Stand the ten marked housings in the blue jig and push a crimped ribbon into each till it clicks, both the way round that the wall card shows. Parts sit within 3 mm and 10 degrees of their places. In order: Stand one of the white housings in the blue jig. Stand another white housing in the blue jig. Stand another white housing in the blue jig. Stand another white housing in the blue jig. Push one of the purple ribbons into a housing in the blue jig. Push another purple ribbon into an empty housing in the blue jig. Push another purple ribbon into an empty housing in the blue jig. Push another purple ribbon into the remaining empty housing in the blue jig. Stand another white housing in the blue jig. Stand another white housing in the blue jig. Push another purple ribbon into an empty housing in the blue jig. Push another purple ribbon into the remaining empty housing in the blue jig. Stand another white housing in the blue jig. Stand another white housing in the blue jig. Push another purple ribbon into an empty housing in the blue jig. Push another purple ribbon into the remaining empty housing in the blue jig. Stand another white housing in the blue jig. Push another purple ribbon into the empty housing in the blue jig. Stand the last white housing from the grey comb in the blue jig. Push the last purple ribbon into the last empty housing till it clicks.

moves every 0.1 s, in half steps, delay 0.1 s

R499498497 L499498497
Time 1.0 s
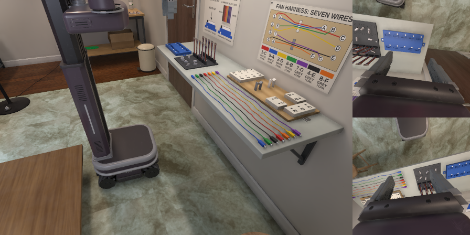C537 R493547525500600500471500596094e459435497 L495557633500600500471500596094e453455601

B505498500
B517494500
B531489500
B542486500
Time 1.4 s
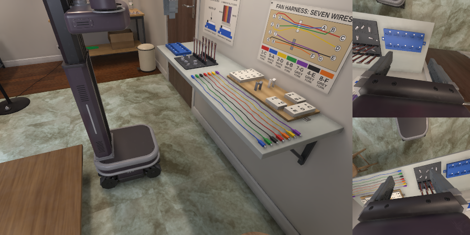C537 R498546525501600500470500596094e466435496 L501556633501600500471500596094e460455601

R513504499 B545485500
B541486500
L493496500 B530490500
B515495500
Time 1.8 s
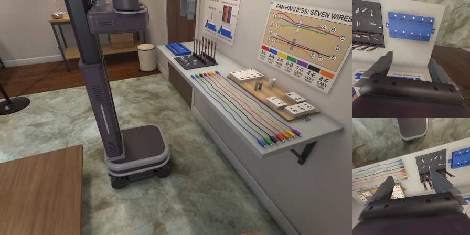C537 R520548524499600500471500596094e484435496 L522558632499600500471500596094e478455600

hold
hold
hold
hold
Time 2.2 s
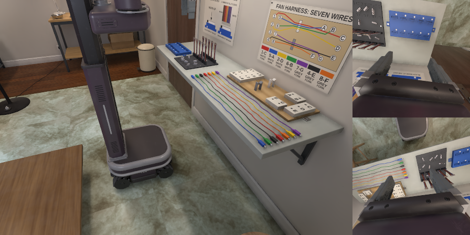C537 R517547524500600500470500596094e484435496 L519556632501600500470500596094e478454600

hold
hold
hold
hold
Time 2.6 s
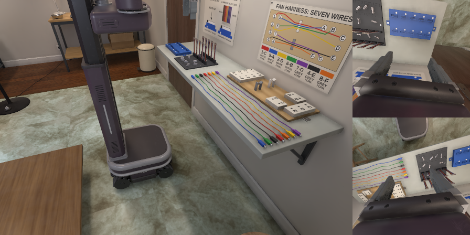C537 R519547524500600500471500596094e485435496 L521557632500600500471500596094e479455600

hold
hold
R501508498e502508501 L501508498e502510501
R499522497e502524501 L499522497e500524500
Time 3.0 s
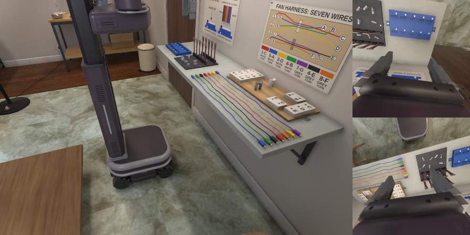C537 R519548524500600500470500596094e485436496 L521558632500600500471500596094e479455600

R498538496e502538501 L498536496e500538500
R497548498e505546503 L498546499e503546502
R498550499e506546506 L498548499e505548503
R498544499e503544502 L498544499e502546501
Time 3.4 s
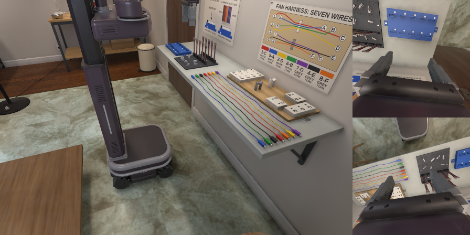C537 R519558524500600500471500596094e486445497 L521568632500600500471500596094e479464601

R499540497e500542500 L499540497e500544500
R499538497e498542499 L499538497e500542500
R499534497e497540498 L498534496e500540500
R497526498e494536494 L497526498e497534498
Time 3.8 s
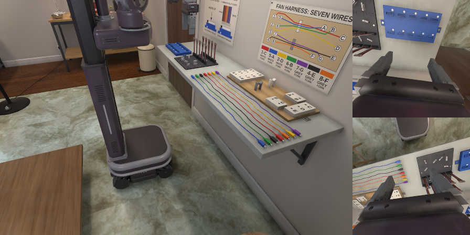C537 R519566524500600500471500596094e485454497 L521576632500600500471500596094e479473601

R498510499
hold
hold
L499500497
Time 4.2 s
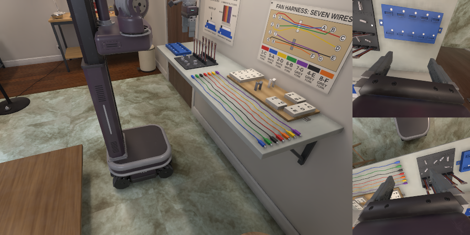C537 R519568524500600500470500596094e485456496 L521578632500600500471500596094e478475600

hold
hold
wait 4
R499500494 L497504486500504500460
R498500489 L495512468500510500460
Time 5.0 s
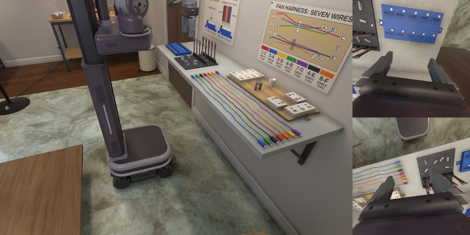C537 R519568524500600500470500596094e485456496 L521578632500600500471500596094e479475600

R497500479 L492522442502520501460
R497498472 L491530422502526501467
R498498466 L488534411501530498500
R498498463 L486536408498532499500
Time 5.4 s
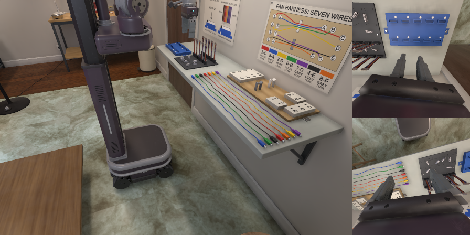C537 R518568520500600500470500596094e484455493 L519584619500600501486499599022e480474593

R497500457 L485538405498534499500
R497500457 L487540403500534500500
R498498458 L487538406500532500500
R497498460 L488540404498532499500
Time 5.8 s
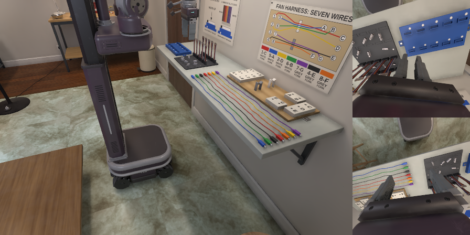C537 R518568511500600501470499596094e483454489 L517592599500600501511499599022e485475584

R496500466 L487540406498532499500
R497500472 L486540408499532502500
R499498480 L488536411497530501500
R499498487 L488534419498528499500
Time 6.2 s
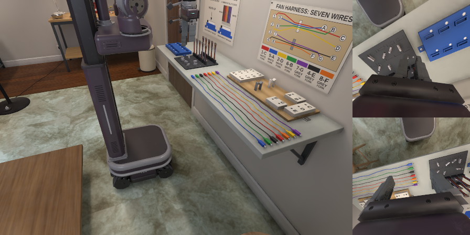C537 R518568505500600501470499596094e482453486 L514601579500600501534499594022e490480573

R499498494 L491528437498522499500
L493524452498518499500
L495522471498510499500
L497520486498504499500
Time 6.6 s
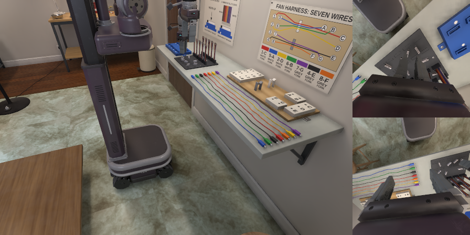C537 R518568503500600500470500596094e482453486 L513607567500600501548499588022e493484565

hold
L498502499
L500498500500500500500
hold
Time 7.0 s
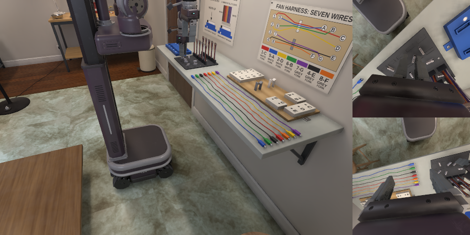C537 R518568504500600500470500596094e482453486 L513610566501600500549499587022e493485565

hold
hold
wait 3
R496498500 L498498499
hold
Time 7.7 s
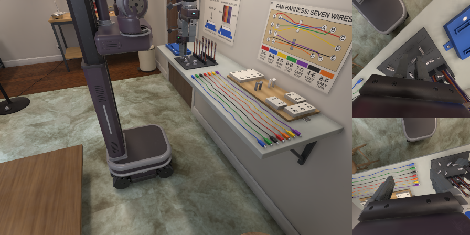C537 R518568504500600500471500596094e482453486 L513610566500600500549499587022e493485565

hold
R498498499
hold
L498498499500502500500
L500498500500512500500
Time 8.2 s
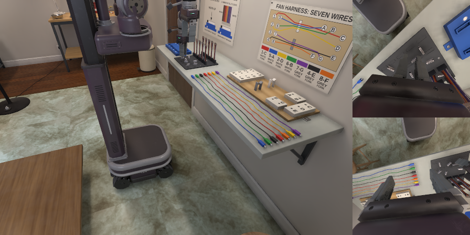C537 R518568503500600500471500596094e482453486 L513609566500600500549499587022e493485565

L504498500500526500500
L512500503500548500500
L516500505500564500500
L514500504500564500500
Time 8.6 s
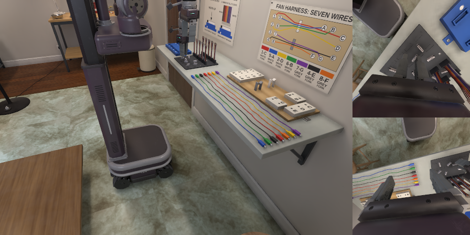C537 R518568503500600500471500596094e482453486 L515610566500600500570500571022e494486566

L511498502500554500500
L508498503501538498500
L503498502499524497500
L502498501500512500500
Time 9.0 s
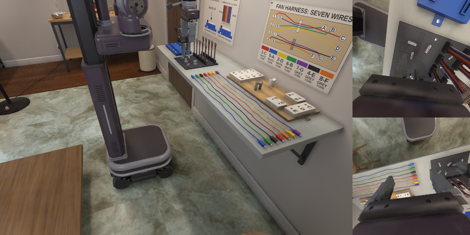C537 R518568503500600500471500596094e482453486 L517610567501600500590499543022e495486566

L500498500
L498498499500500500500
hold
hold
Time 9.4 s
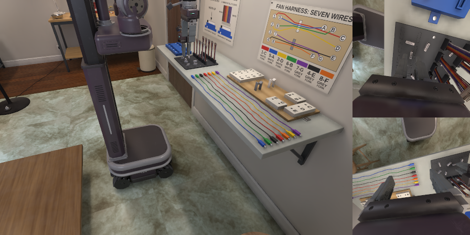C537 R518568503500600500471500596094e482453486 L518609567500600500592500540022e495486566

hold
hold
L497516501500498500500
L497530501500496500500
L500532500
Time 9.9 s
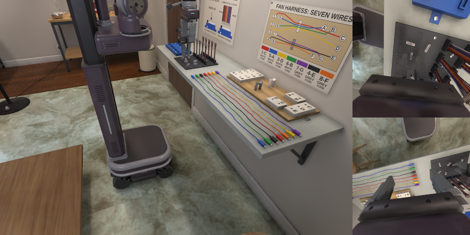C537 R518568503500600500471500596094e482453486 L517613567500600500591500541022e496489566

L500524500
L497512501
hold
hold
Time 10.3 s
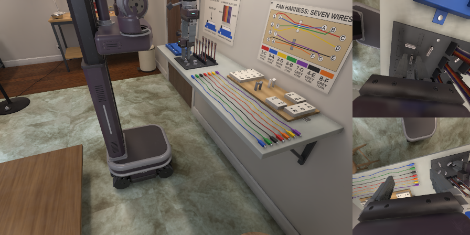C537 R518568503500600500471500596094e482453486 L518616567500600500591500541022e498492566

L498498499
L498500499500498500478
hold
hold
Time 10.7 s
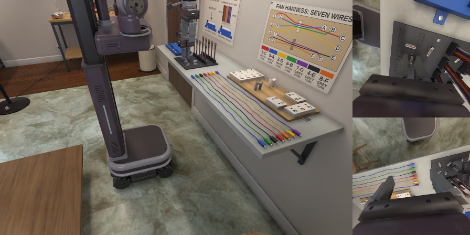C537 R518568503500600500471500596094e482453486 L517616567500600500591500542005e498492566

hold
hold
hold
L500484500
L499470502
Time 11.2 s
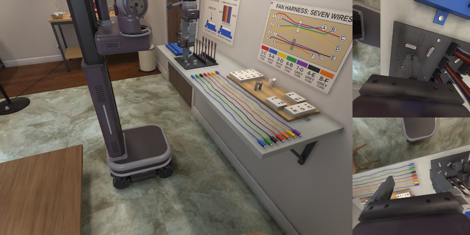C537 R518568503500600500471500596094e482453486 L518615567500600500591500542005e497491566

L497466512
L495470526500502500500
L492482545
L490492563
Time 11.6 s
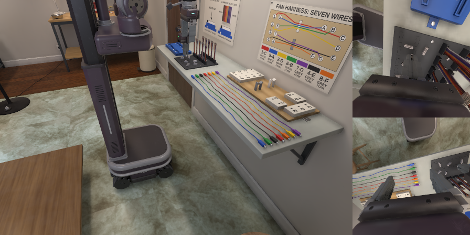C537 R518568503500600500470500596094e482453486 L517610572501600500591500541005e494486570

L488496585503502499500
L487494601504504500500
L484494609
L484494613504502500500
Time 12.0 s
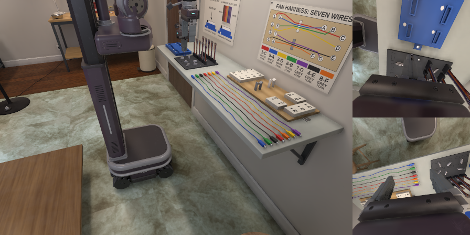C537 R518568503500600500471500596094e482453486 L514609592500600501592499540005e491486585

L485496612506502502500
L486494610506504502500
L486494610
L484494606503502502500
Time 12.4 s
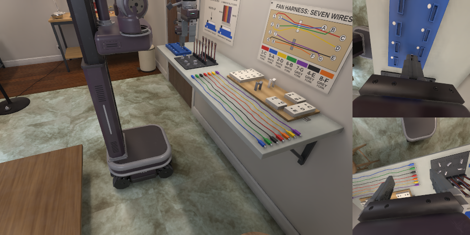C537 R518568504500600500471500596094e482453486 L511608616500600503593499538005e486488599

L486494598504502500500
L489496583504502500500
L490498563
L492500545
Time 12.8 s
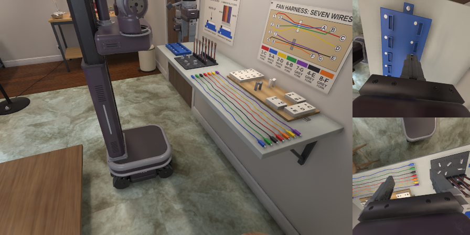C537 R518568504500600500471500596094e482453486 L509607634499600504593500536005e482490609

L495508526503502499500
L500512512
L499510502
hold
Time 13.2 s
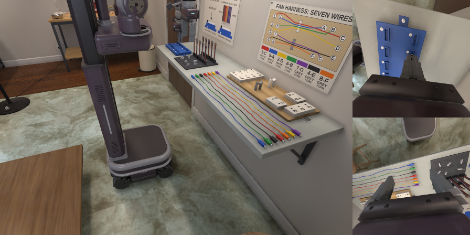C537 R518568504500600500471500596094e482453486 L509610638499600505593499536005e482493611

L498498499
hold
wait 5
L499496497
hold
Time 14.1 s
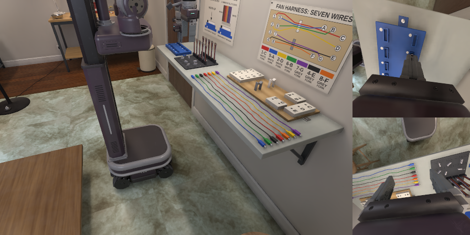C537 R518568504500600500471500596094e482453486 L509610638499600505593499536005e482493611

L499498497
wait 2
L498502499
L498508499
L498508499
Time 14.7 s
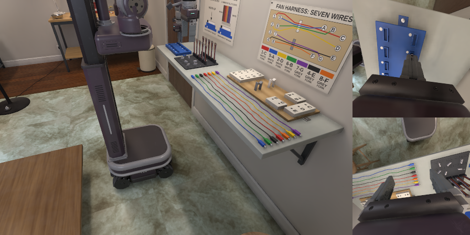C537 R518568504500600500471500596094e482453486 L509610638499600505593499536005e482494611

L498506499
L498504499
L499502497
hold
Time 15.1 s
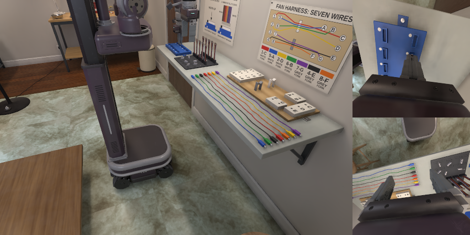C537 R518568504500600500471500596094e482453486 L509612638499600505593499536005e483495611

L499500494
L499500494497500501500
hold
L499502497494500498500
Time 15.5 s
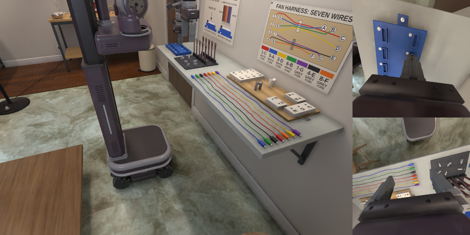C537 R518568504500600500470500596094e482453486 L509612638499600504593500536005e483495612

hold
L498502499497500498500
L498502499497500498500
hold
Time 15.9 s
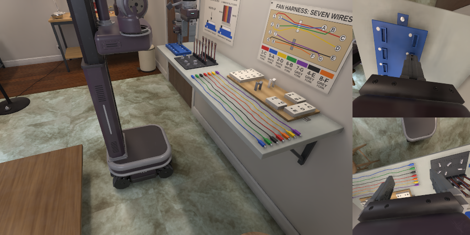C537 R518568504500600500471500596094e482453486 L509613638500600501593500536005e482496613

hold
hold
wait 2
L498498499500500500516
hold
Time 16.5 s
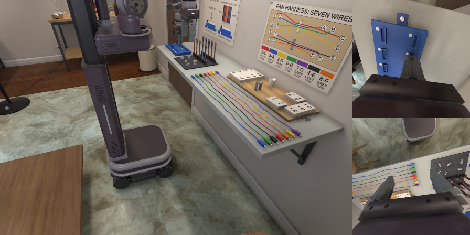C537 R518568504500600500471500596094e482453486 L509613638500600500593500536005e482496613

hold
hold
L499490497
L499478494500498500500
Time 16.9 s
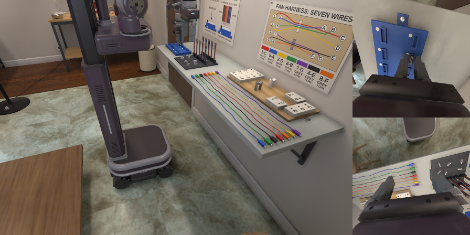C537 R518568504500600500471500596094e482453486 L509613638500600500593500536021e482496613

L500474486500496500500
L501478472500494500500
L505486448500488500500
L508492422500480500500
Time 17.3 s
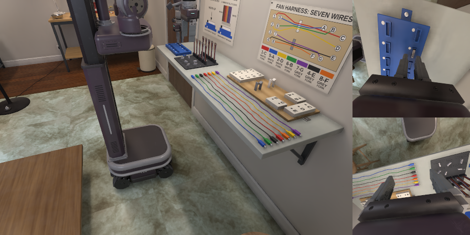C537 R518568504500600500471500596094e482453486 L509609632500600500591499541021e482491609

L509496401500476500500
L511496391500474500500
L512494386500472500500
L511496383498472499500
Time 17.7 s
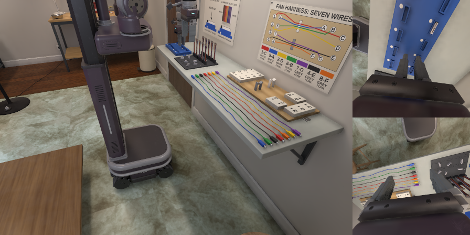C537 R518568504500600500471500596094e482453486 L512608610500600501582499557021e487487596

L511496383498472499500
L511496383497472501500
L513496384497472501500
L511496383498470499500
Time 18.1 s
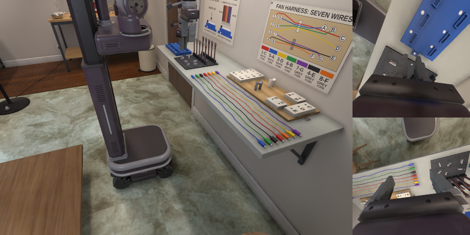C537 R518568504500600500471500596094e482453486 L515607585500600501568499573021e492485579

L511496391498472499500
L510496399498476499500
L508498414497480501500
L505500437497484501500
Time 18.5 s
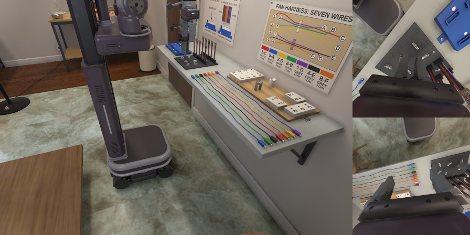C537 R518568503500600500470500596094e482453486 L517607564501600501553498585021e493484564

L504504457498490499500
L502512475498494499500
L499514490
hold
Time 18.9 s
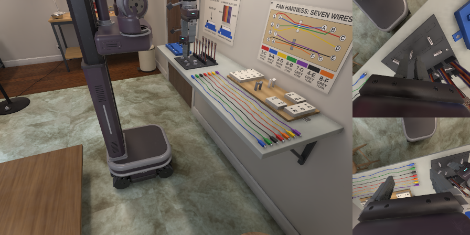C537 R518568503500600500470500596094e482453486 L518609558500600501549499587021e494486559

hold
hold
hold
hold
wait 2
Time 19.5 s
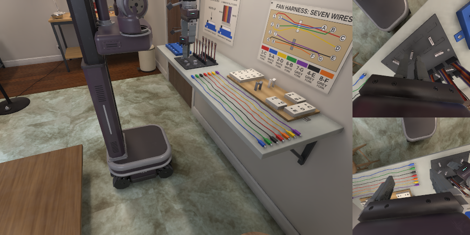C537 R518568503500600500471500596094e482453486 L518610558501600501549499587021e494486559

hold
hold
hold
L499500502
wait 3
L498514499500502500500
L500530500
L499532502500502500500
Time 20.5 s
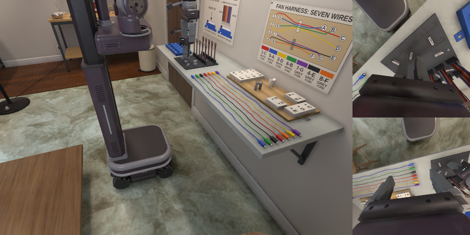C537 R518568503500600500471500596094e482453486 L518612558501600501550499587021e496489560

L497524501
L497512501
hold
hold
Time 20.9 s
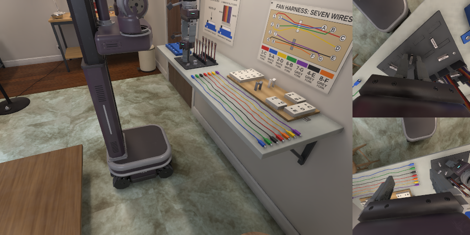C537 R518568503500600500471500596094e482453486 L518616558500600501550499587021e497492560

L498498499498500499480
hold
hold
hold
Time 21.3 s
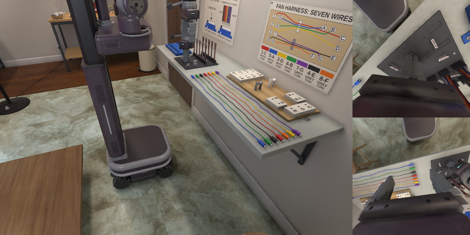C537 R518568503500600500471500596094e482453486 L518616558501600500550500587005e497492560

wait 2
L497486501
L498472503500502500500
L497466512502504501500
L495470526502506501500
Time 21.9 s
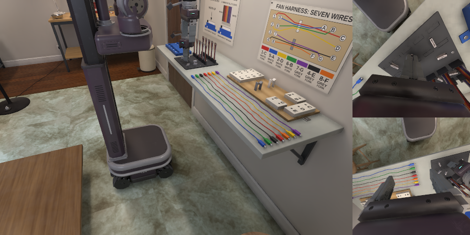C537 R518568503500600500471500596094e482453486 L518613559501600500551500586005e495488561

L491482544502512501500
L489492562502518501500
L487496582502524501500
L484494599502528501500
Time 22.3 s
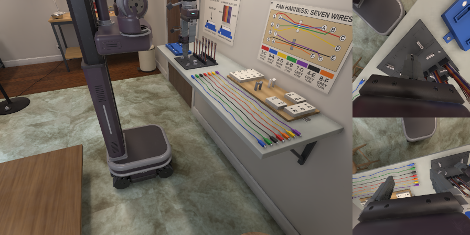C537 R518568503500600500471500596094e482453486 L516610570500600500560499580005e494486570

L482494605503528502500
L484494606503530502500
L486494606503530502500
L485494607503530502500
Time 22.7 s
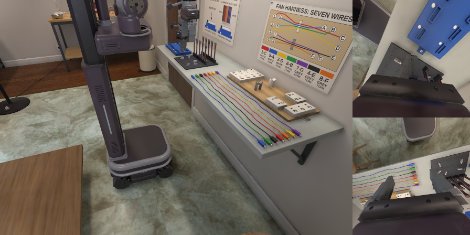C537 R518568504500600500471500596094e482453486 L513609592499600501576500565005e491486586

L490496608506530502500
L495496607504530500500
L500496595504526500500
L506496583504522500500
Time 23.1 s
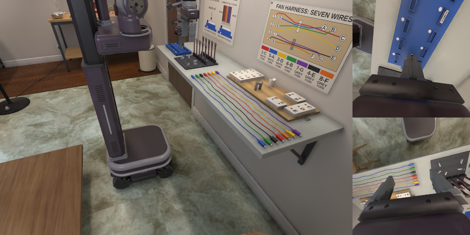C537 R518568504500600500471500596094e482453486 L511608614499600503588500547005e487488599

L506496561504518500500
L505500544502514501500
L504506527503508499500
L501514513
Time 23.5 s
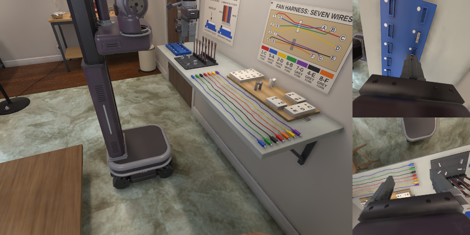C537 R518568504500600500471500596094e482453486 L513608627498600504593500537005e486491604

hold
L498502499
hold
hold
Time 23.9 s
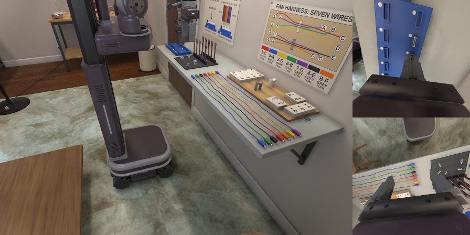C537 R518568504500600500471500596094e482453486 L513610628499600505593499536005e486492605

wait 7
L499500497
L499504497
L499506497
L500506500
L500504500
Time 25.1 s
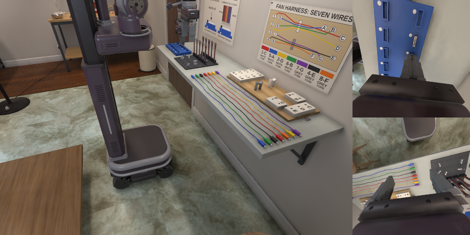C537 R518568504500600500471500596094e482453486 L513611627499600505593499536005e487493605

L498502499
L498500496
L499500494
L500500496497502501500
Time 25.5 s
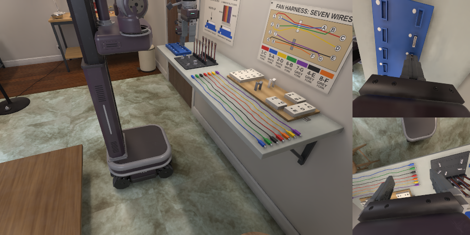C537 R518568504500600500471500596094e482453486 L513612627499600505593499536005e487493605

L499500497496502500500
L499502497495500497500
L498502499495500497500
L498502499
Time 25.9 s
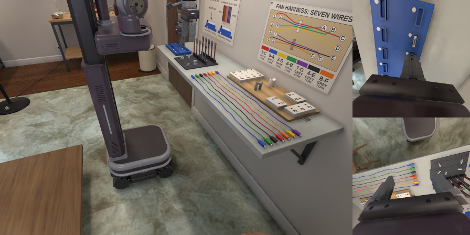C537 R518568504500600500470500596094e482453486 L513613627500600502593499536005e487494606

L498500499498500499500
L498500499498500499500
hold
hold
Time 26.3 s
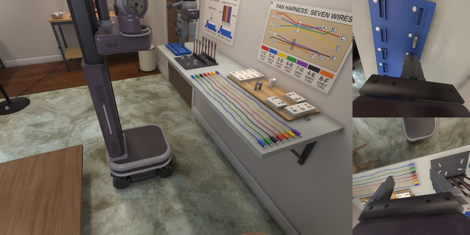C537 R518568504500600500471500596094e482453486 L513613627500600500594500535005e486495607

hold
hold
L498498499500500500516
hold
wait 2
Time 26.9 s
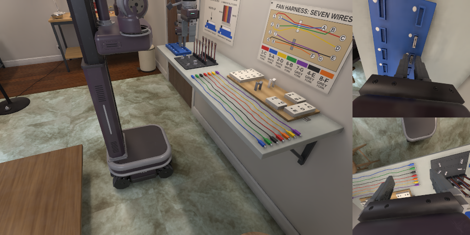C537 R518568504500600500471500596094e482453486 L513613627500600500594500535021e486495607

L499490497
L499478497500498500500
L498474492500494500500
L498480482500486500500
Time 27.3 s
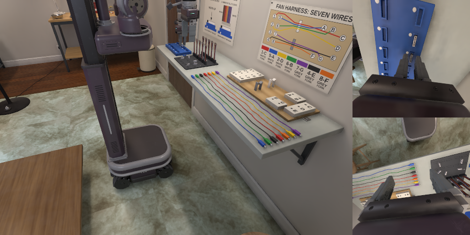C537 R518568504500600500471500596094e482453486 L513610627500600500593500537021e486492606

L498486466500474500500
L498492448500460500500
L499494435500448500500
L498494425500442500500
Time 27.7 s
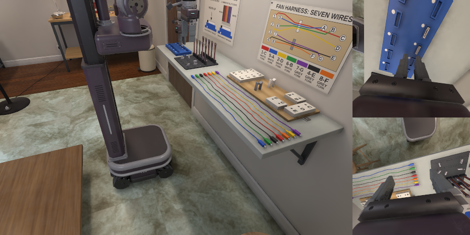C537 R518568504500600500471500596094e482453486 L513608617501600501579499562021e487488600

L496496421500438500500
L496496421498436499500
L497496420498436499500
L497496420497436501500
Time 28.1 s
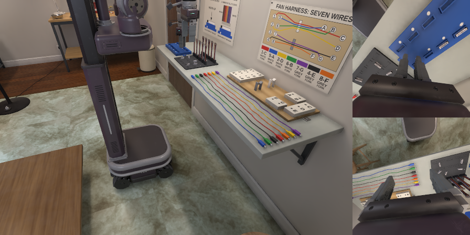C537 R518568504500600500471500596094e482453486 L512608600501600501543499590021e489485590

L497496420497436501500
L498496422500438500500
L498496425500440500500
L497498431498446499500
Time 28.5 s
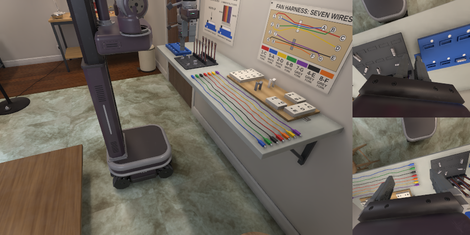C537 R518568503500600500471500596094e482453486 L512607584500600501497499600021e491483578

L497498446498458499500
L500498460498468499500
L499504473497478501500
L498514484497488501500
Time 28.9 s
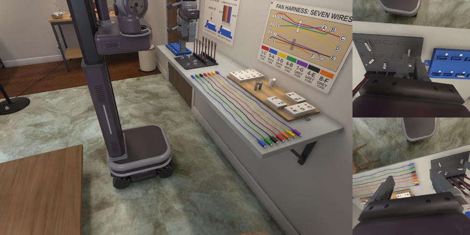C537 R518568503500600500470500596094e482453486 L512608574500600501472499596021e492483572

L497514493
L499506497500498500500
hold
hold
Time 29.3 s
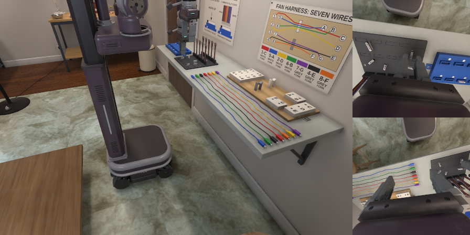C537 R518568503500600500471500596094e482453486 L512610574500600500470500595021e493485571

hold
L497498501
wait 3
L500514500501502498500
L499530502
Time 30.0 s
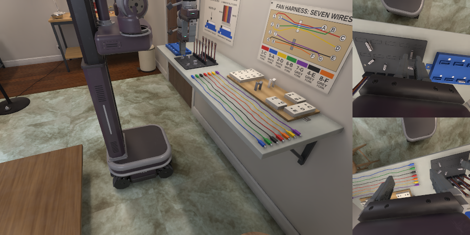C537 R518568503500600500471500596094e482453486 L512610574500600500470500595021e494486571

L497532501500502500500
L497524501
L498512499
hold
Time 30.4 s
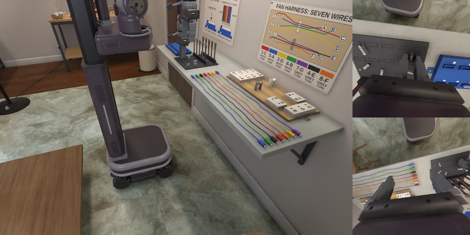C537 R518568503500600500471500596094e482453486 L512616574500600501471500596021e496491572

hold
hold
L500498500500500500480
hold
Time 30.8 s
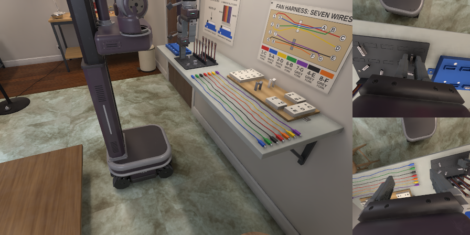C537 R518568503500600500471500596094e482453486 L512616574500600501471500596006e496491572

hold
L497498501
hold
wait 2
L498484499
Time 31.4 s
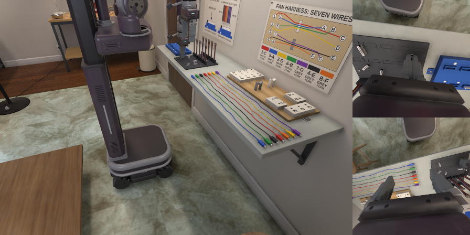C537 R518568503500600500471500596094e482453486 L512616574500600501471500596005e496491572

L499470502500502500500
L497466512500508500500
L495472526500514500500
L493484543499524502500
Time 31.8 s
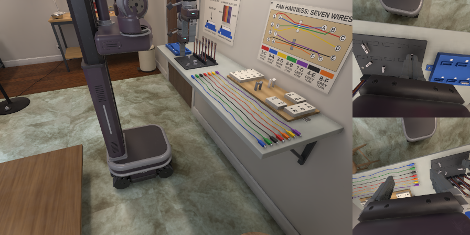C537 R518568503500600500470500596094e482453486 L512611576501600500475500597005e493486574

L491492561499536502500
L492496578502546501500
L489496591502552501500
L488496595502554501500
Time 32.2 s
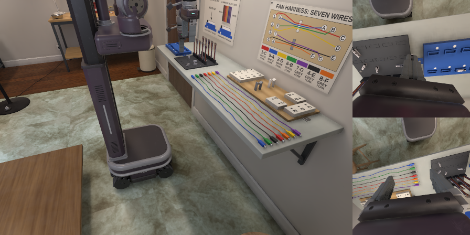C537 R518568503500600500471500596094e482453486 L511609590500600500504500600005e490485586

L488496595503554502500
L487496597503556502500
L489496598503556502500
L490496596503556502500
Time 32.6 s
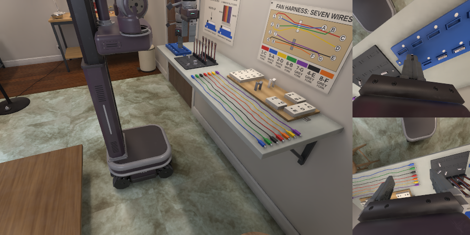C537 R518568504500600500471500596094e482453486 L508609610499600500543500590005e486487599

L488496595503554502500
L489494598503556502500
L488496595503554502500
L491496587504550500500
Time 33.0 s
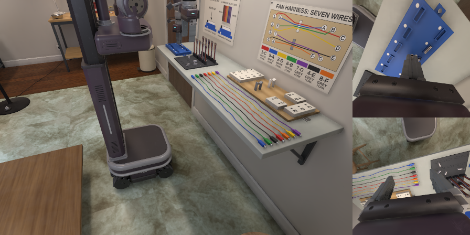C537 R518568504500600500471500596094e482453486 L506608631498600502575500566005e482490610

L492496578504544500500
L493496562504536500500
L494500542503526499500
L498508525503516499500
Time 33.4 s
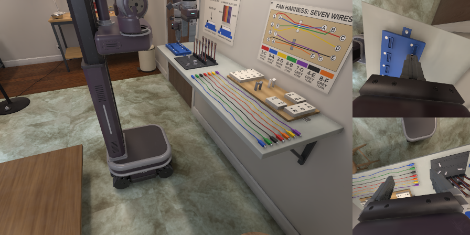C537 R518568504500600500471500596094e482453486 L505608646498600504591500541005e479493616

L497514512
L500508504
L498502499
L499498497500502500500
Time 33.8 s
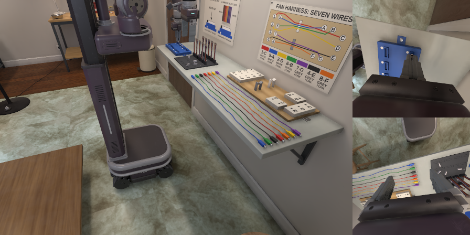C537 R518568504500600500471500596094e482453486 L505610649498600505593500536005e479495617

hold
hold
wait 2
L498502499
L498504499
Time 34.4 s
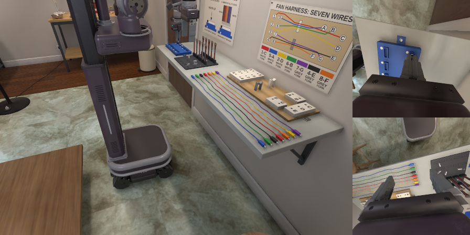C537 R518568504500600500471500596094e482453486 L505610649498600505594500535005e479496617

L498506499
L499504497
L499504497
hold
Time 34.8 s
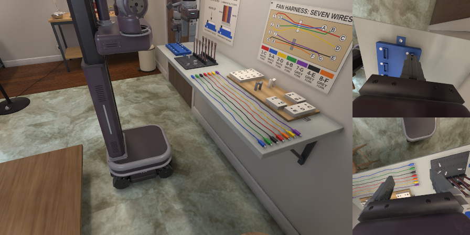C537 R518568504500600500471500596094e482453486 L505612649498600505593500535005e479497617

L499500497
L499500494
L499500494498500499500
L500500496497500498500
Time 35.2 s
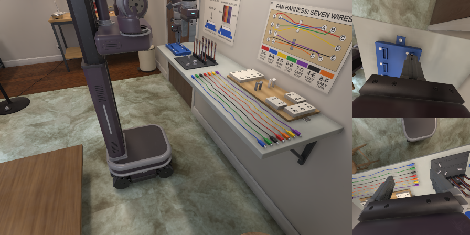C537 R518568504500600500470500596094e482453486 L505612649498600505593500535005e479497617

L499502497494500498500
L498502499494500498500
L498502499
L498500499498500499500
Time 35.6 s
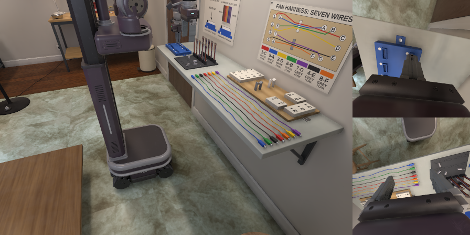C537 R518568504500600500471500596094e482453486 L505613649500600501593500536005e479498619

hold
hold
hold
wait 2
L498498499500500500516
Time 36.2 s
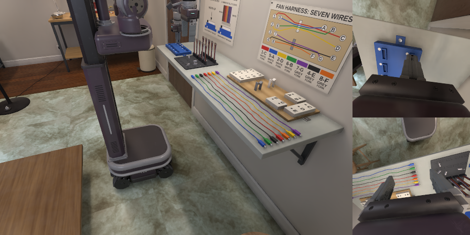C537 R518568504500600500471500596094e482453486 L505613649500600500593500535005e479498619

hold
hold
L499498497
L499492497
L498480496501498498500
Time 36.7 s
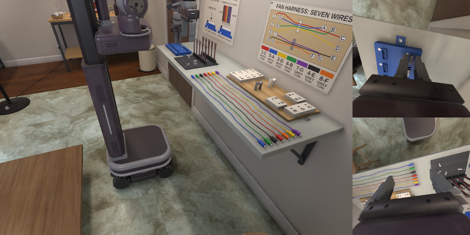C537 R518568504500600500471500596094e482453486 L505613649500600500593500536021e478498619

L499474490501494498500
L502478478500490500500
L504484460500482500500
L508492441500470500500
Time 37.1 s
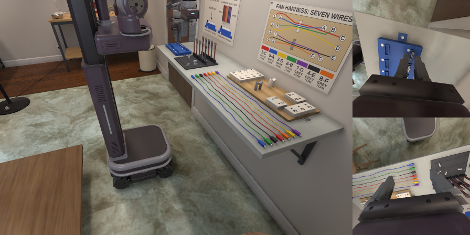C537 R518568504500600500471500596094e482453486 L505609646500600500591499541021e479493616

L511494424500462500500
L513496411499456502500
Re498500499 L512496405498452499500e529478455
L512496405498452499500
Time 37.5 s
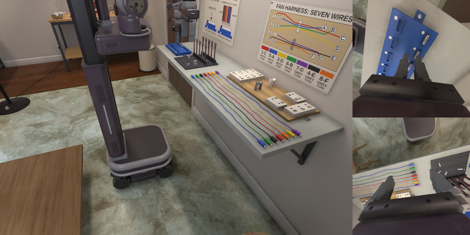C537 R518568504500600500471500596094e482453486 L508608629500600501575499566021e483489607

L513496403498452499500
L514496404498452499500
L514498404498452499500
L513498403500452500500
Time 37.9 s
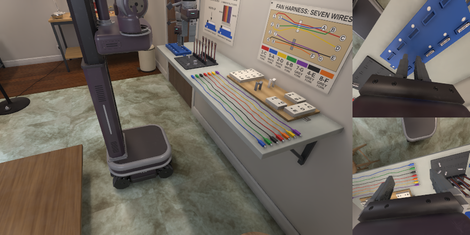C537 R518568504500600500471500596094e482453486 L511608609501600501547499588021e489485595

L512496405499452502500
L513496403497452501500
L513498406498452499500
L514498404498452499500
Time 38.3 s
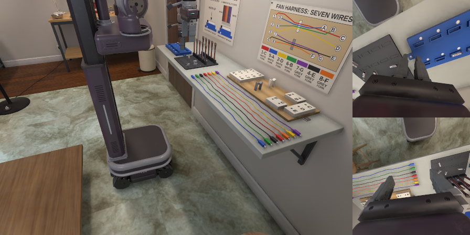C537 R518568503500600500471500596094e482453486 L514608589500600501514499599021e493484580

L513498403498452499500
L513498403498452499500
L513498406498452499500
L514498404498452499500
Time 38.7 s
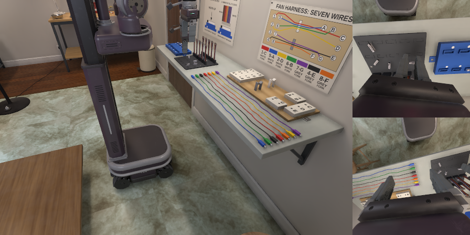C537 R518568503500600500471500596094e482453486 L516607569501600502478499597021e495484565

L513498411498454499500
L512498419498460499500
L509498434497468498500
L507500449496476500500
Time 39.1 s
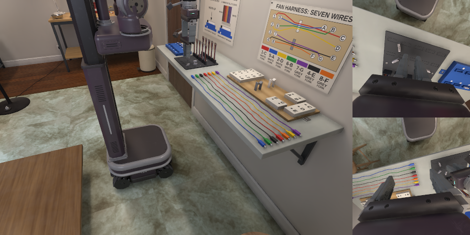C537 R518568503500600500471500596094e482453486 L519607551501600502448499586021e495485553

L502506468497484501500
L502512482500490500500
L500512493
hold
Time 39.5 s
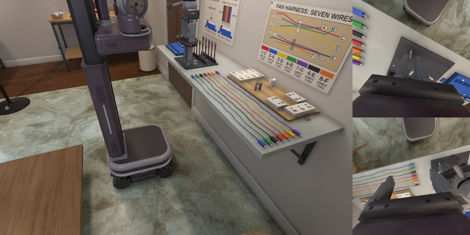C537 R518568503500600500471500596094e482453486 L520609545500600501439499579021e495487550

hold
hold
hold
hold
hold
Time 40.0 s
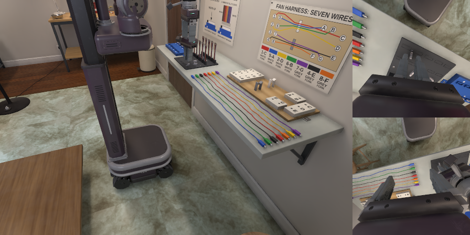C537 R518568503500600500471500596094e482453486 L520610545501600501439500580021e495487550

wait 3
L499500502
hold
hold
L497498501
hold
L497500501
L497514501498500499500
L498528499
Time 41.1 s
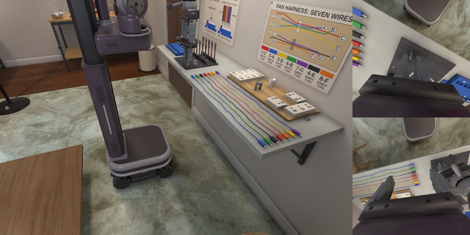C537 R518568503500600500471500596094e482453486 L520611545501600500439500580021e496488550

L497530501
L497524501
L497514501
hold
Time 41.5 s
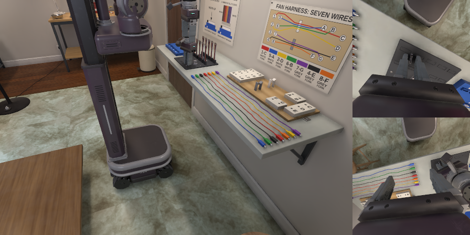C537 R518568503500600500471500596094e482453486 L520616545501600500439500580021e498493549

hold
L499498502500500500480
L500498500
hold
hold
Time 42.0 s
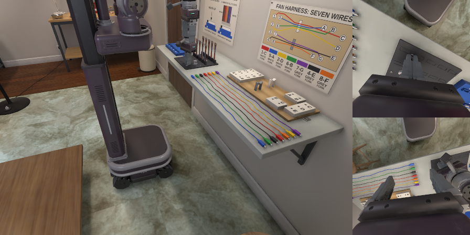C537 R518568503500600500471500596094e482453486 L520616545501600500439500580005e498493549

hold
hold
L497484501
L496470502500502500500
L496466509500510500500
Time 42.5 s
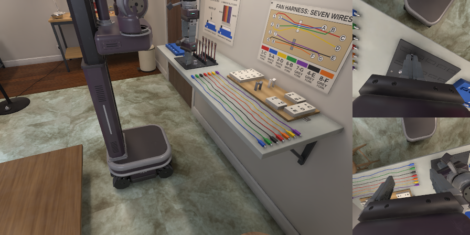C537 R518568503500600500471500596094e482453486 L520613545501600500440500580005e497490550

L494472517500518500500
L491482532500530500500
L486492543501542503500
L482496557501554503500
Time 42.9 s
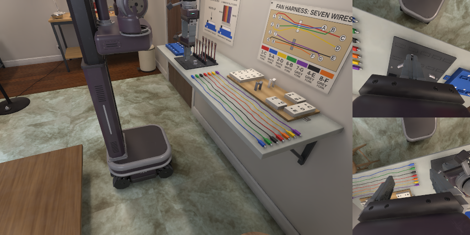C537 R518568503500600500470500596094e482453486 L518610551500600500459500591005e496486555

L478496567501564503500
L477496573501570503500
L477496573502570501500
L478494571502570501500
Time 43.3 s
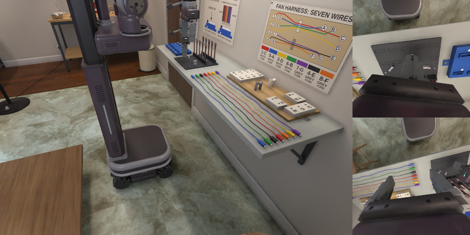C537 R518568503500600500471500596094e482453486 L514609566499600500507500600005e495485566

L479494570503570502500
L478496571503570502500
L479496572503570502500
L480494571503568502500
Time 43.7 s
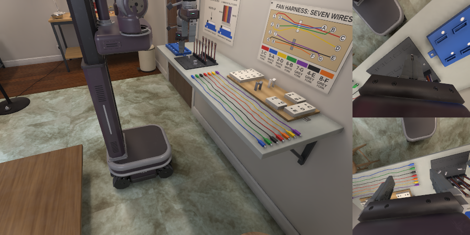C537 R518568503500600500471500596094e482453486 L510608581498600502555500584005e493484577

L480494571503568502500
L482496565503564502500
L485496557503554502500
L488496545502542501500
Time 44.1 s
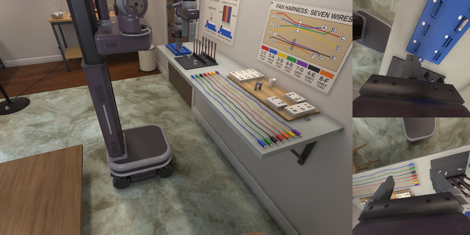C537 R518568504500600500471500596094e482453486 L506608595498600504587500550005e491483587

L492500531502530501500
L495508518502518501500
L497512508501510498500
L499508502501504498500
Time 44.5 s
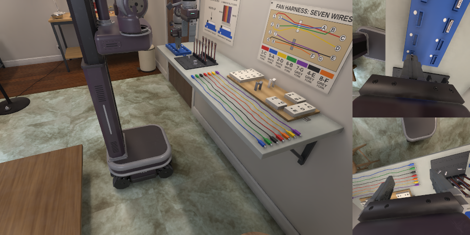C537 R518568504500600500471500596094e482453486 L505609600499600505593500536005e490485590

hold
L498498499
hold
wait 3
L498502499
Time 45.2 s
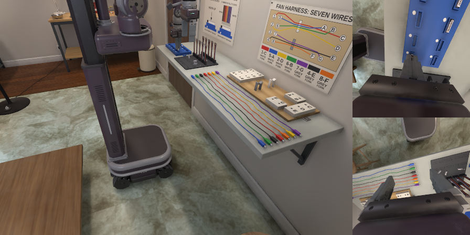C537 R518568504500600500471500596094e482453486 L505610600499600505593499536005e490485590

L500506500
L500508500
L498506499
L498504499
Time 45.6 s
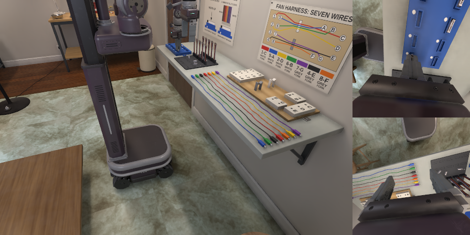C537 R518568504500600500471500596094e482453486 L505612600499600505593499536005e491487591

L499502497
L499502497
L499500497
L499500497498500499500
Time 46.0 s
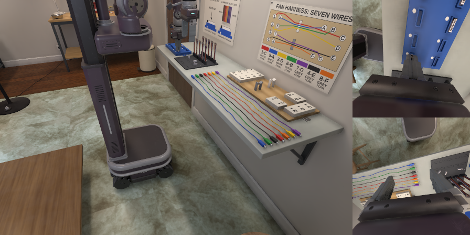C537 R518568504500600500471500596094e482453486 L505612600499600505593499536005e491487590

L499500497497500498500
L498502499494500498500
L498502499494500498500
L497504501
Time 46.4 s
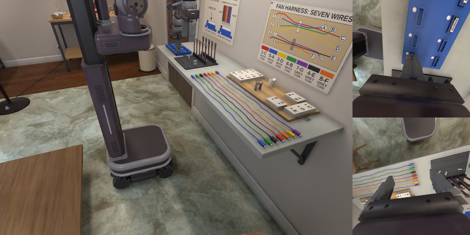C537 R518568504500600500471500596094e482453486 L505613599500600501593500536005e493487593

L497502501498500499500
L497500501
hold
hold
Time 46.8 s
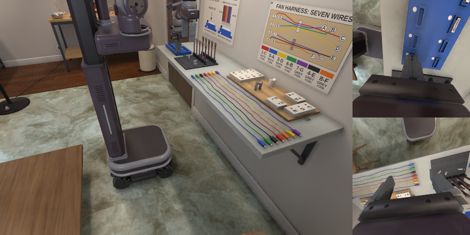C537 R518568503500600500471500596094e482453486 L505613600500600501593499536005e493487594

hold
hold
L499498502500500500516
hold
hold
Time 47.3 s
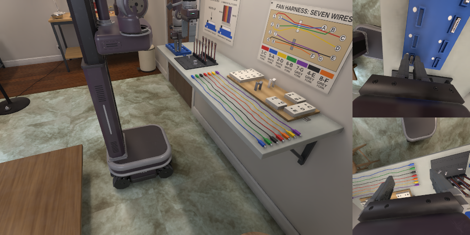C537 R518568504500600500471500596094e482453486 L505613600500600501593500536021e493487594

hold
L499492497
L499478497500498500500
L503474499500490500500
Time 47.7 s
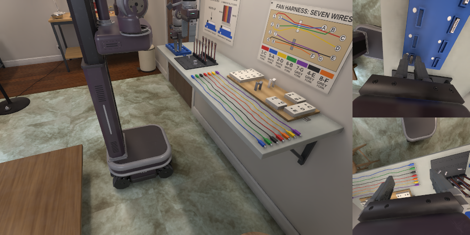C537 R518568504500600500470500596094e482453486 L505611600500600501593500536021e493486594

L507480500502480501500
L513488501503462502506
L523494505505442503500
L530498505507426504500
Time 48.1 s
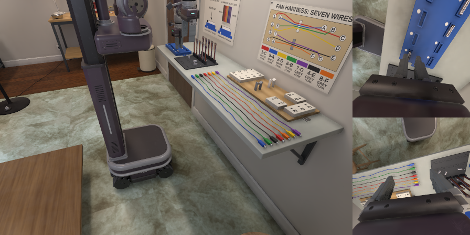C537 R518568504500600500471500596094e482453486 L508609600498600503580500560027e492484592

L533498505506416506500
L531498503505412508500
L533496505505412508500
L531498503503412509500
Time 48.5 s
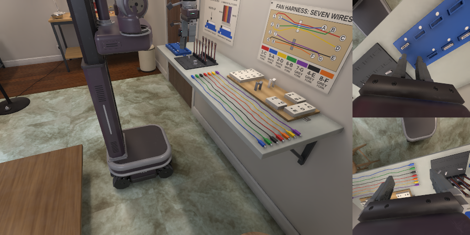C537 R518568504500600500471500596094e482453486 L515609601491600503529500596027e495487590

L532498502501412510500
L532498502499414509500
L535496501497412508500
L535498501497412508500
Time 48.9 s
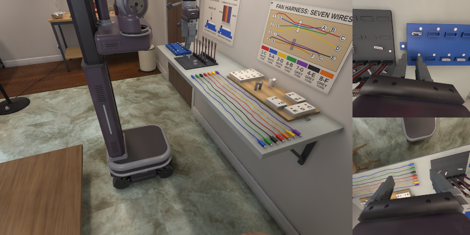C537 R518568504500600500471500596094e482453486 L523608602484599494465500594027e498493592

L536498500496412507500
L536498500494414506500
L537496498492412505500
L538496501491412503500
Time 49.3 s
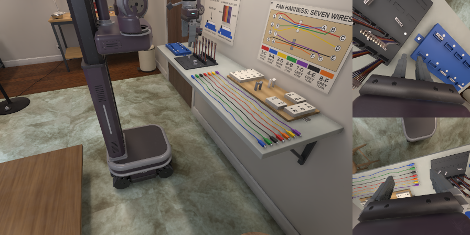C537 R518568504500600500471500596094e482453486 L531608602487597480415499552027e499498595

L539498502490412501500
L539498502491416499500
L538498501491422499500
L532498502492434497500
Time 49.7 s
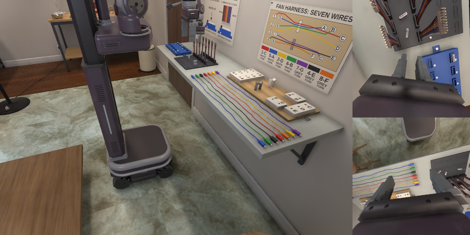C537 R518568504500600500471500596094e482453486 L539608602502595470400500493027e498500599

L525498502495448497500
L516500498497466498500
L511504490498480499500
L507506490
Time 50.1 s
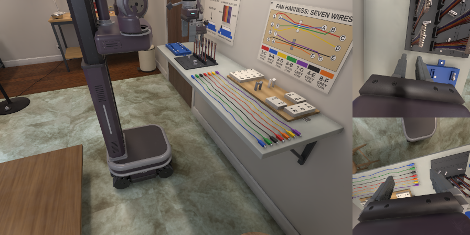C537 R518568504500600500471500596094e482453486 L544608602512594469406500465027e498501600

hold
hold
hold
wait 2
L498498499500498500500
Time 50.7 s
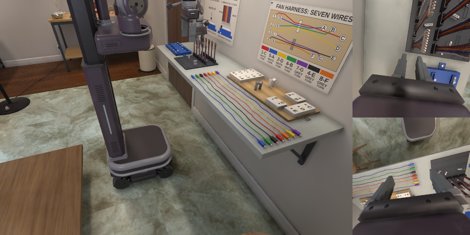C537 R518568504500600500471500596094e482453486 L544609601512594469406500465027e498501599

hold
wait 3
L499498497
hold
hold
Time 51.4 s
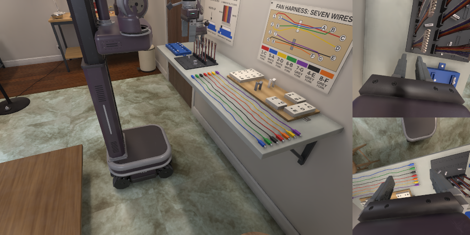C537 R518568504500600500471500596094e482453486 L544609601512594469407500464027e498501599

hold
L503502485
L507508474499502497500
L510508470
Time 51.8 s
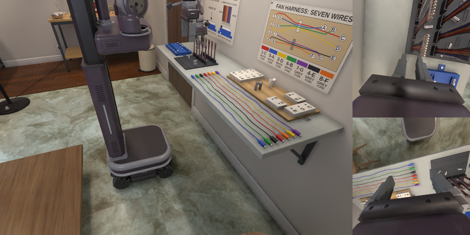C537 R518568504500600500471500596094e482453486 L545610599513594469407501464027e499502598

L507504474
L503500485
hold
hold
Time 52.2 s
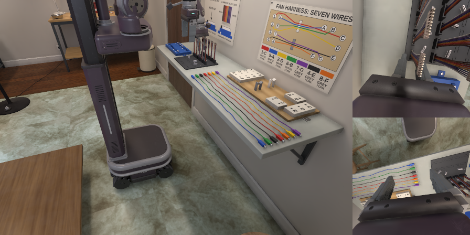C537 R518568504500600500471500596094e482453486 L546611595513594468406501465027e500502596

L498498499500500500474
hold
hold
hold
hold
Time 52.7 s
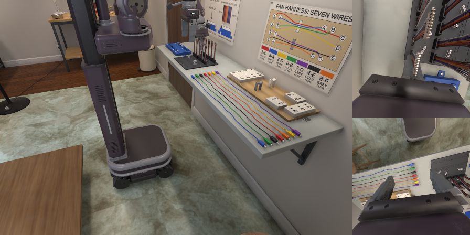C537 R518568504500600500471500596094e482453486 L547611595513594468406501465001e500502596

hold
L498482499
L498464499
L498450499
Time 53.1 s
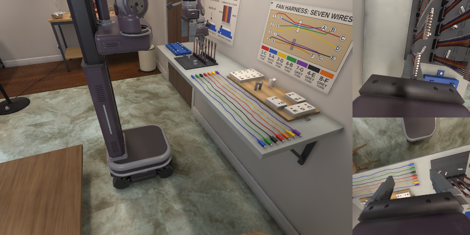C537 R518568504500600500471500596094e482453486 L547607595513594468406501465001e499499596

L497444501
L495448504
L489460510502500501500
L479476522
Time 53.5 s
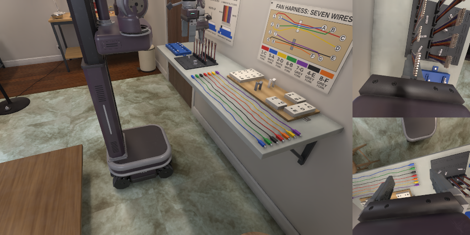C537 R518568503500600500471500596094e482453486 L545597596513594469406501465001e496491595

L466490538503500502500
L450502556505500503500
L434506572505500503500
L425508582507500504500
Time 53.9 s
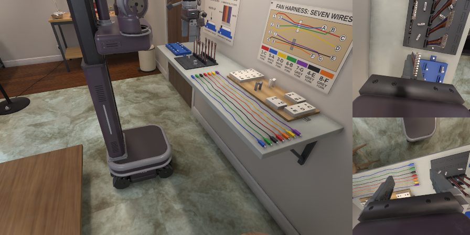C537 R518568504500600500470500596094e482453486 L536597607512595472407501465001e491489601

L422508588508500503500
L423508586508500503500
L424508584509500504500
L428508577508500505500
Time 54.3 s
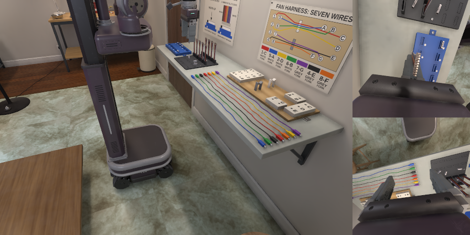C537 R518568504500600500471500596094e482453486 L520599626510597477407501464001e482488611

L437508568507500504500
L451506554505500503500
L466506538505500503500
L479512522
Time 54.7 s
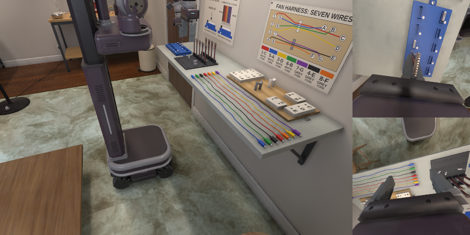C537 R518568504500600500471500596094e482453486 L509601639508598480407500464001e477490618

L489516510
L493510503
hold
hold
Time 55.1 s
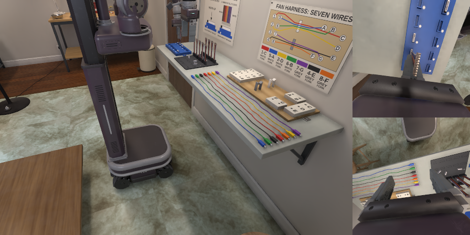C537 R518568504500600500471500596094e482453486 L508603640507598481407500464001e476491619

hold
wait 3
L501502498
L500504500501500498500
L500506500
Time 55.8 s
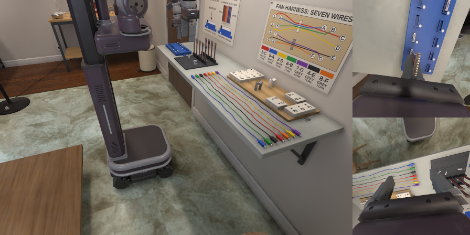C537 R518568504500600500471500596094e482453486 L508604640508598481407500464001e477492619

L498504499
L499502497
hold
L500502496
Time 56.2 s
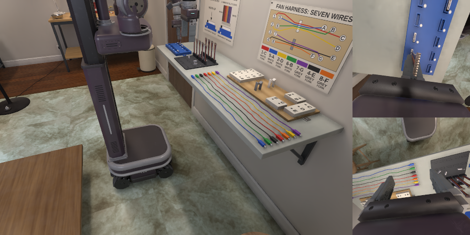C537 R518568504500600500471500596094e482453486 L508605640508598481407501464001e477493620

L499502494
L499502494
L499504494497500501500
L498506496494500498500
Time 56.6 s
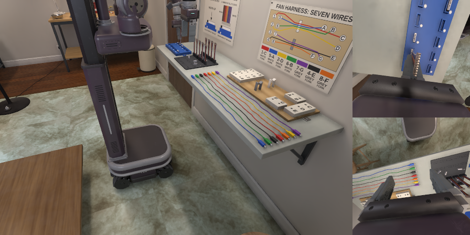C537 R518568504500600500471500596094e482453486 L508605640508598481407501464001e477493620

L499504502491500496500
L496502502487500494500
L496504502487500494500
L497506501489500495500
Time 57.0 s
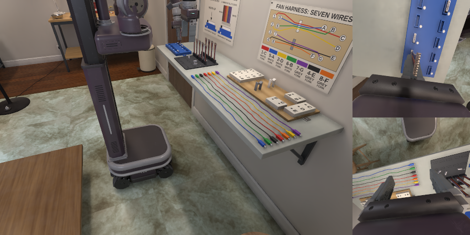C537 R518568504500600500471500596094e482453486 L508606641511595472407501464001e475497623

L497506501492500497500
L498502499497500498500
hold
L499502497
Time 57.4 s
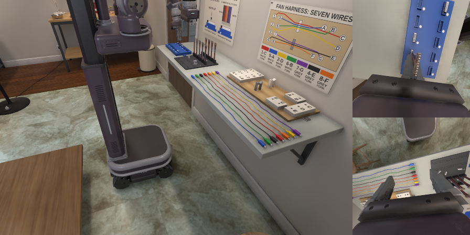C537 R518568504500600500471500596094e482453486 L508607641513594469407501464001e475499625

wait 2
L499506497
L499512497
L498514499
L498518499
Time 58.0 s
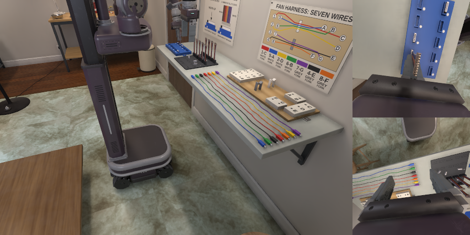C537 R518568503500600500471500596094e482453486 L508607641513594468407501464001e475500625

hold
hold
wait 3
L499508497
L499500497503500502525
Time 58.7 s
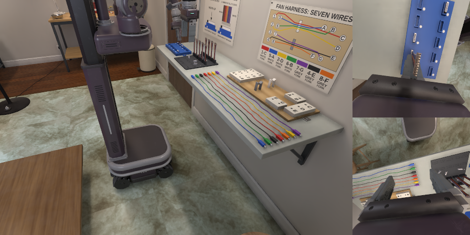C537 R518568503500600500471500596094e482453486 L508607641513594468407501464001e474500625

hold
hold
L497496498
L496494500
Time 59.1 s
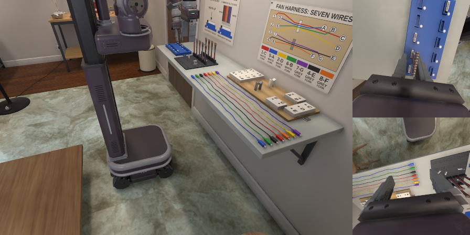C537 R518568504500600500471500596094e482453486 L508608641512594469407501464026e475499625

L493488510500500500500
L487480520
L475474517
L463470505
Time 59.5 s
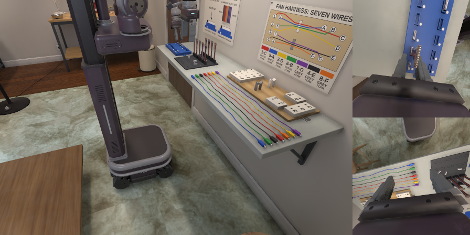C537 R518568504500600500471500596094e482453486 L506605644513594469407501464026e472497626

L453466488
L451466473
L465474458
L483482441
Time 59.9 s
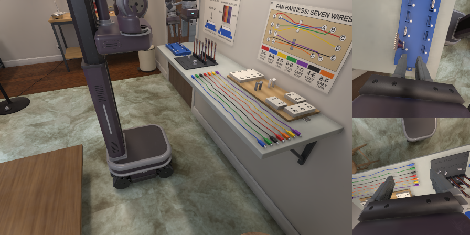C537 R518568504500600500471500596094e482453486 L496599641513594469407501464026e467488623

L507490426
L525494414
L535496399
L541498389
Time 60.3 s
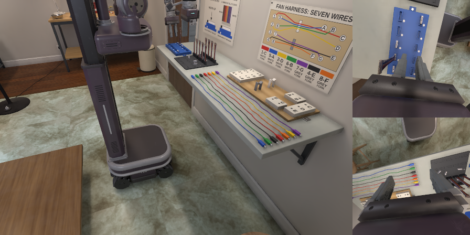C537 R518568504500600500471500596094e482453486 L499597625512594469407501464026e472482615

L547502390
L558510399
L573524424
L587536447
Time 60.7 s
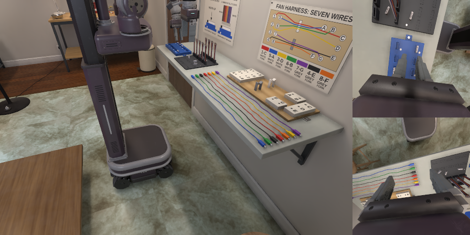C537 R518568503500600500471500596094e482453486 L511599603512594469407500465026e483483603

L584538466
L571534479
L547524483
L524516485
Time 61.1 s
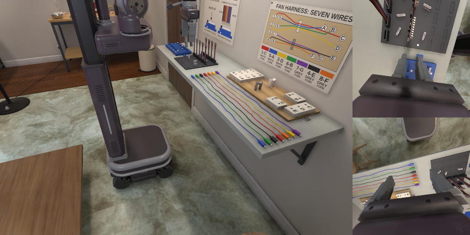C537 R518568504500600500470500596094e482453486 L527607597511594469406500465026e492492599

L511508490
hold
hold
hold
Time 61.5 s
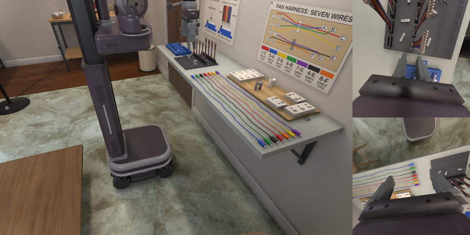C537 R518568504500600500470500596094e482453486 L529609595512594469407500464026e493493598

L498498499
hold
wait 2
L503504488
L508510477
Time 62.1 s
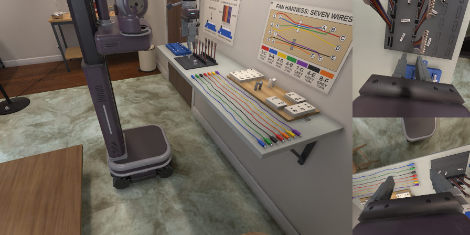C537 R518568504500600500471500596094e482453486 L529609595513594469407501464026e494493598

L510508473
L508504477
L503502485
hold
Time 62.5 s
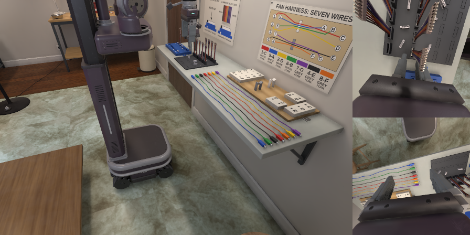C537 R518568503500600500471500596094e482453486 L531611590512594469407501464026e496495595

L497498498
hold
L498498499500500500474
hold
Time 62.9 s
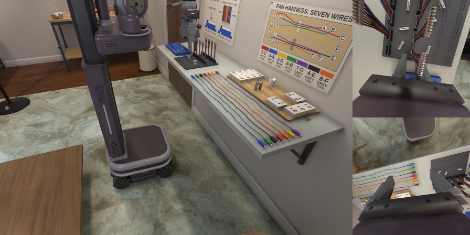C537 R518568504500600500471500596094e482453486 L531611590513594469407501464026e496495595

hold
hold
hold
hold
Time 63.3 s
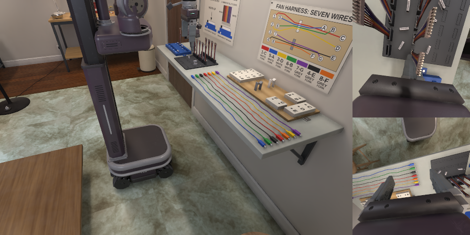C537 R518568504500600500471500596094e482453486 L531611590512594469407501464001e496495595

L498482499
L498464499
L498448499
L498444499
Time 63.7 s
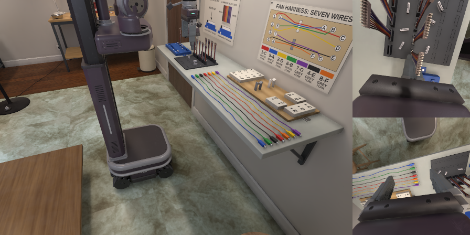C537 R518568504500600500471500596094e482453486 L531606590513594469407501464001e494489594

L497448501500506500500
L495460504502514501500
L493478507504526500500
L490492512506540502500
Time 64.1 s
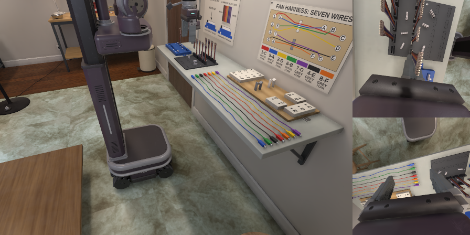C537 R518568503500600500471500596094e482453486 L531596590511594469404501471001e491483593

L484500521509558501500
L480502527512574500500
L479502532513582499500
L479504532513582499500
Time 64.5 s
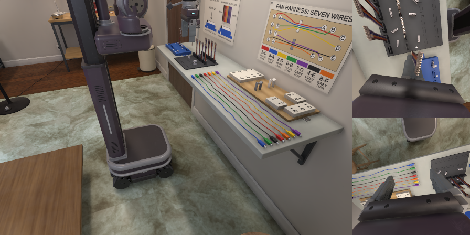C537 R518568504500600500471500596094e482453486 L527597595497597474401502517001e492485593

L479504532512582496500
L482504531513584494500
L484502532512584493500
L484502532507586493500
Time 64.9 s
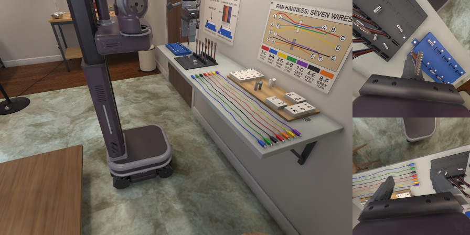C537 R518568504500600500471500596094e482453486 L524598603488599488429501571001e492485593

L484502532504586493500
L482502531502586497500
L482502531502588501500
L482502531502586504500
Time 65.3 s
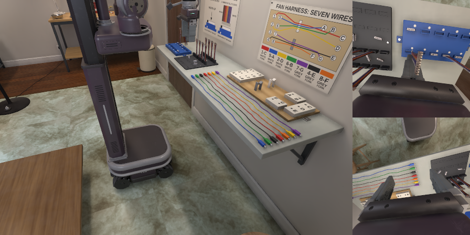C537 R518568504500600500471500596094e482453486 L520599610488599498486501599001e491485594

L482502531502586504500
L485502531502584504500
L485502531504584505500
L485502531504584505500
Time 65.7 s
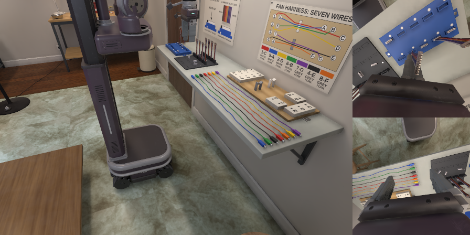C537 R518568504500600500471500596094e482453486 L517599617486599508548500588001e490485595

L484502528505578503500
L488502526505568503500
L490502520503554502500
L493502515503538502500
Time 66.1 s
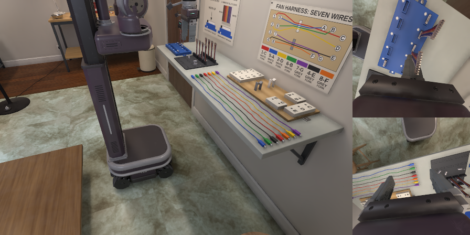C537 R518568504500600500471500596094e482453486 L514600623490598517587500550001e489484596

L496508507503522499500
L496514502501512498500
L497510501
hold
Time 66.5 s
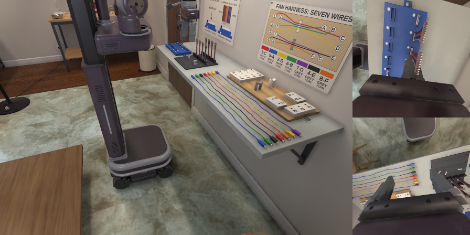C537 R518568504500600500471500596094e482453486 L514603625493598519594500535001e489485597

hold
hold
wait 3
L498502499
L498506499
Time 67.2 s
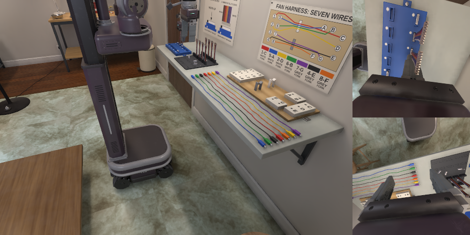C537 R518568504500600500471500596094e482453486 L514603625493598519593499536001e489486597

L498506499
L498504499
L498502499
L498502499
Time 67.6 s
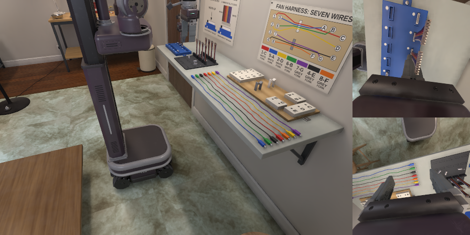C537 R518568504500600500471500596094e482453486 L514605625493598519593499536001e489487598

L499500502
L498498503502500501500
hold
L498500499504500500500
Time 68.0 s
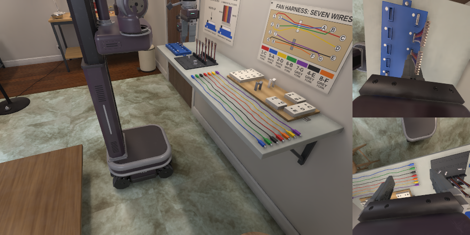C537 R518568504500600500471500596094e482453486 L514605625493598520593500536001e490487598

L499502497506500502500
Re500500500 L500504496509500504500e515506491
L499506494511500505500
L500506493514500504500
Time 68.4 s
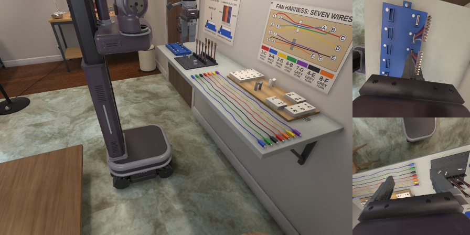C537 R518568504500600500471500596094e482453486 L514606625491596526593500536001e492488596

L499506494512500503500
L500504496509500504500
L499502497
hold
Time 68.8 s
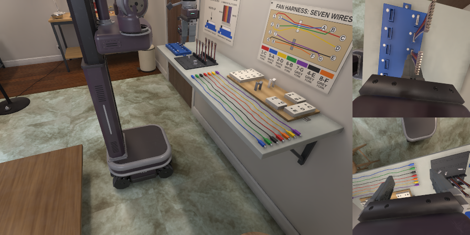C537 R518568503500600500471500596094e482453486 L514607624488594532593500536001e494491593

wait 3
L498506499
L498510499
L498514499
L498516499
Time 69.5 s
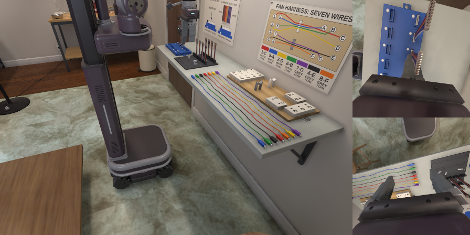C537 R518568503500600500471500596094e482453486 L514607624488594533593499536001e494491593

L498516499
hold
hold
hold
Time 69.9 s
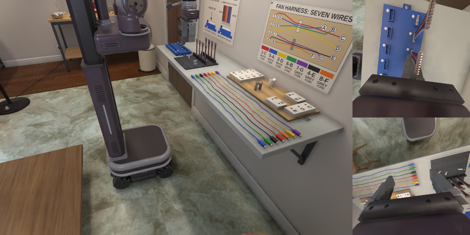C537 R518568503500600500470500596094e482453486 L514608624487593534593499536001e495492592

hold
L497508498
L497502498495500497525
L498500499
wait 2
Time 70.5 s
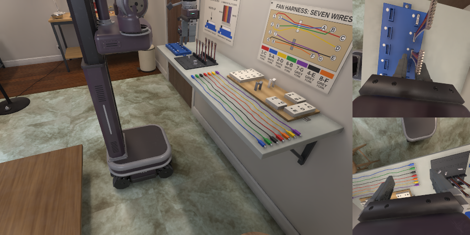C537 R518568504500600500471500596094e482453486 L514608624488594533593499536026e494491593

L498496496
L501490487
L506482476500498500500
L512482470500488500500
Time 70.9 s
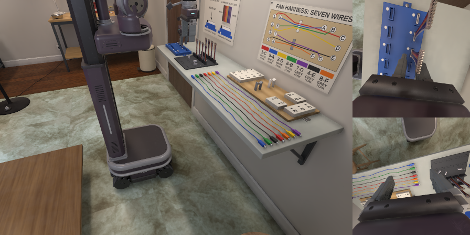C537 R518568504500600500471500596094e482453486 L515607622489594532593499536026e494489591

L514486471496476500500
L514494475494456498500
L517500478493438496500
L521502475491424492500
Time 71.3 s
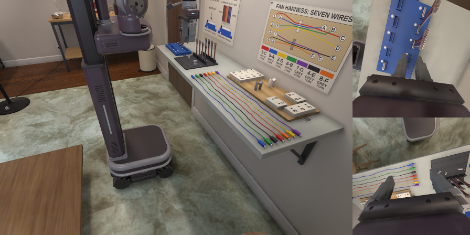C537 R518568503500600500471500596094e482453486 L518605617482595526582499558026e496490589

L525502473492416490500
L527502472493412488500
L528502475493412488500
L528504475496410488500
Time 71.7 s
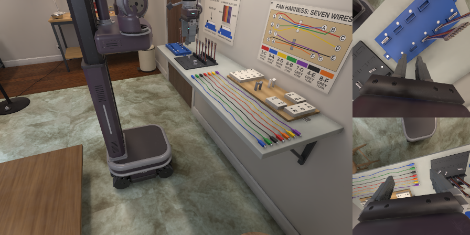C537 R518568504500600500471500596094e482453486 L524605611479597509533499594026e498494591

L528504475498410489500
L528502475500410493500
L530500476500410496500
L531500475498410499500
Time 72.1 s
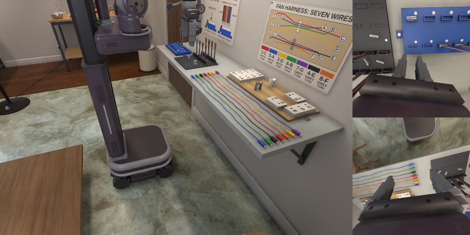C537 R518568504500600500471500596094e482453486 L530606606484599495468499595026e499496592

L528502475496412502500
L528502475492410505500
L528502475490412505500
L531500475488412504500
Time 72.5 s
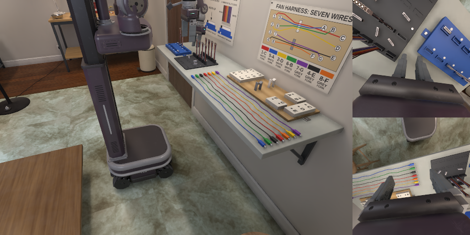C537 R518568504500600500471500596094e482453486 L537607600489598482417500555026e500500593

L531500475489414502500
L531500477488418500500
L529500481489422498500
L523500486491436499500
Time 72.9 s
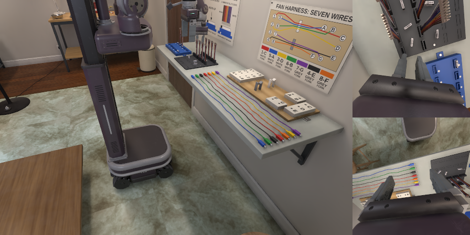C537 R518568504500600500471500596094e482453486 L544607595502596470400501496026e500501594

L517500489494452498500
L511504486497472498500
L507506485498486499500
L504504491498494499500
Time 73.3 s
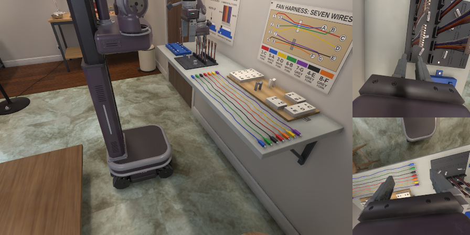C537 R518568504500600500471500596094e482453486 L547608592512594469406500466026e500501593

L500502496
hold
hold
hold
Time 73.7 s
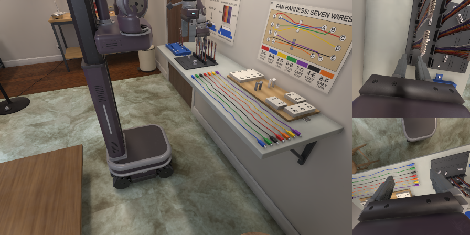C537 R518568504500600500471500596094e482453486 L548609592513594468407501464026e500501593

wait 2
L503504488
L506508476
L509508472
L508504477501500498500
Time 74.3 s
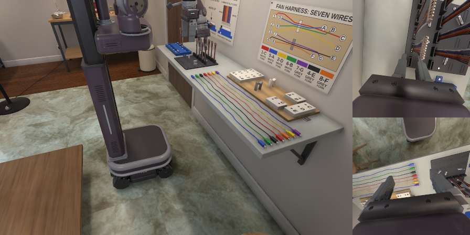C537 R518568504500600500471500596094e482453486 L549610588512594468407500464026e501502591

L504500486
hold
hold
L498498499500500500474
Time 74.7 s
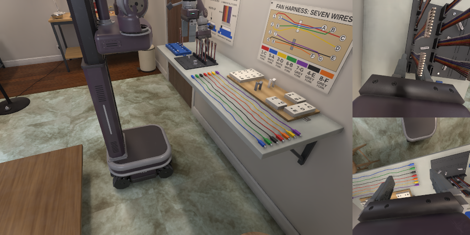C537 R518568503500600500471500596094e482453486 L550611586513594469407501464026e502502590

hold
hold
hold
hold
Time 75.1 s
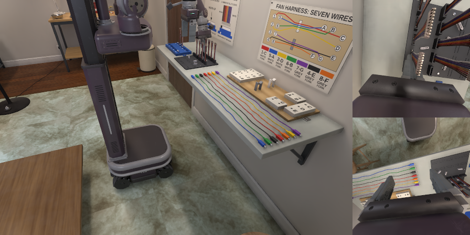C537 R518568503500600500471500596094e482453486 L550611586513594469407501464001e502502590

hold
L498482499
L498466499
L498450499
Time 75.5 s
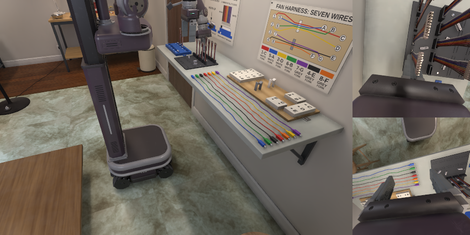C537 R518568504500600500471500596094e482453486 L550607586513594469407501464001e501500589

L497442501
L490442508
L484450518
L473464538502500501500
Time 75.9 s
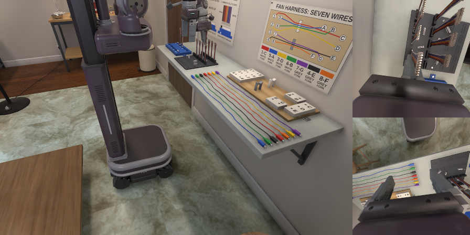C537 R518568503500600500471500596094e482453486 L548596588513594469407501464001e497491590

L463474557503500502500
L457486582503500502500
L456494600505500503500
L456500608505500503500
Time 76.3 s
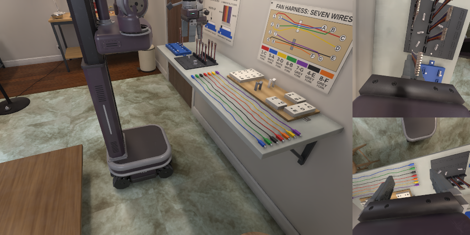C537 R518568503500600500471500596094e482453486 L540592604512595471407501464001e491488598

L456500608505500503500
L458500606505500503500
L458500606508500503500
L456500608508500503500
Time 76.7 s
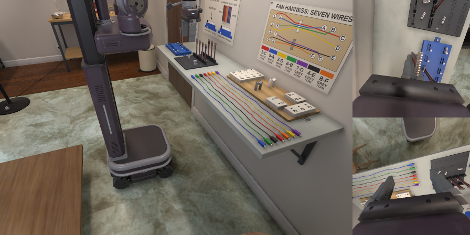C537 R518568504500600500471500596094e482453486 L531593627511596474407501464001e486491610

L455500602506500502500
L448506588506500502500
L438514574508500503500
L426522548
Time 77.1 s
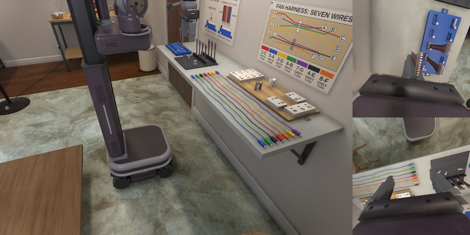C537 R518568504500600500471500596094e482453486 L520594647509597478407501464001e479495619

L422526525506500502500
L427526513
L443522506503500502500
L466520502
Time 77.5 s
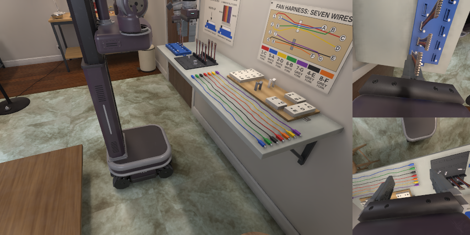C537 R518568504500600500471500596094e482453486 L506600651509598481407501464001e473494623

L482520498
L494512498
L498502499502500501500
hold
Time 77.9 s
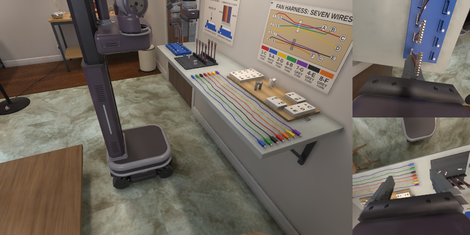C537 R518568504500600500471500596094e482453486 L504603652508598481407501464001e472496624

hold
hold
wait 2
L499502497
L498504496
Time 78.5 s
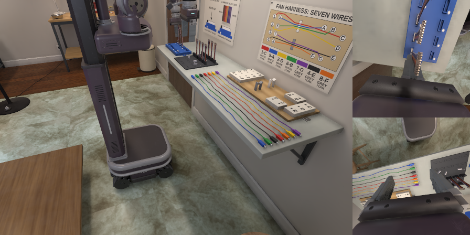C537 R518568504500600500471500596094e482453486 L504603651508598481407500464001e472496624

L498504496
L498504499
hold
L499500497
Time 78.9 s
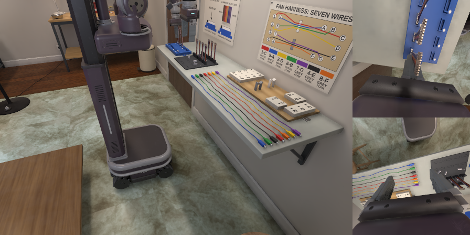C537 R518568504500600500471500596094e482453486 L504605651508598481407500464001e472497624

hold
L499500494
L499500494498500499500
L500500496497502498500
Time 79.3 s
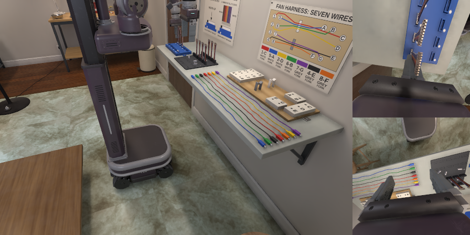C537 R518568504500600500471500596094e482453486 L504605651508598481407500464001e473497624

L500500500495502497500
L497502501491500496500
L496504502487500494500
L496504502487500494500
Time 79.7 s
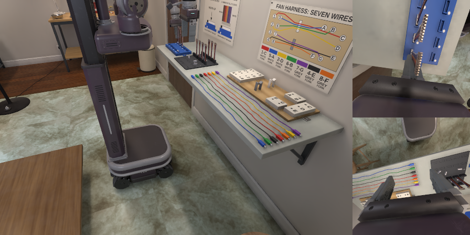C537 R518568504500600500470500596094e482453486 L503606651510596474406501465001e471500627

L497506501489500495500
L497506501492500497500
hold
hold
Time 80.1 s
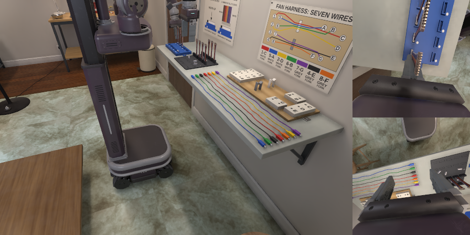C537 R518568504500600500471500596094e482453486 L503607652513594468406501465001e470504629

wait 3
L499506497
L499510497
L499514497
L499516497
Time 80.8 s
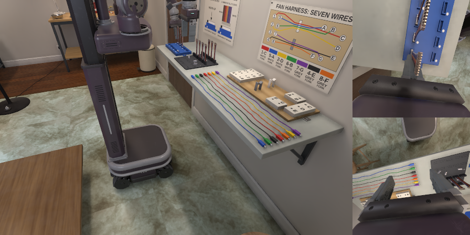C537 R518568503500600500470500596094e482453486 L503607652513594468406501465001e470505629

L499516497
L499516497
hold
hold
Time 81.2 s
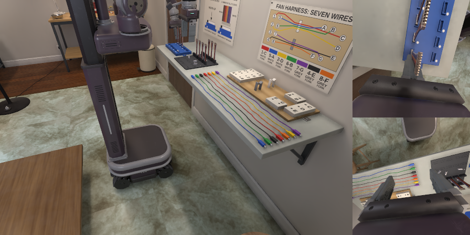C537 R518568503500600500471500596094e482453486 L503607652513594468406501465001e470505629

hold
L499508497
L498500496502500501525
hold
L499500497
hold
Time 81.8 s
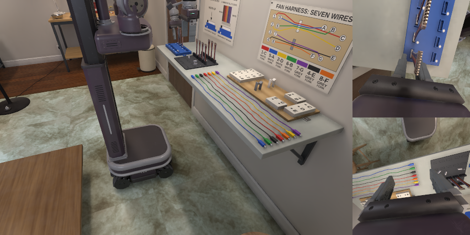C537 R518568504500600500471500596094e482453486 L503608652513594468406501465026e470505629

L498494499
L493488510
L487480520
L475474517
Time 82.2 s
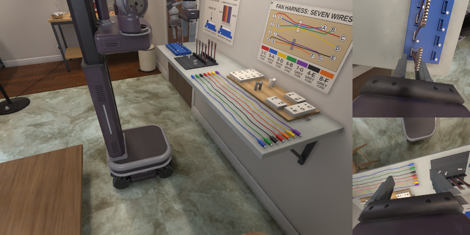C537 R518568504500600500471500596094e482453486 L502606654513594468406501465026e469504630

L466470509
L455468492
L450468475
L461472458
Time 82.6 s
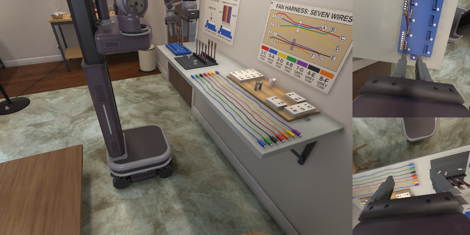C537 R518568504500600500471500596094e482453486 L493600654513594469406501465026e464495629

L480480446
L503488433499500502500
L521494420
Re498500499 L533496405e534466462
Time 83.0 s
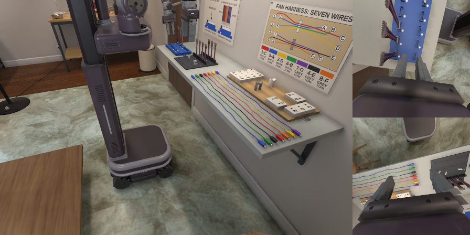C537 R518568504500600500471500596094e482453486 L493597640513594469407501464026e465487623

L538496394
L541498386500500500500
L541498386
L542498387
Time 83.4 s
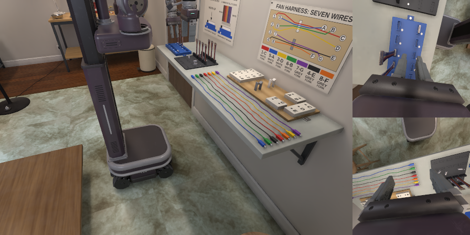C537 R518568504500600500471500596094e482453486 L502597617512594469407500465026e474481612

L543498390
L551504395
L560512408
L576526430
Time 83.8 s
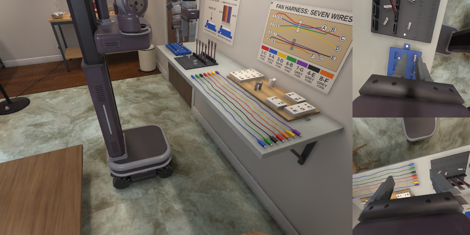C537 R518568504500600500471500596094e482453486 L513599595512594469407500465026e483480599

L585536453
L582538470
L567532481
L543522485
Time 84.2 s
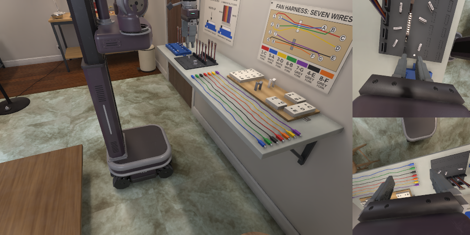C537 R518568504500600500470500596094e481453485 L529606588512594469406500465026e494490593

L524516485
L511506490
hold
hold
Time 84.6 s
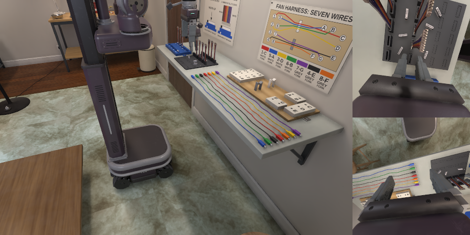C537 R518568503500600500470500596094e481453485 L532609586512594468406500465026e496493592

hold
hold
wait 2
L504506486
L509512475
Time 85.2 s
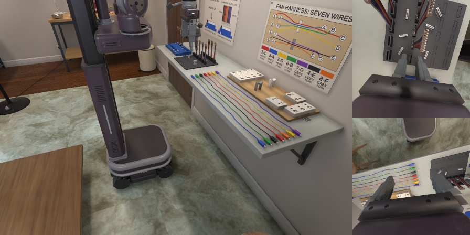C537 R518568504500600500471500596094e481453485 L533609586513594468407501464026e496493591

L509510472
L506504476
L503500485
hold
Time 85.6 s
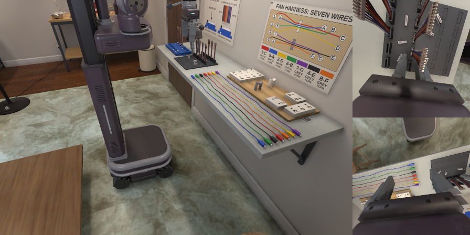C537 R518568503500600500471500596094e481453485 L535611580513594469406501465026e498495588

hold
L498498499500500500474
hold
hold
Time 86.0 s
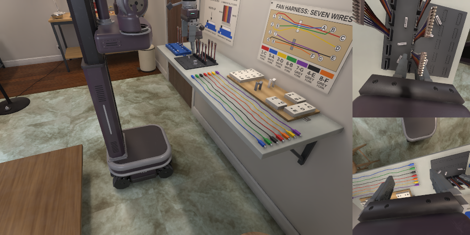C537 R518568504500600500471500596094e481453485 L535611580513594469407501464001e498495588

hold
hold
hold
L500482500
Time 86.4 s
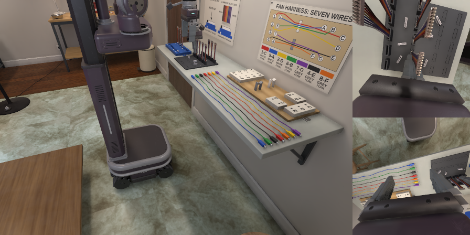C537 R518568504500600500471500596094e481453485 L535611580513594469407501464001e498495588

L500464500
L498448499
L497442501
L491448503
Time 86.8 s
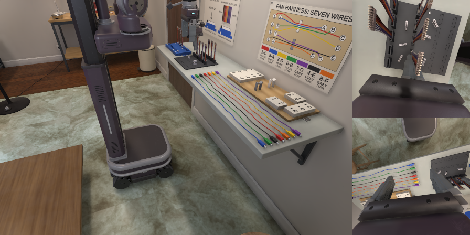C537 R518568504500600500471500596094e481453485 L535603580513594469407501464001e495487587

L482462510502500501500
L470482521504500500500
L454498530506500502500
L431508544507500504500
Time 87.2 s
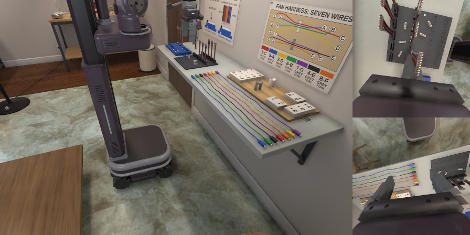C537 R518568503500600500470500596094e482453485 L530597584513595471407502464001e490481589

L414510559511500505500
L408512562511500505500
L415512554511500505500
L431510544508500505500
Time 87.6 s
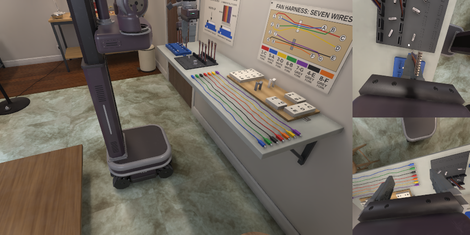C537 R518568504500600500471500596094e482453485 L513599596511597477407502464001e483479597

L450508532507500504500
L468514520
L483518508503500502500
L493512503
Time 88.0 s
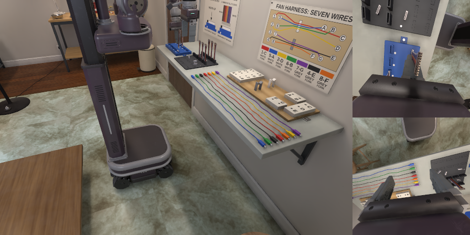C537 R518568504500600500471500596094e482453486 L504602602509598480407501464001e481480600

hold
hold
hold
hold
hold
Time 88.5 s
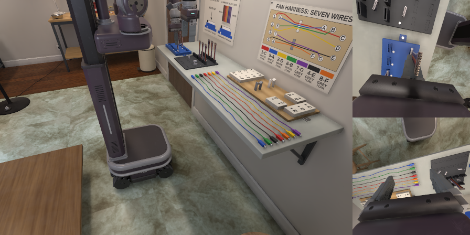C537 R518568504500600500470500596094e482453485 L504603602508598481407501464001e481481600

hold
L498502499
L498506496
L498506496
L498504499
L500502500
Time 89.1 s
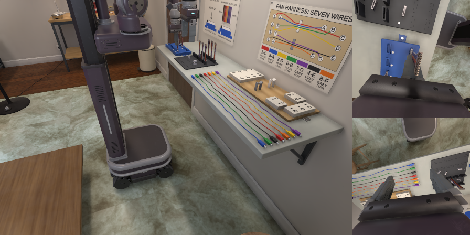C537 R518568504500600500471500596094e482453485 L504604602508598481407501464001e482482601

L498502499
L499502497
L500502496
L500502496498500499500
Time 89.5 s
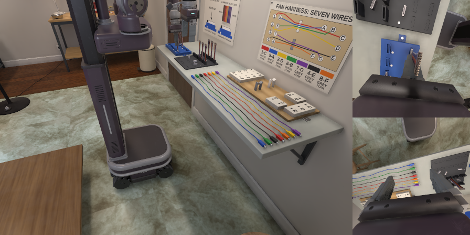C537 R518568504500600500470500596094e482453486 L504605602508598481407501464001e482482601

L499504497
L498504499494500498500
L499506502491500496500
L498510503489500495500
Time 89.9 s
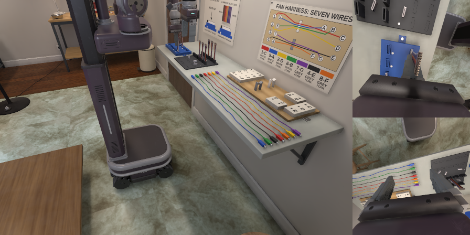C537 R518568503500600500470500596094e482453486 L504605602509597478407501464001e481484603

L496512502487500494500
L496514502491500496500
L499514502494500498500
hold
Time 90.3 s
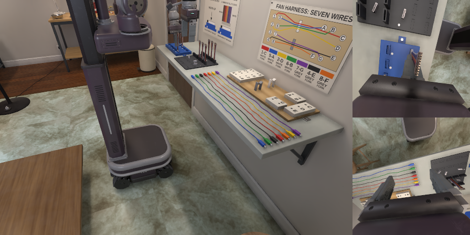C537 R518568504500600500471500596094e482453486 L503607603512594469407501464001e480487607

L498500499
L498502499501500498500
hold
hold
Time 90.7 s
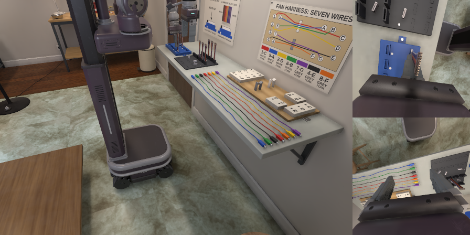C537 R518568503500600500470500596094e482453486 L504607603513594468407501464001e480487607

L498506499
L498510499
L498514499
L498516499
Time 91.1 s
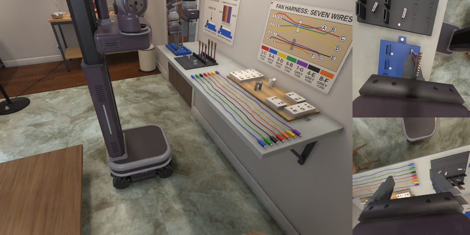C537 R518568503500600500471500596094e482453486 L504608603514594468407501464001e480488607

L498516499
hold
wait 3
L498508499
L497502498503500502525
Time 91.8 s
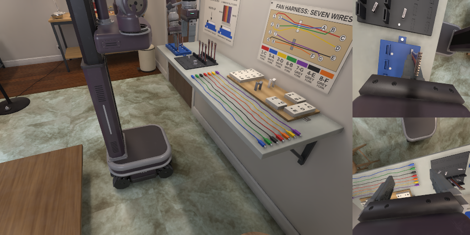C537 R517568503500600500471500596094e482453486 L504608603514594467407501464001e479488608

L497500498
hold
hold
L497496501
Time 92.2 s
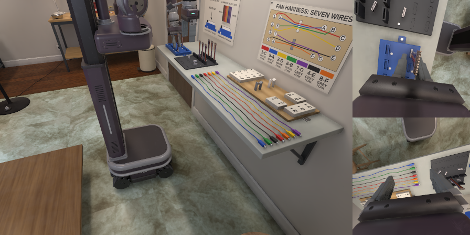C537 R518568504500600500471500596094e481453485 L503608603513594469407501464026e480488607

L495490511
L493482522
L497472527502500501500
L505466525503502502496
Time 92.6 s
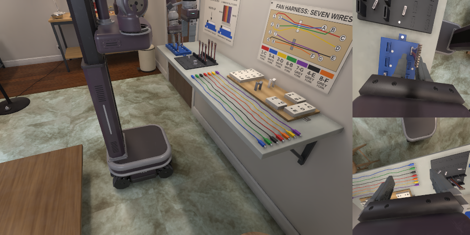C537 R518568504500600500471500596094e482453485 L502605606513594469407501464026e478485608

L520456520505502503500
L531450515508504503500
L531456511508504503500
L526468505506504502500
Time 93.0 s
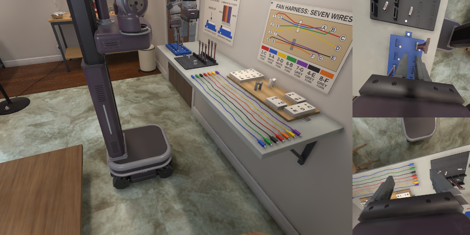C537 R518568504500600500471500596094e482453486 L507596610511596473406501467022e477479605

L519486493506502502500
L514500478508504503500
L519514455509506504500
L524524437514506504500
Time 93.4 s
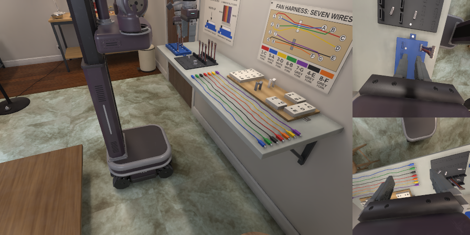C537 R518568504500600500471500596094e482453486 L512594608508597478405501469022e481478600

L530532421518508505500
L531534415519510503500
L529534414519510503500
L528530423517508504500
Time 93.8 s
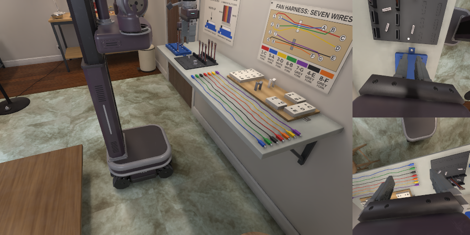C537 R518568504500600500471500596094e482453486 L518602591503599490403501475022e492481585

L523526439513506501500
L518520454510504499500
L510520473506502499500
L504518486503502499500
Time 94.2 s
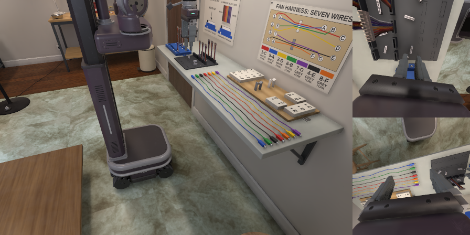C537 R518568503500600500470500596094e481453485 L523607579501600500402501479022e497486575

L499512494
hold
hold
hold
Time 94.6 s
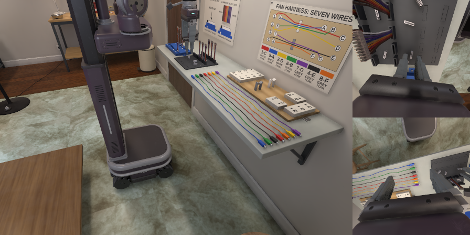C537 R518568503500600500471500596094e481453485 L523610578501600501402501480022e498487574

hold
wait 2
L499514502499500502500
L498530503
L497532501
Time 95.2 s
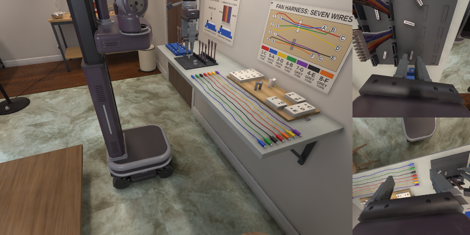C537 R518568503500600500471500596094e481453485 L523612578500600500402500480022e499490575

L497524501
L498512499
hold
L498500499
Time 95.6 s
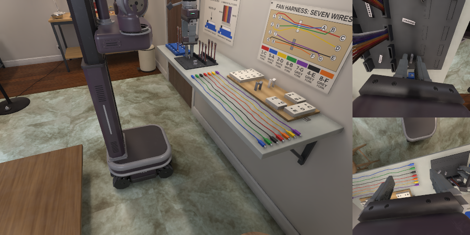C537 R518568503500600500471500596094e481453485 L523616578500600500402500480022e501493575

hold
L497498501500500500478
hold
hold
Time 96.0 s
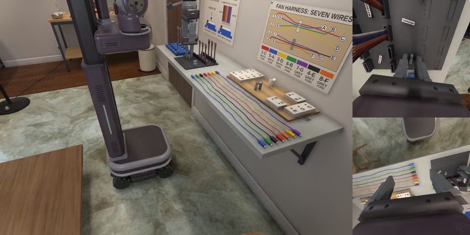C537 R518568503500600500471500596094e482453485 L523616578500600500402500480005e501493575

hold
hold
hold
L500482500
L498464503
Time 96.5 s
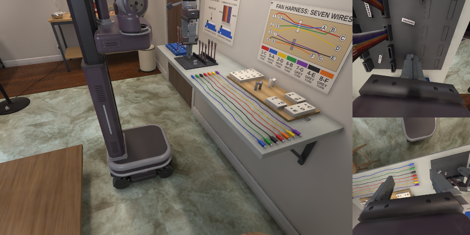C537 R518568503500600500471500596094e482453485 L523615578500600500402500480005e500492575

L489450517500498500500
L481442537500496500500
L470446561497492501500
L461454582497490501500
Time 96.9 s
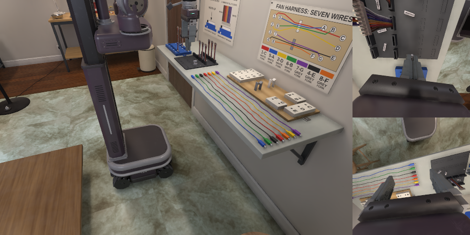C537 R518568503500600500470500596094e482453485 L520604586501600499403501477005e494482580

L458472594497490501500
L459490597497490501500
L464500584497490501500
L470502564500492500500
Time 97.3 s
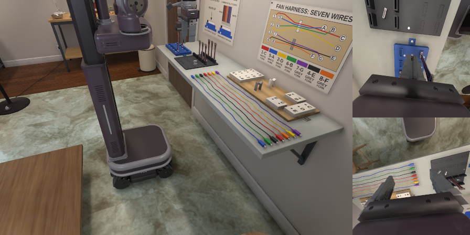C537 R518568504500600500471500596094e482453485 L512601605502600496405500470005e486479594

L467510543500494500500
L460520524500494500500
L458528506500494500500
L462532492500496500500
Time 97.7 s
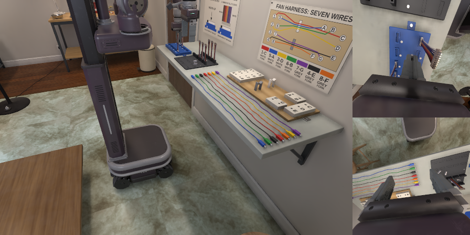C537 R518568504500600500471500596094e482453485 L504605611502600495406500465005e483482601

L472530489
L483524494
L494512498
L498504499
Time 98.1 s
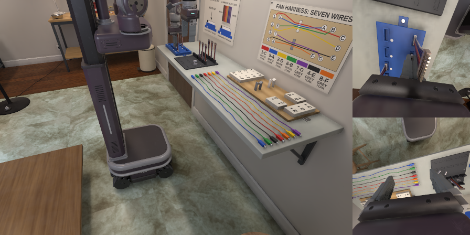C537 R518568504500600500471500596094e482453485 L501610610502600495406500465005e484486602

hold
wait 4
L498502499
L499506497500498500500
L499506497
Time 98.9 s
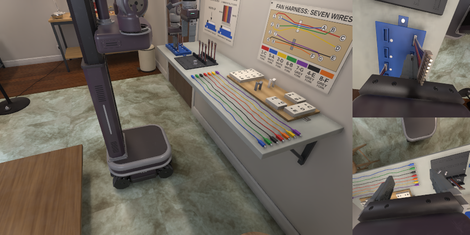C537 R518568504500600500471500596094e482453485 L501611610502600495406500465005e484486602

L498504499
L498504499
L498504499
hold
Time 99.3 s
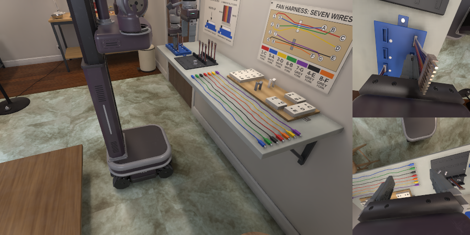C537 R518568504500600500471500596094e482453485 L501612610502600495407500464005e485488603

L497500501
L498500503503500499500
L498502503504500500500
L498502499506500502500
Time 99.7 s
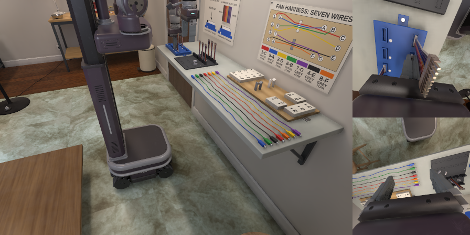C537 R518568504500600500471500596094e482453485 L501612611502600496407500464005e485488603

L499502497506500502500
L499502497504500500500
L499502497
L499500497502500501500
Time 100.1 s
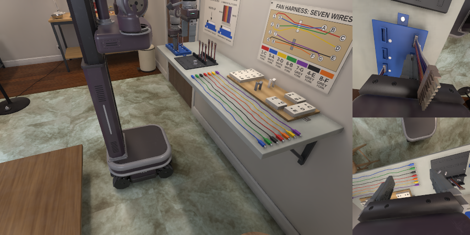C537 R518568504500600500470500596094e482453486 L501613610501600500407501464005e487488602

hold
hold
hold
hold
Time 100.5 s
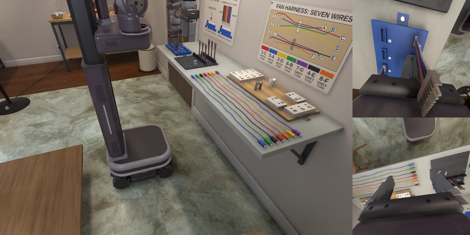C537 R518568504500600500470500596094e482453486 L501613610500600501407501464005e487488602

L499498497500500500516
hold
hold
hold
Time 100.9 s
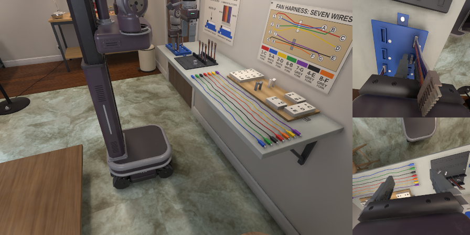C537 R518568504500600500471500596094e482453485 L501613610500600501407500464021e488488602

L498490499
L500476500
L511466505500502500500
L528462511500506500500
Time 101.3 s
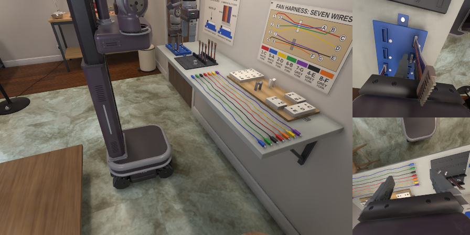C537 R518568504500600500471500596094e482453485 L501610610500600500407500464021e486485601

L545462515500510500500
L553464513500512500500
L553468499500512500500
L549474477500514500500
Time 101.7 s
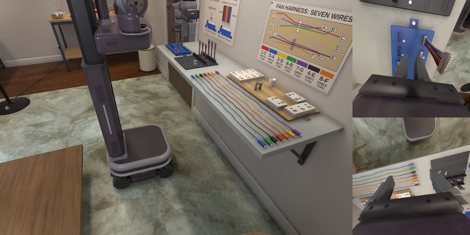C537 R518568504500600500471500596094e482453485 L511603613500600501404501471021e487481597

L540484452500516500500
L536492433501516498500
L538500420500516500500
L548506415498518499500
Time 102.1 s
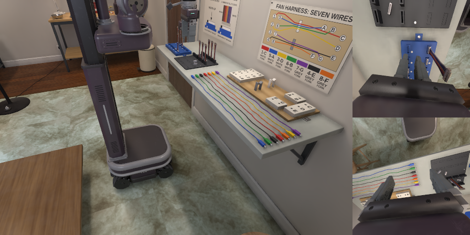C537 R518568504500600500471500596094e482453486 L520600602500600501402501482021e491481588

L562516423498520499500
L573524442498520499500
L569526464498516499500
L560524477498512499500
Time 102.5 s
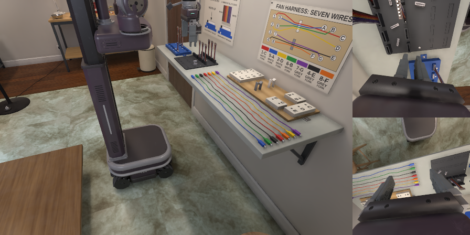C537 R518568503500600500470500596094e481453485 L534604588500600501400500496021e499488579

L539522487499508497500
L520522494499504497500
L508516498
hold
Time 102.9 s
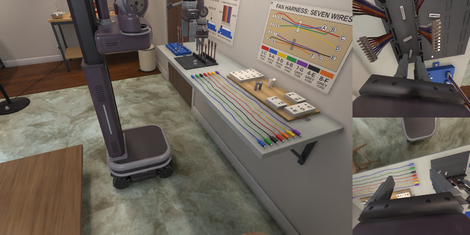C537 R518568503500600500470500596094e481453485 L541609585500600500400500501021e502495578

hold
hold
hold
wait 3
L498516499
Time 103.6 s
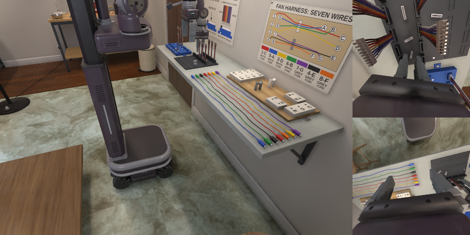C537 R518568503500600500471500596094e481453485 L542609585501600500400501501021e502495578

L498530499
L497532501500498500500
L499524502
hold
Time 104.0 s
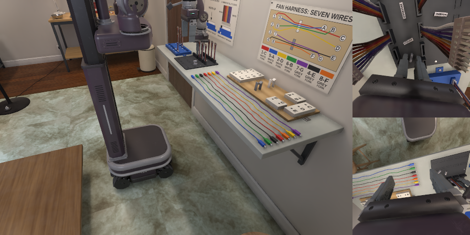C537 R518568503500600500471500596094e481453485 L542616586500600500400500500021e504500578

L498502499
hold
L498500499500500500480
hold
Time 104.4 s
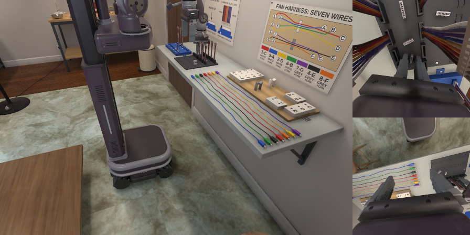C537 R518568503500600500471500596094e481453485 L542616585501600500400501500004e504500578

hold
hold
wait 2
L497482501
L493464503
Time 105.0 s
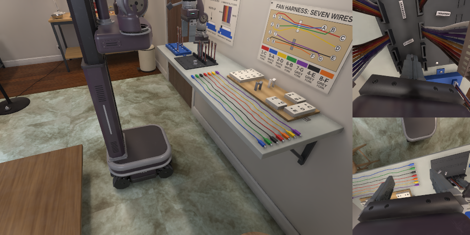C537 R518568503500600500471500596094e481453485 L542615586501600500400501500005e504499578

L482458512500496500500
L468460524500492500500
L447464542497488501500
L428464556497484501500
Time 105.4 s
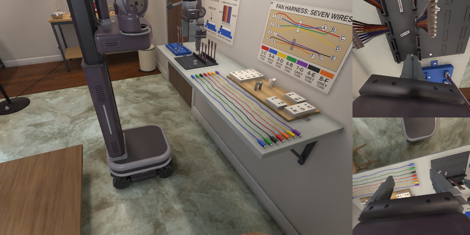C537 R518568503500600500470500596094e481453485 L535607591501600500400501495005e499490582

L419462566497480501500
L411462571497478501500
L411466571496480502500
L410476568498480503500
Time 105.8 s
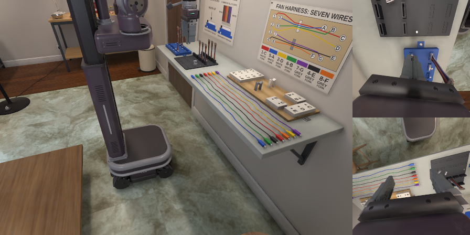C537 R518568504500600500471500596094e482453485 L517599606502600497402502480005e488480593

L415502564499480502500
L420526558499482502500
L432542546499484502500
L445544533500488500500
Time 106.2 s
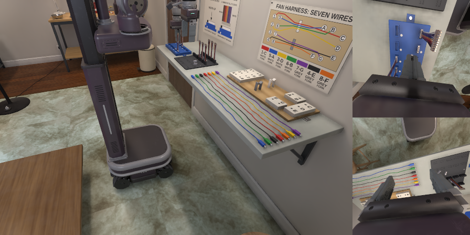C537 R518568504500600500471500596094e482453485 L501603618502600495405500467005e480481605

L466538519
L484528506502498501500
L494516501
hold
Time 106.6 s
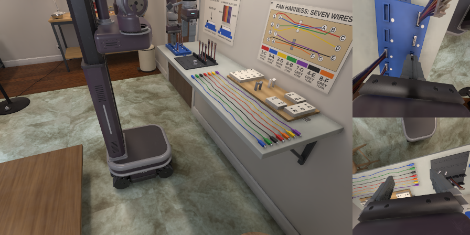C537 R518568504500600500471500596094e482453485 L497610621502600495406500465005e480486609

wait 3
L498498499
hold
hold
L498502499
L498506499
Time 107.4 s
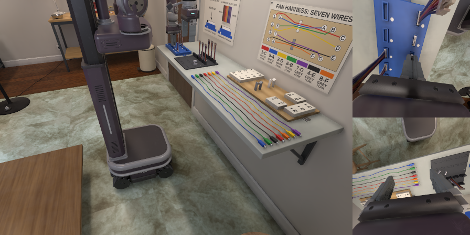C537 R518568504500600500471500596094e482453485 L497610621502600495406500465005e480487609

L498506499
L498504499
L498504499
hold
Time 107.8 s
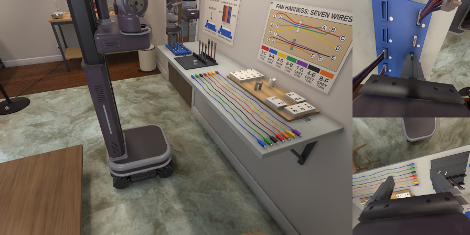C537 R518568504500600500471500596094e482453485 L496612621502600496407500464005e480488610

L498500499
L497500501
L499500502
L499500502504498500500
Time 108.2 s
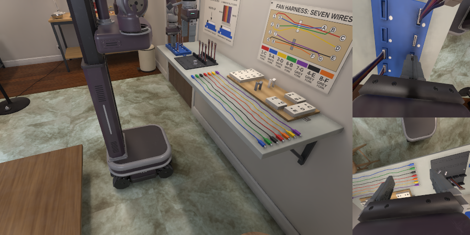C537 R518568504500600500471500596094e482453485 L496612621502600495406500465005e480488610

L498502499506498502500
L499504497506500502500
L499502497504500500500
L498500499504500500500
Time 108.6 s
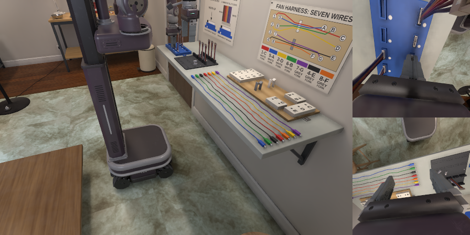C537 R518568504500600500470500596094e482453485 L496613621501600499407501464005e482489609

hold
hold
hold
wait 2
L499498497500500500516
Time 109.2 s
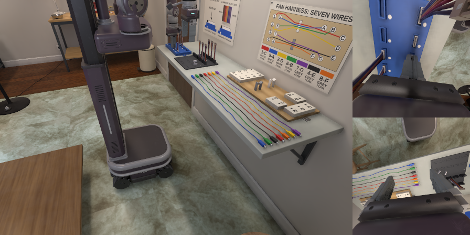C537 R518568504500600500471500596094e482453486 L496613621501600501407501464005e482489609

hold
hold
hold
L498490499
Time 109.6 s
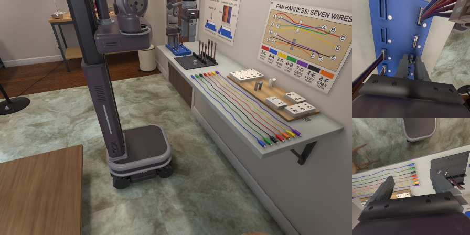C537 R518568504500600500471500596094e482453485 L496613621500600500407501464021e482489609

L499476497
L511462490498500499500
L525454480494500498500
L538450470492500497506
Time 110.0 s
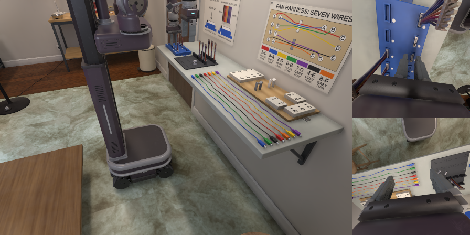C537 R518568504500600500471500596094e482453486 L499607619501600499407501464021e481483606

L548448462491500496500
L548454459489500495500
L544466462489500495500
L543486456489502495500
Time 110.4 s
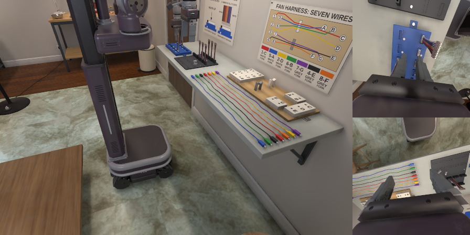C537 R518568504500600500471500596094e482453486 L509597611504600492407501464027e482477599

L548506445486500496500
L554522432484500495500
L561528420483500494500
L565528414482500491500
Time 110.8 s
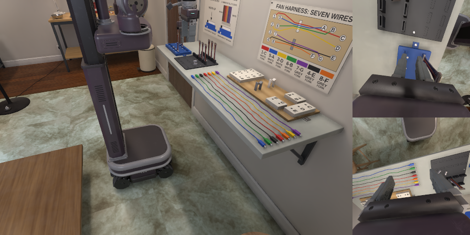C537 R518568504500600500471500596094e482453486 L520601598507598482407500464027e489482594

L565528414482500491500
L560526422484500492500
L550522434485500493500
L535516449489500495500
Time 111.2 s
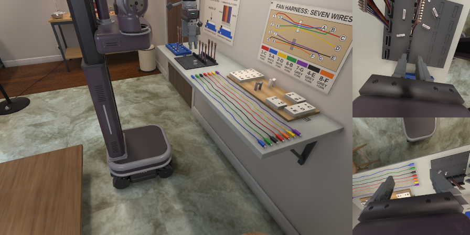C537 R518568503500600500470500596094e481453485 L533607581511595471407500464027e496490588

L522514466493500496500
L510508480
hold
L499500497
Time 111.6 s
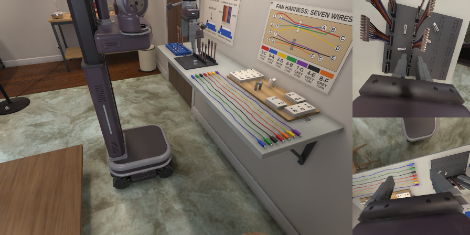C537 R518568503500600500470500596094e481453485 L536609577513594469407501464027e498493585

hold
hold
hold
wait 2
L503504488
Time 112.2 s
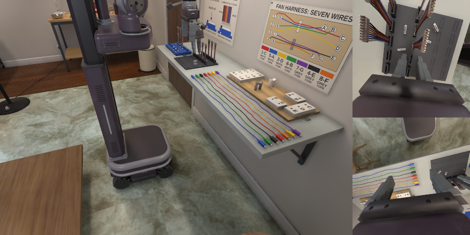C537 R518568503500600500471500596094e481453485 L536609577513594468407501464027e498493585

L508510477
L509508472
L508504477
L504500486
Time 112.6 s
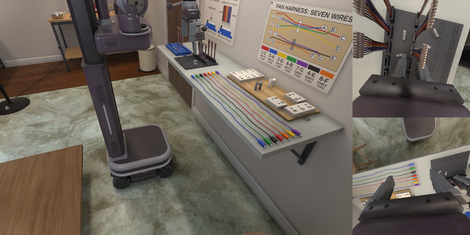C537 R518568503500600500471500596094e481453485 L538611572513594468407501464027e500495582

hold
L498498499
hold
L498498499500500500474
hold
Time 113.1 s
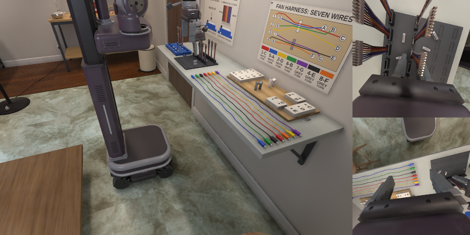C537 R518568503500600500471500596094e481453485 L539611571513594468407501464015e500495582

hold
hold
hold
hold
L500484500
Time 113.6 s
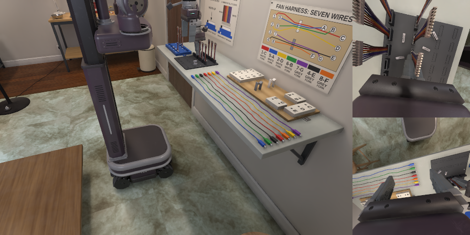C537 R518568503500600500471500596094e481453485 L538611571513594468407501464001e500495582

L500466500
L497450501
L496444500
L496448500
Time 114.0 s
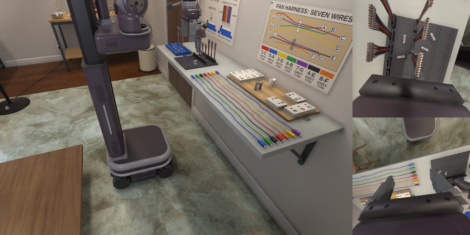C537 R518568503500600500471500596094e481453485 L538603571513594469407501464001e497488581

L493460503
L483476511
L471490519502500501500
L458500532503500502500
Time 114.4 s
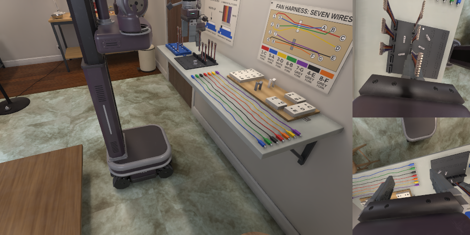C537 R518568503500600500470500596094e482453485 L536596573513594469407501464001e493483582

L449502546503500502500
L452504567506500502500
L458506583508500503500
L461508594507500504500
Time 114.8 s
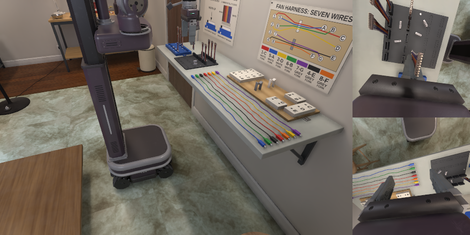C537 R518568503500600500471500596094e482453485 L527597585512595472407501464001e489481590

L460508598507500504500
L463506590
L467504574506500502500
L465504551506500502500
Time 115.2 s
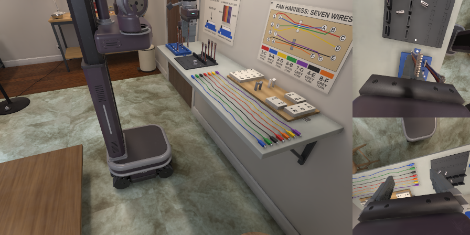C537 R518568504500600500471500596094e482453485 L519599604510596475407501464001e484483601

L458504535506500502500
Re500500500 L444504521505500503500e484488521
L431504515505500503500
L436504511505500503500
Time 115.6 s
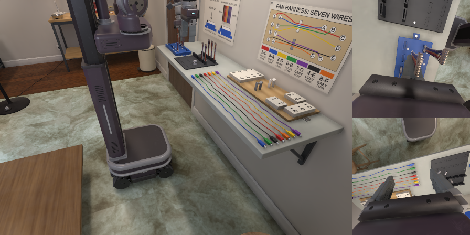C537 R518568504500600500471500596094e481453485 L509600611509597478407501464001e480481606

L451506506
L469510504503500502500
L483516501
hold
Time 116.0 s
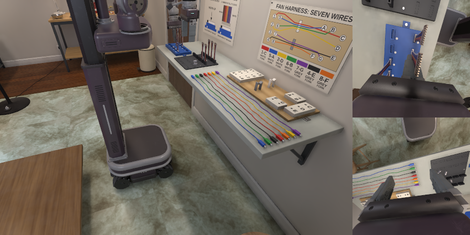C537 R518568504500600500471500596094e482453485 L500602613508598481407500464001e477481608

L498502499
hold
hold
hold
hold
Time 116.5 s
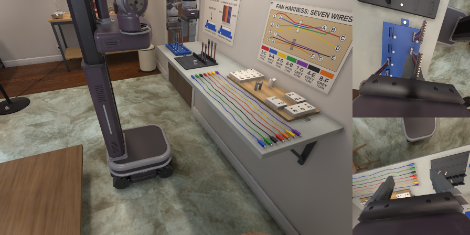C537 R518568504500600500471500596094e481453485 L500603613508598481407500464001e478482608

hold
L498502499
L498506499
L498506499
L498504499
L499502497
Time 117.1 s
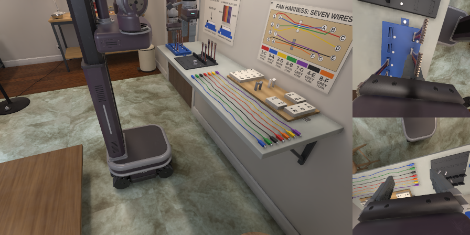C537 R518568504500600500471500596094e482453485 L500604613508598481407500464001e478483608

L499502497
L498500496
L499500494
hold
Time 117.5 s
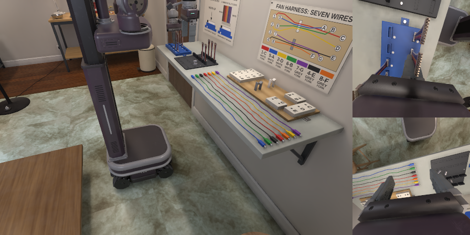C537 R518568504500600500471500596094e481453485 L500605613508598481407500464001e478483608

L499500497497502498500
L498500499493502496500
L499502502491500496500
L498506503489498495500
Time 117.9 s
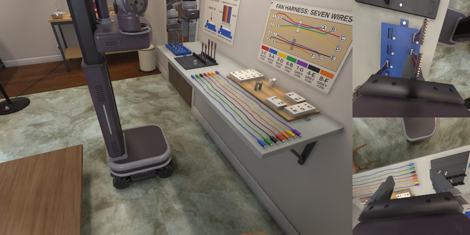C537 R518568504500600500470500596094e482453485 L500605613509597478406501465001e477485610

L498506503487500494500
L496506502489500495500
L497506501492500497500
hold
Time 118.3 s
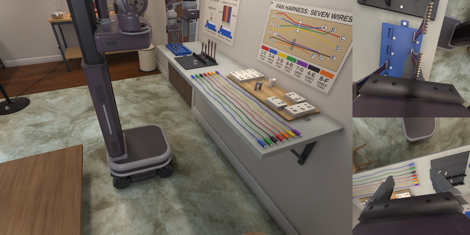C537 R518568504500600500471500596094e482453485 L499607614512594469407500464001e476488614

hold
hold
hold
hold
Re489510495 L498504499
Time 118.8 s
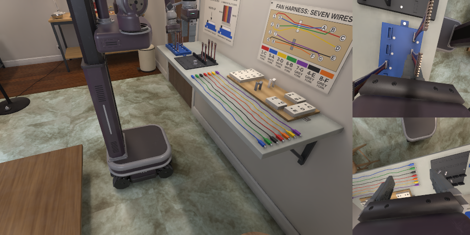C537 R518568504500600500471500596094e482453486 L499607614512594469407500464001e476488614

L498510499
L498512499
L498514499
L498514499
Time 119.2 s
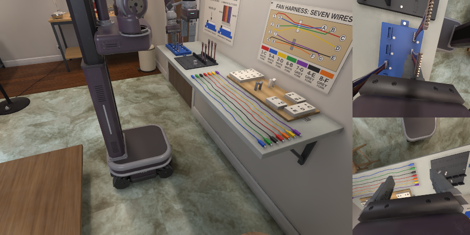C537 R517568503500600500471500596094e480454485 L499608614513594468407501464001e475489614

hold
L499514497502500501500
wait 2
L499506497
L499502497502500501525
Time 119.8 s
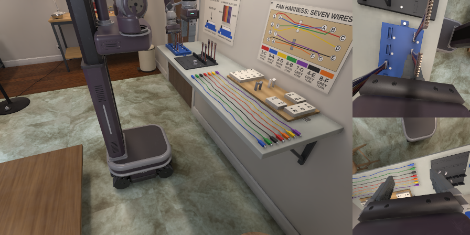C537 R517568503500600500470500596094e480454485 L499608614513594468407501464001e475489614

L498500499
L498500499502500501500
hold
L497496498
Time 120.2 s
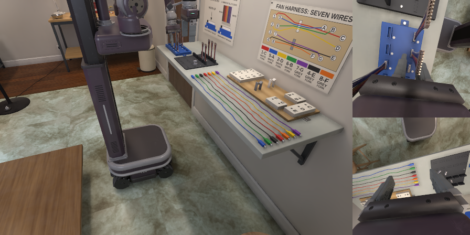C537 R518568504500600500471500596094e480454485 L499608614513594468407500464026e475489614

L493488510
L490478522
L497466527
L506456523
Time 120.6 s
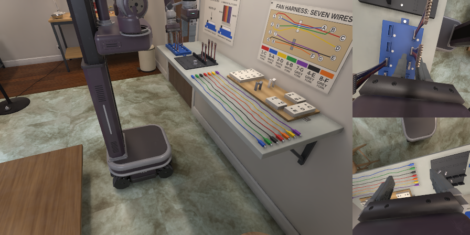C537 R518568504500600500470500596094e480454485 L498605617513594468407501464026e473486615

L520440518
L527430513
L527438506
L523452501
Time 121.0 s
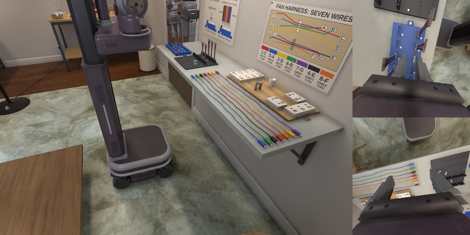C537 R518568504500600500471500596094e480454485 L503592621513594469407501464026e471478611

L519470486
L519484467
L527494436
L534496410
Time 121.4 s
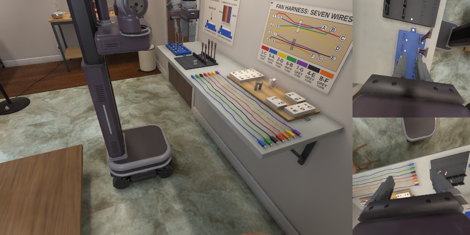C537 R518568504500600500471500596094e480454485 L508587616512594469407500464026e473475606

L538498394
L541498386
L541498389
L538498394
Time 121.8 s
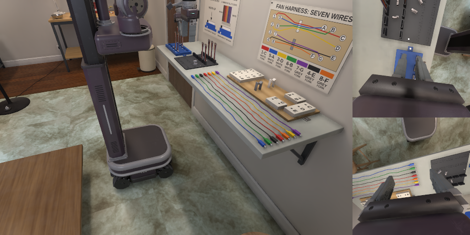C537 R518568504500600500471500596094e480454485 L516587594512594469407500464026e480473592

L533498409
L529500430
L529514452
L532532469
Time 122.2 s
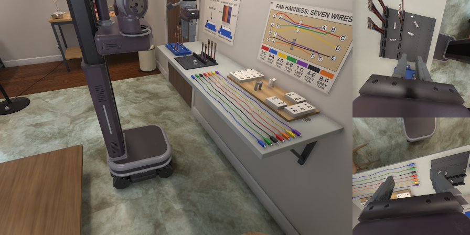C537 R518568503500600500470500596094e480454485 L523588576512594469406500465026e485474583

L545556474
L556572477
L556574479
L548564481
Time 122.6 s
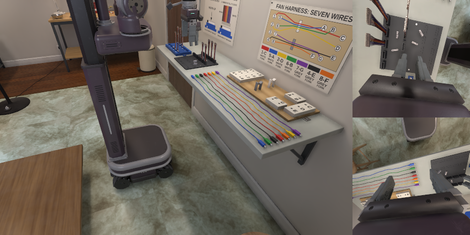C537 R518568504500600500471500596094e480454485 L534600571511594468406499465026e496487581

L533544483
L517526485
L505510492
hold
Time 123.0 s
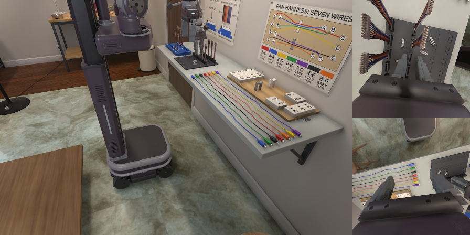C537 R518568503500600500470500596094e480454485 L540609567512594468406500465026e500494579

hold
hold
hold
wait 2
L504504486
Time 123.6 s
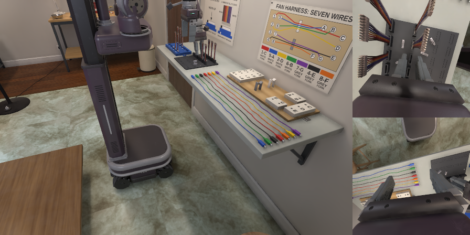C537 R518568503500600500471500596094e480454485 L540609567513594468407500464026e500494579

L509510475
L510508473
L508504477
L504502486
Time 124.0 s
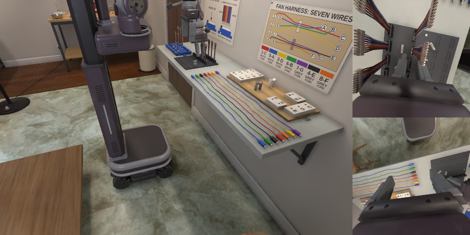C537 R518568503500600500471500596094e480454485 L542611563512594468407500465026e501496576

hold
hold
L497498501500500500474
hold
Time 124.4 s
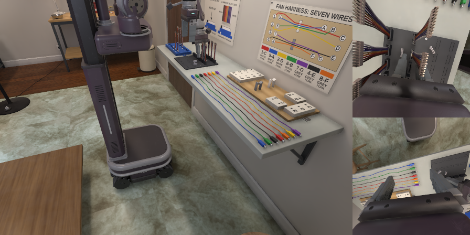C537 R518568503500600500470500596094e480454485 L542611562512594468407500464024e502496575

hold
hold
hold
hold
L498482499
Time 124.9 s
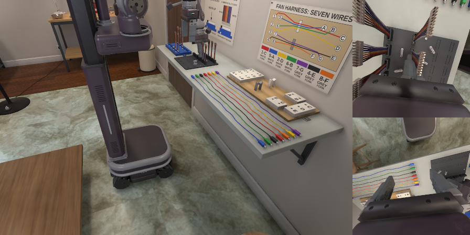C537 R518568503500600500471500596094e480454485 L542611562512594468407500464001e502496575

L498464499
L498450499
L497444501
L492448502
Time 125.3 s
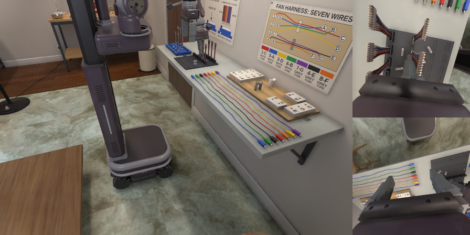C537 R518568503500600500471500596094e480454485 L542603562513594468407501464001e498489575

L482460505
L466478512502500501500
L451492521
L433500537503500502500
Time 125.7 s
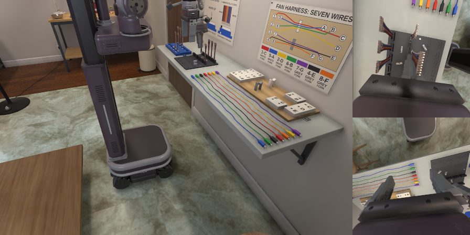C537 R518568503500600500470500596094e480454485 L537596564513594469407501464001e494482576

L423504557505500503500
L430506579506500502500
L442506596505500503500
L450506606505500503500
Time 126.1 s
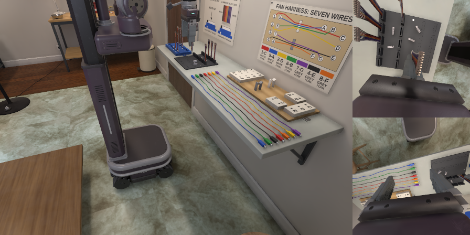C537 R518568503500600500471500596094e480454485 L523597577512595472407501464001e488480586

L455506609505500503500
L455506609507500504500
L455506609508500503500
L456506608508500503500
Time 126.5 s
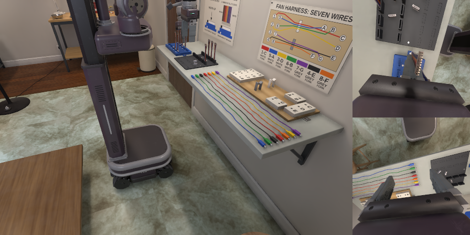C537 R518568504500600500471500596094e480454485 L514599600510596475407501464001e482481600

L459506600507500504500
L466504585
L471502567506500502500
L468502546506500502500
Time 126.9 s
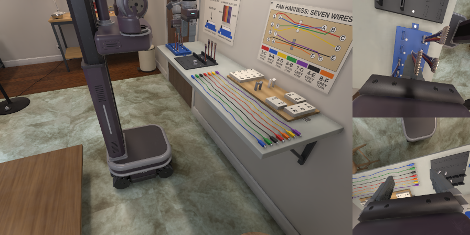C537 R518568504500600500471500596094e480454485 L506600620509597478407500464001e476483610

L461502523
L459502504503500502500
L462504492503500502500
L473510490
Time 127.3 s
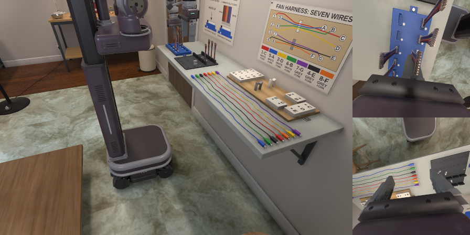C537 R518568504500600500471500596094e480454485 L498600625508598480407500464001e472482612

L483514494
L492510497
hold
L499498497
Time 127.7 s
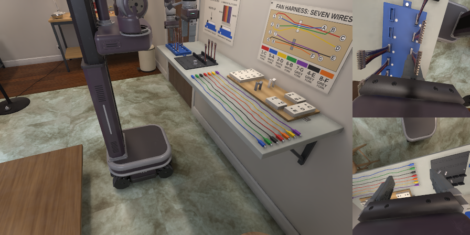C537 R518568504500600500470500596094e480454485 L495603624508598480407500464001e472484613

hold
hold
hold
hold
L499502497
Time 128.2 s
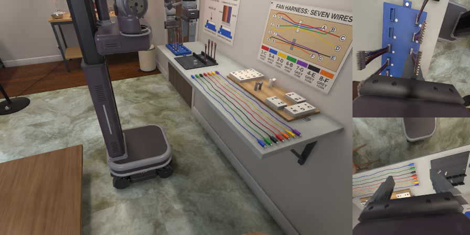C537 R518568504500600500470500596094e480454485 L495603624508598481407500464001e472484613

L499506497
L498506499
L498504499
hold
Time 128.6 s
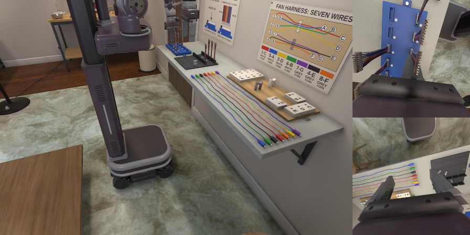C537 R518568504500600500471500596094e480454485 L495605624508598480407500464001e473485614

L499500497
L499500497
L500500496
L500500496
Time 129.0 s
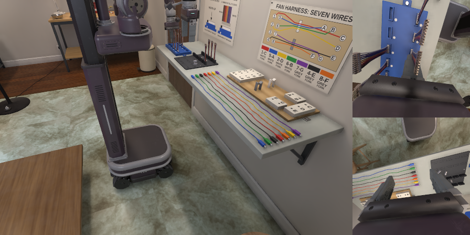C537 R518568504500600500470500596094e480454485 L496605623508598481407500464001e473485614

L499502497498500499500
L498502499495500497500
L497502501492500495500
L496504502487500494500
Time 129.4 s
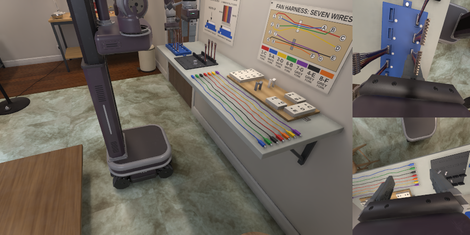C537 R518568504500600500470500596094e480454485 L496606623509597477407501464001e472486615

L496506502487500494500
L497506501489500495500
L497506501492500497500
hold
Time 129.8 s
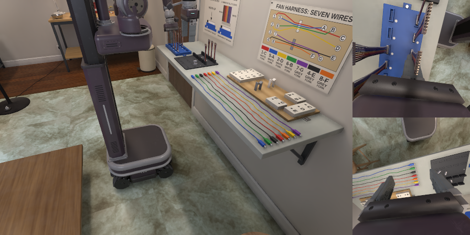C537 R518568504500600500471500596094e480454485 L495607624512594469407500464001e471490619

hold
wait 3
L498504499
L498508499
L498512499
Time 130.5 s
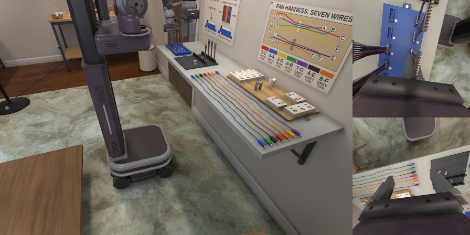C537 R518568504500600500471500596094e480454485 L495608624513594469407501464001e471491619

L499514497
L499514497
hold
hold
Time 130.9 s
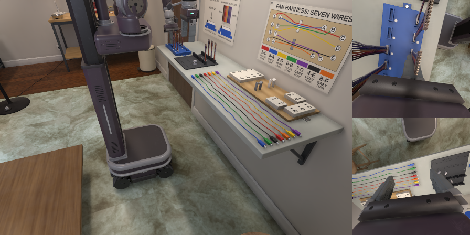C537 R518568503500600500470500596094e480454485 L495608624513594468407501464001e471491620

hold
hold
L499506497
L499502497502500501525
L499500497
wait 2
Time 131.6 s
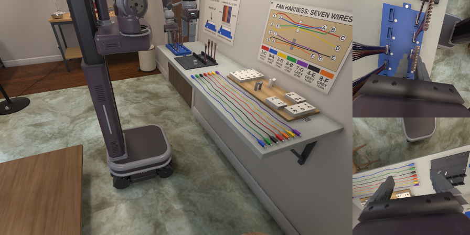C537 R518568504500600500471500596094e480454485 L495608624513594468407500464026e471491619

L497496501
L492488512
L490480522
L494468524500504500500
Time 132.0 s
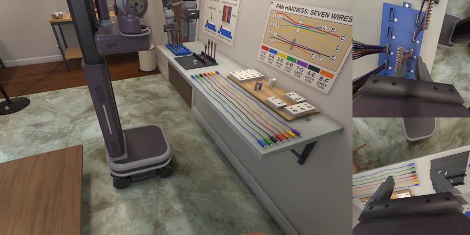C537 R518568504500600500470500596094e480454485 L494607626513594469407501464026e469490620

L501454520502508501496
L515432517503512502500
L526412515504516500500
L530406510503520502500
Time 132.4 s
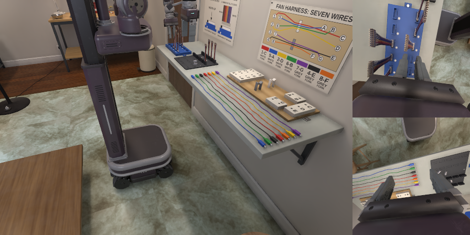C537 R518568504500600500471500596094e480454485 L496595631510595469404501471022e468482616

L528410509502520501500
L523426508502516501500
L517446504502512501500
L513470494502512501500
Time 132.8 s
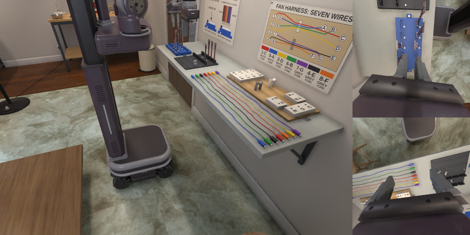C537 R518568504500600500470500596094e480454485 L502578633505595471401500483022e468475611

L512486482503516499500
L514504464504524500500
L518518447504532500500
L523528431507540500500
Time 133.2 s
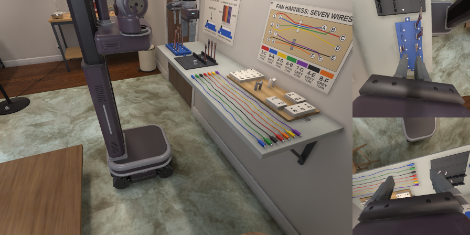C537 R518568504500600500471500596094e480454485 L505577628501596473400500498022e471474606

L527532422508548498500
L528532416509550497500
L528532416509550497500
L530534417510550495500
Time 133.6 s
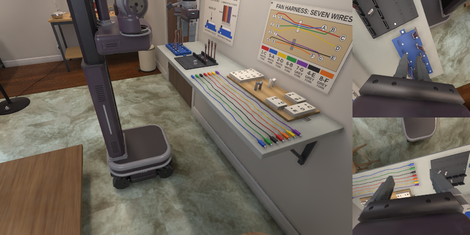C537 R518568504500600500471500596094e480454485 L511584611493598480405500532022e480475596

L529534419509552494500
L529534419506552494500
L532534418507550493500
L533534419505550492500
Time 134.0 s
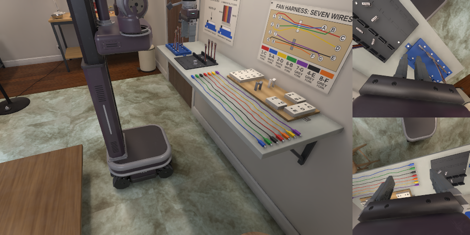C537 R518568504500600500471500596094e480454485 L518592594491599490424500565022e488478584

L533534416505550492500
L533534416504552491500
L533534419504550491500
L531532422502548489500
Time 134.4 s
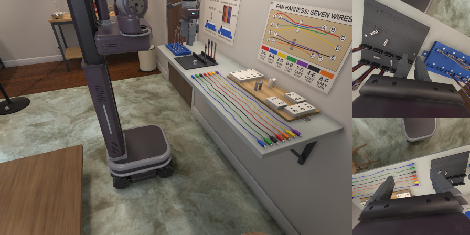C537 R518568503500600500471500596094e480454485 L525600576494600497454499589022e494483571

L531530427502544489500
L525524440501536491500
L518520454499526494500
L510520473498516496500
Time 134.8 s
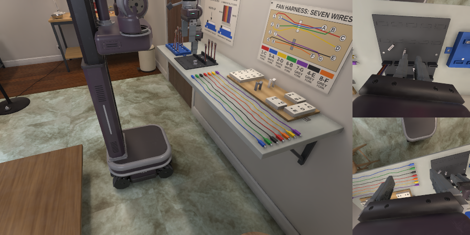C537 R518568503500600500470500596094e480454485 L531606562499600501483499598022e498489562

L505520489499508497500
L502512497
hold
hold
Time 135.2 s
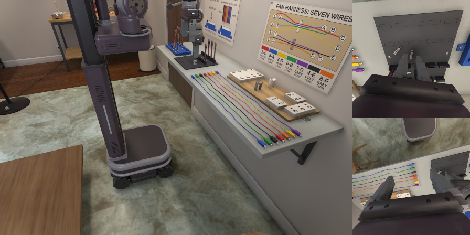C537 R518568503500600500470500596094e480454485 L532610559500600500488500599022e499491561

L497498501
hold
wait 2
L497514501
L497528501500502500500
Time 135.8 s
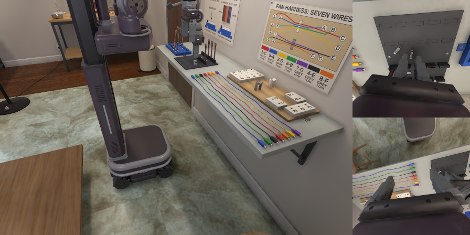C537 R518568503500600500471500596094e480454485 L532610559501600500488500599022e499492561

L499530502
L497524501
L498512499
L498502499
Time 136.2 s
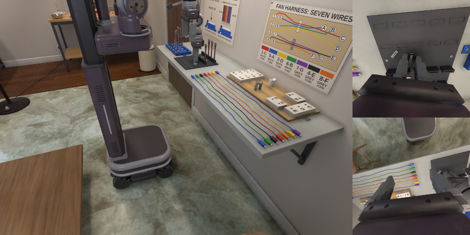C537 R518568503500600500471500596094e480454485 L532616559500600500489500599022e501496561

hold
L497498501500500500478
hold
hold
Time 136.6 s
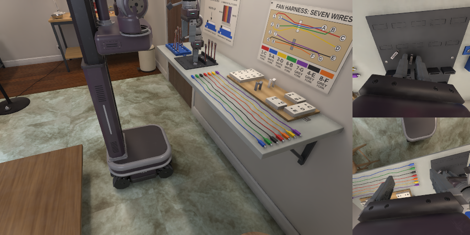C537 R518568503500600500471500596094e480454485 L532616559500600500489500599005e501496561

hold
hold
hold
L500484500
L499470502
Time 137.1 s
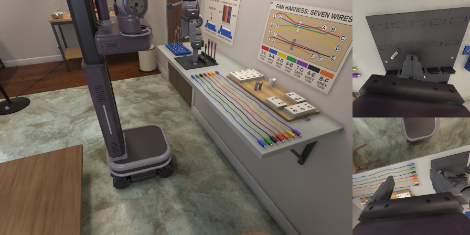C537 R518568503500600500471500596094e480454485 L532615559500600500489500599005e501496561

L495468511500506500500
L490472522500514500500
L488482537500526500500
L484490554501536503500
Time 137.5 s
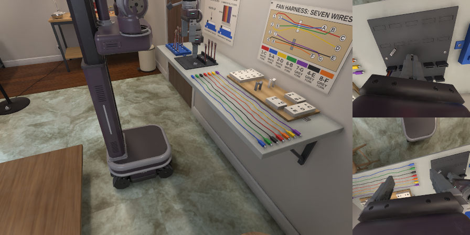C537 R518568503500600500470500596094e480454485 L531609564501600500500500600005e498490564

Re498500499 L479496570501546503500e501492546
L477496580502552501500
L473496585503556502500
L474496588503558502500
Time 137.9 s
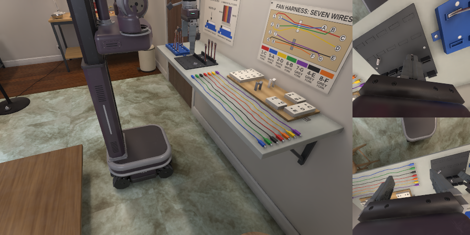C537 R518568503500600500471500596094e480454485 L527609580499600500536500593005e497489575

L474496588503558502500
L475496586503558502500
L475494586503558502500
L475494586503556502500
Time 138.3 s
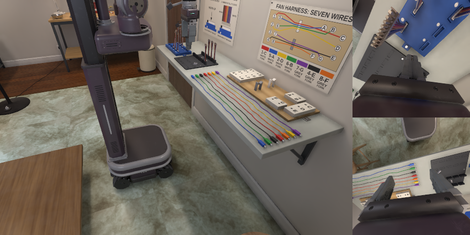C537 R518568503500600500471500596094e480454485 L522608599499600502572500570005e494488587

L479496577503550502500
L481496566503544502500
L483498551504536500500
L489500536503526499500
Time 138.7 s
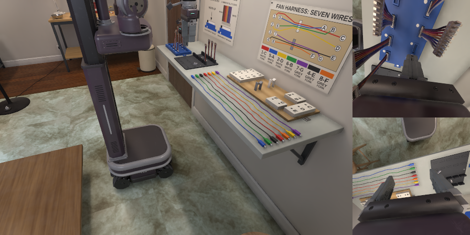C537 R518568504500600500471500596094e480454485 L518608614499600504590500543005e490488596

L493508522502514501500
L497512512502506501500
L498510503
hold
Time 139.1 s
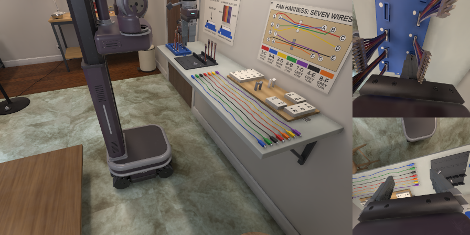C537 R518568504500600500470500596094e480454485 L517610617498600505593500536005e491490598

hold
hold
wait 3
L498502499
L498506499500502500500
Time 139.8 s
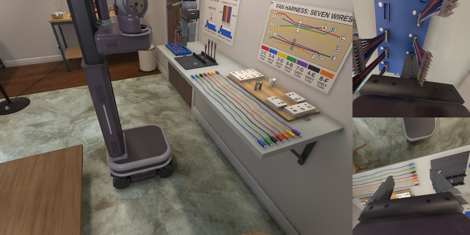C537 R518568504500600500470500596094e480454485 L517610617498600505593500536005e491491598

L498506499
L499504497
L499504497
hold
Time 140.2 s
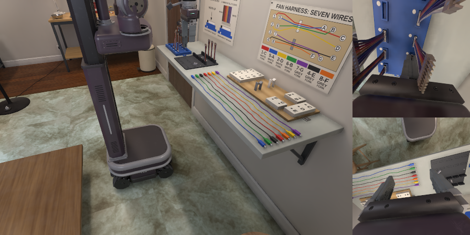C537 R518568504500600500471500596094e480454485 L517612617498600505594500535005e491492599

L498502499
L499500497
L500500496498500499500
L500500496497500498500
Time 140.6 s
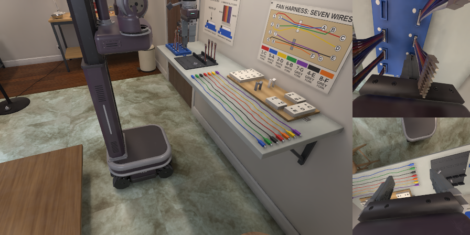C537 R518568504500600500470500596094e480454485 L517612617498600505594500535005e491492599

L499502497495500497500
L498502499493500496500
L498502499
L498500499498500499500
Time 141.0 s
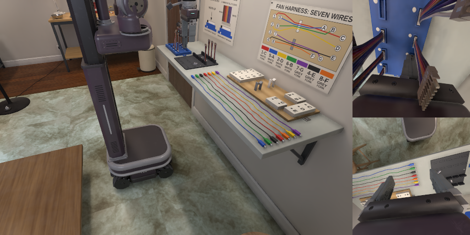C537 R518568504500600500471500596094e480454485 L517613617501600501593499536005e491493600

hold
hold
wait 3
L498498499498500499516
hold
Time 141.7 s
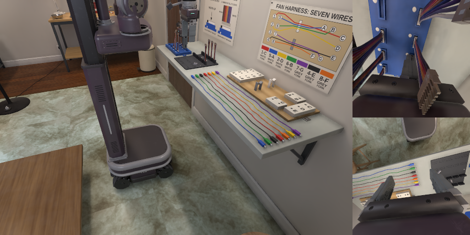C537 R518568504500600500471500596094e480454485 L517613617501600501594499535005e491493601

hold
hold
L499492497
L499480497
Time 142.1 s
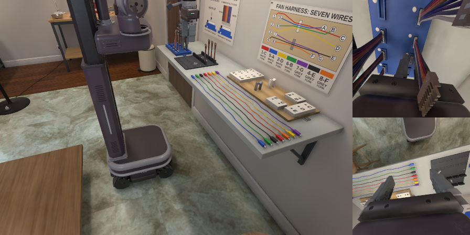C537 R518568504500600500471500596094e480454485 L517613617501600500593499535021e490493601

L502476489500496500500
L507480478500492500500
L518486461500488500500
L525490443500482500500
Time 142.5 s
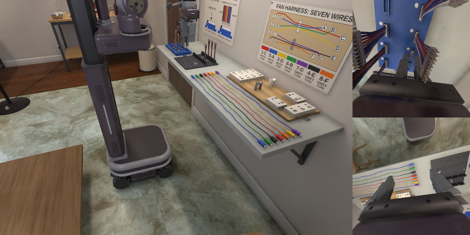C537 R518568504500600500471500596094e480454485 L519609612501600500591499540021e491489597

L528494423500474500500
L528496409500470500500
L526496400500468500500
L520496396498468499500
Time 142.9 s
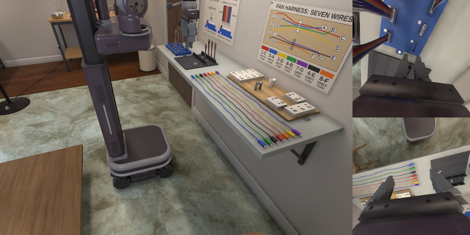C537 R518568504500600500471500596094e480454485 L525608594501600501581499559021e495488584

L515496396498468499500
L513496396497468501500
L514496394497468501500
L513496396498468499500
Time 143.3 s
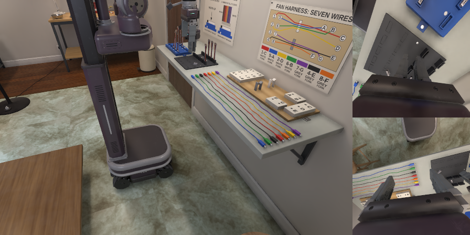C537 R518568503500600500471500596094e480454485 L529608572501600501565499576021e498488569

L513496403498470499500
L512496412498472499500
L510498430497478501500
L505500448497484501500
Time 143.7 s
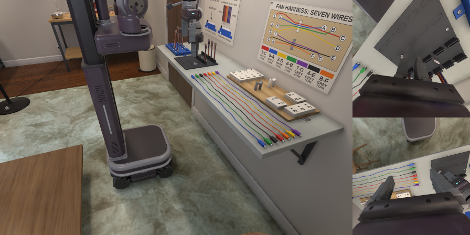C537 R518568503500600500470500596094e480454485 L531607553501600501549499587021e498488557

L503506466498490499500
L502512482498494499500
L500512493
hold
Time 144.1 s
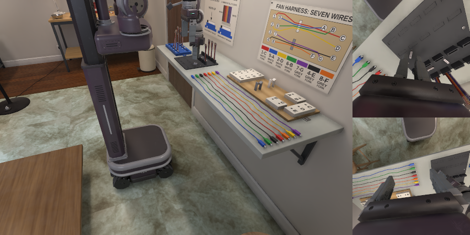C537 R518568503500600500470500596094e480454485 L532609548500600500544500590021e499491554

hold
hold
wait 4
L497514501
L497530501
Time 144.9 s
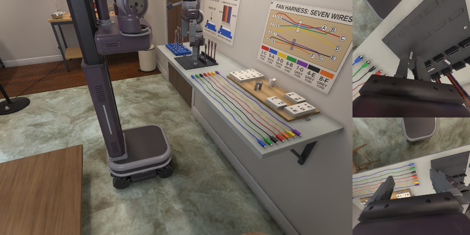C537 R518568503500600500471500596094e480454485 L532610548501600500544500590021e500492554

L497532501
L497524501
L497512501
hold
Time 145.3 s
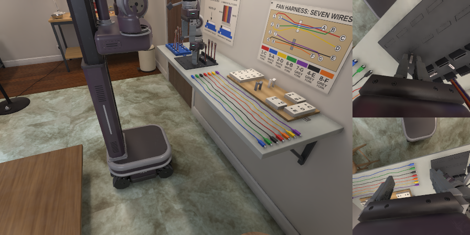C537 R518568503500600500471500596094e480454485 L532616548500600500544500590021e501496553

hold
L500498500500500500480
hold
hold
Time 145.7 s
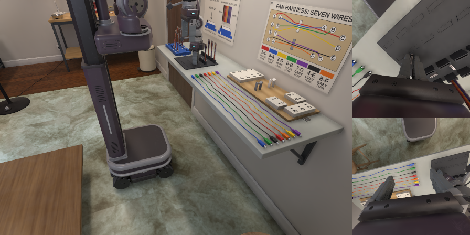C537 R518568503500600500470500596094e480454485 L532616548500600500544500590005e501496553

hold
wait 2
L497484501
L496472502500502500500
L494468513500506500500
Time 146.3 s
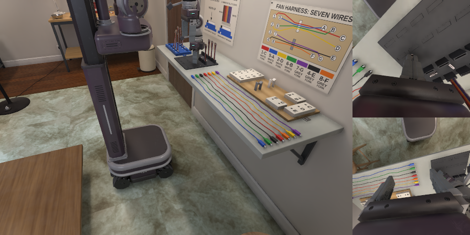C537 R518568503500600500470500596094e480454485 L532613549501600500544500590005e500494553

L490470527500510500500
L485480545502516501500
L479492562502524501500
L474496581502532501500
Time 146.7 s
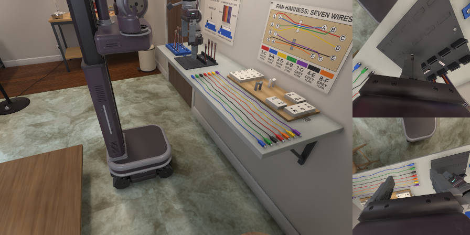C537 R518568503500600500470500596094e480454485 L529609558500600500555500584005e499489560

L470494595503536502500
L471494603505538503500
L477494605503540502500
L480496604503538502500
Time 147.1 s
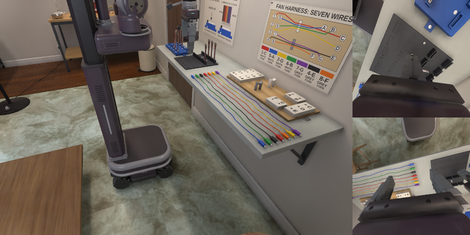C537 R518568503500600500471500596094e480454485 L524608579499600501576500565005e497487574

L486494603505538503500
L490494596506536502500
L492496583504530500500
L493498562504522500500
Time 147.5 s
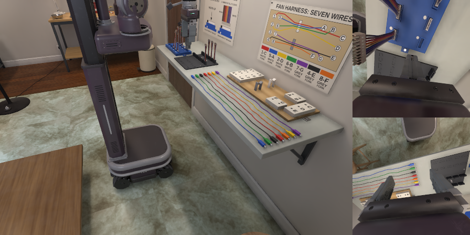C537 R518568504500600500471500596094e480454485 L521608599499600504590499544005e494488587

L497500546502516501500
L499506528502510501500
L499512513503506499500
L498510503
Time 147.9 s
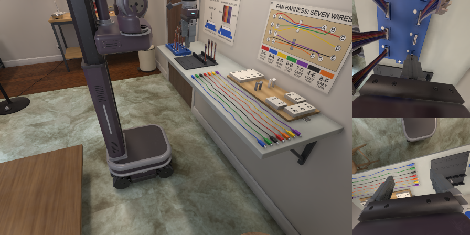C537 R518568504500600500471500596094e480454485 L521609606499600505593500536005e494490591

hold
hold
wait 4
L498502499
L500506500
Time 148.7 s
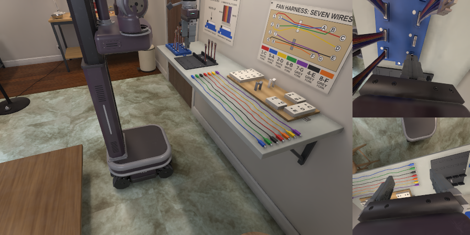C537 R518568504500600500470500596094e480454485 L521610606499600505593499536005e494490591

L500506500
L498504499
L498504499
hold
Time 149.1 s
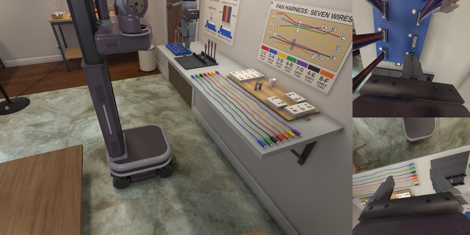C537 R518568504500600500471500596094e480454485 L521612606499600505593499536005e494492591

L499500497
L500500496
L500500496498500499500
L499500497496500500500
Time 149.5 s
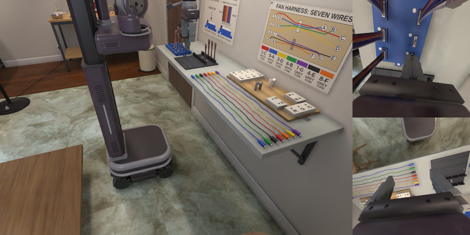C537 R518568504500600500470500596094e480454485 L521612606499600505593499536005e495492591

L499502497494500498500
L498504499495500497500
L498502499495500497500
L498502499
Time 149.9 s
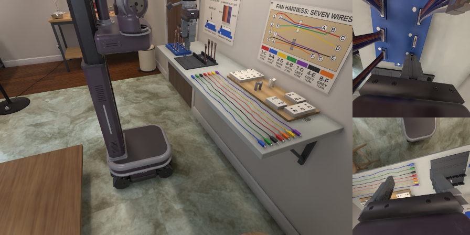C537 R518568504500600500470500596094e480454485 L521613606500600501593499536005e494492593

hold
hold
hold
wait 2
L498498499500500500516
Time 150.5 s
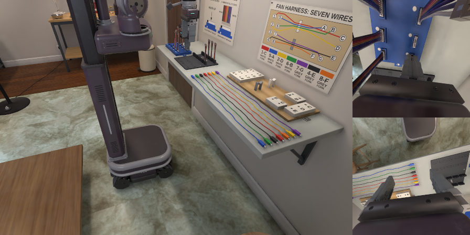C537 R518568504500600500471500596094e480454485 L521613606501600500593499536005e494493593

hold
hold
hold
L498492499
L498480499500498500500
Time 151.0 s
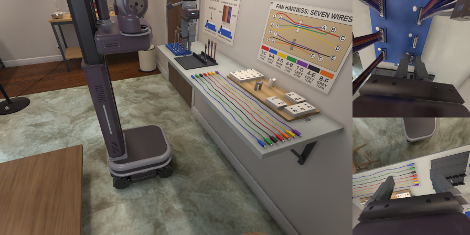C537 R518568504500600500471500596094e480454485 L521613606501600500593499536021e494492593

L500474496500492500500
L501478491502484501500
L504488483503470502506
L508494477505452503500
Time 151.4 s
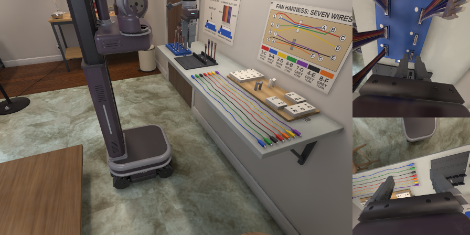C537 R518568504500600500471500596094e480454485 L521609604500600501590499544021e493489591

L512496470505436503500
L512498463506426506500
L512498460505420508500
L513498458505418508500
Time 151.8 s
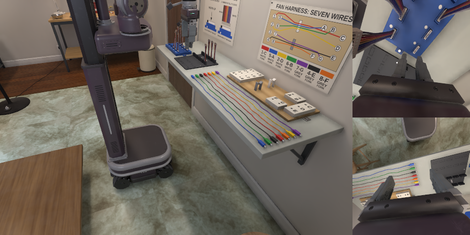C537 R518568504500600500471500596094e480454485 L524609598495600504559500580027e496490585

L513498458503418507500
L512498460500420507500
L513498458499420509500
L514498457499420509500
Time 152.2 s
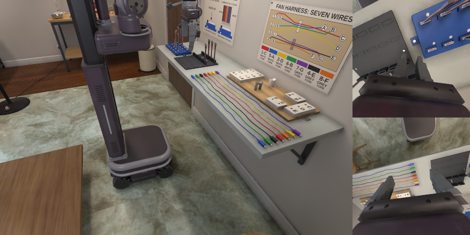C537 R518568503500600500470500596094e480454485 L527608589488599501503500600027e499493580

L514498457497420508500
L514498457496420507500
L517496456494420506500
L517498456493418507500
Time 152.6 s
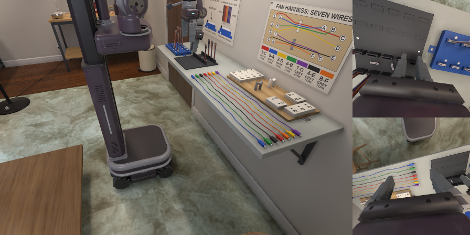C537 R518568503500600500470500596094e480454485 L531608580484598490447500585027e501495578

L518498457491420506500
L521496456491420503500
L521496456492418502500
L523498460490420501500
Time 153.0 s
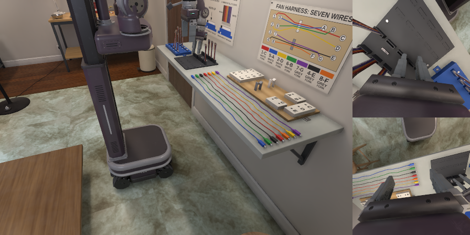C537 R518568503500600500471500596094e480454485 L535608570490597477408500540027e501495577

L525498461491422499500
L526496467491426499500
L520496473492438497500
L516498479495452497500
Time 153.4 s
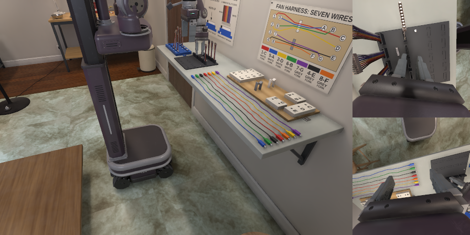C537 R518568503500600500471500596094e480454485 L541608562505595469401500485027e501494575

L512500482497468498500
L509506482497482498500
L506506487498492499500
hold
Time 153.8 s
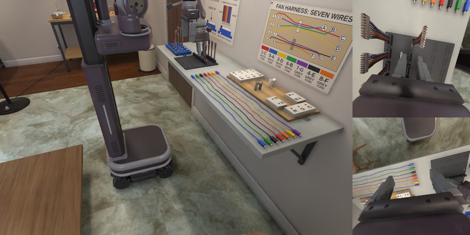C537 R518568503500600500471500596094e480454485 L543609558512594468406500465027e501495573

hold
hold
hold
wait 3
L504504486
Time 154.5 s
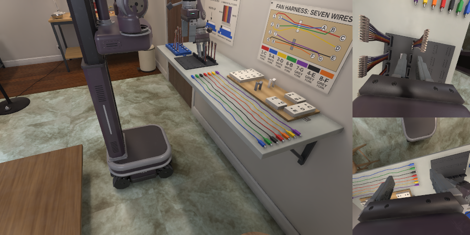C537 R518568503500600500471500596094e480454485 L544609558513594468407500464027e501495572

L509508475
L509508472
L508504477
L504502486
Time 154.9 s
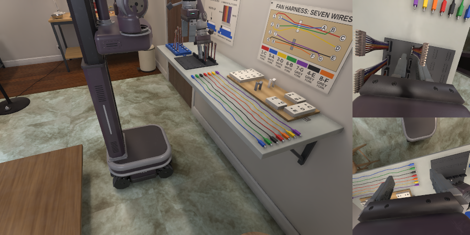C537 R518568503500600500471500596094e480454485 L545611553512594468407500464027e502497569

hold
hold
hold
hold
L497498501498500499474
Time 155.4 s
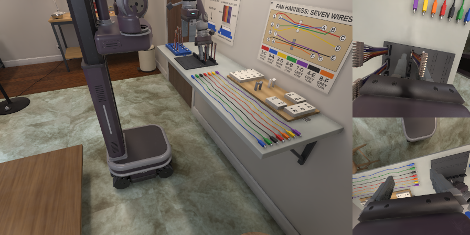C537 R518568503500600500471500596094e480454485 L546611552513594468407500464027e503497569

Le507494500
hold
L498498499
hold
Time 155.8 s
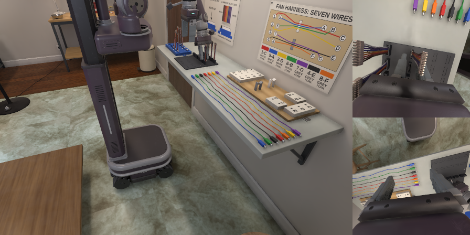C537 R518568503500600500471500596094e480454485 L546611552513594468407501464009e503497569

hold
hold
hold
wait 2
L497482501
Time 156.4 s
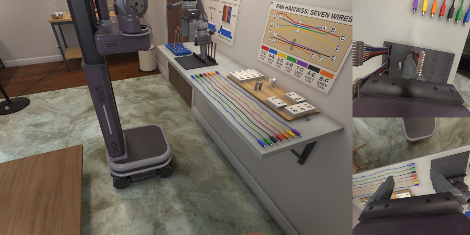C537 R518568503500600500470500596094e480454485 L546611552513594468407501464001e503497569

L497464501
L500450500
L498444499
L496450502502506501500
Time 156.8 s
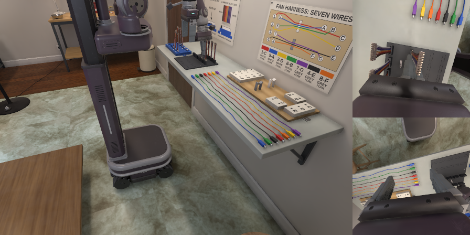C537 R518568503500600500471500596094e480454485 L546601552513594468407501464001e500490569

L493460507503512502500
L490478515503522502500
L485490523504534500500
L478500534509552501500
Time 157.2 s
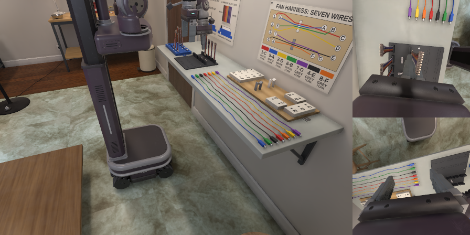C537 R518568503500600500471500596094e480454485 L544596555508595469402501479001e498486570

L473502545511568502500
L472504551512574500500
L471504553511576498500
L472502554512578496500
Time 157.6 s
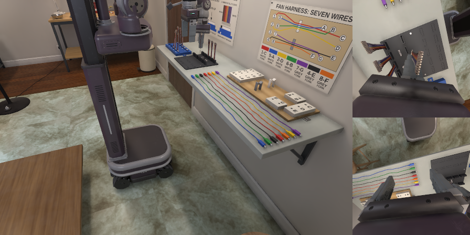C537 R518568503500600500470500596094e480454485 L539597565494597476405501531001e499487573

L472502554512580496500
L472504554512578493500
L475504553510578492500
L474504555506578494500
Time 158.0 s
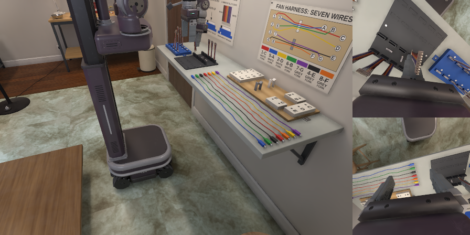C537 R518568503500600500470500596094e480454485 L533598577489599490438501578001e498486576

L475502553505578496500
L475502553504580498500
L476502551503580499500
L475502553502580501500
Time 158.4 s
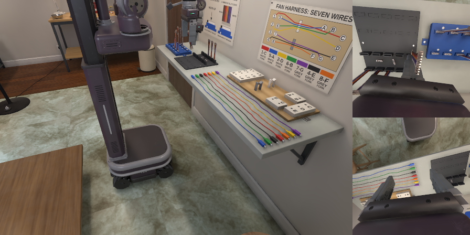C537 R518568503500600500471500596094e480454485 L528599589488599499491500600001e496485580

L473502552502578504500
L473502552501578506500
L476502551504578505500
L477502554504580505500
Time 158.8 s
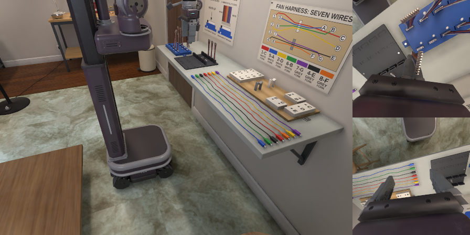C537 R518568504500600500471500596094e480454485 L523599600486599508547500588001e494485584

L476502551504578505500
L478502548505572503500
L483502541504564500500
L487502532504550500500
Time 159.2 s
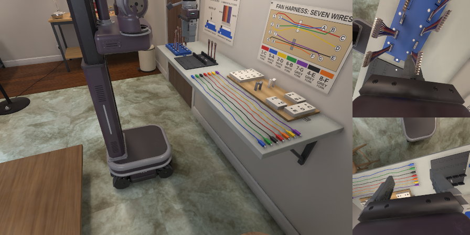C537 R518568504500600500471500596094e480454485 L519600610490598516585500553001e492484588

L490504522503536502500
L494510513502520501500
L497514505500510500500
L497510501
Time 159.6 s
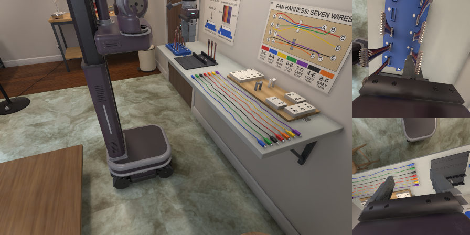C537 R518568504500600500471500596094e480454485 L518603614493598519593500536001e492485590

hold
hold
hold
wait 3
L498502499
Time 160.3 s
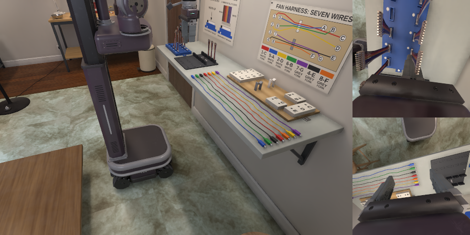C537 R518568504500600500471500596094e480454485 L518603614493598519593500536001e492486590

L498504499
L498506499
L499504502
L499502502
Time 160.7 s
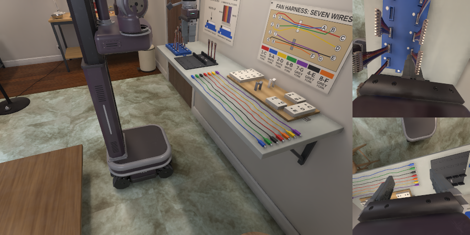C537 R518568504500600500470500596094e480454485 L518604614493598519593500536001e492487590

L498500499501500498500
L497500501
hold
L499500502502500501500
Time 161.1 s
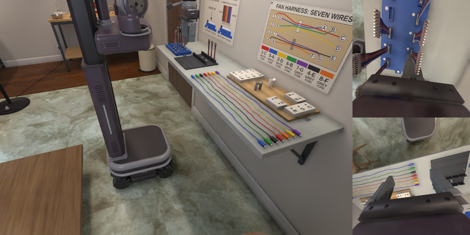C537 R518568504500600500471500596094e480454485 L518605614493598519593499536001e492487591

L497502501503500502500
L498502499508500503500
L500502496509500504500
L500504493511500505500
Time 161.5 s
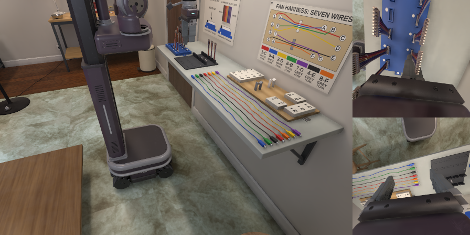C537 R518568504500600500471500596094e480454485 L518606614491597524593500536001e493488589

Re498500499 L499506494514500504500e518510483
L500506496512500503500
L500506496508500503500
hold
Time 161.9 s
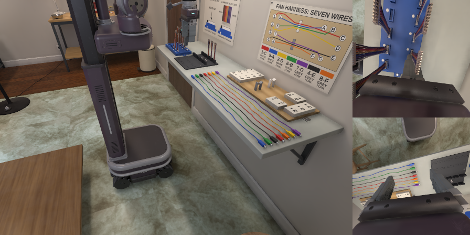C537 R518568503500600500470500596094e480454485 L518607614488594531593499536001e496490586

hold
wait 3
L498506499
L498510499
L498514499
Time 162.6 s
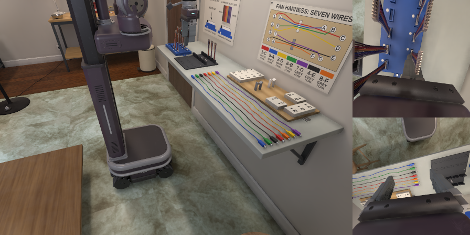C537 R518568503500600500470500596094e480454485 L518607613488594532593499536001e497491585

L497516501
L497516501
hold
hold
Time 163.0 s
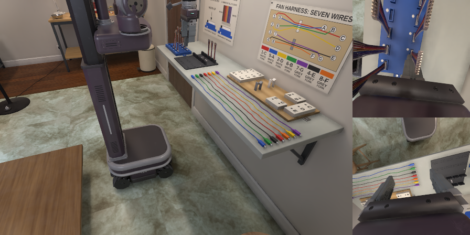C537 R518568503500600500471500596094e480454485 L518608613488593533593499536001e497492585

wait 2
L498508499
L497500501496500500525
hold
L498500499498500499500
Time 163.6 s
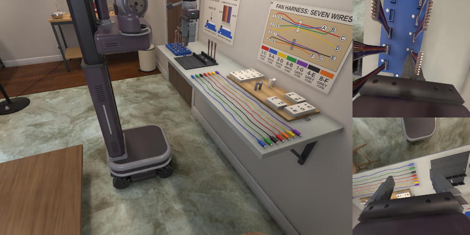C537 R518568504500600500471500596094e480455485 L518608614488594532593500536026e497491586

hold
L498496496
L501490487
L508482477500498500500
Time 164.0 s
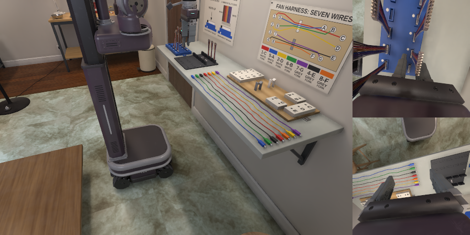C537 R518568504500600500471500596094e480454484 L518607612488594532593500536026e497491585

L511482472498490499500
L511486472497476498500
L514494475495456497500
L519500479493438496500
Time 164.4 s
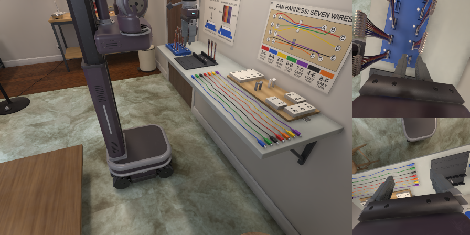C537 R518568503500600500470500596094e480454485 L521604607484595528585499552026e498490582

L521504478491422492500
L522504476491416492500
L526502474492412490500
L526502474493412488500
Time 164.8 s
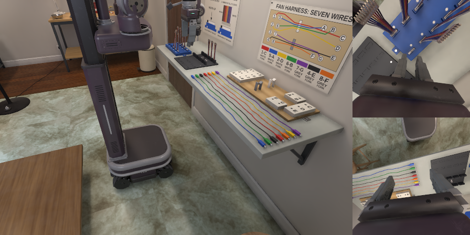C537 R518568504500600500470500596094e480454485 L527605602478597510541499591026e500494584

L528502475496412488500
L529502478499412490500
L530502476500410493500
L528502475500410496500
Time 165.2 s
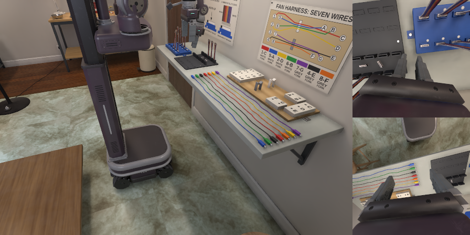C537 R518568504500600500471500596094e480454484 L533606597483598496477500597026e501496586

L530502476498410499500
L527502477495410504500
L527502477492410505500
L530502476491412506500
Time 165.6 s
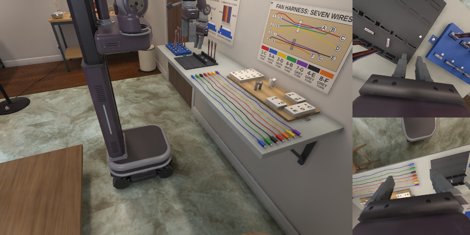C537 R518568503500600500470500596094e480454484 L539607591487598484422500562026e502499587

L530500476490412505500
L530500476489414502500
L530500479488416500500
L528500482489422498500
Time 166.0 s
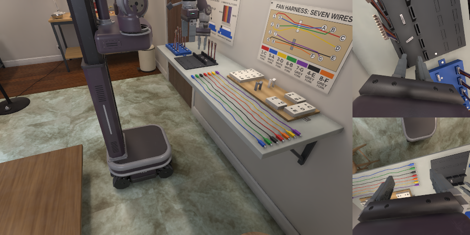C537 R518568503500600500470500596094e480454484 L547607586499596471400500502026e502501588

L523500486492438497500
L517502489494454498500
L513504487497472498500
L509506487497484498500
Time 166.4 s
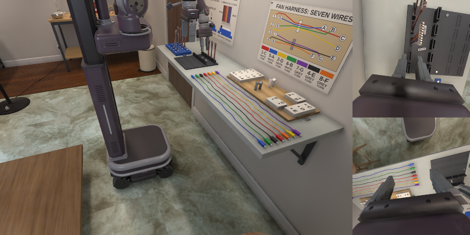C537 R518568504500600500471500596094e480454485 L551608583511594468406500467026e502501588

L502504489
hold
L498498499501500498500
hold
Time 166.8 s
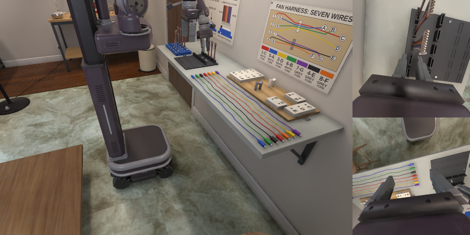C537 R518568504500600500470500596094e480454485 L552609582513594468407501464026e502501587

hold
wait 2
L503504488
L506510476
L507510474
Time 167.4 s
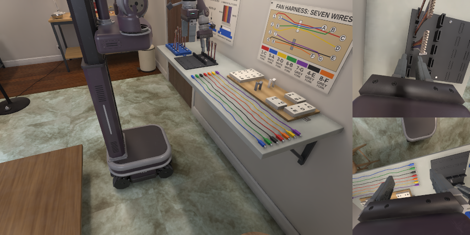C537 R518568504500600500471500596094e480454485 L552609581513594468407501464026e503502586

L505506477
L504500486
hold
hold
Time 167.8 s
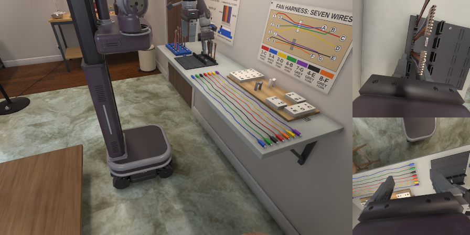C537 R518568503500600500470500596094e480454485 L554611577513594468407501464026e503503584

L498498499500500500474
hold
hold
hold
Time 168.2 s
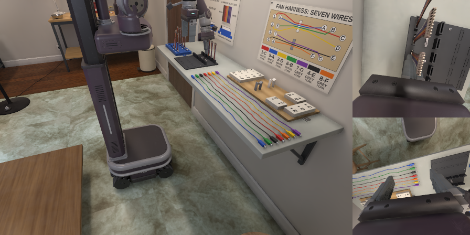C537 R518568503500600500470500596094e480454485 L554611577513594468407501464001e503503584

hold
hold
L497482501
L497464501
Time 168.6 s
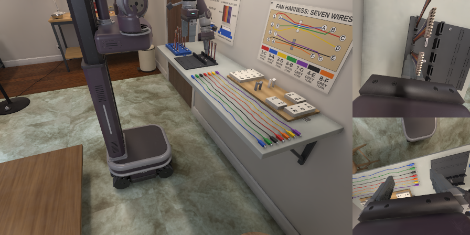C537 R518568504500600500471500596094e480454485 L554610577513594468407501464001e503502584

L498448499
L498442499
L496448500502506501500
L493460503502514501500
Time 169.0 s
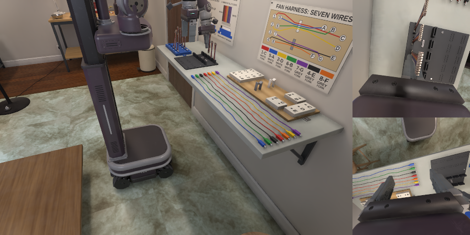C537 R518568503500600500471500596094e480454485 L553599577513594469406501466001e500494583

L488476507503526502500
L482492510506540502500
L473502516509558501500
L468504520512574500500
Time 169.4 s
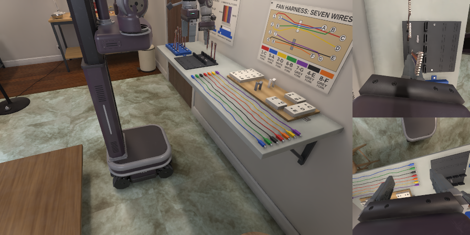C537 R518568503500600500471500596094e480454485 L550596579503596471400501494001e500493583

L466504523513582499500
L468502524513582499500
L466502526512584496500
L466504526512586493500
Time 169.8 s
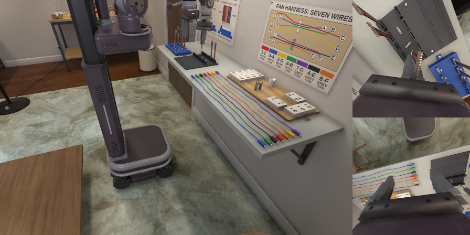C537 R518568503500600500470500596094e480454485 L543597585490598482415501553001e500493583

L468504524510584492500
L470502524509584494500
L470502524506586494500
L470502524504586498500
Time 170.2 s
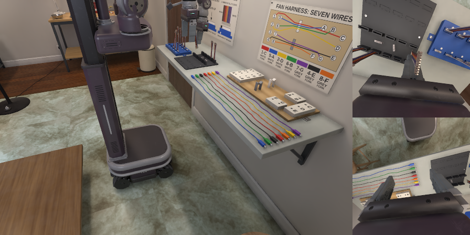C537 R518568503500600500470500596094e480454485 L537598590488599495463500593001e498490582

L469502525502584501500
L468502524501586503500
L470502524501586506500
L469502523503586507500
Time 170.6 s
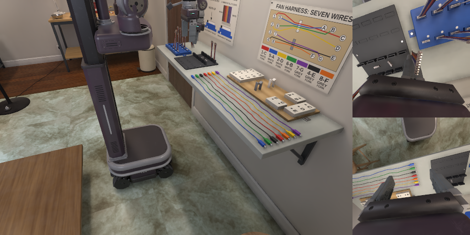C537 R518568504500600500471500596094e480454485 L530599595486599504526500596001e497488582

L470502524504584505500
L470502524504584505500
L473502523504578505500
L478502519505568503500
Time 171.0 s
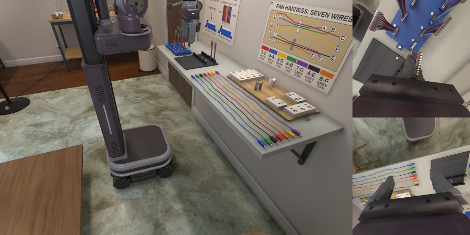C537 R518568503500600500471500596094e480454485 L525600601489598514577500564001e495486582

L484502514504552500500
L486504510502540501500
L491508506502524501500
L493514503502510501500
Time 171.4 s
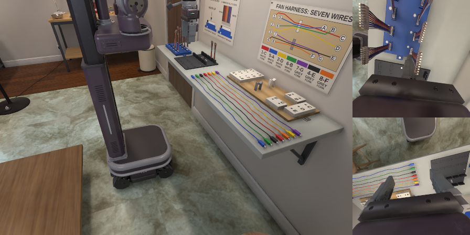C537 R518568503500600500471500596094e480454485 L522601603493598519593500537001e494485583

L497510501
L498502499
L498498499501500498500
hold
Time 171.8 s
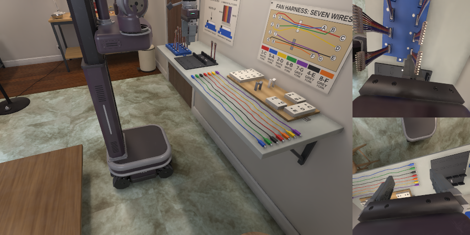C537 R518568504500600500471500596094e480454485 L522603603493598520593499536001e494486583

hold
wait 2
L498502499
L498506499
L498506499
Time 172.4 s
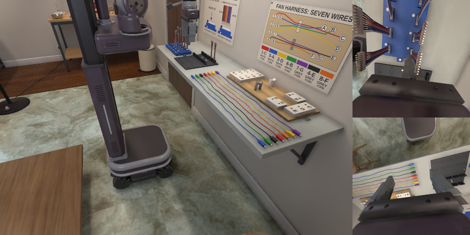C537 R518568503500600500471500596094e480454485 L522604603493598520593499536001e494486583

L498504499
L498502499
L500502500
L499500502
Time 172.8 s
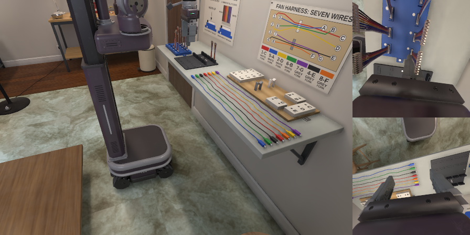C537 R518568504500600500470500596094e480454485 L522605603493598520593499536001e495487583

L496500502
L496500502502500501500
hold
L499502497505500503500
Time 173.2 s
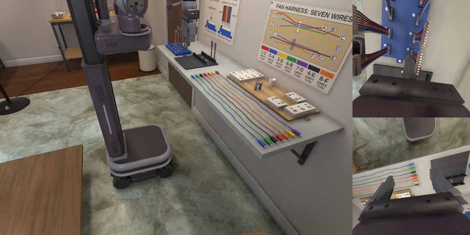C537 R518568504500600500471500596094e480454485 L522605604493598520593499536001e495488583

L500504496509500504500
L499504494514500504500
L500504496514500504500
L500506496511500505500
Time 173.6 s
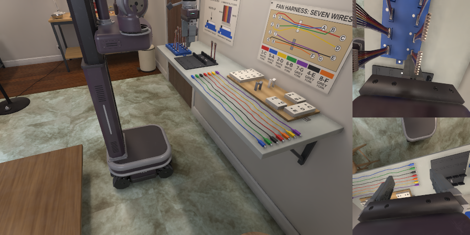C537 R518568504500600500471500596094e480454485 L522606603490596527593499536001e497490579

L499506497508500503500
L499504497504502500500
hold
L498500499500500500500
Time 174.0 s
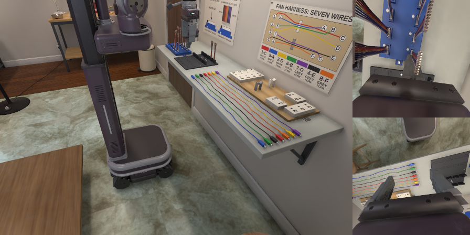C537 R518568503500600500470500596094e480454485 L522607603489594532594499535001e498492577

hold
hold
L497506501
L497510501
L497514501
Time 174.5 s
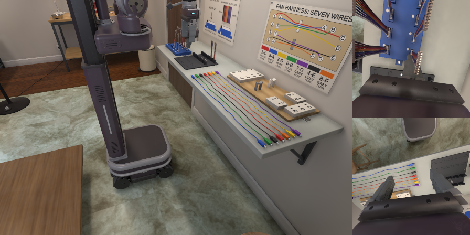C537 R518568503500600500471500596094e480454485 L522607603488594533593499536001e498492577

L497516501
L497516501
hold
hold
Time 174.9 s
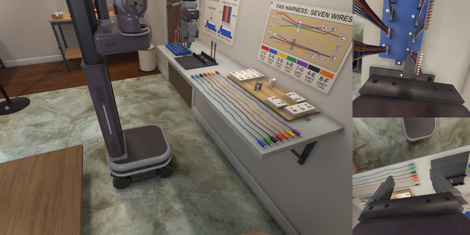C537 R518568503500600500471500596094e480454485 L522608603488593534593499536001e498493577

hold
hold
L497508501
L497500501496500500525
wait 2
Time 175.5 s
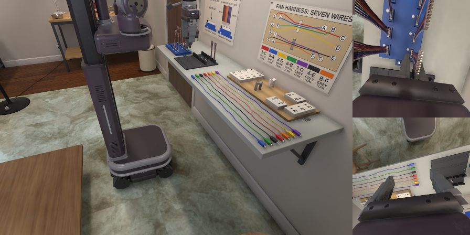C537 R518568504500600500471500596094e480455485 L522608603488594533593500536026e498493577

L497496498
L498494496
L503490488
L508484477498498499500
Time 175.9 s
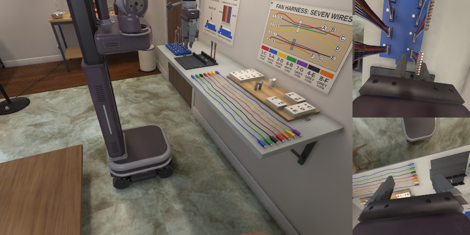C537 R518568503500600500471500596094e480454485 L523607602488594532593500536026e498492577

L511482472498490499500
L512486470497480498496
L515494469493462496500
L520500470490446493500
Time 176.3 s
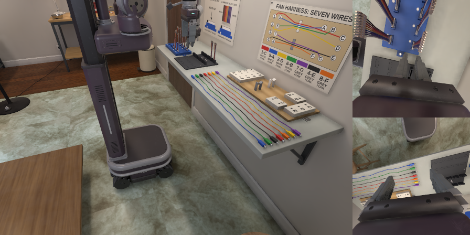C537 R518568503500600500470500596094e480454485 L526604595485595528586499550022e498491574

L522504469488432492500
L525504466489424491500
L528504464492422487500
L530502465493422486500
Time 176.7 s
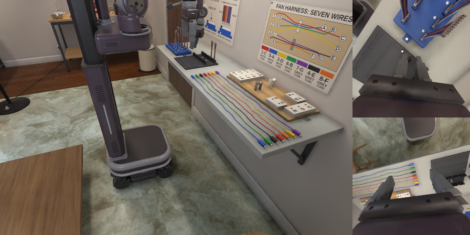C537 R518568504500600500470500596094e480454485 L531605588482598512549499587022e501494575

L530502465494420484500
L532502466495420482500
L533504467496420483500
L532502469500422486500
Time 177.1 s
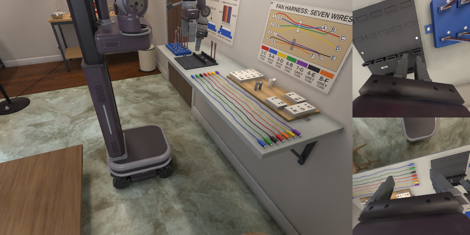C537 R518568503500600500471500596094e480454485 L538606581490599500493499600022e501495575

L530502472501428487500
L525502476503440488500
L518502483504452491500
L513502487503466492500
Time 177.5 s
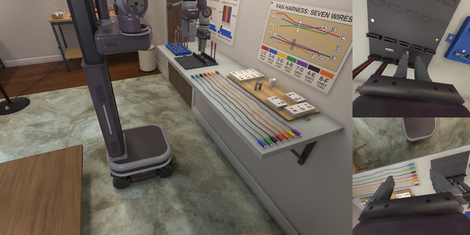C537 R518568503500600500471500596094e480454485 L544607576498600500449499586022e502495572

L507510493502480494500
L502514497501490498500
L500510500
hold
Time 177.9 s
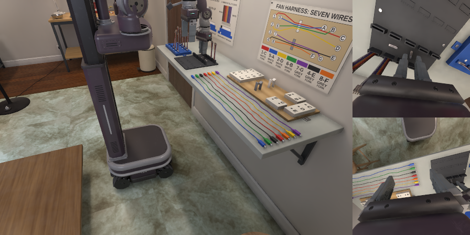C537 R518568503500600500470500596094e480454485 L545609575500600500440500580022e503497571

L498498499
hold
hold
hold
hold
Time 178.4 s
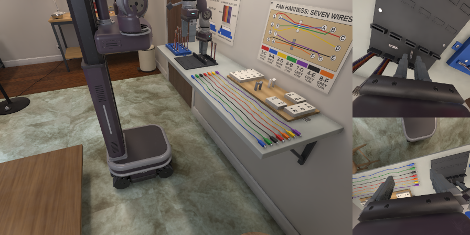C537 R518568503500600500471500596094e480454485 L545609575500600500441500580022e502497571

L500514500
L500528500
L498532499
L497524501
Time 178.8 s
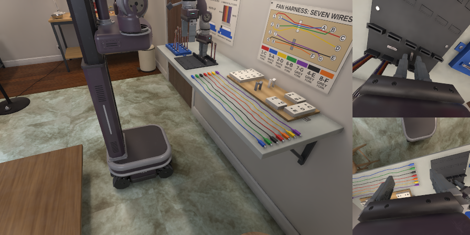C537 R518568503500600500471500596094e480454485 L546614575500600500441500580022e504501571

L497514501
hold
hold
L498498499499500497478
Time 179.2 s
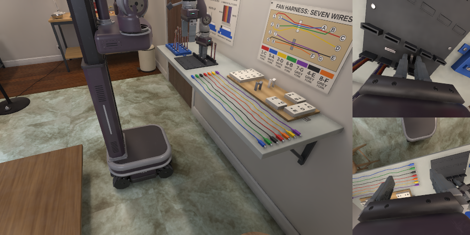C537 R518568503500600500470500596094e480454485 L546616575500600500441500580022e504503571

hold
L497498501500500500500
hold
hold
hold
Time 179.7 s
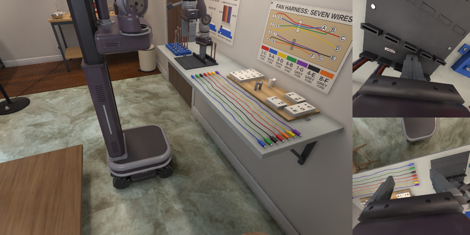C537 R518568503500600500470500596094e480454485 L545616575501600500441500580005e504503571

L498480499
L496462500500498500500
L479452503500492500500
L458452506499484502500
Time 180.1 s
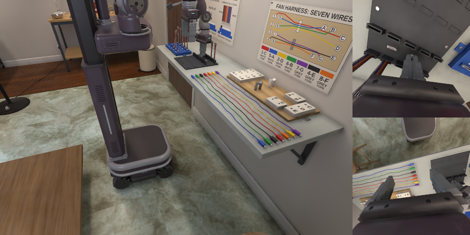C537 R518568503500600500470500596094e480454485 L544610575501600500439501579005e502497571

L434448510499474502500
L416446515499466502500
L409450529498460503500
L415458547498456503500
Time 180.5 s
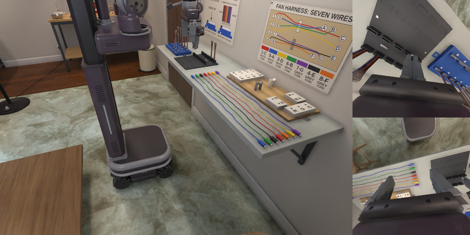C537 R518568503500600500471500596094e480454485 L528599579501600499422501563005e492482574

L428472570500454504500
L442486586500454504500
L452494595498454503500
L455498599499456502500
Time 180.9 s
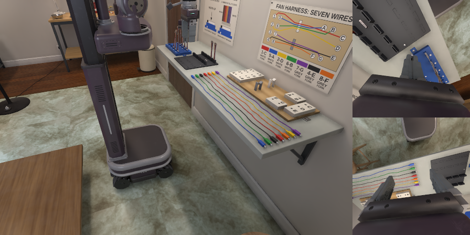C537 R518568504500600500471500596094e480455485 L516595596500600497406501533005e485477585

L458498601500456500500
L459498600502456501500
L460500598501456503500
L460500595499458502500
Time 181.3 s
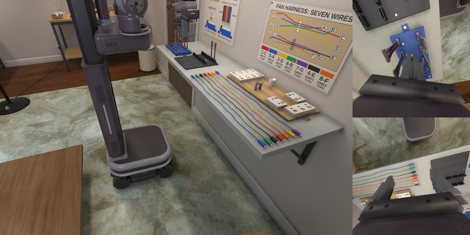C537 R518568504500600500471500596094e480454485 L507595617500600496400501502005e478478599

L464502584500464500500
L466506566502468501500
L463520545502470501500
L460536524500474500500
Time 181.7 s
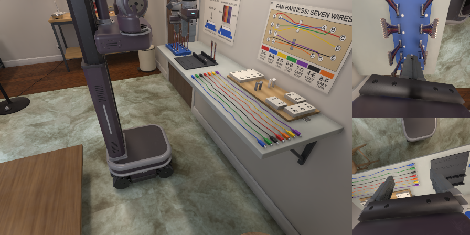C537 R518568504500600500471500596094e480454485 L500597632501600495403500477005e474481608

L461548505501478498500
L462552492500482500500
L473542490502490501500
L485530493502496501500
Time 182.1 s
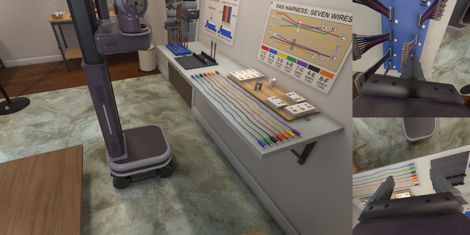C537 R518568504500600500470500596094e480454485 L493608632502600495406500465005e473487613

L494514494
L498504496
hold
hold
hold
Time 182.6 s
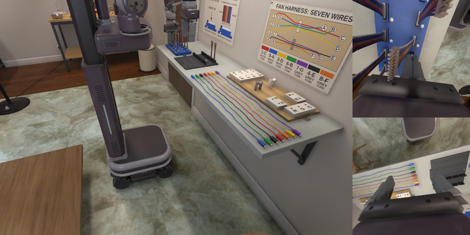C537 R518568504500600500470500596094e480454485 L492610632502600496406500465005e473489613

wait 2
L500502500
L500504500
L498504499
L498504499
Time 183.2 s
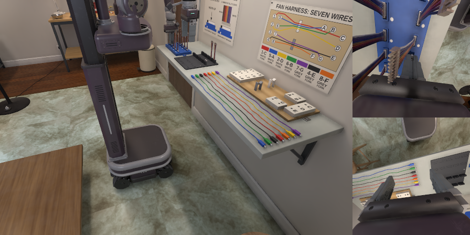C537 R518568504500600500470500596094e480454485 L493611632502600496406500465005e474490614

L498504499
L498502499
L498500499
L497500501
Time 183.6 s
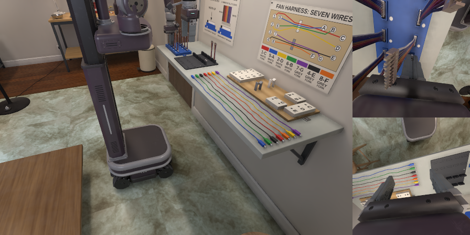C537 R518568504500600500471500596094e480454485 L492612632502600496406500465005e474490614

L499500502503498499500
L499500502
L498500499506500502500
L498502499506500502500
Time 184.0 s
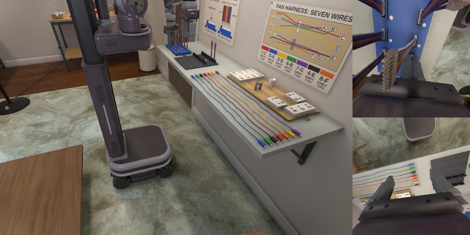C537 R518568503500600500471500596094e480454485 L492612632502600497407500464005e474491614

L499504497506500502500
hold
hold
hold
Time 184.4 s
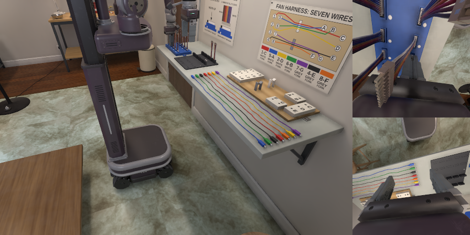C537 R518568504500600500470500596094e480454485 L492613632501600501407501464005e475491613

hold
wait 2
L498498499500500500516
hold
hold
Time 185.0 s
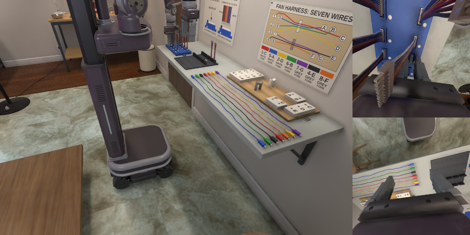C537 R518568504500600500470500596094e480454485 L492613632500600500407501464021e475491613

hold
L499490497
L495474497
L485460493
L469454485498500499500
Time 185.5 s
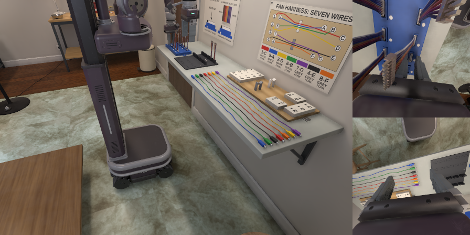C537 R518568504500600500471500596094e480454485 L491609632501600501407501464021e473487612

L462458473496500500506
L466464464494500498500
L484476451494500498500
L506488439494500498500
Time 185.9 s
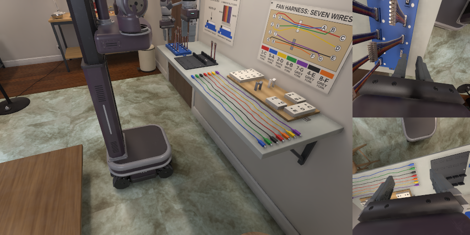C537 R518568504500600500471500596094e480455485 L485601624502600497407501464027e468479608

L525496421492500497500
L536498400489500498500
L540498390489500498500
L542498384491502496500
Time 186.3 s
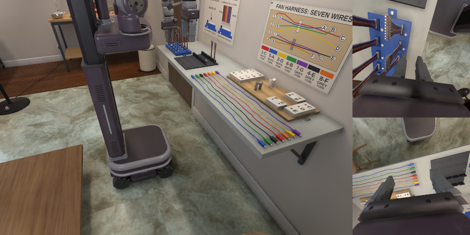C537 R518568504500600500471500596094e480454485 L492601605503600492407500464027e474477597

L542498384489500495500
L543498385489500495500
L542498394489500495500
L539498406489500495500
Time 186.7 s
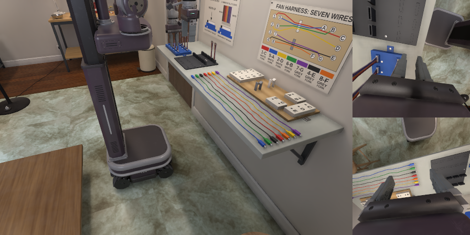C537 R518568503500600500471500596094e480454485 L501601581506599486407500464027e479478583

L546498430490500493500
L557502453492500495500
L573506476491500496500
L590510497491500496500
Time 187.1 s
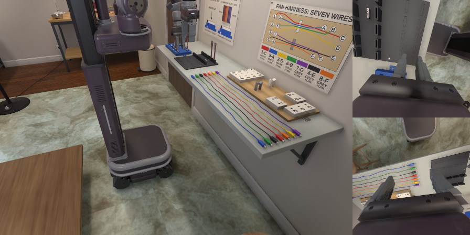C537 R518568503500600500470500596094e480454485 L513602570508598480407501464027e485481577

L603512510489500495500
L613514514489500495500
L614514515490500493500
L610512514492500495500
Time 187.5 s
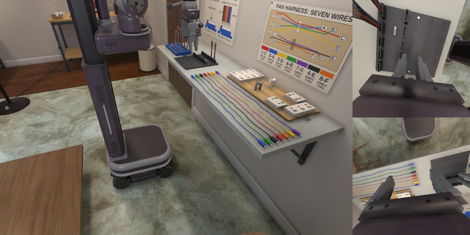C537 R518568504500600500471500596094e480454485 L536605573510596473407500464027e495491580

L598510511492500495500
L576510508494500494500
L553508503
L532508495498500496500
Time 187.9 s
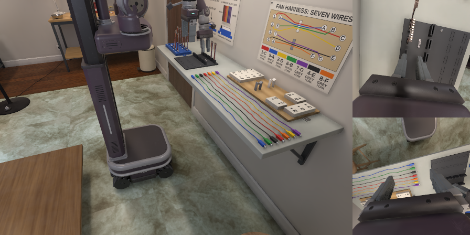C537 R518568504500600500470500596094e480454484 L553607574512594469407500465027e501501582

L518508490
hold
hold
hold
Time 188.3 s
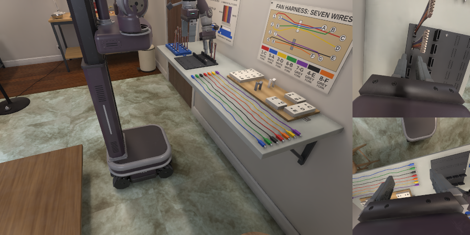C537 R518568503500600500470500596094e480454484 L555609573513594468406501465027e502503581

hold
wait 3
L503504488
L506510476
L509510472
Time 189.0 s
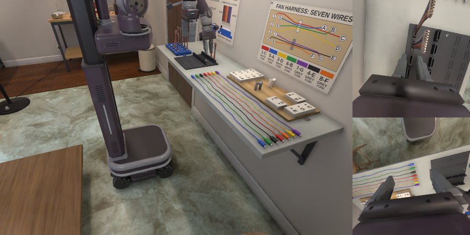C537 R518568504500600500471500596094e480454485 L556609571513594468406501465027e503504580

L506504476
L504500486
L500498496500498500500
L498498499
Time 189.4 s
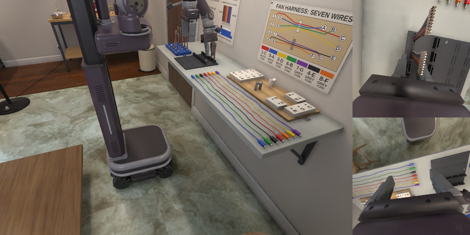C537 R518568503500600500470500596094e480454485 L557611567513594468407501465027e504505578

hold
L498498499500500500474
hold
hold
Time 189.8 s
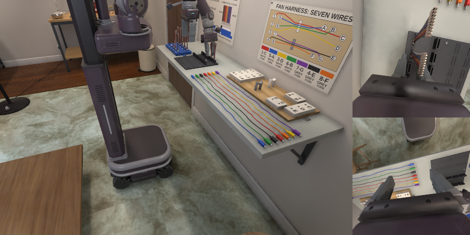C537 R518568503500600500470500596094e480454485 L557611567513594468407501464004e504505578

hold
hold
hold
L497482501
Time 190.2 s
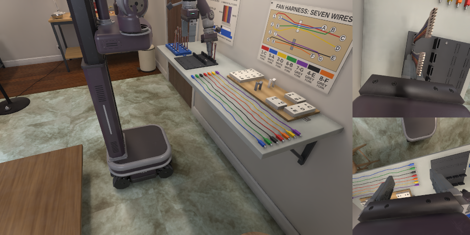C537 R518568503500600500471500596094e480454485 L557611567513594468407501464001e504505578

L497466501
L498450499
L497444498
L491448499
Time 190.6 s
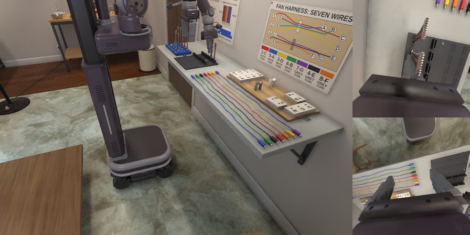C537 R518568503500600500471500596094e480454485 L557603567513594469407501464001e502498577

L483458501
L467476500
L450490501502502501500
L424500503503502502500
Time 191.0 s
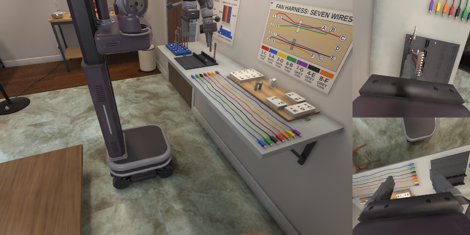C537 R518568503500600500470500596094e480454485 L552596567513594469407501464001e498490577

L403502506503500502500
L394504520503500502500
L394504539505500503500
L408504564505500503500
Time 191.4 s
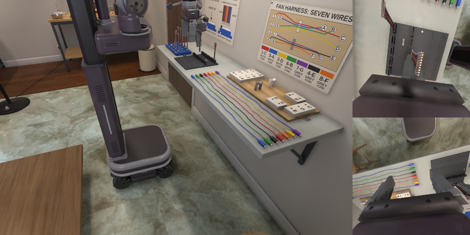C537 R518568503500600500471500596094e480454485 L532597571513595471407501464001e489482580

L427504586505500503500
L443506599
L451506604504500505500
L455504609505500503500
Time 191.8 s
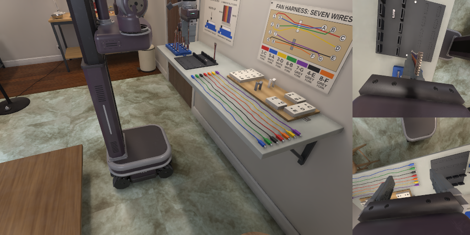C537 R518568504500600500471500596094e480455485 L518598589512596473407501464001e482481592

L456504608505500503500
L456504608505500503500
L456504608508502503500
L459504604
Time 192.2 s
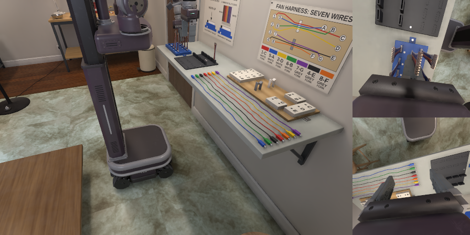C537 R518568504500600500471500596094e480454485 L509599612510597476407501464001e476483605

L462504599505500503500
L467504584505500503500
L470502564
L468502541504500500500
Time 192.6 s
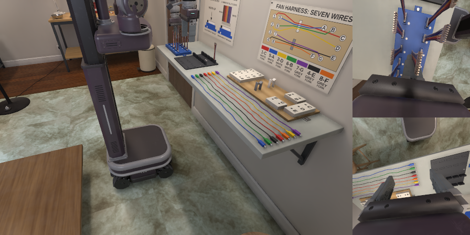C537 R518568504500600500471500596094e480454485 L502600631509597478406501465001e471487614

L463500524504498500500
L459500504503500502500
L462502492503500502500
L473510490
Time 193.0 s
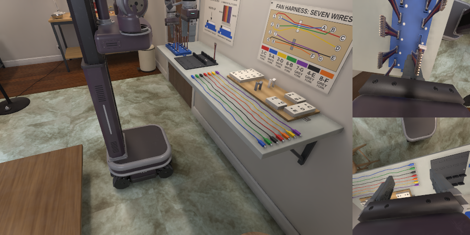C537 R518568504500600500470500596094e480454485 L494600636508598480407501465001e467486616

L485514493
L493510496
hold
hold
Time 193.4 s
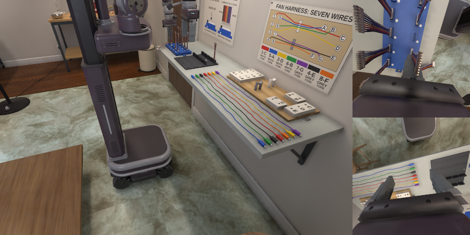C537 R518568504500600500470500596094e480454485 L491603635508598481407500464001e467487617

L498498496
hold
hold
hold
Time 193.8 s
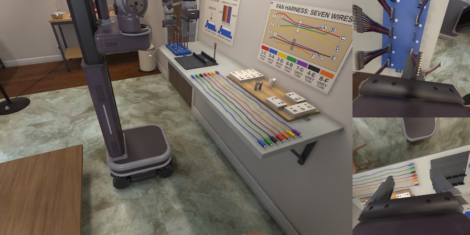C537 R518568504500600500470500596094e480454485 L491603634508598481407500464001e467487617

hold
hold
hold
hold
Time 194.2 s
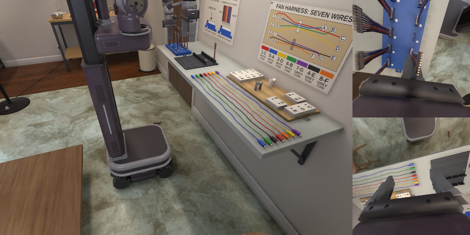C537 R518568504500600500471500596094e480454485 L491603634508598481407500464001e467487617

hold
hold
hold
L498502499
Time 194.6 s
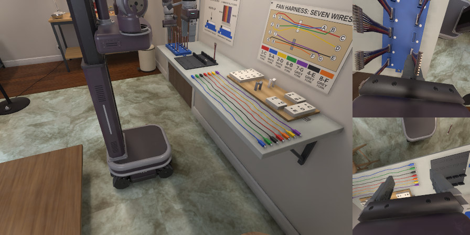C537 R518568504500600500470500596094e480454485 L491603634508598481407500464001e467487617

L500506500
L498506499
L499504497
hold
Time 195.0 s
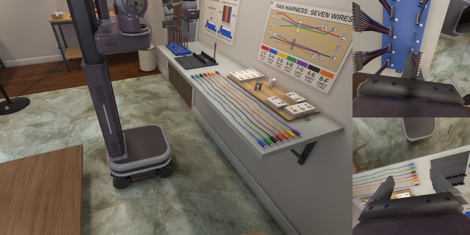C537 R518568504500600500470500596094e480454485 L491604635508598481407500464001e467488617

L499500497
L498500496
L499500494
hold
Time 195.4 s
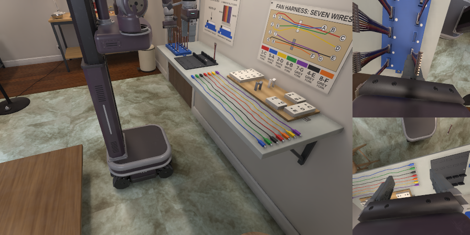C537 R518568504500600500470500596094e480454485 L491605634508598481407501464001e467488617

L500502496498500499500
L499504497492500497500
L498506499489500495500
L496508502489500495500
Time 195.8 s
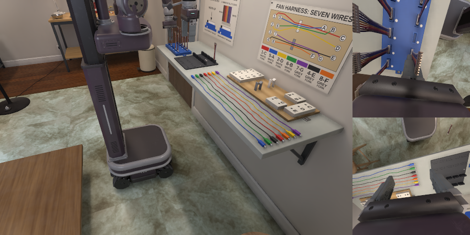C537 R518568504500600500470500596094e480454485 L492605634509597478407501464001e466490619

L496510502489500495500
L497512501489500495500
L496514500492500497500
L497514498497500501500
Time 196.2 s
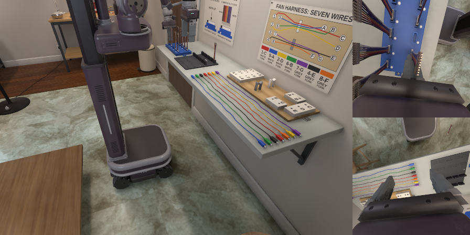C537 R518568503500600500471500596094e480454485 L491606635513594469407501464001e465493622

hold
hold
hold
hold
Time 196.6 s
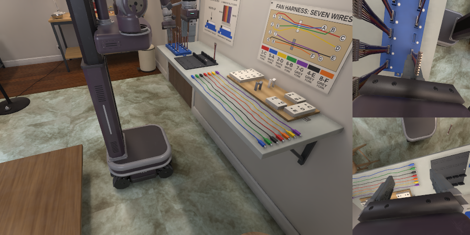C537 R518568503500600500470500596094e480455485 L491606635513594468407501464001e465493622

L499504497
L498494496
L499484497
L498478499
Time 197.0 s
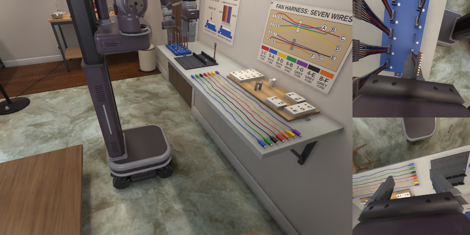C537 R518568504500600500470500596094e480455485 L491605635513594468407501464001e465492621

L499482497506500502500
L499492497509500504500
L500498496513500506500
L500500496513500506500
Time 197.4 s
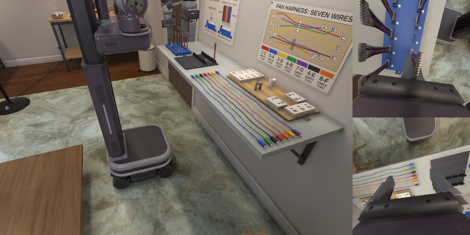C537 R518568504500600500471500596094e480454485 L491603635511596473407501464001e465489619

L500500496512500503500
L499500497511500502500
hold
L499498497502500501500
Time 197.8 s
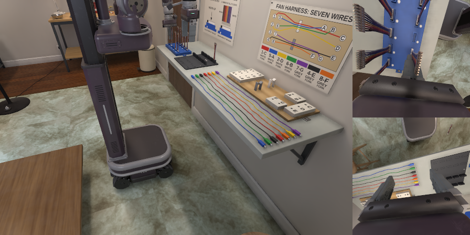C537 R518568504500600500470500596094e480454485 L492603635508598481407501464001e467487617

hold
hold
hold
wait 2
L497502498
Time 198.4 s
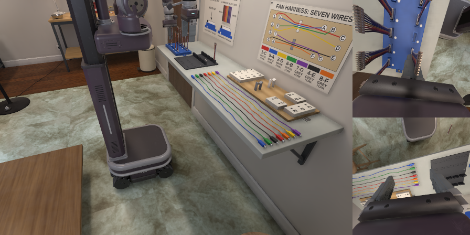C537 R518568504500600500471500596094e480454485 L492603634508598481407501464001e467487617

L497506498
L497506498
L499504497
L499502497
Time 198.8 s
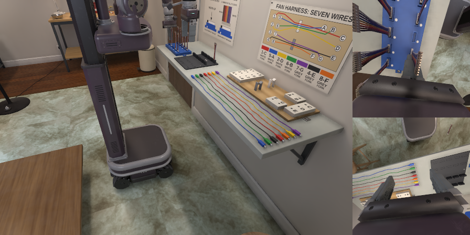C537 R518568504500600500471500596094e480454485 L491605634508598481407501464001e467488617

hold
L498500496
L499500494
hold
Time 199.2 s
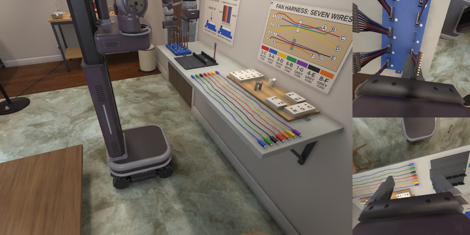C537 R518568504500600500470500596094e480454485 L491605634508598481407501464001e467488617

L500502496497500501500
L499504497494500498500
L498506499491500496500
L497508501487500494500
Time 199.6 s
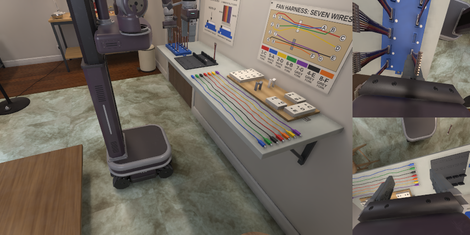C537 R518568504500600500470500596094e480454485 L492605634509597477407500464001e467490619

L498508503487500494500
L496506502489500495500
L497506501492500497500
L498502499
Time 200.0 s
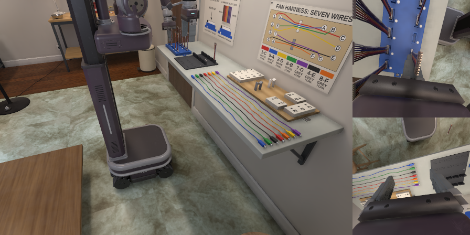C537 R518568504500600500471500596094e480454485 L491607635512594469407500464001e465494622

hold
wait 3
L498504499
L498510499
L498512499
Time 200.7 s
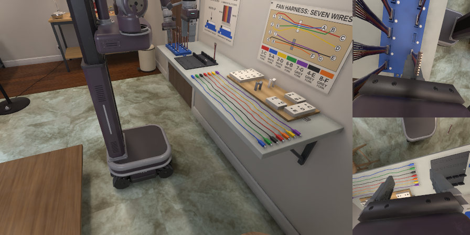C537 R518568504500600500471500596094e480454485 L491607635512594468407500464001e465495623

L499516497
hold
hold
hold
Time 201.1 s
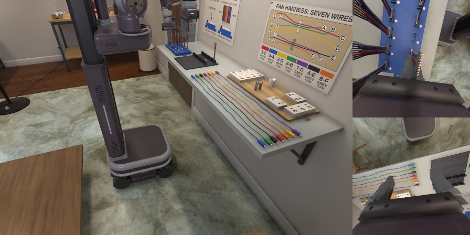C537 R517568503500600500470500596094e480454485 L491608635513594468407501464001e465495623

hold
hold
L498508499
L498502499502500501525
L499500497
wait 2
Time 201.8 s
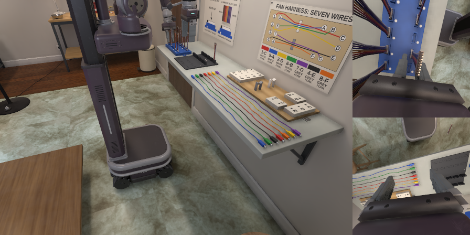C537 R518568504500600500471500596094e480455485 L491608635512594468407500464026e465495623

L497494501
L493488510
L490480522
L494470524
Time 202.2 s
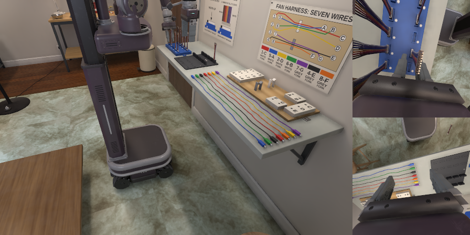C537 R518568504500600500470500596094e480454485 L491607637512594468407500464026e464494623

L503458521502500501496
L517442518
L527432513504500500500
L528436509
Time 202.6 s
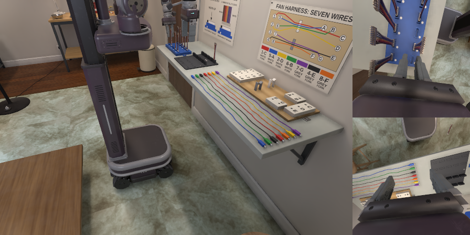C537 R518568504500600500471500596094e480454485 L493597642512594469407500464022e464487621

L522450502502500501500
L519466493
L517480478502500501500
L520490451504500500500
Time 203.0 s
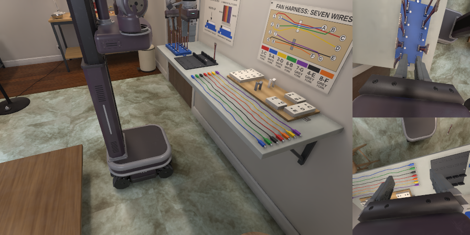C537 R518568504500600500470500596094e480454485 L498588642511595471407500464022e465483617

L526496426506500502500
L534498407508500503500
L538498398509498504500
L538498394509498504500
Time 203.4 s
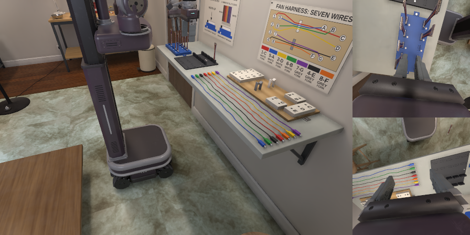C537 R518568504500600500471500596094e480454485 L504587626510597476407501464022e470476605

L538498394508500503500
L537498395508500503500
L539498396508500503500
L540498395508500503500
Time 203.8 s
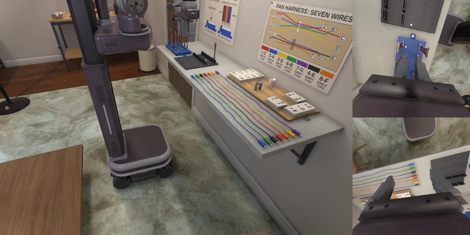C537 R518568504500600500471500596094e480454485 L513587603507598484407501463022e477473590

L540498395506498502500
L540498395506498502500
L538498398508500503500
L535500406506500502500
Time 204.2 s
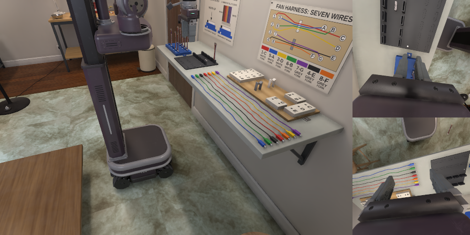C537 R518568504500600500471500596094e480454485 L521587581505599490407501463022e483472575

L531500422503500502500
L526504441503500502500
L529512459503500502500
L540528476503500499500
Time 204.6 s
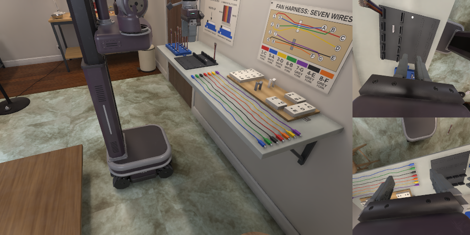C537 R518568503500600500470500596094e480454485 L528588566503600495407500463022e487474567

L554544487503500499500
L566558490504498500500
L573564490506498502500
L566560493504500500500
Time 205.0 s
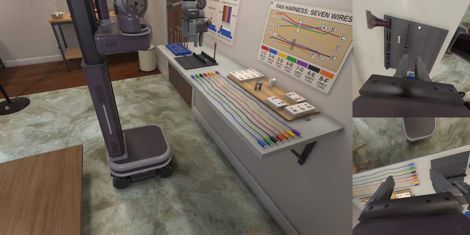C537 R518568503500600500471500596094e480454485 L540598563501600498408500462022e498488564

L552550493503500499500
L531536496
L513526499502500497500
L503514502
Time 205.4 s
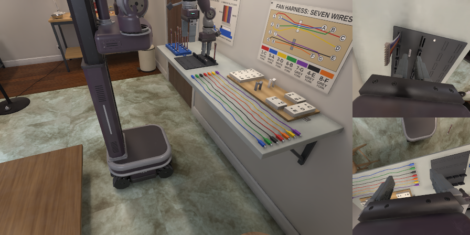C537 R518568503500600500470500596094e480454485 L549608561500600500408500462022e504499562

L499504502
L499498502500500500500
hold
hold
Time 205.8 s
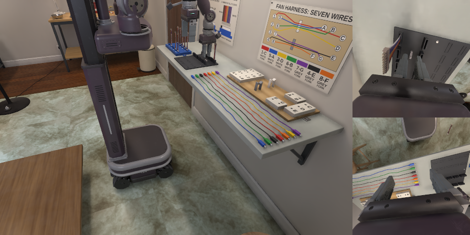C537 R518568503500600500471500596094e480454485 L550609561500600500408500462022e504500562

hold
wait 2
L497514501
L497530501
L497532501
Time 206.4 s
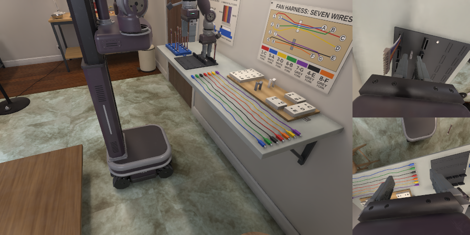C537 R518568503500600500471500596094e480454485 L549612561500600500408500462022e505502563

L500524500
hold
L500502500
L497500501
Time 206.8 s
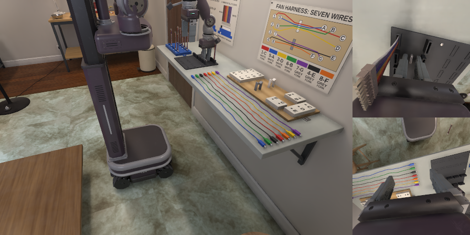C537 R518568503500600500470500596094e480454485 L550616562500600500408500462022e505505563

hold
hold
L500498500500500500478
hold
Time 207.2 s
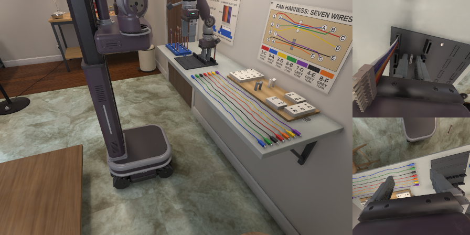C537 R518568503500600500471500596094e480454485 L550616562500600500408500462019e505505563

hold
L497498501
hold
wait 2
L497482501
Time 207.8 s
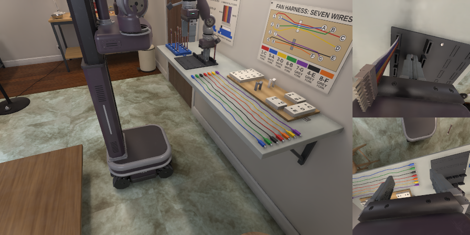C537 R518568503500600500470500596094e480454485 L550616562500600500408500462005e505505563

L493464500
L479452503
L461450505
L436446511
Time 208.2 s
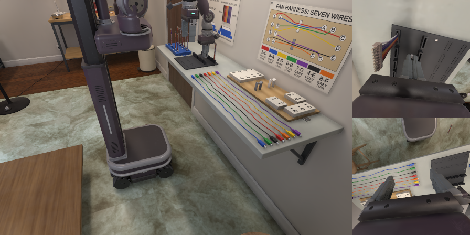C537 R518568503500600500470500596094e480454485 L546608562501600500408501462005e502496563

L417444518498500499500
L409448534
L413456553499502502500
L429472576
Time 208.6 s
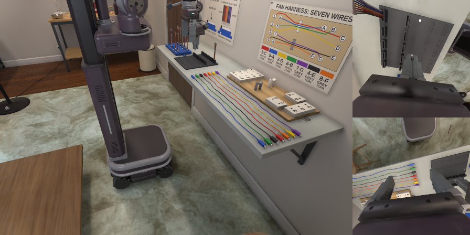C537 R518568503500600500471500596094e480454485 L528597569503600499407502463005e491480568

L442486593
L451496604499500502500
L454498608
L455498609
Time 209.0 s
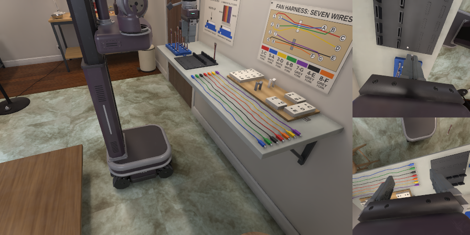C537 R518568504500600500471500596094e480455485 L518595590502600497407501463005e485477582

L455498609500500500500
L456500608
L455500609
L455498609502502501500
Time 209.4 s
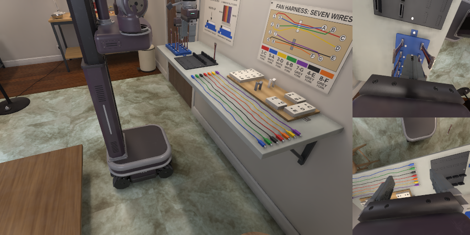C537 R518568504500600500471500596094e480454485 L509595614502600496407501463005e479478596

L456498608
L461498601
L462500592500500500500
L465504575
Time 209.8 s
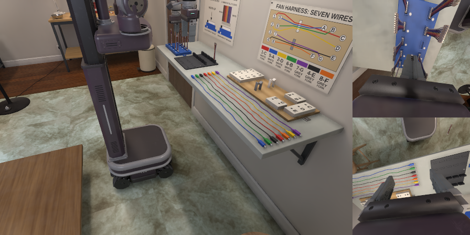C537 R518568504500600500471500596094e480454485 L500595635502600496407500464005e472481609

L468508560
L466522538
L463538517
L462546499
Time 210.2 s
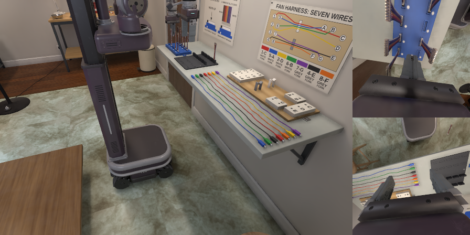C537 R518568504500600500470500596094e480454485 L493600644502600496407500464005e469485615

L464548489500502500500
L476540489
L489528495
L495514497
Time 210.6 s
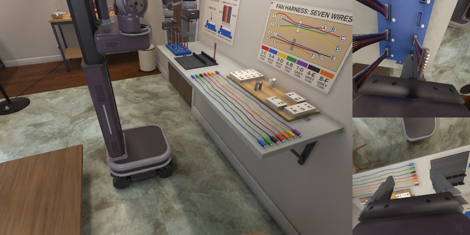C537 R518568504500600500470500596094e480454485 L488609643502600495406500465005e468490619

hold
hold
L499496497
hold
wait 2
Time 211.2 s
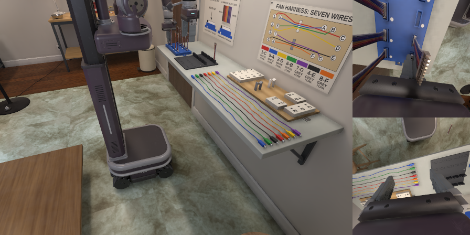C537 R518568504500600500470500596094e480454485 L488610642502600496406500465005e468491619

L498502499
L499506497
L499506497
L501504498
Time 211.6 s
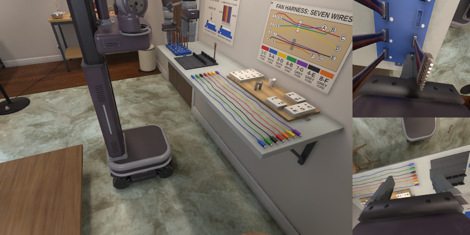C537 R518568504500600500470500596094e480454485 L488611642502600495406500465005e469492619

L498502499
L498500499
L497500501
hold
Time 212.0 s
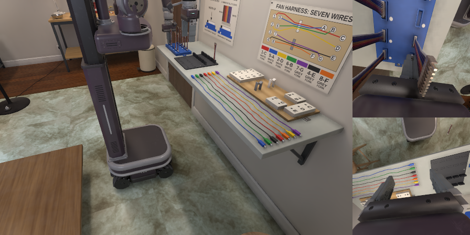C537 R518568504500600500471500596094e480454485 L488612643502600496406500465005e469493619

L499500502503498499500
L497500501504498500500
L498500499506500502500
L499502497506500502500
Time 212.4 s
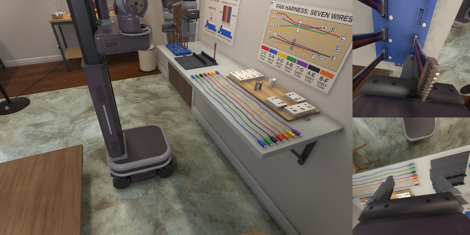C537 R518568504500600500471500596094e480454485 L488613643501600498407501464005e469493619

L499502497503500502500
L499502497503500502500
hold
hold
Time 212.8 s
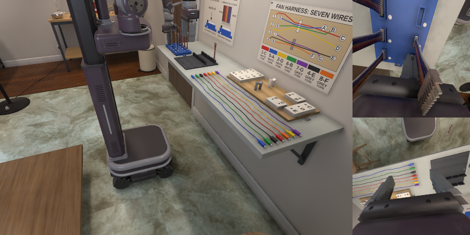C537 R518568504500600500470500596094e480454485 L488613643500600501407500464005e470493618

hold
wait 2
L498498499500500500516
hold
hold
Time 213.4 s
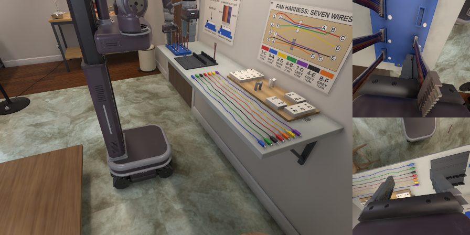C537 R518568504500600500471500596094e480454485 L488613643500600500407500464021e470493618

hold
L498488496
L496472495
L485460493
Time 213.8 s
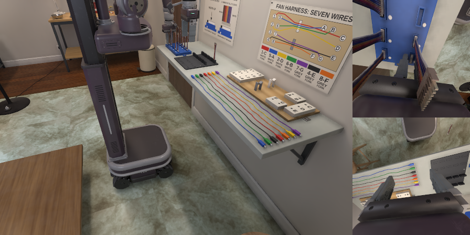C537 R518568504500600500471500596094e480454485 L488611642500600501407500464021e470491617

L470456488498500499500
L461460482497500498506
L463466481
L476476475496500500500
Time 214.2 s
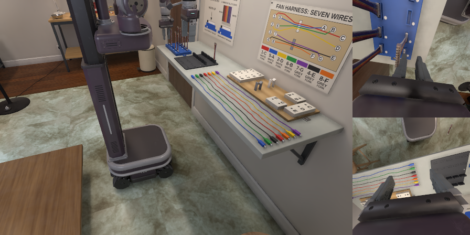C537 R518568504500600500471500596094e480454485 L481603640501600499407501464027e464483615

L494484465
L512492445496500500500
L526498419494500498500
L536498400492500497500
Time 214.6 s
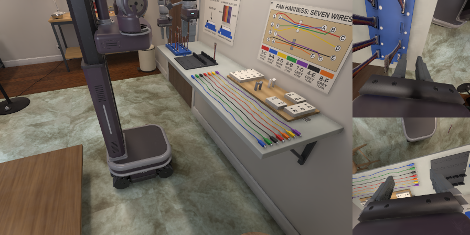C537 R518568504500600500471500596094e480454485 L483601628502600496407500464027e466479610

L541498389492500497500
L542498384491500496500
L543498385491500496500
L544498388492500495500
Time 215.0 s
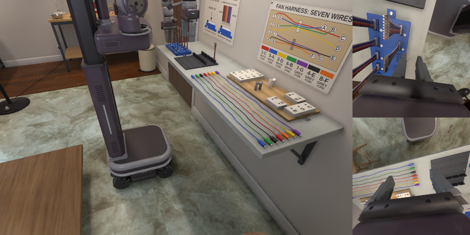C537 R518568504500600500471500596094e480454485 L492601605504600491407500464027e473478597

L542498387489500495500
L543496385489500495500
L543496385489500495500
L542496391492500495500
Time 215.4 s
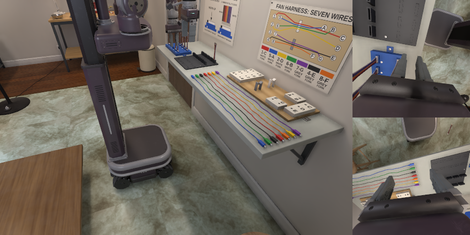C537 R518568504500600500471500596094e480454485 L501601581506599485407500464027e479478582

L539496399492500495500
L536496416491500496500
L529498438492500497500
L532500461493500496500
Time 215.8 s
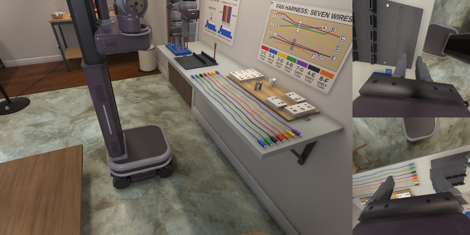C537 R518568503500600500470500596094e480454485 L508601563508598481407500464027e482479571

L542502482493500496500
L566506498492500497500
L590510508492500497500
L608514513493500496500
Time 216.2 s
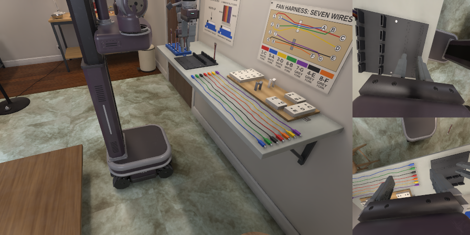C537 R518568503500600500471500596094e480454485 L522603561509597476407500464027e489484572

L616514513492500495500
L614514515492500495500
L610512514493500496500
L592510512493498496500
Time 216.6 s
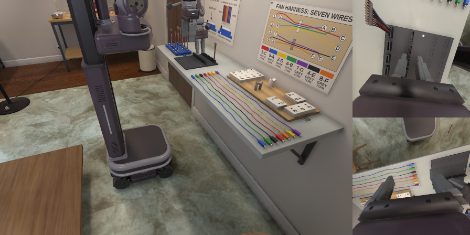C537 R518568503500600500471500596094e480454485 L546606564510595471406499465027e499495575

L573508509
L551508502496500495500
L530508494
L515506491
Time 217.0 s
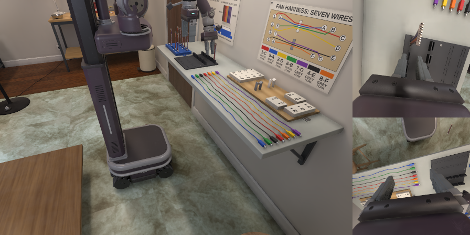C537 R518568503500600500470500596094e480454485 L557608564512594468406500465027e504503576

hold
L501500498
hold
hold
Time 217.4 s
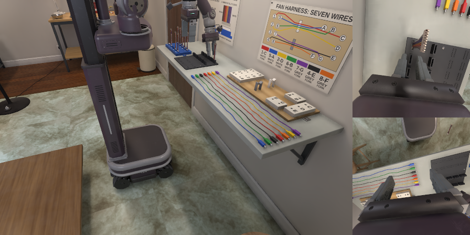C537 R518568503500600500471500596094e480454484 L559609564513594468407501464027e504504575

hold
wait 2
L503504488
L507508474
L509508472
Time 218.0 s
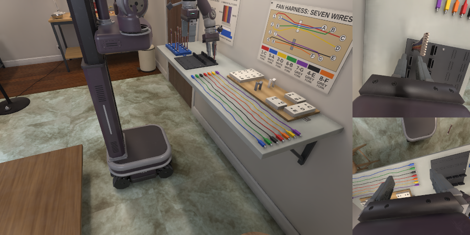C537 R518568504500600500471500596094e480454485 L560610561513594468407501464027e505506574

L507504478
L501500487
hold
L498498499
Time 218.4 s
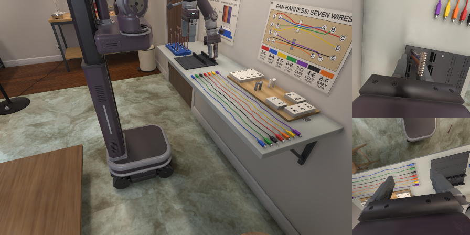C537 R518568503500600500470500596094e480454485 L561611558513594468407501464027e505507572

hold
hold
L499498502500500500474
hold
hold
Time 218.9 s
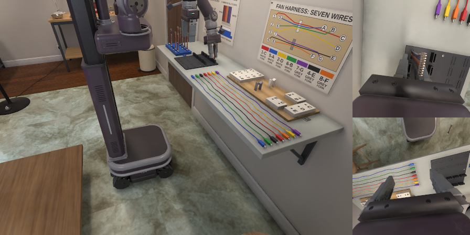C537 R518568503500600500471500596094e480454485 L561611558513594468407500464001e505507572

hold
hold
hold
L498482499
L498464499
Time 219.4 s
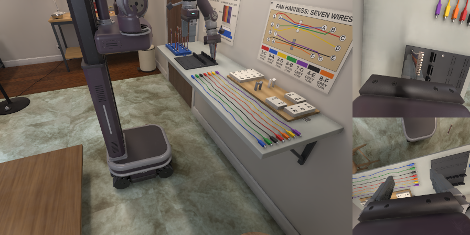C537 R518568503500600500471500596094e480454485 L561610558513594468407500464001e505506572

L498448499
L496442500
L488446500
L478460500
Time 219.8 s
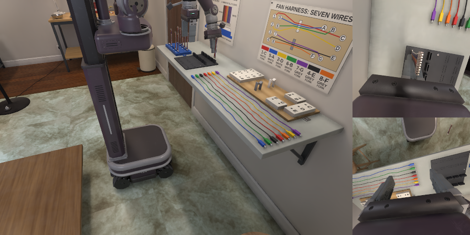C537 R518568503500600500471500596094e480454485 L560600558513594468407501464001e502497572

L458478502502500501500
L438494500
L414500504502500501500
L394502510503500502500
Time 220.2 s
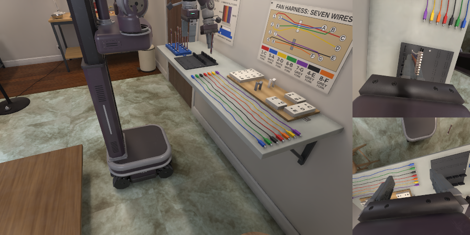C537 R518568503500600500471500596094e480454485 L550596558513594469407501464001e497488572

L389502531505500503500
L398504555
L414506580503500502500
L434506598505502503500
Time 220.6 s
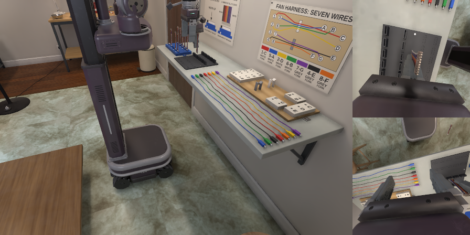C537 R518568503500600500471500596094e480454485 L529597567513595471407502464001e487481578

L448504607
L453504613505500503500
L455504614505500503500
L455504614505500503500
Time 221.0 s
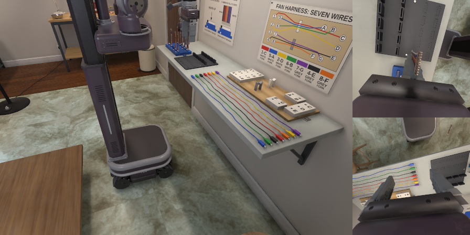C537 R518568504500600500471500596094e480454485 L518598590511596474407501464001e482481592

L455504614505500503500
L454502615505500503500
L454504615505500503500
L456504612506500502500
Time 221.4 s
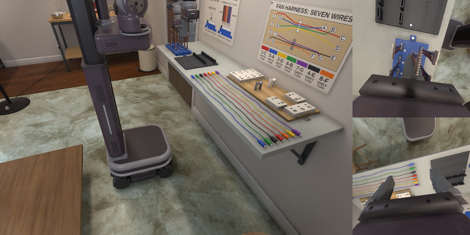C537 R518568504500600500471500596094e480454485 L508599614510596476407501464001e475484606

L456504612506500502500
L456502608505500503500
L463502593505500503500
L469502573
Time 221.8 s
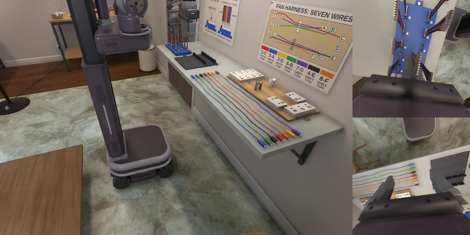C537 R518568504500600500471500596094e480454485 L499600637509597478407500464001e469489618

L467502550506500502500
L464500529
L461500505
L459502493
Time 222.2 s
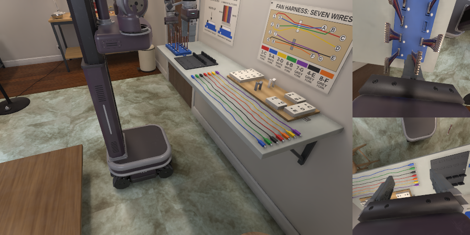C537 R518568504500600500470500596094e480454485 L492600647508598480407501464001e465489621

L470508490502500501500
L483514494
L493510496
hold
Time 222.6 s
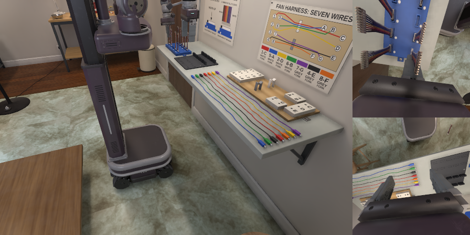C537 R518568504500600500470500596094e480454485 L487603645508598481407500464001e463490622

hold
hold
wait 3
L498502499
L498506499
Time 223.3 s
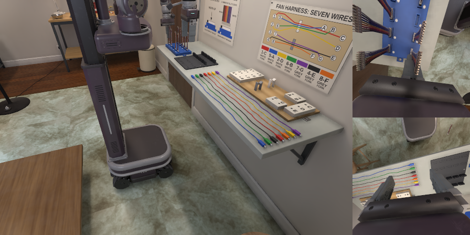C537 R518568504500600500470500596094e480454485 L487603645508598481407500464001e463490622

L499506497
L499504497
L499502497
L499500497
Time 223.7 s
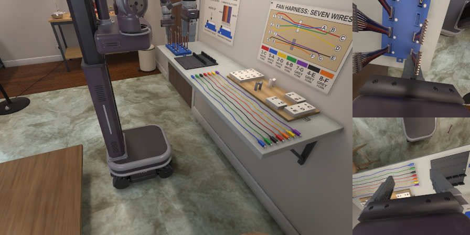C537 R518568504500600500470500596094e480454485 L487605645508598481407500464001e463491622

hold
L499498494
L499500494
L500500496498500499500
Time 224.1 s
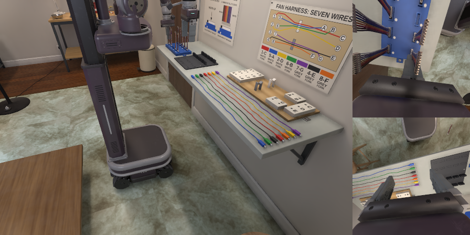C537 R518568504500600500471500596094e480454485 L487605645508598481407500464001e463491622

L498500499494500498500
L497502501491500496500
L498504503487500494500
L498506503487500494500
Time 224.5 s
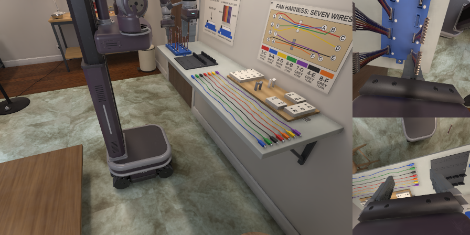C537 R518568504500600500470500596094e480454485 L487606645509597476407500464001e462494625

L497506501489500495500
L497506501493500496500
hold
hold
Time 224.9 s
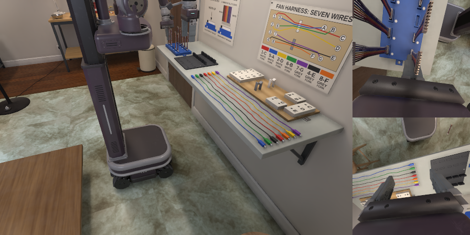C537 R518568504500600500471500596094e480454485 L487607646513594469407501464001e461497627

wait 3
L499506497
L499510497
L498514496
L498518496
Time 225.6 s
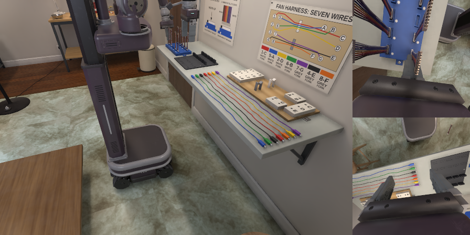C537 R518568503500600500470500596094e480454485 L487607646513594469407501464001e461498627

hold
L499516497501500503500
hold
hold
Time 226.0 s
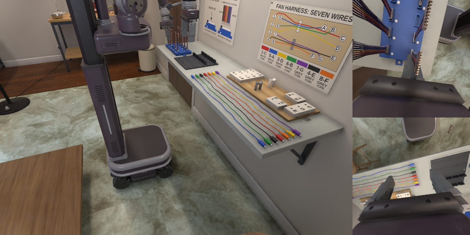C537 R517568503500600500470500596094e480455485 L487608646513594468407501464001e461499628

hold
L499508497
L499500497503500502525
hold
L499500497
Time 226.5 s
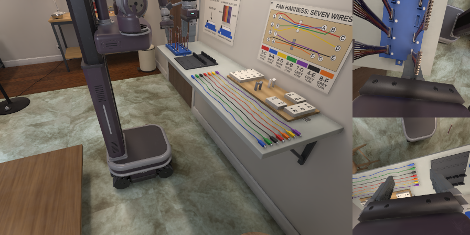C537 R518568504500600500471500596094e480455485 L487608646513594468407500464019e461498627

hold
L497494501
L492486512
L486474525
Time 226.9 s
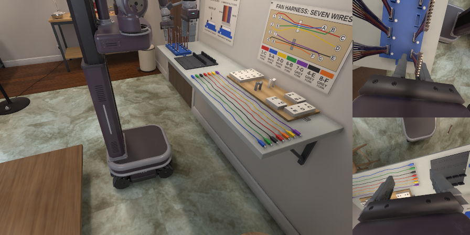C537 R518568504500600500471500596094e480454485 L487607646512594469407500464026e461497627

L478456524504500500500
L469438518508500503514
L459416512511500505500
L454402508513500506500
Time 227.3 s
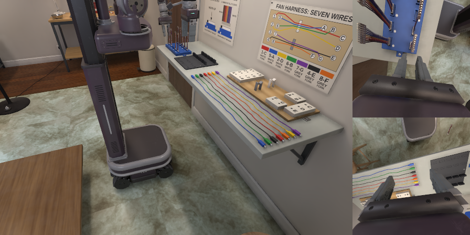C537 R518568504500600500470500596094e480454485 L482597651511595473407501464040e456487625

L456408505511500505500
L465420503510502507540
L475446503507502504540
L483464501503500502524
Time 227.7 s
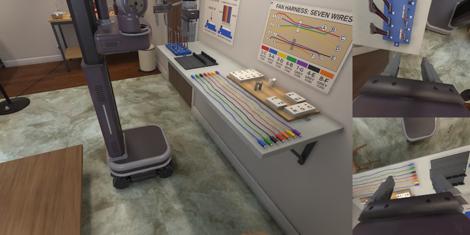C537 R518568504500600500471500596094e480454485 L473579653508598481406501465080e451474617

L491482499
hold
hold
hold
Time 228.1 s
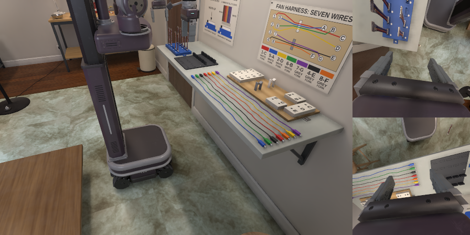C537 R518568504500600500470500596094e480454485 L472576653508598482407501464094e450473616

L499498497502500501500
hold
hold
hold
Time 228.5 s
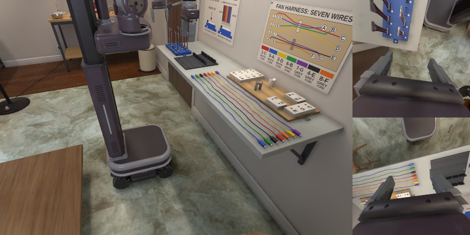C537 R518568504500600500470500596094e480454485 L472576653507598482407500464094e450473616

L488500504500494500460
L474504511502484501460
L454508520505472503464
L438512526507462504476
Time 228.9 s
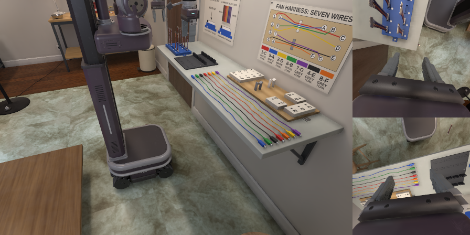C537 R518568504500600500470500596094e480454485 L468577655508598484410500457041e447473617

L432520532508454505500
L434530531508452505500
L439542527507450507500
L445550526507448507500
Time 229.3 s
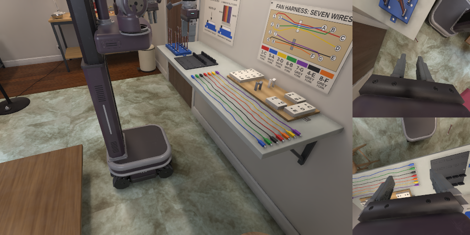C537 R518568504500600500471500596094e480454485 L454583662509599491429500430030e440476621

L450554525506450509500
L454558523506450509500
L457560522505450508500
L457560522505452508500
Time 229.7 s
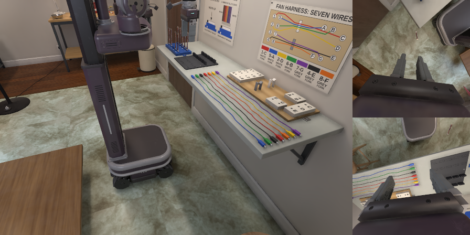C537 R518568504500600500471500596094e480454485 L444595668505600497460499408030e436485627

L460554517505458508500
L467544514503466507500
L477528509501476506500
L487516506502484504500
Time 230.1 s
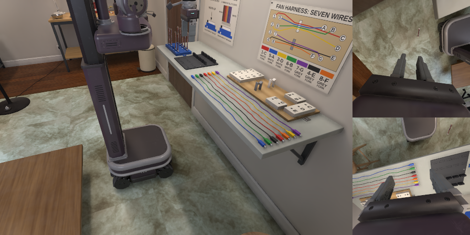C537 R518568504500600500470500596094e480454485 L436606672501600499487499401030e434493632

hold
L498502499
hold
hold
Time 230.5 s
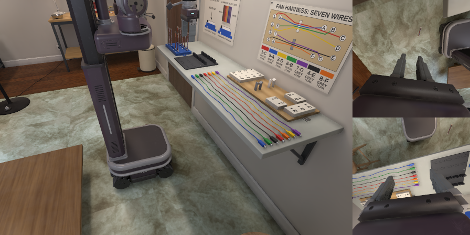C537 R518568504500600500471500596094e480454485 L435608672500600500492500400030e433494632

hold
B498497500
B492487500
B484473500
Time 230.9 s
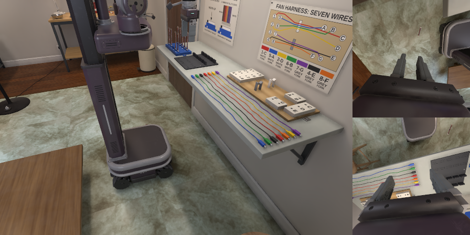C537 R517568502500600500470500596094e479454482 L435608671500600499492499400030e433494630

B476462500
L496488488 B472456500
B471455500
B474459500
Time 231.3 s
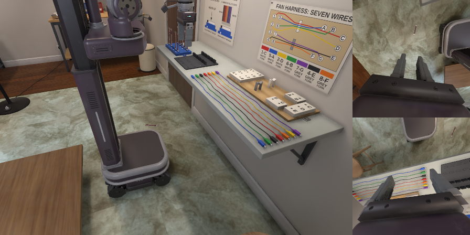C537 R511567480500600501471500596094e474454462 L429607649500600500492500400030e427493609

B480468500
B488481500
hold
hold
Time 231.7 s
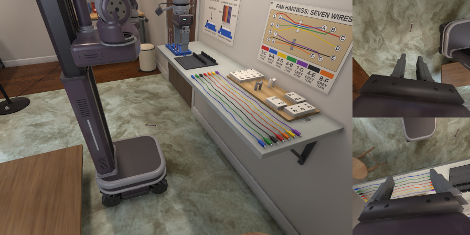C537 R508567470500600501470499596094e471454452 L426607639500600501492501400030e425494599

hold
hold
hold
hold
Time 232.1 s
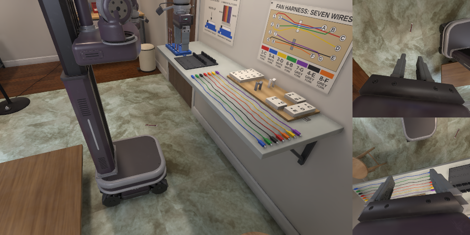C537 R509568471500600500470500596094e471454452 L427608640500600500492500400030e425494599

hold
hold
hold
R499502497 L499500497
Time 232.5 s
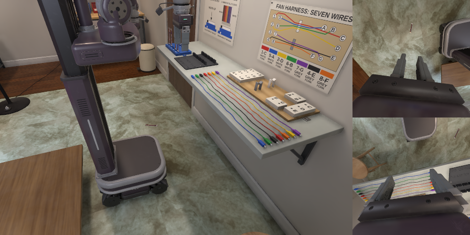C537 R509568471500600500470500596094e471454452 L426608640500600500492500400030e425494599

R500508496e500508500 L499506497e500508500
R499514497e498516499 L499514497e500516500
R498520499e498524499 L499520497e500524500
R498526499e500528500 L501524498e500528500
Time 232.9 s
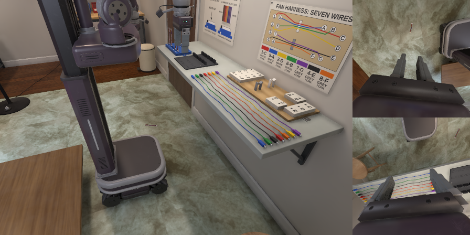C537 R509571471500600500471500596094e471458452 L426611640500600500492500400030e425497599

R499534497e500536500 L501532498e500534500
R499540497e500540500 L498538499e500540500
R501546498e503544502 L499544497e499546502
R501550498e507546504 L499548497e501550503
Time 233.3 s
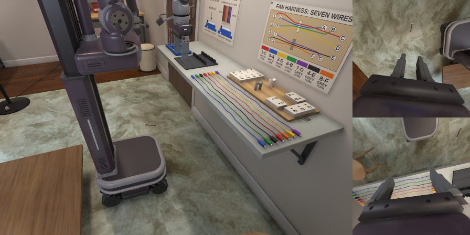C537 R509579471500600500471500596094e472466452 L426619640500600500492500400030e425505600

R499550497e505546503 L501550498e501550503
R499542497e500542500 L500542500e500544500
R499540497e500542500 L500538500e500542500
R499542497e500542500 L498538499e500542500
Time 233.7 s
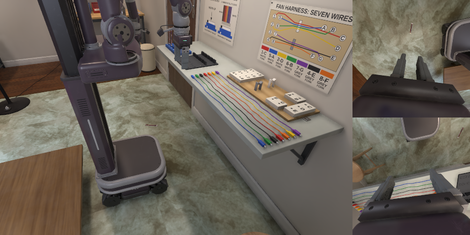C537 R509590471500600500471500596094e472476452 L427630640500600500492500400030e425515600

R499540497e500542500 L498538499e500542500
R498542499e500542500 L499540497e500542500
R498538499e498542499 L499538497e500540500
R501540498e500542500 L501540498e500542500
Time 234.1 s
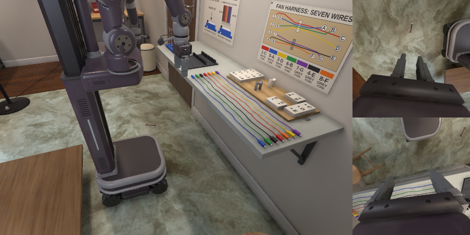C537 R509599471500600500471500596094e472484452 L427639640500600500492500400030e425524600

R501540498e498542499 L500538500e500542500
R499542497e500544500 L498542499e500544500
R499540497e498542499 L498538499e500542500
R499542497e502542501 L499540497e500544500
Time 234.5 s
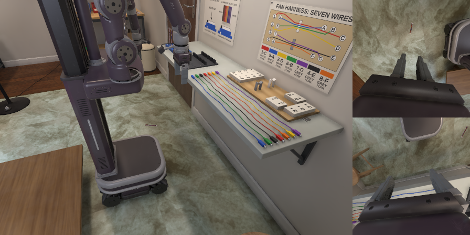C537 R509608471500600500471500596094e472494452 L426648640500600500492500400030e425533600

R498542499e502544501 L501542498e500544500
R498540499e500542500 L501540498e500542500
R501540498e498542499 L500538500e500540500
R499544497e500544500 L498540499e500544500
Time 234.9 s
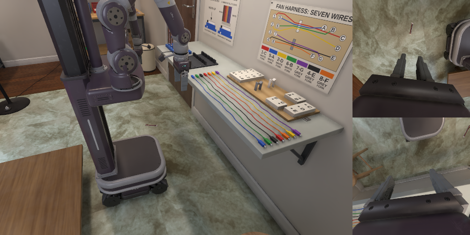C537 R509617471500600500470500596094e472503452 L427657640500600500492500400030e425542600

R499542497e500544500 L499540497e500544500
R498540499e498542499 L499538497e500542500
R501542498e500542500 L500540500e500544500
R501542498e500542500 L500540500e500544500
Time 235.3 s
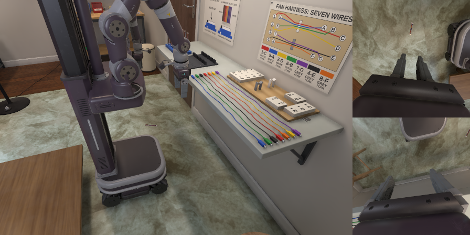C537 R509626471500600500471500596094e472512452 L426666640500600500492500400030e425552600

R499542497e500542500 L499542497e499544502
R498540499e500540500 L499540497e499542502
R498538499e500540500 L499538497e500540500
R500536500e498540499 L500536500e500538500
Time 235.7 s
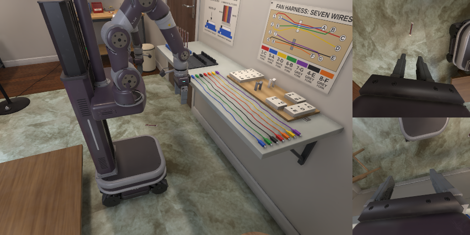C537 R509635471500600500471500596094e472521452 L426675640500600500492500400030e425561600

R501540498e500540500 L500538500e500542500
R499542497e502542501 L500540500e500544500
R499542497e500542500 L501540498e500542500
R499540497e498542499 L499540497e500540500
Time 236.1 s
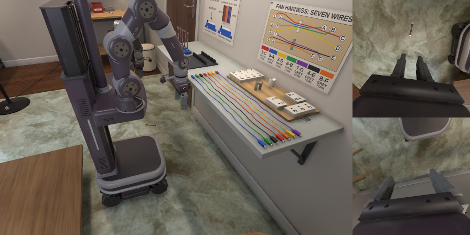C537 R509644471500600500471500596094e472529452 L427684640500600500492500400030e425569600

R498540499e498542499 L499538497e500540500
R498540499e500540500 L500538500e500542500
R501540498e502540501 L500540500e500542500
R501538498e500540500 L498538499e500540500
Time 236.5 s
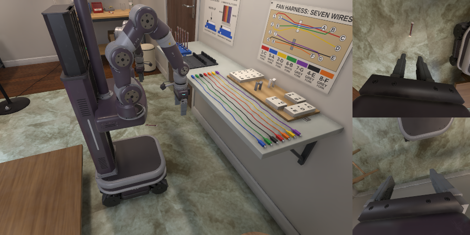C537 R509652471500600500470500596094e472538452 L427693640500600500492500400030e425578600

R498540499e500540500 L498536499e500540500
R498538499e498540499 L500534500e500538500
R501538498e498540499 L501536498e500540500
R501536498e498540499 L499536497e500540500
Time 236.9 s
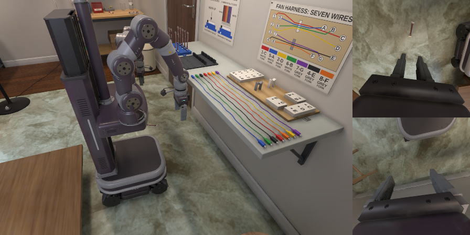C537 R509661471500600500470500596094e472547452 L427701640500600500492500400030e425587600

R498532499e495536497 L500532500e499536497
R498526499e492532497 L500526500e499530497
R499520497e497524498 L501518498e501522498
R501512498e500514500 L499510497e500514500
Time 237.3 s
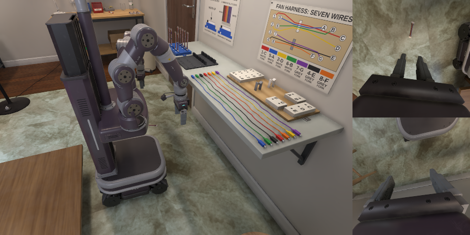C537 R509667471500600500470500596094e471554452 L427707640500600500492500400030e425593599

hold
hold
hold
L500500500
hold
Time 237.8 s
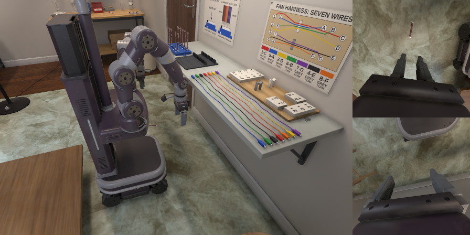C537 R509667471500600500471500596094e471554452 L426707640500600500492500400030e425594599

hold
R498504499e500504500 L499502497e500504500
R498510499e500512500 L499508497e500510500
R501518498e500520500 L500516500e500518500
R501526498e500526500 L500524500e500528500
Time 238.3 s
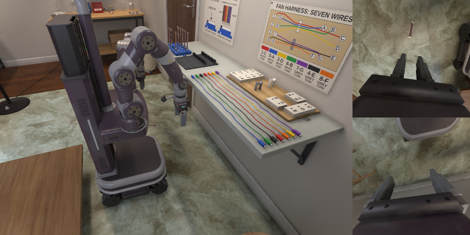C537 R509669471500600500470500596094e471557452 L426709640500600500492500400030e425596599

R498534499e500534500 L500532500e500534500
R498540499e502538501 L500538500e499540502
R501546498e507542504 L499546497e500546504
R501546498e507542504 L499546497e501546503
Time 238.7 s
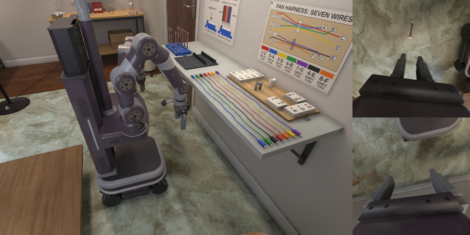C537 R509677471500600500470500596094e472565452 L426717640500600500492500400030e425604600

R500540500e502538501 L500538500e500540500
R498536499e498538499 L500534500e500538500
R499538497e500540500 L500536500e500540500
R499540497e500540500 L500538500e500540500
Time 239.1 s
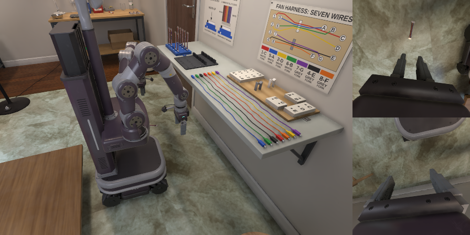C537 R509686471500600500470500596094e472573452 L426726640500600500492500400030e425613600

R500538500e500540500 L500536500e500538500
R500540500e500540500 L499540497e500540500
R500538500e500540500 L500538500e500540500
R499536497e500538500 L500536500e500538500
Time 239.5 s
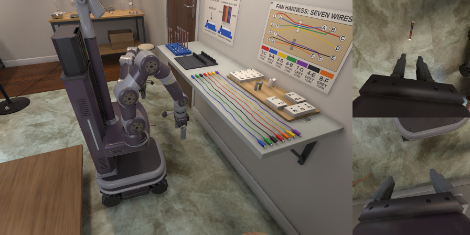C537 R509695471500600500471500596094e472582452 L426735639500600500492500400030e425621600

R499538497e500538500 L500536500e500538500
R500538500e500538500 L499536497e500538500
R500538500e500538500 L501536498e500538500
R498536499e498538499 L500534500e500538500
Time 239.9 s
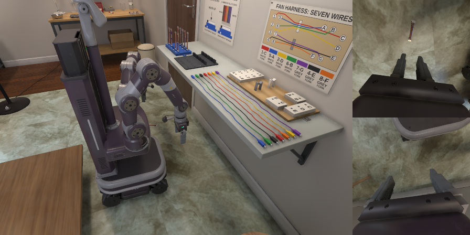C537 R509703471500600500471500596094e472590453 L426743639500600500492500400030e425630600

R499534497e498536499 L500534500e500538500
R501536498e500536500 L500534500e500538500
R500538500e502538501 L500536500e500540500
R500538500e500538500 L500536500e500538500
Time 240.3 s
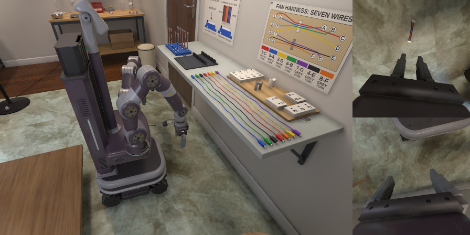C537 R509711471500600500471500596094e472598452 L427751640500600500492500400030e425638600

R498538499e500538500 L498536499e499538502
R498534499e498536499 L499532497e500536500
R500534500e498536499 L500532500e500536500
R501538498e502538501 L500538500e500540500
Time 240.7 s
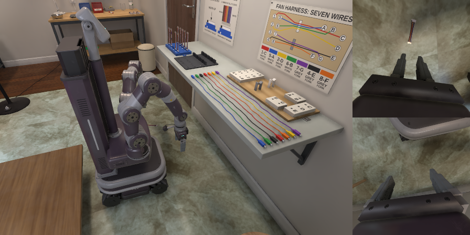C537 R509719471500600500471500596094e472606452 L426759640500600500492500400030e425645600

R501538498e502538501 L500538500e500540500
R500536500e498536499 L500534500e500536500
R500534500e498536499 L500534500e500536500
R498536499e500536500 L501536498e500538500
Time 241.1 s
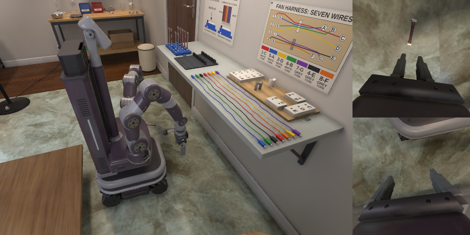C537 R509727471500600500471500596094e472614452 L426767640500600500492500400030e425654600

R498536499e500536500 L500534500e500536500
R500534500e500536500 L500532500e500534500
R501534498e500536500 L498534499e500536500
R501534498e500536500 L500534500e500536500
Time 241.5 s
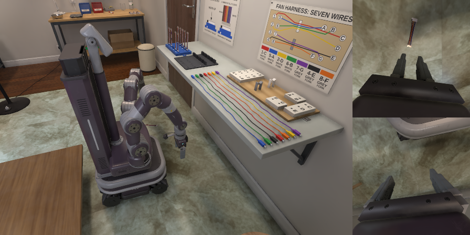C537 R509735471500600500470500596094e472622452 L427775640500600500492500400030e425661600

R500534500e498534499 L500530500e500534500
R500534500e498536499 L501530498e500534500
R500530500e497534498 L500530500e499532497
R500524500e493532496 L500524500e499530497
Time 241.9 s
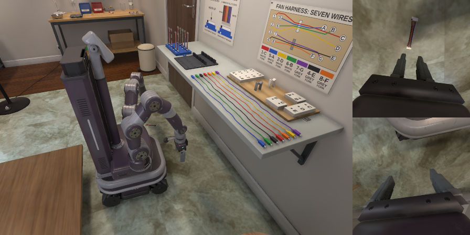C537 R509742471500600500471500596094e472629452 L427782639500600500492500400030e425669600

R500516500e493522496 L500514500e499520497
R499508497
L500500500
hold
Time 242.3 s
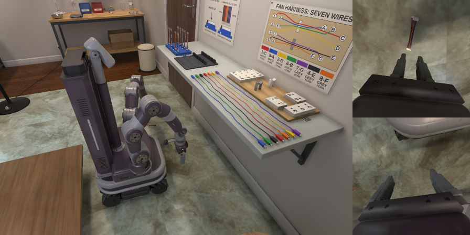C537 R509745471500600500470500596094e471632452 L427785640500600500492500400030e425671599

hold
R500500500
L500500500500500500497
R500500500 L504508500500500500497
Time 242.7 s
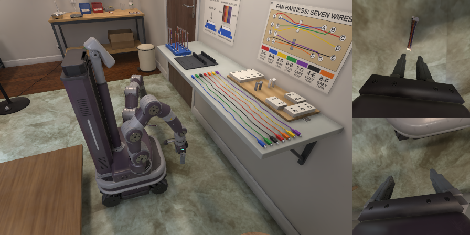C537 R509745471500600500471500596094e471632452 L427785640500600500492500400027e425671599

L510518499
L522534500500502500500
L531550501
L535562501
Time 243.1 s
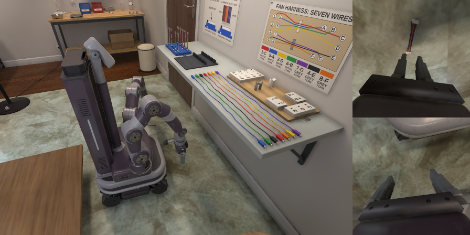C537 R509745471500600500471500596094e471632452 L431792640500600499491499400027e428677602

L532562502503502499500
L523558501
L514552500
L506538499500500500500
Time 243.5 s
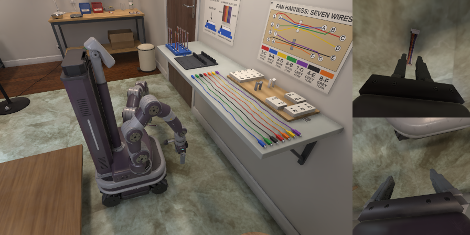C537 R509745471500600500470500596094e471632452 L436805640500600500491500400027e431688604

L502526501
L501512503
L500504500
hold
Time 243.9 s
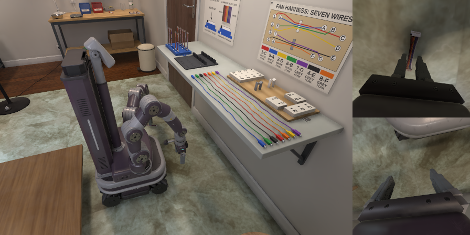C537 R509745471500600500471500596094e471632452 L436809640500600500490500400027e432692605

hold
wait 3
L500508500
L500518500
L500526500
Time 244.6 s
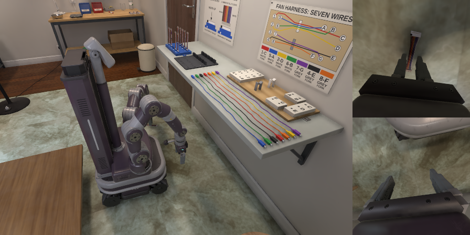C537 R509745471500600500471500596094e471632452 L436811640500600500490500400027e432694605

L501526498
L501520498
L500512500
hold
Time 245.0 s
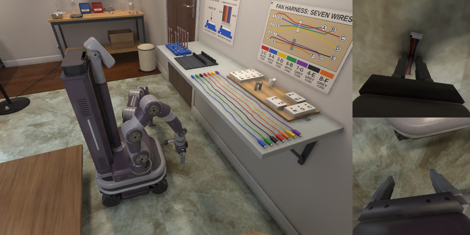C537 R509745471500600500471500596094e471632452 L436815640500600500490500400026e432698605

L498510499500500500503
L498510499500500500503
hold
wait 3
L500510500500500500497
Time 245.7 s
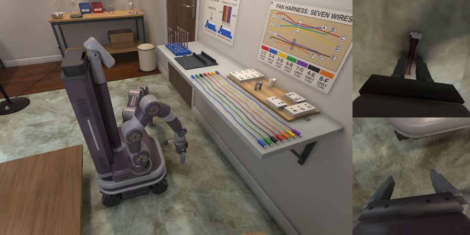C537 R509745471500600500471500596094e471632452 L436815640500600500490500400028e432697605

hold
hold
L500510500500500500497
hold
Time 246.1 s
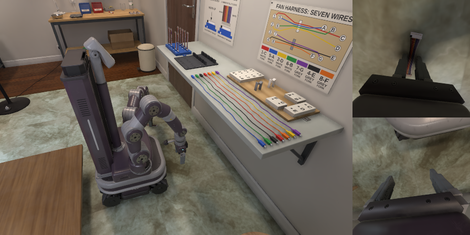C537 R509745471500600500470500596094e471632452 L436815640500600500490500400021e432698606

L499510497500500500497
hold
L499510497500500500497
hold
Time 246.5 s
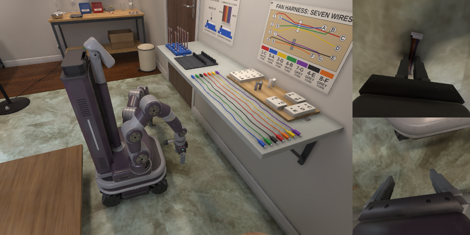C537 R509745471500600500471500596094e471632452 L436815641500600500490500400015e432698606

L498510496500500500497
hold
hold
L499510497500500500496
L499510497500500500508
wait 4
L498500496
L498488496
L499472497
L500454500
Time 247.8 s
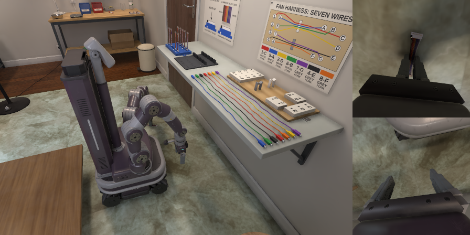C537 R509745471500600500470500596094e471632452 L436813640500600500490500400015e431695605

L498442499498498499500
L493432500
L481426500499494502500
L469428497499490502500
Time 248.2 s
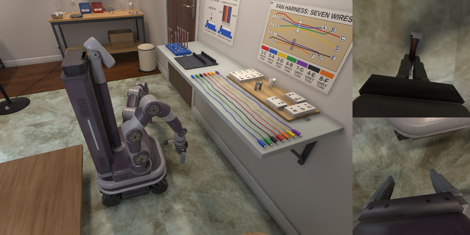C537 R509745471500600500471500596094e471632452 L435801640500600500491501400015e430683603

L464434496498488499500
L464440496498488499500
L472454499499492502500
L481470500499494502500
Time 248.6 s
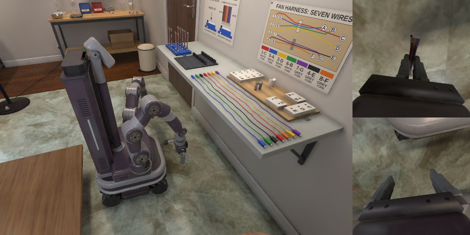C537 R509745471500600500471500596094e471632452 L428787639501600500500500400015e425672600

L491486499
hold
hold
L500498500
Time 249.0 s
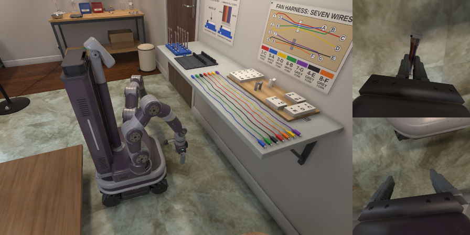C537 R509745471500600500471500596094e471632452 L426785639500600500502500400015e425671599

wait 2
R500498500 L500496500
R500494500 L500492500
R500486500e500488500 L500486500e500488500
R500480500e503478502 L500478500e499480502
R500474500e503472502 L500472500e501472503
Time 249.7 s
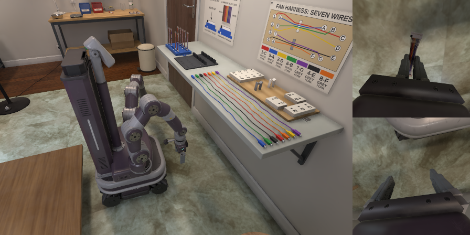C537 R509742471500600500471500596094e471629452 L426782639500600500502500400015e424668599

R499470497e502468501 L500468500e500468500
R499460497e500460500 L500460500e500462500
R500456500e502456501 L500454500e500456500
R500450500e500452500 L500448500e500450500
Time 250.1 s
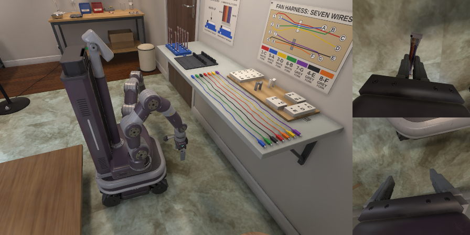C537 R509734471500600500471500596094e471621452 L426774639500600500502500400015e425660599

R500446500e497450498 L500444500e499448497
R498442499e493450496 L500442500e500446496
R498448499e497452498 L500446500e499450497
R501450498e498452499 L500448500e500452500
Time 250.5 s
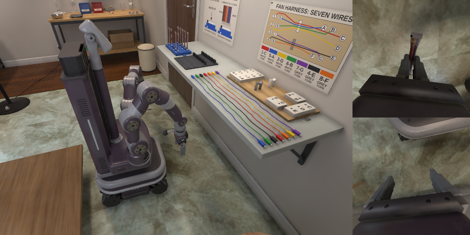C537 R509723471500600500470500596094e470610451 L426763639500600500502500400015e424649599

R501452498e500454500 L499450497e500452500
R500452500e500454500 L499452497e500454500
R500454500e502454501 L500454500e500456500
R500456500e502454501 L500454500e500456500
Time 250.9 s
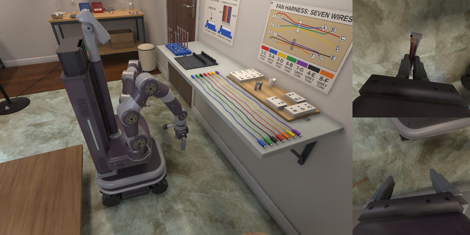C537 R509712471500600500470500596094e470600451 L426753639500600500502500400015e424639599

R499454497e500456500 L500452500e500454500
R499456497e502456501 L500454500e499456502
R500456500e502456501 L500454500e499456502
R500454500e500454500 L500452500e500454500
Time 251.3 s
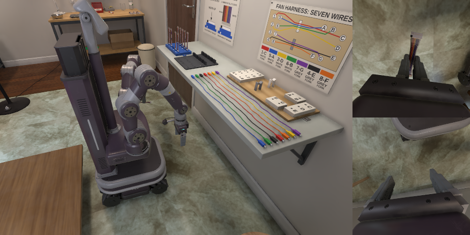C537 R509703471500600500471500596094e470591451 L426743639500600500502500400015e424629599

R498456499e500456500 L499456497e500456500
R500454500e500456500 L501454498e500456500
R501456498e502456501 L500456500e500458500
R501454498e500454500 L500452500e500456500
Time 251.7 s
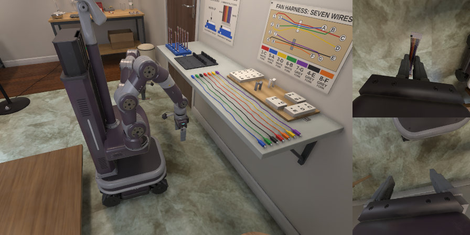C537 R509693471500600500470500596094e470581451 L426733639500600500502500400015e425620599

R498454499e498454499 L498450499e500454500
R500454500e500456500 L500452500e500454500
R499456497e500456500 L501454498e500458500
R501456498e502456501 L501456498e500458500
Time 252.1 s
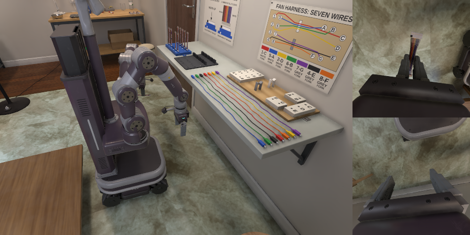C537 R509684471500600500470500596094e470572451 L426724639500600500502500400015e425610599

R500456500e500456500 L498456499e500458500
R500454500e500456500 L498454499e500456500
R498456499e500456500 L500454500e500456500
R499456497e500456500 L500452500e500456500
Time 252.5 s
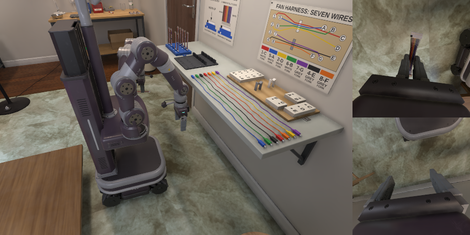C537 R509674471500600500471500596094e470562451 L426714639500600500502500400015e424601599

R499456497e500458500 L500456500e500458500
R501458498e500458500 L501456498e500458500
R500456500e500458500 L501454498e500456500
R500458500e502458501 L498456499e500458500
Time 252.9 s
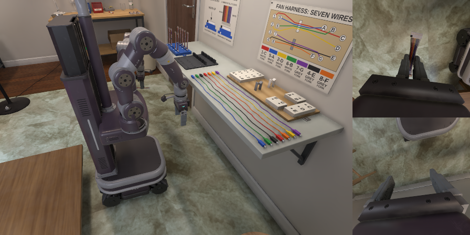C537 R509665471500600500471500596094e470553451 L426705639500600500502500400015e425591599

R498458499e502458501 L498458499e499460502
R499458497e500458500 L500456500e499458502
R501458498e500458500 L501456498e500458500
R501456498e500458500 L499456497e500458500
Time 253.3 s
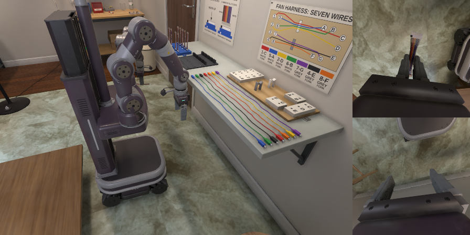C537 R509656471500600500471500596094e470544451 L426696639500600500502500400015e424582599

R498458499e500458500 L498456499e500460500
R498462499e502460501 L500460500e499462502
R500466500e505462503 L500464500e501464503
R501472498e507466504 L501472498e501470503
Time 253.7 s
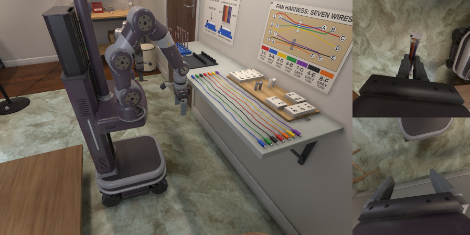C537 R509648471500600500471500596094e470536452 L426688639500600500502500400015e424574599

R499480497e505476503 L501478498e499478502
R499486497e500486500 L499484497
Re498494499
hold
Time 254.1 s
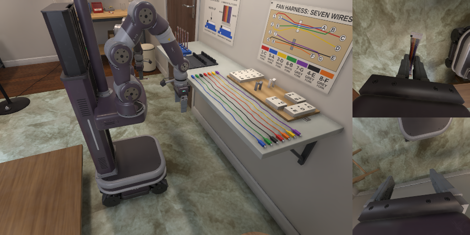C537 R509645471500600500471500596094e471532452 L426685639500600500502500400015e424571599

L500496500
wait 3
R498494499 L499494497
R498488499e498490499 L499488497e500490500
R499480497e502480501 L500480500e500482500
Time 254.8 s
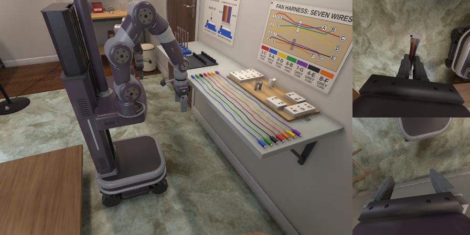C537 R509645471500600500471500596094e471531452 L426685639500600500502500400015e424570599

R501474498e503472502 L500472500e500474500
R500466500e502466501 L501464498e500466500
R498458499e498460499 L500456500e500458500
R499450497e495456497 L500448500e499452497
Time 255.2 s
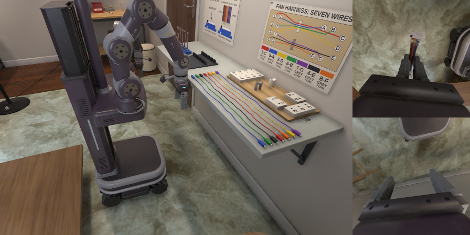C537 R509638471500600500471500596094e471524452 L426678639500600500502500400015e425563599

R499448497e493456496 L499446497e499452497
R501450498e495456497 L499450497e499454497
R500456500e500458500 L498454499e500458500
R500458500e502458501 L498458499e500460500
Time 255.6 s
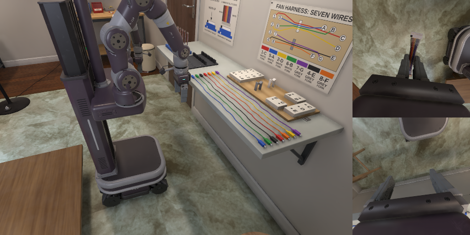C537 R509628471500600500471500596094e470515451 L426668639500600500502500400015e424553599

R499458497e500458500 L500456500e500458500
R499460497e500460500 L501458498e500460500
R499462497e502462501 L501460498e500462500
R501458498e500460500 L498458499e500460500
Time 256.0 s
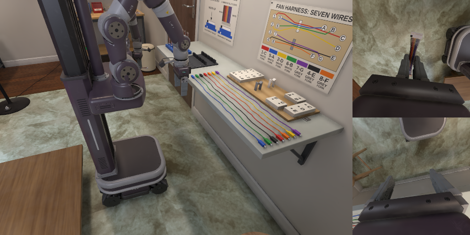C537 R509619471500600500471500596094e470506451 L426659639500600500502500400015e425545599

R501458498e500460500 L498456499e500458500
R498460499e500460500 L499458497e500460500
R498460499e500460500 L501460498e500462500
R501460498e500460500 L500458500e500462500
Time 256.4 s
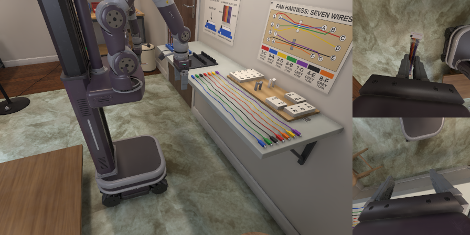C537 R509611471500600500471500596094e470497451 L426651639500600500502500400015e424536599

R501460498e500462500 L499460497e500462500
R499460497e500460500 L499458497e500460500
R499460497e500460500 L500458500e499460502
R499460497e502460501 L500460500e499462502
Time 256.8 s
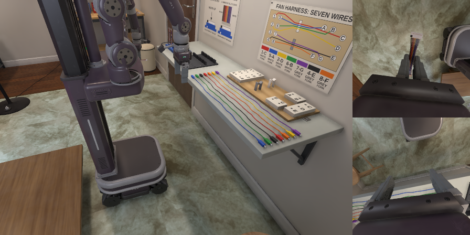C537 R509602471500600500470500596094e470489451 L426642639500600500502500400015e424527599

R498458499e500460500 L499458497e500460500
R498460499e500460500 L499456497e500458500
R499458497e500460500 L499454497e500458500
R501456498e498458499 L500454500e500458500
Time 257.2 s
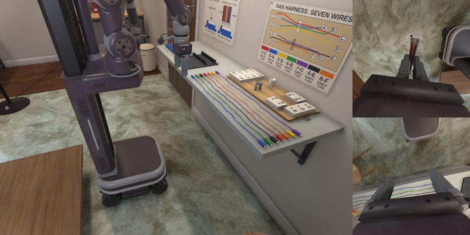C537 R509594471500600500470500596094e470480451 L426633639500600500502500400015e424518599

R501458498e500460500 L500458500e500462500
R499460497e500462500 L499462497e500464500
R499462497e500462500 L499460497e500462500
R498460499e500462500 L499458497e500462500
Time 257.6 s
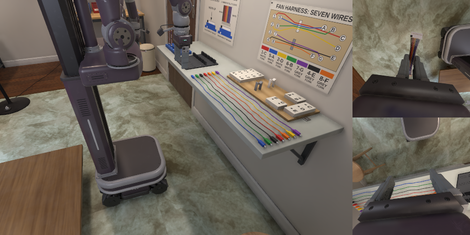C537 R509585471500600500470500596094e470472451 L426625639500600500502500400015e424510599

R498462499e502462501 L500460500e500464500
R499464497e502462501 L500462500e501464503
R501462498e502462501 L499462497e499462502
R501460498e500460500 L499460497e500460500
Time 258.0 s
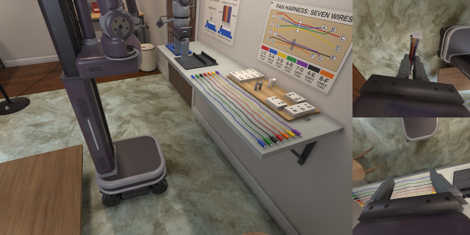C537 R509577471500600500470500596094e470464451 L426617639500600500502500400015e424502599

R499462497e500462500 L499458497e500462500
R499466497e503464502 L499464497e500466500
R499474497e507466504 L501472498e500472504
R499482497e505476503 L500480500e500480504
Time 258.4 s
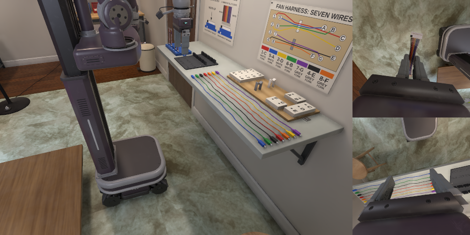C537 R509569471500600500471500596094e471456452 L426609639500600500502500400015e425495599

R498490499e502488501
hold
L499496497
hold
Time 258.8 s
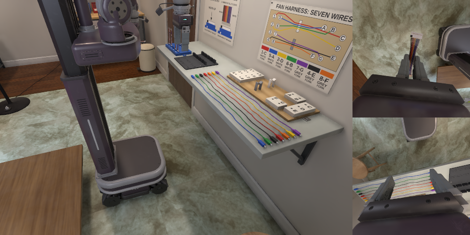C537 R509568471500600500471500596094e471454452 L426608639500600500502500400015e424494599

hold
L501496498
L514496500500496500500
L531498503500490500500
L552498508502484501500
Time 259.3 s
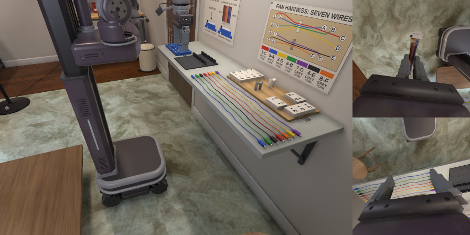C537 R509568471500600500471500596094e471454452 L429608640500600500505500400015e427494600

L569498511503478499500
L577498514501476498500
L578500512500476500500
R499498497 L575500513500480500500
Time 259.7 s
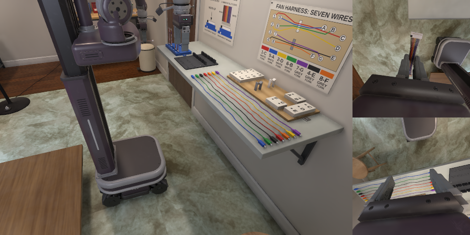C537 R509568471500600500471500596094e471454452 L445608643499600500522500402015e436497600

L572502514501484498500
L568504516501486498500
L566506516501490498500
L561506516501494498500
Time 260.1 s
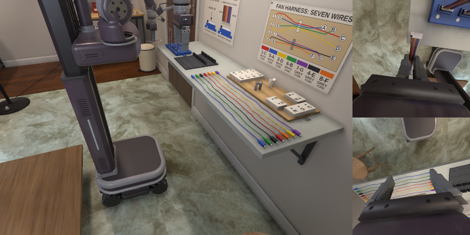C537 R509568471500600500471500596094e471454452 L460609646499600500532500405015e445502601

L555506514501494498500
L541504510
L527502506501498498500
L513498501
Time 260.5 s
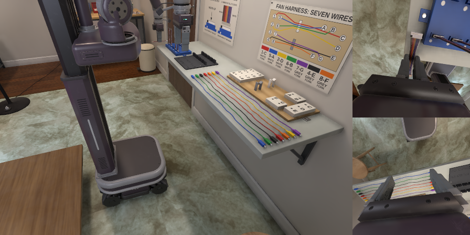C537 R509568471500600500470500596094e471454452 L470611649500600500535500406015e450507601

hold
hold
hold
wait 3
L501512498502498501500
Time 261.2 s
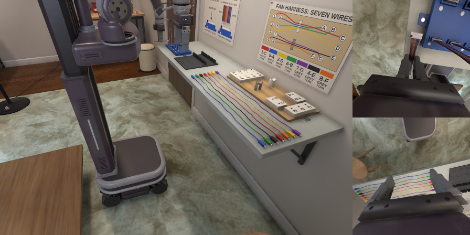C537 R509568471500600500471500596094e471454452 L470611649500600500535500406015e450507601

L503526499
L504532500500498500500
L502530501
L500524500
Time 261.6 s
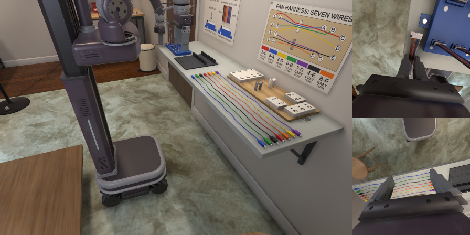C537 R509568471500600500471500596094e471454452 L471618649500600500536500407015e451514602

L498514499
L499506497
L499500497502500501512
hold
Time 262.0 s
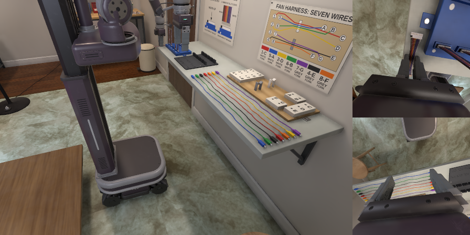C537 R509568471500600500471500596094e471454452 L471620650500600501536501407026e452515602

hold
hold
L499498497
L499490497
L498480499500500500509
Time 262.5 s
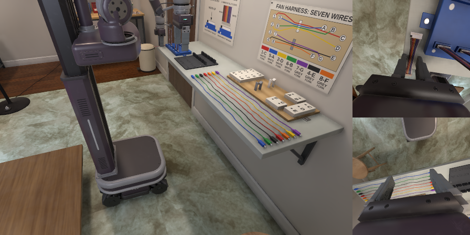C537 R509568471500600500470500596094e471454452 L471619649499600500536501407027e452515602

L495468497
L492460495
L490454493
L490452493
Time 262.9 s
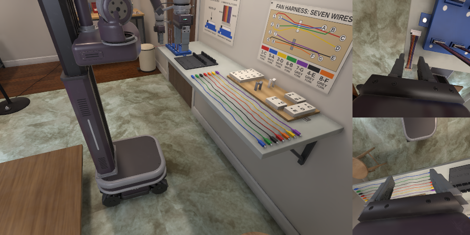C537 R509568471500600500471500596094e471454452 L470612649499600501536501407036e451508601

L492460495
L495474497
L497488498
L498494499
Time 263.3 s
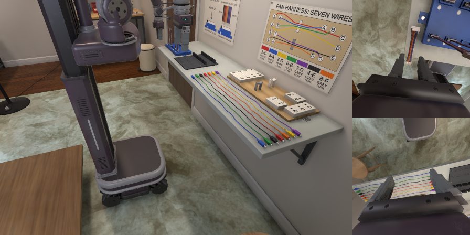C537 R509568471500600500471500596094e471454452 L469606648499600500536501407036e450503600

hold
hold
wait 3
L485496493501506498503
L470496488499516497500
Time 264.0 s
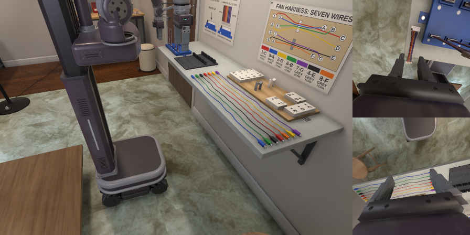C537 R509568471500600500470500596094e471454452 L468606648500600501535501406039e449502600

L449494479498530499500
L431494474500540500500
L422494473500546500500
L420494472500550500500
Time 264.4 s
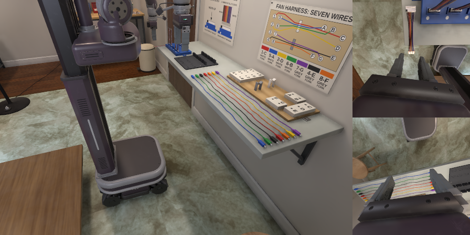C537 R509568471500600500471500596094e471454452 L455606644500600500508500400039e441496599

L423496472500552500500
L428500472499556502500
L429502473499560502500
L433502475500560500500
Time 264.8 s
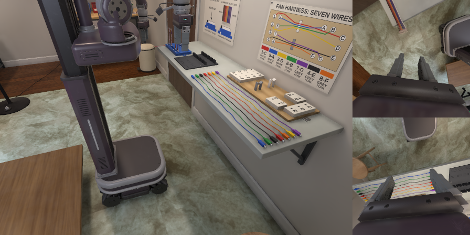C537 R509568471500600500471500596094e471454452 L439606638501600500467501406039e432492598

L435502475500560500500
L435502475499562502500
L434502474499562502500
L437502476502560501500
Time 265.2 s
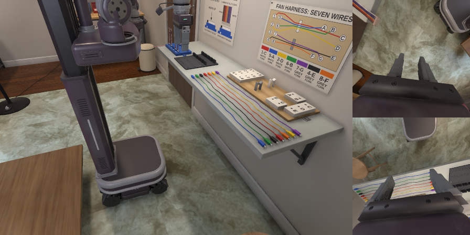C537 R509568471500600500471500596094e471454452 L425607634501600500429501430039e424490597

L443502477502554501500
L455502481499546502500
L468500487499532502500
L479500491499520502500
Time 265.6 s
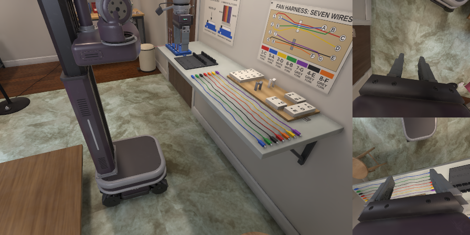C537 R509567471500600500471500596094e471454452 L415607630501600500410501457039e417489596

hold
hold
L501498498500500500500
hold
hold
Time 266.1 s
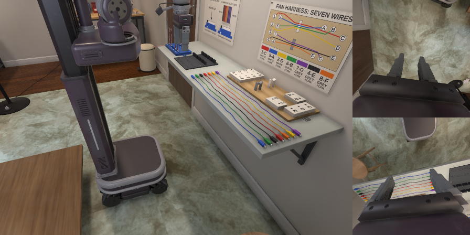C537 R509568471500600500471500596094e471454452 L414608629500600500408500461039e417489596

L498498499
L496502502503500502500
L489512510507498504500
L481528521515498507500
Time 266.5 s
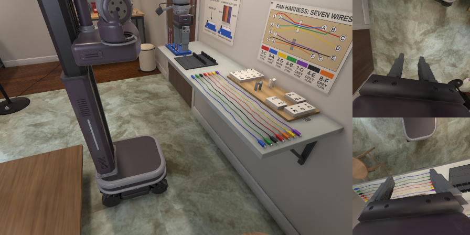C537 R509568471500600500470500596094e471454452 L413609631499600502408500460039e416490596

L476542537523498508500
L480552546531498503500e490548520
L492558552538498496500e488556523
L516564553543500485500e485566523
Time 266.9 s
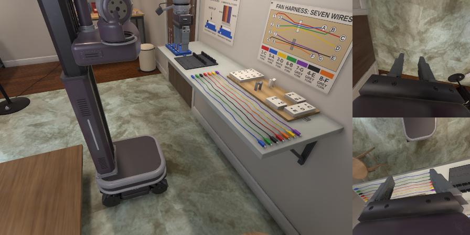C537 R509567471500600500470500596094e471454452 L409620640497597522409506459039e414500600

L548564548544506469500e481576521
Re500500500 L583558534542516451500e479586515
L604544520541528441500
L608520510546544440500
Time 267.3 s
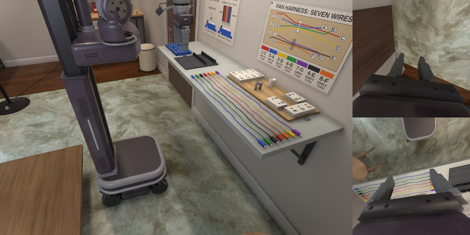C537 R509567471500600500471500596094e471454452 L424633649528583548413543476039e410517604

L594496506558562447500
L564474504577574462500
L534460496598576478500
L510454478607570489500
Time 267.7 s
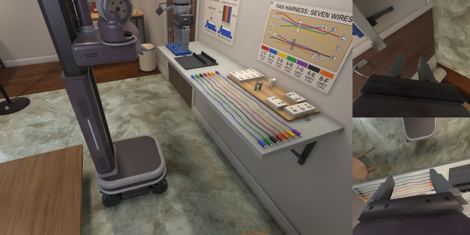C537 R509567471500600500471500596094e471454452 L439629650573542554433558546039e401539601

L496456459603556493500
L488464449591542492500
L487472446574532493500
L487480451557522494500
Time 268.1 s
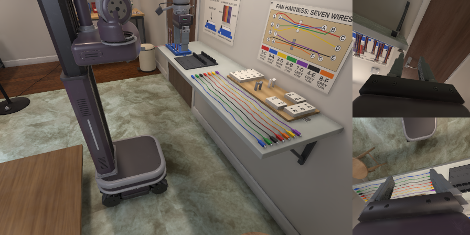C537 R509567471500600500471500596094e471454452 L437622640591506541459514590039e394555594

L490486467535512494500
R501500498 L496492483517506496500
hold
hold
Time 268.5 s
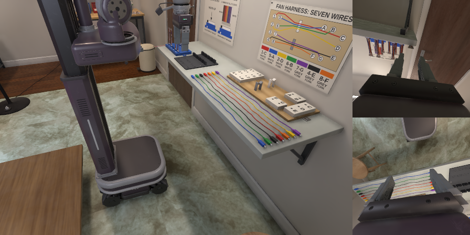C537 R509568471500600500470500596094e471454452 L436621636593498536464500593039e392559592

hold
hold
L514498504
L530496510501500498500
L543496514
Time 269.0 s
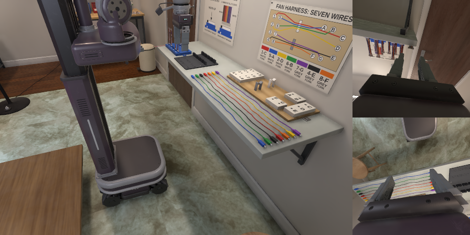C537 R509567471500600500471500596094e471454452 L439620637593497536464500593039e394559593

L553496518
L556496520
L553496518
L540496512
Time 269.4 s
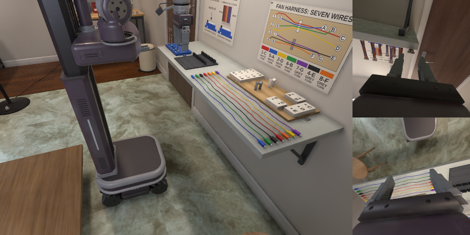C537 R509568471500600500470500596094e471454452 L450620642593497536464500593039e403558596

L526498507
L512498503
hold
hold
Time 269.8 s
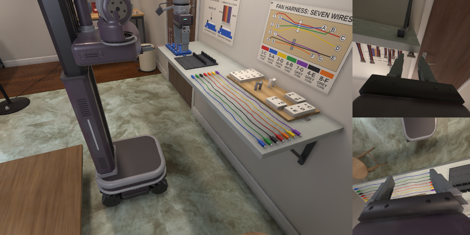C537 R509568471500600500471500596094e471454452 L454620643593497536464500593039e405558597

L501498498
hold
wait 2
L508498503
L518498505
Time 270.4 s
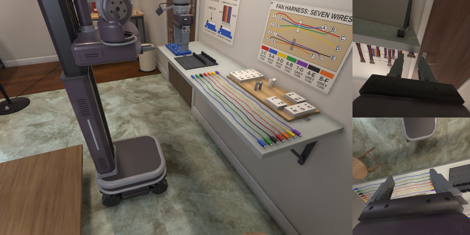C537 R509568471500600500471500596094e471454452 L455620643593497536464500593039e406558597

L524498506
L523496508
L522496507
L517498506
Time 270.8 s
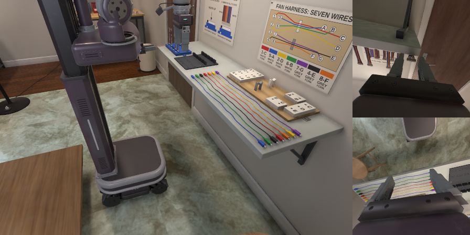C537 R509568471500600500471500596094e471454452 L460620645593497536464500593039e410559598

L511498502
hold
hold
hold
L500498500500500500497
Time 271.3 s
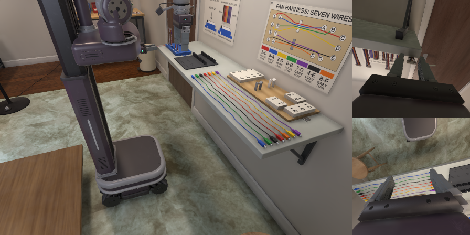C537 R509568471500600500471500596094e471454452 L461620646593497536464500593039e411559598

hold
L499498497500500500497
hold
L499498497502500501497
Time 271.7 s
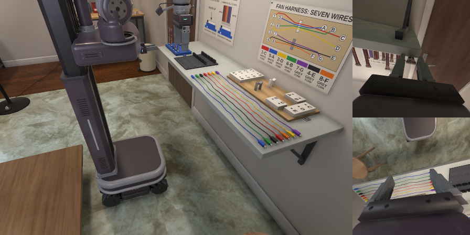C537 R509568471500600500471500596094e471454452 L461620646593497536464500593033e411559598

hold
L500498500500500500497
hold
L499496497500500500497
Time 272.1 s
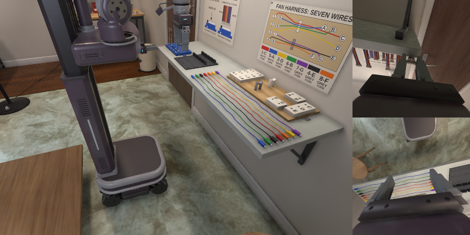C537 R509568471500600500471500596094e471454452 L461620646593497536464500593027e411559598

L499496497
L501498498500500500497
hold
L499498497500500500497
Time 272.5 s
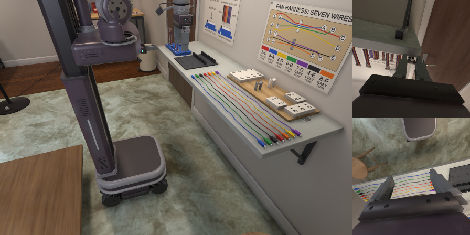C537 R509568471500600500471500596094e471454452 L461620646593497536464500593024e411559598

hold
hold
hold
L498486499
L497476498
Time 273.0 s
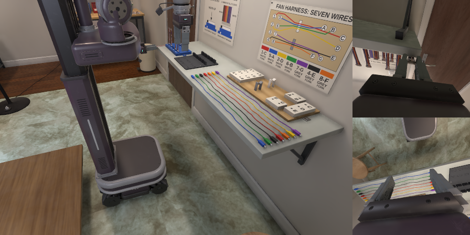C537 R509568471500600500471500596094e471454452 L461619646593497536464500593024e410558598

L495468497
L492464495
L477456488
L461452479
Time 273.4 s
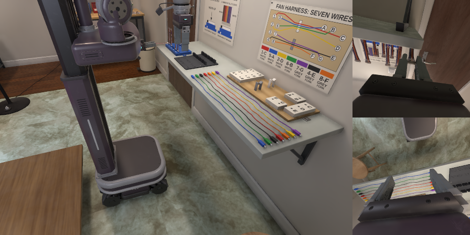C537 R509568471500600500470500596094e471454452 L458612645593498536464500593024e408549600

L450452475
L445452474
L445452474
L445450474
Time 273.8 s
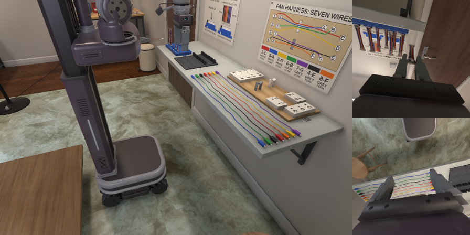C537 R509568471500600500471500596094e471454452 L447602639593498537463500593024e399538599

L446450472
L446452472
L448454473
L451458476
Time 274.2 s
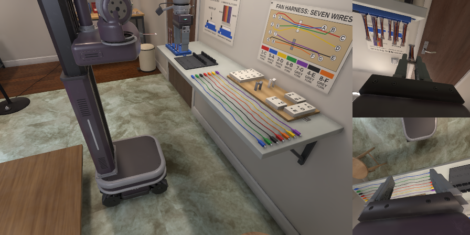C537 R509568471500600500471500596094e471454452 L435592634593498537463500593024e389528595

L464468482
L477478488
L490488493
hold
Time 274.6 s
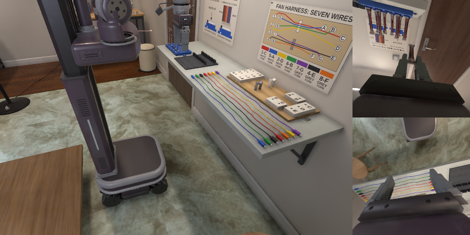C537 R509568471500600500471500596094e471454452 L430587631593498536464500593024e385523593

L499498497501502498500
hold
hold
hold
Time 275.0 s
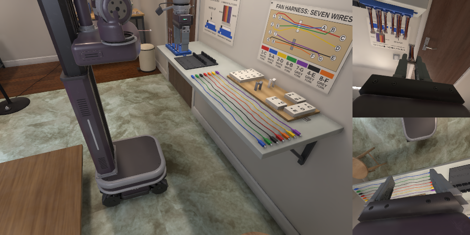C537 R509568471500600500471500596094e471454452 L429587631594497535465500594024e385524593

L500498500e497498505
Le493494515
Re498502499
Le492494516
Re495504497 L501498503502498501500
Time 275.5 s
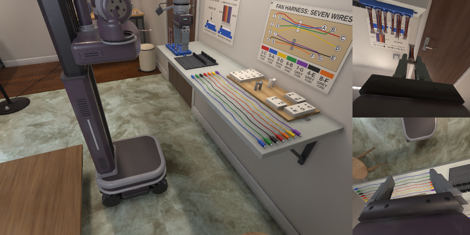C537 R509568471500600500471500596094e472454452 L429588631594497535465500594024e383523596

L497500515504492505500
L497502531505486508500
L492500549506480513500
L487504563507474519500
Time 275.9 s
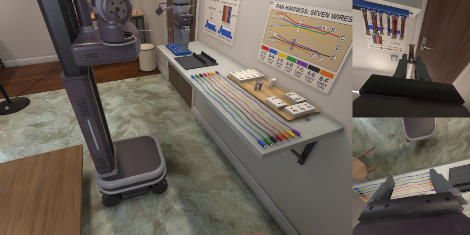C537 R509567471500600500471500596094e471454452 L429588637591500542458496591024e384521597

L485504567506472520500
L482502565506470520500
L476500566506470520500
L473500564504470519500
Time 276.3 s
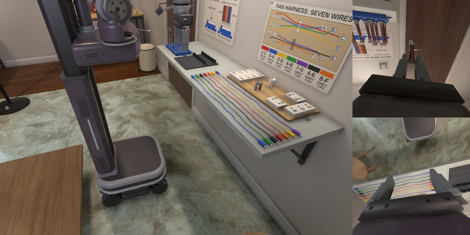C537 R509568471500600500470500596094e471454452 L425589651580510559442485580024e388517598

L471498562501468520500
L470496557501468520500
L468494553500468519500
L465494551498468518500
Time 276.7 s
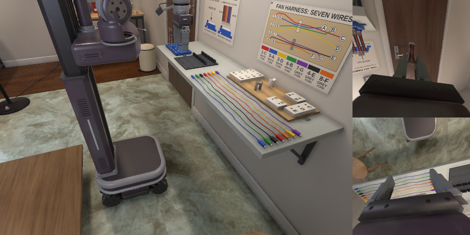C537 R509568471500600500470500596094e471454452 L419589664563518575429474566024e391513599

L465494546496470517500
L464494541496470517500
L463494538495468516500
L461494534492468516500
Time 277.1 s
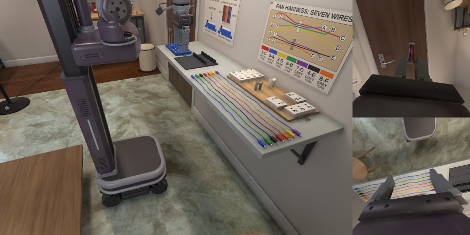C537 R509568471500600500471500596094e471454452 L411588674543527586420467550024e396508600

L459492530490468515500
L459492523489466514500
Re498500499 L462492518488466511500e524468506
L465494510485468509500
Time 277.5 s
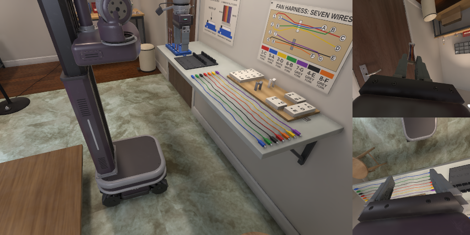C537 R509568471500600500471500596094e471455452 L403587680519536591414462533024e400502601

L469496504484470506500
L473496497483470504500
L480498490480470501500
L488498485478472500500
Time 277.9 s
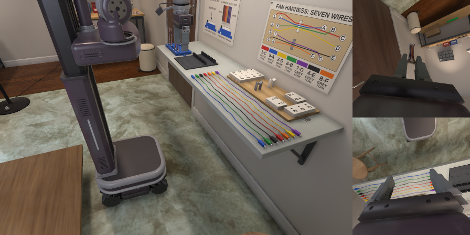C537 R509568471500600500471500596094e471455452 L397586681498547588410462519024e405496600

L502500482477478499500
L519502479477488499500
L540502476475502503500
L553504473474514507500
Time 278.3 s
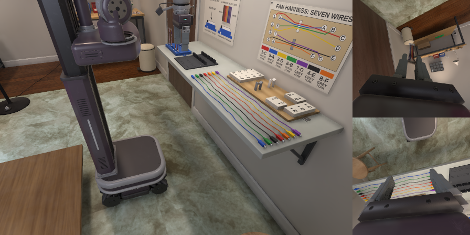C537 R509568471500600500471500596094e471455452 L398587677488561578408464514024e411490599

L559500472473520509500
L558500469471522508500
L558498466472522506500
L557498460474524507500
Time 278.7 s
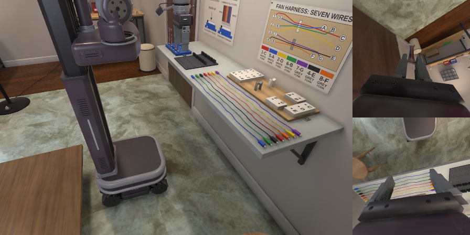C537 R509568471500600500471500596094e471455452 L411588671495575566413464534024e417484597

L554496457474524507500
L549494458475522505500
L538494463480518506500
L531494470485514505500
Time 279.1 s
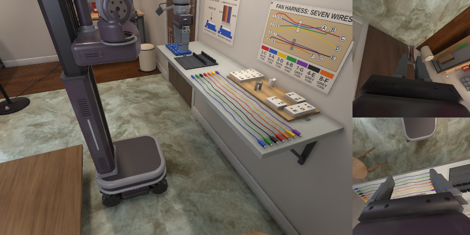C537 R509568471500600500471500596094e471455452 L421587663500586552422468554024e422480594

L529494474486512503500
L524494475488512504500
L521496475489510502500
L521496475490510501500
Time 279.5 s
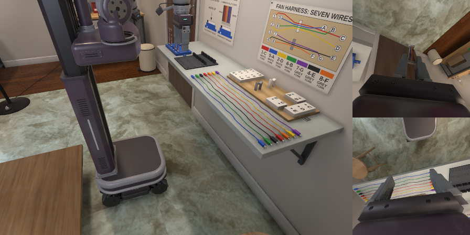C537 R509568471500600500470500596094e471455452 L426586658501590543428470563024e424477593

L520494477490510501500
L517492478490510501500
L523490468486514503500
L532486451480518506500
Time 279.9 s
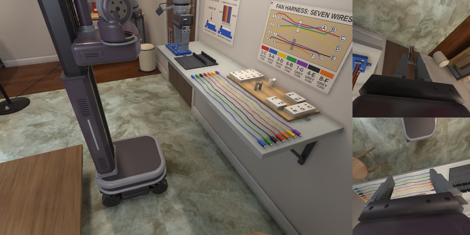C537 R509568471500600500471500596094e471455452 L431586653503593536434475570024e426474592

L535482442477522506500
L535480439477524506500
L532478440475524505500
L530476436475524505500
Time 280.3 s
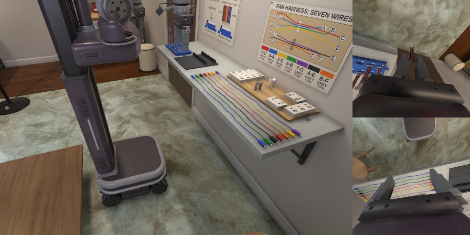C537 R509568471500600500471500596094e471455452 L438582641503598520447484584024e431470587

L528474435475524505500
L525474435475524505500
L532482447481518504500
L546496458
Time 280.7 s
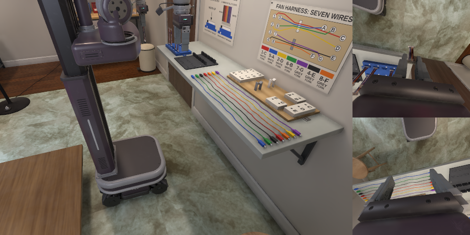C537 R509568471500600500470500596094e471455452 L444577628501600503463498593024e434466583

L562506466
L573510469
L577510466
L577510466
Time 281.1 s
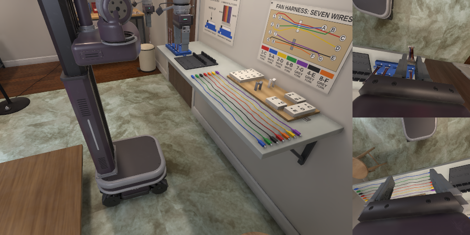C537 R509568471500600500471500596094e471455452 L458579621500600500465500594024e443467581

L573510469
L566510471
L550506478
L533502486
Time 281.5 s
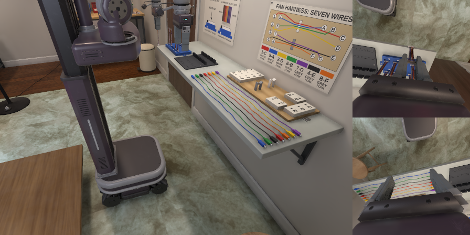C537 R509568471500600500470500596094e471455452 L473581615500600500465500594024e451469578

L517500492
hold
hold
hold
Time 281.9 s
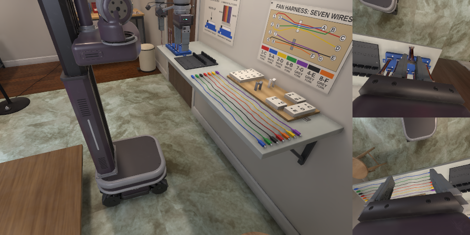C537 R509568471500600500471500596094e471455452 L476582614500600500465500594024e453469578

L499498497
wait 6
L512498503
L527500510502500501500
L539502513
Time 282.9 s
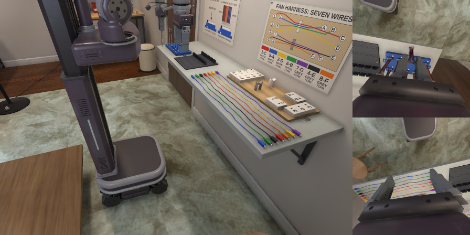C537 R509568471500600500471500596094e471455452 L478582614500600500465500594024e454470579

L547502516
L550502518
L547502519
L542506516
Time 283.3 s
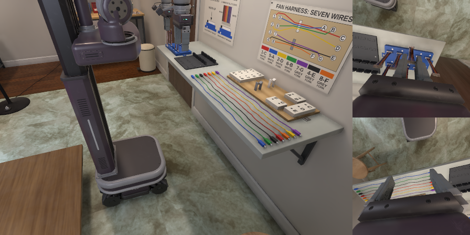C537 R509568471500600500470500596094e471455452 L488583618499600500465499594024e460476580

L537508512
L528508509
L516508505
L506506502
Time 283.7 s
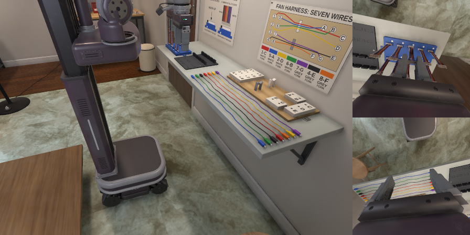C537 R509568471500600500470500596094e471455452 L496585621499600500465499594024e464480582

hold
hold
hold
hold
hold
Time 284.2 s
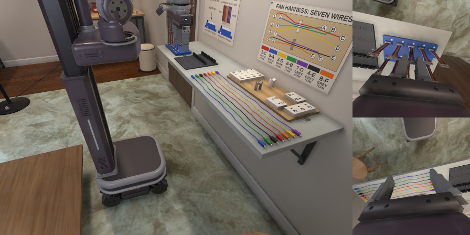C537 R509568471500600500471500596094e471455452 L496586621500600501465499594024e464481582

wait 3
L500496496
hold
hold
L499498497500502500500
hold
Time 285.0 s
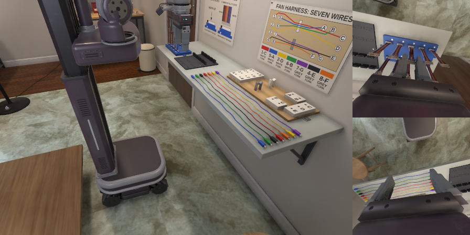C537 R509568471500600500471500596094e471455452 L496585621500600501465499594024e464480582

L499498497500500500500
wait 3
L500498500
L500500500
hold
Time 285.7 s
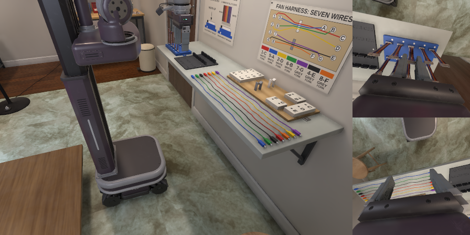C537 R509568471500600500471500596094e471455452 L497586621500600501465499594024e464481582

L499502497
L498502496
L498502496
L498500499
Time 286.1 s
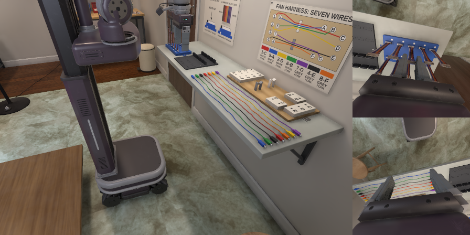C537 R509568471500600500471500596094e471455452 L497587621500600501465499594024e464481582

hold
hold
hold
hold
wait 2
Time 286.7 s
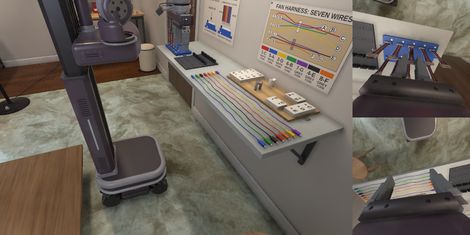C537 R509568471500600500471500596094e471455452 L497587621500600500465499594024e464481582

L499500497
hold
L499502497
L498502499
hold
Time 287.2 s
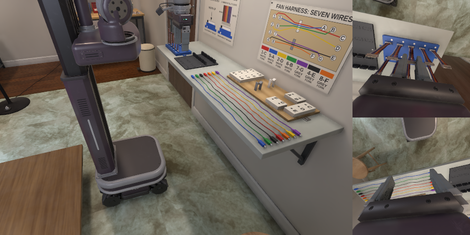C537 R509568471500600500471500596094e471455452 L497587621500600500465499594024e465482583

hold
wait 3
L498500496500500500510
L498498496
L499488497
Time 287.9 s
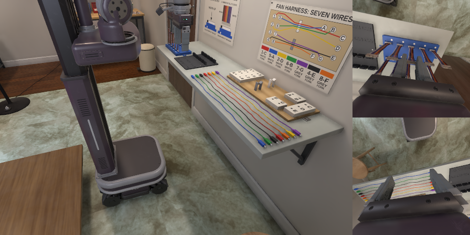C537 R509568471500600500471500596094e471455452 L496588621500600500465500594034e465482583

L498476499
L498468499
L497462498500500500540
L493456496500500500540
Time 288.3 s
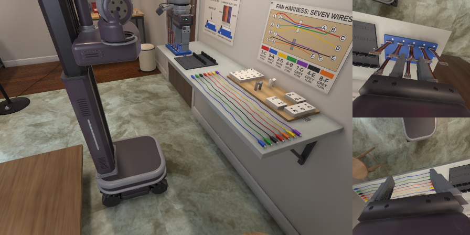C537 R509568471500600500471500596094e471455452 L496582621500600500465500594064e463478581

L486452496500500500531
L469464497
L451480495
L438490493500498500500
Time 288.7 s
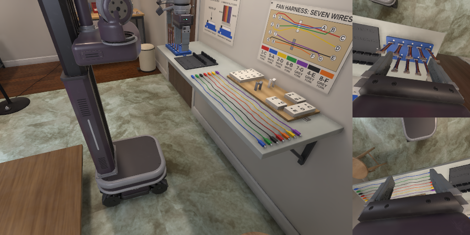C537 R509568471500600500470500596094e471455452 L490575620500600501465500594094e458472578

L431494493
L442494494
L461496494
L482498495
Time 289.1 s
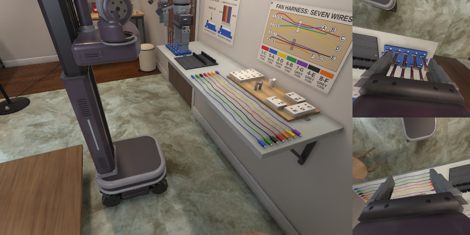C537 R509568471500600500471500596094e471455452 L479574620500600501464500593094e452468578

hold
hold
hold
hold
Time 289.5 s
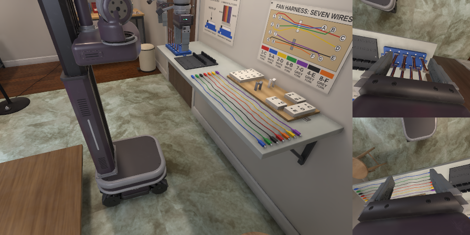C537 R509568471500600500471500596094e471455452 L478574619500600500464500593094e452468578

hold
hold
hold
hold
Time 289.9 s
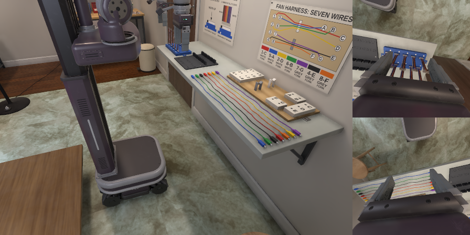C537 R509568471500600500470500596094e471455452 L478574619500600500464500593094e452468578

hold
hold
hold
hold
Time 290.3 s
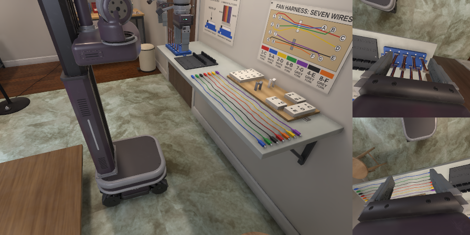C537 R509568471500600500470500596094e471455452 L478574619500600500464500593094e452468578

done
